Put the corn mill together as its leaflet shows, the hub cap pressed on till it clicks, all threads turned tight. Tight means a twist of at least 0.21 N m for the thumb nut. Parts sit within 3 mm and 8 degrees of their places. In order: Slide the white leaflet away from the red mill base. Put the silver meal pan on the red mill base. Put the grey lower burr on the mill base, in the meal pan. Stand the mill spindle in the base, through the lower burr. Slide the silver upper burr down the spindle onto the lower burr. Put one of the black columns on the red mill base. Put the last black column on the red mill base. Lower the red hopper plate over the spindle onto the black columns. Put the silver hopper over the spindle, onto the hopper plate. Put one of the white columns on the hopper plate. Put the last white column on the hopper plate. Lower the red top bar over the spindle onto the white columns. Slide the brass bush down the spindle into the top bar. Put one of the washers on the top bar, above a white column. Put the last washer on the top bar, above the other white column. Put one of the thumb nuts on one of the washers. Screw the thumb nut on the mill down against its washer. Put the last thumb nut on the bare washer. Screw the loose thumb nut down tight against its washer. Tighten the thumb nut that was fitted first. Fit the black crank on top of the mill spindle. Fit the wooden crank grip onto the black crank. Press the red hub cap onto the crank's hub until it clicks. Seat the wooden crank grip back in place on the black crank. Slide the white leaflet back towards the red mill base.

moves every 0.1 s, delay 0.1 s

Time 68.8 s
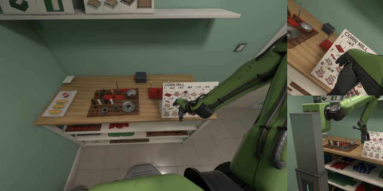C548 R556633331500600500490500600096t515488623i521606624m504606625r487607622e591519302 E494549

hold
E491496
E470487
E449478
E442475
E457481
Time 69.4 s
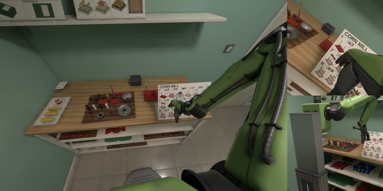C544 R539634338500600500474500597096t515488623i521606624m504606625r487607622e579520314 E485545

hold
hold
hold
hold
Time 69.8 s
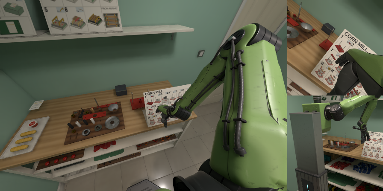C542 R530635340500600500466500594096t515488623i521606624m504606625r487607622e571521320 E480543

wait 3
Rr500499500
Ri501500500m501500500r500480501
Ri502500500m502500500r501448487
Ri502500500r502438457
Rr502459447
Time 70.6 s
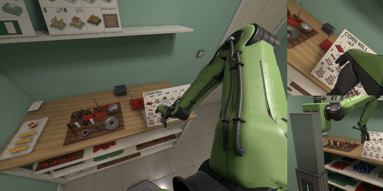C542 R530635340500600500466500594096t515488623i523605624m505606625r488567616e571521320 E480543

Rr502487462
Rr501498487
Rr500500495
R500499500
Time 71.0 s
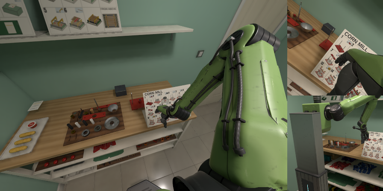C542 R530635340500600500466500594096t515488623i523606624m506606625r490539569e571521320 E480543

R503497500500497501500
R505494499501493501500
R505491499501488501500
R502491498502484502500
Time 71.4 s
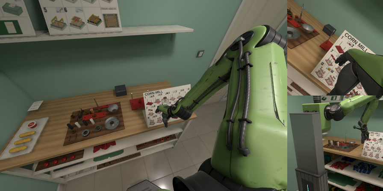C542 R532633340499600501460499592096t515488623i523606624m506606625r490540566e582523315 E480543

R500492499502482502500
R498493499503482502500
R497493498505483504500
R496492498506486505500
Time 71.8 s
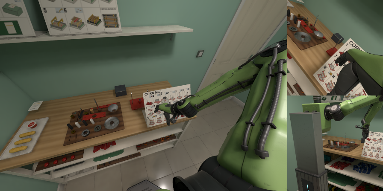C542 R531630340496600504438494578096t515488623i523606624m506606625r490540566e597529305 E480543

R498492497507495506500
R500492496508504507500
R501493495507512506500
R503494495506516505500
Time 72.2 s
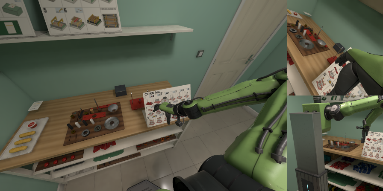C542 R530627339487598514437480575096t515488623i523606624m506606625r490540566e609541295 E480543

R505494495505516504500
R506493496504514504500
R506493501505512504500
R505493506506509505500
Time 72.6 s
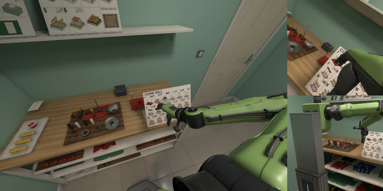C542 R532624337485596524456471585096t515488623i523606624m506606625r490540566e615553286 E480543

R506492511508510505500
R507490515510512506500
R509490517509515505500
R512491517507517504500
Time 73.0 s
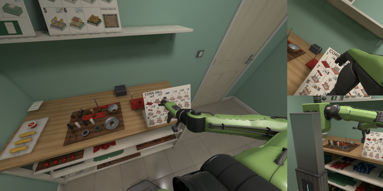C542 R535619344483590540476457587096t515488623i523606624m506606625r490540566e617576274 E480543

R515492516505518502500
R516492515503518501500
R518493512501518500500
R520493510500519500500
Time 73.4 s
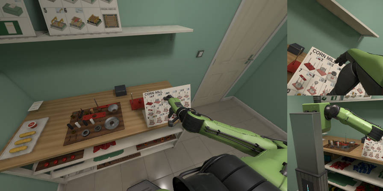C542 R542616350491588547497453588096t515488623i523606624m506606625r490540566e612593269 E480543

R520493507499519500500
R519493505498518500500
R516493503498515500500
R512494503498511499500t500504501i500493501m500496500
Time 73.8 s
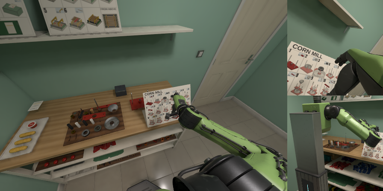C542 R550614352503589545520455587096t515488623i523606624m506606625r490540566e605603271 E480543

R510493508499508498500t500512501i500485501m500488500
R512491517500507497500i500486501m500488500
R516493531498508495500t500513500i501489500m500488500
R521497543495509494500t500512500i501489500m500488500
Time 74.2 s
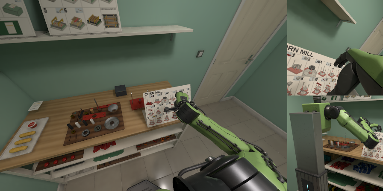C542 R556611357511590543529456585078t515499624i523591626m506595625r490540566e599608277 E480543

R520499551491509495500t500513500i500489500m500488500
R516499553488507496500t500513500i500489500m500488500
R506499552485503498500t500510500i500495500m500489500
R497497549484498499500t500503500i500496500m500495500
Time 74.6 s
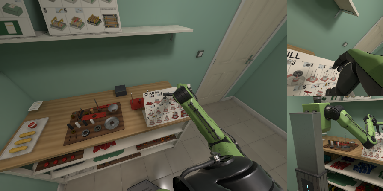C542 R563611377520594527536467587048t515515624i524577626m506580625r490540566e580613295 E480543

R486494543484494500500t500502500m501497500
R478491537485491501500i500497500
R471489530486489502500t500508499i500495499m500495499r500500498
R467487525487487502500t500502500i500499500m500498500r500500499
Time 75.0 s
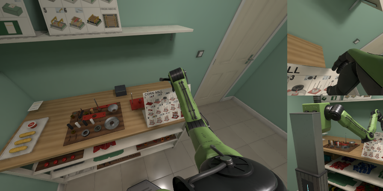C542 R554609395517598503526492596039t515519624i524573625m507574625r490540566e560606313 E480543

R464487520488486501500i500501500m500501500
R461489516489485502500m500502500r500500501
R459495511489486502500m500501500
R457500507488486502500t500499500
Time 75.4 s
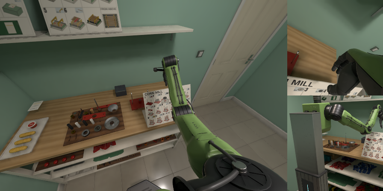C542 R540605401516598491508508599039t515520624i524574625m506574625r490540566e544594324 E480543

R456505502488486502500
R455508498488487502500
R455510494488487501500
R456511491488487501500
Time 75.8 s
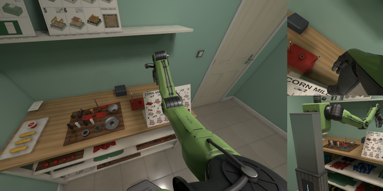C542 R522607401516596476488526596039t515519624i524574625m506574625r490540566e531586327 E480543

R467512490491490500500
R478512490494493500500
R490508494
R497503497
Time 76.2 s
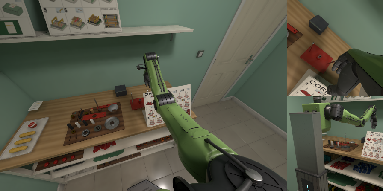C542 R510612397520592467475537589039t515519624i524574625m506574625r490540566e526585327 E480543

hold
hold
hold
hold
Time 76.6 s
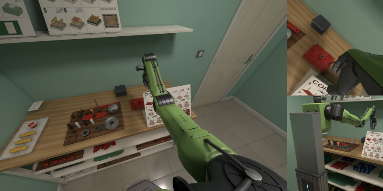C542 R510612397520592467475537590039t515519624i524574625m506574625r490540566e525585327 E480543

R502506496500500499500t500503500i500498500m500499500
R505513491t501512498i499494499m500495499r500500498
R506521487500499498500t500503500i500498500m500499500r501500500
R505524486t501512498i499494499m500494499r500500498
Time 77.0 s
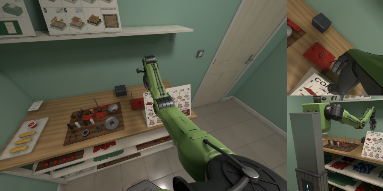C542 R512617394522592468475537589029t515527623i523570625m506571625r490540565e527592324 E480543

R504523486501500499500t500497501i500500501m500499501r500500501
R503519488501500499500
R502512493i501502500
hold
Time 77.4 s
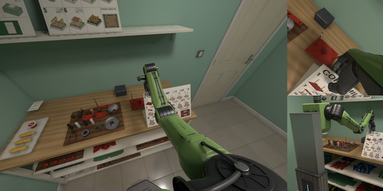C542 R513625389523592469475537590030t515525624i523570626m506570626r490540566e528600320 E480543

hold
Rt500504500i500496500m500495500
Rt500505500m500494500
Rt500505500i500496500m500494500
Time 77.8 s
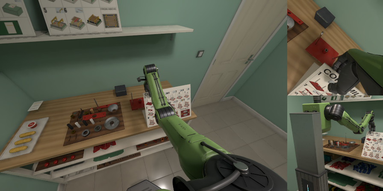C542 R513625389523592468476537590023t515528624i524566625m506565626r490540566e528600320 E480543

Rt500505500i500496500m500494500
Ri500496500m500494500
Rt499504500i500496500m500494499
Rt499504500i500496500m500494499
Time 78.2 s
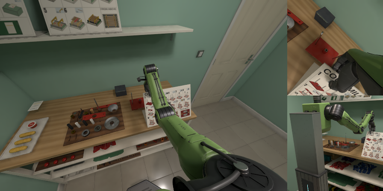C542 R513625389523592468476537590012t515532624i524562625m506558625r490540566e528600320 E480543

Rt500504500i500496500m500495500
Rt500505500i500495500m500495500
Rt500505500i500495500m500495500
Rt500505500i500495500
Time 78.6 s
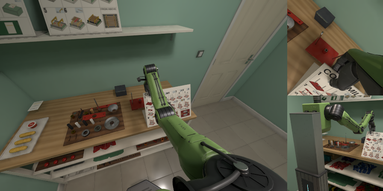C542 R513625389523592468475537590002t515537625i524556625m507553626r490540566e528600320 E480543

Rt500500499i500495500m500500499
Rt500502499m500498499
Rt501515495i498495498m499492497r500500499
Rt503527489i497490495m498486493r500500497
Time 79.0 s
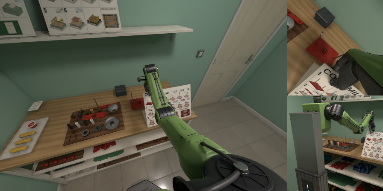C542 R513625389523592468475537590000t515538624i524552625m507552626r490540566e528600320 E480543

Rt505535482i496486492m498483490
Rt505533483r500500497
Rm501482489r500500497
hold
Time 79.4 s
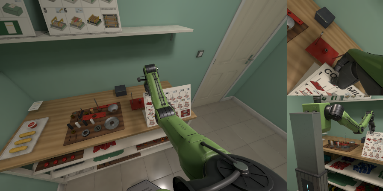C542 R513625389523592468475537590000t514540624i521552624m506552626r490540562e528600320 E480543

Rr500500497
hold
R501500500r500501497
R510499503500499498500
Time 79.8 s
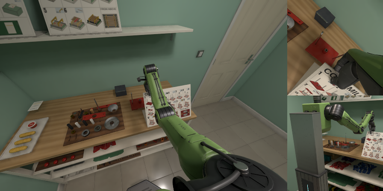C542 R513625389523592469475537590000t515540624i521552624m507552626r490540558e528600320 E480543

R520499506501499497500
R528499508501498496500t504532484r500501499
R532500508501498495500
R534500509502498495500
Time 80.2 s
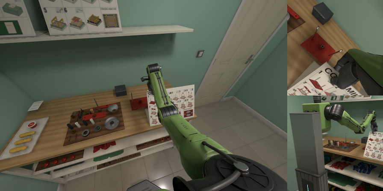C542 R523625392529591470475537589000t515541624i521553624m507552626r490542557e534599321 E480543

R533500509502498494500t503531484r500501499
R533500508502497494500
R534499508502497494500
R534500508502497494500
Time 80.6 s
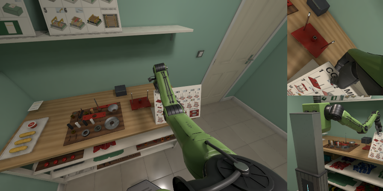C542 R537625396537589474475537589000t515541624i521553624m507552626r490543556e541598322 E480543

R534500508501498494500m497481487
R530500507501498495500
R525499506501498496500
R515499503
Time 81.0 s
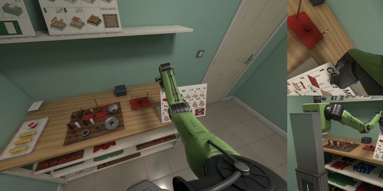C542 R551625400544586476475538589000t515541624i521553624m507552626r490543556e546596323 E480543

R506499500501499499500
hold
hold
hold
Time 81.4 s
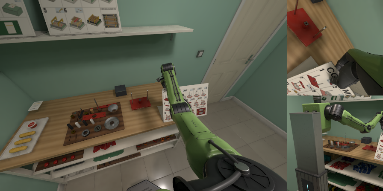C542 R551625400545586477475537589000t515541624i521553624m507552626r490543556e547596323 E480543

hold
Rt502530485i499486494m497480487
R502499498
hold
Rt501530484i498488494
R501500499500500500500
hold
Rt500516494i498494498m499489494
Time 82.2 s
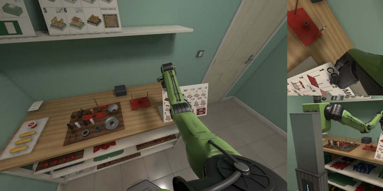C542 R552625399545586476475537589000t515541624i524553624m507552626r490543556e547596322 E480543

Rt500499500i499500500m500499500
Rt500498500i500501500m500501500
Rt500497500i500502500m499502500
Rt500497500i500503500m500503499
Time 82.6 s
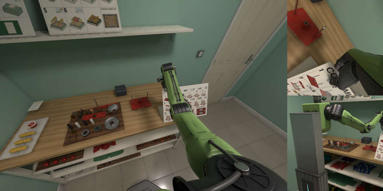C542 R552625399545586476475537589002t516538624i524555625m507554627r490543556e547596322 E480543

Rt499493500i500508500m500511499r500499502
Rt499490500i500512500m499513499r500499505
Ri500509500r500499505
Ri500505501m499504500r500499506
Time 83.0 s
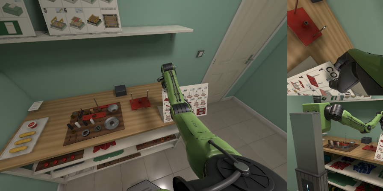C542 R552625399545586476475537589024t515528624i524566625m506567625r490542561e547596322 E480543

Rt500498500r500499505
R499494503t500492500i500507500m500507500r500499504
R498484509500501502500i500507500
R496476513499502504500
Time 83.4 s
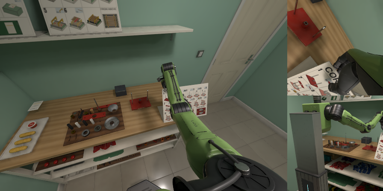C542 R551622401544587476475537589035t515522624i524572625m506573625r490540565e546593324 E480543

R496474514499502504500r500500501
R497480511499501503500
R498490505
hold
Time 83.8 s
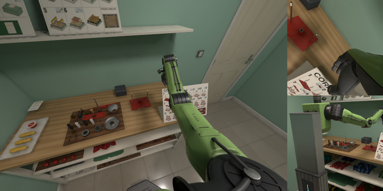C542 R550614405539588474475537589039t514520624i524574626m506575625r490540566e545583328 E480543

hold
R500500500
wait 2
R500500501500500500500
hold
R499500501
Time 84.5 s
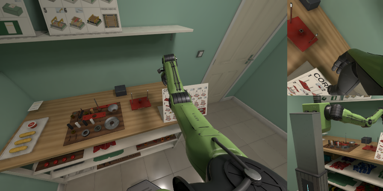C542 R550614405539588474475537589039t514520624i524574626m506575625r490540566e545583329 E480543

hold
hold
R493496499501500500500t501496501i500504500m500504500
R485494498503500501500t501494501i500505500m500505500
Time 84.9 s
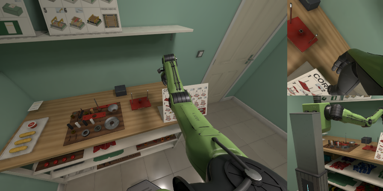C542 R549614405539589475475537590041t515519624i524575626m506575625r490540566e544583329 E480543

R471501494505500502500t500495500
R459512490507500504500
R453519485507500505500
R452520482507500506500
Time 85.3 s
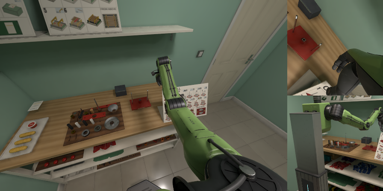C542 R534617402535592483473527592050t515514624i524579626m506579625r490540566e539594324 E480543

R452519478507500508500
R454517474507500509500
R455515470506501510500
R457514466505502512500
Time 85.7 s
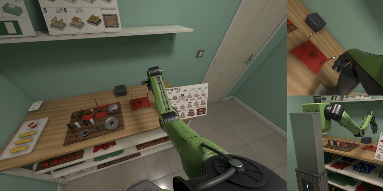C542 R514625392523597493471514595050t515514624i524579626m506580625r490540566e532610313 E480543

R459511463505502513500
R463509461504502513500
R471506466503502512500
R480503475502502509500
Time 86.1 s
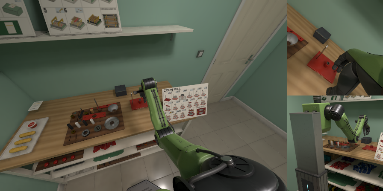C542 R499629377504600499472502596050t515514624i524579626m506580625r490540566e527622300 E480543

R490501487
R496501496
hold
R499500500
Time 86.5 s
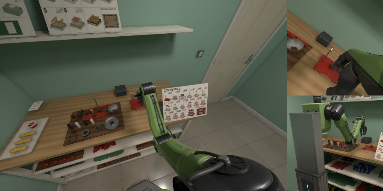C542 R496629374500600500473500596050t515514624i524579626m506580625r490540566e526624296 E480543

R499499500500500500500
hold
hold
R499500500
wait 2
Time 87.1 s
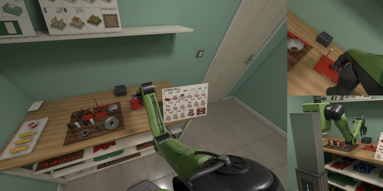C542 R496629374500600500473500596050t515514624i524579626m506580625r490540566e526624297 E480543

hold
B500500504
B500500515
B500500532
R498500500500500500500 B500500548
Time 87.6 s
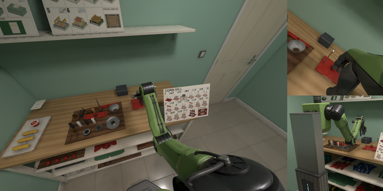C542 R495629374500600500473500596050t515514624i524579626m506580625r490540566e525624297 E480543

B500500560
B500500568
B500500572
B500500570
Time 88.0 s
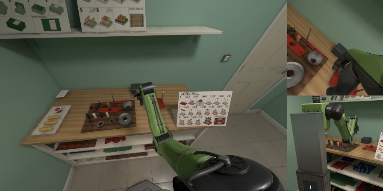C542 R495629374500600500473500596050t515514624i524579626m506580625r490540566e528624296 E480543

B500500564
B500500554
B500500542
B500500526
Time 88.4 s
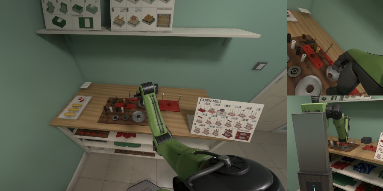C542 R496629374500600500473500596050t515514624i524579626m506580625r490540566e527624296 E480543

hold
R502500500
hold
hold
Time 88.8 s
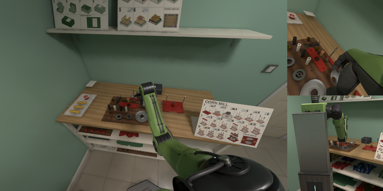C542 R496629374500600500473500596050t515514624i524579626m506580625r490540566e526624297 E480543

hold
hold
R500503500
R500509500e500509500
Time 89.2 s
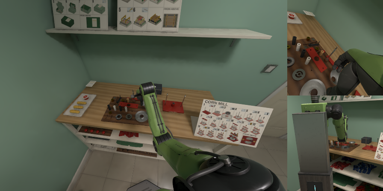C542 R496630374500600500473500596050t515514624i524579626m506580625r490540566e526624296 E480543

R500517500e500518500
R500524500e500523500
R500526501e501523498
R500524500e501522499
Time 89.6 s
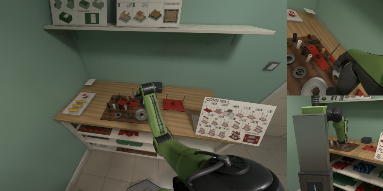C542 R496631374500600500473500596050t515514624i524579626m506580625r490540566e526624296 E480543

R500521500e500521500
R500520500e500521500
R500521500e500521500
R500520500e500521500
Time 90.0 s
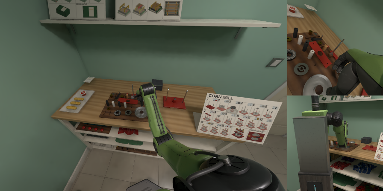C542 R496631374500600500473500596050t515514624i524579626m506580625r490540566e526624296 E480543

R500515500e499519503
R500507500e499512503
hold
hold
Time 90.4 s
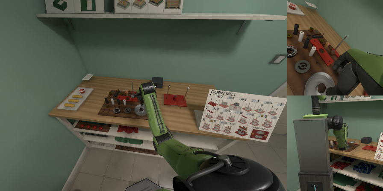C542 R496629374500600500473500596050t515514624i524579626m506580625r490540566e526623297 E480543

hold
hold
R501510500
R502520501500501500500
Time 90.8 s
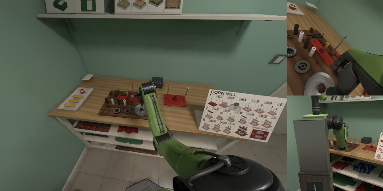C542 R496630374500600500473500596050t515514624i524579626m506580625r490540566e526624296 E480543

R503529501
R503534502500501500500
R503531502500501500500
R502523501
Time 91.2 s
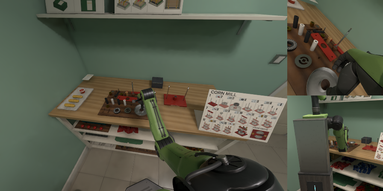C542 R497643375500600500474500597050t515514624i524579626m506580625r490540566e529627291 E480543

R501512501
hold
R500500500
hold
R500502500
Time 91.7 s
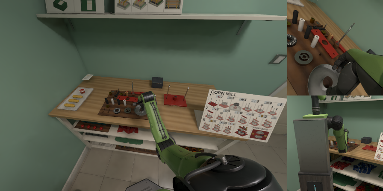C542 R498646375500600500475500597050t515514624i524579626m506580625r490540566e529628290 E480543

R500508499
R500515499
R500520499
R500520500
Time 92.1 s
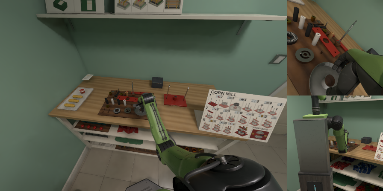C542 R498652375500600500475500597050t515514624i524579626m506580625r490540566e530629288 E480543

R500517500
R500510500
R500505500
hold
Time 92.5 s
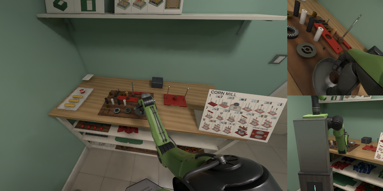C542 R498657375500600500475500597050t515514624i524579626m506580625r490540566e530630287 E480543

hold
Rt500505500i500496500m500496500
Rt500506500i500495500m500495500
Rt500506500i500495500m500495500
Rt500504500i500494500m500495500
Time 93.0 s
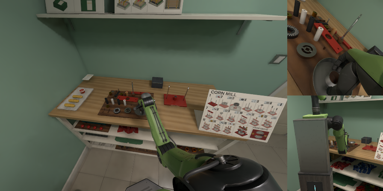C542 R498657375500600500475500597040t515519624i524574626m506575625r490540566e530630287 E480543

Rt500504500i500494500m500495500
Rt500504500i500494500m500495500
Rt500504500i500499500m500495500
Ri499497499m500498499
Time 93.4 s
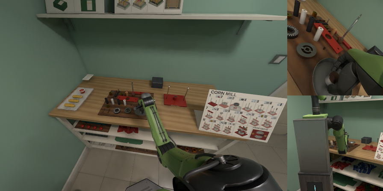C542 R498657375500600500475500597033t515522625i524570626m506570626r490540566e530630287 E480543

R500500499t501511497i499493498m500495497r500500498
Rt502518495i499490497m500492496r500500497
R499498500r500500497
R499488500t501518496i499490498m499491498r500500497
R499475500r500500497
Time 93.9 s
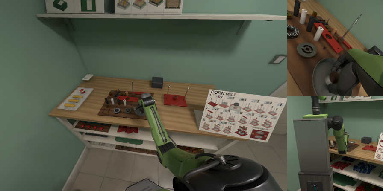C542 R498655375500600500475500597030t515524624i524568625m506570625r490540563e530630287 E480543

R500461500t501520495i498489498r500500497
R501452501500501500500t502521494i498489497m500490496r500500497
R506449506500503500500r500501497
R512451512499505499500m500490497r500501497
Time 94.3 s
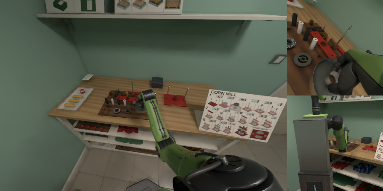C542 R499635377500600500478500597029t514524624i524568625m506569625r490541558e529626294 E480543

R522458520499508498500
R531465525499511497500
R537473527499513498500r500501499
R541479528500514498500
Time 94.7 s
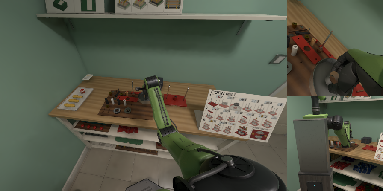C542 R510622385503600498491502600029t515524624i524568625m506569625r490542557e534616307 E480543

R543483527500515498500
R545483526500515498500
R547483523500515499500
R548483521501515499500
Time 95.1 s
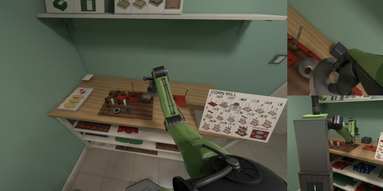C542 R529615396505600497513503599029t515524624i524568625m506569625r490542556e543607315 E480543

R548482519502515500500
R549481517502516500500
R550481514501516501500
R551482512501516501500
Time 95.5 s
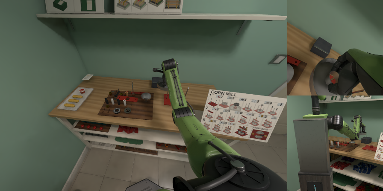C542 R549608404503600497535501594029t515524624i524568625m506569625r490542556e552598320 E480543

R552487509502517501500
R551495507502517501500
R545509504502516501500
R535523502502513501500
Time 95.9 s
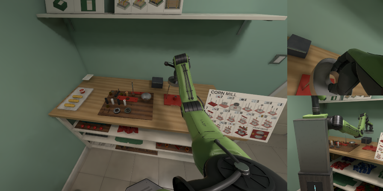C542 R569606407500600499557501582029t515524624i524568625m506569625r490542556e561592322 E480543

R521538500501509500500
R509547499500505500500
R501553498500501500500
R499550499
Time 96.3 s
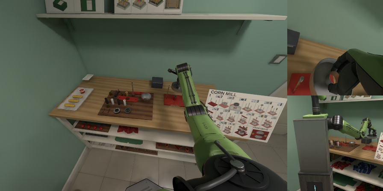C542 R575625407500600500563501577029t515524624i524568625m506569625r490542556e564598317 E480543

R500540499
R500529499500499500500
R499515499
hold
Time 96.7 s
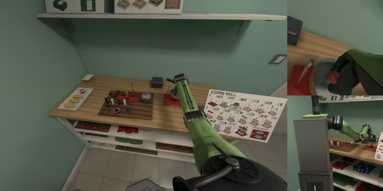C542 R575639407499600499562501578029t515524624i524568625m506569625r490542556e563603314 E480543

hold
hold
R500505503501497499500
R500511506501494498500
R500516505501494498500
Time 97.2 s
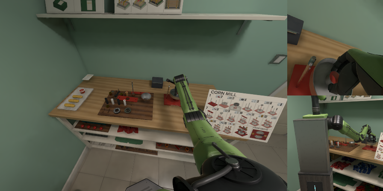C542 R575640408500600500560499580029t515524624i524568625m506569625r490542556e563603314 E480543

R500516503501496499500
R500514501
R500509500500499500500
R500504500
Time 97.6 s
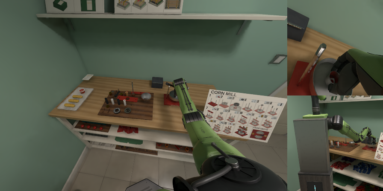C542 R575646409502600501556498583029t514524624i524568625m506569625r490542556e562604314 E480543

hold
R500504500
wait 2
R500503500
R500502501
R499501501
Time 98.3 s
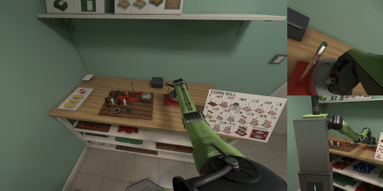C542 R575646410502600501556498583029t514524624i524568625m506569625r490542556e562604315 E480543

R499501500
R499501499
R500501499
R501501499
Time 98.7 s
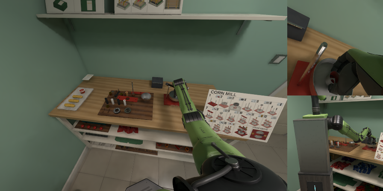C542 R575646409502600501556498583029t514524624i524568625m506569625r490542556e562604314 E480543

R501501500
hold
R500502501
R500503500
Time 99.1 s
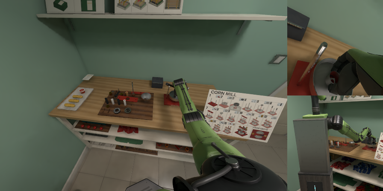C542 R575646409502600501556498583029t514524624i524568625m506569625r490542556e562604314 E480543

R500504500
R500504500
hold
hold
R500499500
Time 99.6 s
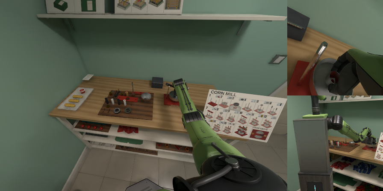C542 R575647410502600501556498583029t514524624i524568625m506569625r490542556e562604315 E480543

R500495500
R500491500500501500500
R500488500
hold
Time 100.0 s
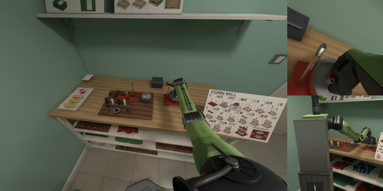C542 R575644409502600501557498582029t514524624i524568625m506569625r490542556e563603314 E480543

hold
R500499500
hold
hold
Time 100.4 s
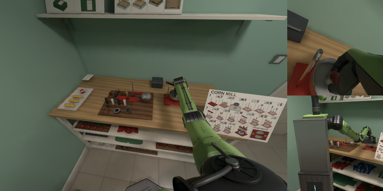C542 R575643409502600501557498582029t514524624i524568625m506569625r490542556e563603314 E480543

R499503499
R499509499500499500500
R499511499
R500508500500499500500
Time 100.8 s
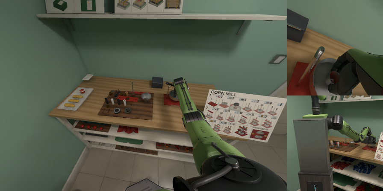C542 R575646409502600501556498583029t514524624i524568625m506569625r490542556e562604314 E480543

R500504499
hold
hold
R500503500
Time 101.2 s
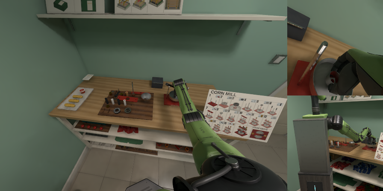C542 R575647409502600501556498583029t514524624i524568625m506569625r490542556e562604314 E480543

R500502500499499500500t504520495i498488497m501490496r500501499
R500501500
R499500500
hold
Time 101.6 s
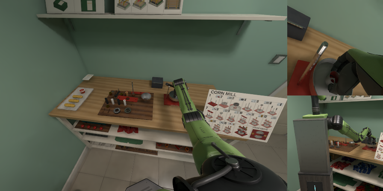C542 R575646409502600500555499584030t515523624i524568625m507569625r490543555e562604315 E480543

R499501499
R500501498500501500500
R501500499
hold
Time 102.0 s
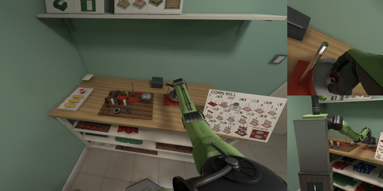C542 R575646409502600500556499583030t515523624i524568625m507569625r490543555e562604314 E480543

R501501501
R500501501
R499502500
R500503500
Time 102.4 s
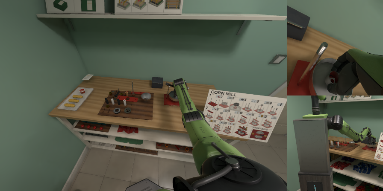C542 R575646409502600500556499583030t516523624i524568625m507569625r490543555e562603315 E480543

R500504500
hold
hold
R500499499t501521495m500491497
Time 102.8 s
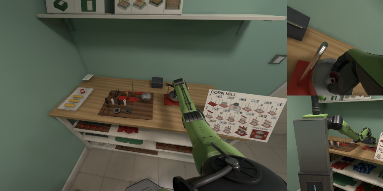C542 R575647410502600500556499583030t516523624i524568625m507569625r490543555e562603315 E480543

R500494499
R500491500
R500489500501501500500
R500491499
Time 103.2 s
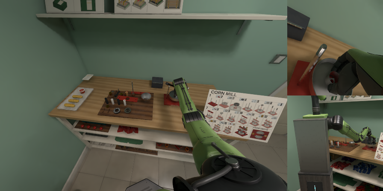C542 R575644409502600500556499583030t515523624i524568625m507569625r490543555e563603314 E480543

hold
hold
hold
R500500500499502501500
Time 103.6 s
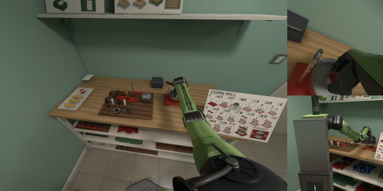C542 R575643409502600500557498582030t515523624i524568625m507569625r490543555e563603314 E480543

R500501500499503502500
R500505500499503502500
R500508500
R500509500
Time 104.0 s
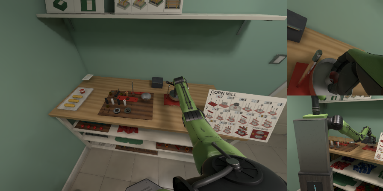C542 R575645409500600499559501580030t515523624i524568625m507569625r490543555e562602315 E480543

R500508500
R500505499500500500500
hold
hold
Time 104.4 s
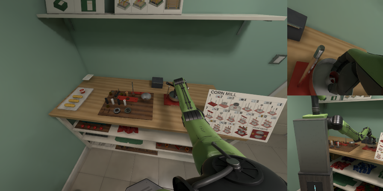C542 R575647410499600500559501581030t515523624i524568625m507569625r490543555e562602316 E480543

R500503500t503521494i498489497
hold
R499502500500499500500
hold
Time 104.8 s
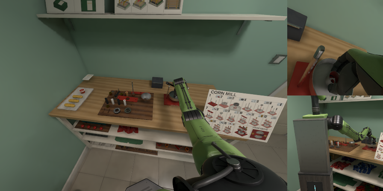C542 R575646410499600499559501581030t515523624i524568625m507569625r490543555e562602316 E480543

R500502498500500500500
hold
R501502499
hold
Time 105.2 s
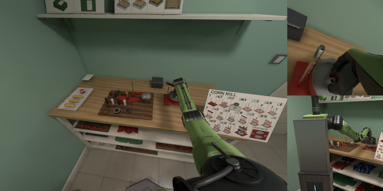C542 R575646409499600499559501581030t515523624i524568625m507569625r490543555e562602315 E480543

R500502500
hold
R500503500
R500504499
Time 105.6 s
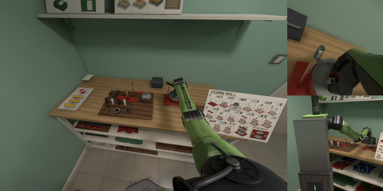C542 R575647410499600499559501581030t515523624i524568625m507569625r490543555e562602316 E480543

hold
R500504499
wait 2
R500499499
R500494498500501500500
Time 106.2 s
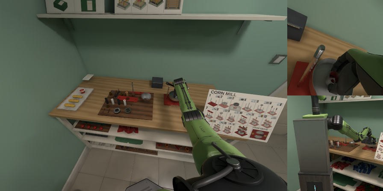C542 R575646409499600499559501581030t515523624i524568625m507569625r490543555e562602316 E480543

R500491498
R500488497500502500500
R499491497
hold
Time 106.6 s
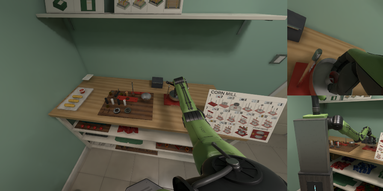C542 R575643408499600499561501579030t515523624i524568625m507569625r490543555e563603315 E480543

hold
R500499500
R500500500
R500504499501499500500
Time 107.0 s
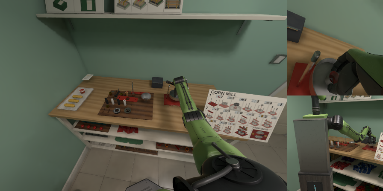C542 R575643408499600499561501579030t515523624i524568625m507569625r490543555e563603315 E480543

R500509499
R500511499501499500500
R500509499
R500505499
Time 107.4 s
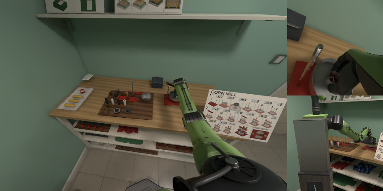C542 R575647408500600500560500580030t515523624i524568625m507569625r490543555e563604313 E480543

hold
R499499500
hold
R500500500
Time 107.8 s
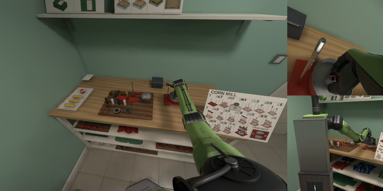C542 R575648408499600500560500580030t515523624i524568625m507569625r490543555e563604313 E480543

R500507500500499500500
R500515500500498500500
R499516500500498500500
R499511500
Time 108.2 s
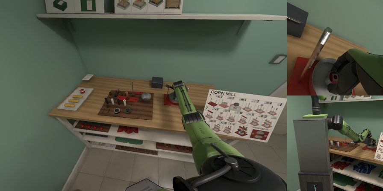C542 R575653408500600500558500581030t515523624i524568625m507569625r490543555e562605313 E480543

hold
R500501499
hold
hold
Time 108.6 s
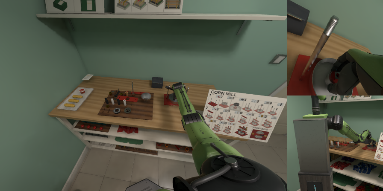C542 R575654408499600501558500581030t515523624i524568625m506569625r490543555e562605313 E480543

Rt501516496i499492498m499493498
Rt500505499i500497499m500498499
Rt500499500i500501500m500501500
Rt500498500i500502500m501502500
Rt500497500i499503500m500503500
Rt500497500i499503500m500503500
hold
Rt500499500i500503500m500502500r500498504
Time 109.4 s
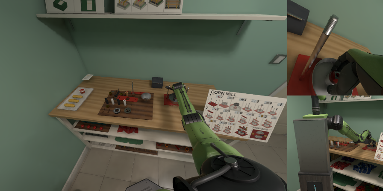C542 R575654408499600500558500581039t515519624i523572625m507573625r490543555e562605313 E480543

R499498500t500497500i500505500m500504500r500497506
R499489500500501500500t500489500i500513500m500512500r500498508
R499478499500502500500t500485500i500515500m500515500
R497472490500504500500r500500504
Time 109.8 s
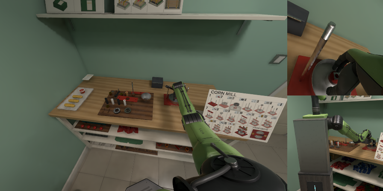C542 R575648407500600501560500580064t515507624i524587626m507587625r490541564e562605313 E480543

R494473478500507500500
R490479464500508500500i500502500r500500502
R487485454499509500500
R484489449499508500500
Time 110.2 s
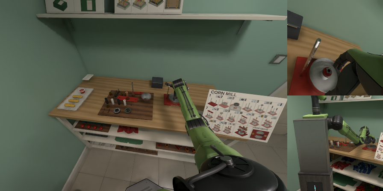C542 R571641394500600501568499573071t515503624i524590626m507590625r490541566e568612305 E480543

R485491451499507500500
R488493460499506500500
R491495471499504500500
R495498484
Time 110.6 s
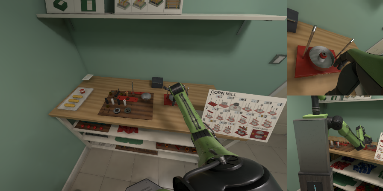C542 R566637377500600501574499567071t515503624i524590626m507590625r490541566e573617296 E480543

hold
hold
hold
R499500500
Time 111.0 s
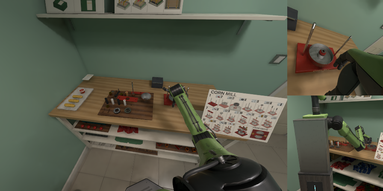C542 R566637376500600500574500567071t515503624i524590626m507590625r490541566e573617295 E480543

B500500501
B500500507
B500500517
B500500530
R498500501 B500500543
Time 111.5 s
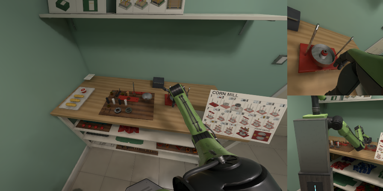C542 R566637376500600500574500567071t515503624i524590626m507590625r490541566e573617295 E480543

B500500553
B500500562
B500500570
B500500575
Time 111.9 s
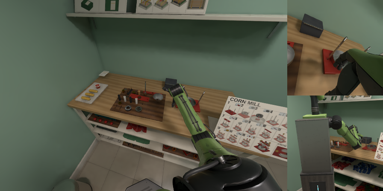C542 R565637376500600500574500567071t515503624i524590626m507590625r490541566e572617295 E480543

R499499500 B500500578
R499499500500500500500 B500500581
B500500581
B500500578
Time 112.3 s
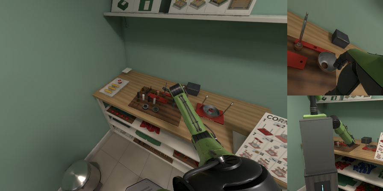C542 R565637376500600500574500567071t515503624i524590626m507590625r490541566e573617295 E480543

B500500572
B500500566
B500500557
B500500547
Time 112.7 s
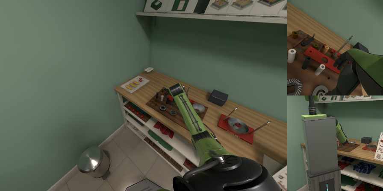C542 R565637376500600500574500567071t515503624i524590626m507590625r490541566e571617296 E480543

R500500499 B500500536
B500500524
R501500499 B500500511
hold
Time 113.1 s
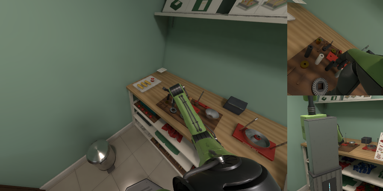C542 R566637376500600500574500567071t515503624i524590626m507590625r490541566e573617295 E480543

R501500500
hold
hold
hold
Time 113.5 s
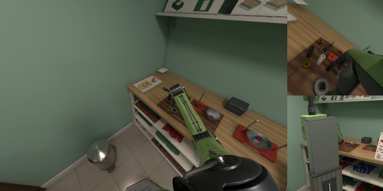C542 R566637376500600500574500567071t515503624i524590626m507590625r490541566e573617295 E480543

R500511500500498500500
R500523500500497500500
R500528499500496500500
R500525499500497500500
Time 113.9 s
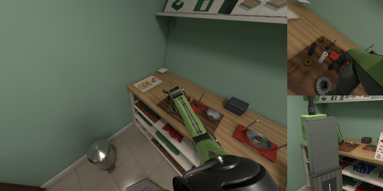C542 R566645376500600500571500570071t515503624i524590626m507590625r490541566e573619292 E480543

R500516499500498500500
hold
hold
hold
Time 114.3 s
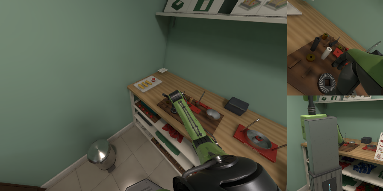C542 R566649376500600500570500571071t515503624i524590626m507590625r490541566e573621290 E480543

R499507500500498500500
R499514500500497500500
R499520500500496500500
R500520500500496500500
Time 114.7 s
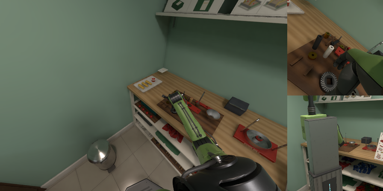C542 R566654376500600500567500574071t515503624i524590626m507590625r490541566e573622288 E480543

R500516500500497500500
R500510500500498500500
R499505499
hold
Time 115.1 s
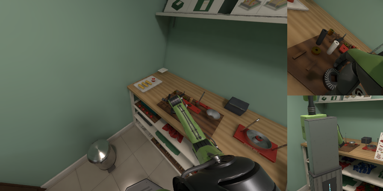C542 R566659376500600500565500576071t515503624i524590626m507590625r490541566e573623287 E480543

Rm499501500
Rt500505500i500497500m499496500
Rt500506500i500496500m500495500
Rt500506500i500496500m500495500
Rt500505500i500496500m500495500
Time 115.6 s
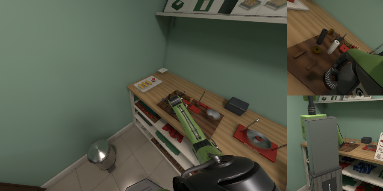C542 R566659376500600500565500576061t515509624i524586626m506585625r490541566e573623287 E480543

Rt500505500i500496500m500495500
Rt500504500i500496500m500495500
Rt500504500i500496500m501500500
Rt500499500i500495500m500501500
Ri500500499m500499500
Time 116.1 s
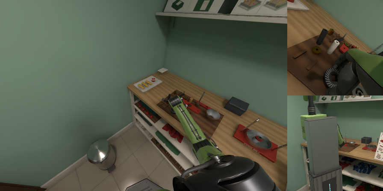C542 R566659376500600500565500576055t515511624i524582625m506582625r490541566e573623287 E480543

Rt500508499i500497499m500495499r500500499
Rt501517498i499493499m500491498r500500497
Rt501523497i499490500m500489498
R500498500t501521497r500500497
R500489500500502500500t501522496i499488499m499488498r500500497
R500477501500504500500
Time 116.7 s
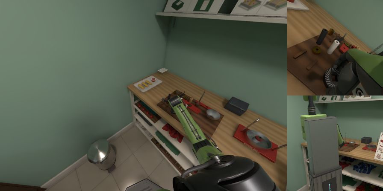C542 R566658376500600500565500576051t515514624i524581626m506581625r490541562e573623287 E480543

R500463501500507500500r500500497
R500455500500508500500
R499459499500507500500r500501497
R500470499500504500500
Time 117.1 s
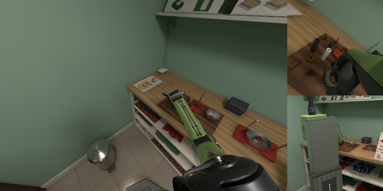C542 R566643376500600500572500569051t515514624i524580625m506581625r490541559e573619293 E480543

R500484500500502500500
R500494500r500501498
hold
hold
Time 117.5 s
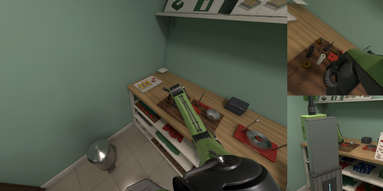C542 R566637376500600500574500567051t515514624i524580625m506581625r490542557e573617295 E480543

B500500498
B500500490
B500500478
R501499499 B500500466
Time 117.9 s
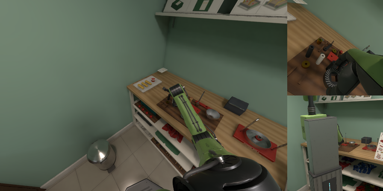C542 R566637376500600500574500567051t515514624i524580625m506581625r490542556e574617294 E480543

B500500455
R501499499 B500500445
R501499499500500500500 B500500436
B500500430
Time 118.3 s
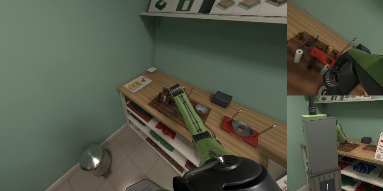C542 R566637376500600500574500567051t515514624i524580625m506581625r490542556e575617293 E480543

B500500425
B500500421
B500500419
B500500419
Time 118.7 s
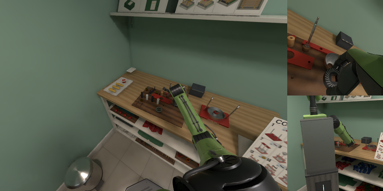C542 R566637376500600500574500567051t515514624i524580625m506581625r490542556e575617292 E480543

B500500421
B500500425
B500500430
B500500437
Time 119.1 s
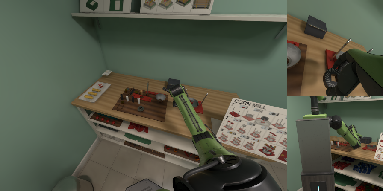C542 R566637376500600500574500567051t515514624i524580625m506581625r490542556e575617293 E480543

B500500445
B500500455
R499499500 B500500465
B500500476
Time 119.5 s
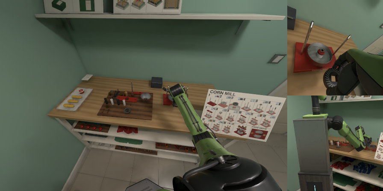C542 R566637376500600500574500567051t515514624i524580625m506581625r490542556e574617294 E480543

R499499500 B500500488
R499499500
hold
R499499500
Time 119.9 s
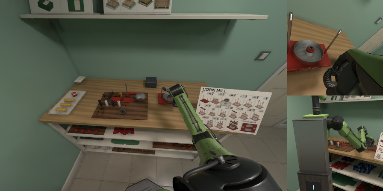C542 R566637376500600500574500567051t515514624i524580625m506581625r490542556e573617295 E480543

Rt500522496m501488497r500501500
hold
hold
R500500509500498500500
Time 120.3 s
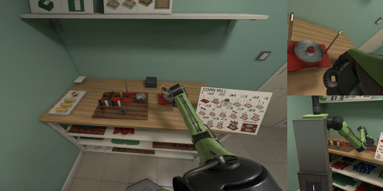C542 R566637376500600500574500567051t514514624i524580625m507581625r490543556e573617295 E480543

R500501519500496500500
R500503531500494501500
R499504539500492501500
R498504544500490501500
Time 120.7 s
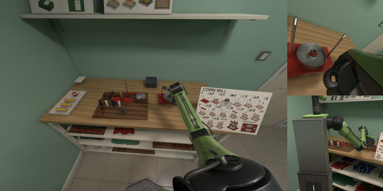C542 R566639387499600499568501573051t514514624i524580625m507581625r490543556e568615301 E480543

R496504545500488500500
R494503544501487500500
R493503542502487500500t502522496
R493501533502489500500
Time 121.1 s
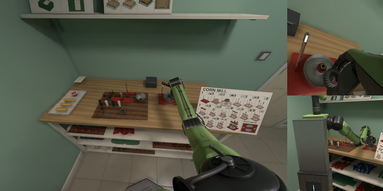C542 R564641404499600499556502583051t514514624i524580625m507581625r490543556e559606313 E480543

R494500522502492500500
R496499511
R499499503501498500500
hold
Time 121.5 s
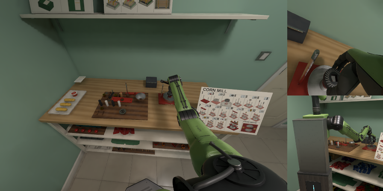C542 R562641412499600500548501588051t514514624i524580625m507581625r490543556e556602317 E480543

hold
Rt503522496m500489498
hold
hold
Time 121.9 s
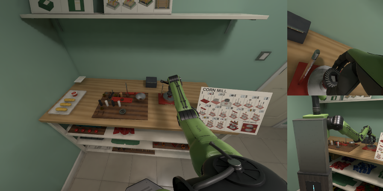C542 R562641412499600500548500588051t515514624i524580625m507581625r490543556e556603317 E480543

R501499499500500500500
hold
hold
hold
R500505500
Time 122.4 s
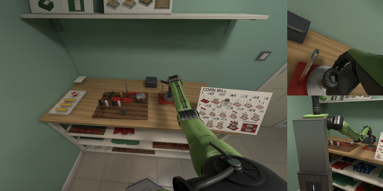C542 R562642412499600500548500588051t516514624i524580625m507581625r490543556e556603317 E480543

R500511500
R499512499
R499509499500499500500
R499508500
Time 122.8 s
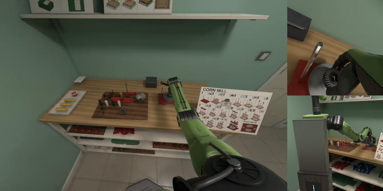C542 R562646412499600500547500588051t516514624i524580625m507581625r490543556e556604316 E480543

R500507500
R500504500
hold
hold
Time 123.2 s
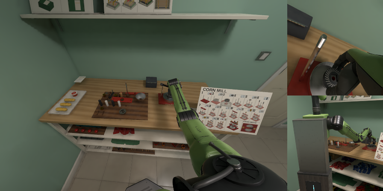C542 R562648412499600500547500588052t516513624i524580625m507581625r490543556e556604316 E480543

R499500500t501511499i499494499m500494499
Rt500499500i500499500m500499500
Rt500499500i500502500m500501500
Rt500498500i500503500m500503500
Rt500497500i500504500m500504500
Rt500496500i500504500m500505500r500499502
Ri500502500m500502500r500499505
Rt500499500r500499505
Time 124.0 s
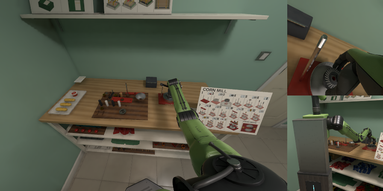C542 R562648412499600500547500588062t516509624i524585625m507586625r490543557e556604316 E480543

R500494499t500510500i500491500m499491500r500498508
R500483499500501500500t500512500i500488500m499488500
R500469500500502500500t499512500i500488500m500488500
R500457500500502500500t500503500i500498500m500498500
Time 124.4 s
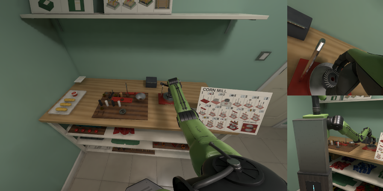C542 R562644412499600500548500588044t515517625i524576626m506577626r490540565e556603317 E480543

R499449501t500508498i499496499m500496498r500500498
R498447502t500503500i500495500m500495500r500499500
R492450506500497500500t500503500i500495500m500495500r500500501
R482457510499493500500t500501501m500497501
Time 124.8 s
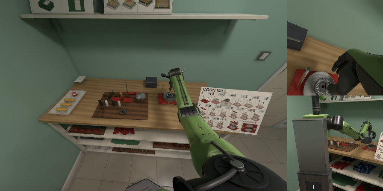C542 R562623413499600501549500587031t515524624i524570625m506571625r490540565e556596321 E480543

R469469515499488501500t500507499i499497499m500497499r500500499
R459483519499484500500t500501500i500499500m500499500r500500499
R452494520500482500500r500500501
R450500519500482500500r500500501
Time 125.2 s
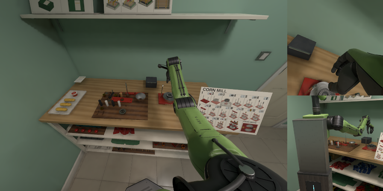C542 R548612419499600499531501595026t515527624i523567625m506568625r490540565e546586328 E480543

R455501515501485499500
R465500510501488499500
R478499506501493499500
R490499503501497500500
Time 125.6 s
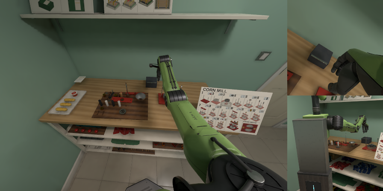C542 R532612425500600499511501599028t515525624i524568625m506568625r490540566e538580330 E480543

hold
hold
hold
B500500504
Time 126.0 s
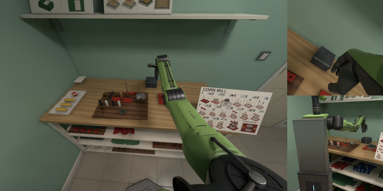C542 R530612425500600500510500599028t515525624i524568625m506568625r490540566e537580330 E480543

B500500517
B500500535
R497500500 B500500552
R496500500 B500500563
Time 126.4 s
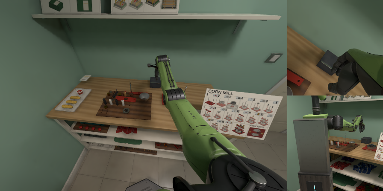C542 R530612426500600500510500599028t515525624i524568625m506568625r490540566e537579330 E480543

B500500567
B500500564
R501500499500500500500 B500500556
B500500543
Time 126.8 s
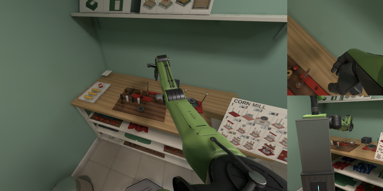C542 R530612425500600500510500600028t515525624i524568625m506568625r490540566e537580330 E480543

R501500500 B500500525
hold
R503499500
hold
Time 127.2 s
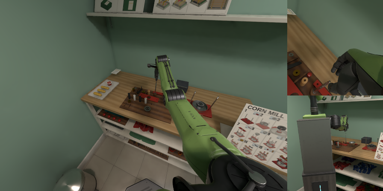C542 R530612425500600500510500599028t515525624i524568625m506568625r490540566e537580330 E480543

hold
hold
hold
hold
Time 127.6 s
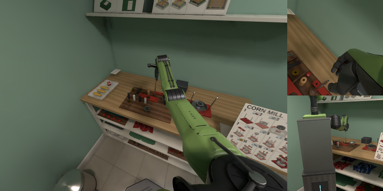C542 R530612425500600500510500599028t515525624i524568625m506568625r490540566e537579330 E480543

hold
R499511500
R497523500
R497531500
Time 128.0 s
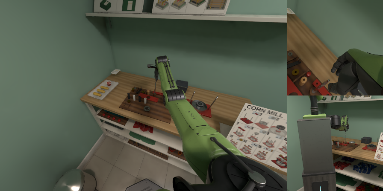C542 R529616426500600500510500600028t515525624i524568625m506568625r490540566e537581330 E480543

R499531500
R500524500
R500515500
R500506500
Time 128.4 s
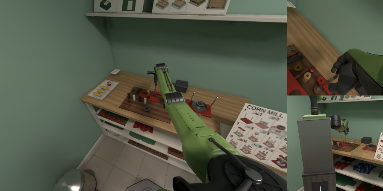C542 R529626426500600500510500600028t515525624i524568625m506568625r490540566e537584329 E480543

hold
hold
Rt500504500i500496500m500496500
Rt500505500i500495500m500495500
Ri500495500m500495500
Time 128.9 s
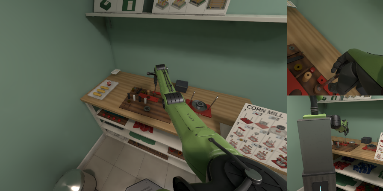C542 R529627426500600500510500600020t515529624i524564625m506564625r490540566e537584328 E480543

Rt500504500i500495500m500495500
Rt500504500i500495500m500495500
Ri500495500m500495500
Rt500504500i500495500m500495500
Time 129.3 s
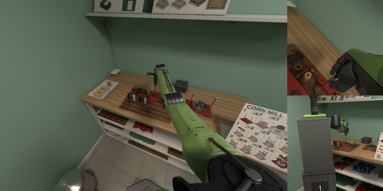C542 R529627426500600500510500600011t515533624i524559626m506559625r490540566e537584328 E480543

Rt500504500i500495500m500495500
Rt500504500i500494500m500495500
Rt500504500i500495500m500495500
Rt500501500i500498500m500499500
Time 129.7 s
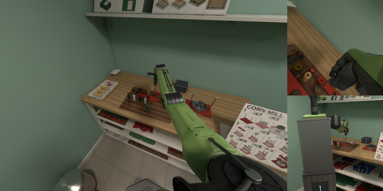C542 R529627426500600500510500600002t515536625i524553626m506554626r490540566e537584328 E480543

Rt500505498i499498498m500498498r500500499
Rt501510497i498496498m500497498r500500497
Rt501510496m500496497
R500498499i499495498m500495498r500500497
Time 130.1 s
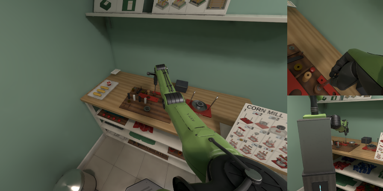C542 R529627426500600500510500600000t516538624i524553626m506553625r490540564e537584328 E480543

R500489499i499494498r500500497
R501477500t500508498r500500497
R508466500500502500500t500509498r500500497
R517462498499504500500
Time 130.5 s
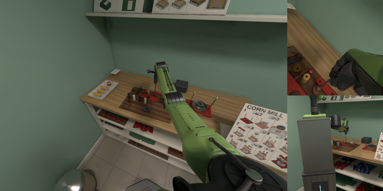C542 R531619425500600500511500599000t515537624i524552625m507553625r490540560e538582329 E480543

R531466497499507500500t501510497r500501497
R542474495499510500500
R549480493498512500500
R550482491498513500500r500501498
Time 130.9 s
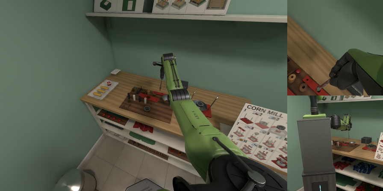C542 R549606423500600498526502596000t515538624i524552625m507553625r490541557e545579330 E480543

R550483488499513500500
R549483486499513500500
R548483485499513500500
R548481483499514500500
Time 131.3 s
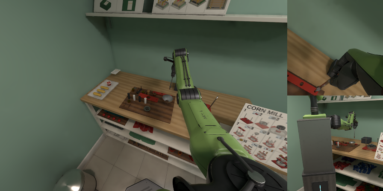C542 R567600418499600497542503590000t515538624i524552625m507553625r490542556e556578329 E480543

R547481481499514500500
R547480479500514499500
R545480478500514499500
R544480476500514499500
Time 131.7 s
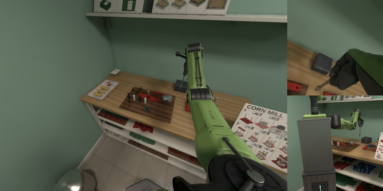C542 R589591409499600497562503578000t515538624i524552625m507553625r490542556e566576326 E480543

R543479474500514500500
R541478473500514500500
R540479471500515500500
R539482469500516499500
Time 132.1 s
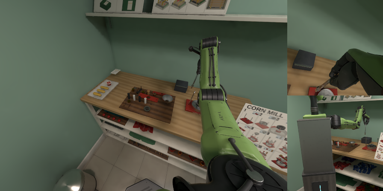C542 R604583399498600497576503565000t515538624i524552625m507553625r490542556e577573323 E480543

R535488469501517499500
R531494472501518499500
R524506477500518500500
R518517482500518500500
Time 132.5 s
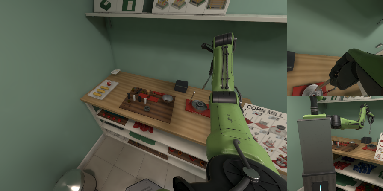C542 R617581388499600499590502544000t515538624i524552625m507553625r490542556e586574317 E480543

R510530488500517499500
R506540492500516499500
R502547496500514499500
R500548498500512500500
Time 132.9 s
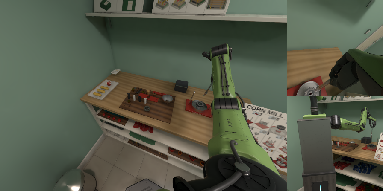C542 R620596385500600500598501522000t515538624i524552625m507553625r490542556e588581313 E480543

R499541499500508500500
R499529500500505500500
R500515500
R500504499500501500500
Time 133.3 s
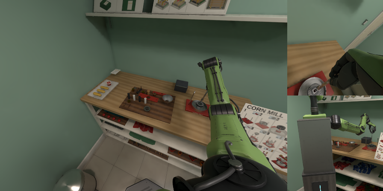C542 R620610384499600500599501513000t515538624i524552625m507553625r490542556e587586311 E480543

hold
hold
R499502500500498498500
R498504500500496497500
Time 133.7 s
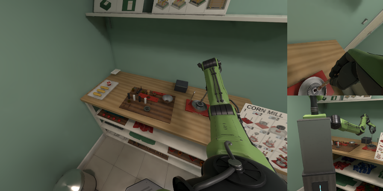C542 R620610384500600500599500514000t515538624i524552625m507553625r490542556e587587311 E480543

R498503500
hold
R499500500
hold
hold
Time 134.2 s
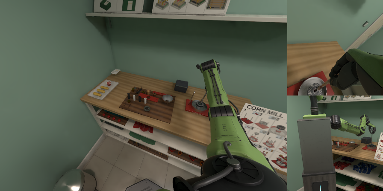C542 R620611384502600499599498516000t515538624i524552625m507553625r490542556e587588310 E480543

hold
R500505499500501499500
R500510498501502499500
R500512499
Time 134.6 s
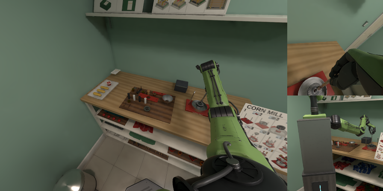C542 R620614384503600500599497514000t515538624i524552625m507553625r490542556e587589310 E480543

R500509500
R500505500
hold
hold
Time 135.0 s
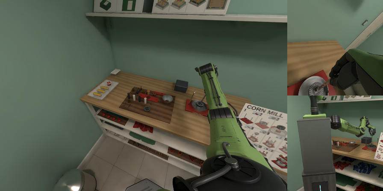C542 R620616384503600500599497514000t515538624i524552625m507553625r490542556e587590309 E480543

hold
hold
R499505499500501500500
R499510499
R500511499
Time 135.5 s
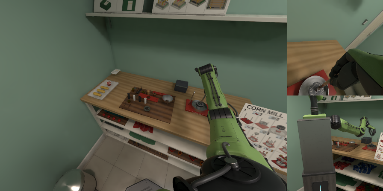C542 R620618384503600500599497514000t515538624i524552625m507553625r490542556e587591309 E480543

R500508500
hold
hold
hold
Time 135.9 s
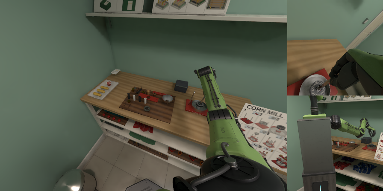C542 R620620384503600500599497514000t516538624i524552625m507553625r490542556e587592309 E480543

R500500500t501505498i499498499m500498499r500501500
Rt500501500i500499500m500499500r500501500
Rt500498500i500501500m500502500r500499500
Rt500497500i500503500m500503500r500499500
Rt500496500i500505500m500504500
Rt500495500i501510501m500507500r500499502
Rt500497500i500506500r500499505
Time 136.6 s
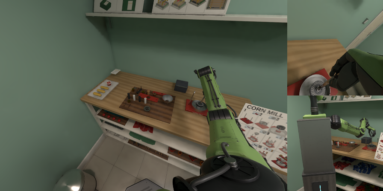C542 R620620384503600500599497513010t515533624i524558626m507558626r490541556e586592309 E480543

Rt500499500r500498506
Rt500501500r500499506
Rr500500505
R500493500t500494500i500507500m500507500
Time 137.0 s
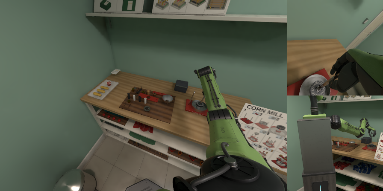C542 R620620384503600500599497514014t515532624i524561626m507562625r490540564e587592309 E480543

R500481500500499500500r500500502
R500472500500498500500r500500501
R499470499500497500500
R499477499
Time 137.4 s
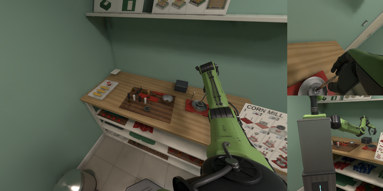C542 R620611384503600500599497516027t515526624i524568626m507569626r490540566e587588310 E480543

R500488500500499500500
hold
R500500500
hold
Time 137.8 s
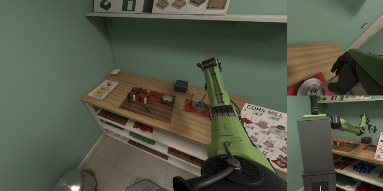C542 R620608384503600500599497517027t515526624i524568626m507569625r490540566e588587310 E480543

Rt500498500i500502500m499499499
Rt499491502i498511502m499491494
Rt500478502i497524502m498478477
Rt500471500i494530499m499478462
Rt500472497i495524496m499488462
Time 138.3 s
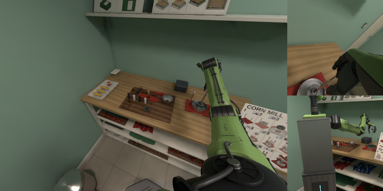C542 R620608384503600500599497517048t515506626i522591628m505547601r490540566e588587310 E480543

Ri496514496m501496475
Ri498506498m501499492
Ri497505498m501499495
hold
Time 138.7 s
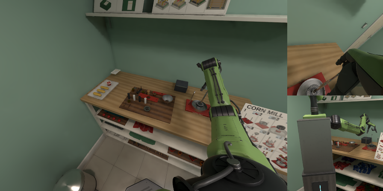C542 R620608384503600500599497517070t515489623i517605624m506543578r490540566e588587310 E480543

B500500504
Rm500500499 B500500515
B500500531
R498500501 B500500548
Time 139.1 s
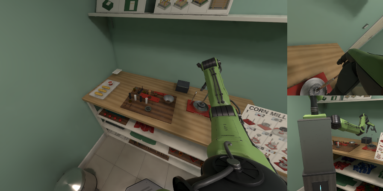C542 R620608384503600500599497517071t515488623i515606624m506543575r490540566e587587311 E480543

R497500501 B500500560
R497500501 B500500568
B500500571
B500500571
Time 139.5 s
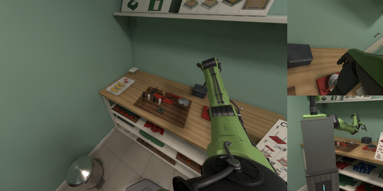C542 R620608384503600500598497517071t515488623i515606624m506543575r490540566e588587310 E480543

B500500565
B500500556
B500500542
R501499499 B500500527
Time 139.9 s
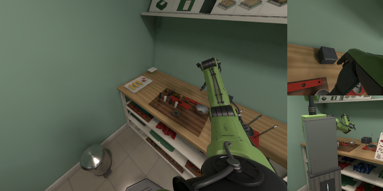C542 R620608384503600500598497517071t515488623i515606624m506543575r490540566e588587310 E480543

hold
R502499499
hold
hold
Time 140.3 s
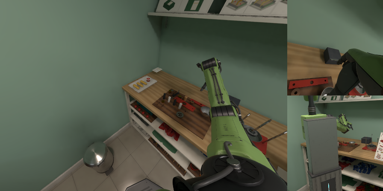C542 R620608384503600500599497517071t515488623i515606624m506543575r490540566e588587310 E480543

hold
R498501500
R492507501502499498500
R483516502504498497500
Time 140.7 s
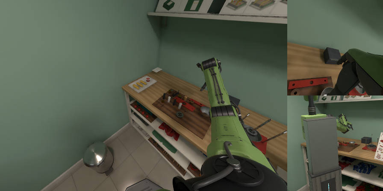C542 R619609384504600501598496517071t515488623i515606624m506543575r490540566e588588310 E480543

R473527502506498497500
R466533499508498497500
R462537495509497498500
R462536490509497500500
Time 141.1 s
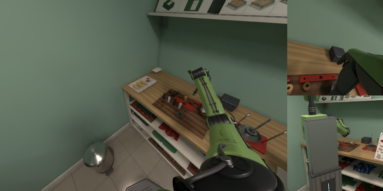C542 R606622384508599512597489520071t515488623i515606624m506543575r490540566e587600302 E480543

R463535487508498502500
R463535483508498503500
R463534480507497504500
R464532477507497506500
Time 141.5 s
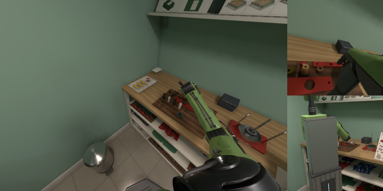C542 R591636377504597524597490523071t515488623i515606624m506543575r490540566e586611291 E480543

R465529474506498507500
R468526472505499507500t500503501i500496501
R474521476504499507500t500511501i500488501
R481515482503500505500i500488501
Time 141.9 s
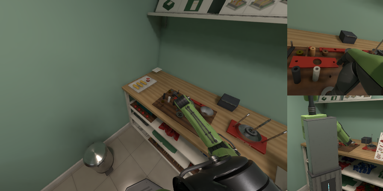C542 R578647367495594532597497524064t515492624i515599626m506543575r490540566e587618279 E480543

R489508491501500503500t500510500i500492500
R495503497t500506501m500500499
Rt500503500i500498500
Rt500503500i500497500
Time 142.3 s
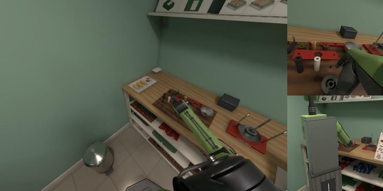C542 R575649364492594533597500524050t515502625i515591626m506544574r490540566e587619277 E480543

Rt500507500i500492500m500500498r500500498
Rt501500500i500499500m500500501r500500501
R500504500500499500500t500498500i500502500m500500501r500500501
R500511501500496500500
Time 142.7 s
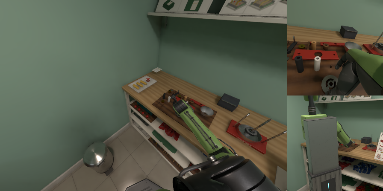C542 R575649364492594533597500525046t515505625i515588626m506543574r490540566e586619277 E480543

R500517501500494500500i500502500
R500520500500493500500
R500518500500494500500
R500513500500495500500
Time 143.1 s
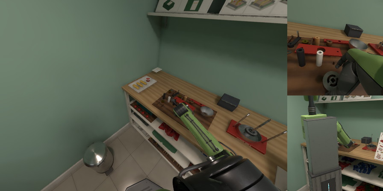C542 R575658365489594532594500534048t515503625i515590626m506543574r490540566e587620273 E480543

R500508500
hold
hold
hold
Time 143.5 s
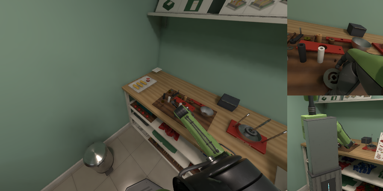C542 R574659365488594532593500535047t515504625i515590626m506543574r490540566e587621273 E480543

Rt500503500i500496500
hold
Rt500503500i500496500
Rt500503500i500496500
Rt500503500i500496500
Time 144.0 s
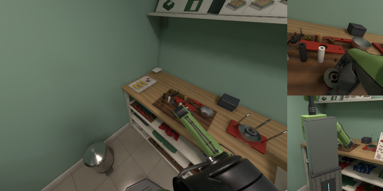C542 R574659365488594532593500536043t514506625i515585626m506543574r490540566e587621273 E480543

Rt501504500i500496500
Ri500501500
hold
Rt500504500
Rt500504500
hold
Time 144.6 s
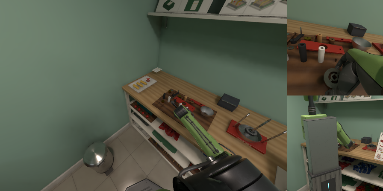C542 R574659365488594532593500535040t516509624i515585626m506543574r490540566e587621272 E480543

Rt499504500
Rt499504500
Rt499504500
Rt499504500
hold
Rt499504500
Ri500496500
Rt500512499i501488499m500500497r500500498
Rt501520498i502480498r500500497
R502494500500502500500t501521497i502480497m500500497r500500497
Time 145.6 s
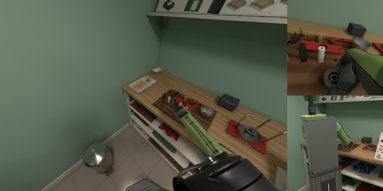C542 R574659365488594532594500535032t516514624i516579625m506544572r490540565e587621272 E480543

R501483501500505499500t501524495i502479496m500500497r500500497
R499469507500508499500m500500497r500500497
R496457513500508500500m500500497r500500497
R493454522500506500500t502522496i501478496m500500497r500500497
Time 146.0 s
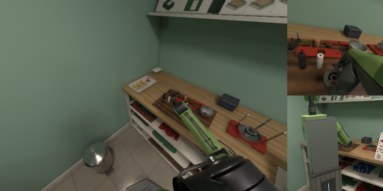C542 R574648367491594533596500526030t515516624i516579625m506544568r490540561e585620279 E480543

R490457531499501501500m500500497r500501497
R487462538498496502500
R485467542498491502500m500500497r500501498
R483470543499488501500
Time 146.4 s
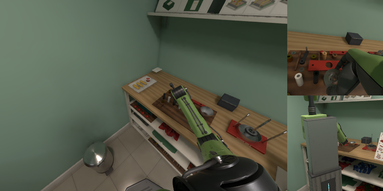C542 R568630385486595529594503533030t515516624i514579625m506544564r490541557e575615296 E480543

R481471543501486501500
R480470542501485500500m500501499r500501499
R479469540501484500500
R478467539502484499500
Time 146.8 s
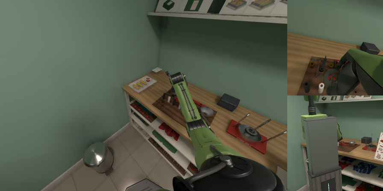C542 R561620400480594526586504550030t515516624i514579625m506544563r490542556e564608310 E480543

R477465536503484499500
R479468530503486499500
R484474522503489499500
R489483513502493499500
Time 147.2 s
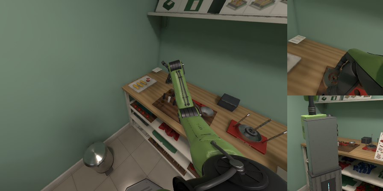C542 R552606414477594525574501567031t515516624i514579625m506545563r490542556e556598320 E480543

hold
R499497501501499500500
hold
hold
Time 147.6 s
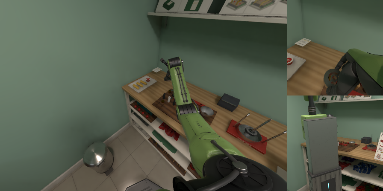C542 R551605415477594525573500569031t515516624i514579625m506545563r490542556e554596321 E480543

B500500498
B500500490
B500500477
R502499499 B500500464
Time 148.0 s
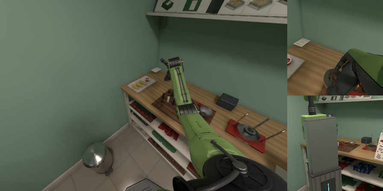C542 R551605415477594525573500569031t515516624i514579625m506545563r490542556e555596321 E480543

B500500454
B500500444
R500499499500500500500 B500500436
B500500429
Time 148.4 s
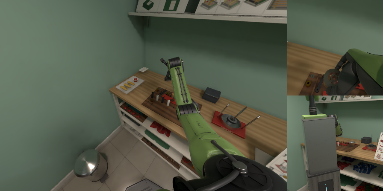C542 R552605414477594525573500568031t515516624i514579625m506545563r490542556e552596322 E480543

R501499499 B500500424
B500500420
B500500419
B500500419
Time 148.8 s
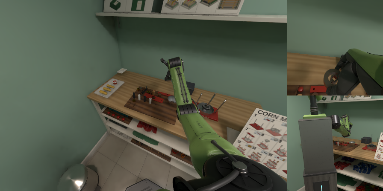C542 R552605414477594525573500568031t515516624i514579625m506545563r490542556e552596322 E480543

B500500421
B500500427
B500500433
B500500440
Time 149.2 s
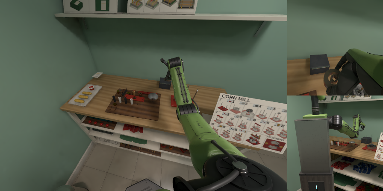C542 R552605415477594525573500568031t515516624i514579625m506545563r490542556e552596322 E480543

B500500450
R499499499 B500500460
B500500471
R498499500 B500500483
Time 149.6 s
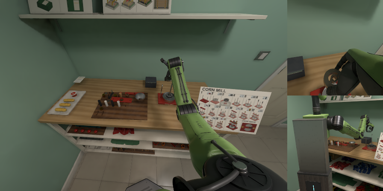C542 R551605415477594525573500568031t515516624i514579625m506545563r490542556e554596321 E480543

R498499500
R498499500
hold
hold
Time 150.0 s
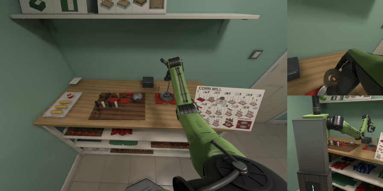C542 R551605415477594525573500569031t515516624i514579625m506545563r490542556e555596321 E480543

hold
R505499499500501500500
R509499498501503500500
R511500498501504500500
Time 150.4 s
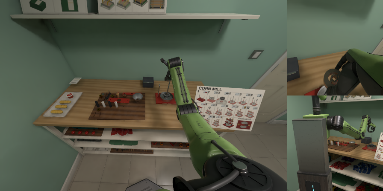C542 R553605414477594526574500567031t515516624i514579625m506545563r490542556e556596321 E480543

R510499498501503500500
R506499499
hold
hold
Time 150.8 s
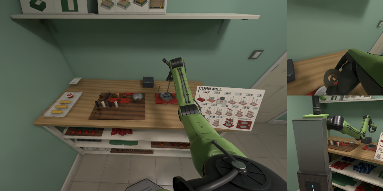C542 R556605414478594527576499565031t515516624i514579625m506545563r490542556e557597320 E480543

hold
R500507498499500500500
R501518497498501500500t501522496i503478496r500501499
R500529498
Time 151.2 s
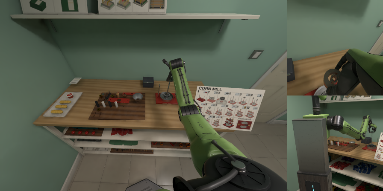C542 R556610414478594526576500564031t515516624i515579625m506545563r490543556e557598319 E480543

R500536499500500500500
R499541500
R499543500500499500500
R499542500500498500500
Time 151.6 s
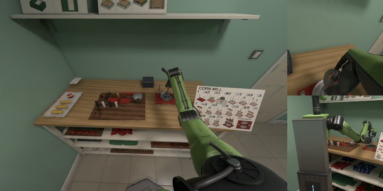C542 R556626414478594525576500565031t514516624i515579625m506545563r490543555e558605315 E480543

R500540499500498500500
R500532499501498500500
R500523500
R500515500500499500500
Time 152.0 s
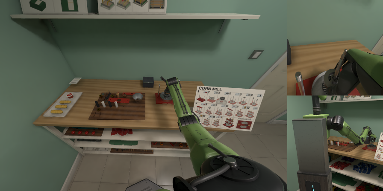C542 R556640414477594525574500567031t514516624i515579625m506545563r490543555e557609311 E480543

R500511499
R500509499500499500500
R500509499
R500505500
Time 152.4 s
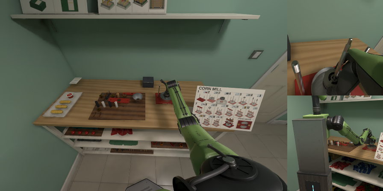C542 R556645414477594525573500568031t514516624i515579625m506545563r490543555e557610311 E480543

hold
hold
Rt503521496i502479496
R500500500t502510499i501490499
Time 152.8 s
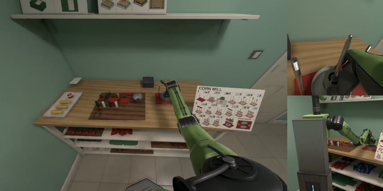C542 R556645414477594525573500568031t515516624i515579625m506545563r490543555e557610311 E480543

Rt500499500i500501500
Rt499498500i500502500
Rt499498500i500503500
Rt500497500i500503500
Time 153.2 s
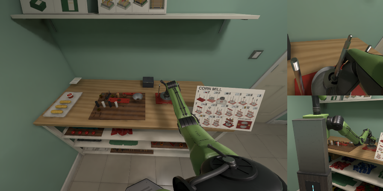C542 R556645414477594525573500568034t514513624i515582625m506545563r490543555e557610311 E480543

Rt500494500i500505500m500499503r500499503
Ri500503500m500499507r500497506
Rt501497500m500498507r500498507
Rm500500506r500498506
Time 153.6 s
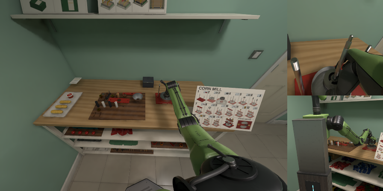C542 R556645414477594525573500568041t515508624i515585625m506543570r490541562e557610311 E480543

Rt501501500i500499500m500500505r500499505
R500493500t500510500i500491500m500501504
R500482499500501500500t500512500i500488500r500500502
R500467500500502500500t500511500i500488500
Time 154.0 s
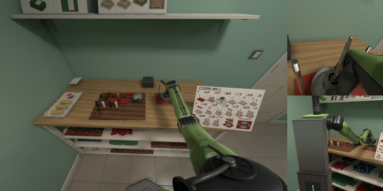C542 R556642414477594525574500568030t515515625i515578625m506544574r490540566e557609311 E480543

R499455500500502500500t500502500i500495500
R499448500500502500500t500502500i500497500
R500447499500502500500t500502500
R497449501500500500500t500503499i500495499m500500499
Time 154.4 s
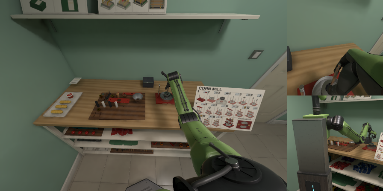C542 R556622414478594526576500565022t515520625i515572625m506544574r490540566e558604316 E480543

R491453504499497500500t500509498i501489498m500500497r500501498
R480468507499493500500t500501500i500501500m499500500r500501500
R468485510499490500500m500500501r500500501
R458503511499487500500i499506501
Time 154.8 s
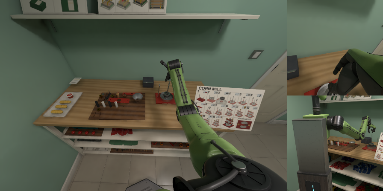C542 R548608416476594523570501571018t515524624i516570625m506544574r490541566e552597322 E480543

R454514511499486500500
R453522509499486500500
R452525507500487500500
R452525505500487501500
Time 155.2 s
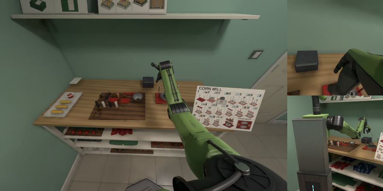C542 R529616420472595516554502584020t515522624i515571625m506544574r490540566e542597323 E480543

R452524503500488501500
R452523500501488500500
R452523498501488500500
R452523496501488500500
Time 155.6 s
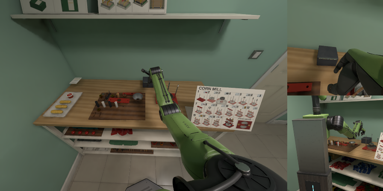C542 R509626420469594511538502592020t515522624i515571625m506544574r490540566e532598322 E480543

R451521495502488501500
R458518494502490500500
R468513494501492500500
R481507496
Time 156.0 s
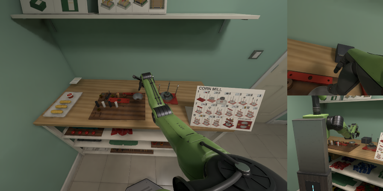C542 R492634418467594508524500597020t515522624i515571625m506544574r490540566e524599320 E480543

R492502499500498500500
hold
R499500500
hold
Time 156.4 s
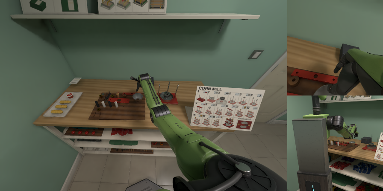C542 R489634418467594507522500598020t515522624i515571625m506544574r490540566e522598320 E480543

hold
B500500501
B500500509
B500500523
R498500500 B500500540
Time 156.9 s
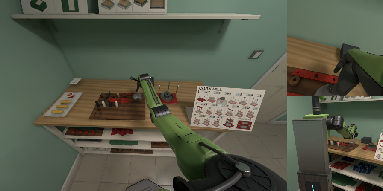C542 R489634418467594507522500598020t515522624i515571625m506544574r490540566e521598320 E480543

R497500500500500500500 B500500554
B500500565
R499499500 B500500572
B500500574
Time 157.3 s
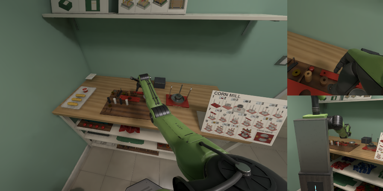C542 R489634418467594507522500598020t515522624i515571625m506544574r490540566e519598320 E480543

R500500499 B500500572
B500500567
B500500558
B500500545
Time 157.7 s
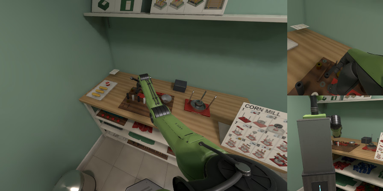C542 R489634417467594507522500598020t515522624i515571625m506544574r490540566e522598320 E480543

R501499500 B500500531
B500500515
R502500500
R502500500
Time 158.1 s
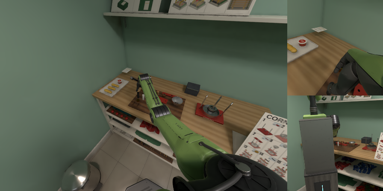C542 R489634418467594507522500598020t515522624i515571625m506544574r490540566e523598320 E480543

hold
hold
hold
R501507500
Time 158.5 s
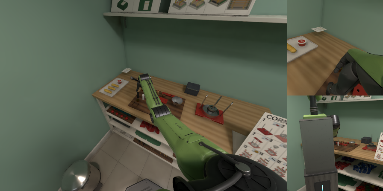C542 R489634418467594507522500598020t515522624i515571625m506544574r490540566e522598320 E480543

R502513500
R502511499
hold
R500500500
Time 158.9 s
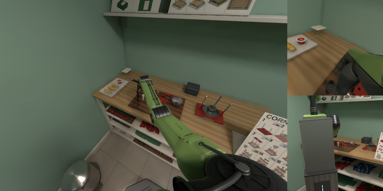C542 R490638417467594507522500598020t515522624i515571625m506544574r490540566e523599319 E480543

hold
R500501500
R499507500
R499515500
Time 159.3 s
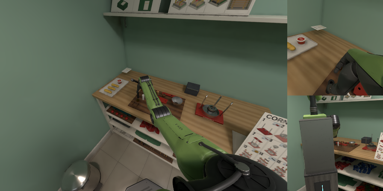C542 R490638418467594507522500598020t515522624i515571625m506544574r490540566e523599319 E480543

R498520500
R499520500
R500516500
R500510499
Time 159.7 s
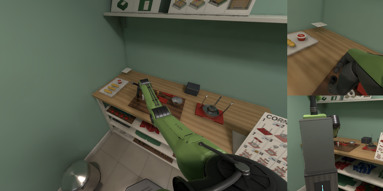C542 R489646418467594507522500598020t515522624i515571625m506544574r490540566e522599319 E480543

hold
R500501500
hold
Rt500505500i500495500
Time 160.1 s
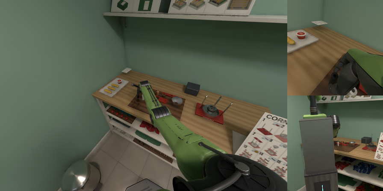C542 R489648418467594507522500598020t515522624i515571625m506544574r490540566e522599319 E480543

hold
Rt500505500i500495500
Rt500504500i500495500
Rt500504500i500495500
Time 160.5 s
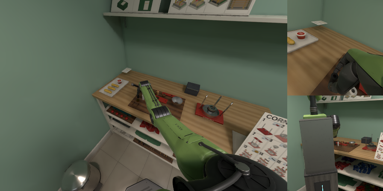C542 R489648418467594507522500598011t515528624i515566626m506544574r490540566e522599319 E480543

Rt499504500i500495500
Rt500504500i501494500
Rt500502500i500498500
Rt501505498i501494498r500500499
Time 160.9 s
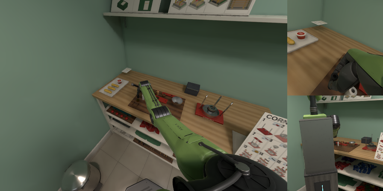C542 R489648418467594507522500598007t515531625i516562626m506544574r490540566e522599319 E480543

Rt501510497i502490496m500500497r500500497
Rt501514496i502486495
Rt501514496m500500497r500500497
R500495499m500500497r500500497
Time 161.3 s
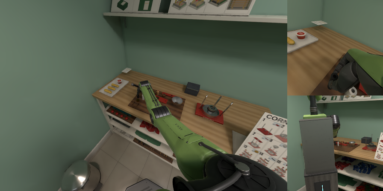C542 R489648418467594507522500598005t515532624i516560625m506544571r490540564e522599319 E480543

R500485499m500500497r500500497
R500472500m500500497r500500497
R499461500
R499460500m500500497r500501497
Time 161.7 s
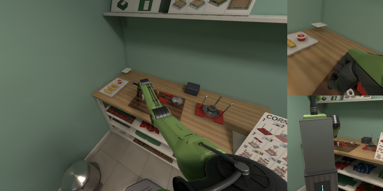C542 R489638417467594507522500598005t515532624i516560625m507544568r490540560e522599319 E480543

R500467500
R500479500
Rm500500497r500501498
hold
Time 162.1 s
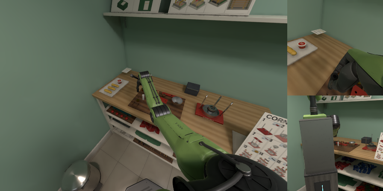C542 R490628417467594508522500598005t515532624i516560625m507544566r490541557e522597320 E480543

R499500500
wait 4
R499500500
hold
hold
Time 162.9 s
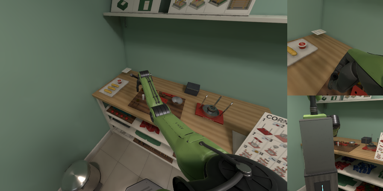C542 R489628418467594507522500598005t515532624i516560625m507544563r490542556e522597320 E480543

hold
B500500495
B500500481
R501500500 B500500462
R503500500 B500500448
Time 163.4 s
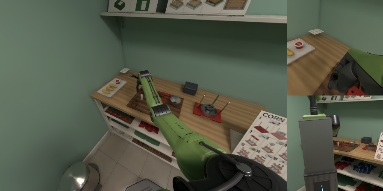C542 R489628418467594507522500598005t515532624i516560625m507544563r490542556e523597320 E480543

R503500500500501501500 B500500442
B500500447
R499500499500500500500 B500500460
B500500480
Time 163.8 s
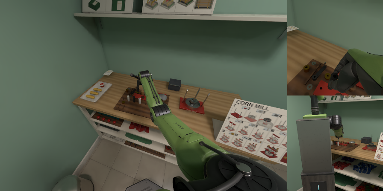C542 R489628418466594508523500597005t515532624i516560625m507544563r490542556e521597320 E480543

R498500500
R497500500
hold
hold
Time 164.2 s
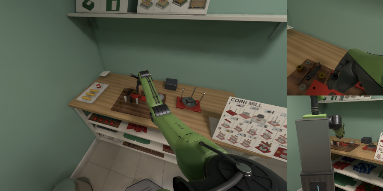C542 R489628417467594507522500597005t515532624i516560625m507544563r490542556e522597320 E480543

hold
R507493501500502500500
R515487502499504500500
R530487504498508500500
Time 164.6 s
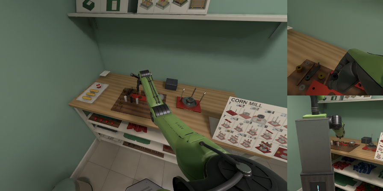C542 R492626418467594508525501597005t515532624i516560625m507544563r490542556e524597321 E480543

R544491505497511499500
R551494505497513499500
R553494504497513499500
R553494502497514499500
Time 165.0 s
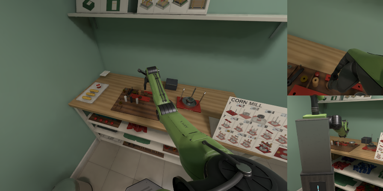C542 R512623420469595509541504591005t515532624i516560625m507544563r490542556e533596323 E480543

R552492501497514499500
R553492499498514499500
R554490498498514499500
R554490495498515499500
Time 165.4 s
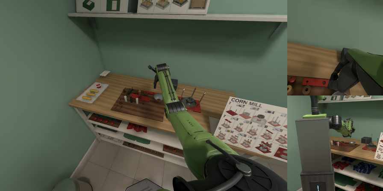C542 R537619420472595513561507579005t515532624i516560625m507544563r490542556e543595323 E480543

R552488494499515499500
R551488493499515499500
R551487492499515499500
R550485490499515499500
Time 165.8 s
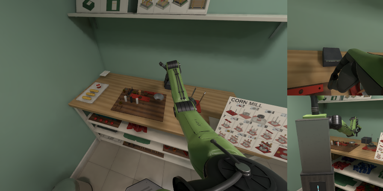C542 R558613417476596517577508563005t515532624i516560625m507544563r490542556e554593323 E480543

R550484488500515499500
R549483486500515499500
R548483485500515499500
R547482484500515499500
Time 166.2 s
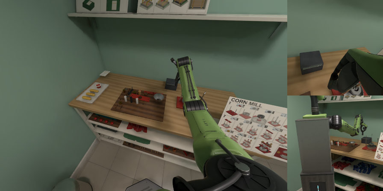C542 R579606411482596522589507545005t515532624i516560625m507544563r490542556e565590322 E480543

R547481482501515498500
R546480480501515498500
R545480479501516499500
R543479478502516499500
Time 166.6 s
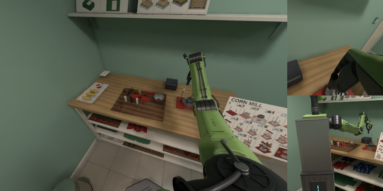C542 R596599405488596527596505526005t515532624i516560625m507544563r490542556e575587319 E480543

R542478477502516498500
R541482475502517498500
R538487475502517498500
R532499477502517498500
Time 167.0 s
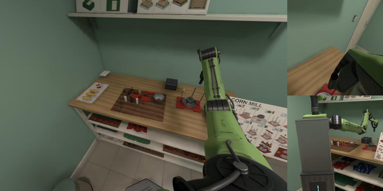C542 R615591394499595532600502499005t515532624i516560625m507544563r490542556e585583315 E480543

R526510481502516498500
R515519488501513499500
R507521493500509500500
R502514497
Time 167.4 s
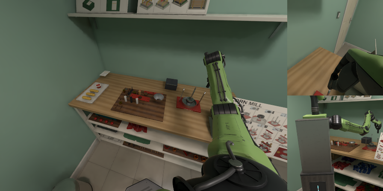C542 R621598389505594533599501484005t515532624i516560625m507544563r490542556e589585311 E480543

R500505498500501499500
Rt502514495i502488496m500501499r500501500
hold
hold
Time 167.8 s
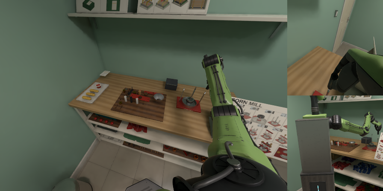C542 R621599389506594533599500483005t516532624i516561625m507545562r490543556e589586310 E480543

hold
R500500500
R501500500
hold
R500499500
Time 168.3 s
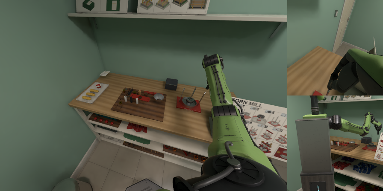C542 R621599389506594533599500483005t516532624i516561625m507545562r490543556e589586310 E480543

hold
hold
R499506500499499499500
R499513500499498498500t500513496i502487496
R499518501499498498500
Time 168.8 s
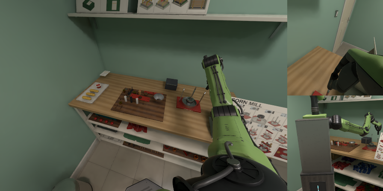C542 R621602389507594533599499484005t516532624i515561625m507545562r490543556e589587309 E480543

R499518500499498498500
R499514500499499499500
R499509500
hold
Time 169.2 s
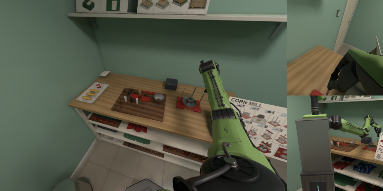C542 R621608389508595532599497486005t516533624i515561625m507545562r490543556e589590308 E480543

hold
hold
R500510500500501500500
R500521500
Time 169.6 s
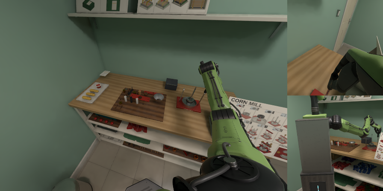C542 R621611389508595531599497485005t516533624i515561625m507545562r490543556e589590308 E480543

R499532500500501500500
R500538499
R500539500
R500538500500499500500
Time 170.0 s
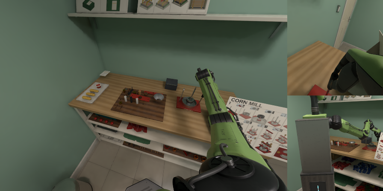C542 R621626389508595531599497485005t516533624i515561625m507545562r490543556e588596305 E480543

R499538500500497500500
R500537500500496500500
R500534500500496500500
R500529500501496500500
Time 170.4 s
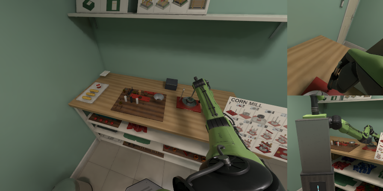C542 R621640389506595531599497489005t516533624i515561625m507545562r490543556e586601302 E480543

R500521500501497500500
R499512500500498500500
R499505500
hold
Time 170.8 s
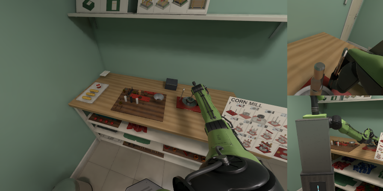C542 R621646389505595532600497492005t516533624i515561625m507545562r490543556e586603301 E480543

hold
R500499500
Rt501509498i502489497
Rt500503499i500496499
Rt500499500i500501500
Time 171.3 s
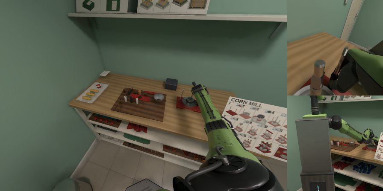C542 R621646389505595532600497492006t515532624i515561626m507545562r490543556e586603301 E480543

Rt500498500i500502500
Rt500497500i500503500
hold
Rt500499500i499503500m500500501r500500501
Ri500502500m500499505r500498505
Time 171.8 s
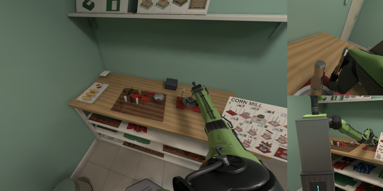C542 R621646389505595532600497492011t515529624i515565626m507545563r490543557e586603301 E480543

R500498500t500497501i500504500m500497506r500497506
R500488500500502500500t500494501i500505500m499500505r500498507
R499475500500504500500m500500503r500499505
R499461500500505500500m500500502
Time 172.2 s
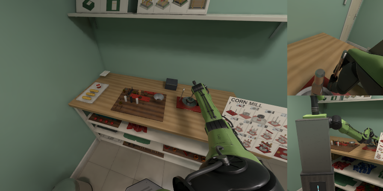C542 R621641389506595532599497490018t515524625i515570626m506544569r490540564e586601302 E480543

R499451500500505500500m500500502r500500502
R500446500500504500500m500500502
R500446499m500500502
R500446500500499500500m500500502
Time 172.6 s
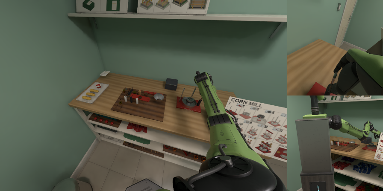C542 R621619389508594532599497484019t515523625i515571626m507543571r490540566e588594306 E480543

R498449501500497500500m500500502
R492456505499493501500m500500502
R484466509498488501500m500500502
R473484515497485501500
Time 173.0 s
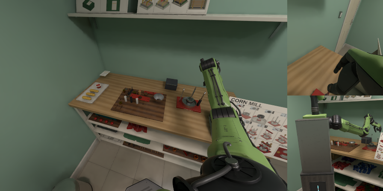C542 R616600392503595531600498497019t515523625i515571626m507543574r490540566e588588310 E480543

R464500519497483502500
R458512521496482502500
R456519520496482502500
R455523519497483502500
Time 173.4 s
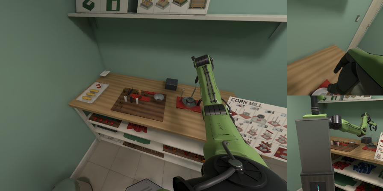C542 R601604399494597525598501520019t515523625i515571626m507543574r490540566e579590314 E480543

R455524518498483502500
R454524516498483501500
R452523514498484502500
R451522513499484502500
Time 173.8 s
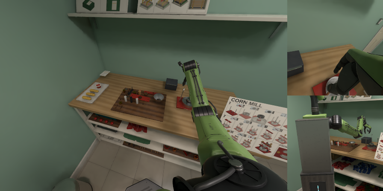C542 R582614405487597520591504542019t515523625i515571626m507543574r490540566e569596317 E480543

R450521512499484502500
R450520510499484502500
R449519508499484502500
R448518507500484501500
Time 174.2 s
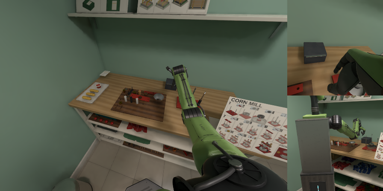C542 R558624410480597513576507564019t515523625i515571626m507543574r490540566e559601318 E480543

R448517505500484502500
R448515503500485502500
R447514502501485502500
R446514501501485502500
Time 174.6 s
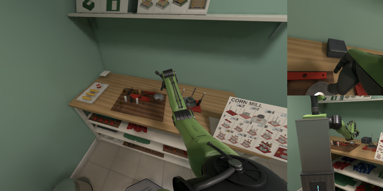C542 R539630411476597510562508578019t515523625i515571626m507543574r490540566e548604317 E480543

R446513499501485502500
R446511498502485502500
R446510496502485502500
R446509494502485502500
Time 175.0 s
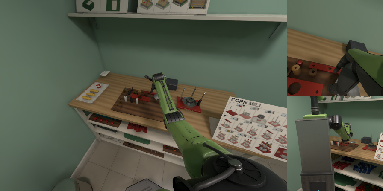C542 R514635410472596505541507591019t515523625i515571626m507543574r490540566e537607316 E480543

R445508493503486502500
R445507492503486502500
R446505490503486502500
R446503489503486502500
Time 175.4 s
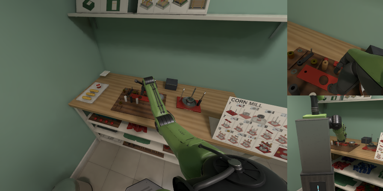C542 R494637407469595503524504597019t515523625i515571626m507543574r490540566e526609313 E480543

R449502488504487502500
R457501490503490502500
R469500491502493502500
R484499495501496501500
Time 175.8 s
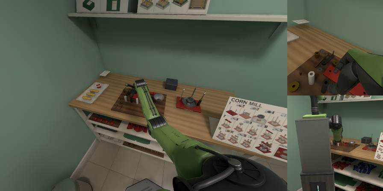C542 R475638403466594502508500600019t515523625i515571626m507543574r490540566e517609310 E480543

R494500498
hold
hold
R500508499
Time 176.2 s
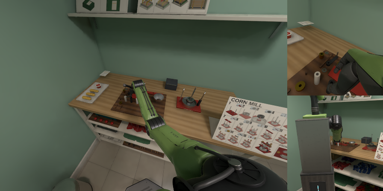C542 R475638403466594502507500600019t515523625i515571626m507543574r490540566e516609310 E480543

R500516499
R500521500
R499519501
R500515500
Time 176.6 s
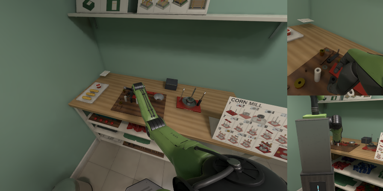C542 R474645403466594502507500600019t515523625i515571626m507543574r490540566e517610309 E480543

R500510499
hold
R500502500
hold
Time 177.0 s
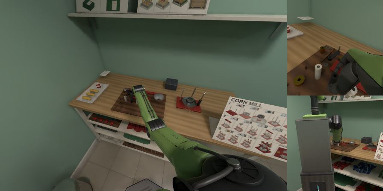C542 R474648402466594502507500600019t515523625i515571626m507543574r490540566e517611309 E480543

Rt500507500i500494500
hold
Rt500507500i500494500
Rt500506500i501493500
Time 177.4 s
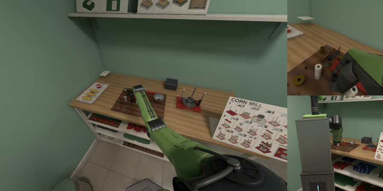C542 R474648402466594502507500600010t515529625i515566626m507543574r490540566e517611309 E480543

Rt500506500i501493500
Rt500506499i501493499
Rt500505498
Rt501510496i501490496m500500498r500500498
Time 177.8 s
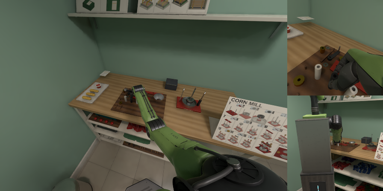C542 R474648402466594502507500600006t515532625i516562626m507543574r490540566e517611309 E480543

Rt501516495i502485495m500500497r500500497
Rt501516495m500500497r500500497
R500493500m500500497r500500497
R500481500i502485495m500500497r500500497
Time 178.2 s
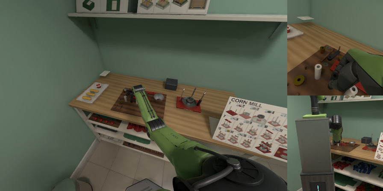C542 R474647402466594502507500600004t515533624i515561626m507543571r490540563e517611309 E480543

R504467501500501500500m500500497r500500497
R512457504500503500500
R524456507499506500500m500500497r500501497
R537464508497510499500
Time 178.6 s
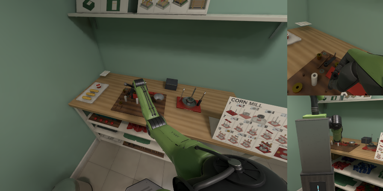C542 R480631404466594504512500599004t515533624i515561626m507544568r490540559e519608312 E480543

R547475509496513499500m500500497r500501498
R552483509497515499500
R554489508497516499500m500501498r500501499
R555491507498516499500
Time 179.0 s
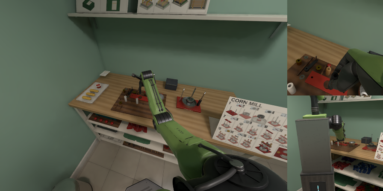C542 R500623407468595506532505595004t515533624i515561626m507544565r490542557e529606316 E480543

R556492505498516499500
R557492504499517499500m500501499r500501499
R557490502499517499500
R556489500499517499500
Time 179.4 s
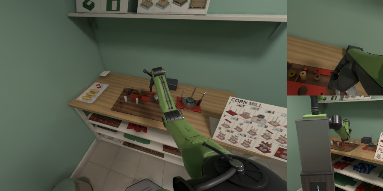C542 R527619409471595512556506582005t515533624i515561626m507545563r490543556e541604317 E480543

R555487498500517499500
R555486497500517499500
R554484496501517499500
R554483494501517499500
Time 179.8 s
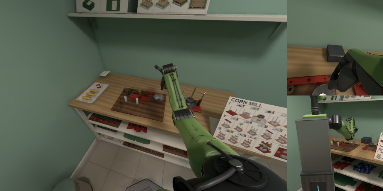C542 R547614409475595519573506568005t515533624i515561626m507545563r490543556e553602318 E480543

R553482491501517499500
R552481490502517499500
R551480488502517499500
R550478487503517499500
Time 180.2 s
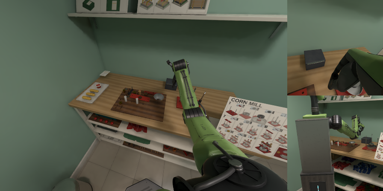C542 R569606405482595526588503548005t515533624i515561626m507545563r490543556e565598317 E480543

R544479487503516499500
R534484489502512499500
R521490492501507499500
R509496496501503499500
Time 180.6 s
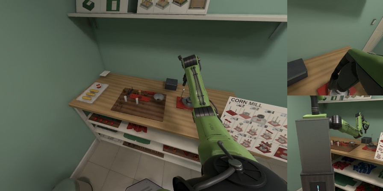C542 R584599401489594532595500531005t515533624i515561626m507545563r490543556e574594316 E480543

hold
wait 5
R500500499
hold
hold
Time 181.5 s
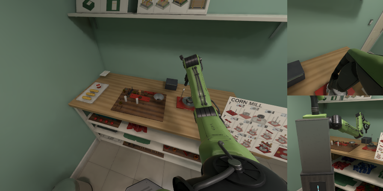C542 R584599401490594533595500530005t515533624i515561626m507545563r490543556e574594315 E480543

hold
R500506500500499499500
R499513501
R499518501500498499500
R499518500500498499500
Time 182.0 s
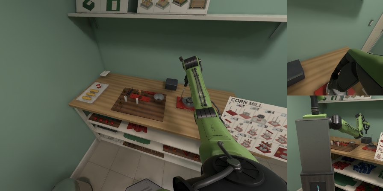C542 R584604401491594532595498532005t515533624i515561626m507545563r490543556e575597313 E480543

R499514500500499499500
R499509500
hold
hold
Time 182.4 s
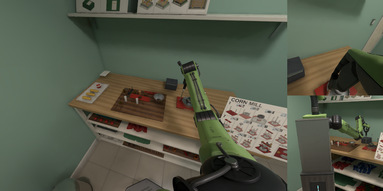C542 R584608401491594532594498533005t515533624i515561626m507545563r490543556e575599312 E480543

hold
hold
R500510500
R500521500
R500532500
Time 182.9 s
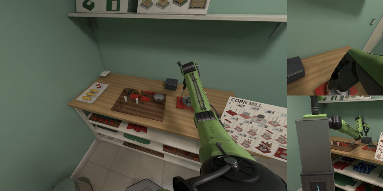C542 R584611401491594532595498533005t515533624i515561626m507545563r490543556e575601311 E480543

R500536500500499500500
R500539499
R499538499500498500500
R499538500501497500500
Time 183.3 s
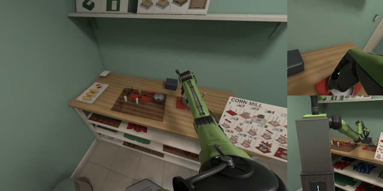C542 R584628401490594532594498534005t515533624i515561626m507545563r490543556e575606306 E480543

R500538500501496500500
R500535500500496500500
R500530500500497500500
R500520500500497500500
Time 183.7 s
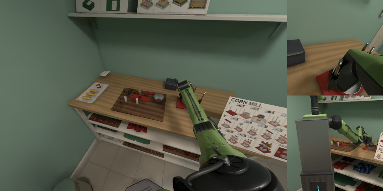C542 R584641401489594532592498539005t515533624i515561626m507545563r490543556e574611302 E480543

R500511500
R500505500
hold
hold
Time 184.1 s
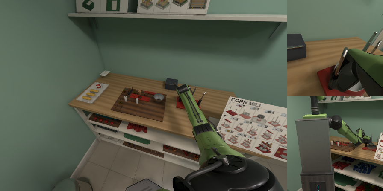C542 R584646401488594532591498541005t515533624i515561626m507545563r490543556e574611301 E480543

Rt501511497i502488496
Rt500504499i500496499
Rt500499500i500501500
Rt500498500i500502500
Rt500497500i500503500
Rt500496500i500504500
Rm500498503r500498504
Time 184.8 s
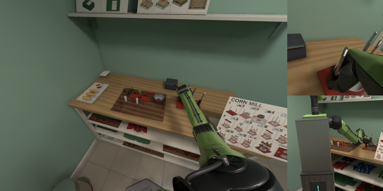C542 R584646401488594532591498541011t515529625i515565626m507545563r490543556e574611301 E480543

Rm500499504r500499505
Rm499499507r500499506
Rm499500504r500499506
R500498500t500497500i500502500
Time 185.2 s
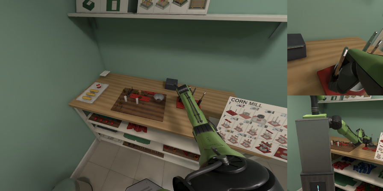C542 R584646401488594532591498541013t515527625i515567626m506544569r490541563e574611301 E480543

R499489500500501500500t500495500i500504500m500500502r500499503
R499476500500503500500t500497500i500502500
R500462500500504500500t500491500i500509500m500500502
R499453500500505500500t500484500i500516500m500500502
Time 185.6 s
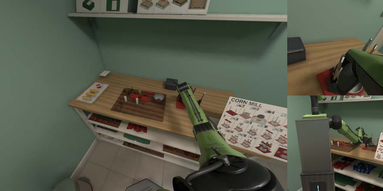C542 R584634401490594532593497537024t515520625i515575626m506544572r490540566e575609303 E480543

R498450500t500482500i500517499m500500502
R497451502m500500502
R490461506499497500500
R480475511498493501500m500500501
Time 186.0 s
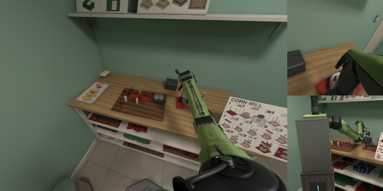C542 R582617402490594532593498536046t515505625i515588625m506544574r490540566e574603310 E480543

R468494515497488502500
R460508518497485502500
R457520518498484501500
R457524516498484501500
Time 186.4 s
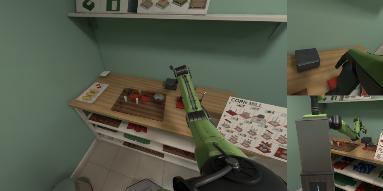C542 R567619409482595525584502554047t515504625i515589625m506544574r490540566e564602315 E480543

R456525514499485501500
R455524513500485501500
R454525511500485501500
R453523509500485501500
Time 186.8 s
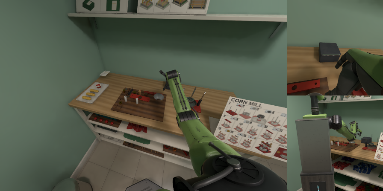C542 R546631414475595518568504573047t515504625i515589625m506544574r490540566e553604316 E480543

R452522507500486501500
R452521505501486501500
R451520503501486501500
R450519501501486501500
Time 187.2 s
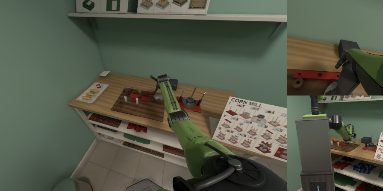C542 R528639416471595514554504584047t515504625i515589625m506544574r490540566e542606316 E480543

R450517500502486501500
R450516499502486501500
R450515497502487501500
R452513496502487501500
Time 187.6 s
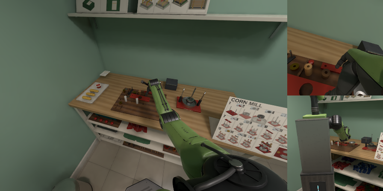C542 R504646416468594510534502594047t515504625i515589625m506544574r490540566e532606316 E480543

R461510495502490500500
R471507496502493500500
R485504498501496501500
R494501499
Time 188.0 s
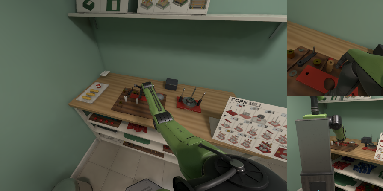C542 R495649414467594508525500597047t515504625i515589625m506544574r490540566e526606315 E480543

hold
R500500500500500500500
R500501500
R500507500500501501500
R500513500
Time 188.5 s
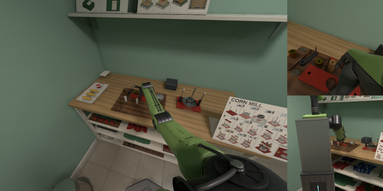C542 R494649414467594508525500597047t515504625i515589625m506544574r490540566e526606315 E480543

R500519499501501501500
R500519500
R500516500
R500510500500500500500
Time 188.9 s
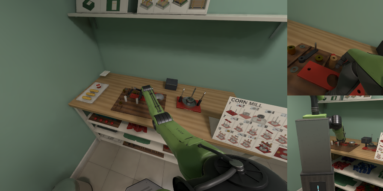C542 R494657414466593509526500597047t515504625i515589625m506544574r490540566e525606315 E480543

hold
hold
hold
Rt500504500i500494500
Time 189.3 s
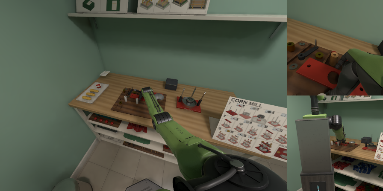C542 R494658414465593509526500597047t515504625i515589625m506544574r490540566e525606315 E480543

hold
Ri500494500
Rt500503500i500494500
Rt500503500
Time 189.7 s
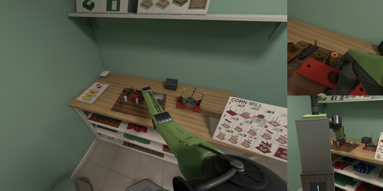C542 R494658414466593509526500597038t515509625i515581625m506544574r490540566e525606315 E480543

R500500500t500503500i499500500
Rt500503500i500502500
Rt500499500
Rt500509499i501489499m500500499r500500499
Rt501520498i502477497m500500497r500500497
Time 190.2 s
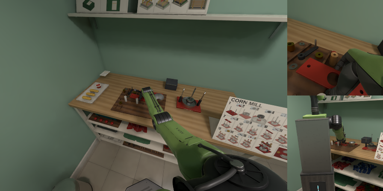C542 R494659414466593509526500597037t515510625i515581625m506544574r490540566e525606315 E480543

Rt502529495i503471494
Rm500500497r500500497
R500494500t502531493i503471492m500500497r500500497
R500483500m500500497
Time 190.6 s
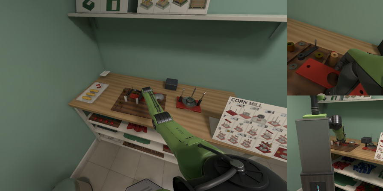C542 R494658414466593509526500597033t515512624i516577625m506544571r490540562e525606315 E480543

R500469500500501500500m500500497r500500497
R500456499t502530494m500500497
R499448499m500500497r500501497
R499446500
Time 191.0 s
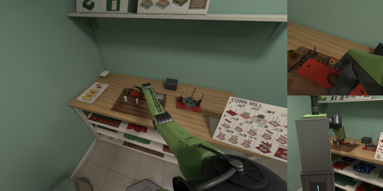C542 R495644414466593510527500596033t515512624i515577625m506544567r490540559e526606315 E480543

R499446500500501500500m500500497
R499446500m500501498r500501499
R499447500
R499447500
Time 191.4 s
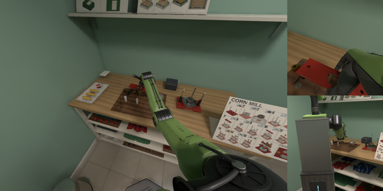C542 R494619414466593510528500596033t515512624i515577625m506545563r490542556e525600319 E480543

R499453500m500501499r500501499
R499464499
R499478499
R499490500
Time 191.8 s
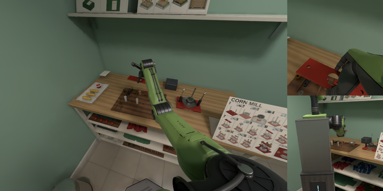C542 R494605414466593510528500596034t515512624i515577625m506545563r490543556e524594323 E480543

hold
hold
hold
B500500502
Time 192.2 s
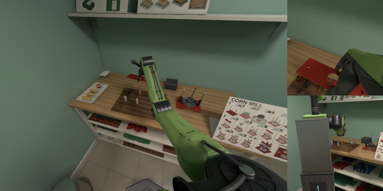C542 R494603414466593510528500596034t515512624i515577625m506545562r490543556e524593323 E480543

B500500509
B500500520
B500500531
B500500542
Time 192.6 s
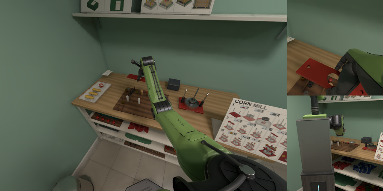C542 R494604414465593510528500596034t514512624i515577625m506545562r490543556e525593323 E480543

R498499499 B500500551
B500500559
R499499499500500500500 B500500566
R499499500 B500500573
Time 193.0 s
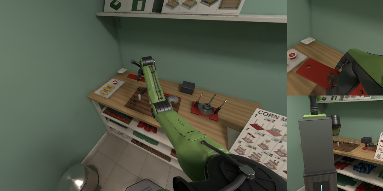C542 R494604414465593510528500596034t514512624i515577625m506545562r490543556e524593323 E480543

B500500577
B500500580
R499499499 B500500582
B500500583
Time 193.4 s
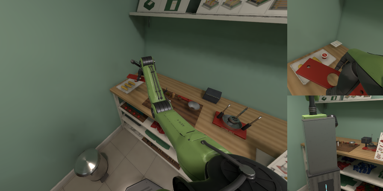C542 R494604414465593510528500596034t514512624i515577625m506545562r490543556e524593323 E480543

B500500582
B500500579
B500500575
B500500570
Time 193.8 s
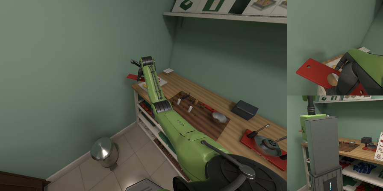C542 R494604414465593510528500596034t515512624i515577625m506545562r490543556e524593323 E480543

R501499499 B500500563
B500500556
B500500547
B500500538
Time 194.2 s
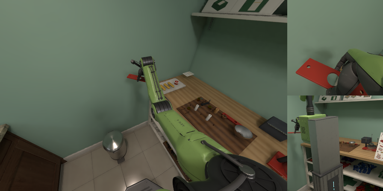C542 R494604414466593510528500596034t515512624i515577625m506545562r490543556e524593323 E480543

R501499500 B500500528
B500500517
R502499499 B499500507
B494500501
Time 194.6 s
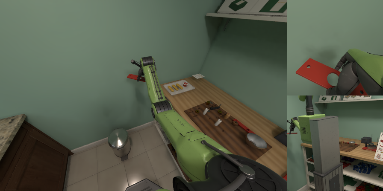C542 R494604414466593510528500596034t515512624i515577625m506545562r490543556e524593323 E480543

B484500499
B472500499
B462500499
B452500500
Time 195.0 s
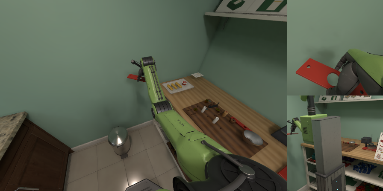C542 R494604414466593510528500596034t515512624i515577625m506545562r490543556e524593322 E480543

B445500500
B438500500
B434500500
B431500500
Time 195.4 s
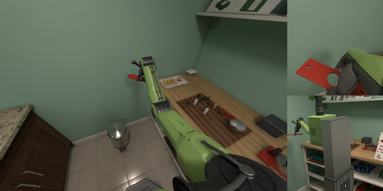C542 R494604414466593510528500596034t514512624i515577625m506545562r490543556e524593322 E480543

B431500500
B432500500
B434500500
B440500500
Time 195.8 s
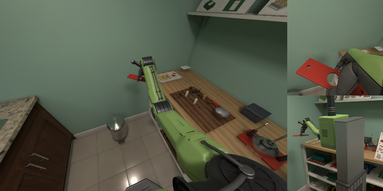C542 R494603414466593510528500596034t514512624i515577625m506545562r490543556e524593323 E480543

B446500500
B454500500
B464500500
B475500500
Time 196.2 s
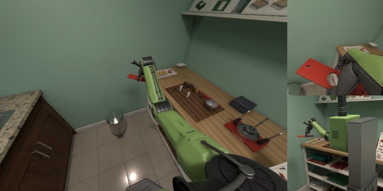C542 R494603415466593510528500596034t514512624i515577625m506545562r490543556e524593324 E480543

B486500500
B495500499
B500500493
B501500483
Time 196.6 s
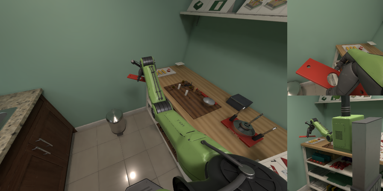C542 R494604414466593510528500596034t515512624i515577625m506545562r490543556e524593323 E480543

B500500472
R502498499 B500500463
R502498499 B500500454
R501499500 B500500446
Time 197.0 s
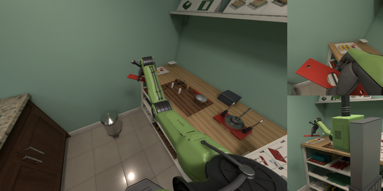C542 R495603414466593510528500596034t515512624i515577625m506545562r490543556e522593323 E480543

R501500500500500500500 B500500439
B500500433
B500500427
B500500423
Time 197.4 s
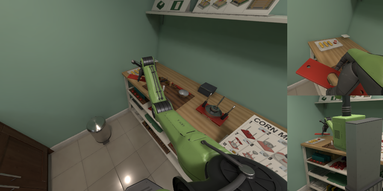C542 R495604414466593510528500596034t515512624i515577625m506545562r490543556e524593323 E480543

B500500420
R500499500 B500500417
B500500415
B500500416
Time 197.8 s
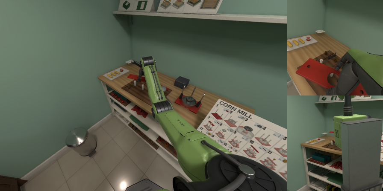C542 R495604414466593510528500596034t514512624i515577625m506545562r490543556e521593323 E480543

B500500417
B500500419
B500500423
R500499499 B500500428
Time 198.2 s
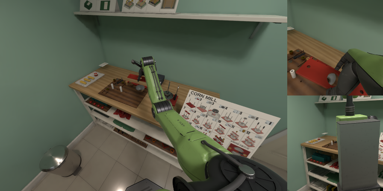C542 R495604414466593510528500596034t514512624i515577625m506545562r490543556e521593323 E480543

B500500434
B500500440
B500500448
R499499499 B500500456
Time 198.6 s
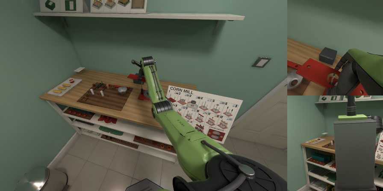C542 R495604414466593510528500596034t514512624i515577625m506545562r490543556e522593323 E480543

B500500464
R499499500 B500500474
R499499500 B500500484
R498499500 B500500493
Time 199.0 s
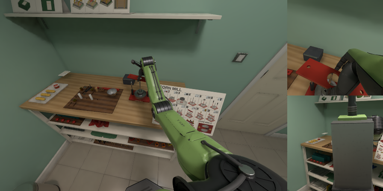C542 R494604414466593510528500596034t514512624i515577625m506545562r490543556e524593323 E480543

hold
hold
hold
hold
R497503510500497498500
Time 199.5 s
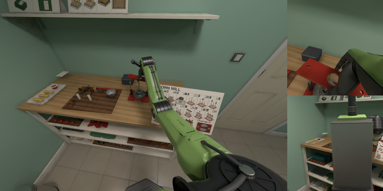C542 R494604414466593510528500596034t514512624i515577625m506545562r490543556e524593323 E480543

R494507520500494496500
R493510523500493495500
R495509518500493495500
R497505510
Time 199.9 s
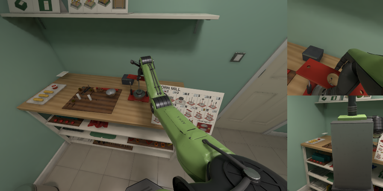C542 R492607422470595507520499598034t514512624i515577625m506545562r490543556e522583327 E480543

hold
R501499500
hold
R501500500
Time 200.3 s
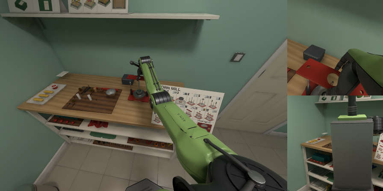C542 R492608423472596506518499598034t514512624i515577625m506545562r490543556e522582327 E480543

R501503500500498498500
R500508500499496497500
R500515500
R500521500500499499500
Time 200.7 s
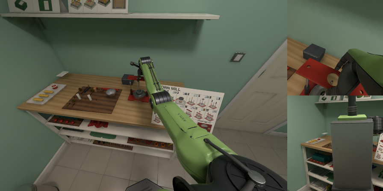C542 R492611424474597505515499599034t514512624i515577625m506545562r490543556e521582327 E480543

R500521500
R500514500
R499510499
R499508499
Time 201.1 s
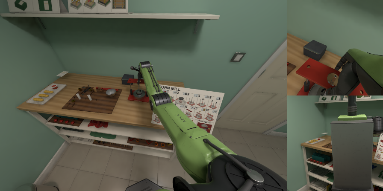C542 R492619424475597505514499599034t515512624i515577625m506545562r490543556e522584326 E480543

R499504500
R500501500
hold
hold
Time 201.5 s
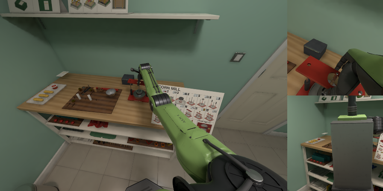C542 R492620424475597505514499599034t514512624i515577625m506545562r490543556e521584326 E480543

R500510499
R500521499
R500533499499501501500
R500541501t503529493i504470491
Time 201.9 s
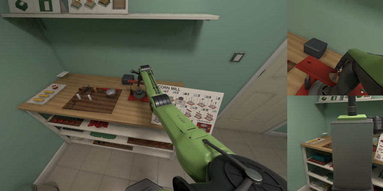C542 R492630424474596505515499599019t516522623i516568623m506545562r490543556e522586326 E480543

R501536501500501501500
R502529500
R501520501t500524495i503477493
R501512501
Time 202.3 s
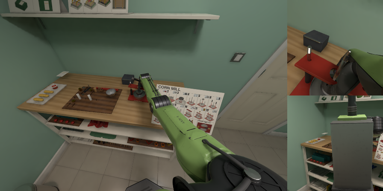C542 R492640423473596505516499599019t517522623i516567623m506545562r490543556e522586326 E480543

R501506501
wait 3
Rt500513498i501488498
Rt500501500i500499500
Rt500499500i500501500
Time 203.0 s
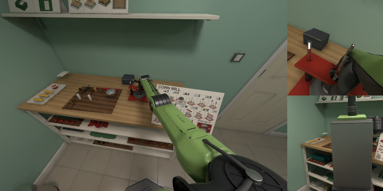C542 R492642424473596505516499599022t517520624i516569624m506545562r490543556e522585326 E480543

R501500500500500500500t500498500i500502500
Rt499498500i500502500
Rt499493500i500509501m500499503r500499503
R499499500t498485500i499519501m500498507r500499505
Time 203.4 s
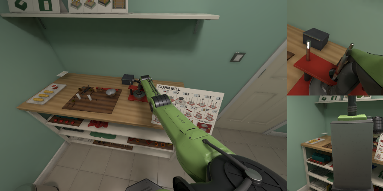C542 R492642423473596505516499599027t517516624i516572624m506545563r490543556e521586326 E480543

Rt498484500i499521500m500498507r500499506
Rt498488500i499512500m500499507r500499506
R499500500t500499500i500502500m500500505r500499505
Rt500504500i500497500
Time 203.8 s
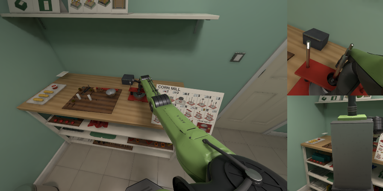C542 R492642424473596505516499599053t515499624i515593625m506543571r490541563e521585326 E480543

Ri500497500r500499502
Rm500500501
hold
hold
R500489500t500493500i500507500
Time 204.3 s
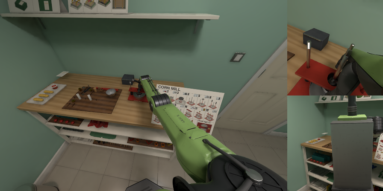C542 R492642423473596505516499599048t515503624i515590625m506543574r490540566e521585326 E480543

R501477500500501500500t500485499i500514499
R505464501500502501500t500486499
R511457500500504501500i500509498
R520455497500507502500i500504499
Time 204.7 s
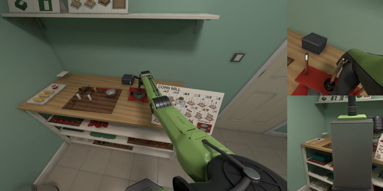C542 R494628424473596507519499598070t515489623i515604624m506543574r490540566e523588325 E480543

R527459491499509502500
R534465486499512502500
R537470482500513503500
R537474477500514503500
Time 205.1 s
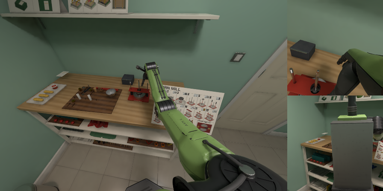C542 R508613419471595511535500594071t515488623i515606623m506543574r490540566e531595323 E480543

R534477475500513502500
R526483477500510501500
R517488482500507501500
R508494490
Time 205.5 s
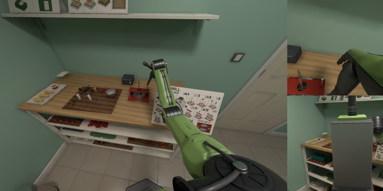C542 R519605409470594517548500588071t515488623i515606623m506543574r490540566e538601320 E480543

R503499497500501500500
hold
hold
hold
hold
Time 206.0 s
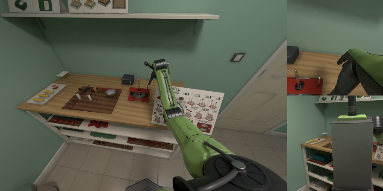C542 R520605409470594517549500587071t515488623i515606623m506543574r490540566e539601320 E480543

hold
R500499501
R499499501
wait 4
B500500504
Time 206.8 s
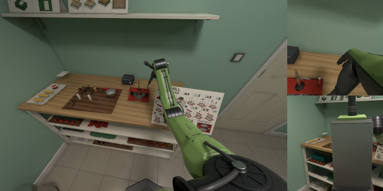C542 R519604409470594517549500587071t515488623i515606623m506543574r490540566e539601320 E480543

B500500512
B500500523
R498500500 B500500533
B500500542
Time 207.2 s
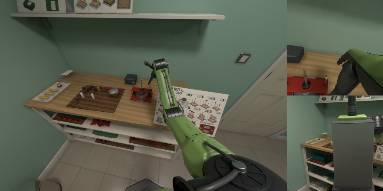C542 R519604409470594517549500587071t515488623i515606623m506543574r490540566e540601319 E480543

B500500550
R499500500 B500500557
B500500564
B500500570
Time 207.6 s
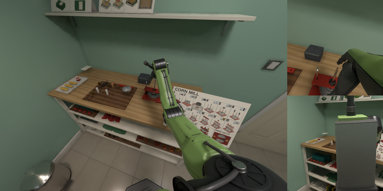C542 R519605409470594517549500587071t515488623i515606623m506543574r490540566e538601320 E480543

B500500575
B500500579
R499499499 B500500582
B500500583
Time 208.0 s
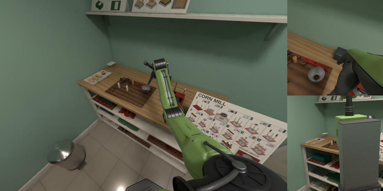C542 R519604409470594517549500587071t515488623i515606623m506543574r490540566e542601319 E480543

R499500500500500500500 B500500585
R499500500 B500500584
B500500583
B500500580
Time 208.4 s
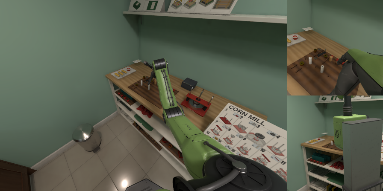C542 R519604409470594517549500587071t515488623i515606623m506543574r490540566e541601319 E480543

B500500577
B500500573
B500500566
B500500560
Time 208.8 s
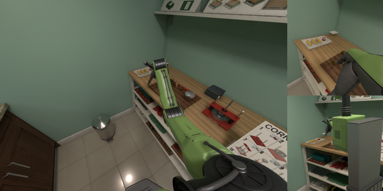C542 R519604409470594517549500587071t515488623i515606623m506543574r490540566e539601320 E480543

B500500552
R501500500 B500500544
B500500535
B500500526
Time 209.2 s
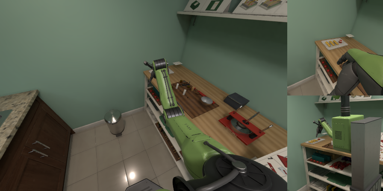C542 R519605409470594517549500587071t515488623i515606623m506543574r490540566e540601320 E480543

R501499499 B500500516
R502499499 B500500507
B504500502
R500500500 B513500500
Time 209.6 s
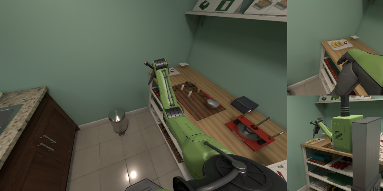C542 R520604409470594517549500587071t515488623i515606623m506543574r490540566e539601320 E480543

B523500499
B533500499
B542500500
B550500500
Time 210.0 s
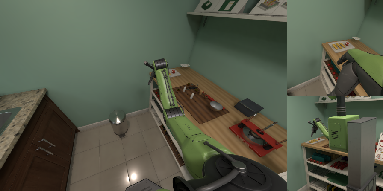C542 R519604409470594517549500587071t515488623i515606623m506543574r490540566e539601320 E480543

B557500500
B563500500
B567500501
B570500501
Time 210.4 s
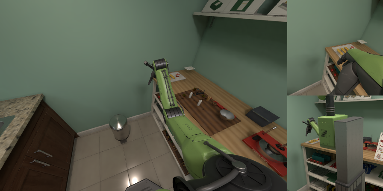C542 R519604409470594517549500587071t515488623i515606623m506543574r490540566e540601316 E480543

B571500501
B570500500
B569500500
B565500500
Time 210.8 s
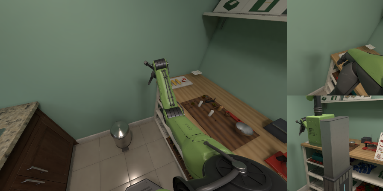C542 R519604409470594517549500587071t515488623i515606623m506543574r490540566e540601316 E480543

B561500501
B554500501
B547500500
B538500500
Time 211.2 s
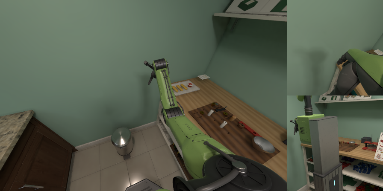C542 R520605409470594516549500587071t515488623i515606623m506543574r490540566e539601319 E480543

B529500500
B519500500
B509500500
B502500497
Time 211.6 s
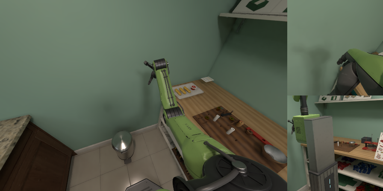C542 R520605409470594516549500587071t515488623i515606623m506543574r490540566e539601319 E480543

B499500489
B500500479
R501500500500500500500 B500500470
R501501501 B500500461
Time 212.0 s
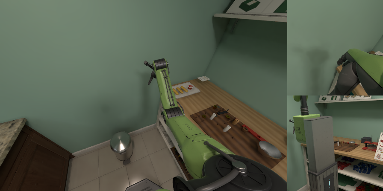C542 R520604409470594517549500587071t515488623i515606623m506543574r490540566e538601320 E480543

B500500453
R501499499 B500500445
B500500438
R501500500 B500500432
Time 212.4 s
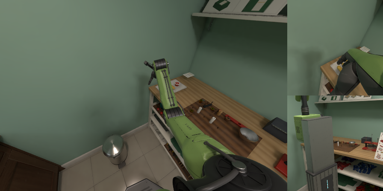C542 R520604409470594517549500587071t515488623i515606623m506543574r490540566e539601320 E480543

R501500500 B500500426
B500500422
R501499499500500500500 B500500419
B500500418
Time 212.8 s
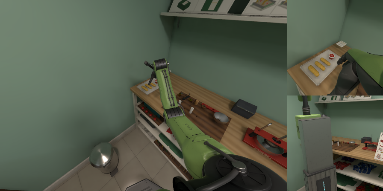C542 R520605409470594517549500587071t515488623i515606623m506543574r490540566e539601320 E480543

B500500415
B500500416
B500500416
B500500418
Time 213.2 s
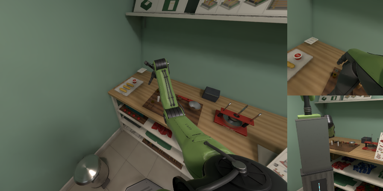C542 R520604409470594517549500587071t515488623i515606623m506543574r490540566e539601320 E480543

B500500420
B500500425
B500500431
B500500437
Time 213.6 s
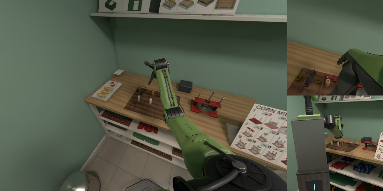C542 R520604409470594517549500587071t515488623i515606623m506543574r490540566e539601320 E480543

R499500500 B500500443
B500500450
B500500459
R499500500 B500500468
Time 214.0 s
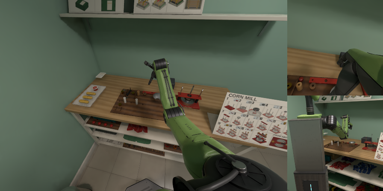C542 R520604409470594517549500587071t515488623i515606623m506543574r490540566e539601320 E480543

B500500477
B500500486
R498500500500500500500
hold
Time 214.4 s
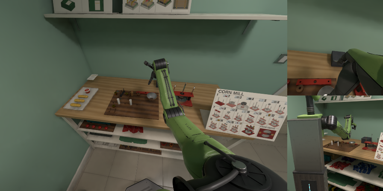C542 R519604409470594517549500587071t515488623i515606623m506543574r490540566e539601320 E480543

hold
hold
hold
hold
hold
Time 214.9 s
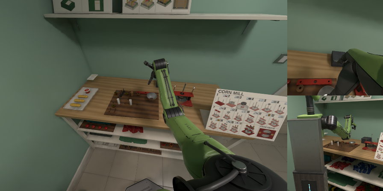C542 R519604409470594517549500587071t515488623i515606623m506543574r490540566e539601320 E480543

R500511501
R500524502
R501539502
R502548502
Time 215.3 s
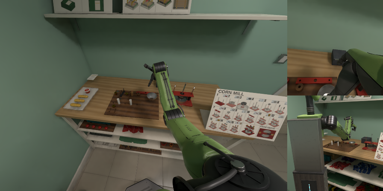C542 R520613410470594517549500587071t515488623i515606623m506543574r490540566e540605317 E480543

R502553500
R503551498
R503541496
R503530496
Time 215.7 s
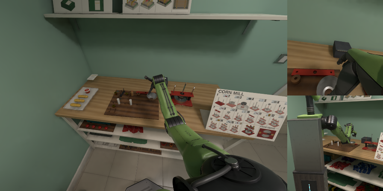C542 R521634409470594516549500587071t515488623i515606623m506543574r490540566e541612311 E480543

R501516498
hold
hold
hold
hold
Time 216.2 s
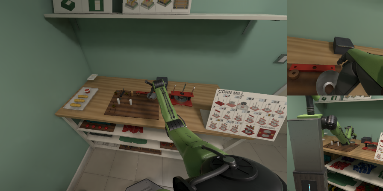C542 R521638409470594517549500587071t515488623i515606623m506543574r490540566e542614310 E480543

hold
R500501500
R500507500500499500500
R500515500
R499520500500499500500
R499520500500499500500
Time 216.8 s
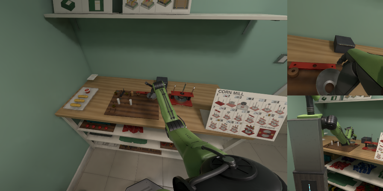C542 R521643409470594516548500588071t515488623i515606623m506543574r490540566e542615309 E480543

R500515500
R500509500
R500505500
hold
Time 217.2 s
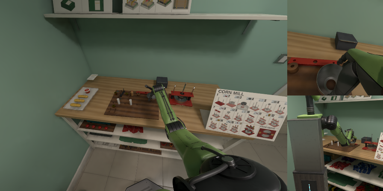C542 R521648409470594516547500588071t515488623i515606623m506543574r490540566e542616308 E480543

hold
Rt500509501i500490502
Rt500510501i500489502
Ri500491501
Rt500504501i500497501
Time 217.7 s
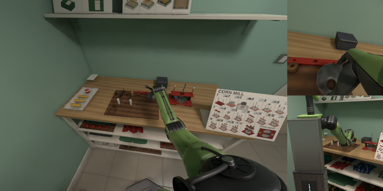C542 R521648409470594516547500588060t515495624i515599625m506543574r490540566e542616308 E480543

Rt500509502i500491502m500500499r500500499
Rt500515502i500484502m500500497r500500497
R500497500t501517502i501482502
R500488500m500500497r500500497
R500475500i501484502m500500497r500500497
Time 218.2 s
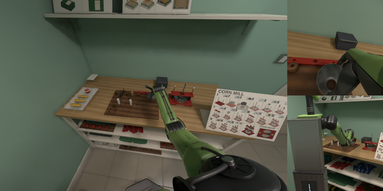C542 R521647408470594516548500588059t515496624i515597625m506543571r490540563e542616308 E480543

R500460500500501500500m500500497
R500448500500502500500t500516502m500500497r500500497
R504445501500503500500
R510447503500504500500m500500497r500501497
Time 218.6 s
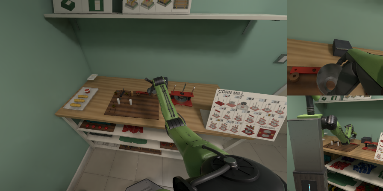C542 R522627409471594517550500587059t515496624i515598625m506543567r490540559e542611312 E480543

R522454505499507500500
R534460505499510499500t501516501m500500497
R543469505499512499500m500501498r500501499
R548474505499513499500
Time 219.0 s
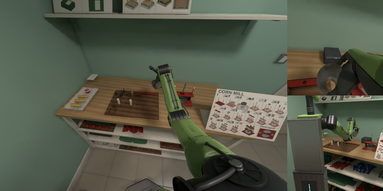C542 R535610411474594520561500579059t514497624i515598625m506544564r490541557e547602319 E480543

R551480503499514499500
R552482502500514499500t502516502i500484502m500501499r499501499
R552484500500515500500
R553482499501515500500
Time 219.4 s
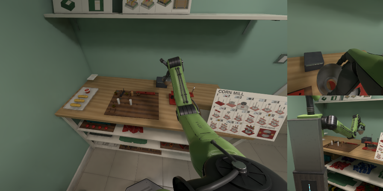C542 R559602412479595525578501563060t515497624i515598625m506545563r489543556e557595321 E480543

R553482496501515500500
R552482494501515500500
R549483492501514500500
R545486491501513500500
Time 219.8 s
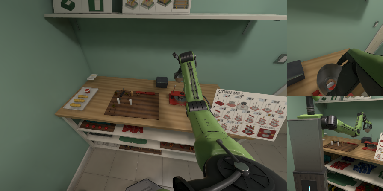C542 R580595410485594530589500545060t515497625i515598625m506545563r489543556e567589321 E480543

R533495493501510500500
R520504495500507500500
R509506497500504500500
hold
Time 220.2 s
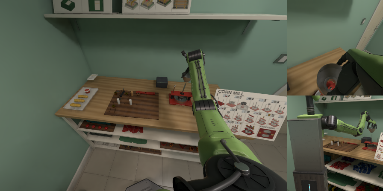C542 R588596409487594532593501537060t515497625i515598625m506545563r489543556e572588320 E480543

Rt500515501
hold
hold
hold
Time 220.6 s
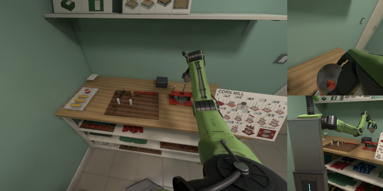C542 R588596409487594532593500537060t515497624i515598625m506545563r489543556e572588319 E480543

R500510500500501500500
R500522500499502500500
R500534500499502500500
R500540500500502500500
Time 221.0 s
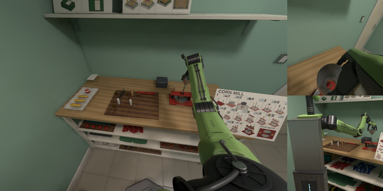C542 R588604409488594531594501535060t515497624i515598625m506545563r489543556e572592318 E480543

R499545500
R499544499
R499538499
R500530500
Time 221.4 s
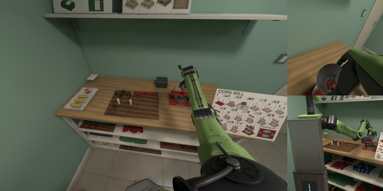C542 R588622409488594532594501534060t515496624i515598625m506545563r489543556e572599313 E480543

R500520500500499500500
R500513500
R499510499
R499509499
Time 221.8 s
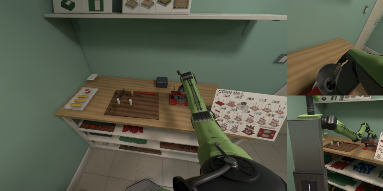C542 R588629409487594531594501535060t515496624i515598625m506545563r489543556e572601312 E480543

R499506500
R500501500
hold
hold
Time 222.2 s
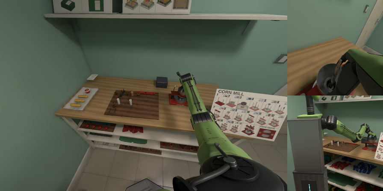C542 R588631409487594532594501535060t515496624i515598625m506545563r489543556e572602311 E480543

R500501500t500512502i500487502
Rt500504501i500496501
Rt500499500i500501500
Rt500498500i500502500
Rt500497500i500503500
R499500501t500497500i500503500
Rt500494499i500505499m500499505r500498504
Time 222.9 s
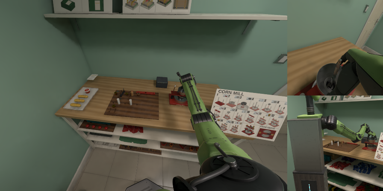C542 R588631409487594531594501535066t515492624i515602625m506545563r489543556e572602311 E480543

Rt500496499m500498507r501497506
Rm500498507r501498507
Rm500500506r500500506
Rm500500504
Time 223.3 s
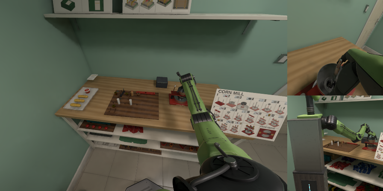C542 R588631409487594531594501535072t515487623i515606624m506543570r490540563e572602312 E480543

Rm500501503
Rm500500502r500500501
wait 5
R500498500t500504501i500490502
R500488500t500512502i500482502
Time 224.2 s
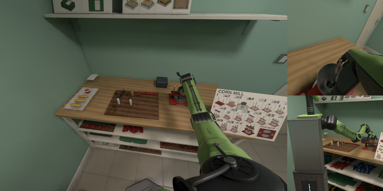C542 R588631409487594531594501535072t515488623i515605624m506543574r490540566e572602312 E480543

R500475500t500511501i500484501
R499461500t500509501i500499500
R497453501t500506501i500496501m500500499
R488456504499496500500t500512500i500489500m500500497r500500497
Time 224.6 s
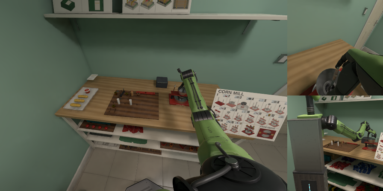C542 R588619409488594532594501535052t515500625i515592626m506543574r490540566e572597315 E480543

R478468507498492501500t500501500i500498500m500501500r500500501
R464486511497488501500t500506499i500495499m500500501r500500501
R454501513497485501500t500508499i500490499
R450514513497484501500t500508500i500490500
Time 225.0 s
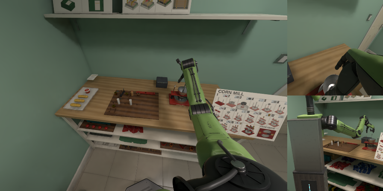C542 R574609413482595526587504549037t515510625i515581625m506544574r490540566e564593320 E480543

R450519512498484501500t500510500i500495500
R450521510498485501500t500509500i500495500
R449521508499485501500t500502499i501494499
R449520506499485501500t500500499i500497500
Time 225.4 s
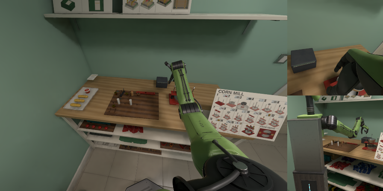C542 R553617417476595518574506567023t515520624i515572625m506543574r490540566e553596322 E480543

R448519504499485501500t500501500i500499500
R448517503499486501500t500508499i500495499m500500499r500500499
R447517501500486501500t500500501i500499500m500500501r501500500
R447516500500486501500t500504499i500494499m500500499r500500499
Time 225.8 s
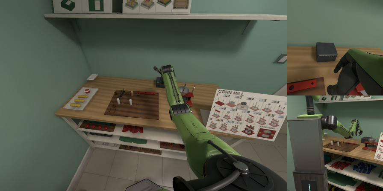C542 R531625418472595511558508581018t515523624i515569625m506543574r490540565e542598322 E480543

R447516498500486501500t500499501i500502501m500500501r500500501
R447514497500486501500t500501500
R446513495500486501500
R446511493501486501500
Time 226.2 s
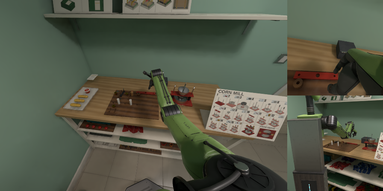C542 R512631417469595505542509590019t515522624i516571626m506543574r490540566e531599321 E480543

R446511491501486501500
R446510489502486501500
R446509488502486501500
R447508487502487501500
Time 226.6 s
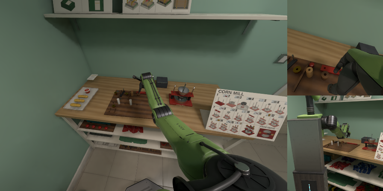C542 R487636412468595500520507598019t515523624i516571626m506543574r490540566e521600318 E480543

R447506486502487501500
R447505484502487501500
R448505482502487501500
R448504481503487501500
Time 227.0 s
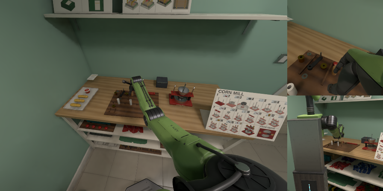C542 R465638406467594497501504600019t515523624i516571626m506543574r490540566e511599316 E480543

R450503480503488501500
R459501483502490501500
R471500487502493501500
R485500492
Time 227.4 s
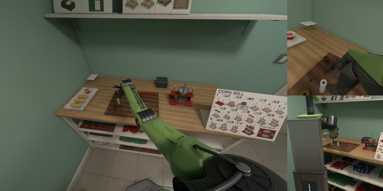C542 R449639400467594495487501599019t515523624i516571626m506543574r490540566e503597313 E480543

hold
R499500499500500500500
hold
R499501500
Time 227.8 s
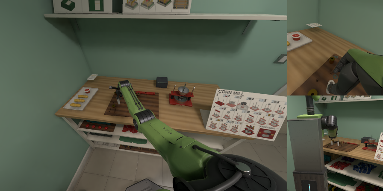C542 R447639399466594495485500599019t515523624i516571626m506543574r490540566e502598312 E480543

R499508499
R500515499
R500520499
R500520500
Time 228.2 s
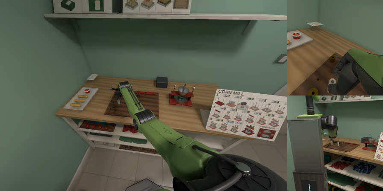C542 R446644398466594495485500599019t515523624i516571626m506543574r490540566e503598312 E480543

R500516500
R500510500
hold
hold
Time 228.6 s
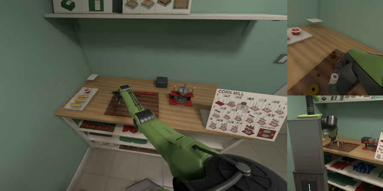C542 R446649398466594495485500599019t515523624i516571626m506543574r490540566e503598312 E480543

hold
Rt500505500i500495500
hold
Ri500494500
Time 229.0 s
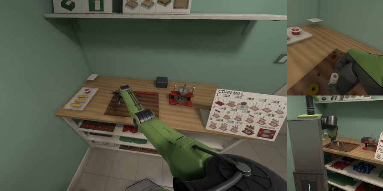C542 R446649398466594495485500599013t515527624i516567626m506543574r490540566e503598312 E480543

Rt500504500i500494500
Rt500504500i500494500
Rt500504500i500494500
Rt500504500i501494500
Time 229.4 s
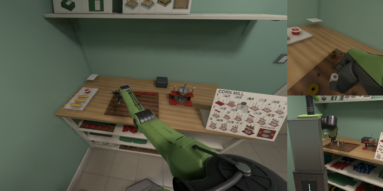C542 R446649398466594495485500599007t515530624i516561626m506543574r490540566e503598312 E480543

Rt500502499i500496498
Rt500507498i501491497m500500498r500500498
Rt501513496i502487495m500500497r500500497
R500494500t501515495i502487495m500500497r500500497
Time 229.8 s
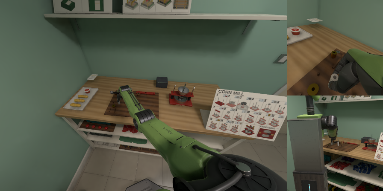C542 R446649398466594495485500599006t515530624i516559625m506543573r490540565e503598312 E480543

R500483500i502487495m500500497r500500497
R507477503500501500500m500500497r500500497
R519478508499504500500t501514496m500500497r500500497
R534483515498508499500m500500497r500500497
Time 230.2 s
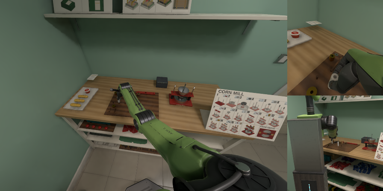C542 R450642400466594495488500599005t515531624i516559625m506544569r490540561e504599313 E480543

R545488520498511499500
R551491521498513499500m500500497r500501497
R553491519498513499500
R553489517498514499500m500500497r500501498
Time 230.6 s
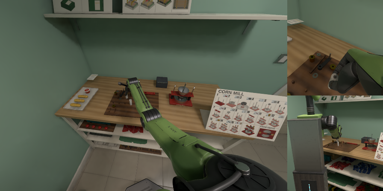C542 R470637408467594498505504600005t515531624i516559625m507544566r490541557e513600316 E480543

R553488516498514499500
R554488515499514499500m500501498r500501499
R555486513499514499500
R555486510499514499500
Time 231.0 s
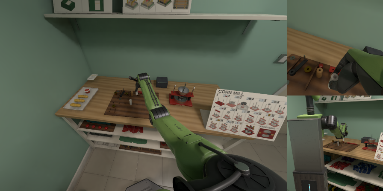C542 R493632414468595503525506597006t515531624i516559625m507545564r490542556e524600319 E480543

R554484509499514499500
R554483507500514499500
R554482505500514499500
R555481503500514499500
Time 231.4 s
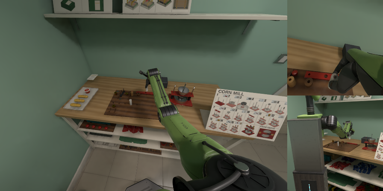C542 R515625417470595509545506589006t515531624i516559625m507545564r490542556e535599321 E480543

R554480501500514499500
R553479499501515499500
R553478497501515500500
R552476495502515499500
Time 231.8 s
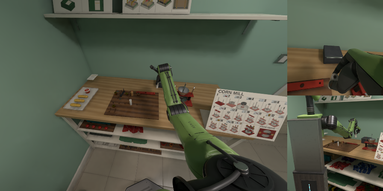C542 R538616417473595516563505578006t515531624i516559625m507545564r490542556e546597322 E480543

R551475494502515499500
R551475492502515499500
R550474490502515499500
R543476489502513499500
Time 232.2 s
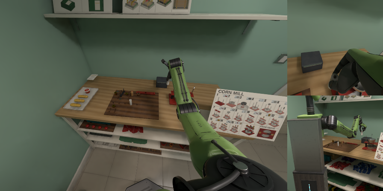C542 R559605415478594525578502563006t515531624i516559625m507545564r490542556e558595321 E480543

R533481490502510499500
R521488493501507499500
R509495497
R502499499500501500500
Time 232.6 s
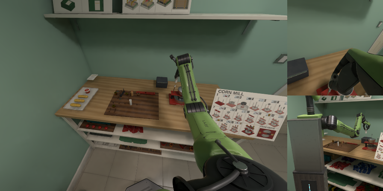C542 R569600412481594528584500554006t515531624i516559625m507545563r490542556e563593321 E480543

hold
hold
R500506500499500500500
R500514501
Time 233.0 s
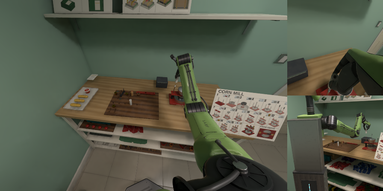C542 R569602412481594528584501554006t515531624i516559625m507545563r490542556e563593321 E480543

R500519501498500500500
R500519501
R500514500
R500509499
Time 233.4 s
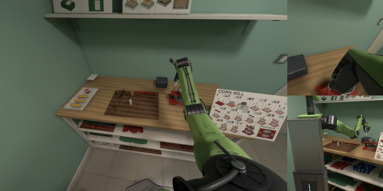C542 R569608412481595526584502554006t515531624i516559625m507545563r490542556e563596319 E480543

R500504499
hold
hold
R500509500
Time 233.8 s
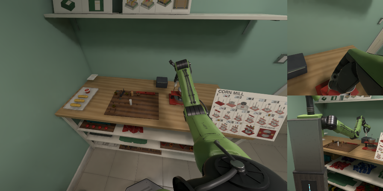C542 R569609412482595526584501554006t515531624i516559625m507545563r490542556e563596319 E480543

R500520500
R500530500
R500534500
R499532500
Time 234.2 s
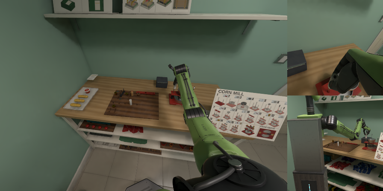C542 R569620412482595526584501554006t515531624i516559625m507545563r490542556e564600316 E480543

R499527500
R500519500
R500511500500500500500
R500505500
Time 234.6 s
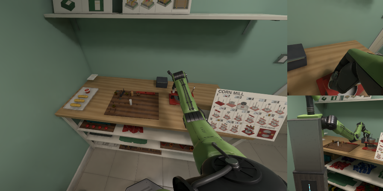C542 R569629412481595526584502554006t515531624i516559625m507545563r490542556e563603314 E480543

hold
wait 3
R500501499
hold
hold
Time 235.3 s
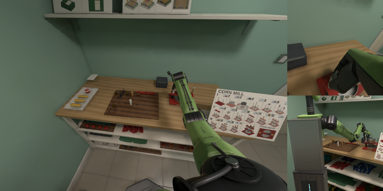C542 R569629412481595526584502554006t515531624i516559625m507545563r490542556e563604314 E480543

hold
Rt501507498i501493498
Rt500499500i500499500
Rt500498500i500501500
Rt500497500i500503500
hold
Rt500498500
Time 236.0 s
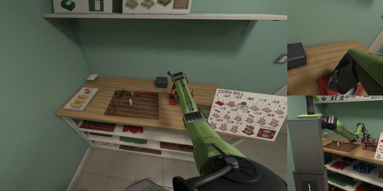C542 R569630412481595526584502554011t515527624i516563625m507545563r490542556e563604314 E480543

Rt499500500i500503500m500499503r500499503
Rm500500504r500499505
R500493501t500495500i500508500m500499504r500499505
R500482501i499507500m500499507r500499506
R496471500500499500500r500499505
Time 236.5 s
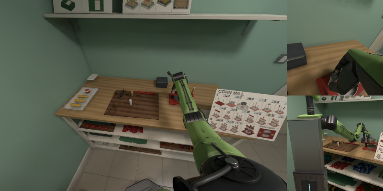C542 R569628412481595526584502554016t515525624i516568625m507544568r490541561e563603315 E480543

R488465501499497500500m500500505
R475471502499493500500
R461486502498488500500r500500501
R452502501498485499500
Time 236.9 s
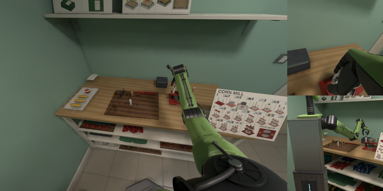C542 R562616413480595524580502560020t515522624i515572625m507543574r490540565e559599318 E480543

R449513500498484499500
R448519499499484500500
R448520498499484500500
R448519495499485500500
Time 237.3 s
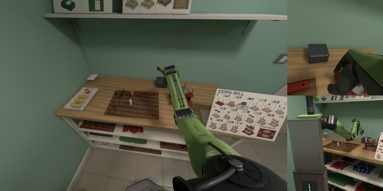C542 R541621412476596516564503576020t515522624i515572625m507543574r490540566e548604317 E480543

R448519494500485501500
R448518492500485501500
R448517490500485501500
R448515489501485501500
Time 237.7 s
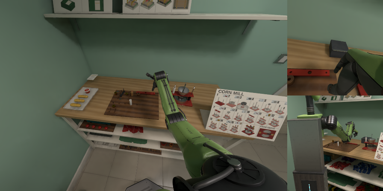C542 R517630409472596509544504590020t515522624i515572625m507543574r490540566e538609314 E480543

R448515488501485501500
R448514486501486501500
R448512484501486502500
R448510483502486502500
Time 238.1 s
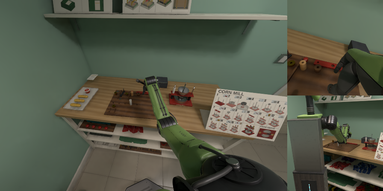C542 R498635404470595505526503596020t515522624i515572625m507543574r490540566e527612310 E480543

R449509482502486502500
R455508483502488502500
R464505486502491502500
R477503490501494501500
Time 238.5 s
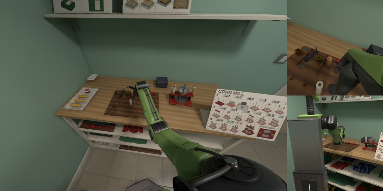C542 R478639397467594502508501600020t515522624i515572625m507543574r490540566e518615305 E480543

hold
hold
hold
R499508500
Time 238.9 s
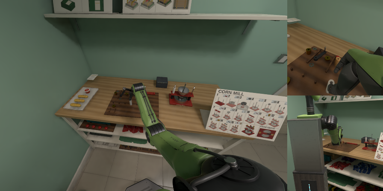C542 R474639395466594501504500600020t515522624i515572625m507543574r490540566e517615304 E480543

R498515500
R498520499
R499520500
R500516500
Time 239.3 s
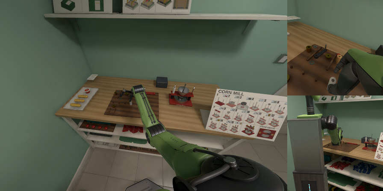C542 R474647395466594501504500600020t515522624i515572625m507543574r490540566e517616303 E480543

R500510500
R500504500
hold
hold
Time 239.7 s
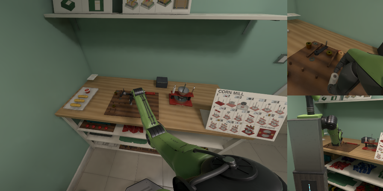C542 R474649395466594501504500600020t515522624i515572625m507543574r490540566e517617303 E480543

Rt500503501i500496500
Rt500504501i500495500
Rt500504500i500495500
Rt500505500i500495500
Rt500505500i501495500
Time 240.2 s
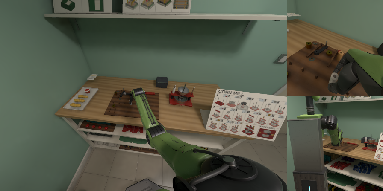C542 R474649395466594501504500600014t515526625i515567626m507543574r490540566e517617303 E480543

Rt500504500i501494500
Rt500505500i501494500
Rt500505500i500494500
Rt500504499i500496499
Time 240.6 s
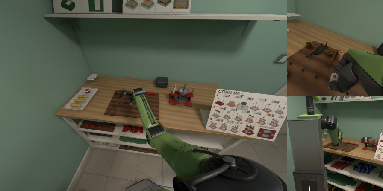C542 R474649395466594501504500600007t515530625i516562626m507543574r490540566e517617303 E480543

Rt500509497i501491497m500500498r500500498
Rt501514495i502486494m500500497r500500497
Rt501515495m500500497
R500498499t501516495i502485495m500500497r500500497
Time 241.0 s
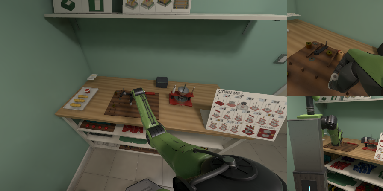C542 R474649395466594501504500600005t515532624i516560625m507544571r490540563e517617303 E480543

R500489499m500500497r500500497
R502478501m500500497
R510469506500502499500t502513497i502487496m500500497r500500497
R521468510499505499500t501508498i501492498m500500497
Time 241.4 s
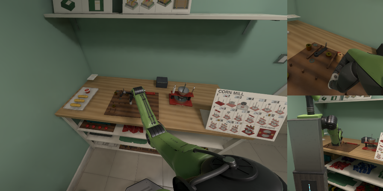C542 R475643395466594501504500600005t515532624i515560625m507544568r490540561e518615304 E480543

R533474516499508498500t501507498i501493498m500500497r500501497
R542482519499510497500m500501498
R547486520499511497500r500502499
R548487519499512497500
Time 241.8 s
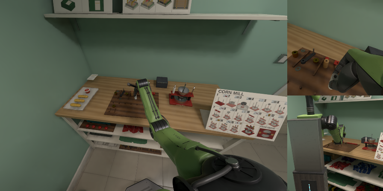C542 R489633402470595504516501599006t515531624i515561626m507544565r490541557e525611311 E480543

R549485518499512498500
R549484516499512498500
R549483514500512498500
R550483513500512498500
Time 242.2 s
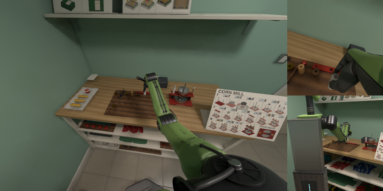C542 R509627409473596508533502594006t515531624i515561626m507545565r490543557e535606316 E480543

R550481512500512498500
R550480510500513499500
R549480508500513499500
R550479506500513499500
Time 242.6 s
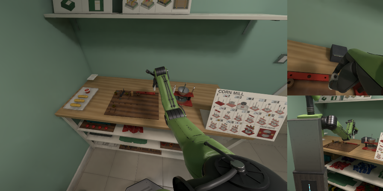C542 R530619414477597512550501587006t515531624i515561626m507545565r490543557e544601320 E480543

R549478504501512499500
R549477503501513499500
R549478501501513500500
R549477499501513500500
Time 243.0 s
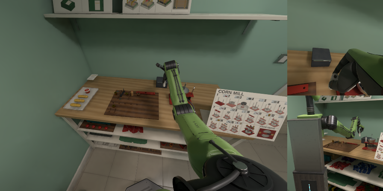C542 R551610416480597517565500576006t515531624i515561626m507545565r490543557e554594322 E480543

R548477497501513500500
R548476496501513500500
R548476494502513500500
R547476492502514501500
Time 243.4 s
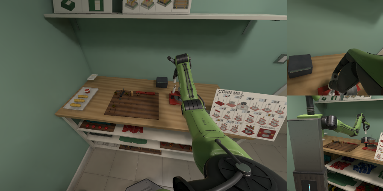C542 R571600416484596522578499562006t515531624i515561626m507545565r490543557e563588323 E480543

R547476490502514501500
R548479488502515501500
R548484486502516501500t502508499
R546491485502516501500
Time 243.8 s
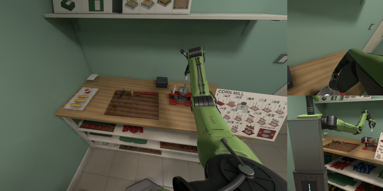C542 R594590411488595529591499541006t515531624i515561626m507545565r490543557e573582322 E480543

R539506485502516501500
R530520488501515501500
R517526492501511500500
R507524496500506500500
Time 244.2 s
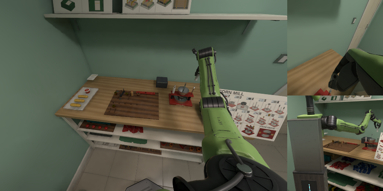C542 R606595407492594533597500523006t516531625i515561626m507545565r490543557e579584318 E480543

R501515498
R500505499500501500500t500509497
Ri501492497
Ri501491497
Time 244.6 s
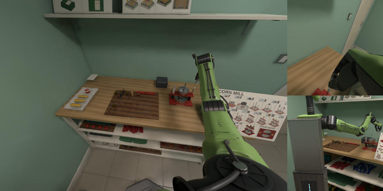C542 R607600406493594533598500519006t516532625i515561626m507545565r490543557e580586317 E480543

Rm499500499r500500499
Rt501509498
R499503500m500500499
R499510501
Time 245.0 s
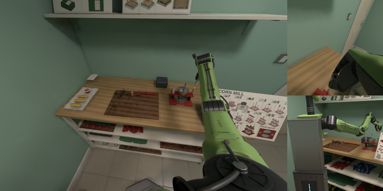C542 R607600406493594533598500519006t515531625i515561625m506545564r490543556e580586317 E480543

R500516502
R500519502
R500516501500501500500
R500512500
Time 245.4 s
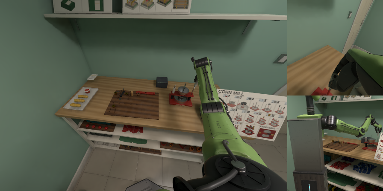C542 R607608406494594533598500519006t515531625i515561625m507545564r490543556e579588316 E480543

R499506500
R499502500
hold
hold
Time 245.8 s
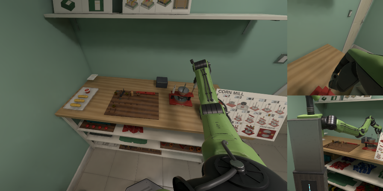C542 R607609407494594533598500519006t515531625i515561625m507545564r490543556e579589315 E480543

R500509500
R500520500500501500500
R499530500
R499535500t500509497i501491497
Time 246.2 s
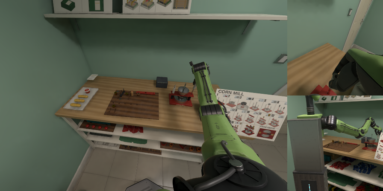C542 R607618407494594533598500518004t516533625i516560625m507545564r490543556e579592314 E480543

R500533500t500507498i501493498
R500527499500499500500t500508497i502491497
R500519499t500510497i502490497
R500511499t500512496i502488496m500500499
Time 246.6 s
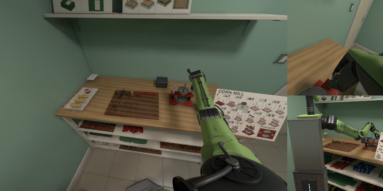C542 R607628407493594533598500519004t516533624i516560625m507545564r490543556e578596312 E480543

R500506499t500513496i501487496
Rt500514496i502486496r500501499
hold
Ri502486495
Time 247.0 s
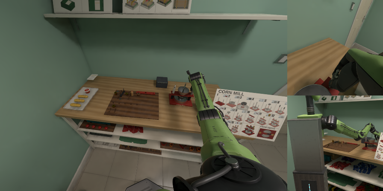C542 R607629407493594533598500519004t516533624i517559626m507545563r490543556e578596312 E480543

Rt500511497i501490496
Rt500504499i500496499
Rt500499500i500501500
Rt500498500i500502500
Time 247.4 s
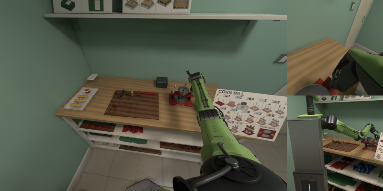C542 R607629407493594533598500519005t516532625i516560626m507545563r490544556e578596312 E480543

Rt500497500i500503500
Rt500496500i500504500
Rt499496500i499505500m500499505r500498504
Rt499498500m500499504r500499505
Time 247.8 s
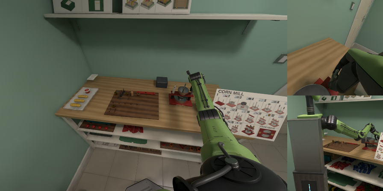C542 R607630406493594533598500519012t516528625i516565626m507544564r490543556e578596312 E480543

Rm499500507r500499505
Rm500498504r500499506
R500498500t500497500i500503500m500498504
R500493500t500495500i500504500m500499503r500499504
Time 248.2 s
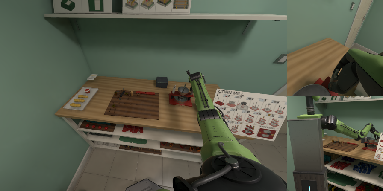C542 R607629407493594533598500519013t515526625i515568626m507542571r490541564e578596312 E480543

R499487500500501500500t500496500m500501504r500499502
R499485499
R500486499m500501501
R500491500
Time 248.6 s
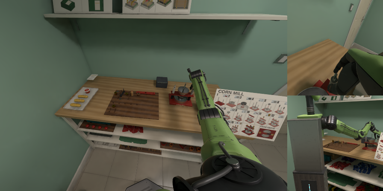C542 R607623406494594533598500518019t515523625i515571626m507543574r490540566e578595313 E480543

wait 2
Rm500500501
hold
Rt500496501i500505501m499500505
Rt500486502i502514502m498505523
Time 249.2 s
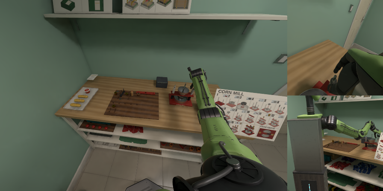C542 R607623407494594533598500518023t515520625i515575626m506543578r490540566e578594313 E480543

Rt500475500i505525500m497528543
Rt500472498i507527498m501552543
Rt500479497i505518497m503551526
Ri504509498m501536507
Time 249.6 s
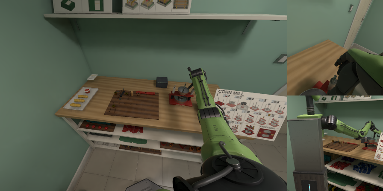C542 R607623407494594533598500518094t515490624i523604625m507594626r490540566e578594313 E480543

Rm500517500
hold
R500498500t500503501i500494501m500496500
R500490500t500512501i500488501m500488500
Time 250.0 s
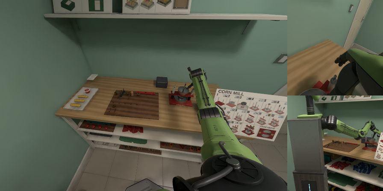C542 R607623407494594533598500518096t515490624i524601625m506602626r490540566e578594313 E480543

R500480500t500515501i500487500
R500468500t500512500i500489500m500489500
R500461500500499500500t500510500i500489500m500488500
R500465500t500513500i500488500m500488500
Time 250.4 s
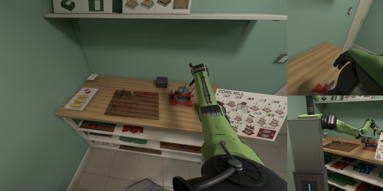C542 R607611407493594533598500518068t515505624i524587626m506588626r490540566e579590315 E480543

R499475499500499500500t500512500i500489500m500488500
R499486500500499500500t500504500i500499500m500499500
Ri500497500m500497500
Rt500499500
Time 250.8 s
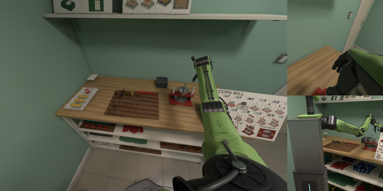C542 R607604407493594533598500520050t515514625i524578626m506579626r490540566e579587316 E480543

Rt500506499i499494499m500494499r500500499
Rt500501500i500499500m500499500r500500501
Rt500506499i500497500m500496499r500500499 B504500503
Rt500501500i500501500m500501500r500500501 B517500512
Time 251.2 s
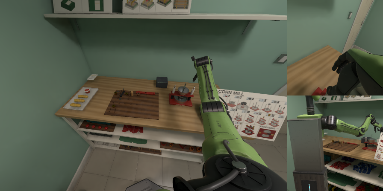C542 R607604407493594533598500520042t515518624i524575625m506575625r490540566e579587317 E480543

Ri500501500 B533501524
Rt500499500m500501500 B545501534
R495504506 B547502535
B540501530
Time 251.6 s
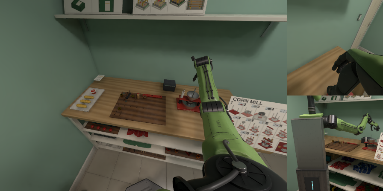C542 R607605406493594533598500520043t515518624i524576625m506576625r490540567e579587315 E480543

B526501518
R504495493 B510500506
B500500502
hold
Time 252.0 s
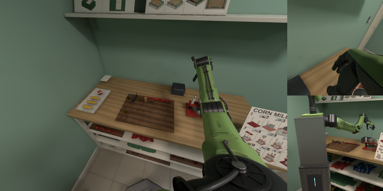C542 R607604407493594533598500520043t515518624i524576625m506576625r490540567e579587317 E480543

hold
hold
hold
hold
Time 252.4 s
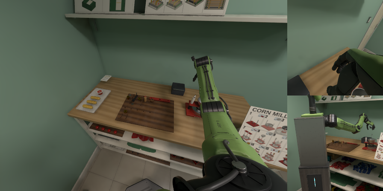C542 R607604406493594533598500520043t515518624i524576625m506576625r490540567e579587316 E480543

hold
hold
hold
R491506503498496499500
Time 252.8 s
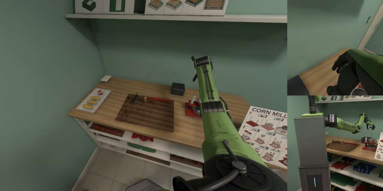C542 R607604407493594533598500520043t515518624i524576625m506576625r490540567e579587316 E480543

R483513506497491498500
R473520508495486497500
R466524509494483496500
R462527508494482496500
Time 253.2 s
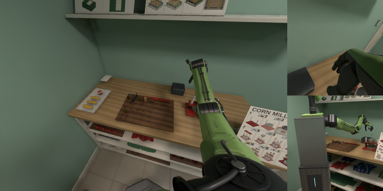C542 R597612409491596525593499537043t515518624i524576625m506576625r490540567e574591317 E480543

R462527507495482496500
R461527506495482496500
R461527505495481497500
R460527504495481496500
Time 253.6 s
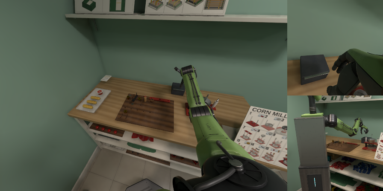C542 R581624411491598515579498561043t515518624i524576625m506576625r490540567e567597317 E480543

R460526502495481496500
R459526501495482497500
R458526500496482497500
R458526498497481496500
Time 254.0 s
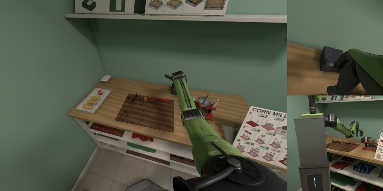C542 R564635411494600506560499580043t515518624i524576625m506576625r490540567e559603316 E480543

R457526497497481496500
R457525496497481496500
R458524495498482497500
R466519495499485497500
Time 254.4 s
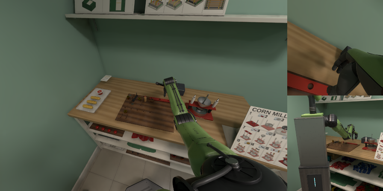C542 R547645410498600501536500593043t515518624i524576625m506576625r490540567e551608313 E480543

R474514496499489498500
R486507498499494499500
hold
R499500500
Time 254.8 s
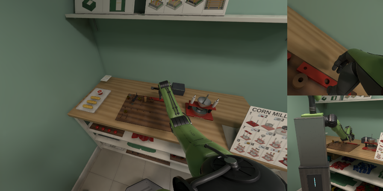C542 R541649408500600500526500597043t515518624i524576625m506576625r490540567e548610312 E480543

hold
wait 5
R499507501
R498514501500499500500
R498519501500498500500
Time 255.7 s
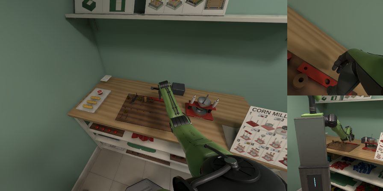C542 R540651409500600500525500597043t515518624i524576625m506576625r490540567e547610313 E480543

R499520501
R500516500500499500500
R500510500
hold
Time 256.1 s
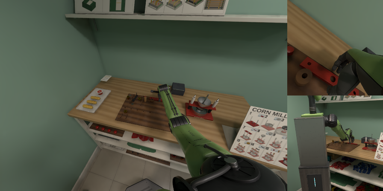C542 R540659409500600500523500597043t515518624i524576625m506576625r490540567e546611312 E480543

hold
hold
Rt500505500i500495500m500496500
hold
Ri500495500m500496500
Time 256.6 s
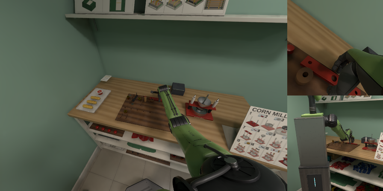C542 R540659409500600500523500597039t515520624i524574625m506574625r490540567e546611312 E480543

Rt500503500i500495500m500496500
Rt500503500i501500500m500496500
Ri500501500m500496501
Rt500503501i500501500m500496501
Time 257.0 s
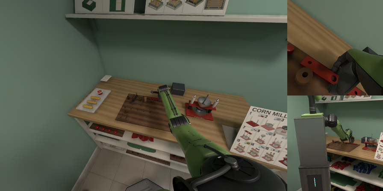C542 R540659409500600500523500597031t515524624i524571625m506569625r490540567e546611312 E480543

Rt500503500m500495500
Rt500504500m500500499
Rt500506498i499496499m500496498r500500499
Rt501516496i499491498m500491497r500500497
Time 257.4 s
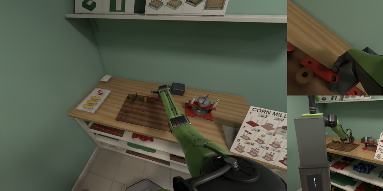C542 R540659409500600500523500597028t515526624i524571625m506568625r490540566e546611312 E480543

Rt502525492i498487497m500486495
R499495500t502527491i499488497m499484494r500500497
R498484501r500500497
R492471501t502527490r500500497
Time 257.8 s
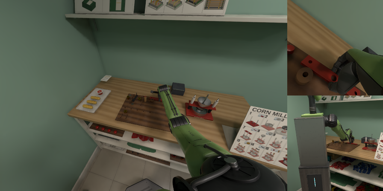C542 R539655409500600499523500597024t516528624i523567625m505567625r490540562e546611312 E480543

R481461501500498501500r500500497
R469461499499495501500m500485494r500500497
R459467498498492501500
R453476497497489501500i499488497r500501497
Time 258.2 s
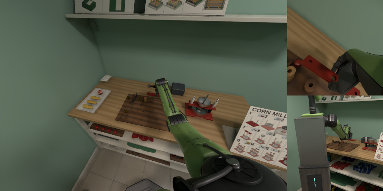C542 R528642409499600498517502599024t516528624i523568625m506567625r490540559e541608315 E480543

R450481497498488501500
R449483496498487501500
R449484494499487501500r500501499
R449484493499487501500
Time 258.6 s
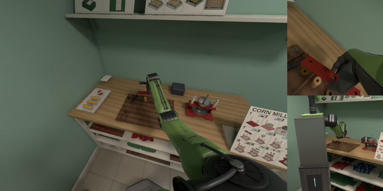C542 R505634407498600495496505600024t516528624i524568625m506567625r490542556e530604317 E480543

R449483492499487501500
R450482491500486501500r500501500
R450481489500486501500
R451480487500486501500
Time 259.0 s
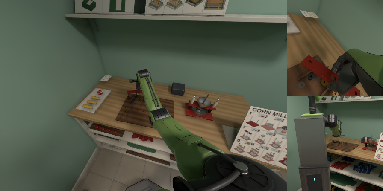C542 R487627403498600494478505597024t516528624i524568625m506567625r490543556e518600317 E480543

R452478486501486501500
R453477486501486501500
R453477484501486500500
R455476482501486500500
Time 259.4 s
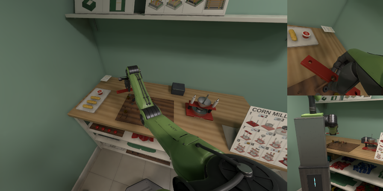C542 R467618398498600495459504591024t516528624i524568625m506567625r490543556e508595317 E480543

R455476481502486500500
R456475480503486500500
R458475478502486500500
R464478480502487500500
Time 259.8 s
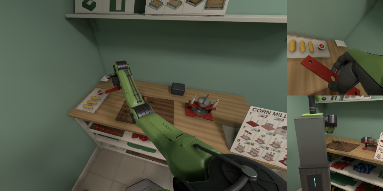C542 R449608390500600498441502581024t516528624i524568625m506567625r490543556e498589315 E480543

R472482484502490500500
R483489489501494500500
R493495495
R498499498
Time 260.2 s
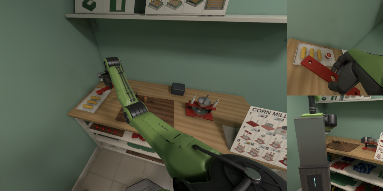C542 R441603386500600500433500574024t516528624i524568625m506567625r490543556e493585313 E480543

hold
hold
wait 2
B500500495
B501500486
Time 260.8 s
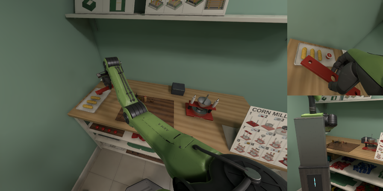C542 R441603385500600500433500574024t516528624i524568625m506567625r490543556e493586313 E480543

B502500474
R502499500 B504500463
B504500454
B505500445
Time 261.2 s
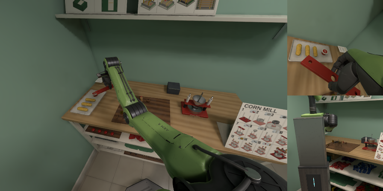C542 R441603386500600500433500574024t516528624i524568625m506567625r490543556e495586314 E480543

R501500500t501526490i498488496 B505500438
R501499500 B506500431
B506500425
R501499500 B507500421
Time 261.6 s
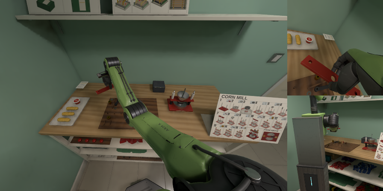C542 R442603386500600500433500575024t515528624i523567625m506567625r490543556e496586314 E480543

B507499418
B508499417
B507499418
B507499419
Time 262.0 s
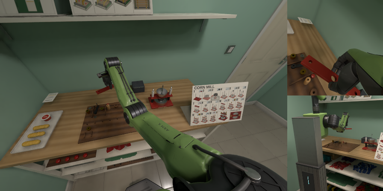C542 R442603386500600500433500575024t515528624i523567625m506567625r490543556e493586313 E480543

B507499422
B507500426
R500499500 B506500432
B505500438
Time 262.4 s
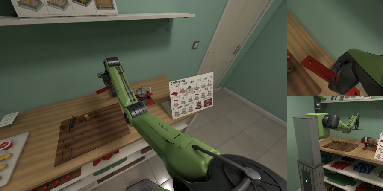C542 R442603386500600500433500575024t515528624i523567625m506567625r490543556e493586313 E480543

B504500446
B504500456
R499499499 B503500466
B502500476
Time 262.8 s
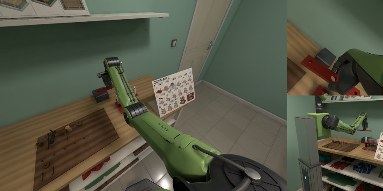C542 R441603385500600500433500575024t515528624i523567625m506567625r490543556e493586313 E480543

R498499500 B501500486
B502500491
R499499500 B505500484
B509500469
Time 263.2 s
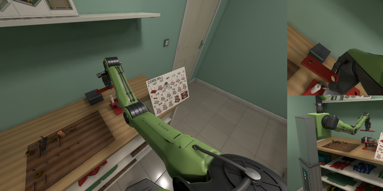C542 R441603386500600500433500574024t515528624i523567625m506567625r490543556e494586314 E480543

B512499461
R503500501 B510500466
B505500483
R498499497
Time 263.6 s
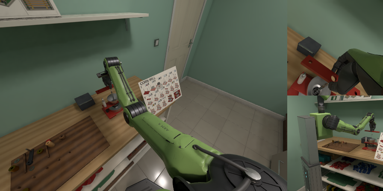C542 R441603385500600499433500575024t515528624i523567625m506567625r490543556e493586312 E480543

hold
hold
hold
hold
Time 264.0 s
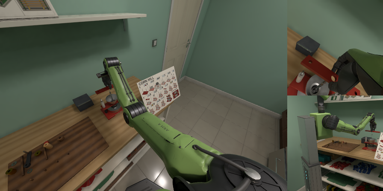C542 R441603385500600500433500574024t515528624i523567625m506567625r490543556e493586313 E480543

hold
hold
R496505497501499500500
R494511497501498501500
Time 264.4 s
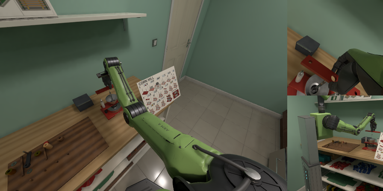C542 R441603386500600500433500574024t515528624i523567625m506567625r490543556e493586313 E480543

R496509498
hold
R500499500t500526491m500485495
hold
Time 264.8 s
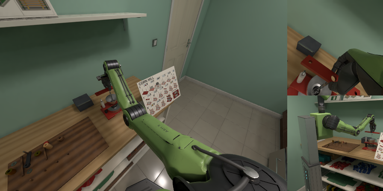C542 R439606385499600501432499573024t515528624i523567625m506567625r490543556e493588312 E480543

R500500500
R500505499500498499500
R500512499500496498500
R499519499500497498500
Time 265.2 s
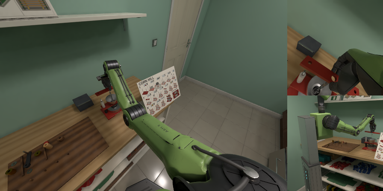C542 R439608385500600501431500572024t513528624i523567625m507567626r490543556e493588311 E480543

R500522500t503526491i499489497m499484494
R500519500
R500513500
R500509500
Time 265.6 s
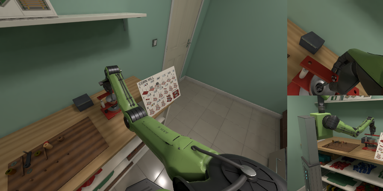C542 R439616385501600501429501571024t514528624i523567625m506567626r490543556e493591310 E480543

R500507499
R501506499
hold
hold
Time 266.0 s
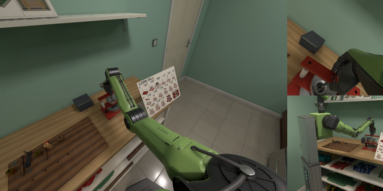C542 R439617385501600502429500571024t514528624i523567625m506567626r490543556e493592310 E480543

R500505500t504526491
R500504500
R500503500
R499502500
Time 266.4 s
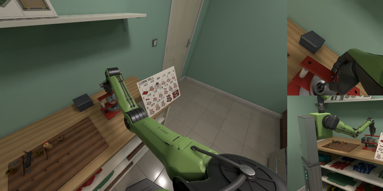C542 R439617385501600501429500571024t514528624i523567625m506567626r490543556e493592310 E480543

R500502499
hold
R501502499
R501502500
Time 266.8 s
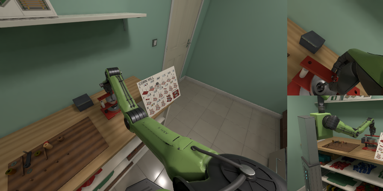C542 R439617385501600501429500571024t515528624i523567625m506567626r490543556e493592310 E480543

hold
R500502501
R500503501
R500504500
R500505500
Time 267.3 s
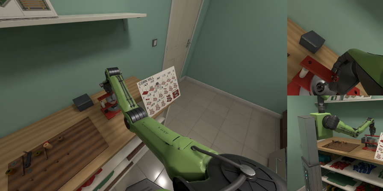C542 R439617385501600501429500571024t515528624i523567625m506567626r490543556e493592311 E480543

R500506500
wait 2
R500501500
R500496500
R500492500
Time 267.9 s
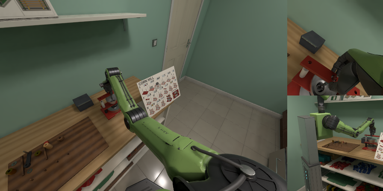C542 R439617385502600501429501571024t515528624i523567625m506567626r490543556e493591310 E480543

R500489500
R501491499
hold
R500499500
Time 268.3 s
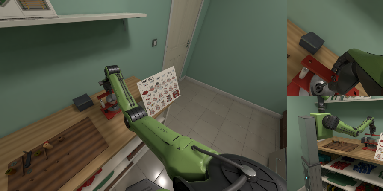C542 R439614385501600501430500571024t516528624i523567625m506567626r490543556e493590311 E480543

hold
hold
R500502500500501501500
R499506500
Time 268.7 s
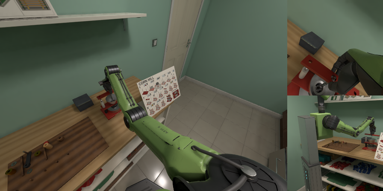C542 R439614385501600501430500571024t516528624i523567625m506567626r490543556e493590311 E480543

R500508500
R500507500
R500507500
R500506500
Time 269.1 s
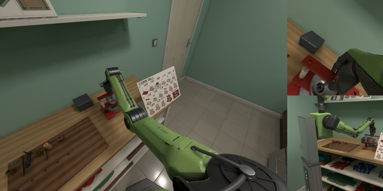C542 R439618385501600501430500572024t516528624i523567625m506567626r490543556e493592310 E480543

R500504500
R500501500
hold
hold
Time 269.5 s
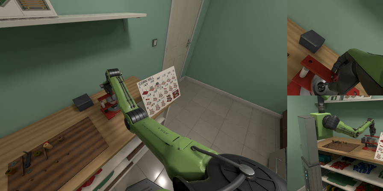C542 R439619385501600501430500572024t516528624i523567625m506567626r490543556e494592310 E480543

R500506500502498500500
R500512499503496499500
R499513499
R499509500500499499500
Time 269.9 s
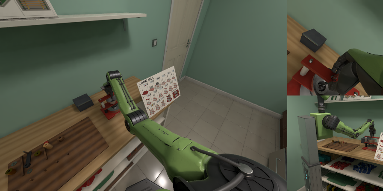C542 R439622385502600503428499569024t516528624i523567625m506566626r490543556e494594309 E480543

R500505500
hold
R500505500
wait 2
R500503500
R499502500
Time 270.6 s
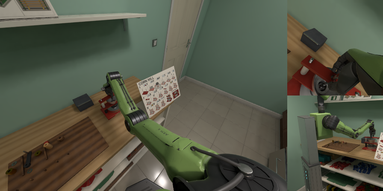C542 R439623385502600503428499569024t516527624i523567625m506566626r490543556e494594309 E480543

R499501500
R499500500
R499499500
hold
R499498499
R500498499
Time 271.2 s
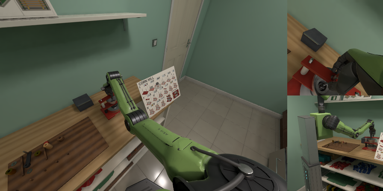C542 R439623385502600503428500569024t516527624i523567625m506566626r490543556e494594309 E480543

hold
R501500500
R500500501
Rt500526491i499489497m499485493
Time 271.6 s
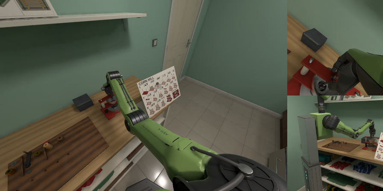C542 R439622385502600503428500569024t516527624i523567625m506566626r490543556e494594309 E480543

R499500500
R499502500
hold
R500503500
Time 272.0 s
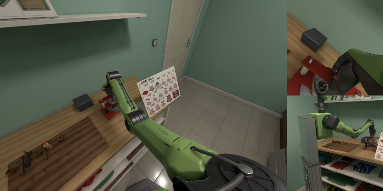C542 R439623385502600503428499569024t516527624i523567625m506566625r490543556e494594309 E480543

R500504499
R500504499
hold
hold
R500494500
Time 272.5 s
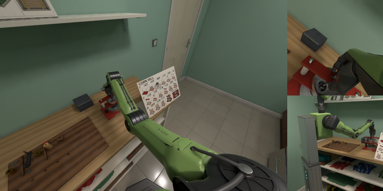C542 R439623385502600503428499569024t516527624i523567625m506566625r490543556e494594309 E480543

R500485500
R499476500
R500476499
R500484499
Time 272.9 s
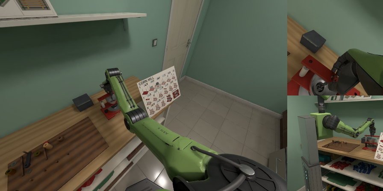C542 R439615385502600503428499569024t516527624i523567625m506566625r490543556e493591310 E480543

hold
hold
R500499500
R500499500
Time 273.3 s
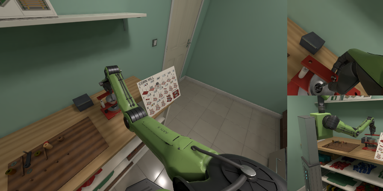C542 R439614385502600503428500569024t516527624i523567625m506566625r490543556e493591310 E480543

R500501500t500527490m500486494
R499505500499501499500
R499508500
R500507500499500500500
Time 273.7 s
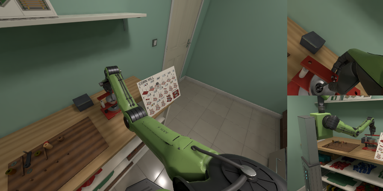C542 R439616385503600502428501569024t515528624i523567625m506567625r490543556e493590311 E480543

R501507499500500500500
R500506500
R500504500
hold
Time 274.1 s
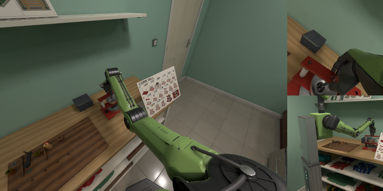C542 R439618385503600502428501569024t515528624i523567625m506567625r490543556e493591310 E480543

hold
R500500499
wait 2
R500500499
hold
R500501499
hold
R500500499
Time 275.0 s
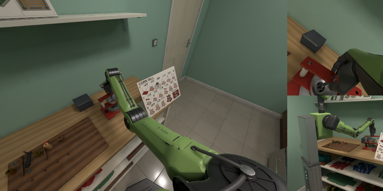C542 R439619385503600502428501569024t515528624i523567625m506567625r490543556e493592310 E480543

hold
R500499499
R500498499
R499497499
hold
R499498499
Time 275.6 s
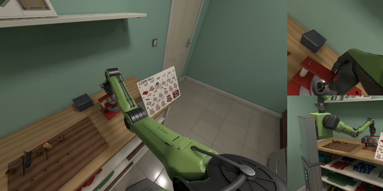C542 R439618385503600502428501569024t515528624i523567625m506567625r490543556e493591310 E480543

R500498498
R501498498t502526491
R501499499
hold
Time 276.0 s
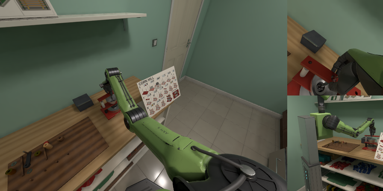C542 R439618385503600501428501569024t515528624i523567625m506567625r490543556e493592310 E480543

R500499501
R499500501
R499501500
hold
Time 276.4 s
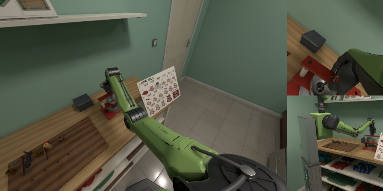C542 R439618385503600502428501569024t515528624i523567625m506567625r490543556e493591310 E480543

R500501499
R500501499
R500501499
hold
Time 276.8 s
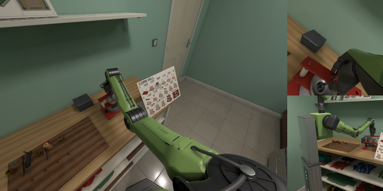C542 R439619385503600502428501569024t515528624i523567625m506567625r490543556e493592310 E480543

R500500499
hold
R500498499
R500495499
R500493499
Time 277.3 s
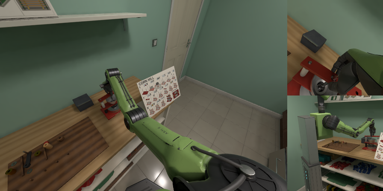C542 R439618385503600501428501569024t515528624i523567625m506567625r490543556e493591310 E480543

hold
hold
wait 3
R500499500
R500498500
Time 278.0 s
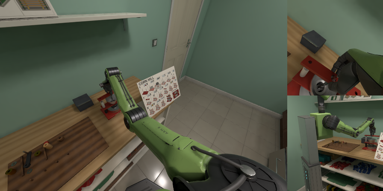C542 R439617385503600501428501569024t515528624i523567625m506567625r490543556e493591310 E480543

hold
hold
hold
R500500500499501501500
R500501500499503501500
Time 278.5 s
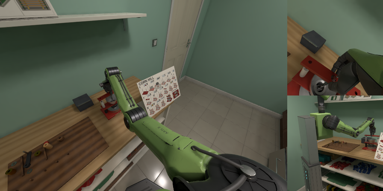C542 R439617385502600501428501570024t515528624i523567625m506567625r490543556e493591310 E480543

R501502500499502501500
R501503500
R500504500
R500505499
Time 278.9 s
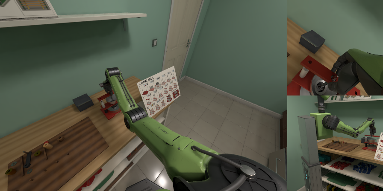C542 R439618385501600500430501571024t515528624i523567625m506567625r490543556e493591310 E480543

hold
R500501500
hold
hold
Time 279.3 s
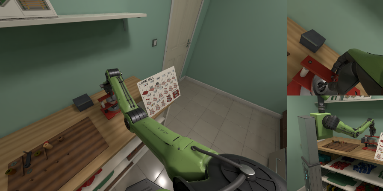C542 R439619385501600500430501571024t515528624i523567625m506567625r490543556e494592310 E480543

R500502499
R500506499
R500508500
R500507500
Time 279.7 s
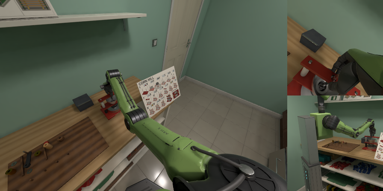C542 R439621385501600500430501571024t515528624i523567625m506567625r490543556e494593310 E480543

R500506500
R500506500
hold
R501504500
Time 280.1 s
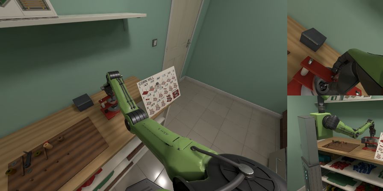C542 R439623385501600501430500571024t515528624i523567625m506567625r490543556e494593310 E480543

hold
R500500500
hold
hold
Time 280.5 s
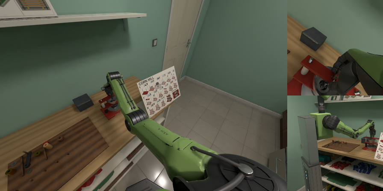C542 R439624385501600500430501571024t515528624i523567625m506567625r490543556e494594309 E480543

hold
Rt500514497i500494499m499493498
R500500500t501500500i500500501m500499500
Rt500499500i500502500m500501500
Rt500498500i500503500m500503500
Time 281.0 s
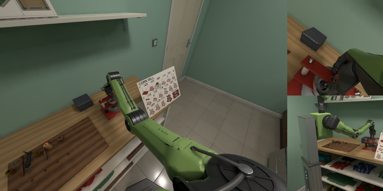C542 R439624385501600500430501571027t516525625i524568626m506568626r490543556e494594309 E480543

Rt500497499i500504499m500504499
hold
Ri500499500
Rt500499500i500499500r500498504
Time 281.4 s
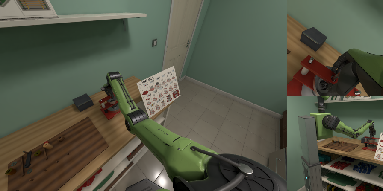C542 R439624385501600500430501571033t515523624i524572625m506571625r490543556e494594309 E480543

R500493500t500496501i500502501m500503501r500499505
R500481500r500499505
R499472500i500503500m500502500r500499506
R499470500
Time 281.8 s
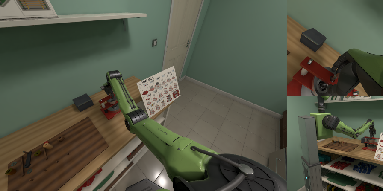C542 R439619385501600500430501571039t515519624i524573626m506574626r490541561e493591310 E480543

R500477500500501500500
R500488500r500500501
Rr500500501
hold
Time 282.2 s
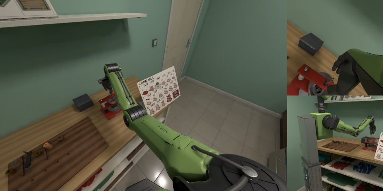C542 R439611385501600500430501572040t515519625i524574625m506574625r490540566e493589311 E480543

hold
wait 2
B500500505
B500500513
B500500524
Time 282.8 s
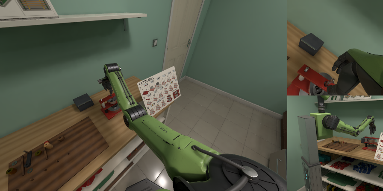C542 R439611385501600500430501572040t515519625i524574625m506574625r490540566e492589311 E480543

B500500533
R498500499 B500500542
B500500550
B500500558
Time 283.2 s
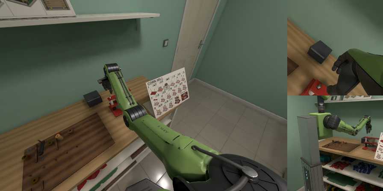C542 R439611385501600500430501572040t515519625i524574625m506574625r490540566e492589311 E480543

R499500500500500500500 B500500564
B500500570
B500500575
B500500579
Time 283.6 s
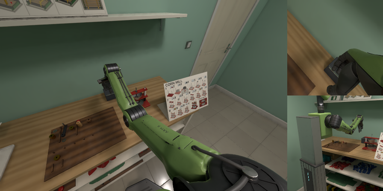C542 R439612385501600500430501572040t515519625i524574625m506574625r490540566e495589311 E480543

B500500582
B500500584
B500500585
R499500499 B500500584
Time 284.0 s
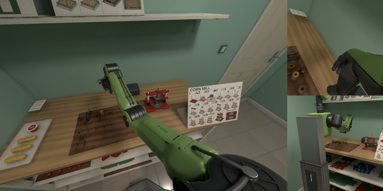C542 R439612385501600500430501572040t515519625i524574625m506574625r490540566e493589311 E480543

B500500583
B500500580
B499500575
B499500570
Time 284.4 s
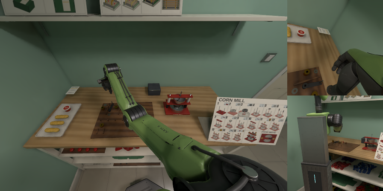C542 R439612384501600500430501571040t515519625i524574625m506574625r490540566e493589311 E480543

R501499500 B500500565
B500500558
B500500550
R501500500 B500500541
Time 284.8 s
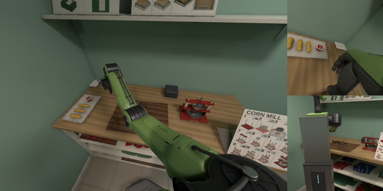C542 R439612385501600500430501572040t515519625i524574625m506574625r490540566e494588311 E480543

B500500532
B500500523
R501500500 B500500513
R502500500
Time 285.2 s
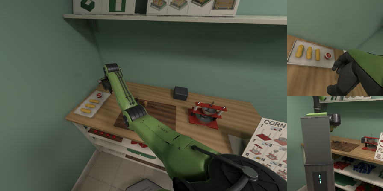C542 R439611385501600500430501572040t515519625i524574625m506574625r490540566e493589311 E480543

hold
hold
hold
hold
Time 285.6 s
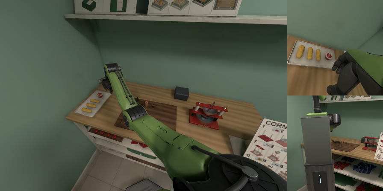C542 R439611385501600500430501572040t515519625i524574625m506574625r490540566e493589311 E480543

R506509505500503500500
R514519511500505500500
R524531516499508501500
R529537519499510501500
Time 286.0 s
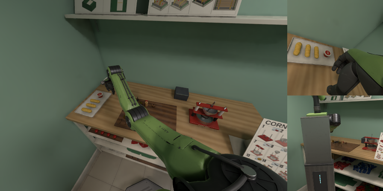C542 R445619389501600500435501576040t515519625i524574625m506574625r490540566e496592312 E480543

R533541520500511501500
R534540518501511501500
R536540516500511500500
R536537514500510500500
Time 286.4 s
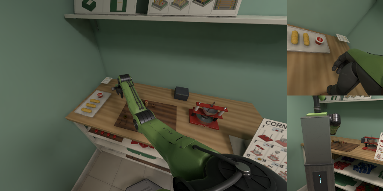C542 R461637397500600499450501587040t515519625i524574625m506574625r490540566e505600312 E480543

R531530512501508500500
R523523508501506500500
R512511504
hold
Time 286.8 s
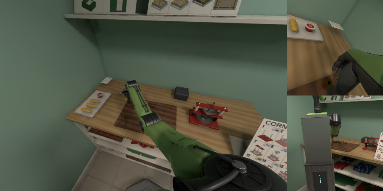C542 R468646399500600500456500590040t515519625i524574625m506574625r490540566e510604312 E480543

hold
R500507500
R500515500
R500520500
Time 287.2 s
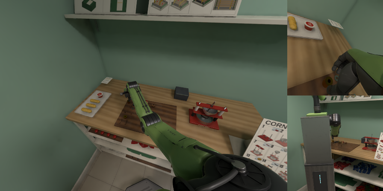C542 R469649399500600500456500590040t515519625i524574625m506574625r490540566e511604312 E480543

R500520501500500500500
R500516500
R500510500
hold
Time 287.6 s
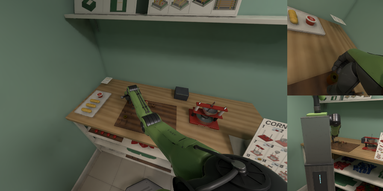C542 R469655399500600500456500590040t515519625i524574625m506574625r490540566e511604312 E480543

R500501500
hold
Rt500506500i500496500m500495500
hold
Rt500506500i500496500m500495500
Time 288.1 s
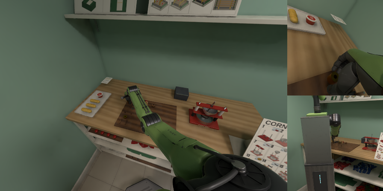C542 R469656399500600500456500590031t515524625i524571625m506570625r490540566e511604312 E480543

Rt500505500i500496500m500495500
Rt500505500i500496500m500495500
Rt499505500i500496500m500495500
Rt499505500i500496500m500495500
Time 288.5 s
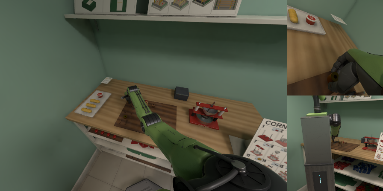C542 R469656399500600500456500590022t515529625i524566625m506565625r490540566e511604312 E480543

Rt500505500i500496500m500495500
Rt500501499i500501500m500499500
Rt501507498i499498500m500498499r500500499
Rt501512496i499496498m500495497r500500497
Rt501515496i499493498m500493497
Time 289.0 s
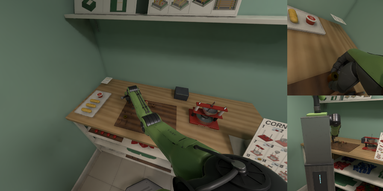C542 R469656399500600500456500590018t515531624i523565625m506563625r490540565e511604312 E480543

R500493500r500500497
R500482501t501514496r500500497
R501467502
R503454503500501500500r500500497
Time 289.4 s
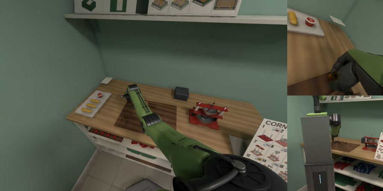C542 R469646400500600500456500590017t515531624i524565625m506563625r490540561e511604312 E480543

R505446503
R506444501500501500500r500501497
R507445498500501500500
R508445496500502500500
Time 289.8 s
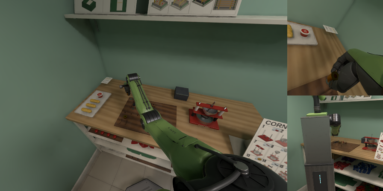C542 R472623400500600501458499591017t515531624i524565625m506563625r490541558e510600315 E480543

R510447493r500501498
R511448490499502500500
R510454489
R508464490
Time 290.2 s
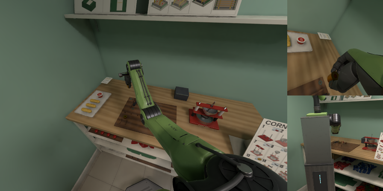C542 R475605396500600500460500592017t515531624i524565625m506563625r490542556e510595318 E480543

R505478493
R502490497
hold
hold
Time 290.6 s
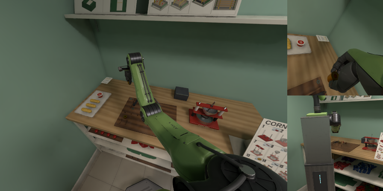C542 R477599395500600500461500592017t515531624i524565625m506563625r490542556e510593319 E480543

R500500500500500500500
hold
B500500498
R500500500 B500500491
B500500479
R501500500 B500500467
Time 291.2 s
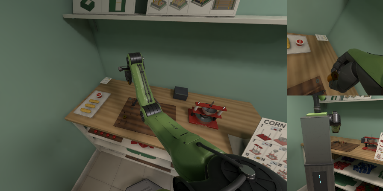C542 R477599395500600500461500592017t515531624i524565625m506563625r490542556e511593319 E480543

R502499500 B500500456
B500500447
R501499500 B500500438
B500500431
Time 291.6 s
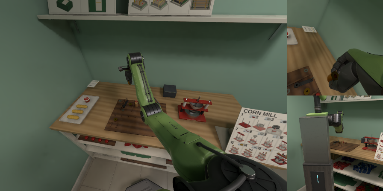C542 R477599395500600500461500592017t515531624i524565625m506563625r490542556e511593319 E480543

B500500426
R501500499 B500500422
B500500419
B500500418
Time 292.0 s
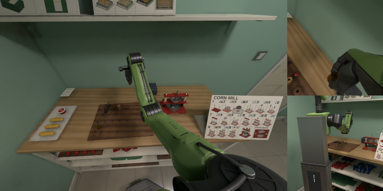C542 R477599395500600500461500592017t515531624i524565625m506563625r490542556e511593319 E480543

B500500419
R500499500500500500500 B500500421
B500500424
Rt500513496m499493497r500501500 B500500430
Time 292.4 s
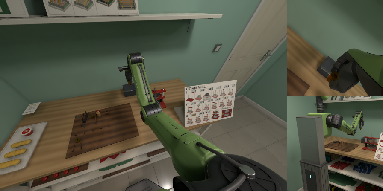C542 R477599395500600500461500592017t515531624i524565625m506563625r490542556e511593319 E480543

B500500438
R499499499 B500500446
B500500455
B500500465
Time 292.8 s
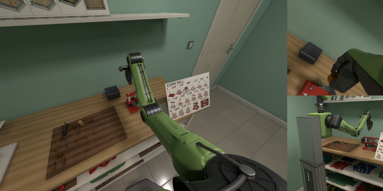C542 R477599395500600500461500592017t515532624i524565625m505562625r490543556e509593319 E480543

R499500500 B500500477
B500500488
R498500500
hold
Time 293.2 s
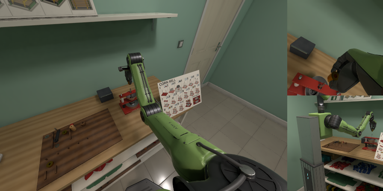C542 R477599395500600500461500592017t515532624i524565625m505562625r490543556e510593319 E480543

hold
hold
R500501500
R500508499501501501500
R500517499
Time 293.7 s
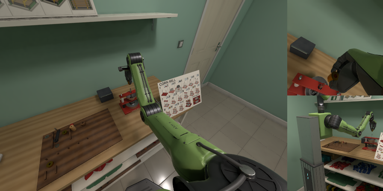C542 R477599395500600500461500592017t515532624i524565625m505562625r490543556e511594318 E480543

R501525499501501501500
R501529500501501501500
R501530500
R500529500
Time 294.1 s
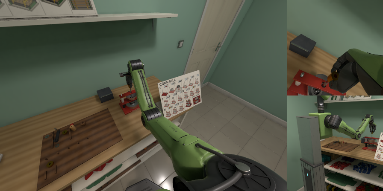C542 R477610395498600501462498593017t515532624i524565625m505562625r490543556e512601314 E480543

R500522499
R499514499
R500509500
R500508500
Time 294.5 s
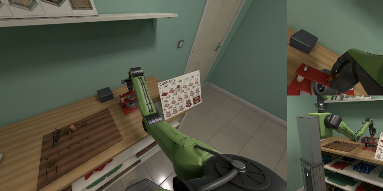C542 R477619395498600502462498593017t515532624i524565625m505562625r490543556e513605312 E480543

R501505500
hold
hold
hold
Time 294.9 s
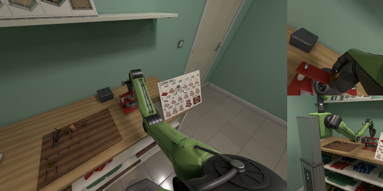C542 R477621395498600501462498593017t515531624i524565625m505562625r490543556e513605312 E480543

R499500499t500506498i500496499m500496498
Rt501500500i500499500m500499500
Rt500499500i500502500m500502500
Rt500498500i500503500m500503500
Rt500497500i500504500m500504500
Rt500497500i500504500m500504500
Rt500496500i500501500r500499502
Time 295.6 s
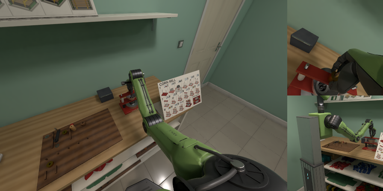C542 R477621394498600501462498593026t515527624i524569625m505567625r490543556e513605312 E480543

Rr500498506
R500496500t500493500i500504500m501506500r500497507
R500490500r500498506
R500486500r500500504
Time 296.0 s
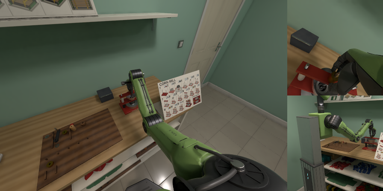C542 R477620394498600501462498593034t514522624i524572625m506571625r490540562e513605312 E480543

R500485500m500502500r500500503
R500488500
hold
hold
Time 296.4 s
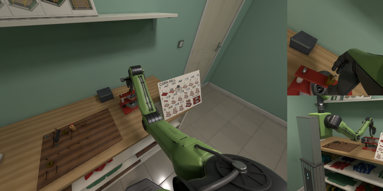C542 R477614394498600502462498593039t514520624i524574625m506574625r490540566e513603314 E480543

hold
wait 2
R500501500
hold
hold
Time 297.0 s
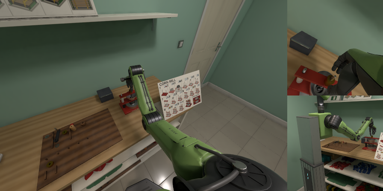C542 R477615395498600501462498593039t514520624i524574625m506574625r490540566e513603314 E480543

hold
Rt501499500i500502500m500499500
Rt500492501i498510502m499491497
Rt500481501i496521501m499478480
Rt500475500i494523500m500472461
Rt500477498i494519497m501481456
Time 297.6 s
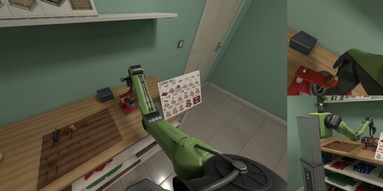C542 R477615395498600501462498593060t515497625i519598626m505547594r490540566e513603314 E480543

Ri495511497m501493473
Rt500494498
Rm500500496
hold
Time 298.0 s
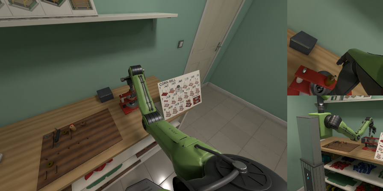C542 R477615395498600501462498593071t515489623i515605624m506544576r490540566e513603314 E480543

hold
R500492500t501504501i500498500
R500486500t501515502i500490502
R500489500t500516499i500488501
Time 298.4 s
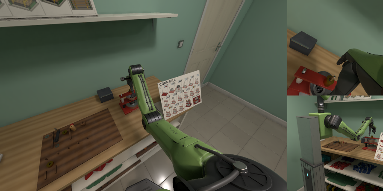C542 R477612395498600502462498593064t515493624i515601625m506544574r490540566e512601314 E480543

R500496500t500513495i500485495
Rt500510489i500488491
Rt501511484i501487483
Rt501511487i501489487
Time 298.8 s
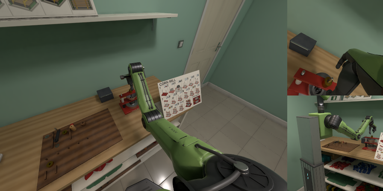C542 R477611395498600501462498593036t516512614i516582615m506544574r490540566e512601315 E480543

Rt501512493i501490493 B498500503
Rt499501499i499501501 B491500514
Rt500505499i500497499m500499498r500500498 B482500529
R499499497t500502499i500496499m500499500r500500501 B473499544
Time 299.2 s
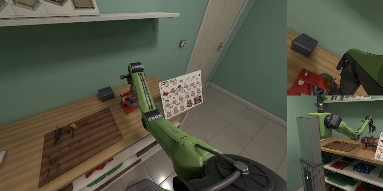C542 R477611394498600501462498593025t516520607i516575609m506544573r490540565e512601314 E480543

Ri501498498m500500501r500500501 B466498556
R498499498t500498500i500499500r500500501 B460498565
Rt500501500i500496499m500500499r500501498 B455497571
Rt500498500i500499500m500499500r500501500 B453497575
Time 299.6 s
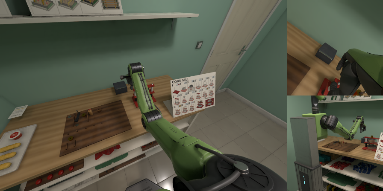C542 R476611395498600501462498592021t516522606i517571607m506544574r490540566e512601314 E480543

Rt501503499i501496499m500500499r500500499 B452497576
Rt501501500i500501500m500500501r500500501 B454497573
B457497570
Rt500500501r500500501 B463498560
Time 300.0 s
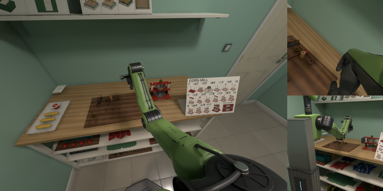C542 R476611395498600502462498592018t517523606i517570607m506543574r490541566e512601315 E480543

B469498549
R501501501 B477499537
B485499523
R501501502 B494499509
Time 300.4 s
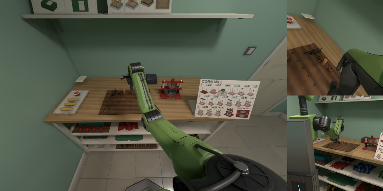C542 R477611395498600502462498592018t517523607i517570607m506543574r490541566e512601316 E480543

R501501502 B501499507
B506500516
R498501501 B509500530
B512500541
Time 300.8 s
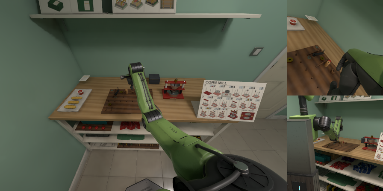C542 R477611395498600502462498593018t517523607i517570607m506543574r490541566e512601315 E480543

R497500500 B514500551
B517500561
R499500500 B519501569
B521501575
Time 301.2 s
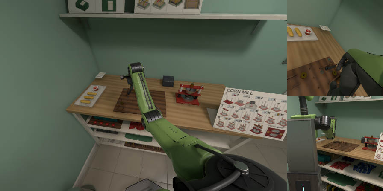C542 R476611395498600501462498592018t517523607i517570607m506543574r490541566e512601315 E480543

R498500500 B522501580
B523501582
B524502584
B524502585
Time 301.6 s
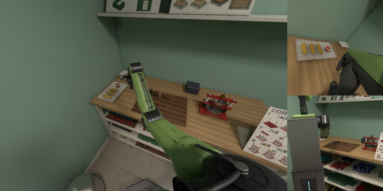C542 R476611395498600501462498592018t517523607i517570607m506543574r490541566e512601315 E480543

B523502581
B522501577
B520501570
B518501564
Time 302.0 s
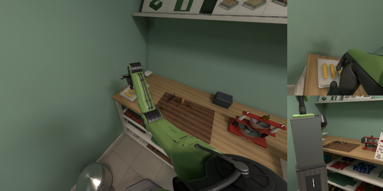C542 R476611395498600501462498592018t517523607i517570607m506543574r490541566e512601315 E480543

B515501555
B513501544
R501499499 B510500533
B506500521
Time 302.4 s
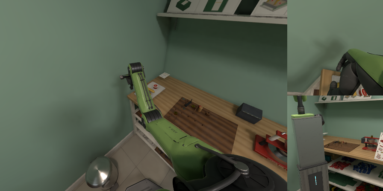C542 R477611395498600501462498592018t517523607i517570607m506543574r490541566e512601315 E480543

R502500499 B502500509
hold
R501499499
hold
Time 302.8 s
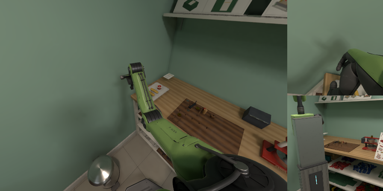C542 R477611395498600502462498593018t517523607i517570607m506543574r490541566e512601315 E480543

hold
hold
hold
hold
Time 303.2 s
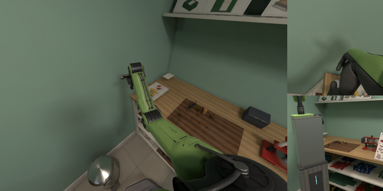C542 R477611395498600501462498593018t517523607i517570607m506543574r490541566e512601315 E480543

R507506501498504500500
R516513502497508501500
R526520502495512501500
R533524503494515502500
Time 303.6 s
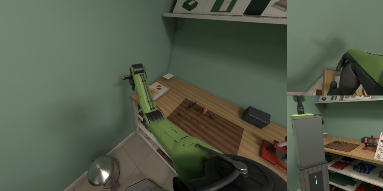C542 R483615395497600498471501596018t517523607i517570607m506543574r490541566e516603315 E480543

R536527502493517502500
R537526502494518502500
R538525501494518501500
R538524500495517501500
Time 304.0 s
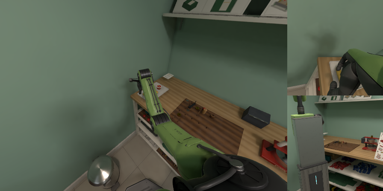C542 R500628395492599489500511599018t517523607i517570607m506543574r490541566e525608314 E480543

R539523499495518501500
R540522498496518500500
R541521497496518500500
R541521496497518500500
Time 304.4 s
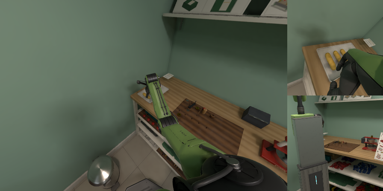C542 R514636394488598486523517596018t517523607i517570607m506543574r490541566e535611312 E480543

R541519496497518500500
R541518495497518499500
R542517494498518499500
R543516493499519499500
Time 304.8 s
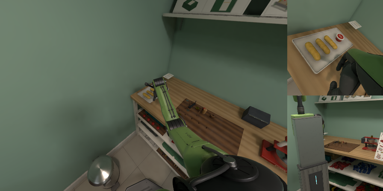C542 R533645392485598486550520584018t517523607i517570607m506543574r490541566e545614309 E480543

R544515492499519498500
R543514492499518498500
R543512492500518498500
R544511491501518497500
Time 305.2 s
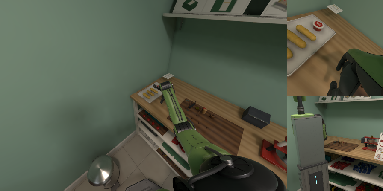C542 R549650389484598489569519570018t517523607i517570607m506543574r490541566e555615306 E480543

R544509490501518497500
R545508489502518497500
R545506489502518496500
R544504488503518496500
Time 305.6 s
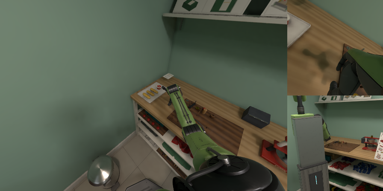C542 R570654385487599496588513546018t517523607i517570607m506543574r490541566e565615302 E480543

R544502487503518496500
R544501487504518495500
R544500487504517495500
R541498487504516495500
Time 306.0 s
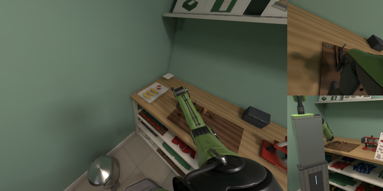C542 R586654380493600504596506526018t517523607i517570607m506543574r490541566e575614298 E480543

R533497490504513495500
R524497492503509496500
R513498495501505498500
R505499498500502499500
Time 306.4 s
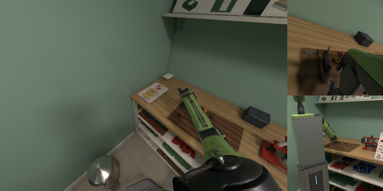C542 R596654377499600509599500512018t517523607i517570607m506543574r490541566e580612296 E480543

hold
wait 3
R499500499
hold
hold
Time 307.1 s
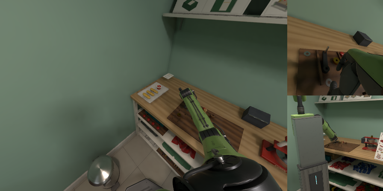C542 R597653377499600509599500512018t517523607i517570607m506543574r490541566e580612296 E480543

R499499500
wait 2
R499509501500497500500
R499518501500493500500
R499522500500492500500
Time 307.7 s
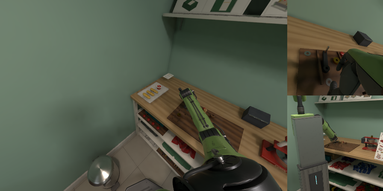C542 R596656377499600508599500515018t517523607i517570607m506543574r490541566e580613295 E480543

R499520500500493500500
R499516500500495500500
R499510500501496500500
R500505500
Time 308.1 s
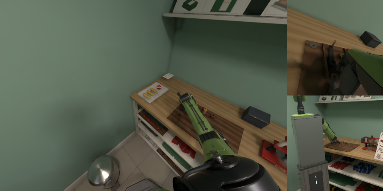C542 R596663377498600508597500524018t517523607i517570607m506543574r490541566e580615292 E480543

hold
hold
Rt500504500i500496500
Rt500505500
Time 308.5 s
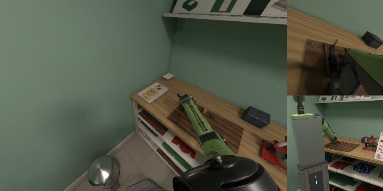C542 R596664378498600509597500525017t517524606i517570607m506543574r490541566e580615293 E480543

Ri501496500
Ri501496501
Rt501502501i501496501
Ri500496501
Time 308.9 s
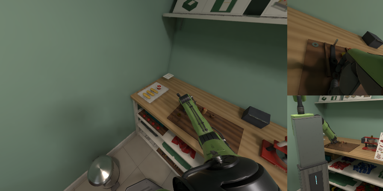C542 R596664378498600509597500525010t517528606i518564608m506543574r490541566e580615293 E480543

Rt501502500i500495500
Rt500503500i500495500
Rt500504500i500495500
Rt500501499i500498499m500500499r500500499
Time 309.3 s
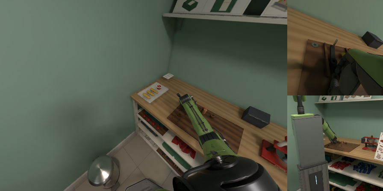C542 R596663378498600509597500525008t517529607i518561608m506543574r490541566e580615293 E480543

R501503499499500500500t501503498i501496498m500500497r500500497
hold
R500502499t500503498m500500497r500500497
R500499500500502500500m500500497r500500497
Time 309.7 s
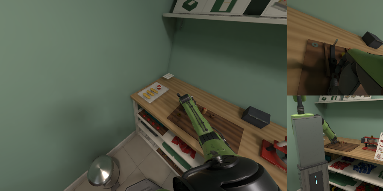C542 R596664378498600509597500525007t519530607i518562608m506543571r490541563e580615293 E480543

R501495500500503500500
R500492500500503500500m500500497r500500497
R500490500500503500500
R500486501500503500500t499502499m500500497r500501498
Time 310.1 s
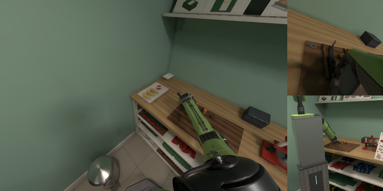C542 R596661377498600509598500521007t519530606i518562609m506543568r490541559e580615293 E480543

R500481504500503500500t499501499r500501498
R499471512500501500500t498500499i500497498m500501499r500501499
R499463519499498500500m500501501r500500501
R499457524499494500500
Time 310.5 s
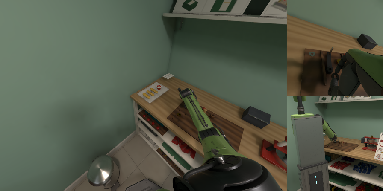C542 R596650382498600509598500520008t517529606i518562608m506544566r490542558e579610299 E480543

R499456525500492500500t500501499r500500502
R500454524500492500500
R502454522500492500500
R502454521500491500500
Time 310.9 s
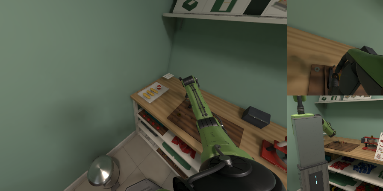C542 R596628393497600508594501533008t518529606i518562608m506544567r490542560e577602308 E480543

R502456518501492500500
R502463513501493500500
R502473508501495499500
R501486504
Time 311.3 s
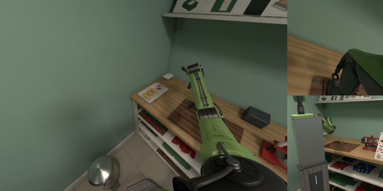C542 R597615398497600508591500541008t518529606i518562608m506544567r490542560e577594314 E480543

R500495501500499500500
hold
hold
hold
hold
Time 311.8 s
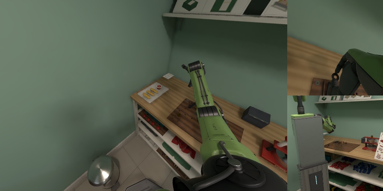C542 R597614398496600508591500542008t518529606i518562608m506544567r490542560e577593314 E480543

B500500497
B500500489
B500500476
B500500462
R502500499 B500500450
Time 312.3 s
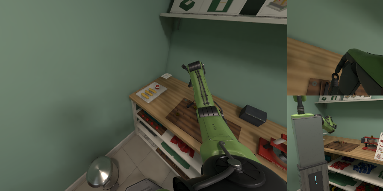C542 R597614398497600508591500542008t518529606i518562608m506544567r490542560e577593314 E480543

B500500441
R502499500 B500500433
R501499500 B500500426
B500500423
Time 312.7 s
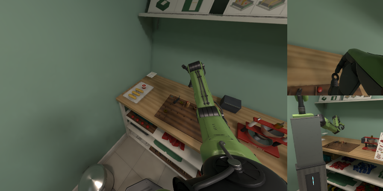C542 R598614398497600508591500541008t518529606i518562608m506544567r490542560e577593314 E480543

R500500499 B500500421
B500500421
R500500499500501500500 B500500423
B500500429
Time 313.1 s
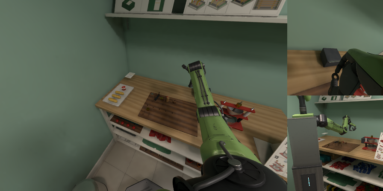C542 R598614398497600508591500541008t518529606i518562608m506544567r490542560e579593312 E480543

R499499500500500500500 B500500436
R498499500 B500500446
B500500457
B500500468
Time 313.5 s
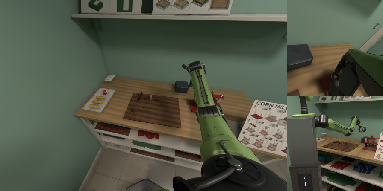C542 R597614398496600508591500541008t518529606i518562608m506544567r490542560e578593314 E480543

R498500500 B500500480
hold
R498500500
hold
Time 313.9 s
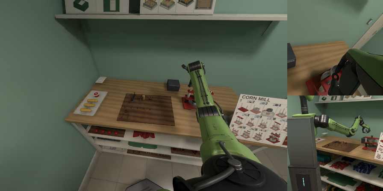C542 R597614398496600508591500541008t518529606i518562608m506544567r490542560e576593315 E480543

hold
hold
R501508500501501500500
R502517500501502500500
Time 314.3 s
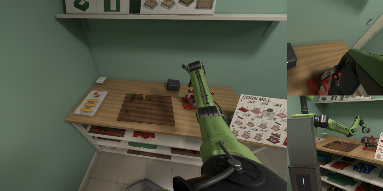C542 R597614398496600508591500541008t518529606i518562608m506544567r490542560e576594314 E480543

R502519499
R502515500501501499500
R501512499
R500511500
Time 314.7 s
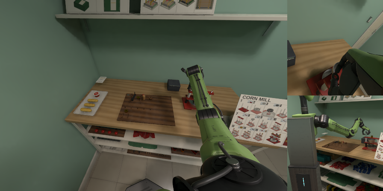C542 R598622398497599510592499539008t518529606i518562608m506544567r490542560e577597312 E480543

R499511500
R499511500
R500506500500500500500
R500502500
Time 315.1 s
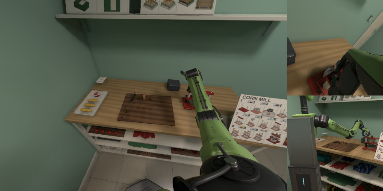C542 R598626398497599510592499539008t518529606i518562608m506544567r490542560e577598311 E480543

hold
hold
Rt499501500i500499499
Rt500501500i500499500
Rt500498500i500502500
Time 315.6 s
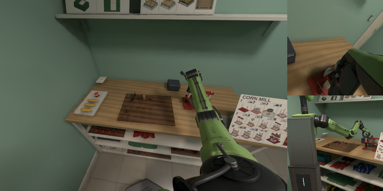C542 R598626398497599510592499539008t517529607i518562608m506544567r490542560e577598311 E480543

Rt500496501i500503500
Rt499495500i499505500
Rt500497500i499506500m500499503r500499503
Rm500499505r500499504
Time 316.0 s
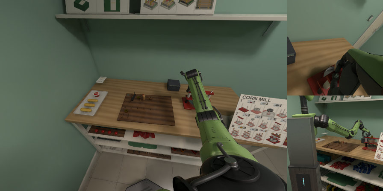C542 R598626398497599510592499539014t517525607i517566608m506544567r490542560e577598311 E480543

Rm500500505r500499504
R500497500t500498500i500502500m500500504r500500503
R500490500r500500502
R500485500
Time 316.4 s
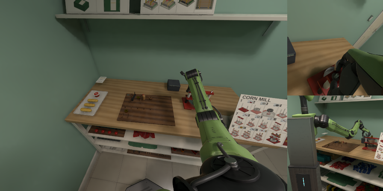C542 R598625398497599510592499539018t517524607i517570608m506543573r490541565e577598312 E480543

R500484500m500500501
R500489500
R500495500
hold
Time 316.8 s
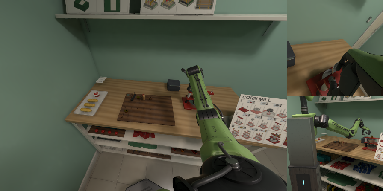C542 R598620398497599510592499539019t517523607i517571608m506543574r490541566e577596313 E480543

hold
B501500501
B507500510
B518500528
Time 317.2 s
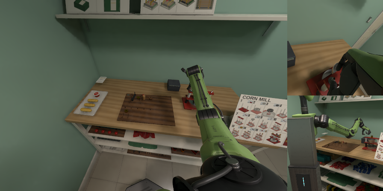C542 R598620399497599510592499539019t517523607i517571608m506543574r490541566e577596313 E480543

R497501502 B529501546
R495502504 B536502557
B536502557
B530501546
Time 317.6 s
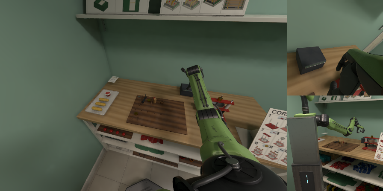C543 R598620398497600509592499539019t517523607i517571608m506543574r490541566e580596308 E480543

B519501529
B510500514
B513500516
B525501528
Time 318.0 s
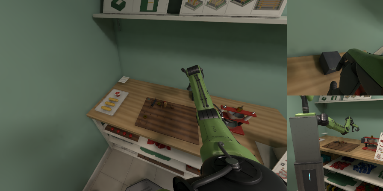C542 R598619399497599510592499539019t517523607i517571608m506543574r490541566e576596314 E480543

B532501538
B527501532
hold
R504496493
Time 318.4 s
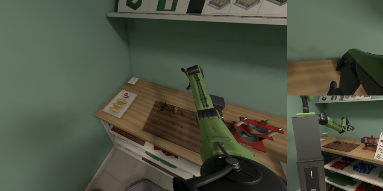C543 R598621397497600509592499539019t517523607i517571608m506543574r490541566e578596309 E480543

hold
hold
hold
R496503506
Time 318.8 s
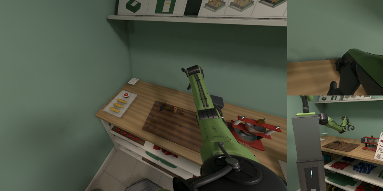C542 R598620398497599510592499539019t517523607i517571608m506543574r490541566e577596313 E480543

hold
hold
hold
hold
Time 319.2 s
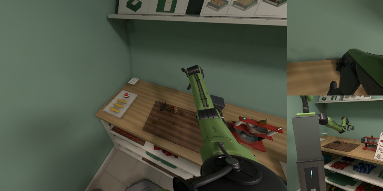C542 R598620398497599510592499539019t517523607i517571608m506543574r490541566e577596313 E480543

R497502502
R491506503499496500500
R484510504498491499500
R473517506498486499500
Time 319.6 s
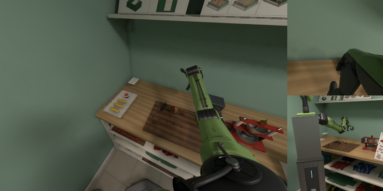C542 R595622399497600508589499545019t517523607i517571608m506543574r490541566e575597313 E480543

R464522507497483499500
R460525507497482499500
R459524506497482499500
R459524504498482499500
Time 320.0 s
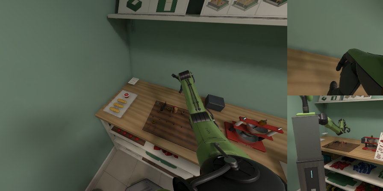C542 R577633402497600502573501568019t517523607i517571608m506543574r490541566e568603312 E480543

R458524503498481499500
R456524502499481499500
R455523501499482499500
R455522499499482499500
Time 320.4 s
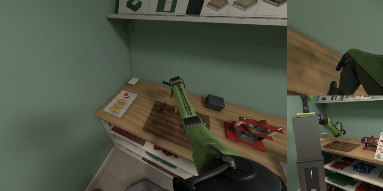C542 R562642402498600500555501584019t517523607i517571608m506543574r490541566e560610310 E480543

R454521498500482499500
R453522496500482499500
R455520496500483499500
R463516496501486500500
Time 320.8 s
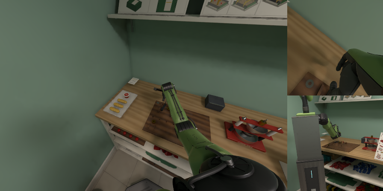C542 R541651401500600499529501596019t517523607i517571608m506543574r490541566e552616307 E480543

R473511496501490500500
R485505498
R494501499500498500500
hold
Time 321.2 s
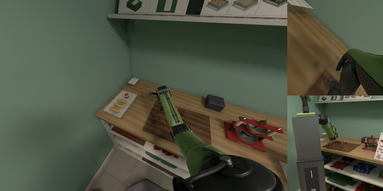C542 R536653400500600500522500598019t517523607i517571608m506543574r490541566e548618305 E480543

hold
R500509500
R500518500500499500500
R499522499
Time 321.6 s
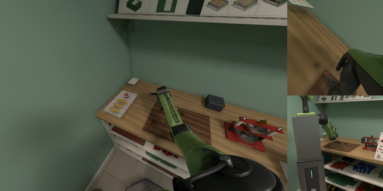C542 R536657400500600500521500598019t517523607i517571608m506543574r490541566e548618305 E480543

R499520499500499500500
R500516499500499500500
R500510500
R499505500
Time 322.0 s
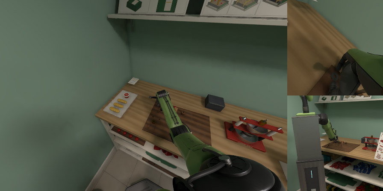C542 R536664400500600500520500598019t517523607i517570607m506543574r490541566e547619304 E480543

hold
hold
Rt500504500i500496501
Rt500505500
Ri500495501
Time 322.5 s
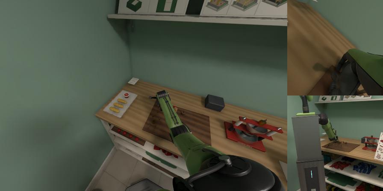C542 R536664400500600500520500598015t517526606i517568607m506543574r490541566e547619304 E480543

Ri501495500
Rt501502500i501495500
Ri501495500
Rt501503500i500496501
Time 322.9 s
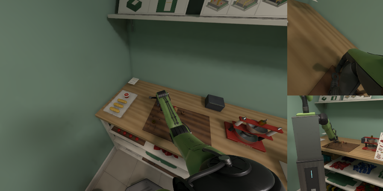C542 R536664400500600500520500598009t517528606i518563607m506543574r490541566e547619304 E480543

Rt500503500i500496501
Rt500500499i500499500
Rt500503498i500498498m500500498r500500498
R501503499t501503498i501497498m500500497r500500497
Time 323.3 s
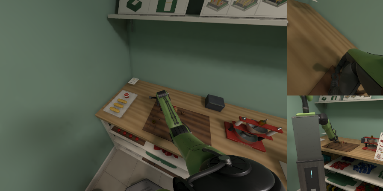C542 R535664400500600500520500598008t517529606i518561607m506543574r490541565e547619304 E480543

R501499499t501504499m500500497
R501495500m500500497r500500497
R500492501i500495499m500500497r500500497
R500488501500501500500
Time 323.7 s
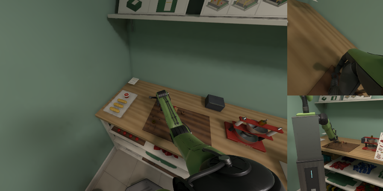C542 R536662400500600500520500598007t518530607i518562608m506544569r490541561e548619304 E480543

R501480503m500500497r500500497
R502472508500502500500
R505463517500502499500i501495497m500500497r500501498
R508459524500502499500
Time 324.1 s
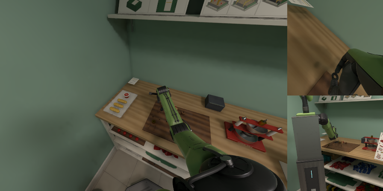C542 R537651403501600500522500597007t518530607i518562608m506544567r490541558e547615308 E480543

R510456526500502499500
R511456525t499503498m500501499r500501499
R512454523501502500500
R512453520
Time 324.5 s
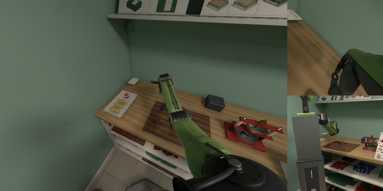C542 R541633414501600500525500597008t517530607i518562608m506544565r490542557e546602319 E480543

R512452518500502500500
R512454515
R510462511500501501500t500501498i501496498r500500501
R507473507t500501499m500500502r500499502
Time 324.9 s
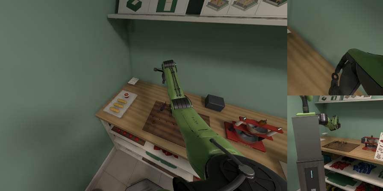C542 R546613421500600500527500596008t517530607i518562608m506544565r490542558e546588327 E480543

R504486503
R501495501m500499502r500499502
hold
hold
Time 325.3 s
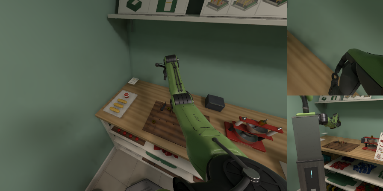C542 R547610421500600500527500596007t517530607i518562608m506544567r490541560e546585328 E480543

B500500497
B500500490
B500500480
R502500499 B500500468
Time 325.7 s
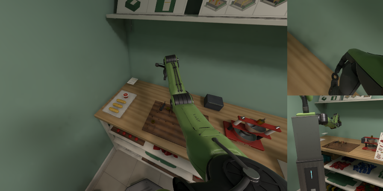C542 R547610421500600500527500596007t517530607i518562608m506544567r490541560e546585328 E480543

R502500499500501500500 B500500458
R502500500 B500500449
B500500440
R500499500 B500500433
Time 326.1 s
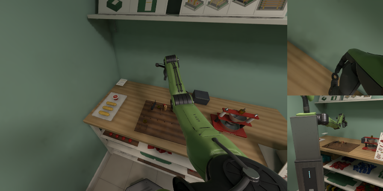C542 R547611421500600500528500596007t517530607i518562608m506544567r490541560e547585328 E480543

R501499499 B500500427
B501500423
B501500420
B500500418
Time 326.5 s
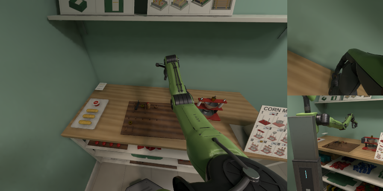C542 R548610421500600500528500596007t517530607i518562608m506544567r490541560e547585328 E480543

B500500417
B501500419
B501500421
B500500425
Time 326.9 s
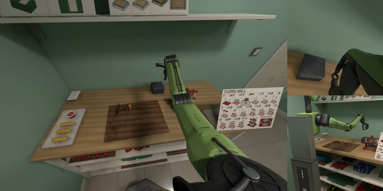C542 R548610421500600500528500596007t517530607i518562608m506544567r490541560e547585328 E480543

B500500431
B501500439
B501500447
R498500500 B500500456
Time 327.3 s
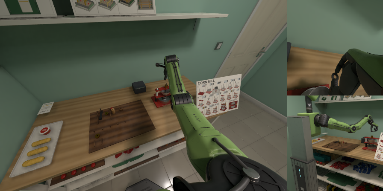C542 R547610421500600500528500596007t517530607i518562608m506544567r490541560e547585328 E480543

B500500466
R499500499 B500500477
R499500500 B500500487
R497500500
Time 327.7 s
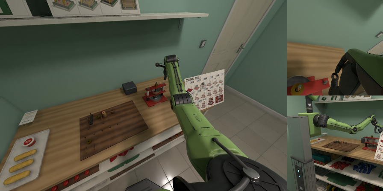C542 R547610421500600500528500596007t517530607i518562608m506544567r490541560e546585328 E480543

R498500500
hold
hold
R500500500500500500500
hold
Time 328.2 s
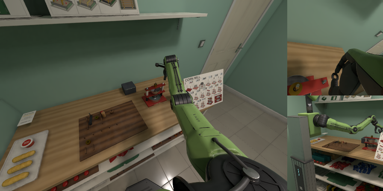C542 R547611421500600500528500596007t517530607i518562608m506544567r490541560e546585328 E480543

hold
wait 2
R498504500
R497507501500500501500i500497499m500500501
R496509502
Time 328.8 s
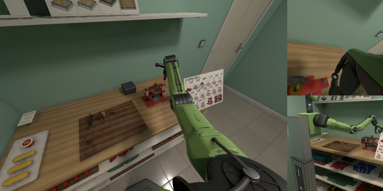C542 R546612421500600500527500596007t517530607i518562608m506544567r490541560e546586328 E480543

R496508502
Rt501502499i501496499
hold
R500500500
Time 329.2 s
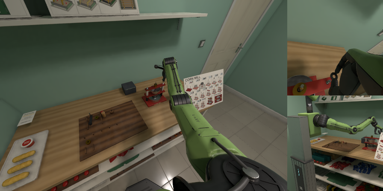C542 R545614422499600500527500596007t517530607i518561608m506544568r490541560e546586328 E480543

hold
R500502500
R502508500
R503515499
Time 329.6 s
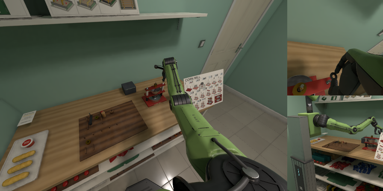C542 R545615422499600500527500596007t518530607i518561608m506544568r490541560e546586327 E480543

R504517499
R503514500500500500500
R501512500
R500512500
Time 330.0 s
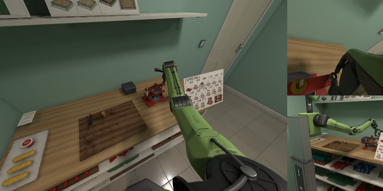C542 R547621422499600500528500596007t518530607i518561608m506544568r490541560e546589326 E480543

R499512500500500500500
R500512500
R499512500
hold
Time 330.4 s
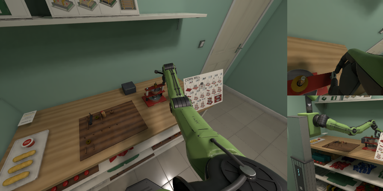C542 R547626422499600500528500596006t518531607i518560608m506544568r490541560e546590326 E480543

R500500500
R500500500
hold
Ri500498499
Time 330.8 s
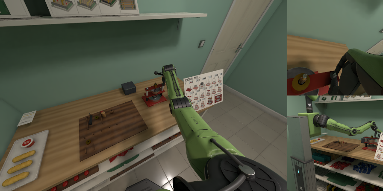C542 R547626422499600500528500596006t518530607i518560608m506544568r490541560e546590326 E480543

Rt500501500i500499500
Rt500499500i500501500
Rt500497500i500502500
Rt500496501i500504500
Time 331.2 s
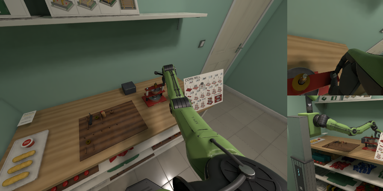C542 R547626422499600500528500596007t517530607i518561608m506544568r490541560e546590326 E480543

Rt500495500i500505500
Rt500493501i499509500m500500503r500499503
Rt499493501i499506500m500500504r500499504
Rt499497500m500500505r500499504
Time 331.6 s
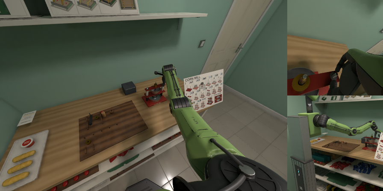C542 R547626422499600500528500596019t517522608i518569608m506543571r490540563e546590326 E480543

Rt499499499r500500503
R500499500t499499498i499501500m500500502
R500494500t500501499
R500488500t500502500r500500501
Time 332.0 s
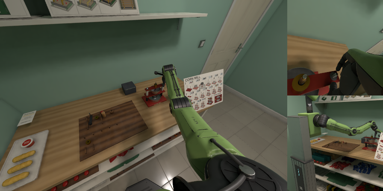C542 R547626422499600500528500596020t516521606i517570608m506543574r490540565e546590326 E480543

R500484500
R500485500
R500491500
hold
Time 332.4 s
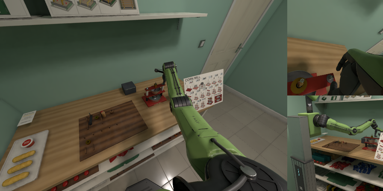C542 R547620422499600500528500596019t516523607i517571608m506543574r490540566e546588327 E480543

hold
hold
Rt501498503i500504505m500500504
Rt501489513i501514515m499502521
Rt502477517i504526516m498522542
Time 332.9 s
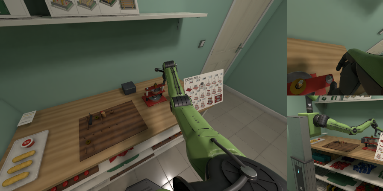C542 R547620422499600500528500596025t517520612i516577616m506543581r490540566e546588327 E480543

Rt498470512i504525510m500555544
Rt499477504i506518502m501553528
Rt498489499m502536509
Rt499496499i503503499m501517500
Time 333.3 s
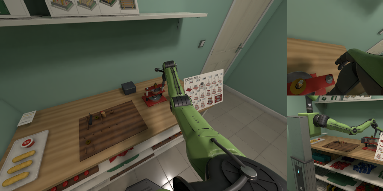C542 R547620422499600500528500596095t516490624i523603625m506598626r490540566e546588327 E480543

Rt499498499
hold
hold
R499492500t500510501i500495500m500495500
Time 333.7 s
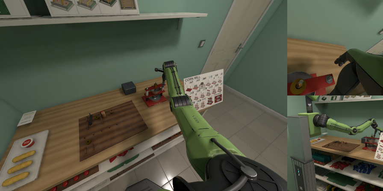C542 R547620422499600500528500596096t515488623i524603625m506606625r490540566e546588327 E480543

R499483500t500517502i500489500m500488500
R500473500t500516501m500488500
R500469500500499500500t499513500i500495498m500489500
R500472500t499512500i500492499m500488500
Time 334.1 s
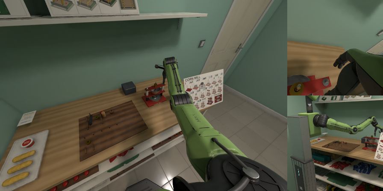C542 R546610422499600500527500596071t515506624i524592625m506593625r490540566e546584328 E480543

R500480499500499500500t500507500i500488500m500488500
R500489499t500506500i500487500m500488500
Ri500495500m500495500
Rt500503500i500496500m500495500
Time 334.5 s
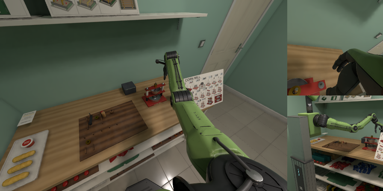C542 R547605422499600500527500596049t515515624i524579625m506579626r490540566e546581329 E480543

Rt500499500i500499500m500499500
Rt500504500i500496500m500496499r500500499
Rt500502500i500499500m500499500r499500500 B500500503
Rt500504500i500498500m500497500r500500499 B500500510
Rt500499500i500501500m500501500r500500501 B500500520
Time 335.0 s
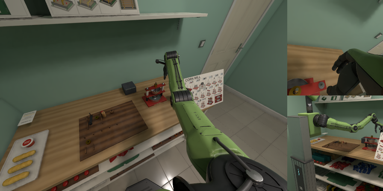C542 R546605422499600500527500596042t515518624i523576625m506575625r490540566e547581329 E480543

R498500500t500499500 B500500530
Rt500499500 B500500539
R498500500 B500500548
B500500557
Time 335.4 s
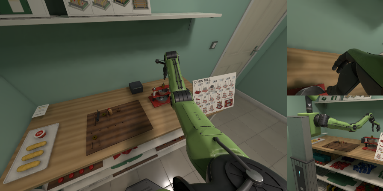C542 R546605422499600500527500596044t515517624i524577625m506577625r490540567e546581329 E480543

R499500500 B500500564
B500500569
B500500574
R499499500 B500500579
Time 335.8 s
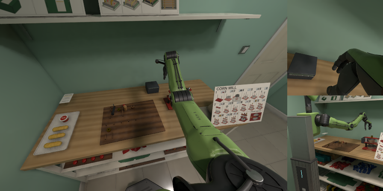C542 R546605422499600500527500596044t515517624i524577625m506577625r490540567e549581328 E480543

B500500581
B500500583
B500500584
B500500583
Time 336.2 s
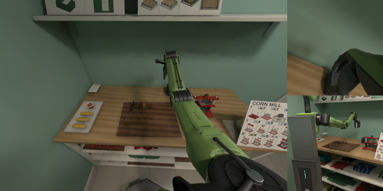C542 R546605422499600500526500596044t515517624i524577625m506577625r490540567e549581328 E480543

B500500581
B500500577
B500500573
B500500567
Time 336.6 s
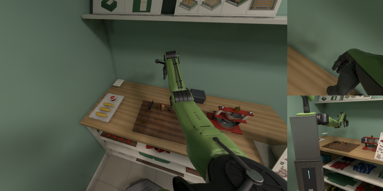C542 R546605422499600500526500596044t515517624i524577625m506577625r490540567e549581328 E480543

B500500560
B500500553
R501500500 B500500545
B500500535
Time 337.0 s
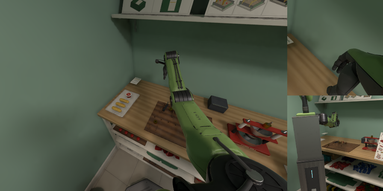C542 R546605422499600500527500596044t515517624i524577625m506577625r490540567e548581329 E480543

B500500526
B500500515
R502499499
hold
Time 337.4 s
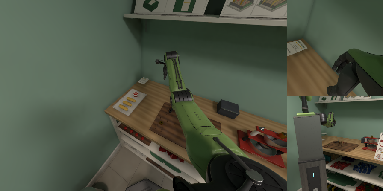C542 R547605422499600500527500596044t515517624i524577625m506577625r490540567e546581329 E480543

R501500500
hold
hold
R499501499
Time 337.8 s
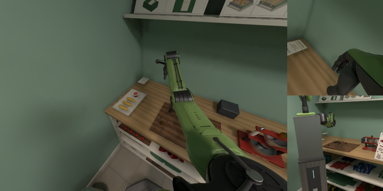C542 R547605422499600500527500596044t515517624i524577625m506577625r490540567e546581329 E480543

R498510494500500499500
R497521488500500498500
R495533479501501498500
R493539471501501498500
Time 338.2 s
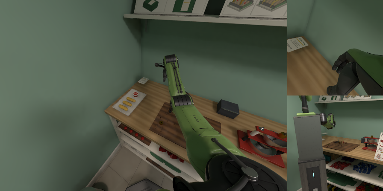C542 R546613417502600501527499596044t515517624i524577625m506577625r490540567e547591325 E480543

R492541465500500498500
R491538462500499498500
R491535459
R491533457500499499500
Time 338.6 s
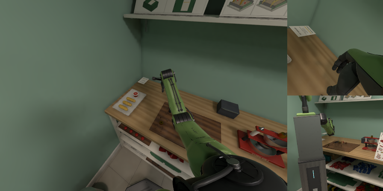C542 R542629401504600502527497596044t515517624i524577625m506577625r490540567e552611311 E480543

R492529455
R492527453499499500500
R492524452499498500500
R492521451499498501500
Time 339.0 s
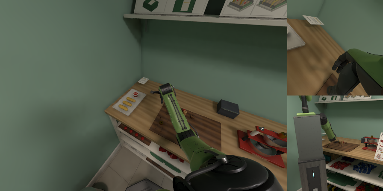C542 R539642379505600502524497597044t515517624i524577625m506577625r490540567e557624295 E480543

R492518450
R493515449499498502500
R493513448498498502500
R494510450498498502500
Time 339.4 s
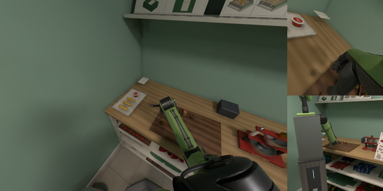C542 R536647358502600501522498598044t515517624i524577625m506577625r490540567e563631277 E480543

R495506459498499502500
R496503470
R497502484499500501500
hold
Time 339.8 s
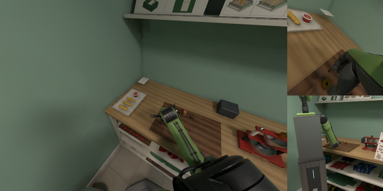C542 R535649347500600500521500598044t515517624i524577625m506577625r490540567e566633267 E480543

hold
hold
hold
hold
R500507500500499500500
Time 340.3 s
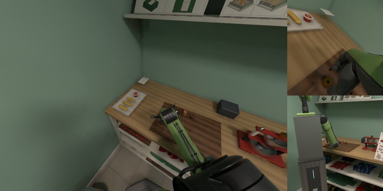C542 R535649347500600500521500598044t515517624i524577625m506577625r490540567e566633267 E480543

R500515500500497500500
R500520499500497500500
R499519499500497500500
R500515500500498500500
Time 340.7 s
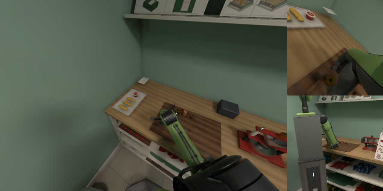C542 R535655347500600500518500598044t515517624i524577625m506577625r490540567e566634263 E480543

R500510500500498500500
R500505500
hold
hold
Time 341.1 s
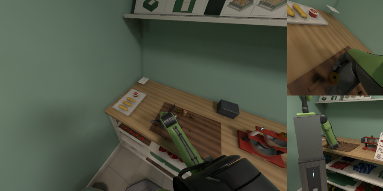C542 R535659347500600500516500599044t515517624i524577625m506577625r490540567e566634262 E480543

Rt500505500i500496500m500496500
Ri500495500m500495500
R500500500t500505500i500495500
Rt500505500i500495500m500495500
Rt500504500i500495500m500495500
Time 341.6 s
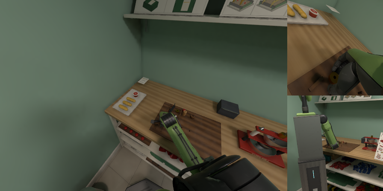C542 R535659347500600500516500599034t515522625i524571625m506572625r490540567e566634262 E480543

Rt500504500i500495500m500495500
Rt500505500i500495500m500495500
Rt500505500i500495500m500495500
Rt500501500i500499500m500498500
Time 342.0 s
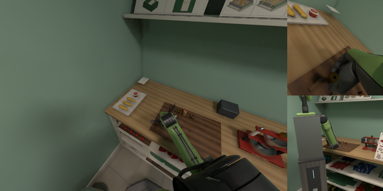C542 R535659347500600500516500599024t515526625i524565626m506565626r490540567e566634262 E480543

Rt501507498i500497499m500498499r500500499
Rt501514496i499494498m500495498r500500497
Rt502519495i499492498m500493497
R500498500t501517495r500500497
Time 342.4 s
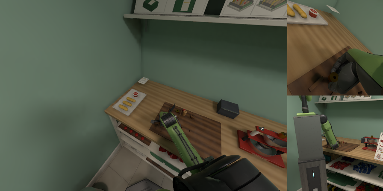C542 R535659347500600500516500599022t515528624i524565625m506565625r490540564e566634262 E480543

R500490500500502500500t501517495i499490497m500492497r500500497
R500480500500503500500r500500497
R500476500500503500500r500500497
R500478500500503500500
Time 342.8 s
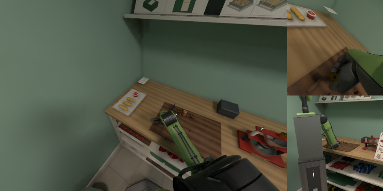C542 R535652347500600500519500598021t515529624i524565625m507565625r490540560e566634265 E480543

R500486500t502517495r500501497
hold
R500499500500500500500
Rr500501498
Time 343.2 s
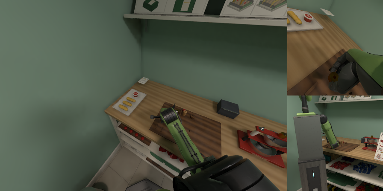C542 R535649347500600500521500598021t515529624i524565625m507565625r490541558e566633267 E480543

hold
B500500495
B500500486
B500500474
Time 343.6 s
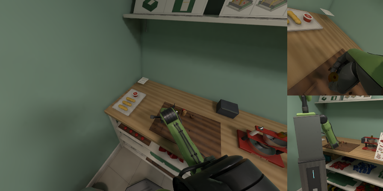C542 R535649347500600500521500598021t515529624i524565625m507565625r490542556e566633267 E480543

B500500462
R501500499 B500500452
Rt503517495i498490497r500501500 B500500444
B500500437
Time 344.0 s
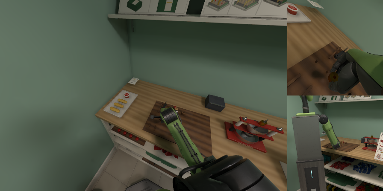C542 R535649347500600500521500598021t515529624i524565625m507565625r490542556e566633266 E480543

B500500431
B500500425
R501500500500501500500 B500500421
B500500418
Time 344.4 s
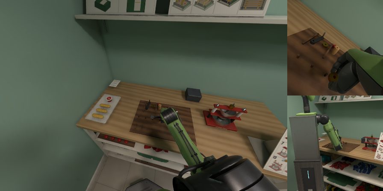C542 R535649347500600500522500598021t516528624i524565625m507565625r490543556e565633268 E480543

B500500418
B500500417
B500500420
B500500424
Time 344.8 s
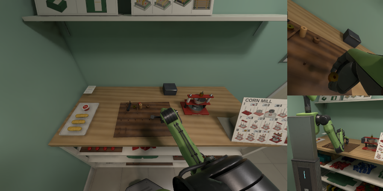C542 R535649347500600500522500598021t516528624i524565625m507565625r490543556e565633268 E480543

B500500430
B500500436
B500500443
R499500500 B500500452
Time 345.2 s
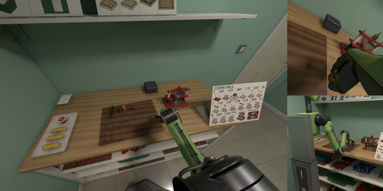C542 R535649347500600500522500598021t516528624i524565625m507565625r490543556e566633267 E480543

B500500461
R499499500 B500500472
R499499500 B500500482
R498499500500499500500
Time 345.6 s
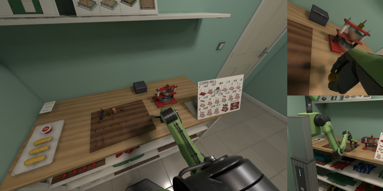C542 R535649347500600500521500598021t516528624i524565625m507565625r490543556e566633267 E480543

hold
hold
hold
R501500500
hold
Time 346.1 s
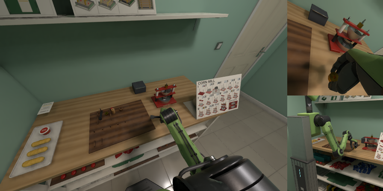C542 R534649347500600500521500598021t516528624i524565625m507565625r490543556e566633267 E480543

R500500500
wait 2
R500498500
R500487500500502500500
R500475500500504500500
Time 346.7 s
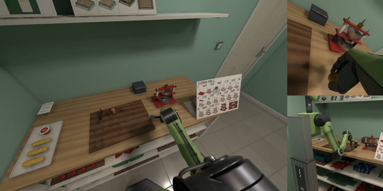C542 R535648347500600500521500598021t516528624i524565625m507565625r490543556e565633268 E480543

R500464500501504500500
R500459501502504499500
R501458506506500498500
R503461514511496497500
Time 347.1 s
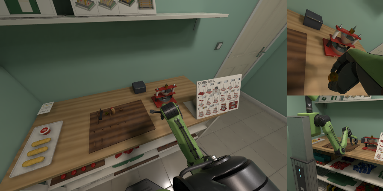C542 R535631348501600505526495597021t516528624i524565625m507565625r490543556e564630278 E480543

R506466527512496496500
R509471540509498496500
R511479549505501496500
R514485552503503497500
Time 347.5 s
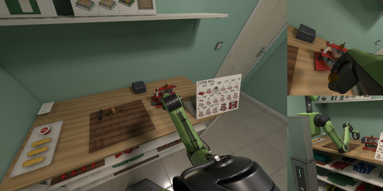C542 R538619361506598517522482596021t516528624i524565625m507565625r490543556e565625289 E480543

R517489553501505499500
R520492552499506500500
R522493551498507500500
R525493550497508501500
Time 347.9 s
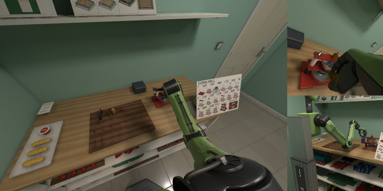C542 R545615383509598516529482594021t516528624i524565625m507565625r490543556e562616303 E480543

R527492550497508502500
R529491549496508502500
R532490547495508503500
R534489543495508505500
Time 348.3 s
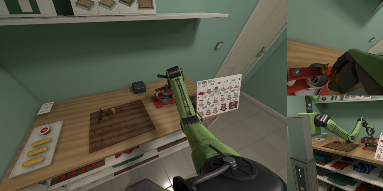C542 R556612403507599508540490591021t516528624i524565625m507565625r490543556e559601317 E480543

R530491533496507505500
R523493523497505505500
R513496511498503503500
hold
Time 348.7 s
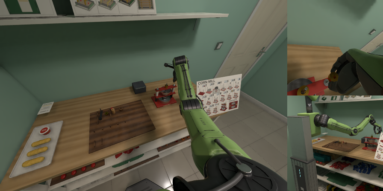C542 R568608416500600501548499588021t516528624i524565625m507565625r490543556e558587325 E480543

R500501499
hold
hold
hold
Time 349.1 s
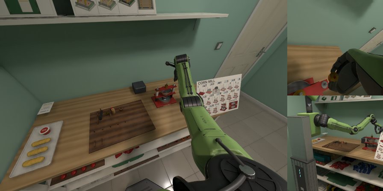C542 R568608416500600501548499587021t516528624i524565625m507565625r490543556e558587325 E480543

R500508500500501500500
R501516499
R501520499500501500500
R500517499500501500500
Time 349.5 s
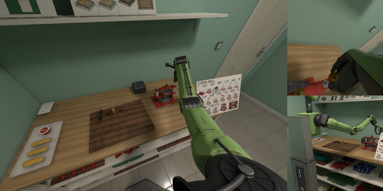C542 R568613416500600501550499587021t516528624i524565625m507565625r490543556e558590324 E480543

R500514499500501500500
R500511500
R500509500
R500510500
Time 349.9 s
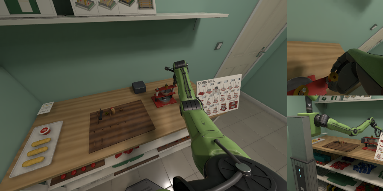C542 R568618416500600501550499586021t516528624i524565625m507564625r490543556e558592323 E480543

R500506500
R500502500
hold
hold
Rt500513497i499493498m499495498
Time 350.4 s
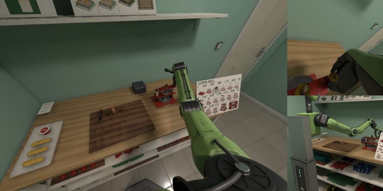C542 R568620416500600501550499586023t516527625i525566625m506565625r490543556e558592323 E480543

Rt500504499i500498499m500498499
Rt500499500i500501500m500501500
Rt500498500i500502500m501502500
Rt500497500i500503500m500503500
Rt500496500i500504500m500504500
Rt500493500i500507500m500508500r500498504
Rt499495500i499506500r500497506
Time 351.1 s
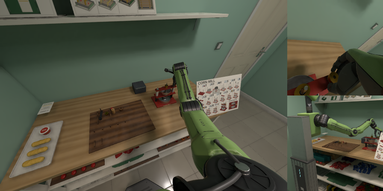C542 R568620416500600501550499586036t516521625i524572625m507571625r490542558e558592322 E480543

Rr500498507
Rr500499506
R499500499r500500504
R496499496
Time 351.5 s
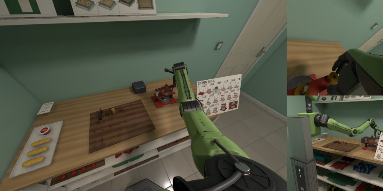C542 R568620415500600501550499586040t515519625i524574625m507574625r490540565e558592322 E480543

R494498492499501500500
R500499489499503500500
R507500487499506500500
R509500486499506500500m499499500
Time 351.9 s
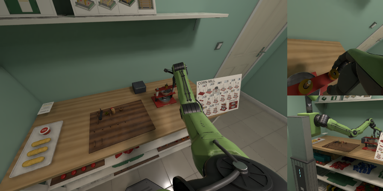C542 R568620412500600501554500584042t515519625i524579626m507575625r490540566e560595320 E480543

R505500485499505500500i499494500
R498500485500503500500i499492500
R491500487i499490499
R485500492500498500500i500489499
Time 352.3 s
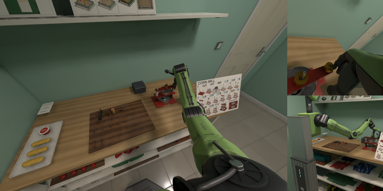C542 R568620406500600501558499581043t515519625i523580626m506574625r490540566e562599317 E480543

R480500497499495500500i500489499
R477500504500493500500i501492499
R476501511500492500500
R482502515499492500500i502502500
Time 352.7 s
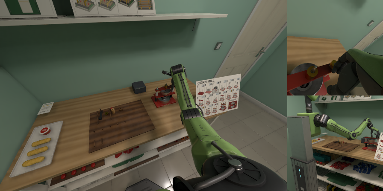C542 R561619407500600500551499586034t515519625i523568625m505568623r490540566e559600318 E480543

R487502518500493500500i501505501m501506502
R495504520500495500500i501506501m502509503
R501504519499497500500m502512504
R508504514499499500500i500502500m502514504
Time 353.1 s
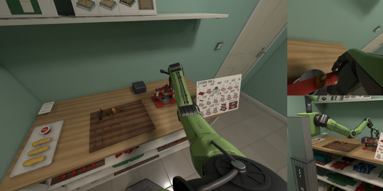C542 R560619413500600500545500589037t515519625i524574625m507570624r490540566e556596321 E480543

R515504509499502500500m501514504
R519502502500504500500m500508501
R520500496500506500500
R517499491500507500500m499497499
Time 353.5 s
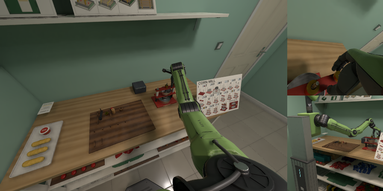C542 R566620413500600500551500586044t515519625i524576626m507582627r490540566e557594322 E480543

R513499489500507500500m499494499
R508500487500506500500m499494499
R505501485500505500500i499494499
R499500484
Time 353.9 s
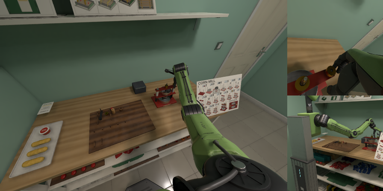C542 R569620409500600500557500582044t515519625i525580626m506575626r490540566e561597318 E480543

R491500487i498491499m500499500
R484500492500498500500i499490499
R480500497500496500500i500490499
R476500504500493500500i501492499
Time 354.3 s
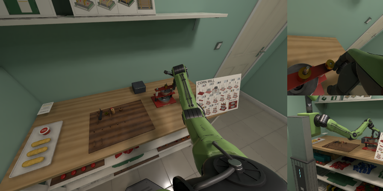C542 R566620405500600500557500582038t515519625i521571625m506574626r490540566e561601317 E480543

R475500510500491500500i502497500
R481502515499492500500i502503501
R487503519500492500500i501505501
R495504520i501505501m502509502
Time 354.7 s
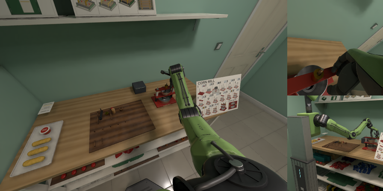C542 R560619410500600501548499588033t515519625i523570625m506566623r490540566e557599320 E480543

R501504519499497500500m502512503
R508504514i500502500m501514504
R514504509499502500500m500515504
R518502502500504500500m499510502
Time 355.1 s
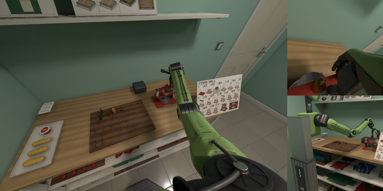C542 R562620414500600500546500589041t515519625i524574625m508578626r490540566e556594322 E480543

R520500496500506500500m499504500
R516499491500507500500m499497499
R512499489500507500500m500493499
R508501487500506500500
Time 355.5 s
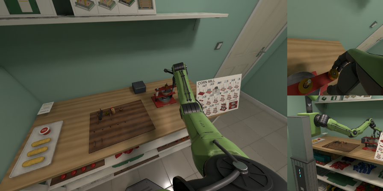C542 R568620412500600500554500584044t515519625i525579626m506578626r490540566e560595320 E480543

R505501485500505500500i499494500
R498500485500503500500
R491500487i499491499
R484500491499498500500i499490499
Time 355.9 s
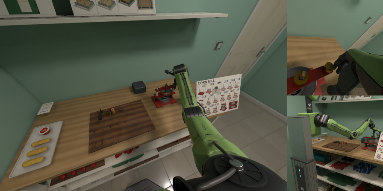C542 R568620406500600500558500581043t515519625i523579626m507575626r490540566e562599317 E480543

R480500497499495500500i500490499
R476500504500493500500i501492499
R475501510500491500500
R481502515500492500500i502503500
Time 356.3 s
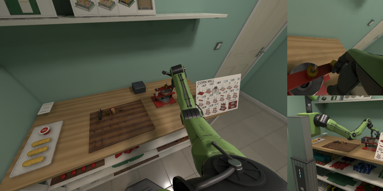C542 R562620407500600500552500585035t515519625i523568625m505570625r490540566e559600318 E480543

R486503519500492500500i501505501
R494504521i501505501m501509502
R501505519499496500500m501512503
R508505514499499500500i500502500m501514503
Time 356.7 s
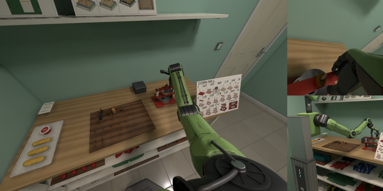C542 R560620413500600500545500589035t515519625i524573625m506566623r490540566e556596321 E480543

R515504509500502500500m501515504
R519502502500504500500m500510502
R519500497500505500500
R510499496500504500500m499497500
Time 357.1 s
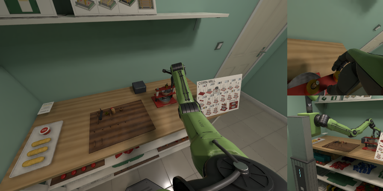C542 R566621414500600500550500587044t515519625i524575625m507582626r490540566e557594322 E480543

R502499499m499494499
R498500500500500500500m499494499
R499500500i499498500
R501500498i499497500m500497500
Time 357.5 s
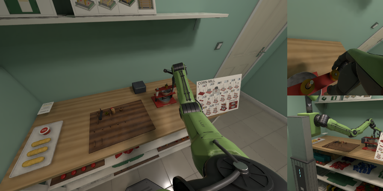C542 R566621413500600500551500586042t515519625i524576626m506576626r490540566e558594321 E480543

R505500494500503500500m500497499
R509500489500506500500
R509500486500507500500
R505500484499505500500i499493499
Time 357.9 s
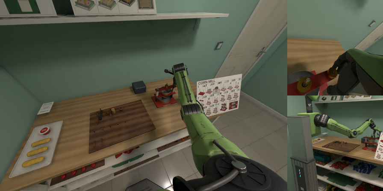C542 R569621410500600501556500583042t515519625i524580626m506574625r490540566e561596319 E480543

R498500485499503500500i499491499m500501501
R490500487500501500500i499490499
R484500492500498500500i500490498
R479500498500495500500i501491499
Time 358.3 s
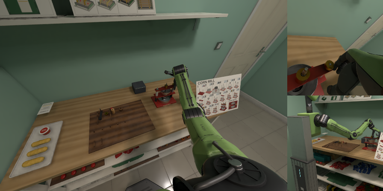C542 R566621405500600500557500582038t515519625i521571624m506575626r490540566e561600317 E480543

R477500505500493500500i501494499
R477501511500492500500i502501500m500500499
R483502515500492500500i501504501
R488502519500492500500i501506501
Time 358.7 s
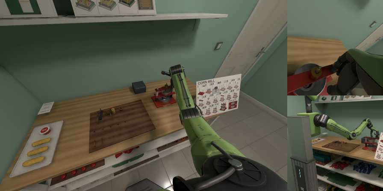C542 R560620408500600501550499587034t515519625i523569624m505567623r490540566e558600319 E480543

R495504520499495500500m502509503
R501505519499497500500m502512504
R509505513499500500500m501514504
R515504507500502500500i500501500m501514504
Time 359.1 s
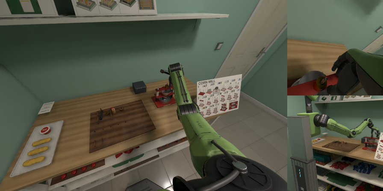C542 R561621414500600500546500589040t515519625i524574625m508575625r490540566e556595321 E480543

R520501501500505500500m500509502
R521500495500507500500m499504501
R516499491500507500500m498499500
R512500489500507500500t500499500i500501500m499495499
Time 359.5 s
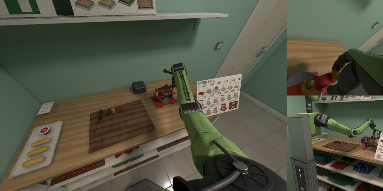C542 R567621413500600500552500585045t515519625i525578625m507582627r490540566e559595321 E480543

R512500491500506500500i499498500m499494499
R510500496i499496500m500495499
R504499505500499500500i499496500
R495500512500495500500
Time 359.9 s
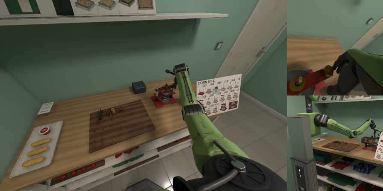C542 R571621412500600500556500583042t515518625i524575626m506576626r490540566e561595321 E480543

R490500513500494500500i500500499
R490500510500494499500t500501500i500499500m500499500
R494499506499493498500i501500500
R497500502498491496500i500500501
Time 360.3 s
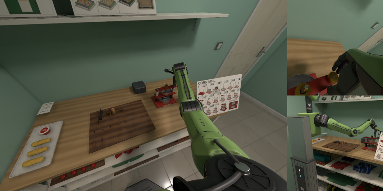C542 R568621416501600499548500588040t515519625i524574625m506575626r490540566e558592323 E480543

R498500501497488493500
R498501500497486491500
R498501500497484490500
R498501500497484490500
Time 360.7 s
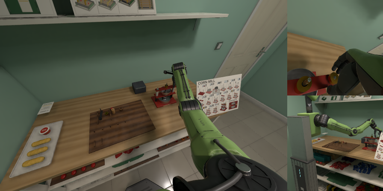C542 R568621416513599496530500595040t515519625i524574626m506574626r490540566e557592323 E480543

R498501500497484490500
R498501500498485490500
R498501499499488492500
R498500499500491494500
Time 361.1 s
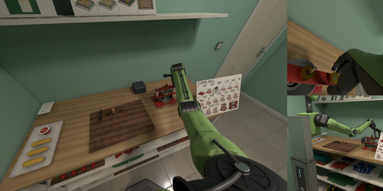C542 R568622416528596497509500600040t515519625i524574626m506574626r490540566e556594322 E480543

R499500500500495496500
hold
hold
hold
R498499499
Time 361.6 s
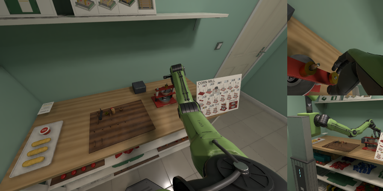C542 R568622416531595499505500600040t515519625i524574626m506574626r490540566e556594322 E480543

R498499499500500500500t500504500i500494500m500495500
Rt500505500i500493500m500494500
Rt500505500i500493500m500494500
Rt500505500i500493500m500494500
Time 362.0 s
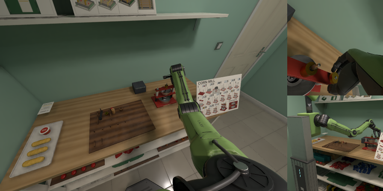C542 R567621416531595499505500600029t515524625i524567626m506568626r490540566e556595322 E480543

Rt500505500i500493500m500494500
Rt500505500i500498499m500499499
Rt500501500i500496499m500498499
Rt501513496i499490497m500492497r500500499
Rt502525491i497483495m499485494r500500497
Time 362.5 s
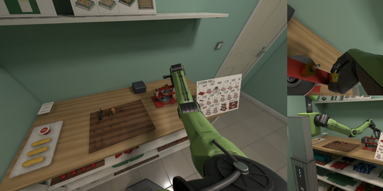C542 R567621416531595499505500600023t515527625i525565626m506567626r490540566e556594322 E480543

Rt504534485i496479492m499481491
Rt504533486m499482492r500500497
R500498499500503502500r500500497
R501498500500507505500
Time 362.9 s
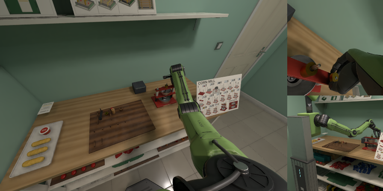C542 R567622416530595498506500600020t515529624i524563626m506565625r490540562e556594322 E480543

R502498500501511508500m500481492r500500497
R502498499502514509500
R502498499502515510500t505533486m499482492r500501497
R502499499502516510500
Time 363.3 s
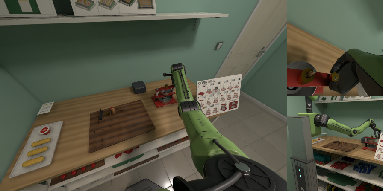C542 R567622416517598496524500597020t513529624i524563626m506565625r490540558e556592323 E480543

R502499498503516510500
R503498498504516509500t507533486i497481493r500501499
R503499498504516509500
R503499498505516509500
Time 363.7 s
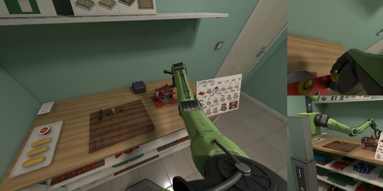C542 R567622416501600500548500588019t512529624i525562626m505565625r490542557e557592323 E480543

R502499497505516509500t509533486r500501499
R502499497506516509500
R502499497507516509500
R502499497507516508500
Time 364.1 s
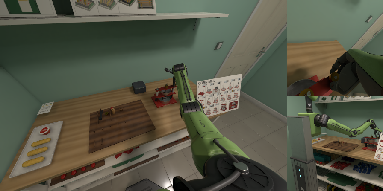C542 R568621416490599510567499575018t512529624i525562626m505565625r490543556e559595321 E480543

R502500497507515508500
R501500496508514508500t511533485i495481492m501483493
R501500496507512507500
R501500497505509505500
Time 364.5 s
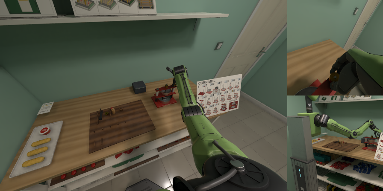C542 R568621415483596522578499563020t512529624i524563626m507565624r490543556e561598318 E480543

R499500498503505503500
hold
R499500499t512534486m498483494
hold
Rt510526491i498484494m498487496
Rt503509498i499494499m500496499
Rt500499500i500501500m501501500
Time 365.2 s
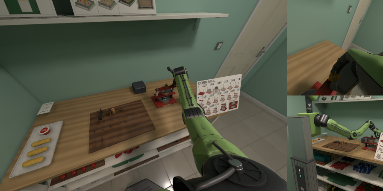C542 R568621415482595525580499560020t512528624i524563626m507565625r490543556e562599317 E480543

Rt500498500i499502500m501502500
Rt500497499i499503499m500503499
Rt500496499i499503499m500504499
Rt502493500i500509499m499508500r500498504
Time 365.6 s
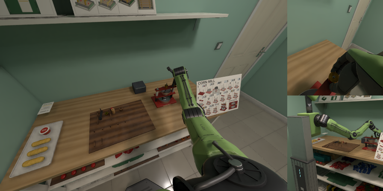C542 R568621415482595525581500559028t511525623i523567626m508569624r490543556e562599317 E480543

Rt503495501i500507500m499506501r500497506
Rt503496501i501505500m499504501r500497507
R500500500498497498500r500499506
R499500501495494496500
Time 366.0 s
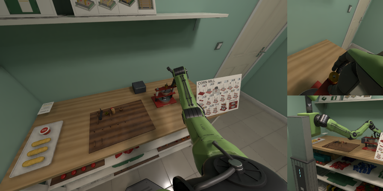C542 R568621415482595525580500560040t514520624i523574626m507575625r490539562e562599318 E480543

R499499502493490494500
R499499502492487493500r500501501
R499499502492486492500
R498500501493485492500
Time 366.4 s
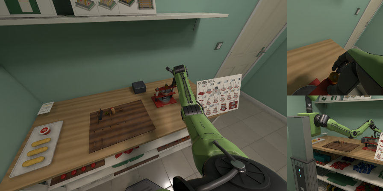C542 R568621416488599511568500573040t515519624i524575626m507575625r490540566e560595321 E480543

R498499501494484491500
R498500501494484491500
R498499501494485492500
R498500501495485492500
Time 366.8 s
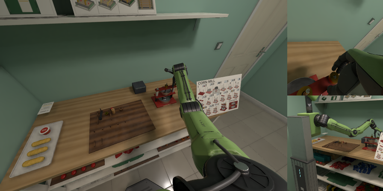C542 R567621416500600500550500587040t515519624i524575626m507575625r490540566e558592323 E480543

R498499501496484491500
R498500500496484490500
R498500500497484490500
R498500500498485490500
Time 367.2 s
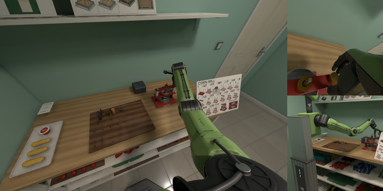C542 R567621416512599496531500595040t515519624i524575626m507575625r490540566e557592323 E480543

R498501500498485490500
R498501500498486491500
R498500500499488492500
R498500500499491494500
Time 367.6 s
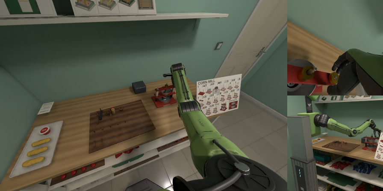C542 R567621416527596497511500599040t515519624i524575626m507575625r490540566e556594322 E480543

hold
R499500500500499499500
hold
Rt500505500i500494500m500495500
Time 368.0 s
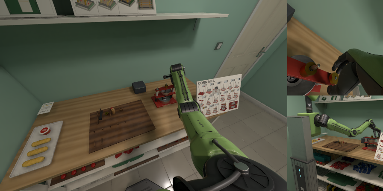C542 R567621416531595498504500600040t515519624i524575626m507575625r490540566e556594322 E480543

hold
Ri500494500m500495500
Rt500504500i500494500m500495500
Ri500494500m500495500
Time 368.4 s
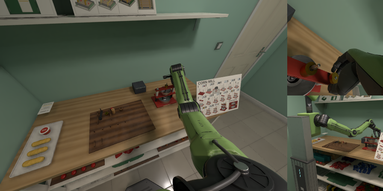C542 R567621416531595498505500600028t515524624i524567626m507569625r490540566e556594322 E480543

Rt500504500i500494500m500495500
Rt500504500i500499500m500499500
Rt501512497i499493498m499494498r500500499
R500500499t502524492i498487495m499488495r500500497
Rt504534486i497481493m499483492
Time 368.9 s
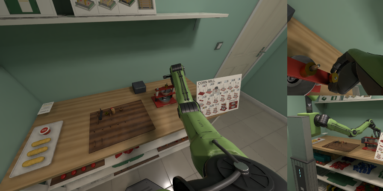C542 R567621416531595498505500600023t515527624i524564626m506566626r490541565e556594322 E480543

R500499500500502501500t504532487r500500497
R500499500500505503500t504533487i497480493m499483493r500500497
R501499500501509506500
R502499500501512508500t504533486r500500497
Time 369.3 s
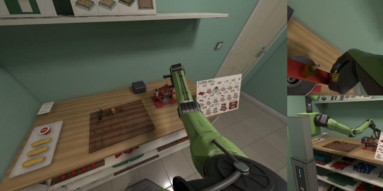C542 R567621416526597497511500599020t515528624i525563626m505564625r490541561e556593322 E480543

R502499500502514510500
R503499499502516510500r500501497
R503499499503516510500
R503499499503516510500
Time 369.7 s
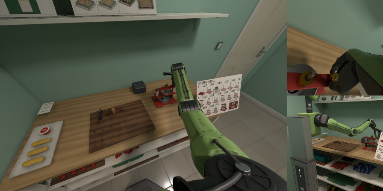C542 R567621416511599496533500595018t514529624i525560625m505565625r490541557e557592323 E480543

R503499498504516509500i496484493r500501499
R503499498505516509500
R504499497505516509500
R504499497505516509500t509532486i496486494m500481492r500501499
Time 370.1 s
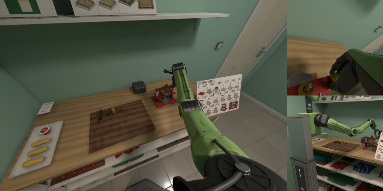C542 R567621416499600501550499586018t511530624i525559625m506566625r490542556e558593322 E480543

R504499497506516509500
R504499496507517509500
R504500496507516509500t512532486m498480491
R503500496507516508500
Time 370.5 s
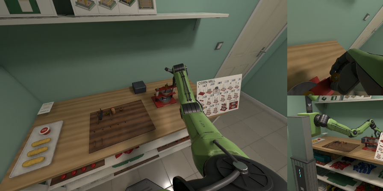C542 R567621416488599512568499573017t509530623i525559625m508567625r490543556e560596320 E480543

R503501495507514507500
R503501495506511506500t514531487m498478491
R503501496504507504500
R503501496501504502500t515531487i495485494
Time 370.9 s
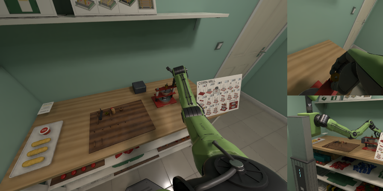C542 R567621416482595524579499561018t509530623i525559625m508568625r490543556e562599317 E480543

hold
Rt516532486
hold
Rt508517495i498492497m499488496
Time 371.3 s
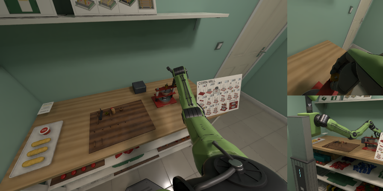C542 R567621416482595525580499560019t512530623i524560625m507568625r490543556e562599317 E480543

Rt498500500i500499500m500499500
Rt498499500i500501500m500501500
Rt499498500i500502500m500503500
Rt500497499i499503499m500503499
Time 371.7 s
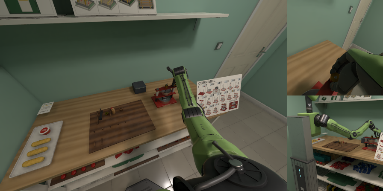C542 R567621416482595525580500560024t511528624i525563626m508570626r490543556e562599317 E480543

Rt501493499i500508499m500506499r500499502
Rt503494500i499508499m499503500r500498506
Rt503496501i499507499m499499500r500497507
R499494500t503494501i499507500m499502500r500498506
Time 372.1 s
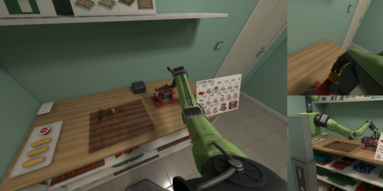C542 R568621415482595525581500559036t513521623i524572625m507574625r490541561e562599318 E480543

R499485500r500499504
R499472500t501497500i500502500r500500503
R500461500
R501459500
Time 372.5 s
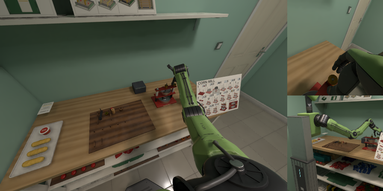C542 R568613415482595525581500559044t515517624i524576625m507576625r490540565e562595320 E480543

R500468499
R500480499
R500491500500500500500
hold
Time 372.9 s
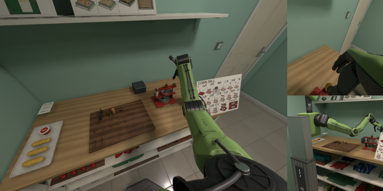C542 R568601415481595525580500559044t515517624i524576625m507576625r490540566e562591322 E480543

hold
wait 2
B499500503
B494500514
B488500530
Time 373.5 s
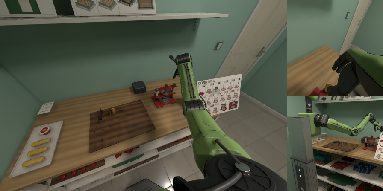C542 R568602415481595525580500559044t515517624i524576625m507576625r490540566e561591322 E480543

R498499499 B481499545
B476499557
R498499498 B472498565
R499499499500500500500 B470498571
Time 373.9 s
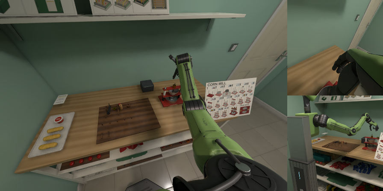C542 R568601415481595525580500560044t515517624i524576625m507576625r490540566e559591322 E480543

B469498573
B470498572
B472498568
B475498559
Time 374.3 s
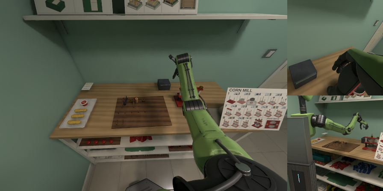C542 R567601415481595525580501560044t515517624i524576625m507576625r490540566e559591323 E480543

B480499547
R501501501 B486499533
R502501501 B492500518
B502500507
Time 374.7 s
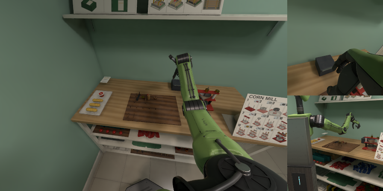C542 R567601415481595525580500560044t515517624i524576625m507576625r490540566e561591323 E480543

R501500501 B516500505
B531500509
B537500513
B533500512
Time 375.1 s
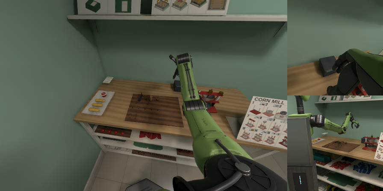C542 R568601416481595525580500560044t515517624i524576625m507576625r490540566e560591326 E480543

B519500508
hold
hold
hold
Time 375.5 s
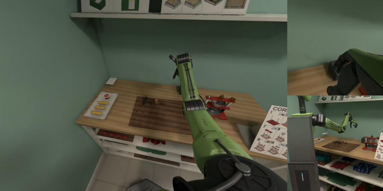C542 R568602415481595525580500560044t515517624i524576625m507576625r490540566e562591322 E480543

hold
hold
hold
hold
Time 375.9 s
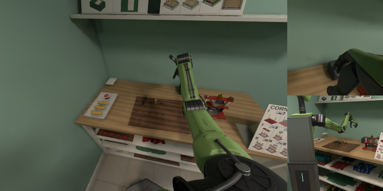C542 R568602415481595525580500560044t515517624i524576625m507576625r490540566e562591322 E480543

R493505498499497499500
R484515500498492497500
R474525501497488496500
R468529500496484495500
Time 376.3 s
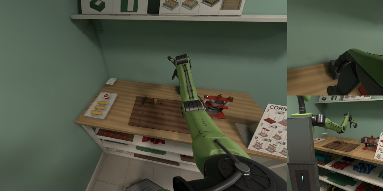C542 R563606415482596521576499565044t515517624i524576625m507576625r490540566e559594322 E480543

R465531498496482494500
R464531496496482494500
R464532495496482495500
R463532495497482495500
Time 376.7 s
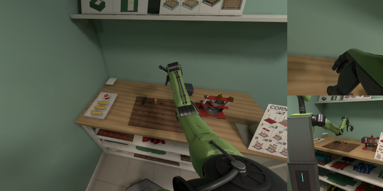C542 R549619414486598512557498582044t515517624i524576625m507576625r490540566e552601319 E480543

R463533493497482495500
R463532491497482495500
R462532489498482495500
R462532488498482495500
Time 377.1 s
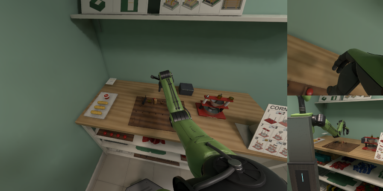C542 R534633410492600504533499594044t515517624i524576625m507576625r490540566e544608315 E480543

R462531486498482495500
R463530485499482495500
R469524487499485497500
R477517490499490498500
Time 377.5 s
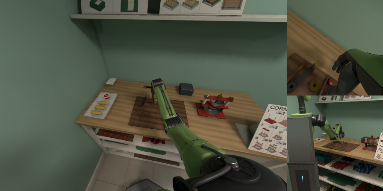C542 R518646404499600500505500600044t515517624i524576625m507576625r490540566e538614310 E480543

R488509495500494499500
R495504498
R499500500500500500500
hold
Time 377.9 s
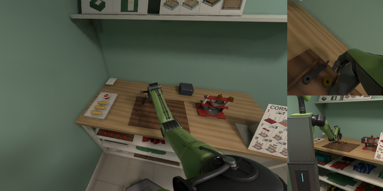C542 R515649402500600500500500600044t515517624i524576625m507576625r490540566e536615309 E480543

R500501500
R499507500500500500500
R499514500500499500500
R499519500
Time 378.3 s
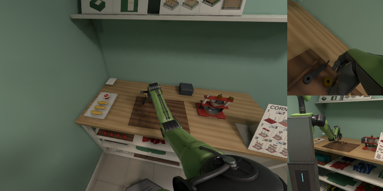C542 R515651403500600500500500600044t515517624i524576625m507576625r490540566e536615308 E480543

R500520500500499500500
R500516499
R500510499
hold
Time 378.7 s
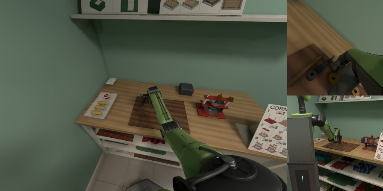C542 R515658402500600500499500600044t515517624i524576625m507576625r490540566e536616307 E480543

hold
hold
Rt500505500i500496500m500495500
hold
Rm500495500
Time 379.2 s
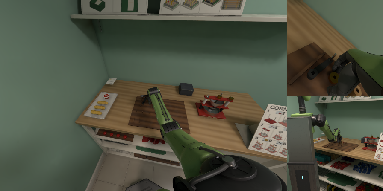C542 R515659402500600500499500600039t515520624i524574625m507574625r490540566e536616307 E480543

Rt500503500i500497500m500495500
Rt500503500i500497500m500495500
Rm500495500
Rt500503500i500497500m500495500
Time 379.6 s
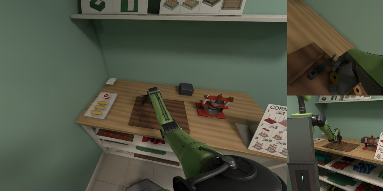C542 R515659402500600500499500600030t515524624i524570625m506568625r490540566e536616307 E480543

Rt500503500m500495500
Rt500503500i500497500m500498500
Rt500498501i500497501m500501500
Rt500498500
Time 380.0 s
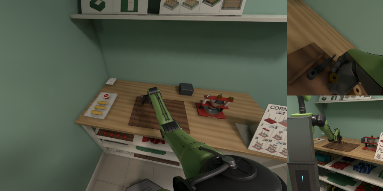C542 R515658402500600500499500600026t515525624i524567625m507565626r490540566e536616307 E480543

Ri500496501
Ri500494500
Ri500493500
Rt500504500i500497499m500498500
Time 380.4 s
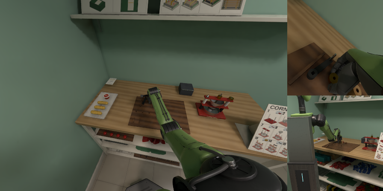C542 R515658402500600500499500600026t515523624i524563626m507566626r490540566e536616307 E480543

Rt501511498i499496498m500495498r500500498
Rt501515497i499495498m499494498r500500497
Ri499493498
R500494501i499492497m500495498r500500497
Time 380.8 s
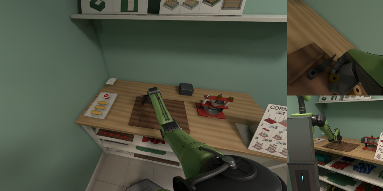C542 R515659402500600500499500600022t515525624i524563626m506563625r490540563e536616307 E480543

R501483501500501500500r500500497
R507471502500503500500
R518463503499507499500t502512497i498492498r500501497
R530462503498511499500
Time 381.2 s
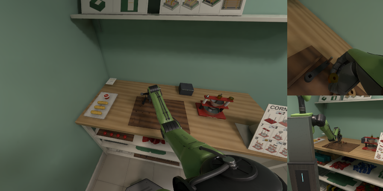C542 R519648403500600499504501600022t514525624i524562625m507563625r490540560e538614309 E480543

R540468503498514499500t502513497r500501497
R546476503497516499500r500501498
R550481502497516499500r500501498
R551483501498517499500r500501499
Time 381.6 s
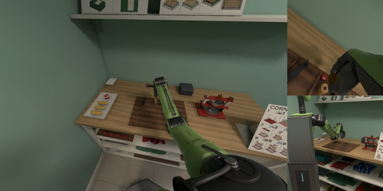C542 R534638404500600496522504597022t515525624i524562626m507563625r490542557e546609313 E480543

R552484499499518499500r500501499
R551483498499518499500
R551483496499518499500
R551482495500518499500
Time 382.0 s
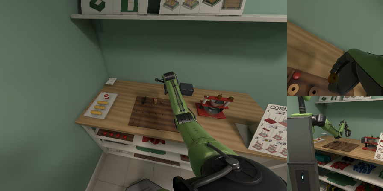C542 R555631404500600494546505588022t515526624i524562626m507563625r490543556e557604315 E480543

R550481494500518499500
R549480492500518499500
R548479490501518499500
R547478489502518499500
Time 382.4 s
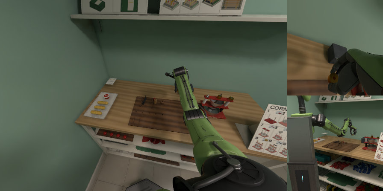C542 R576623401499600495568504573022t515525624i524562626m507563625r490543556e567599316 E480543

R546477488502518499500
R544478486502518499500
R543478485502518499500
R536480486502516499500
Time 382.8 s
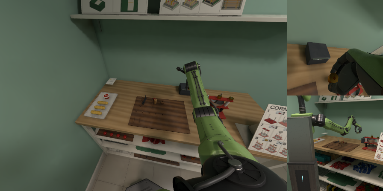C542 R595614396499600498585502553022t515525624i524562626m507563625r490543556e576593315 E480543

R528484488501512499500
R517490492501508499500
R507495496
hold
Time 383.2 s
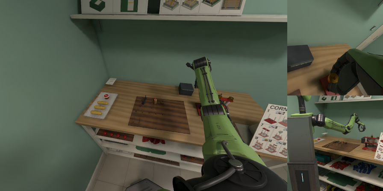C542 R605608392500600500592500539022t515525624i524562626m507563625r490543556e581590314 E480543

hold
B500500499
B500500490
B500500474
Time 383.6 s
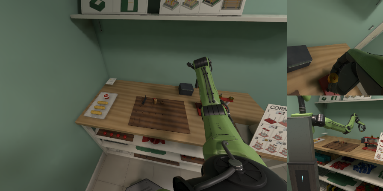C542 R605608392500600500592500539022t515525624i524562626m507563625r490543556e580590314 E480543

R501500499 B500500461
B500500462
B500500476
hold
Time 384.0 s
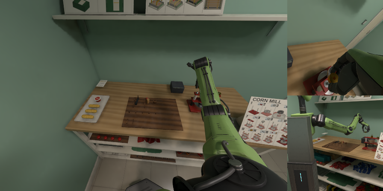C542 R605608392500600500592500539022t515526624i524562626m507563625r490543556e580590314 E480543

R496499502
hold
hold
hold
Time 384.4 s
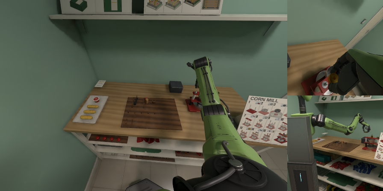C542 R605608392500600500592500539022t515525624i524562626m507563625r490543556e581590314 E480543

R501508499501503501500
R501516499501505501500t502513497m499496499
R501519499501506501500
R501517499501505501500
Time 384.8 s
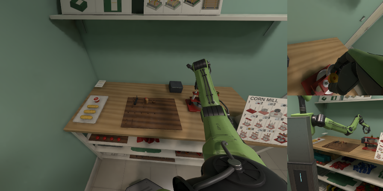C542 R606613392499600501594501533022t515526624i524563626m506563625r490543556e581592313 E480543

R501513499
R500510499500501500500
R500509499
R499510500
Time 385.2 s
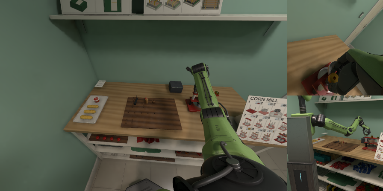C542 R606617392499600502595500531022t515526624i524563626m506563625r490543556e581593313 E480543

R499510500t502515496i499490497m500495498
Rt502517496i499489497m500495498
Rt501515497i498490497
Rt502517496i498490497
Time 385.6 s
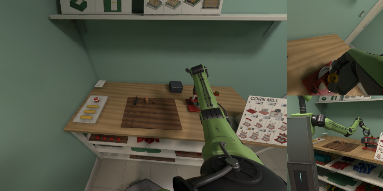C542 R606620392499600502595501531021t516526624i524562626m506562624r490543556e580594312 E480543

Rt501513497i498492497m500498500
Rt501514496i499491497
Rt500507499i499495499m500498500
Rt500500501i500499500m500500499
Rt500498500i500501500m500501499
Rt500498500i500503500m500503500
Rt500497499i499504500m500504500
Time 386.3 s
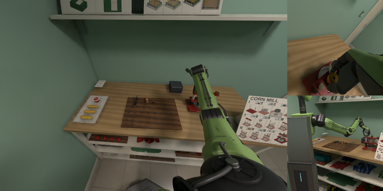C542 R606620392499600502595501531026t515523625i524565626m506564624r490543556e580594312 E480543

Rt500493499i499510499m500509500r500499502
Rt500495499i500509499m500509500r500498506
Rt500498500m500507501r500497507
Rr500498506
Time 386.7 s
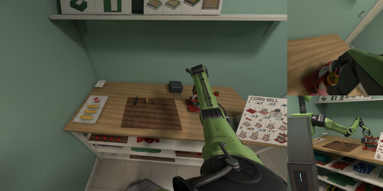C542 R606620392499600502595501531040t515518624i524574625m506573625r490541561e580594312 E480543

Rr500500504
R496499499500499500500t500501500r500500503
R490498498499495499500
R489498494498496498500r500500501
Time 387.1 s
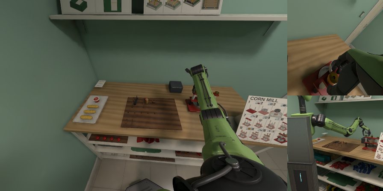C542 R603619391500600501594500535040t515519624i524575625m506574625r490540566e580595311 E480543

R495499488499503499500
R499500485500508500500
R497500485499508500500i499495500
R491500487499505500500i498493500
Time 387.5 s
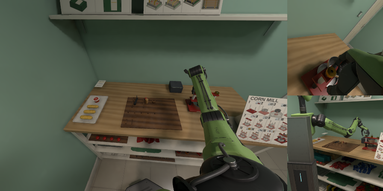C542 R602619386500600500596500527043t515519624i525580626m506575625r490540566e581597309 E480543

R486500492500501500500i498492500
R484500499500497500500i499491499
R483500505500492501500i500490499
R483500512500489500500i501490499
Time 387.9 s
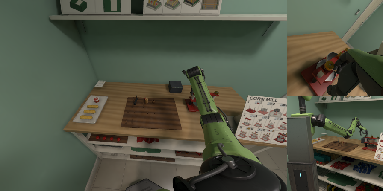C542 R597619385500600500596500529041t515519624i520577626m506575625r490540566e580599309 E480543

R485500519500487500500i503491499
R492501523500488500500
R499502522500490501500i501504500
R505503519500493501500i501506501m502506502
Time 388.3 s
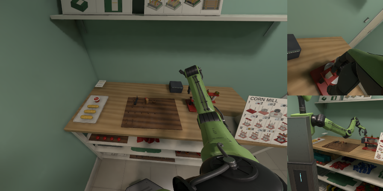C542 R595619391500600500590500544034t515519624i523569625m505567623r490540566e578598311 E480543

R511504515500496500500m502510503
R514504510500499500500m502512503
R517504503500503500500i500501500m501514504
R518503495500507500500m500515504
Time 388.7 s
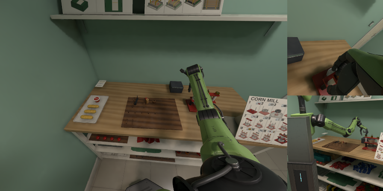C542 R599619395501600500589499546038t515519624i524574626m508572624r490540566e578596312 E480543

R517502488499510500500m500511502
R511500484500511500500m499503500
R504499483500511500500m499496499
R498500484500510500500m499493499
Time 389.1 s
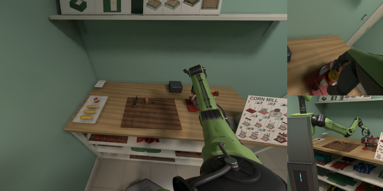C542 R603619389500600500595500531044t515519624i525578626m507579626r490540566e580596310 E480543

R495500486500508500500
R492500488i499494499m499496499
R487500492i498492499
R483500498499496500500i499491499m500499500
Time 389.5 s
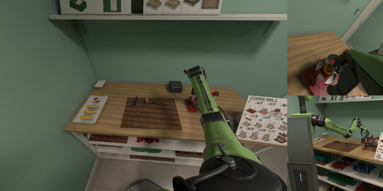C542 R600620385500600500597500525042t515519624i524579626m506574625r490540566e581598309 E480543

R482500505499492500500i499491499
R483500512500489500500i501490499
R485500520501487500500
R492501523500488500500
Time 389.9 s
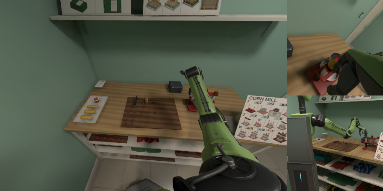C542 R595619388500600500593500537036t515519624i522569624m505572625r490540566e579599310 E480543

R498502522500490500500i501504501
R505504519500492501500i501505501m501507502
R510504516m501510503
R514504510500499500500i500502500m501512503
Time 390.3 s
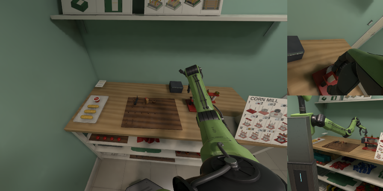C542 R596619394500600500588500547035t515519624i524573625m506566623r490540566e578597313 E480543

R517504503500503500500i500501500m501514504
R518503495499507500500m500515504
R516502488499510500500m499511502
R510500484500511500500m498503500
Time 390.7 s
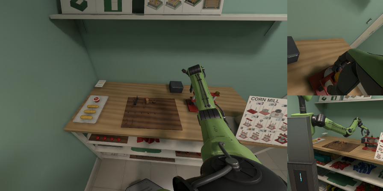C542 R602620392500600500593500538044t515519624i524574625m507582627r490540566e578595312 E480543

R504499483500511500500m499495499
R499499484500510500500m500493499
R495500486500508500500m500493499
R491500488i499494499
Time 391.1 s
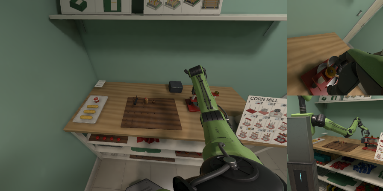C542 R602620386500600500597500526043t515519624i525579626m506576626r490540566e581597309 E480543

R487500492499500500500i499493499
R484500498499496500500i499492499
R482500505500492500500i499491499
R483500512500489500500i501490499
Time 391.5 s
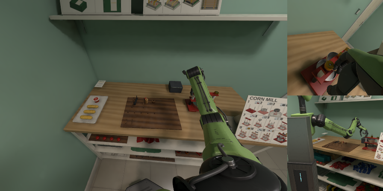C542 R598620385500600499596500529042t515519624i521578625m506574625r490540566e580599309 E480543

R485500519501487500500i503490499
R489501524501487500500
R497502523500489500500i501503501
R505504520500492501500i500505501m502506502
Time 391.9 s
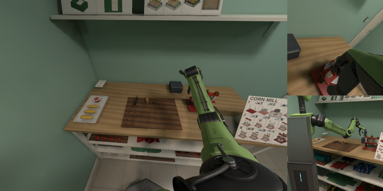C542 R595619391501600500590499544034t515519624i524569625m505567623r490540566e579598311 E480543

R510504516i500505501m501509503
R514504509499499500500m501512503
R517504503499503500500i500502500m501514504
R518503495500506500500m500516504
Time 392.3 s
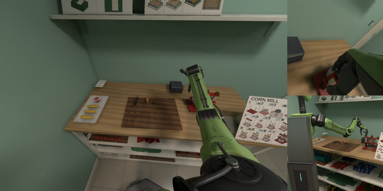C542 R600620394500600500590500544039t515519624i524574625m508574625r490540566e578596312 E480543

R517502488500509500500m500514503
R512500487500508500500m498505500
R504499493500505500500m499497499
R498500499m499493499
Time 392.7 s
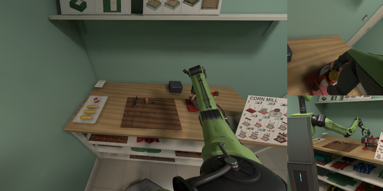C542 R603620391500600500593500536044t515519624i524575625m507582626r490540566e580596311 E480543

R497500501500500500500m500493499
Ri500498500
Rm500498499
R499499496500502500500i500497500m500498500
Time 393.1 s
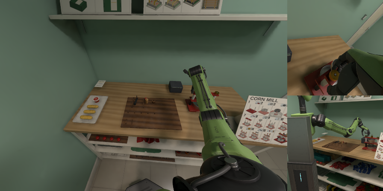C542 R602620391500600500593500536041t515519624i524576626m507576625r490540566e580596311 E480543

R500500490500506500500
R499500485500509500500m500498500
R496500484499508500500i499495499
R492499487499505500500i499492499
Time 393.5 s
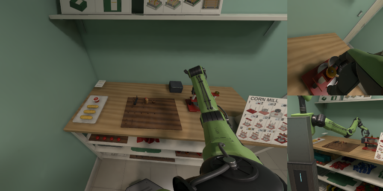C542 R602620386500600500597500526042t515519624i524579626m507574625r490540566e581597309 E480543

R487500492500501500500i499491499
R483500499500496500500i499490499m500501500
R481500505500492500500
R483500512500489500500i501489498
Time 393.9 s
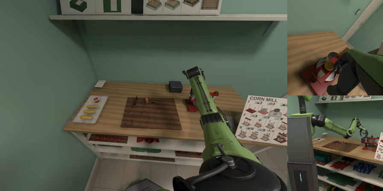C542 R597620385500600500595500531038t515519624i521571625m507575625r490540566e580599309 E480543

R485500519501487500500
R492502522500488500500
R498502522500490501500i501505501
R505503519500492501500i501506501m501506502
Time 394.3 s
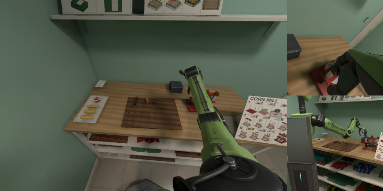C542 R595619391500600500590500544034t515519624i523568624m506567623r490540566e578598311 E480543

R511504516i500506501m501509503
R514504509500499500500i500503501m501511503
R516504502499503500500m501514504
R517503494500507500500m500514503
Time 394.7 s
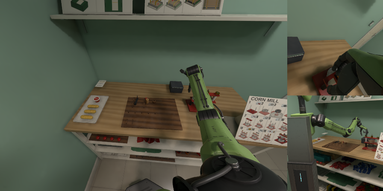C542 R600620394500600500589500545041t515519624i524574626m508576626r490540566e578596312 E480543

R517502488500510500500m499510502
R511500488500508500500
R503499493500504500500m499496500
R498499499m499493499
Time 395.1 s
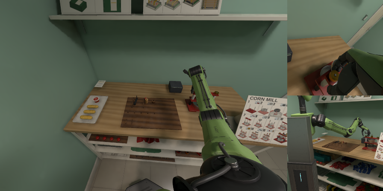C542 R603620391500600500593500537044t515519624i524575626m507581627r490540566e580596311 E480543

hold
R499500500
Ri500498499m500498499
Ri500497499
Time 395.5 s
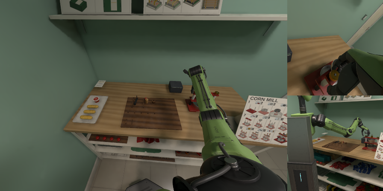C542 R602620391500600500593500536041t515519624i524576625m506576625r490540566e580596311 E480543

R498500500m500498499
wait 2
R499499492500505500500i499496500m501497500
R499499485500509500500
R496500482500509500500
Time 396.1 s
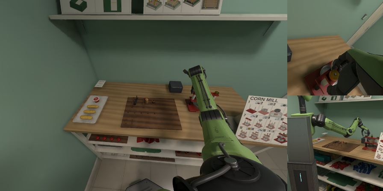C542 R602620389500600500595500532042t515519624i524578626m506574625r490540566e580596310 E480543

R492500484499506500500i499492499m499500500
R486500490499501500500i499490499m500501500
R482500498500496500500i499489499
R481500506500491500500i500489498m500501500
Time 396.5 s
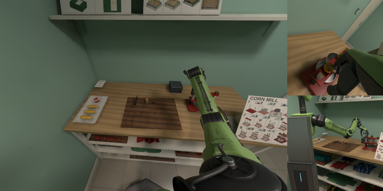C542 R599621384500600500596500526042t515519624i523578626m506573625r490540566e580599308 E480543

R482500514500488500500i501490498
R487500521500487500500
R493502521500488500500t500499500i501504501m500501500
R495502519500489501500i501507501m501506501
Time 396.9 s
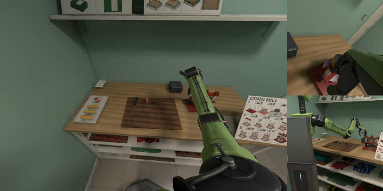C542 R595620389501600500591500541034t515519624i523567624m505569624r490540566e579599310 E480543

R496503517500492501500i501507501m502509502
R505503517500495500500m502510503
R514502515500497500500m501507502
R520499508500501500500m500502500
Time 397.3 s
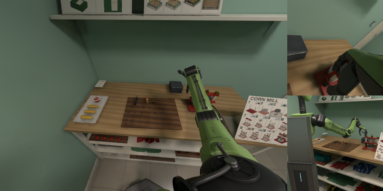C542 R596621395500600499587500550043t515518624i524575625m507578626r490540566e576596312 E480543

R520499499501505500500m499498499
R519499491501510500500m499497499
R517500486500512500500t500501500i500499500m500497500
R509500490498505499500t500505500m500499500
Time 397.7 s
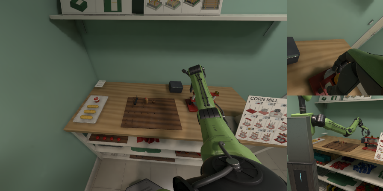C542 R603621394500600500591500541042t515518624i524575625m506576625r490540566e579595312 E480543

R503500496496496498500t500501500m500499500
R499500500495490497500t500504499i500498500m500498499
R498500501494487496500t500498500i500500501m500499500
R498501501493485496500
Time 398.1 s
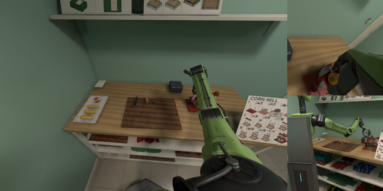C542 R605621392504600493587500549037t515522624i524573625m506574625r490540566e580595312 E480543

R499501500492485495500i500501500
R499501501493485495500
R498500501493484494500
R498501501494485494500
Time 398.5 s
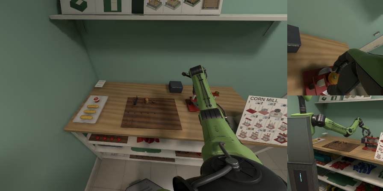C542 R605621392512598486576500565040t515519624i524574625m506574625r490540566e579595312 E480543

R498501500495486494500
R498501500496489495500
R499500500497492496500
R499500501498495498500
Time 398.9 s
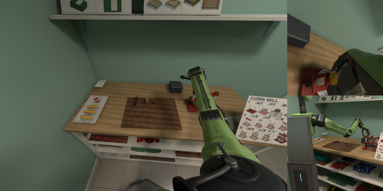C542 R604621392523596482562500578040t515519624i524574625m506574625r490540566e580596311 E480543

hold
hold
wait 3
R501499500
hold
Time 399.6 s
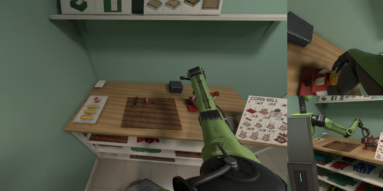C542 R604621392525595481560500580040t515519624i524574625m506574625r490540566e579596311 E480543

hold
hold
R499500499
Rt500504500i500496500m500496500
R499500499t500505500i500495500m500495500
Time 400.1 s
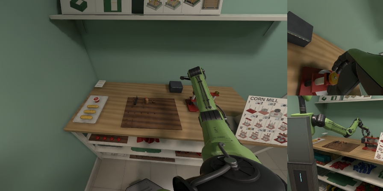C542 R604621392525595481560500580039t515520624i524574625m506574625r490540566e580596311 E480543

Ri500495500m500495500
Rt500504500i500495500m500495500
Rt500503500i500495500m500495500
Rt500504500i500495500m500495500
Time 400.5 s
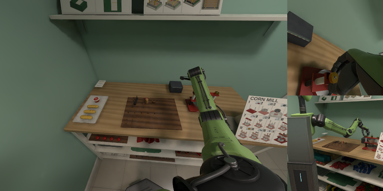C542 R604621392525595481560500580027t515525624i524567625m506567625r490540566e580596311 E480543

Rt500504500i499500500m500501500
Rt500504500i500501500m500501500
Rt501511497i499493498m500493497r500500499
Rt502523492i498485495m499485494r500500497
R500500500500501500500t503532486i497480493m499481492
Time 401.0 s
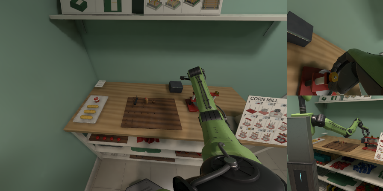C542 R604621392525595481560500580022t515529624i524566625m506566625r490540565e580596311 E480543

R500499500501504502500r500500497
R500499499503508503500r500500497
R501499499505512505500
R502499499506515506500t505531487r500500497
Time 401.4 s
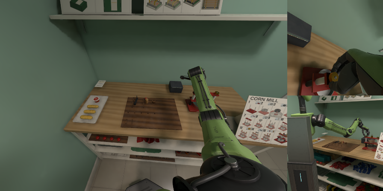C542 R604621392520596482566500575020t514530624i523565625m506565625r490540561e579596311 E480543

R502499499507517507500
R501499498507517506500i498482494r500501497
R501499498508517505500
R501499498508517505500
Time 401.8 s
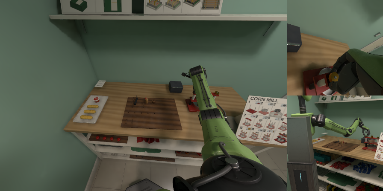C542 R605621392508599489582500557020t514529624i524565625m506565624r490541558e579595312 E480543

R501499498508517505500m499484494r500501499
R501499497509517504500
R501499497509517504500t507532487r500501499
R500499497510517503500
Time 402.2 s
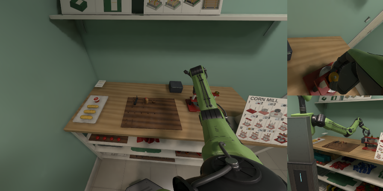C542 R605621392500600501594499535019t513530624i524564625m505564624r490542557e580595311 E480543

R500499497511517503500
R500499497511516502500
R499500497512515502500
R499500497512514501500
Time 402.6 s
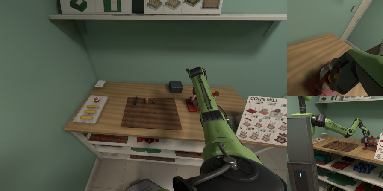C542 R605621391498599516599500512019t513529624i524564625m505564624r490542556e582597309 E480543

R499500497511511501500
R499500498508508500500
R499500499505505500500t508532486i497482493m500486494r500501500
hold
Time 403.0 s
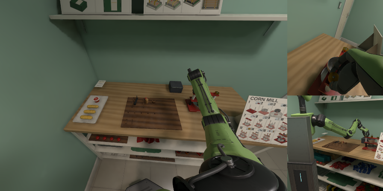C542 R605621391501595530600500498019t513529624i524564625m505563624r490542556e583599306 E480543

hold
R499500500500500500500t506525491i497486495m500490497
Rt502509498i499495499m500496499
Rt500499500i500501500m500501500
Rt500498500i500502500m500502500
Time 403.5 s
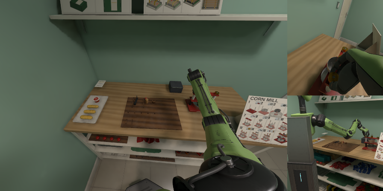C542 R605621391501595531600500498021t513528624i525565626m505564624r490543556e583599306 E480543

Rt500497500i500503500m500503500
R500500500t500496500i500504500m500504501
R500500500t501494500i499506500m500508501r500498504
Ri499504499m501509501r500499505
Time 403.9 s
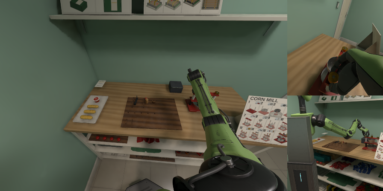C542 R605621391501595531600500497033t513523624i524571626m505570624r490542558e583599306 E480543

Rt502497500m501509501r500499505
Rm501507501r500499505
Rt501498500i500502500m501507501r500499504
R500500501497497500500m500506501r500499504
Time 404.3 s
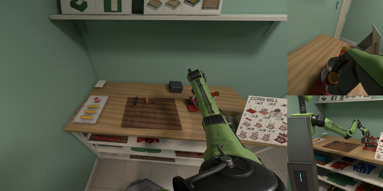C542 R605621391501595530600500498040t515520624i524573625m507578625r490541564e583599306 E480543

R500500502493494500500
R500500503490490500500
R500500503488487499500m500501501
R500500503488485499500m500500501
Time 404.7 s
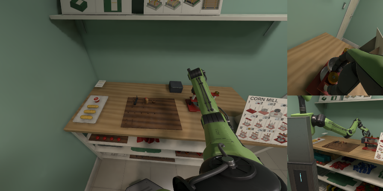C542 R605621392498599515599500513043t515519624i524574625m506580626r490540566e582597309 E480543

R500500502489485498500m500499501
R499500502490484497500m500498500
R499500502490483497500m500497500
R499500503490483497500m500496499
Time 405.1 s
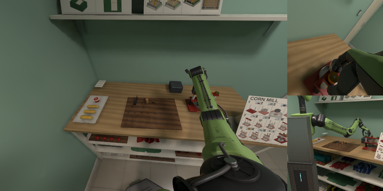C542 R605621392500600501594500534042t515519624i524574625m506578626r490540566e580595311 E480543

R499499502491484496500m500496499
R498499502492483496500
R498500501492483495500
R499500501493483495500
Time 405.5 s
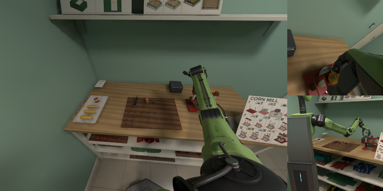C542 R605621392507599489583500556040t515519624i524574625m506575625r490540566e579595312 E480543

R499500501493483494500
R498500501493483494500
R498500501494484494500
R498500501495487494500
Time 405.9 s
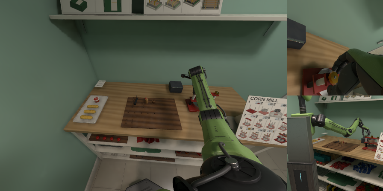C542 R605621392519597482567500574040t515519624i524574625m506575625r490540566e579596311 E480543

R498500500497491496500
R499500500498495498500
hold
hold
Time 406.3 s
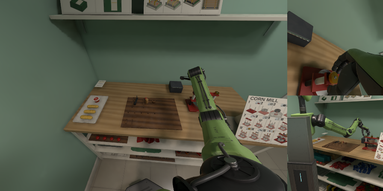C542 R604621392525595481560500580040t515519624i524574625m506575625r490540566e580596311 E480543

Rt500503500i500497500m500496500
Rt500504500m500495500
Ri500496500
Rt500503500i500497500m500495500
Rt500503500i500497500m500495500
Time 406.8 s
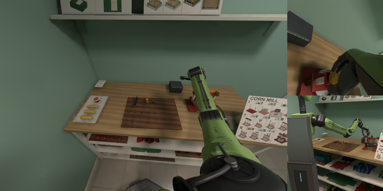C542 R604621392525595481560500580032t515523624i524570625m506570625r490540566e579596311 E480543

Rt500503500i500497500m500495500
Rt500503500i500497500m500500501
Rt500503501i500497501m500501500
Rt500503500i500497500
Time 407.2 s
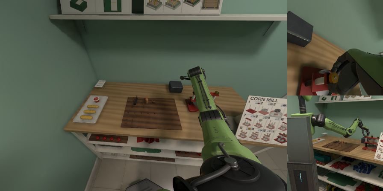C542 R604621392525595481560500580026t515526624i524567625m506567626r490540566e579596311 E480543

Rt500505500i500501500
Rt500507498i499496499m500496499
Rt502519494i498489497m500489496r500500497
Rt503530488i498483495m499484494
Rt503525491i498486496m499487495r500500497
Rt503523492i498487496m499489496r500500497
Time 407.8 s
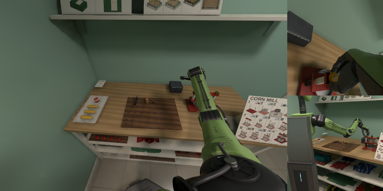C542 R604621392525595481560500580020t515529624i524565625m506565625r490540563e579596311 E480543

R500499500502503501500m500490496r500500497
R501499500503508503500r500500497
R501499500505512505500
R501499499506515506500t504527490i498486496m499488495r500501497
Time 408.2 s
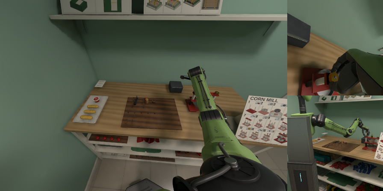C542 R604621392519597483568500574021t513529624i524565625m506565625r490540560e579596311 E480543

R502499499507517507500t506530488i498485495m499486494
R502499498507518507500t508533486i498484494m499485493r500501498
R502499498507518506500r500501498
R502499498508517505500t510533486
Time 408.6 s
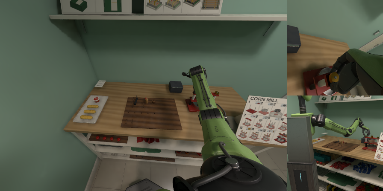C542 R605621392506599490584500554019t510529624i525563625m505565624r490542557e579595312 E480543

R501499497509517504500t511533486r500501499
R501499497509517504500
R501499497509517504500
R501499497510517504500t513533485
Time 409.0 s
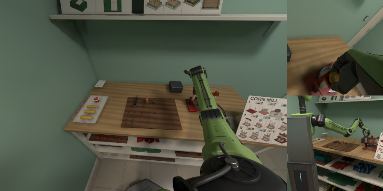C542 R605621392500600502594500533019t510530624i525563625m505565624r490543556e580595311 E480543

R501499497511517503500
R500500497511517503500
R500500497512516502500
R500500497512514501500t514533486i496483494
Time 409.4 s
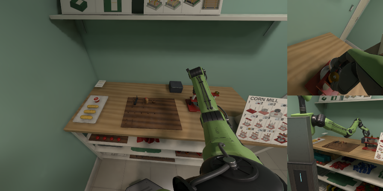C542 R605621392498598519599500510019t510531623i525564625m505565624r490543556e581597309 E480543

R500500497511511501500
R500500498509509501500t515532485
hold
hold
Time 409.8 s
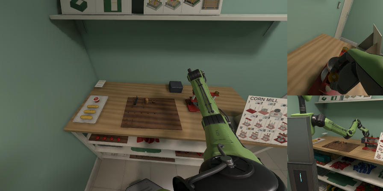C542 R605621392501595530600500498019t512530623i524565625m505565624r490543556e583599307 E480543

hold
Rt507517495i498490497m500493498
Rt499500500i500499500m500499500
Rt500499500i500501500m500501500
Rt500498500i500503500m500503500
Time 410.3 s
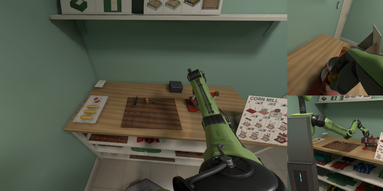C542 R605621392501595530600500498022t511528624i525565626m505565624r490543556e583599307 E480543

Rt501498500i500504500m500504500
Rt502493500i500506500m500508501r500499502
Rt503493500m501507501r500499505
Rt502496500m501506501r500499505
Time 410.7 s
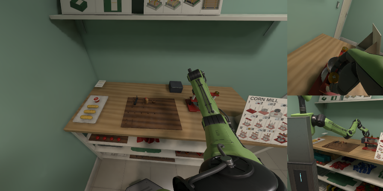C542 R605621392501595531600500498035t513522624i525572626m505572624r490542558e583599307 E480543

Rt502499500m501505501r500499506
Ri499500499m501505501r500499505
R500500500498499500500t501499501i499502500m501507502r500499504
R500500501495496500500
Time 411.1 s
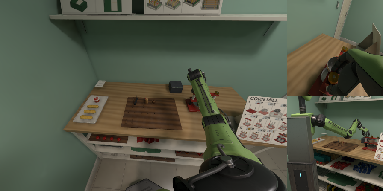C542 R605621391501595530600500498039t515520624i524573625m507577625r490540565e583599307 E480543

R500501502492492500500t500499500m500505501r500500501
R500501503489489499500
R501501503488486499500
R500500504488485498500
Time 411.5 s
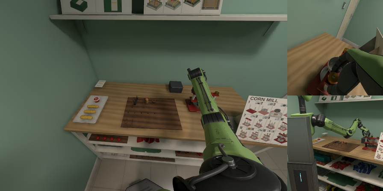C542 R605621392498599515599500513042t515519624i524574626m507580626r490540566e581597310 E480543

R500500503489484498500m500501500
R499500503490483497500m499500500
R499499502491483497500m500498500
R499499502491484496500m500495500
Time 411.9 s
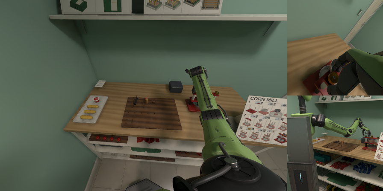C542 R605621392500600501594500534043t515519624i524574626m506581626r490540566e580595311 E480543

R499499502492483496500m500494500
R498500502492483495500
R498500501492483495500
R499500501493483494500
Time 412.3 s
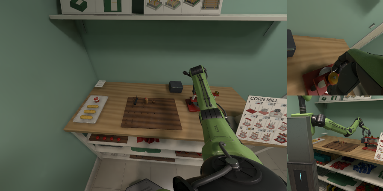C542 R605621392508599488581500558040t515519624i524574626m506575626r490540566e579595312 E480543

R499500501493483494500
R498500500493484494500
R498500501494485494500
R498500501496488495500
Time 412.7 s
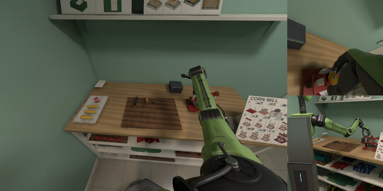C542 R605621392521596482565500576040t515519624i524574626m506575626r490540566e579596311 E480543

R499500500498493497500
R499500500499497499500
R500500500
hold
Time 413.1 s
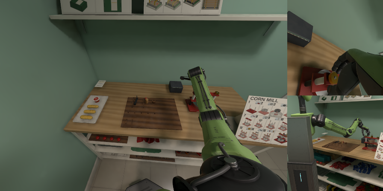C542 R605621392525595481560500580040t515519624i524574626m506575626r490540566e579596311 E480543

Rt500504501i500494500m500494500
hold
Rt500504500i500494500m500494500
Rt500506500i500494500m500494500
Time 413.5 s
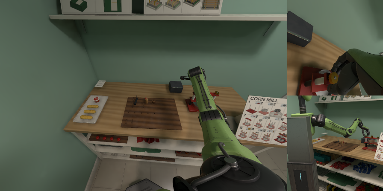C542 R605621392525595481560500580030t515523625i524568626m506569626r490540566e579596311 E480543

Rt500506500i500494500m500494500
Rt500505500i500494500m500494500
Rt500502499i500497499m500498499
Rt501515495i499492497m500493496r500500499
Rt503528490i498486495m499487494r500500497
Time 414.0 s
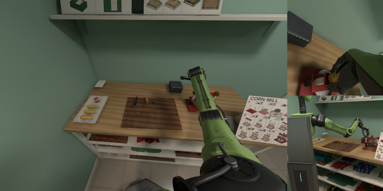C542 R605621392525595481560500580023t515526625i524565626m506564626r490540566e579596311 E480543

Rt504536485i497482493m499483492
R500499500501502501500m499484493r500500497
R500499500502506502500i497482494r500500497
R501499499504510504500
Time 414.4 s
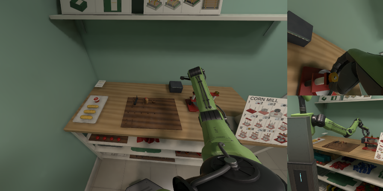C542 R605621392523595481562500579020t514528624i524563625m506563625r490541562e579596311 E480543

R501498499505514506500t506534486r500500497
R502498499506516506500
R502499498507517506500t509535485i497483493r500501497
R502498497508518506500
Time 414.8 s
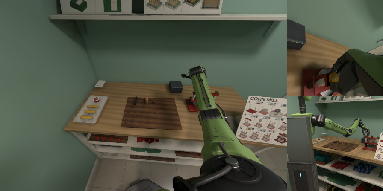C542 R605621392511599487578500563019t509528624i524562625m506563625r490541558e579595312 E480543

R502498497508518506500
R501499497508518505500t513535485m500483493r500501499
R501498497508517504500
R501499496509517504500t515535485m499482492r500501499
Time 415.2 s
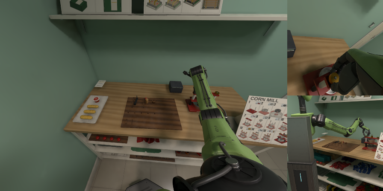C542 R605621392502600496590500544019t509528624i524561625m507565625r490542557e580595311 E480543

R501500496509517504500
R502500495510517503500
R502500494510517503500i497486494m499479490
R501500494511517502500
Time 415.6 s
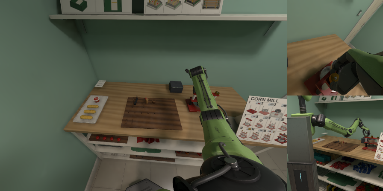C542 R605621392499599510598499522019t512529624i525560625m506566626r490543556e581596310 E480543

R501500495512516502500t513534485i496485494
R501500495512514501500
R500500495510511501500
R500501496506507500500t515534485
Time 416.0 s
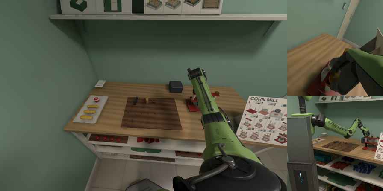C542 R605621392500596527600499502019t511529624i526561625m509566625r490543556e583599307 E480543

R500500497503503500500
hold
hold
Rt512527491i496487495m497484494
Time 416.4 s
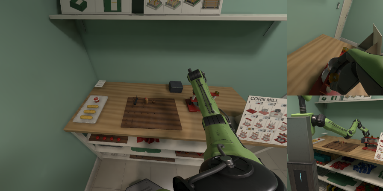C542 R605621392501595531600499498020t512529624i526562625m509566625r490543556e583599306 E480543

Rt504509498i498496499m499494499
Rt500499500i500501500m501500500
Rt500498500i500502500m501502500
Rt500498500i500503500m501504500
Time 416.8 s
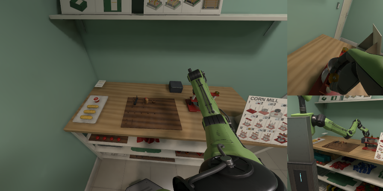C542 R605621392501595531600499498023t512526624i526564626m509566625r490543556e583599306 E480543

Rt500497500i500503500m500505500
Rt501494500i499508500m499507500r500498504
Rt502496500m498506500r500499505
Rt502498500i499504500m498505500r500499505
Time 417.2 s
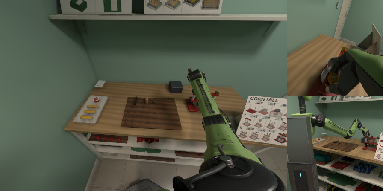C542 R605621391501595531600500497034t512522624i525570626m508572625r490541558e583599306 E480543

Rt502500500i499501500m498504500r500499506
R500501500499500500500t501498500i499502499m498505500r500499505
R500501501496497500500
R500500501493494500500i500502500
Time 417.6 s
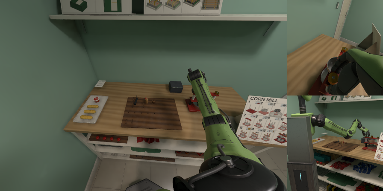C542 R605621391501595530600500498039t514520624i524573625m506577624r490540565e583599307 E480543

R500500502490491500500m499502501
R500500503489488499500m500502501
R500500503488485499500m500501501
R500500503488484498500m501500501
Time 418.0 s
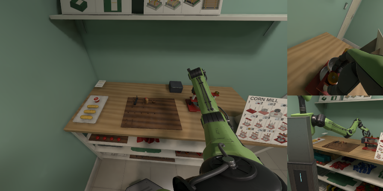C542 R605621392498599516599500513042t514519624i524575625m505579625r490540566e581596310 E480543

R499500503489484498500
R499500502490484497500m501498500
R498499502491484496500
R498499502492483496500m500497499
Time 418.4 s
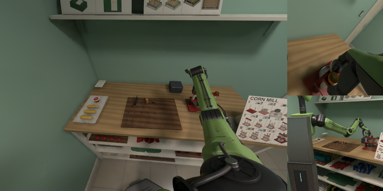C542 R605621392500600499593500536042t514519624i524575625m506578626r490540566e580595312 E480543

R498500502492483495500m500497499
R499500501492483495500
R499500501492483495500m500499500
R498500502493483494500
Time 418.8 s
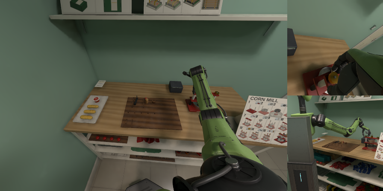C542 R605621392508599488582500558040t514519624i524575625m506575625r490540566e580595312 E480543

R497500501493483494500
R498500500494484494500
R498500501495487495500
R499500500497491496500
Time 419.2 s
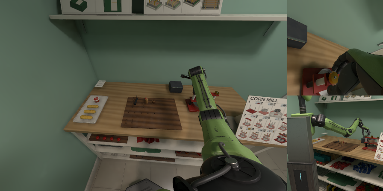C542 R605621392522596482564500577040t514519624i524575625m506575625r490540566e579596311 E480543

R499500500498495498500
hold
hold
Rt501504500i500496500m500496500
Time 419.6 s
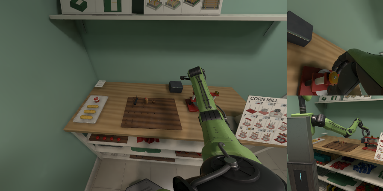C542 R605621392524595481561500580040t514519624i524575625m506575625r490540566e579596311 E480543

Ri500495500
Rt500504500i500495500m500495500
Rt500504500i500495500m500496500
Rt500504500i500495500m500496500
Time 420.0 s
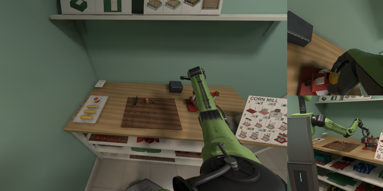C542 R604621392524595481561500580030t515524624i524569625m506569625r490540566e579596311 E480543

Rt500504500i500495500m500496500
Rt500504500i500499500m500495500
Rt500504500m500501500
Rt500505499i499495499m500498499
Rt501517495i498488497m500491497r500500498
Rt503526490i497483495m499485494r500500497
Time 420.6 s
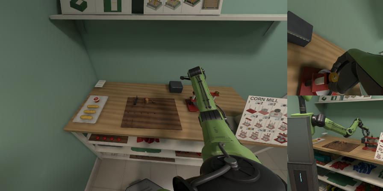C542 R605621392524595481561500579022t515529624i524566626m506566625r490540565e579596311 E480543

Rt503528489i497482494m499485494
Rt503530488i498481494m500485494r500500497
R500499500502503501500r500500497
R501499500503508503500t504531487i497481493
R501499499505512505500t504533486i496481493m499484493r500500497
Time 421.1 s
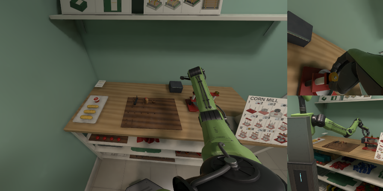C542 R605621392523596482563500578020t515529624i525564626m507564625r490540561e579596311 E480543

R501499499506515506500
R501499499507517507500t506533486r500501497
R501499499507517506500
R501499498507517506500
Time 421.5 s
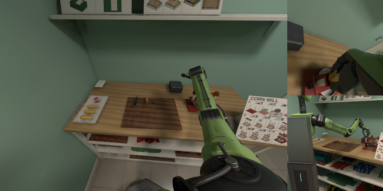C542 R605621392509599488580500560019t510529624i525563625m506564625r490541557e579595312 E480543

R502499497508517505500t511533486r500501499
R501499497508518505500
R501499497509517504500t514533486i496484494r500501499
R501499497509517504500
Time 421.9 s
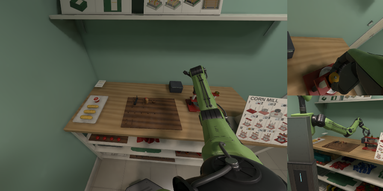C542 R605621392501600497591500541018t507530623i525562625m507565625r490542556e580595311 E480543

R500499496510517503500t518533486
R500499496510517503500
R500499496511517503500t521533486m498482492
R499500496512516502500
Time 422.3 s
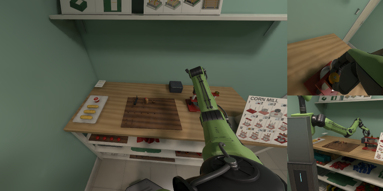C542 R605621392498599512598500519018t505531623i525562625m507565625r490543556e581596309 E480543

R499500497513515501500t522533485i496482492
R500500498511512501500t523532486i495480492m501486494
R500500499508509501500
R500500499505505500500t523532485i495478491
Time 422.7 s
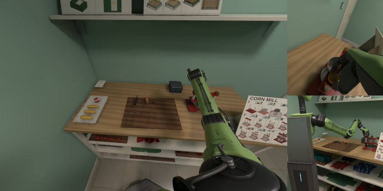C542 R605621392500596528600500500016t506532623i525564626m505562624r490543556e583599307 E480543

hold
R500500504501501500500t521532485m499490496
hold
hold
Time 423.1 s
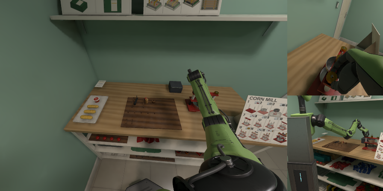C542 R605621391501595530600500497015t510532623i524565626m505559623r490543556e583599307 E480543

Rt513524491i497482494m500494498
Rt506509498i499494498m500498499
Rt500499500i500501500m500501500
Rt501498500i500502500m500502500
Rt502497500i500503500m500503500
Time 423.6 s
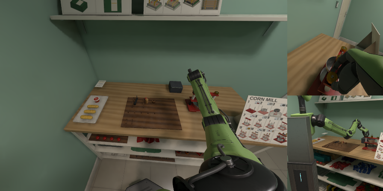C542 R605621391501595531600500497018t507530623i524566626m505560623r490543556e583599307 E480543

R499500503t503496500i500504500m500504500
Rt505493501i499506500m501509501r500498504
R500500501t505494501i499503499m501510501r500499505
Rt504496501m502510502r500500507
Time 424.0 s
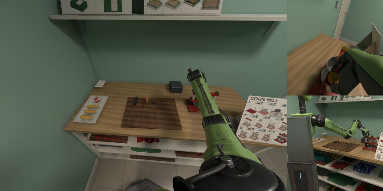C542 R605621391501595531600500497030t511524624i524572626m505567624r490541558e583599306 E480543

Rm502508502r500499506
R501499500t501497500i500503500m502509501r500499505
R500490501500499500500
R500478502499498499500t501498500i500502500
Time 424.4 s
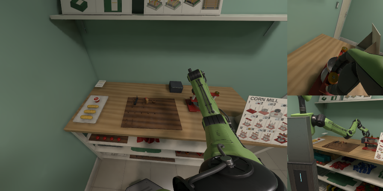C542 R605621391501595531600500497040t514521624i524573625m507578625r490540565e583599307 E480543

R503465503498495499500m499496500
R507458504496492498500m499494500
R512465505494489497500m499495500
R518476506491487496500
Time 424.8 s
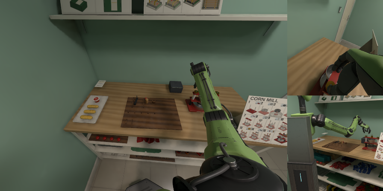C542 R607606393501596527600498506041t515519624i524574625m507576625r490540566e584591311 E480543

R522488505490486496500
R523494504490486495500
R523498503490486495500
R524501502489486495500
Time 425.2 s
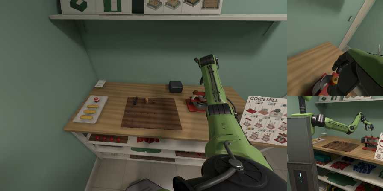C542 R618602394503599511596494529040t515519624i524574625m506575625r490540566e585585313 E480543

R524505501489486495500
R524507500490486495500
R525508499490486495500
R525509497489486495500
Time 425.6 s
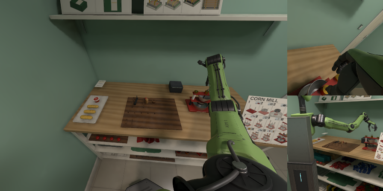C542 R627604394508600498588494547040t515519624i524574625m506575625r490540566e587581314 E480543

R524512496489486495500
R524515496490486495500
R524522496490487495500
R522528495491488495500
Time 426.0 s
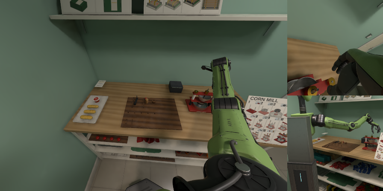C542 R638609391516597484577497564040t515519624i524574625m506575625r490540566e588578314 E480543

R515529495493492497500
R508524497497496498500
R502514499
hold
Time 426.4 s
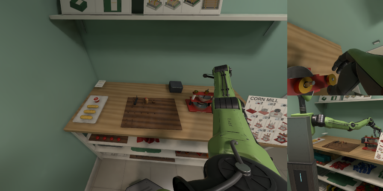C542 R644621389522595478570500572040t515519624i524574625m506575625r490540566e588579314 E480543

R499500500500500500500
hold
R500500499
R499500498500502500500
R498500496500504500500t500503500i500496500m500496500
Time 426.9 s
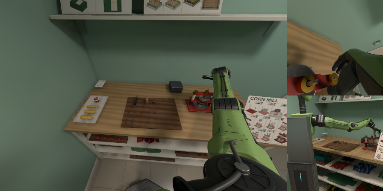C542 R643621389522595478570500572040t515519624i524574625m506575625r490540566e588580314 E480543

R498500497t500504500m500495500
Rt500504500i500496500m500495500
Rt500504500i500496500m500495500
Rt500504500i500496500m500495500
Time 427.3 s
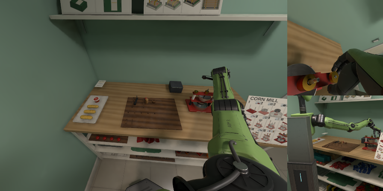C542 R643621388522595477572500570032t515523624i524570625m506570625r490540566e588580313 E480543

Ri500496500m500499500
Rt500504500i500501500
Rt500504500i500501500
Rt500504500
Rt500504500
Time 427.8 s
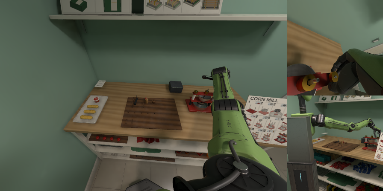C542 R643621388522595477572500570025t515529624i524569626m506569626r490540566e588580313 E480543

Rt500505499i500497500m500496499
Rt501517494i499490497m499490496r500500498
Rt503529488i498484495m499484493r500500497
Rt504532486i498483495m499483493
R500499500501501500500t503529488i498485496m500484494r500500497
R500499499502504501500t501521492i498489497m500488496r500500497
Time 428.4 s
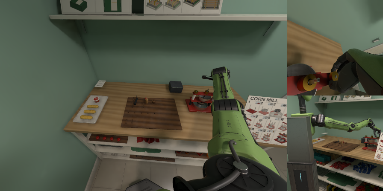C542 R643621388521595478572500569020t516531624i524567625m506567625r490540562e588580313 E480543

R501499499503507503500
R501499499505510505500r500500497
R502499498507513506500t502522492
R502499498508515506500t503525490i498487496m500486494r500501497
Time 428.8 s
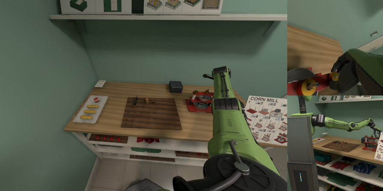C542 R643621388511598484583500556021t514531624i524567625m506567625r490541558e588579314 E480543

R502499498508516505500t504529488i498486495m499484493
R501499497508516504500t505532486i498484495m499483493
R501499497508516504500r500501499
R502499496508517503500
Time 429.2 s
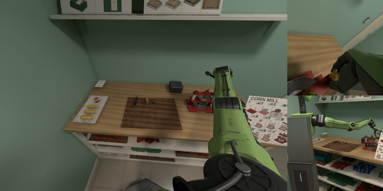C542 R643621388503600493592500539020t515531624i524566625m506567625r490542557e588578314 E480543

R502499496509517503500r499501499
R501499496508516502500
R501499496508516502500
R501499496509517502500
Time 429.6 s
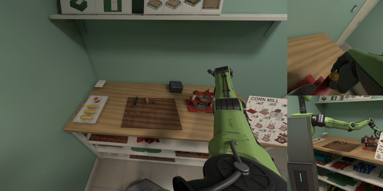C542 R643621388500600505599500517020t515531624i524566625m506567624r489543556e589579312 E480543

R501499496509517501500
R500499495509516500500
R500500495509516500500
R500500495510516500500
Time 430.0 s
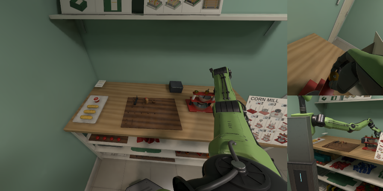C542 R643621388501598518600500494020t515531624i524565625m506567624r489543556e590582311 E480543

R500500495510515499500
R500500495508512499500
R499500496506509499500
hold
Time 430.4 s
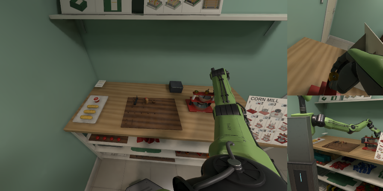C542 R643621388507595529597500477020t515531624i524565625m506566624r489543556e591585309 E480543

R499500497501502500500m499485495
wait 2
Rt503517495i498493498m500492498
Rt501500500i500499500m501500500
Rt500499500i500501500m500501500
Rt500498500i500502500m500503500
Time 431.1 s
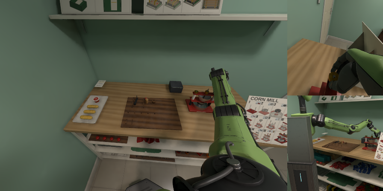C542 R643621388508595530597500476024t515528625i525567626m506567624r489543556e591585309 E480543

Rt499498499i500503499m500504500
Rt499493499i499506499m500507500r500499502
Rt499493500i499506500m500507501r500499505
Rt500495500i499502500m500503501r501499505
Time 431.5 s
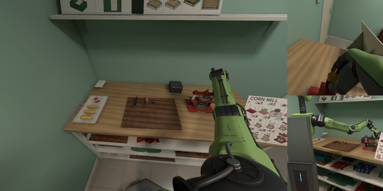C542 R643621388508595530597500475033t515523624i524572625m506573624r489542557e591585309 E480543

R500500500499499500500t500497501i500501501r501499506
R500499500496496501500r500499505
R500499500494492501500i500501500r500499504
R500499501492488501500
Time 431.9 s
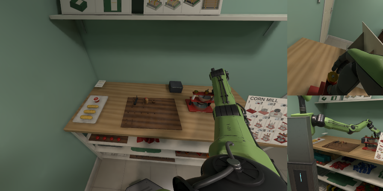C542 R643621387505597526598500481040t514519625i524574626m506574625r490540565e590584310 E480543

R500500501490486501500r500500501
R500499501490485501500
R500499502491484500500
R500499502491484500500
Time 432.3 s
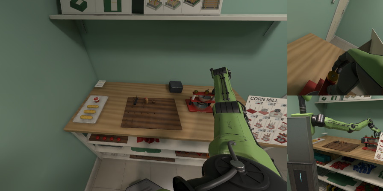C542 R643621387500599514600500500040t514519625i524574625m506574625r490540566e589581312 E480543

R500500502491484499500
R500500501492484498500
R500500502492485498500
R499499502492485498500
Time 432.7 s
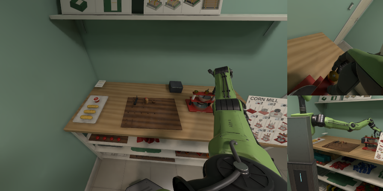C542 R643621388500600499597500525040t514519625i524574625m506574625r490540566e589579313 E480543

R499499502492484497500
R499500501492484496500
R499500501492485496500
R498500501492485496500
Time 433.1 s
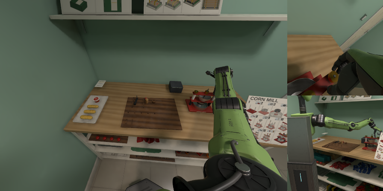C542 R643621388507599488588500547040t514519625i524574625m506574625r490540566e588578314 E480543

R498500501492485495500
R498500501492485494500
R499500501493487495500
R499500501495490496500
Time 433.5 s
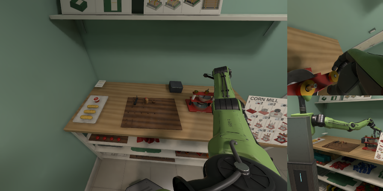C542 R643621388516597480578500563040t514519625i524574625m506574625r490540566e588580314 E480543

R499500501497494497500
R499500500
hold
hold
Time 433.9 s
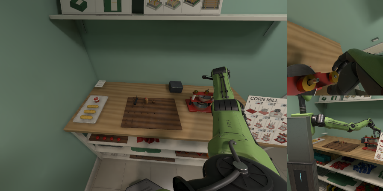C542 R643621388521595478573500568040t514519625i524574625m506574625r490540566e588581313 E480543

Rt501507499i500495500m500495500
hold
Rt500506500m500495500
Rt500503500i500495500m500495500
Rt500503500i500501500m500495500
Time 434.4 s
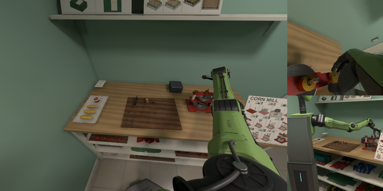C542 R643621388521595478573500568029t515526624i524570625m506569625r490540566e588581313 E480543

Rt500504500i500501500m500501500
Rt500504500m500501500
Rt500504500
Rt500504499i500497500m500496499
Rt501516495i499490498m500489496r500500498
Rt503528488i498484495m499484493r500500497
Rt504532486i498483495m499483493
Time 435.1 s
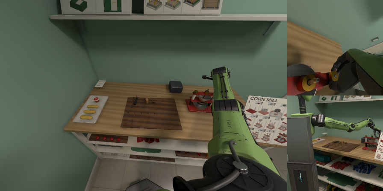C542 R643621388521595478573500568021t515531624i524568625m506567625r490540564e588581313 E480543

R500499500501501501500t504532486m499483493r500500497
R501499500502504502500r500500497
R501499499505508504500t503529488i498486496m500484494
R501499499507512505500t501522492i498490497m500488496r500501497
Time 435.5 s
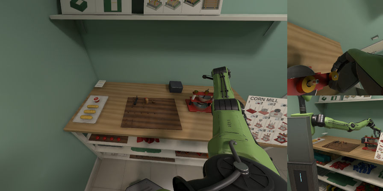C542 R643621388517596480577500564020t515531624i524567625m506567625r490540560e588579314 E480543

R502499498508515505500t502524491i498489497m500487496
R502499498508516505500t504528488i498488496m499485494r500501497
R502499497508516505500t506531486i498486495m499483493
R501499497508516505500t507532485i498486495m499482492r500501498
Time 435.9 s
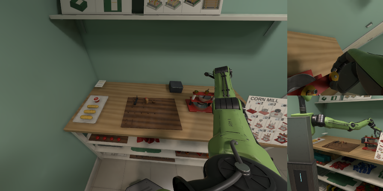C542 R643621388505599490590500544020t512532624i524566625m507568625r490542557e588578314 E480543

R502499496508517504500
R502499495508517503500t509532486i497487496r500501499
R502499495508517503500
R502499495508517502500t511532485
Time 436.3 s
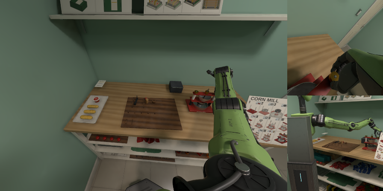C542 R643621388500600500597500525020t511532624i524565625m508568624r490543556e589579313 E480543

R501499495509517502500
R501500494509517501500
R501500494509517501500
R501500494509517500500t512533485
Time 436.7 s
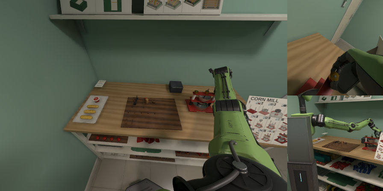C542 R643621388500599513600500502019t511532623i525566625m507568624r490543556e590581312 E480543

R501500495509517500500
R500500496510516499500t513532485i497484494m498484494
R500500498509514499500m498487495
R500500498507511499500
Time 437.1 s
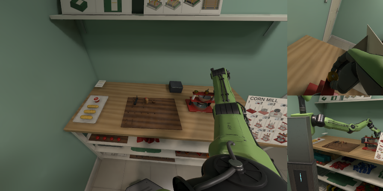C542 R643621388505596526598500480018t512532623i525566625m506564624r490543556e590584310 E480543

R500500499505507499500
hold
hold
Rt511525490i497488496m500491497
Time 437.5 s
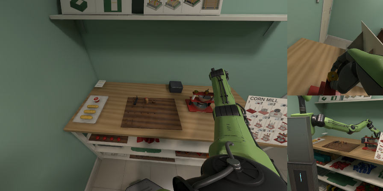C542 R643621387507595530597500475019t512531624i525567625m505564624r490543556e591585309 E480543

Rt504509498i499496499m500497499
Rt500499500i500501500m500501500
Rt500498500i500502500m500502500
Rt501497500i500503500m500503500
Rt501497500i500504500m500504500
Rt503492500i500504500m500507501r500498504
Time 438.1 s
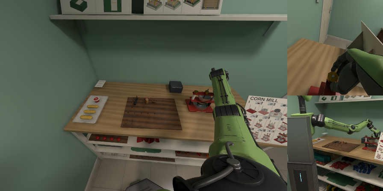C542 R643621387508595530597500475027t512527624i525571625m505568624r490543556e591585309 E480543

Ri499501500m501506501r500497506
Ri499500500m501505501r500498508
Rt501498501m501502501
Rt501498501i500502501m500502501r500500504
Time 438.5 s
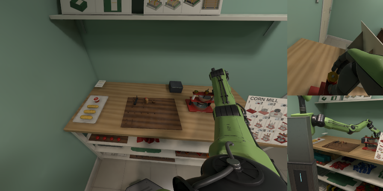C542 R643621387508595530597500474036t514521624i524572625m506573625r490540564e591585309 E480543

R500499501498497500500i500502500m500501500
R500499502495493501500i500502500
R501499502493489502500
R501499502491487501500
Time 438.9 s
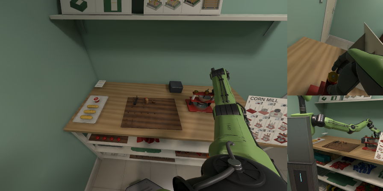C542 R643621388504597525599500483039t515520625i524574625m506574625r490540566e590583311 E480543

R500499502490485501500
R500500501490484500500
R500500501491484500500
R500499502492484499500
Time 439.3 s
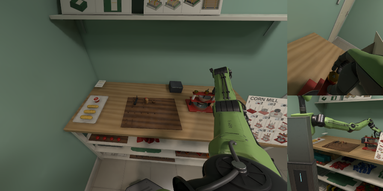C542 R643621388499599511600500506039t515520625i524574625m506574625r490540566e589580313 E480543

R500499502492484499500
R499500502492484498500
R499500501492484498500
R499500501492484497500
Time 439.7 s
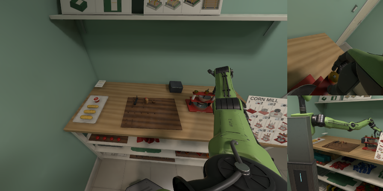C542 R643621388500600498596500529039t515520625i524574625m506574625r490540566e589578314 E480543

R499499501492484497500
R498500502492484496500
R499500502492484495500
R499500501492484495500
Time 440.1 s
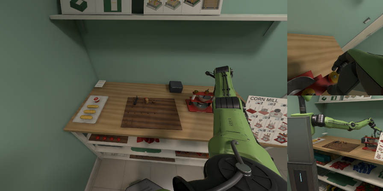C542 R643621388509599486585500553039t515520625i524574625m506574625r490540566e588578314 E480543

R499500501492485495500
R498500501492486494500
R498500500494488494500
R499500500496492496500
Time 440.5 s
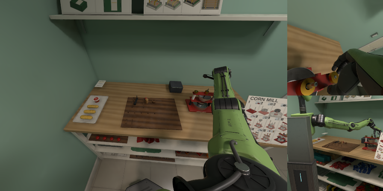C542 R643621388519596479574500567039t515520625i524574625m506574625r490540566e588580314 E480543

R499500500498496498500
hold
hold
Rt500505500i500496500m500496500
Rt500506500i500495500
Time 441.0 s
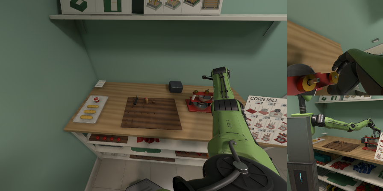C542 R643621388522595478572500570038t515521625i524574625m506574625r490540566e588580313 E480543

Rt500506500i500495500m500495500
Rt500505500i500495500m500495500
Rt500505500i500495500m500495500
Rt500505500i499500500m500500501
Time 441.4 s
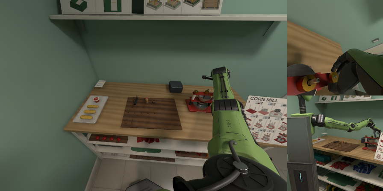C542 R643621388522595478572500569026t515527625i524569626m506569625r490540566e588580313 E480543

Rt500505500i500501500m500501500
Rt501507498i499495499m500496499
Rt502519494i499487497m500488496r500501498
Rt503530487i498481494m499482493r500500497
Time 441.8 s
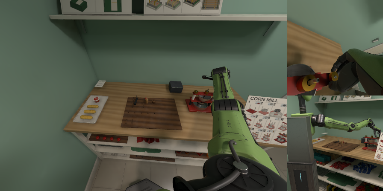C542 R643621388522595478572500569023t515530625i524568626m506568626r490540566e588580313 E480543

Rt504532485i497481493m499483492r500500497
R500499500501503502500t504533485i497480494m499483493r500500497
R500499500503506503500r500500497
R501499499506510505500
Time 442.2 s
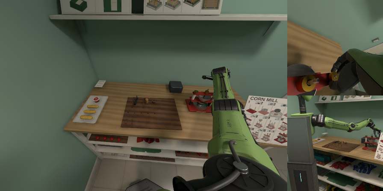C542 R643621388518596479575500566020t514531624i524566626m505565625r490540561e588579314 E480543

R501499499507514506500r500501497
R501499498508515506500
R501499498508516505500
R501499497508516504500t509534485i497483494r500501498
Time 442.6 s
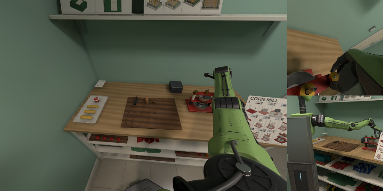C542 R643621388508599486585500552019t511531624i525565626m505565625r490541558e588578314 E480543

R501499497508516504500
R501499497508516504500
R500499497508516503500t512534485r500501499
R500499497508516502500
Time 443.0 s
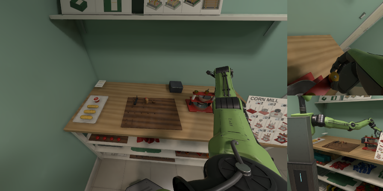C542 R643621388501600497595500531018t509531624i525564625m506565625r490542557e589578314 E480543

R501499496509517502500
R500499496509517502500t516534485i496484494
R500499497509517501500
R499499498509516501500t517533485i495482493
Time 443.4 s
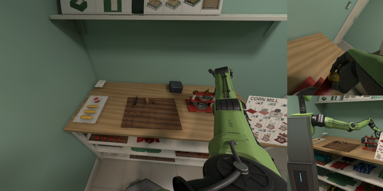C542 R644621388499600510600500508016t507533623i526564625m505564625r490543556e589580312 E480543

R499499498510516500500
R499499498510516499500t520533485
R499499498510515499500
R499500498508512499500t521533484i494480492
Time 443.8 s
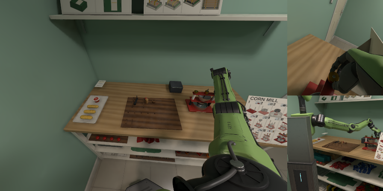C542 R643621388503597523599500486016t507533623i526565626m505563624r490543556e590584310 E480543

R499500498506509499500
R499500499504505499500
Rt521533484i496478491m500488495
Rm500493497
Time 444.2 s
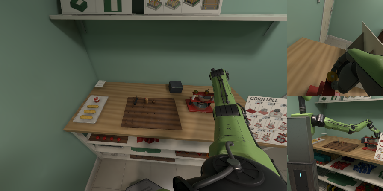C542 R643621388508595529597500476014t511533623i523566626m505558623r490543556e591585310 E480543

hold
Rt513525490i498483494m500495498
Rt505509498i499494499m500498500
Rt500499500i500501500m500501500
Rt501498500i500502500m500502500
Rt502497500i500503500m500503500
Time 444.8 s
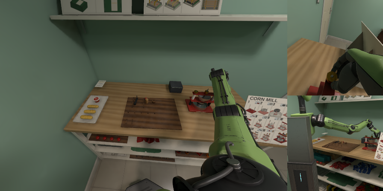C542 R643621387508595529597500475019t509530623i523568626m505560623r490543556e591585309 E480543

Rt502497500i500504500m500504500
Rt505492501i500506500m501509501r500498504
R500500501t506492500i501502499m501510501r500499505
Rt504495501m501510502r500499505
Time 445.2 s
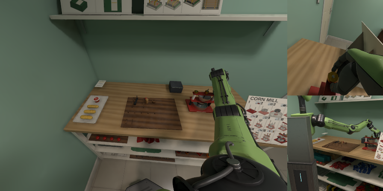C542 R643621388508595530597500476030t512525624i523573626m506568624r490542558e591585309 E480543

Rr500499505
R500498499t500496500i500504500m500505500r500499505
R500490500t500496500m500502500
R500480501500498500500
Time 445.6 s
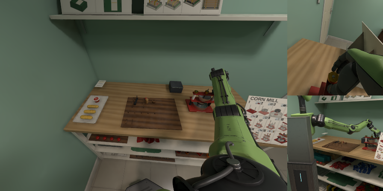C542 R643621388508595530597500476040t515520624i524574625m506576625r490541565e591585309 E480543

R500476501
R500478500
R499486500500499500500
hold
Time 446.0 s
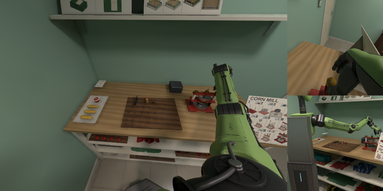C542 R644612388507595530597500478044t515517624i524576625m506577625r490541566e592582310 E480543

hold
hold
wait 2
Rt500497500i499505501m500495498
Rt500488501i497514502m499480487
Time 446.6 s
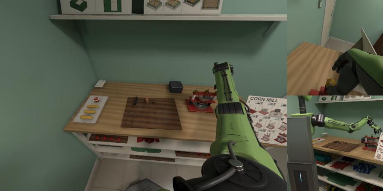C542 R643611388507595530598500478044t515517624i523577625m506576625r490541566e592582310 E480543

Rt500478500i495523500m499472471
Rt501477499i495522498m500474458
Rt501482498i495515497m501488465
Rm501496483
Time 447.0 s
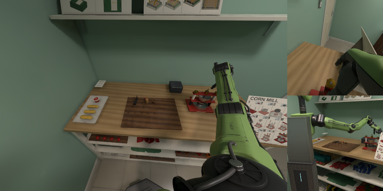C542 R643611388507595530598500478067t515492624i517604625m506544582r490541566e592582310 E480543

Rt500496499i498502499m501499494
Rm500500497
R500498500t499508501i499496501
R498489501500498500500t499512501i499489501
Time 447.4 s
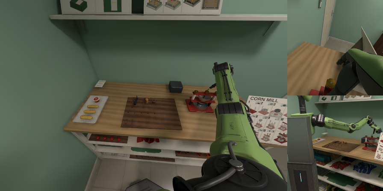C542 R643611388507595530598500478068t515490624i515603625m506544575r490541566e592582310 E480543

R494480502499496500500t500513501i500488501
R487480507497491501500t500512500i500490500
R479485512496486501500t500513500i500491499
R473497516495484501500t500513500i500490500
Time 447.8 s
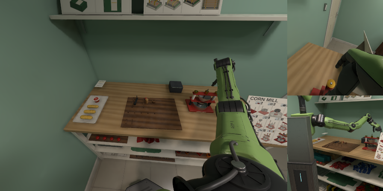C542 R637604392502596526600500493041t515509624i515586625m506544575r490541566e591580312 E480543

R469506519494483501500t500512500i500489500
R466514519494482501500t500510500i500488500
R465517519494482500500t500509500i500488500
R463520518494482500500t500508500i500494500
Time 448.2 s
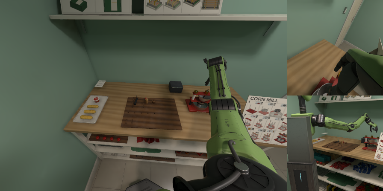C542 R624609398496598518599501516023t515520624i515574626m506544575r490541566e584582315 E480543

R462520518495482500500t500502500i500495500
R461520517495482500500t500503500
R461519516495482499500t501504499i501493499m500500499
R460518515495482499500t501502500i500499500m500500499
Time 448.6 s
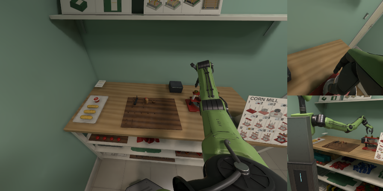C542 R608617405493599509591503541016t515525624i516568625m506544574r490541566e576586318 E480543

R460518514496482499500m500499500
R459517514496482499500t500499500m500500501
R458517513496481499500
R457516512496481499500
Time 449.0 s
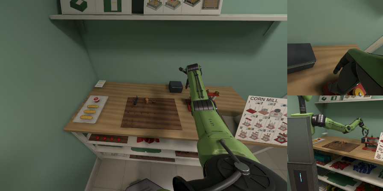C542 R589626411494600499575505566015t515525624i516569626m506544575r490541566e568589321 E480543

R456515511497482499500
R456514510498482499500
R455514508498482498500
R454513508498481498500
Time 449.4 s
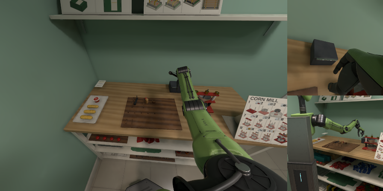C542 R571632414497600494555507583015t515525624i516569626m506544575r490541566e559592323 E480543

R454513507498481498500
R454511506499481498500
R453511505499482498500
R453511504499482498500
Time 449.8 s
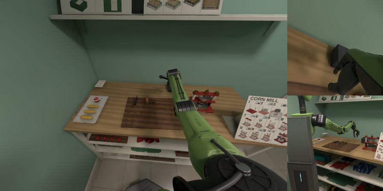C542 R551637417502600492530507595015t515525624i516569626m506544575r490541566e549594324 E480543

R452510503500481498500
R452509501500481497500
R452508500501481497500
R452507500501482497500
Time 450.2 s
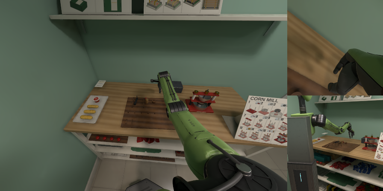C542 R535640417508599493507506600015t515525624i516569626m506544575r490541566e540595323 E480543

R451506499501482498500
R450505498502482497500
R450504497503481497500
R450504495503481497500
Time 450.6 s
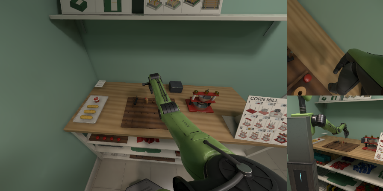C542 R512643416514599500476504597015t515525624i516569626m506544575r490541566e530596322 E480543

R450503494503482497500
R450502493503483497500
R452501493503483497500
R461500493503486498500
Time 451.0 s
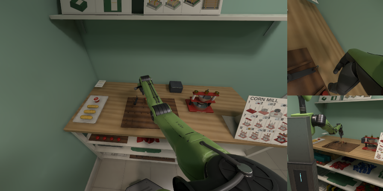C542 R492643414517598508453501588015t515525624i516569626m506544575r490541566e521596321 E480543

R471500494503490499500
R484501496
R494500499500498500500
R499500500
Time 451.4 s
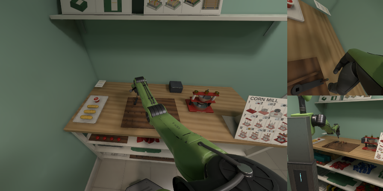C542 R487643413518598511447500585015t515525624i516569626m506544575r490541566e517596320 E480543

hold
hold
hold
R500507500
R499515500
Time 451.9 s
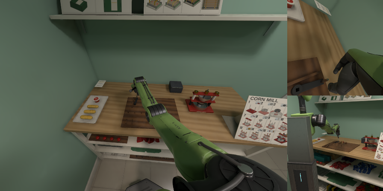C542 R486644413518598511447500585015t515525624i516569626m506544575r490541566e517595320 E480543

R499519500
R499518500
R500515500
R500511500
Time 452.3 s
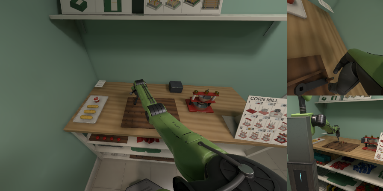C542 R486651413518598511447500585015t515525624i515569626m506544575r490541566e516594320 E480543

R500505500
hold
hold
Rt500503501i500495500
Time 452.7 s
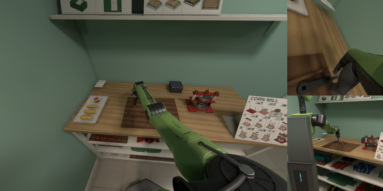C542 R486653413518598511447500585015t515525624i515569626m506544575r490541566e516594321 E480543

Rt500504501i500494500
Rt500505500i500494500
Rt499506500i500494500
Rt499506500i500494500
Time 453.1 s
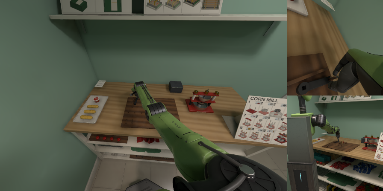C542 R486653413518598511447500585005t515532625i516561626m506544575r490541566e516594321 E480543

Rt500505500i501493500
Rt500506500i501493500
Rt500506499i501493499
R501500500t500504499i500497499
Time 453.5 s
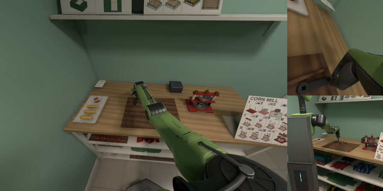C542 R486653413518598511447500585000t515536625i516555626m506544575r490541566e516594321 E480543

R505500499500501500500t501508497i501491497m500500499
R509500498500502500500t502515494i503484493m500500497r500500497
R511500497500502500500t502520492i504478490
R511500497500502500500m500500497r500500497
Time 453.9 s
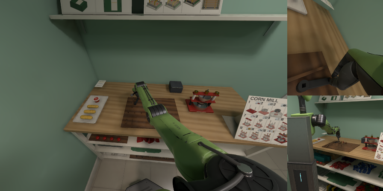C542 R489653412518598511449500586000t515537624i517554626m506544572r490541563e518598319 E480543

R511500497500502500500i503480491m500500497r500500497
R510500498500502500500m500500497
R507500499500502500500t504520492m500500497r500500497
Rt504514496i502486495m500500497r500501497
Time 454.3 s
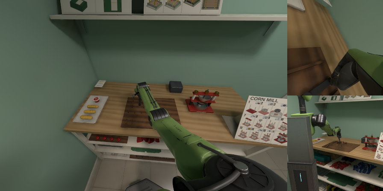C542 R493653411518598510451500587000t513538624i517553625m506544569r490541560e520601317 E480543

Rt504509497i501492497m500500497
Rm500500497r500501497
Rt504509497m500500497r500501498
Ri501491497
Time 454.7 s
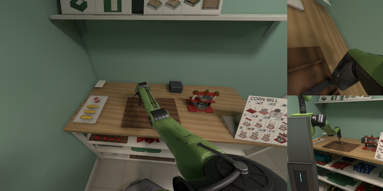C542 R493653411518598510451500587000t514537624i517554626m506544564r490542556e521601317 E480543

Rm500501498r500501499
hold
R500500501
hold
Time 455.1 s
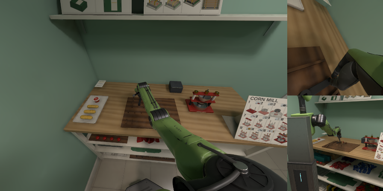C542 R493653412518598510451500587000t515537624i517554626m506545563r490543556e521601317 E480543

R500500500
hold
Rt501505499i500495499
Rt500499500i500499500
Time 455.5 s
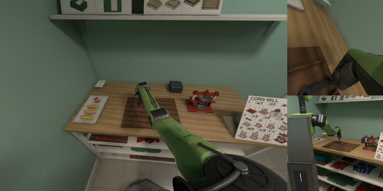C542 R493653412518598510451500587000t515537624i516554626m506545563r490543556e521601317 E480543

Rt500498500i500501500
Rt500497500i500503500
Rt500497500i500505500
Rt500493500i499510500m500500502r500499502
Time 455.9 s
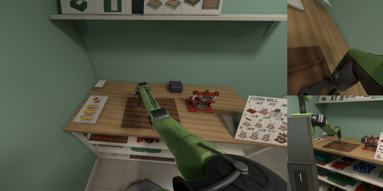C542 R493653412518598510451500587002t515534624i516556626m506545563r490543556e521601317 E480543

Ri499510500m500500504r500498506
Rm500499504r500498508
Rm500499507r500498506
Ri499501499m500500504r500499504
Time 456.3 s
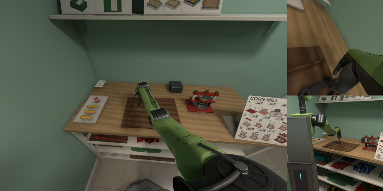C542 R493653412518598510451500587012t515528624i516566626m506544570r490540564e521601317 E480543

Rm500501504
Rm500500502r500500502
R500495500t500498500i500502500m500500502
R500486500m500500502
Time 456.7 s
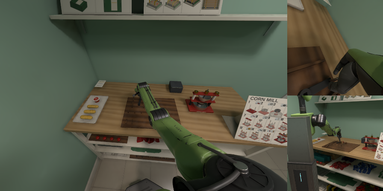C542 R493653412518598510451500587013t515527624i515567625m506544572r490540566e521601317 E480543

R500480499t500494500i500505500m500500502
R499478496501498499500
R497485490501496498500
R496496481502492496500
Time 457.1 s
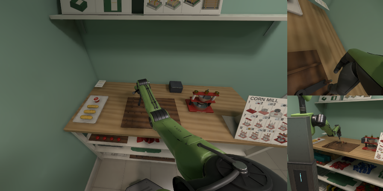C542 R493645410519597512449500586021t515522624i515571625m506544574r490540566e521604316 E480543

R496506473503489495500i500501500
R496511466504488494500
R497510467504489495500
R499508474503491496500
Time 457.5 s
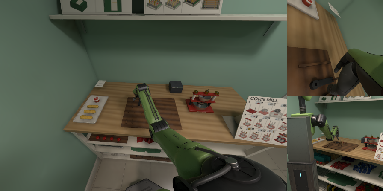C542 R491648398524595521436499577021t515521624i515572625m506544574r490540566e522617304 E480543

R499505484502495497500
R499502493500498499500
hold
hold
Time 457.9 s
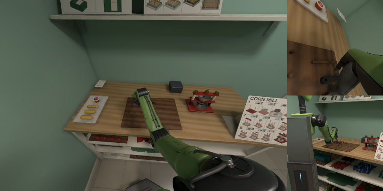C542 R491649393525594523432500574021t515521624i515572625m506544574r490540566e522620300 E480543

hold
R501508500
R501516501
R501521500
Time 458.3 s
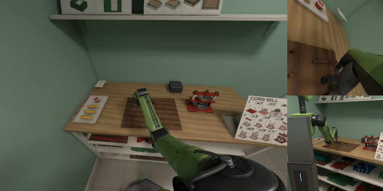C542 R491653394525594523432500574021t515521624i515572625m506544574r490540566e522620300 E480543

R501520500
R501516500
R500509500
R499504500
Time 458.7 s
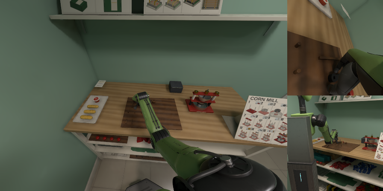C542 R492659394525594523432500574022t515521624i515572625m506544574r490540566e523621299 E480543

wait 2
R500502500t501504500i500497500
Rt501505500i500496500
hold
Rt501505500i500496500
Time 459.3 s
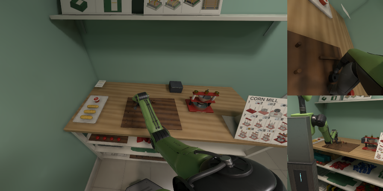C542 R492659394525594523432500574018t514523624i515570625m506544574r490540566e523621299 E480543

Rt501505500i500496500
Rt501505500i500496500
Rt501506500i500495500
Rt501506500i501495500
Rt501506500i501494500
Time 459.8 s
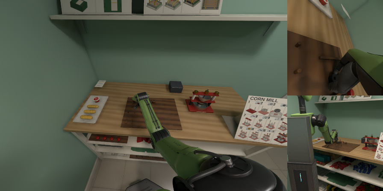C542 R492659394525594523432500574011t514528625i515566626m506544574r490540566e523621299 E480543

Rt501507498i501493498
Rt502519493i503481493m500500498r500500498
Rt504530487i506470486m500500497r500500497
R500501499t504533485i506468484m500500497r500500497
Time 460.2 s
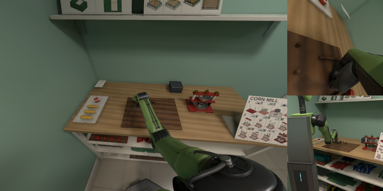C542 R491659394525594523432500574006t514532624i515563625m506544572r490540564e523621299 E480543

R500498499i506468484m500500497r500500497
R500495499m500500497r500500497
R500492500t503525490i504474489m500500497r500500497
R500490500t503517494i502481493m500500497r500501497
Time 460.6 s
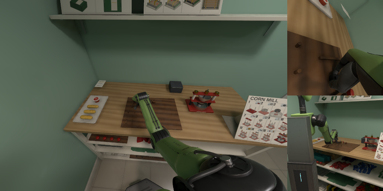C542 R492658393525594523432500574005t514533624i517563625m507544569r490540561e523621299 E480543

R500485500t503513496i500484495m500500497r500501497
R500481501t504513496m500500497r500501497
R500478501m500500497
R500480500
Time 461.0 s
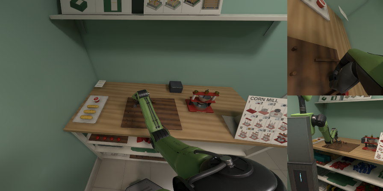C542 R491651394525594523432500574007t515531624i516563625m507544565r490541557e522620300 E480543

R500487499i502485495m500501498r500501499
R500495500
hold
hold
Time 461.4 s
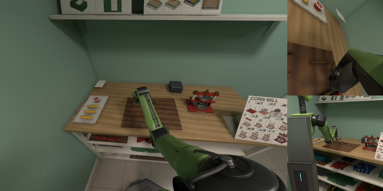C542 R491647394525594523432500574007t516531624i515563625m507545563r490542556e522619301 E480543

R511497505500502499500
R523493511500505498500
R535488518500508498500
R543485521500511497500
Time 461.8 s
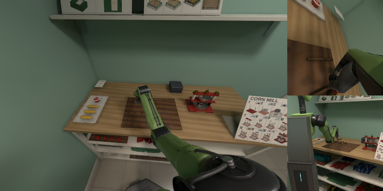C542 R500644398529593521438502578007t516531624i515563625m507545563r490542556e526618304 E480543

R548482522500512497500
R549481520500512497500
R550479518501512498500
R550478516501513498500
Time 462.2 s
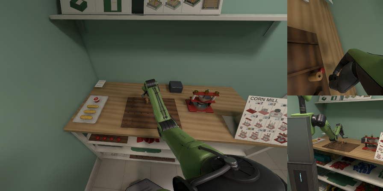C542 R520636406535592516452503588007t516531624i515563625m507545563r490542556e536612312 E480543

R550477514501513498500
R550476513501513498500t501515496r500501500
R551476511501513499500
R550475509501513499500
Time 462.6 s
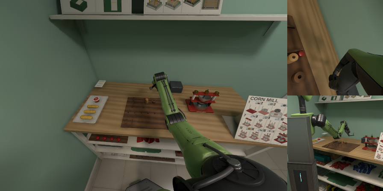C542 R541626411539592509470503595007t515531624i515563625m507545563r490543556e545605317 E480543

R550474507501513499500
R551473505502513500500
R551473503502514500500
R550472501502514500500
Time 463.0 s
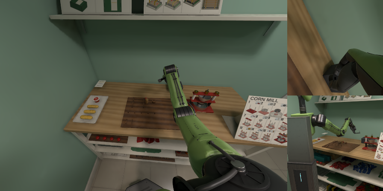C542 R562616413540591503489501599007t515531624i515563625m507545563r490543556e555597321 E480543

R550471499502514500500
R547473496502513501500
R539478495502511501500
R528484496501508500500t500515495i503484494
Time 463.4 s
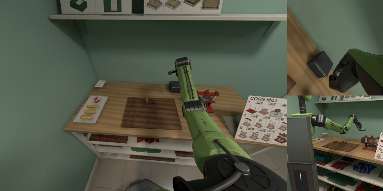C542 R580606413539592499506499600007t515531624i515563625m507545563r490543556e564589322 E480543

R515492497501504500500
hold
R500500499
hold
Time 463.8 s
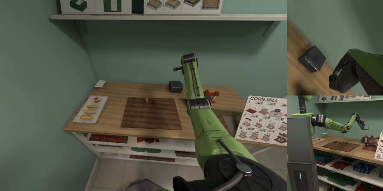C542 R585603412539592498511498599008t514531624i516562625m507545563r490543556e566588322 E480543

hold
hold
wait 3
Rt503516495i502486495 B500500494
B500500480
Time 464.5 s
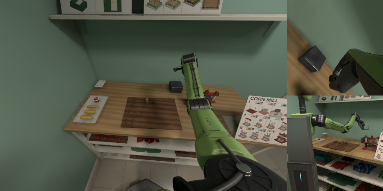C542 R585603412539592498511498599007t514531624i516562625m507545563r490543556e565588322 E480543

R501499499 B500500463
B500500455
B500500459
R500500499500500500500 B500500475
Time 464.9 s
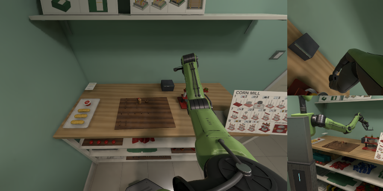C542 R585603412539592498511498599007t515531624i516562625m507545563r490543556e564588323 E480543

hold
R496500500
hold
hold
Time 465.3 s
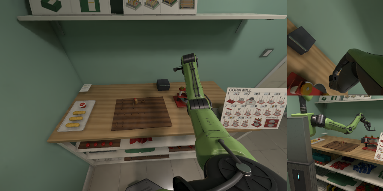C542 R585603411539592498511498599007t515531624i516562625m507545563r490543556e566588322 E480543

hold
R508500496500503500500
R515500493500506500500
R525499489500509500500
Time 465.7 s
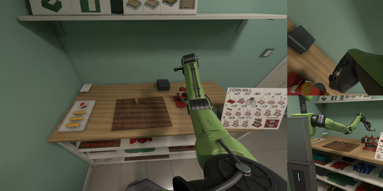C542 R588603410539592496515498599007t515531624i516562625m507545563r490543556e568588321 E480543

R531499486500510500500
R528499487500509500500
R520499490500507500500
R510499495
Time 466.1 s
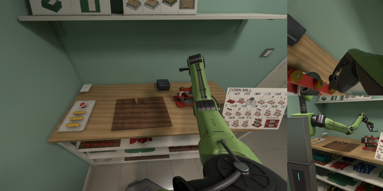C542 R599603405538592491528498596007t515531624i516562625m507545563r490543556e573588319 E480543

hold
hold
R501508499500500499500
R501517499
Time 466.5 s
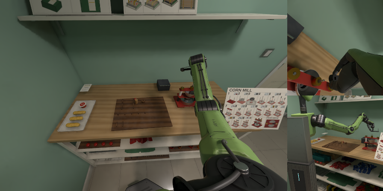C542 R600604405538592491528498596007t515531624i516562625m507545563r490543556e574588319 E480543

R500521499500500499500
R500520500
R500516500
R499512500t504515495
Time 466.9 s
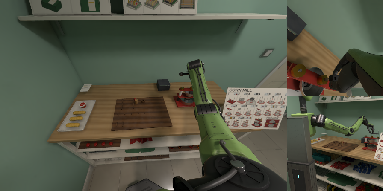C542 R600612404539591491528498596007t515531624i516562625m507545563r490543556e574592316 E480543

R499510500
R500510500
R500506500
Rt501515495
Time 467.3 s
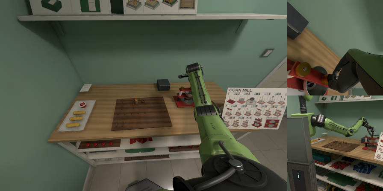C542 R600616405539592491528498596007t517531624i516562625m507545563r490543556e574593316 E480543

hold
hold
Rt500508498i501492498
R500500499t501500500i500499500
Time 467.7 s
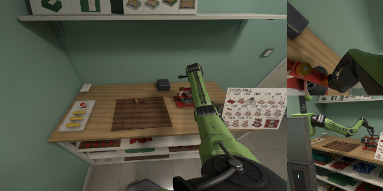C542 R600616405539592491528498596008t517531624i516563625m507545563r490543556e574593316 E480543

Rt500498500i500501500
Rt500497500i500503500
R500500500
hold
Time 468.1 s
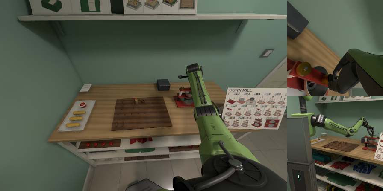C542 R600616404539591491529498596012t516528624i516566625m507545563r490543556e574594316 E480543

Rt500499500m500499504r500498504
Rt499499500m500499506r500499505
R499497500t499494500i499506500m500500506r500499505
R499492500m500501504r500499505
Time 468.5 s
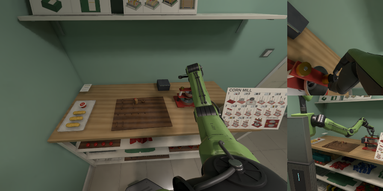C542 R600615405539592491528498596017t516524624i515569625m507545569r490542561e574593316 E480543

R500488500m500500502r500499505
R500488500m500500502r500499504
R500491499m499500502
hold
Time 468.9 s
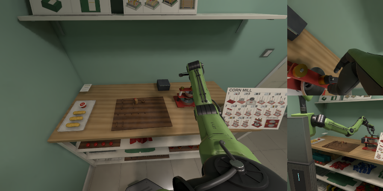C542 R600611405539592491528497596021t515522624i515572625m506545571r490540566e574592317 E480543

Rm500500502
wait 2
Rt500499500i500502500m500500501
Rt500492502i501510502m499499512
Rt500480501i503521501m498513535
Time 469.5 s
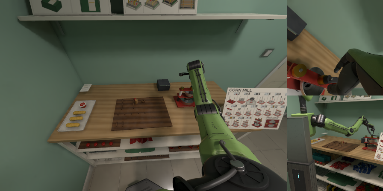C542 R600611404539592491528497596025t515519625i515576626m506544576r490540566e574592317 E480543

Rt500472499i506527499m498541547
Rt500475497m500554537
Ri506512497m502546516
Rm502526502
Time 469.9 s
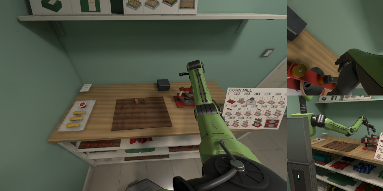C542 R600611404539592491528497596096t515489623i523603625m506599626r490540566e574592317 E480543

Ri502503499m501512499
Rt500499500
hold
Rt500504501i500499500m500498500
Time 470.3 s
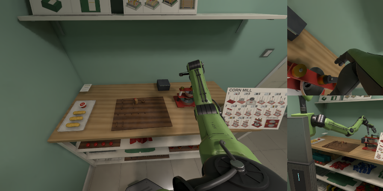C542 R600611404539592491528497596096t515488623i524604625m506607625r490540566e574592317 E480543

R497492501500499500500t500516501i500490500m500489500
R494483502500498500500t500516501i500489500m500487500
R482483505500496502500t500513500i500491499m500487500
R468493508500494503500t500513500i500490499m500487500
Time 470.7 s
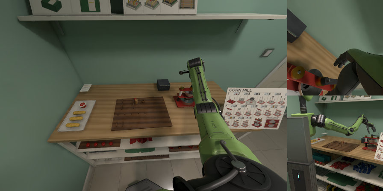C542 R597606406538592492526498597073t515504624i523592625m506593625r490540566e572590319 E480543

R457506510500492503500t500514500i500488500m500488500
R452518510499491504500t500508500i500487500m500488500
R450524509499492505500t500504500i500489500m500489500
R450525508499492505500t500502500i500495500m500495500
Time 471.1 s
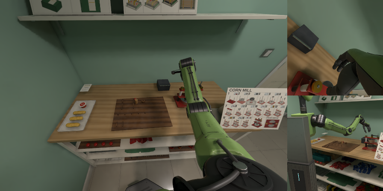C542 R578612410534594495514500599047t515516624i523577625m506578625r490540566e563593320 E480543

R450524506500492505500t500503500i500497500m500496500
R449523504500492505500t500503500
R448522502500492505500i500498500
R447521501499492505500t499500500i501500500
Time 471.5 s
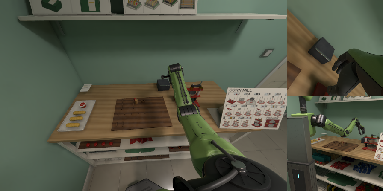C542 R557622412528596499502501600040t515519624i523574625m506574625r490540566e553599320 E480543

R447521499499493506500t500504500i500498500m500498500
R447520497499493506500t500501500i500500501m500500501
R447520495500493506500i500500501
R447518494500493506500i500501500m500501500
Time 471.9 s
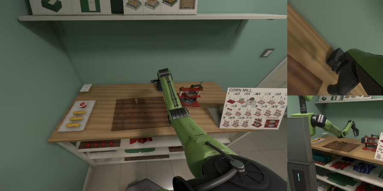C542 R534630411520598500492501600038t515520624i524574626m506574626r490540566e542603318 E480543

R447517492499493506500
R446516491499493506500
R447515489499493506500
R446514487499493506500
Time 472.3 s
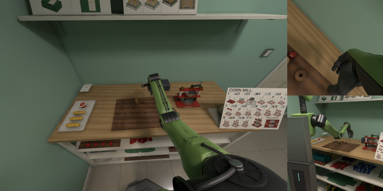C542 R512637407511599500481502598039t515520624i524574625m506574625r490540566e532607315 E480543

R447512486500493506500
R447511484499494507500
R455509486499495506500
R465506488499496504500
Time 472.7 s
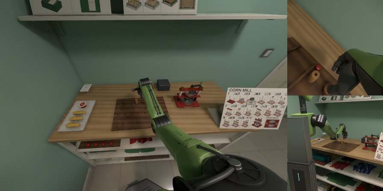C542 R490642401502600500472501596039t515520624i524574625m506574625r490540566e522609311 E480543

R479503493500497503500
R491501497
hold
hold
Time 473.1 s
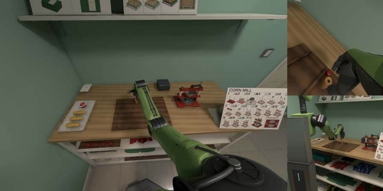C542 R486643400500600500470500595039t515520624i524574625m506574625r490540566e519610310 E480543

R499507500
R499515500
R500521500
R500520500
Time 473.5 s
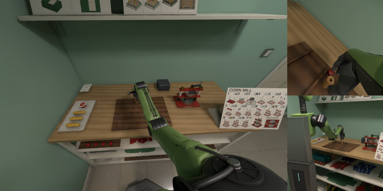C542 R485648400500600500470500595039t515520624i524574625m506574625r490540566e520611309 E480543

R500516500
R500510500
R500504500
hold
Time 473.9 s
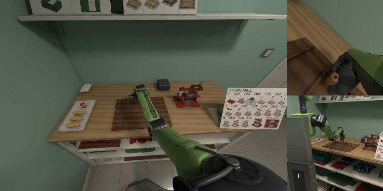C542 R485653400500600500470500595039t515520624i524574625m506574625r490540566e520611309 E480543

R500500500
Rt500505500i500495500m500495500
hold
Rt500505500i500495500m500495500
Rt500504500i500495500m500495500
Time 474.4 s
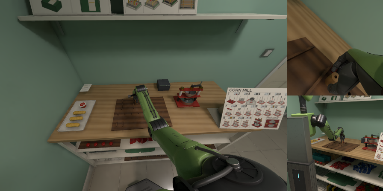C542 R485653400500600500470500595029t515525624i524569625m506569625r490540566e520611309 E480543

Rt500504500i500495500m500495500
Rt500504500i500494500m500495500
Rt500504500i500494500m500495500
Rt500504500i500494500m500495500
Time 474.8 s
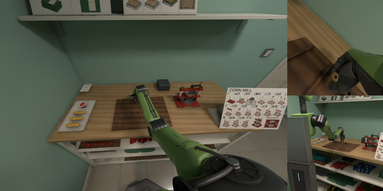C542 R485653400500600500470500595019t515528625i524563626m506564626r490540566e520612309 E480543

Rt500499500i500496500m500500499
Rt500506499i499498499m500498499
Rt501512497i499496498m500496498r500500497
Rt502517495i499495498m500493498
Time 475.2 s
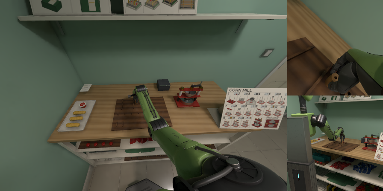C542 R485653400500600500470500595017t515530625i524561625m506563625r490540564e520611309 E480543

R501493501t501514496i499494498r500500497
R503482502t501514496i499492498m500492497r500500497
R512472507500502499500
R526469514500505498500m499491497r500500497
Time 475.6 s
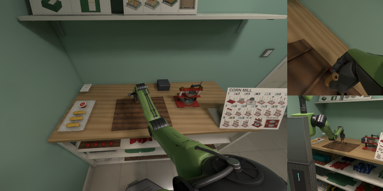C542 R489645402501600500472500596016t515530624i524560626m507563625r490540561e521610310 E480543

R539471520500508497500
R546478523500509497500r500501497
R549482522500510497500
R550482521500510497500
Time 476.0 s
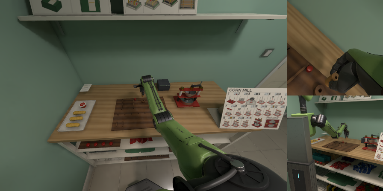C542 R505636410505600500484501599015t515530624i524560626m506562626r490541558e528604317 E480543

R551480519501510497500r500501498
R552479517501510497500
R552479515501511498500
R552479513501511498500
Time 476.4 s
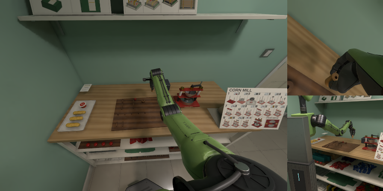C542 R529627418509600500501500600015t515530624i524560626m506562626r490542556e537596323 E480543

R551478511501511498500
R552477509500511499500
R552477506500511499500
R553476504501511499500
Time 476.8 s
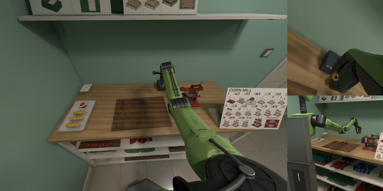C542 R551617421510599498517500599015t515530624i524560626m506562626r490542556e547588326 E480543

R553477502501512500500
R553477500501512500500
R552476498501512500500
R552477496501512501500
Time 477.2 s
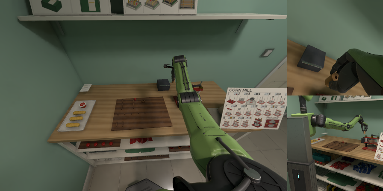C542 R570609421509600498532499595015t515530624i524560626m506562626r490542556e556580328 E480543

R552477493501512501500
R552477491501512501500
R552478489501512502500
R552478487501512502500
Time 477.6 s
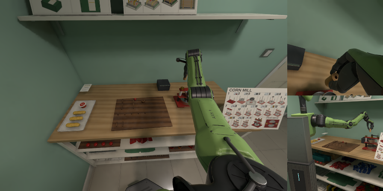C542 R592600418506600498548499588015t515530624i524560626m506562626r490542556e566572327 E480543

R551479484501513503500
R550480482501513503500
R544483482501511503500
R534486485501509502500
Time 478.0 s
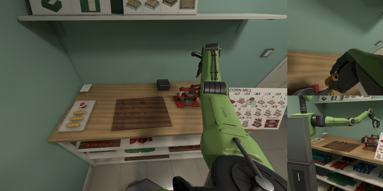C542 R613591411501600499563500578015t515530624i524560626m506562626r490542556e575564325 E480543

R521492490501506501500
R509497495
hold
hold
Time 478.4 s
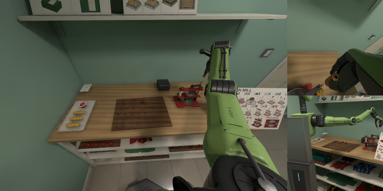C542 R618589408500600500567500574015t515530624i524560626m506562626r490542556e578563324 E480543

hold
hold
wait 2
R500508501500502501500
R500517501500504501500
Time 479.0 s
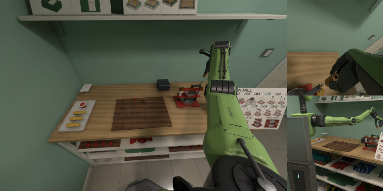C542 R618590409500600500567500574015t515530624i524560626m506562626r490542556e578563324 E480543

R501522502500504501500
R502520502501504501500
R501516501
R500512500500502500500
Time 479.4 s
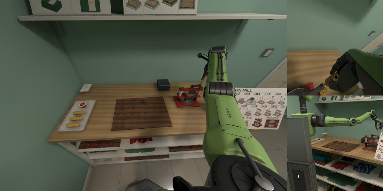C542 R619599409498600501571501570015t515530624i524560626m506562626r490542556e578566324 E480543

R499509500500502500500
R499508500
R499505500500501500500
hold
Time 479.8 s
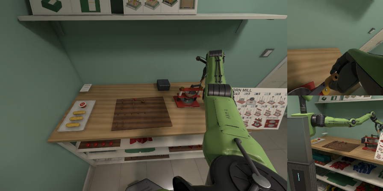C542 R619602409498600501573501569015t515530624i524560626m506562626r490542556e577568323 E480543

hold
hold
hold
R500509500500501500500
R499517500500503500500
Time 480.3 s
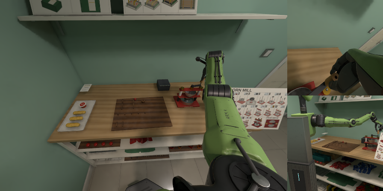C542 R619602409498600501573501568015t515530624i524560626m506562626r490542556e577569323 E480543

R499517500
R499511500500502500500
R499506499
hold
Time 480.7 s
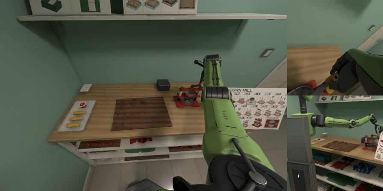C542 R618609409498600501575501566015t515530624i524560626m506562626r490542556e577571323 E480543

hold
R500499500
hold
R501499495500504500500
R502499490500508500500
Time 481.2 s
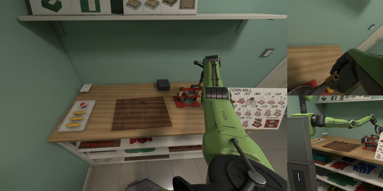C542 R619609409498600501577501564015t515530624i524560626m506562626r490542556e577572322 E480543

R503500487500509500500
R502500488500509500500
R500500492
R499500497
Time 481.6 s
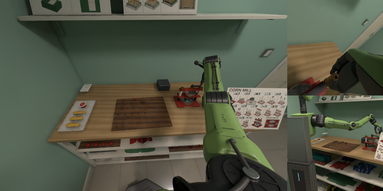C542 R619609404498600501583501555015t515530624i524560626m506562626r490542556e579577320 E480543

R500500502500498500500
R500500505500496500500
hold
hold
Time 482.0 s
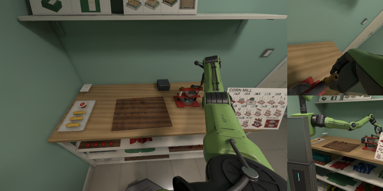C542 R619609405498600501582501558015t515530624i524560626m506562626r490542556e579576321 E480543

R499500500
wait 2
Rt500513496r500501500
Rt500506498i499497499m500496498
Rt501500500i500501500m500501500r500499500
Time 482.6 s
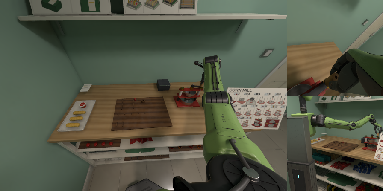C542 R619609406498600501582501558016t515530624i524560626m506562626r490543556e579576321 E480543

Rt500499500i500502500m500502500r500499500
Rt500498500i500503500m500503500
Rt500497500i500504500m500504500
Rt500495500i500507500m500505500r500499503
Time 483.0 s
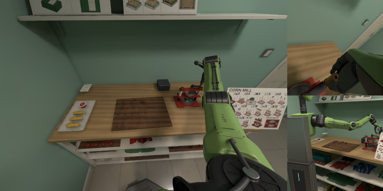C542 R619609406498600501582501558022t515527624i524563626m506566626r490542556e579576321 E480543

Rt500497500r500499505
Rt500499500r500499507
Rr500499506
Rr500499505
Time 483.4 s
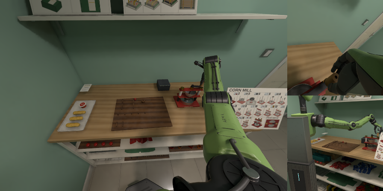C542 R619609406498600501582501558029t515524624i524569626m506569626r490540563e579576321 E480543

R500493500500499500500t500495500i500505500m501505500
R500484500500498500500t500499500i500502500m501502500
R500477500500497500500t500498500i500502500m500502500
R500475500500496500500t500499500
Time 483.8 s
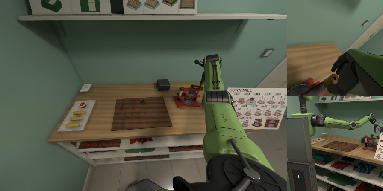C542 R619605406498600501580501559034t515522624i524572626m507572626r490540566e579573321 E480543

R500482499
R500492499
hold
hold
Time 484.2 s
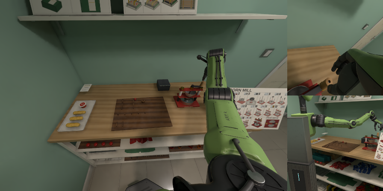C542 R619599405498600501579501562036t515521624i524572626m506572626r490540566e579571322 E480543

B500500501
B500500512
B500500530
R497500501 B500500548
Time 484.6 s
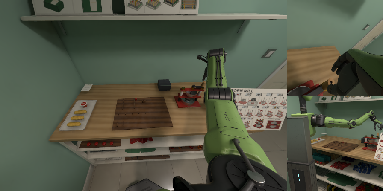C542 R619599406498600501579501562036t515521624i524572626m506572626r490540566e579571322 E480543

R495500502 B500500555
B500500551
B500500536
B500500517
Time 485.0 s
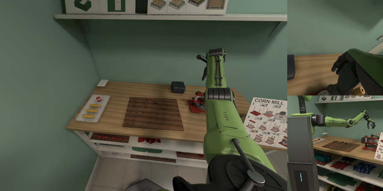C542 R619599406499600501579501562036t515521624i524572626m506572626r490540566e580572321 E480543

R504499498
R504500499
hold
hold
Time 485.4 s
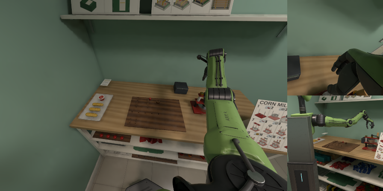C542 R619599406498600501579501562036t515521624i524572626m506572626r490540566e579571322 E480543

hold
hold
hold
R490505505500497499500
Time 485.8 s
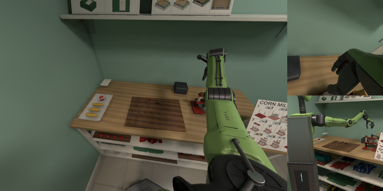C542 R619599406498600501579501562036t515521624i524572626m506572626r490540566e579571322 E480543

R478510510499493499500
R465517515499490498500
R457521516499488498500
R453524516499487498500
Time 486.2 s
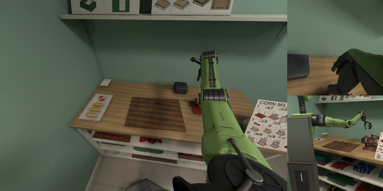C542 R607605411501600499570500571036t515521624i524572626m506572626r490540566e574576323 E480543

R453524514499487498500
R452525512499487498500
R452525510499488499500
R451525509500488499500
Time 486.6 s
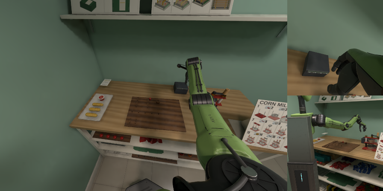C542 R587616416504600498555499583036t515521624i524572626m506572626r490540566e565584324 E480543

R451525507500488500500
R450525505500487500500
R450524503500488500500
R451525501500488500500
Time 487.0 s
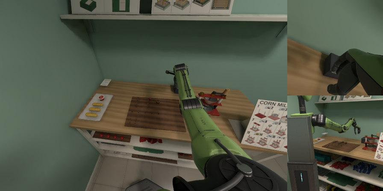C542 R567626418505600499540499592036t515521624i524572626m506572626r490540566e556592323 E480543

R450525499499488501500
R450523497499489501500
R450523495500489501500
R450523493500489501500
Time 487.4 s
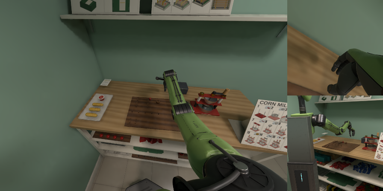C542 R543638417504600499521500598036t515521624i524572626m506572626r490540566e547599321 E480543

R450522492500489502500
R451521490500489502500
R452521488501490502500
R460516490501492502500
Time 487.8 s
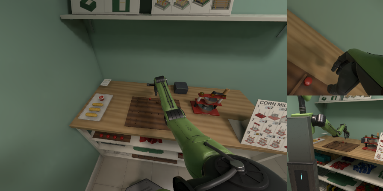C542 R526646413501600500508500600036t515521624i524572626m506572626r490540566e538605317 E480543

R472512492500494502500
R484505496
hold
hold
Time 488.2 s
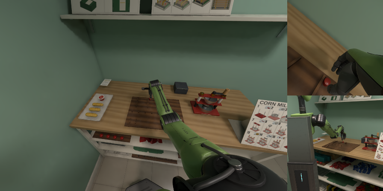C542 R518649411500600500503500600036t515521624i524572626m506572626r490540566e535607315 E480543

hold
hold
hold
R499500501
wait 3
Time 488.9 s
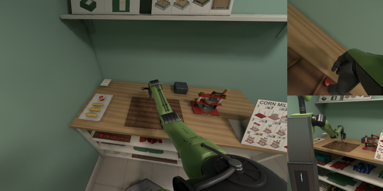C542 R518649411500600500503500600036t515521624i524572626m506572626r490540566e535607316 E480543

R500508499
R500515499500499500500
R500520499
R500520500500499500500
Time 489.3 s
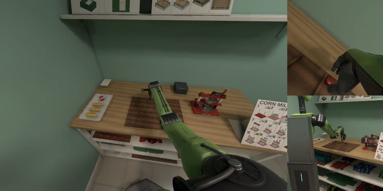C542 R518654411500600500502500600036t515521624i524572626m506572626r490540566e535608315 E480543

R500516500
R500510500
R500504500
hold
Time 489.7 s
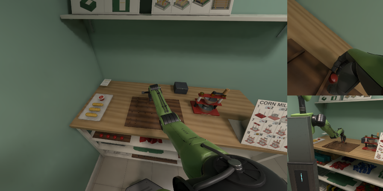C542 R518659411500600500501500600036t515521624i524572626m506572626r490540566e534608315 E480543

hold
Rt500506500i500494500m500494500
hold
Ri500493500m500494500
Rt500505500i500499500m500494500
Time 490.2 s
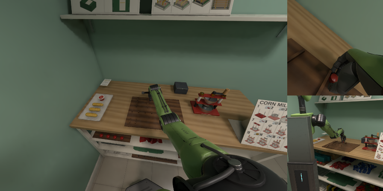C542 R518659411500600500501500600025t515527624i524568626m506567626r490540566e534608315 E480543

Rt500504500i499499499m500494499
Rt500505500m500494499
Rt500504500m500494500
Rt500501500i500498500m501500500
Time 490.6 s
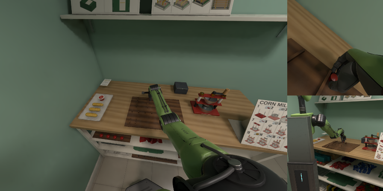C542 R518659411500600500501500600019t515530625i523568625m506561626r490540566e534608315 E480543

Rt500509497i500494499m500497498r500501499
Rt501518494i499490498m500493496r500500497
Rt501518493i499490497m499490495
Rt501517494i499490497m499488494r500500497
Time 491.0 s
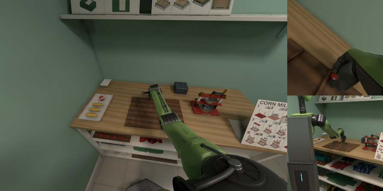C542 R518659411500600500501500600013t516535623i523565625m506561625r490540563e534608315 E480543

R501494499m499487494r500500497
R504484500500501500500t500517494i499490497
R516478502499505499500t500514495i499493498m500490496r500500497
R534478504498509499500t499511497i499495499m500492497
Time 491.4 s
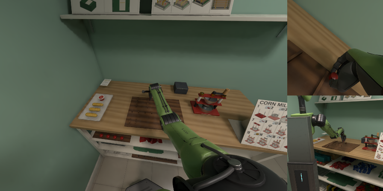C542 R523652411501600499506501600012t516535623i524564625m505560625r490540560e536607315 E480543

R547481504498513499500r500501497
R552483503498515499500t499511496
R554483502498515499500t499512496r500501498
R554482501498515499500
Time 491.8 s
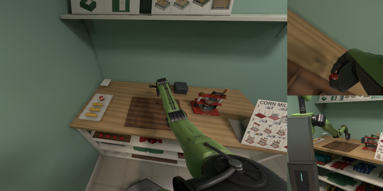C542 R541646412501600496524503597013t516534624i523564625m505560625r490541557e546604318 E480543

R554481498498515499500
R554480496498516499500r500502499
R553480495499516499500
R552479493499516499500
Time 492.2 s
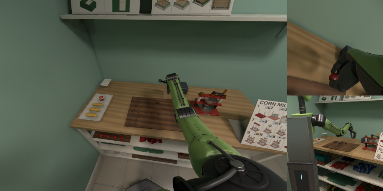C542 R566637411501600493549505587013t515534624i523564625m505560625r490543556e556599319 E480543

R551477491500516499500
R551476490500516499500
R551476488500516499500
R550476486500517499500
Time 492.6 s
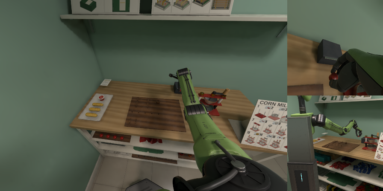C542 R588627407501600493568505573013t515534624i523564625m505560625r490543556e566594319 E480543

R548474484501517499500
R547474482501517499500
R546473481501517499500
R545473479501518500500
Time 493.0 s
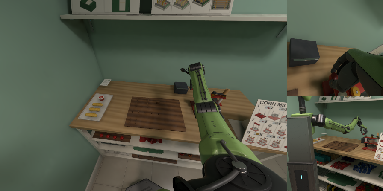C542 R605617401500600495582503557013t515534624i523564625m505560625r490543556e576588318 E480543

R544472478501518500500
R544472476502518499500
R542472475502518499500
R539473473502518499500
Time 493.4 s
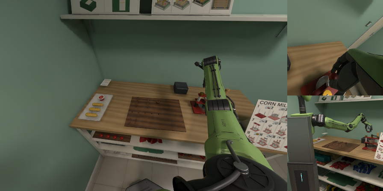C542 R625604390499600498595501530013t515534624i523564625m505560625r490543556e585581315 E480543

R531481477502515499500
R520495484501511499500
R510504492500507499500
R503504497
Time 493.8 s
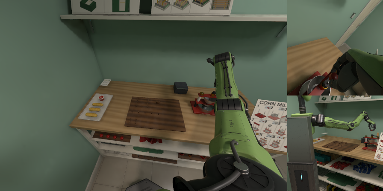C542 R633602384500600500599500516013t515534624i523564625m505560625r490543556e590579312 E480543

R500501499500501500500
hold
Rt498512496
R499505499500501499500t499518493i499492497m500488494
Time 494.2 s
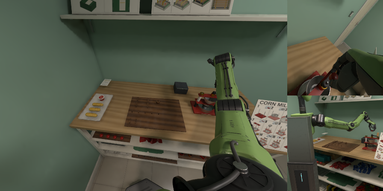C542 R633602384500600500599500515013t515534624i523564625m505560625r490543556e590579312 E480543

R498514499501502497500t500520492i499491497m500487494
R498519498501503497500t501521492i499491497m500486493
R498516498500502498500
R499513499500502499500
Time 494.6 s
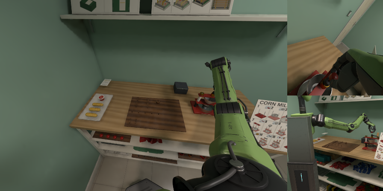C542 R632609383504600500599496512012t514535623i524563625m506560625r490543556e590583310 E480543

R499513500
R500513500500501500500
R500512500500501500500
R499509500
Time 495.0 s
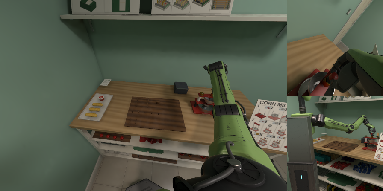C542 R633613383504600501599496510011t514535623i524563624m506560624r490543556e590585310 E480543

R499509500t502524490i498490497m500485493
Rt502527488i498488496m500484492
Rt503530486i498486495m499482491
hold
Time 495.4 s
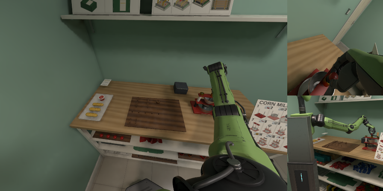C542 R633613384504600501599496510011t515535623i524563624m506559624r490543556e591585310 E480543

hold
Ri497486495
hold
R501503501499499500500t501525489i496482494m503491496
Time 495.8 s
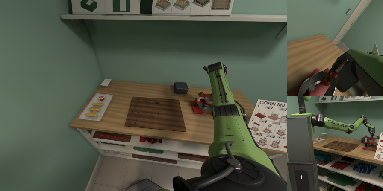C542 R633613384504600501599496510005t515538622i525565625m502552622r490543556e591585310 E480543

R501499502
R501496501499498500500i495480493m502491495
R501494501
R501493501
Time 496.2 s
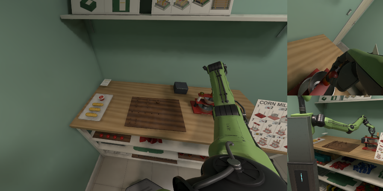C542 R632613383504600500599496512006t517538623i525566625m504553623r490543556e590585310 E480543

hold
hold
hold
R501498500501501500500
R501499500t499520491i497484494m501494496
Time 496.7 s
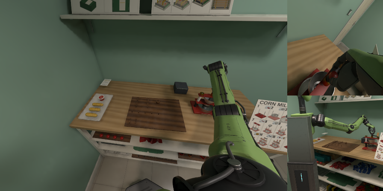C542 R632612383504600500599496511006t517538623i525566625m504553623r490543556e590585310 E480543

Rt499507498i499494499m501498499
R501500500t500499500i500501500m500501500
Rt500498500i499502500m500502500
R500499500500500500500t499497500i499503500m499503500
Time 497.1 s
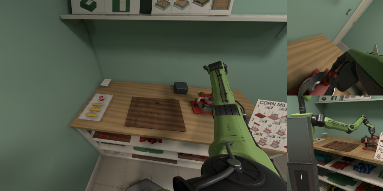C542 R633613383504600501599496511011t517535623i525568626m504555623r490543556e590585310 E480543

Rt500497500i500504500m499504500
Rt499493501i500503500m500511501r500498504
R500499500t499493501i499500500m501513502r500497506
Ri499496500m503512502r500498507
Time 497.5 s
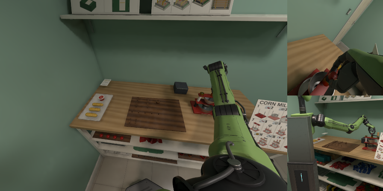C542 R632612383504600501599496511024t516529624i524571626m504565624r490541559e590585310 E480543

Rm503504501r500499506
R500498500t499495500i500502500m502503500
R500487500500499500500t499492500i500506500m500504500
R499475500500497500500r500500501
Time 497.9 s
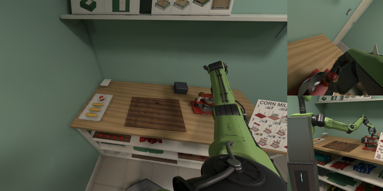C542 R633612383504600501599496511030t515525624i524570626m507571625r490540565e590584310 E480543

R499470499500496500500r500500501
R500472499500496500500
R500483499500497500500
R500494500
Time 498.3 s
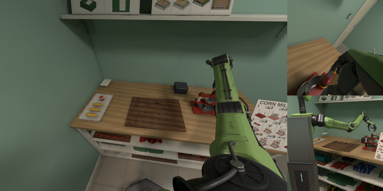C542 R633600383504600501599496516039t515520624i524574626m506574626r490540566e591580311 E480543

hold
hold
R508498502500498500500
R519496504500496501500
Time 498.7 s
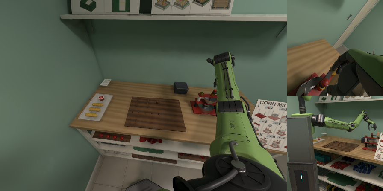C542 R633600383504600501598496517039t515519624i524574626m506574626r490540566e591579311 E480543

R532495504499493502500
R539496503499491502500
R535498501500492502500
R525500499500493501500
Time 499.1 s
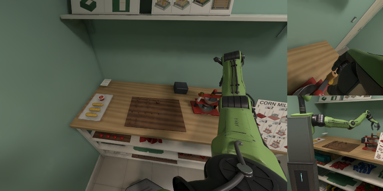C542 R647598385500600500596500528039t515519624i524574626m506574626r490540566e593570313 E480543

R513500499
hold
hold
hold
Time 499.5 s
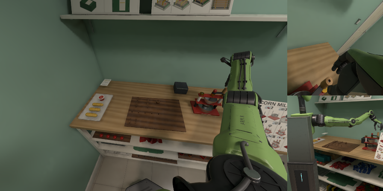C542 R651598384500600500595500532039t515519624i524574626m506574626r490540566e594568313 E480543

R502507500500501500500
R503515499500503500500
R502520499500504500500
R500520500500503500500
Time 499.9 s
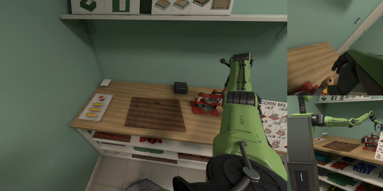C542 R652602384500600500596500529039t515519624i524574626m506574626r490540566e593570313 E480543

R500516500500502500500
R500510500500502500500
R500504500
hold
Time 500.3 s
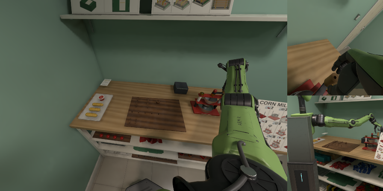C542 R652608384500600500597500526039t515519624i524574626m506574626r490540566e593571312 E480543

hold
Rt500505500i500494500m500495500
hold
Rt500505500i500494500m500495500
Rt500504500i500494500m500494500
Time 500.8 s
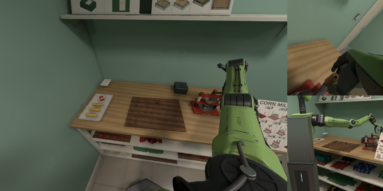C542 R652608384500600500597500526029t515524624i524568626m506569626r490540566e593571313 E480543

Rt500504500i500494500m500495500
Ri500494500m500494500
Rt500504500i500493499m500494499
Rt500504500i500493499m500494499
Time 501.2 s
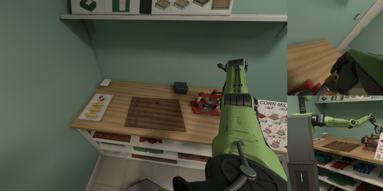C542 R652608384500600500597500526020t515527624i524562626m506563626r490540566e593571313 E480543

Rt500501500i500499500m500499500
Rt501506498i499498499m500498499r500500499
Rt501512496i498496498m500495497r500500497
Rt501515496i498493498m500493497
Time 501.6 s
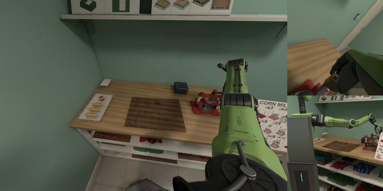C542 R652608384500600500597500526017t515529624i524560625m506562625r490540565e593571313 E480543

Ri499493498r500500497
Rr500500497
Rm500493497
Rr500500497
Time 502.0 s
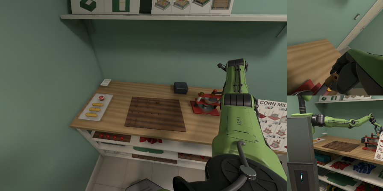C542 R652608384500600500597500526016t515529624i524559626m506562625r490540561e593571313 E480543

hold
R499500498500502500500r500501497
R499500494500506500500
R499500491500508500500
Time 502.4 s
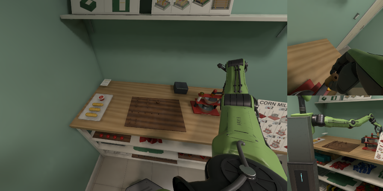C542 R652608383500600500597500523016t515529624i524559625m506562625r490541558e593572312 E480543

R499500490500509500500r500501498
R499499492500507500500
hold
R500500500500499500500
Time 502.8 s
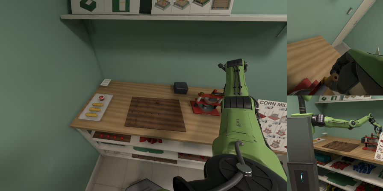C542 R651608380500600500599500513016t515529624i524559625m506562625r490542556e594574311 E480543

R500500504500496500500
R500500504500495500500
hold
hold
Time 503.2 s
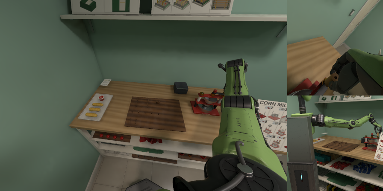C542 R652608382500600500598500518016t515529624i524559625m506562625r490542556e594573311 E480543

hold
Rt501507499i499496499m500496499
R499500500t499500500i500499500m500499500
Rt500499500i500502500m500502500
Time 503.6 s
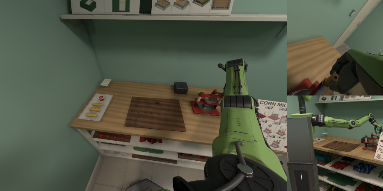C542 R652608382500600500598500518017t515528624i524560626m506562626r490542556e593573311 E480543

Rt500498500i500503500m500503500
Rt500497500i500504500m500504500
Rt500496500i500508500m500505500r500499503
Rt500498500r500499505
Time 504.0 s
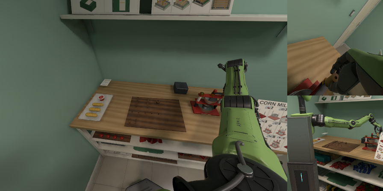C542 R652609382500600500598500518027t514524624i524566626m506568626r490541557e593573311 E480543

Rr500499507
Ri499501500r500499506
Rr500499505
R500494500500499500500t501495500i500505500m500506500
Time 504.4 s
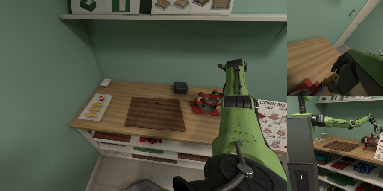C542 R652608382500600500598500518030t514524624i524569626m506569626r490540565e593573311 E480543

R500484500500498500500
R500477499500497500500m500504500
R500476499500496500500
R500482500500496500500
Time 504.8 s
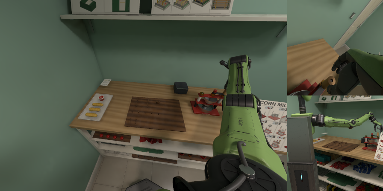C542 R652600382500600500597500523039t515520624i524574626m506574626r490540566e594570312 E480543

R499491500
hold
hold
R500500500
R500493500500499500500
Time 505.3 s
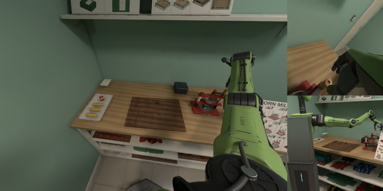C542 R652599382500600500597500524039t515520624i524574626m506574626r490540566e594569311 E480543

R500482500500496500500
R499472501500492500500
R498468501500489501500
R494468504499486501500
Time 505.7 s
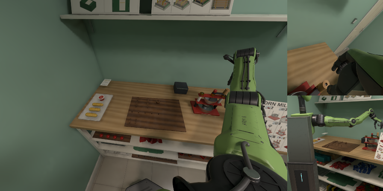C542 R651589382500600500594500534039t515520624i524574626m506574626r490540566e595565312 E480543

R490472507498483500500
R484479511497481499500
R478486514496482499500
R472492518496482499500
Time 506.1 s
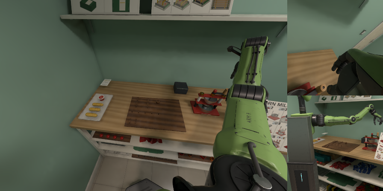C542 R647580385501600496584502554039t515520624i524574626m506574626r490540566e592560315 E480543

R468498521496482499500
R464504522495482498500
R459510523494482498500
R455514523494482498500
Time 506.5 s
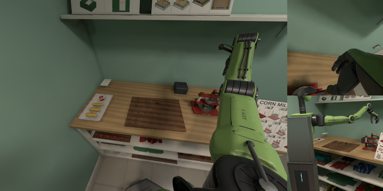C542 R633580394505599490567504574039t515520624i524574626m506574626r490540566e585560320 E480543

R453516523494482498500
R452516521494482498500
R451517519494482498500
R451517517494483498500
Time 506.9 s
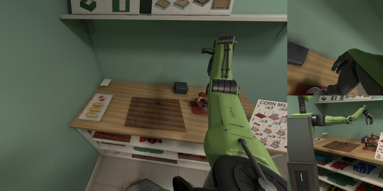C542 R611588404512598482543511590039t515520624i524574626m506574626r490540566e575564325 E480543

R450517516495483498500
R449517514495482498500
R449517513495482498500
R449517511495482498500
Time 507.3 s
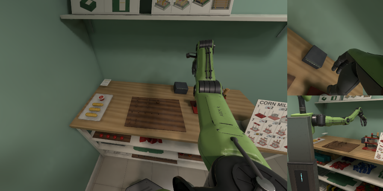C542 R593594409520596479522517596039t515520624i524574626m506574626r490540566e565568329 E480543

R448517509495482498500
R448517507495482498500
R447516506495482498500
R447516504496482498500
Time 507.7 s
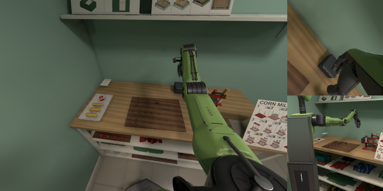C542 R569602413530593478494524597039t515520624i524574626m506574626r490540566e553571331 E480543

R447516503496482498500
R447515501496482499500
R446514499496482499500
R446515497496481498500
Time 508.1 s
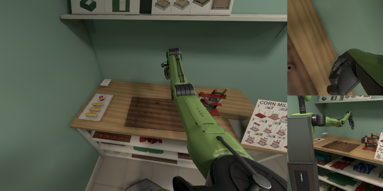C542 R547609413537591482470530590039t515520624i524574626m506574626r490540566e542575331 E480543

R446515495496481498500
R447514494497482499500
R447513492497482499500
R453511492498484499500
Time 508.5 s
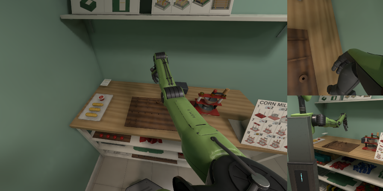C542 R525615411543589489447535577039t515520624i524574626m506574626r490540566e531578330 E480543

R463508493498488500500
R476505496499492500500
hold
R498501500
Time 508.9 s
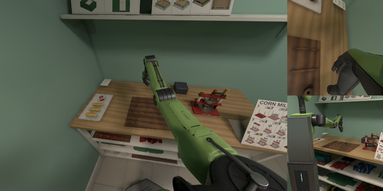C542 R515617409545589493438537569039t515520624i524574626m506574626r490540566e525579329 E480543

R500500500
hold
R499497500
R499492500e500492500
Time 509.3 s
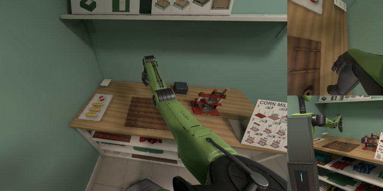C542 R514617409545589493438537569039t515520624i524574626m506574626r490540566e525578329 E480543

R500485500e500484500
R500478499e500478500
R500474499e500475500
R500471500e500473501
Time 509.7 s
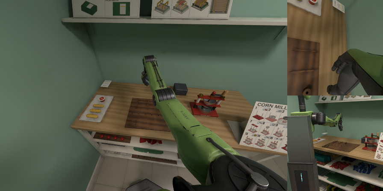C542 R514617409545589493438537569039t515520624i524574626m506574626r490540566e525577329 E480543

R500473500e500474501
R500476500e500476500
R500477500e500477500
R500478500e500477500
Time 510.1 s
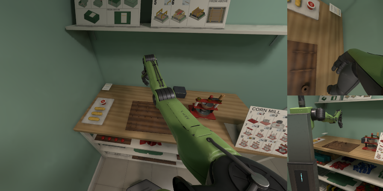C542 R514616409545589493438537569039t515520624i524574626m506574626r490540566e525577329 E480543

R500478500e500477500
R500481500e500478500
R500488499e499485500
hold
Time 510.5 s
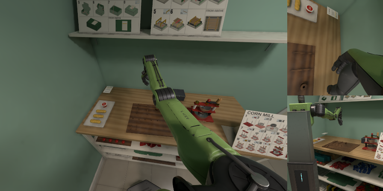C542 R514617409545589493438537569039t515520624i524574626m506574626r490540566e525579329 E480543

R499499500
hold
hold
hold
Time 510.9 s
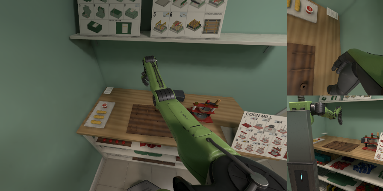C542 R514617409545589493438537569039t515520624i524574626m506574626r490540566e525579329 E480543

B498500498
B491500486
B478501468
R504498497 B467501451
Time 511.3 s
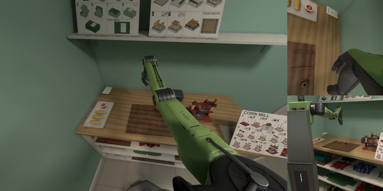C543 R515618409545589492438537569039t515520624i524574626m506574626r490540566e527578327 E480543

B461502443
R504496495 B463502444
R499499499500500500500 B469501455
B482501475
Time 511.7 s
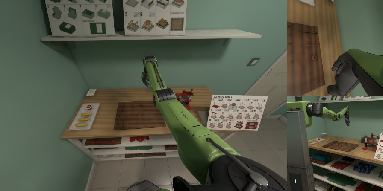C542 R514617410545589493438536570039t515519624i524574626m506574626r490540566e524579331 E480543

B496500490
R495503505 B506500490
B512500479
R503501501 B517500464
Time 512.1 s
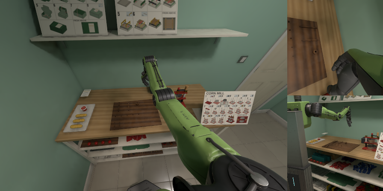C542 R514617409545589493438537569039t515519624i524574626m506574626r490540566e526578329 E480543

B523499451
B528499441
R500501502 B532498434
B534498428
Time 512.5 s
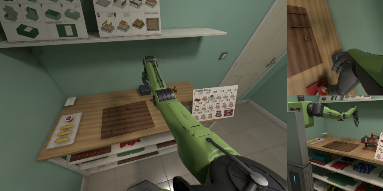C542 R515617409545589493438537569039t515519624i524574626m506574626r490540566e525579330 E480543

B537497423
R502499499 B539497420
B539497420
B537497422
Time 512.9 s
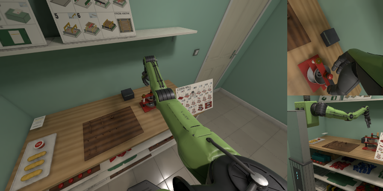C542 R515617409545589493438537569039t515519624i524574626m506574626r490540566e523579328 E480543

B536497425
B533498432
B530498439
B526498447
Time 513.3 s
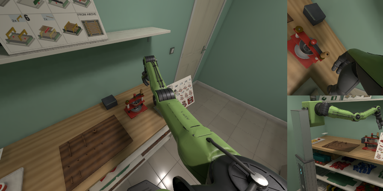C542 R515617409545589493438537569039t515519624i524574626m506574626r490540566e525579329 E480543

R500499499 B521499457
B515499471
R498499498 B509499482
hold
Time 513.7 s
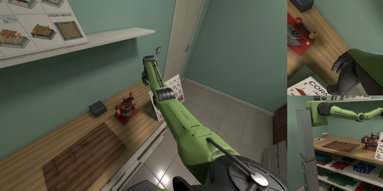C542 R514617409545589493438537569039t515519624i524574626m506574626r490540566e525578329 E480543

R498499498
hold
hold
hold
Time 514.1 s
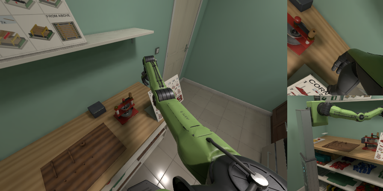C542 R514617409545589493438537569039t515519624i524574626m506574626r490540566e525578329 E480543

R501500501
R503500501
hold
hold
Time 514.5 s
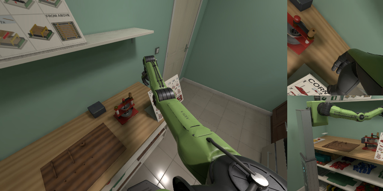C542 R515617409545589493438537569039t515519624i524574626m506574626r490540566e525578329 E480543

hold
hold
R503507495501500499500t500504500i499498500m500498500
R507514490502499498500t500511499i499494499m500495499r500501499
R509521488502498497500t500504499i500497499m500498499r500500501
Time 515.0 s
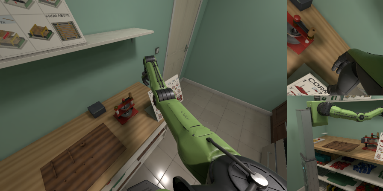C542 R516620408546588494438537570033t515524624i523572625m506572625r490540565e526584327 E480543

R510523488502498497500t500510498i500494499m500494498r500500499
R509524489t500497501i500501501m500500501r500500501
R508520491501499498500i500501501m500500501
R505512495
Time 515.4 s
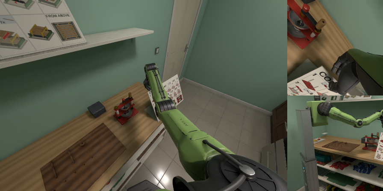C542 R519628404549587497438537569026t515527624i523569625m506569625r490540566e529596323 E480543

hold
hold
Rt500505500i500495500m500496500
Rt500506500i500494500m500495500
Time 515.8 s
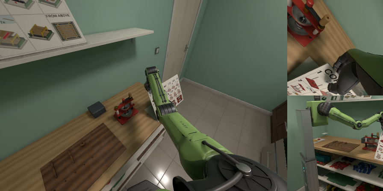C542 R520630403550587498438537569029t515525625i524569626m506569625r490540566e530597322 E480543

Rt500506500i500494500m500495500
Rt500505500i500494500m500495500
Rt500505500i500494500m500495500
Rt500505500i500494500m500495500
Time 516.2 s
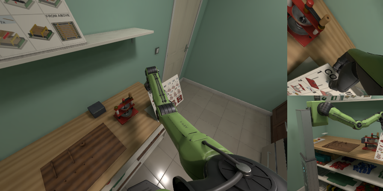C542 R520630403550587498438538569014t515532625i524561626m506562625r490540566e530597322 E480543

Rt500505500i500493500m500495500
Rt500501500i500493500m500495500
Ri500493500m500495500
Rm500494500
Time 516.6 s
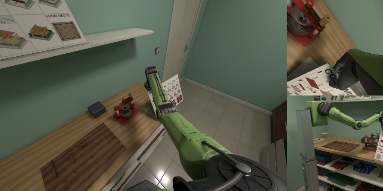C542 R520630403550587498438538569005t515534625i524553626m506556626r490540566e530597322 E480543

Rm500494499
Rt500510497i499495498m500497498r500500499
Rt502522492i497490496m499494496r500500497
Rt504532485i496485493m499489493
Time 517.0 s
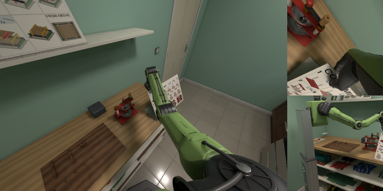C542 R520630403550587498438538569000t515538624i523550626m506551624r490540564e530597322 E480543

Rt504533484i495483492m499487492r500500497
R498500499i496481491m497486492r500500497
R492499492500500501500
R485499485499500502500r500500497
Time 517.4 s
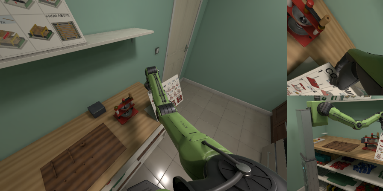C542 R518630401549587497438537569000t516538624i524549625m508551624r490540561e529598321 E480543

R479499479498500503500t504532484
R476499477497500503500r500501497
R475499475496500503500
R476499476496500504500
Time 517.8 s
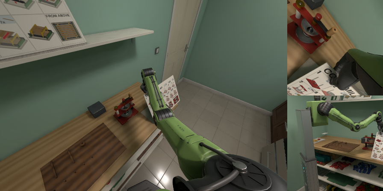C542 R510630392546589494436537567000t516538624i524549625m508551624r490541558e525603317 E480543

R475499476496501504500i494483491r500501498
R475499476496501504500
R475499475495501504500
R475499475495501504500
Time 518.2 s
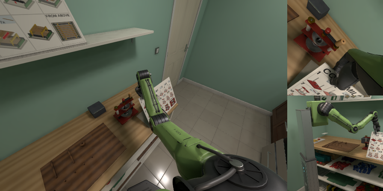C542 R500630382540591489435537566000t516538624i524549625m508551624r490542556e520607313 E480543

R477499478496501504500
R481499482497500503500
R488500489497500502500
R494500495
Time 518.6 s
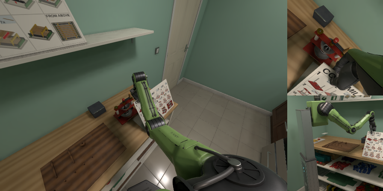C542 R493630375537592485433537565000t516538624i524550625m508551624r490542556e516610309 E480543

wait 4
R497499499
hold
hold
hold
Rt502517493i497491496m498493496
Rt500499500i500499500m500499500
Rt500499500i500501500m500501500
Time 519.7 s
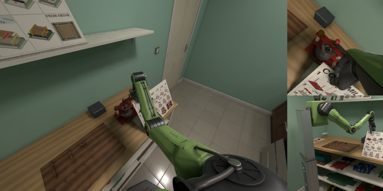C542 R492630375536592484433537564000t516537624i524550626m508551624r490542556e516609309 E480543

Rt500498500i500503500m500503500
Rt500498499i501505500m500504499
Rt500494499i501512500m500509500r500499502
Rt500487500i501519499m500513501r500499505
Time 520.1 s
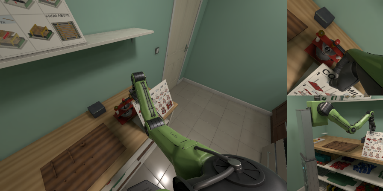C542 R492630375536592484433537564007t515533624i524554627m508556623r490542556e516609309 E480543

Rt500491501i500515499m499511502r500499506
Rt500497500i499508499m498506501r500499506
Rt500502500i499501500r500499505
R497494502t500495500i499506500m499508500
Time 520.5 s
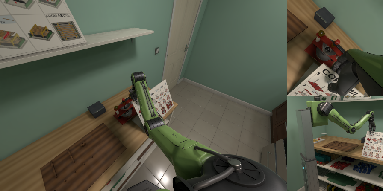C542 R492630375536592484433537564027t515525624i524568625m507567625r490540563e515609309 E480543

R493484506r500500502
R490477509500501501500
R489475510499501501500
R492480508
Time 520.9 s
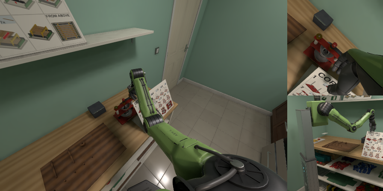C542 R489623377535592484433537565039t515520624i523574625m506574625r490540566e513602314 E480543

R496490504
R499498500
hold
hold
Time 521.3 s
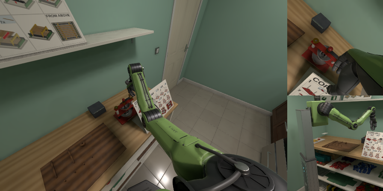C542 R487619379535592483433537565039t515520624i523574625m506574625r490540566e512600315 E480543

hold
hold
R501501501
hold
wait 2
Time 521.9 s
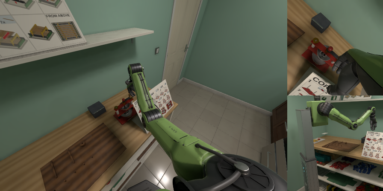C542 R488620379535592483433537565039t515520624i523574625m506574625r490540566e512600315 E480543

R500495500502503501500t500498500i500502500m500502500
R500489501503506503500
R500483502505509505500
R501478502507512507500
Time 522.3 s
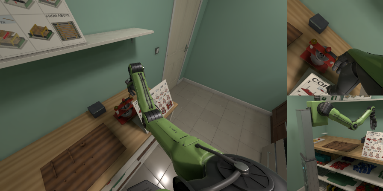C542 R487617379532594484436533569042t515518624i523576625m506576625r490540566e513600315 E480543

R501476501507513508500
R501476500507513508500
R502475499507513509500
R502475498507513509500
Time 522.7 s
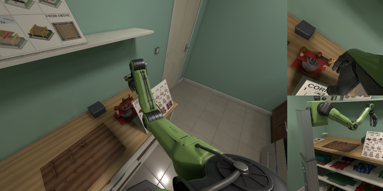C542 R487607380518598490448518583043t515518624i523576625m506576625r490540566e514601315 E480543

R502476498507512509500
R503477497506511509500
R502482497505509508500
R501487498503507506500
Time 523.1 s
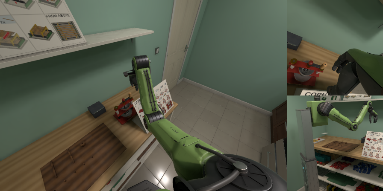C542 R488597379504600498461504592043t515518624i523576625m506576625r490540566e515602315 E480543

R501493499
hold
hold
R500500500501500500500
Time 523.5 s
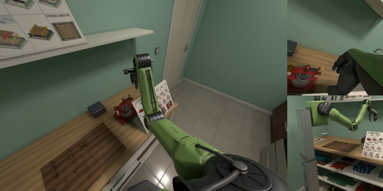C542 R488595379500600499466501594043t515518624i523576625m506576625r490540566e515602315 E480543

hold
R500500500500500500500
hold
R499500500
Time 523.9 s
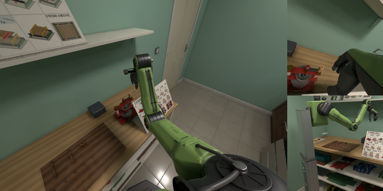C542 R488594379500600500466500594043t515518624i523576625m506576625r490540566e515602315 E480543

hold
hold
hold
hold
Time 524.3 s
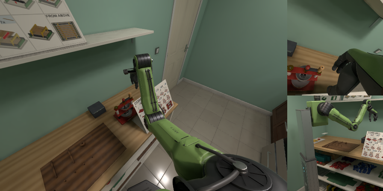C542 R488594379500600500466500594043t515518624i523576625m506576625r490540566e515602315 E480543

hold
hold
hold
hold
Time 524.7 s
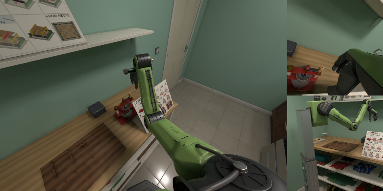C542 R488594379500600500466500594043t515518624i523576625m506576625r490540566e515602315 E480543

done
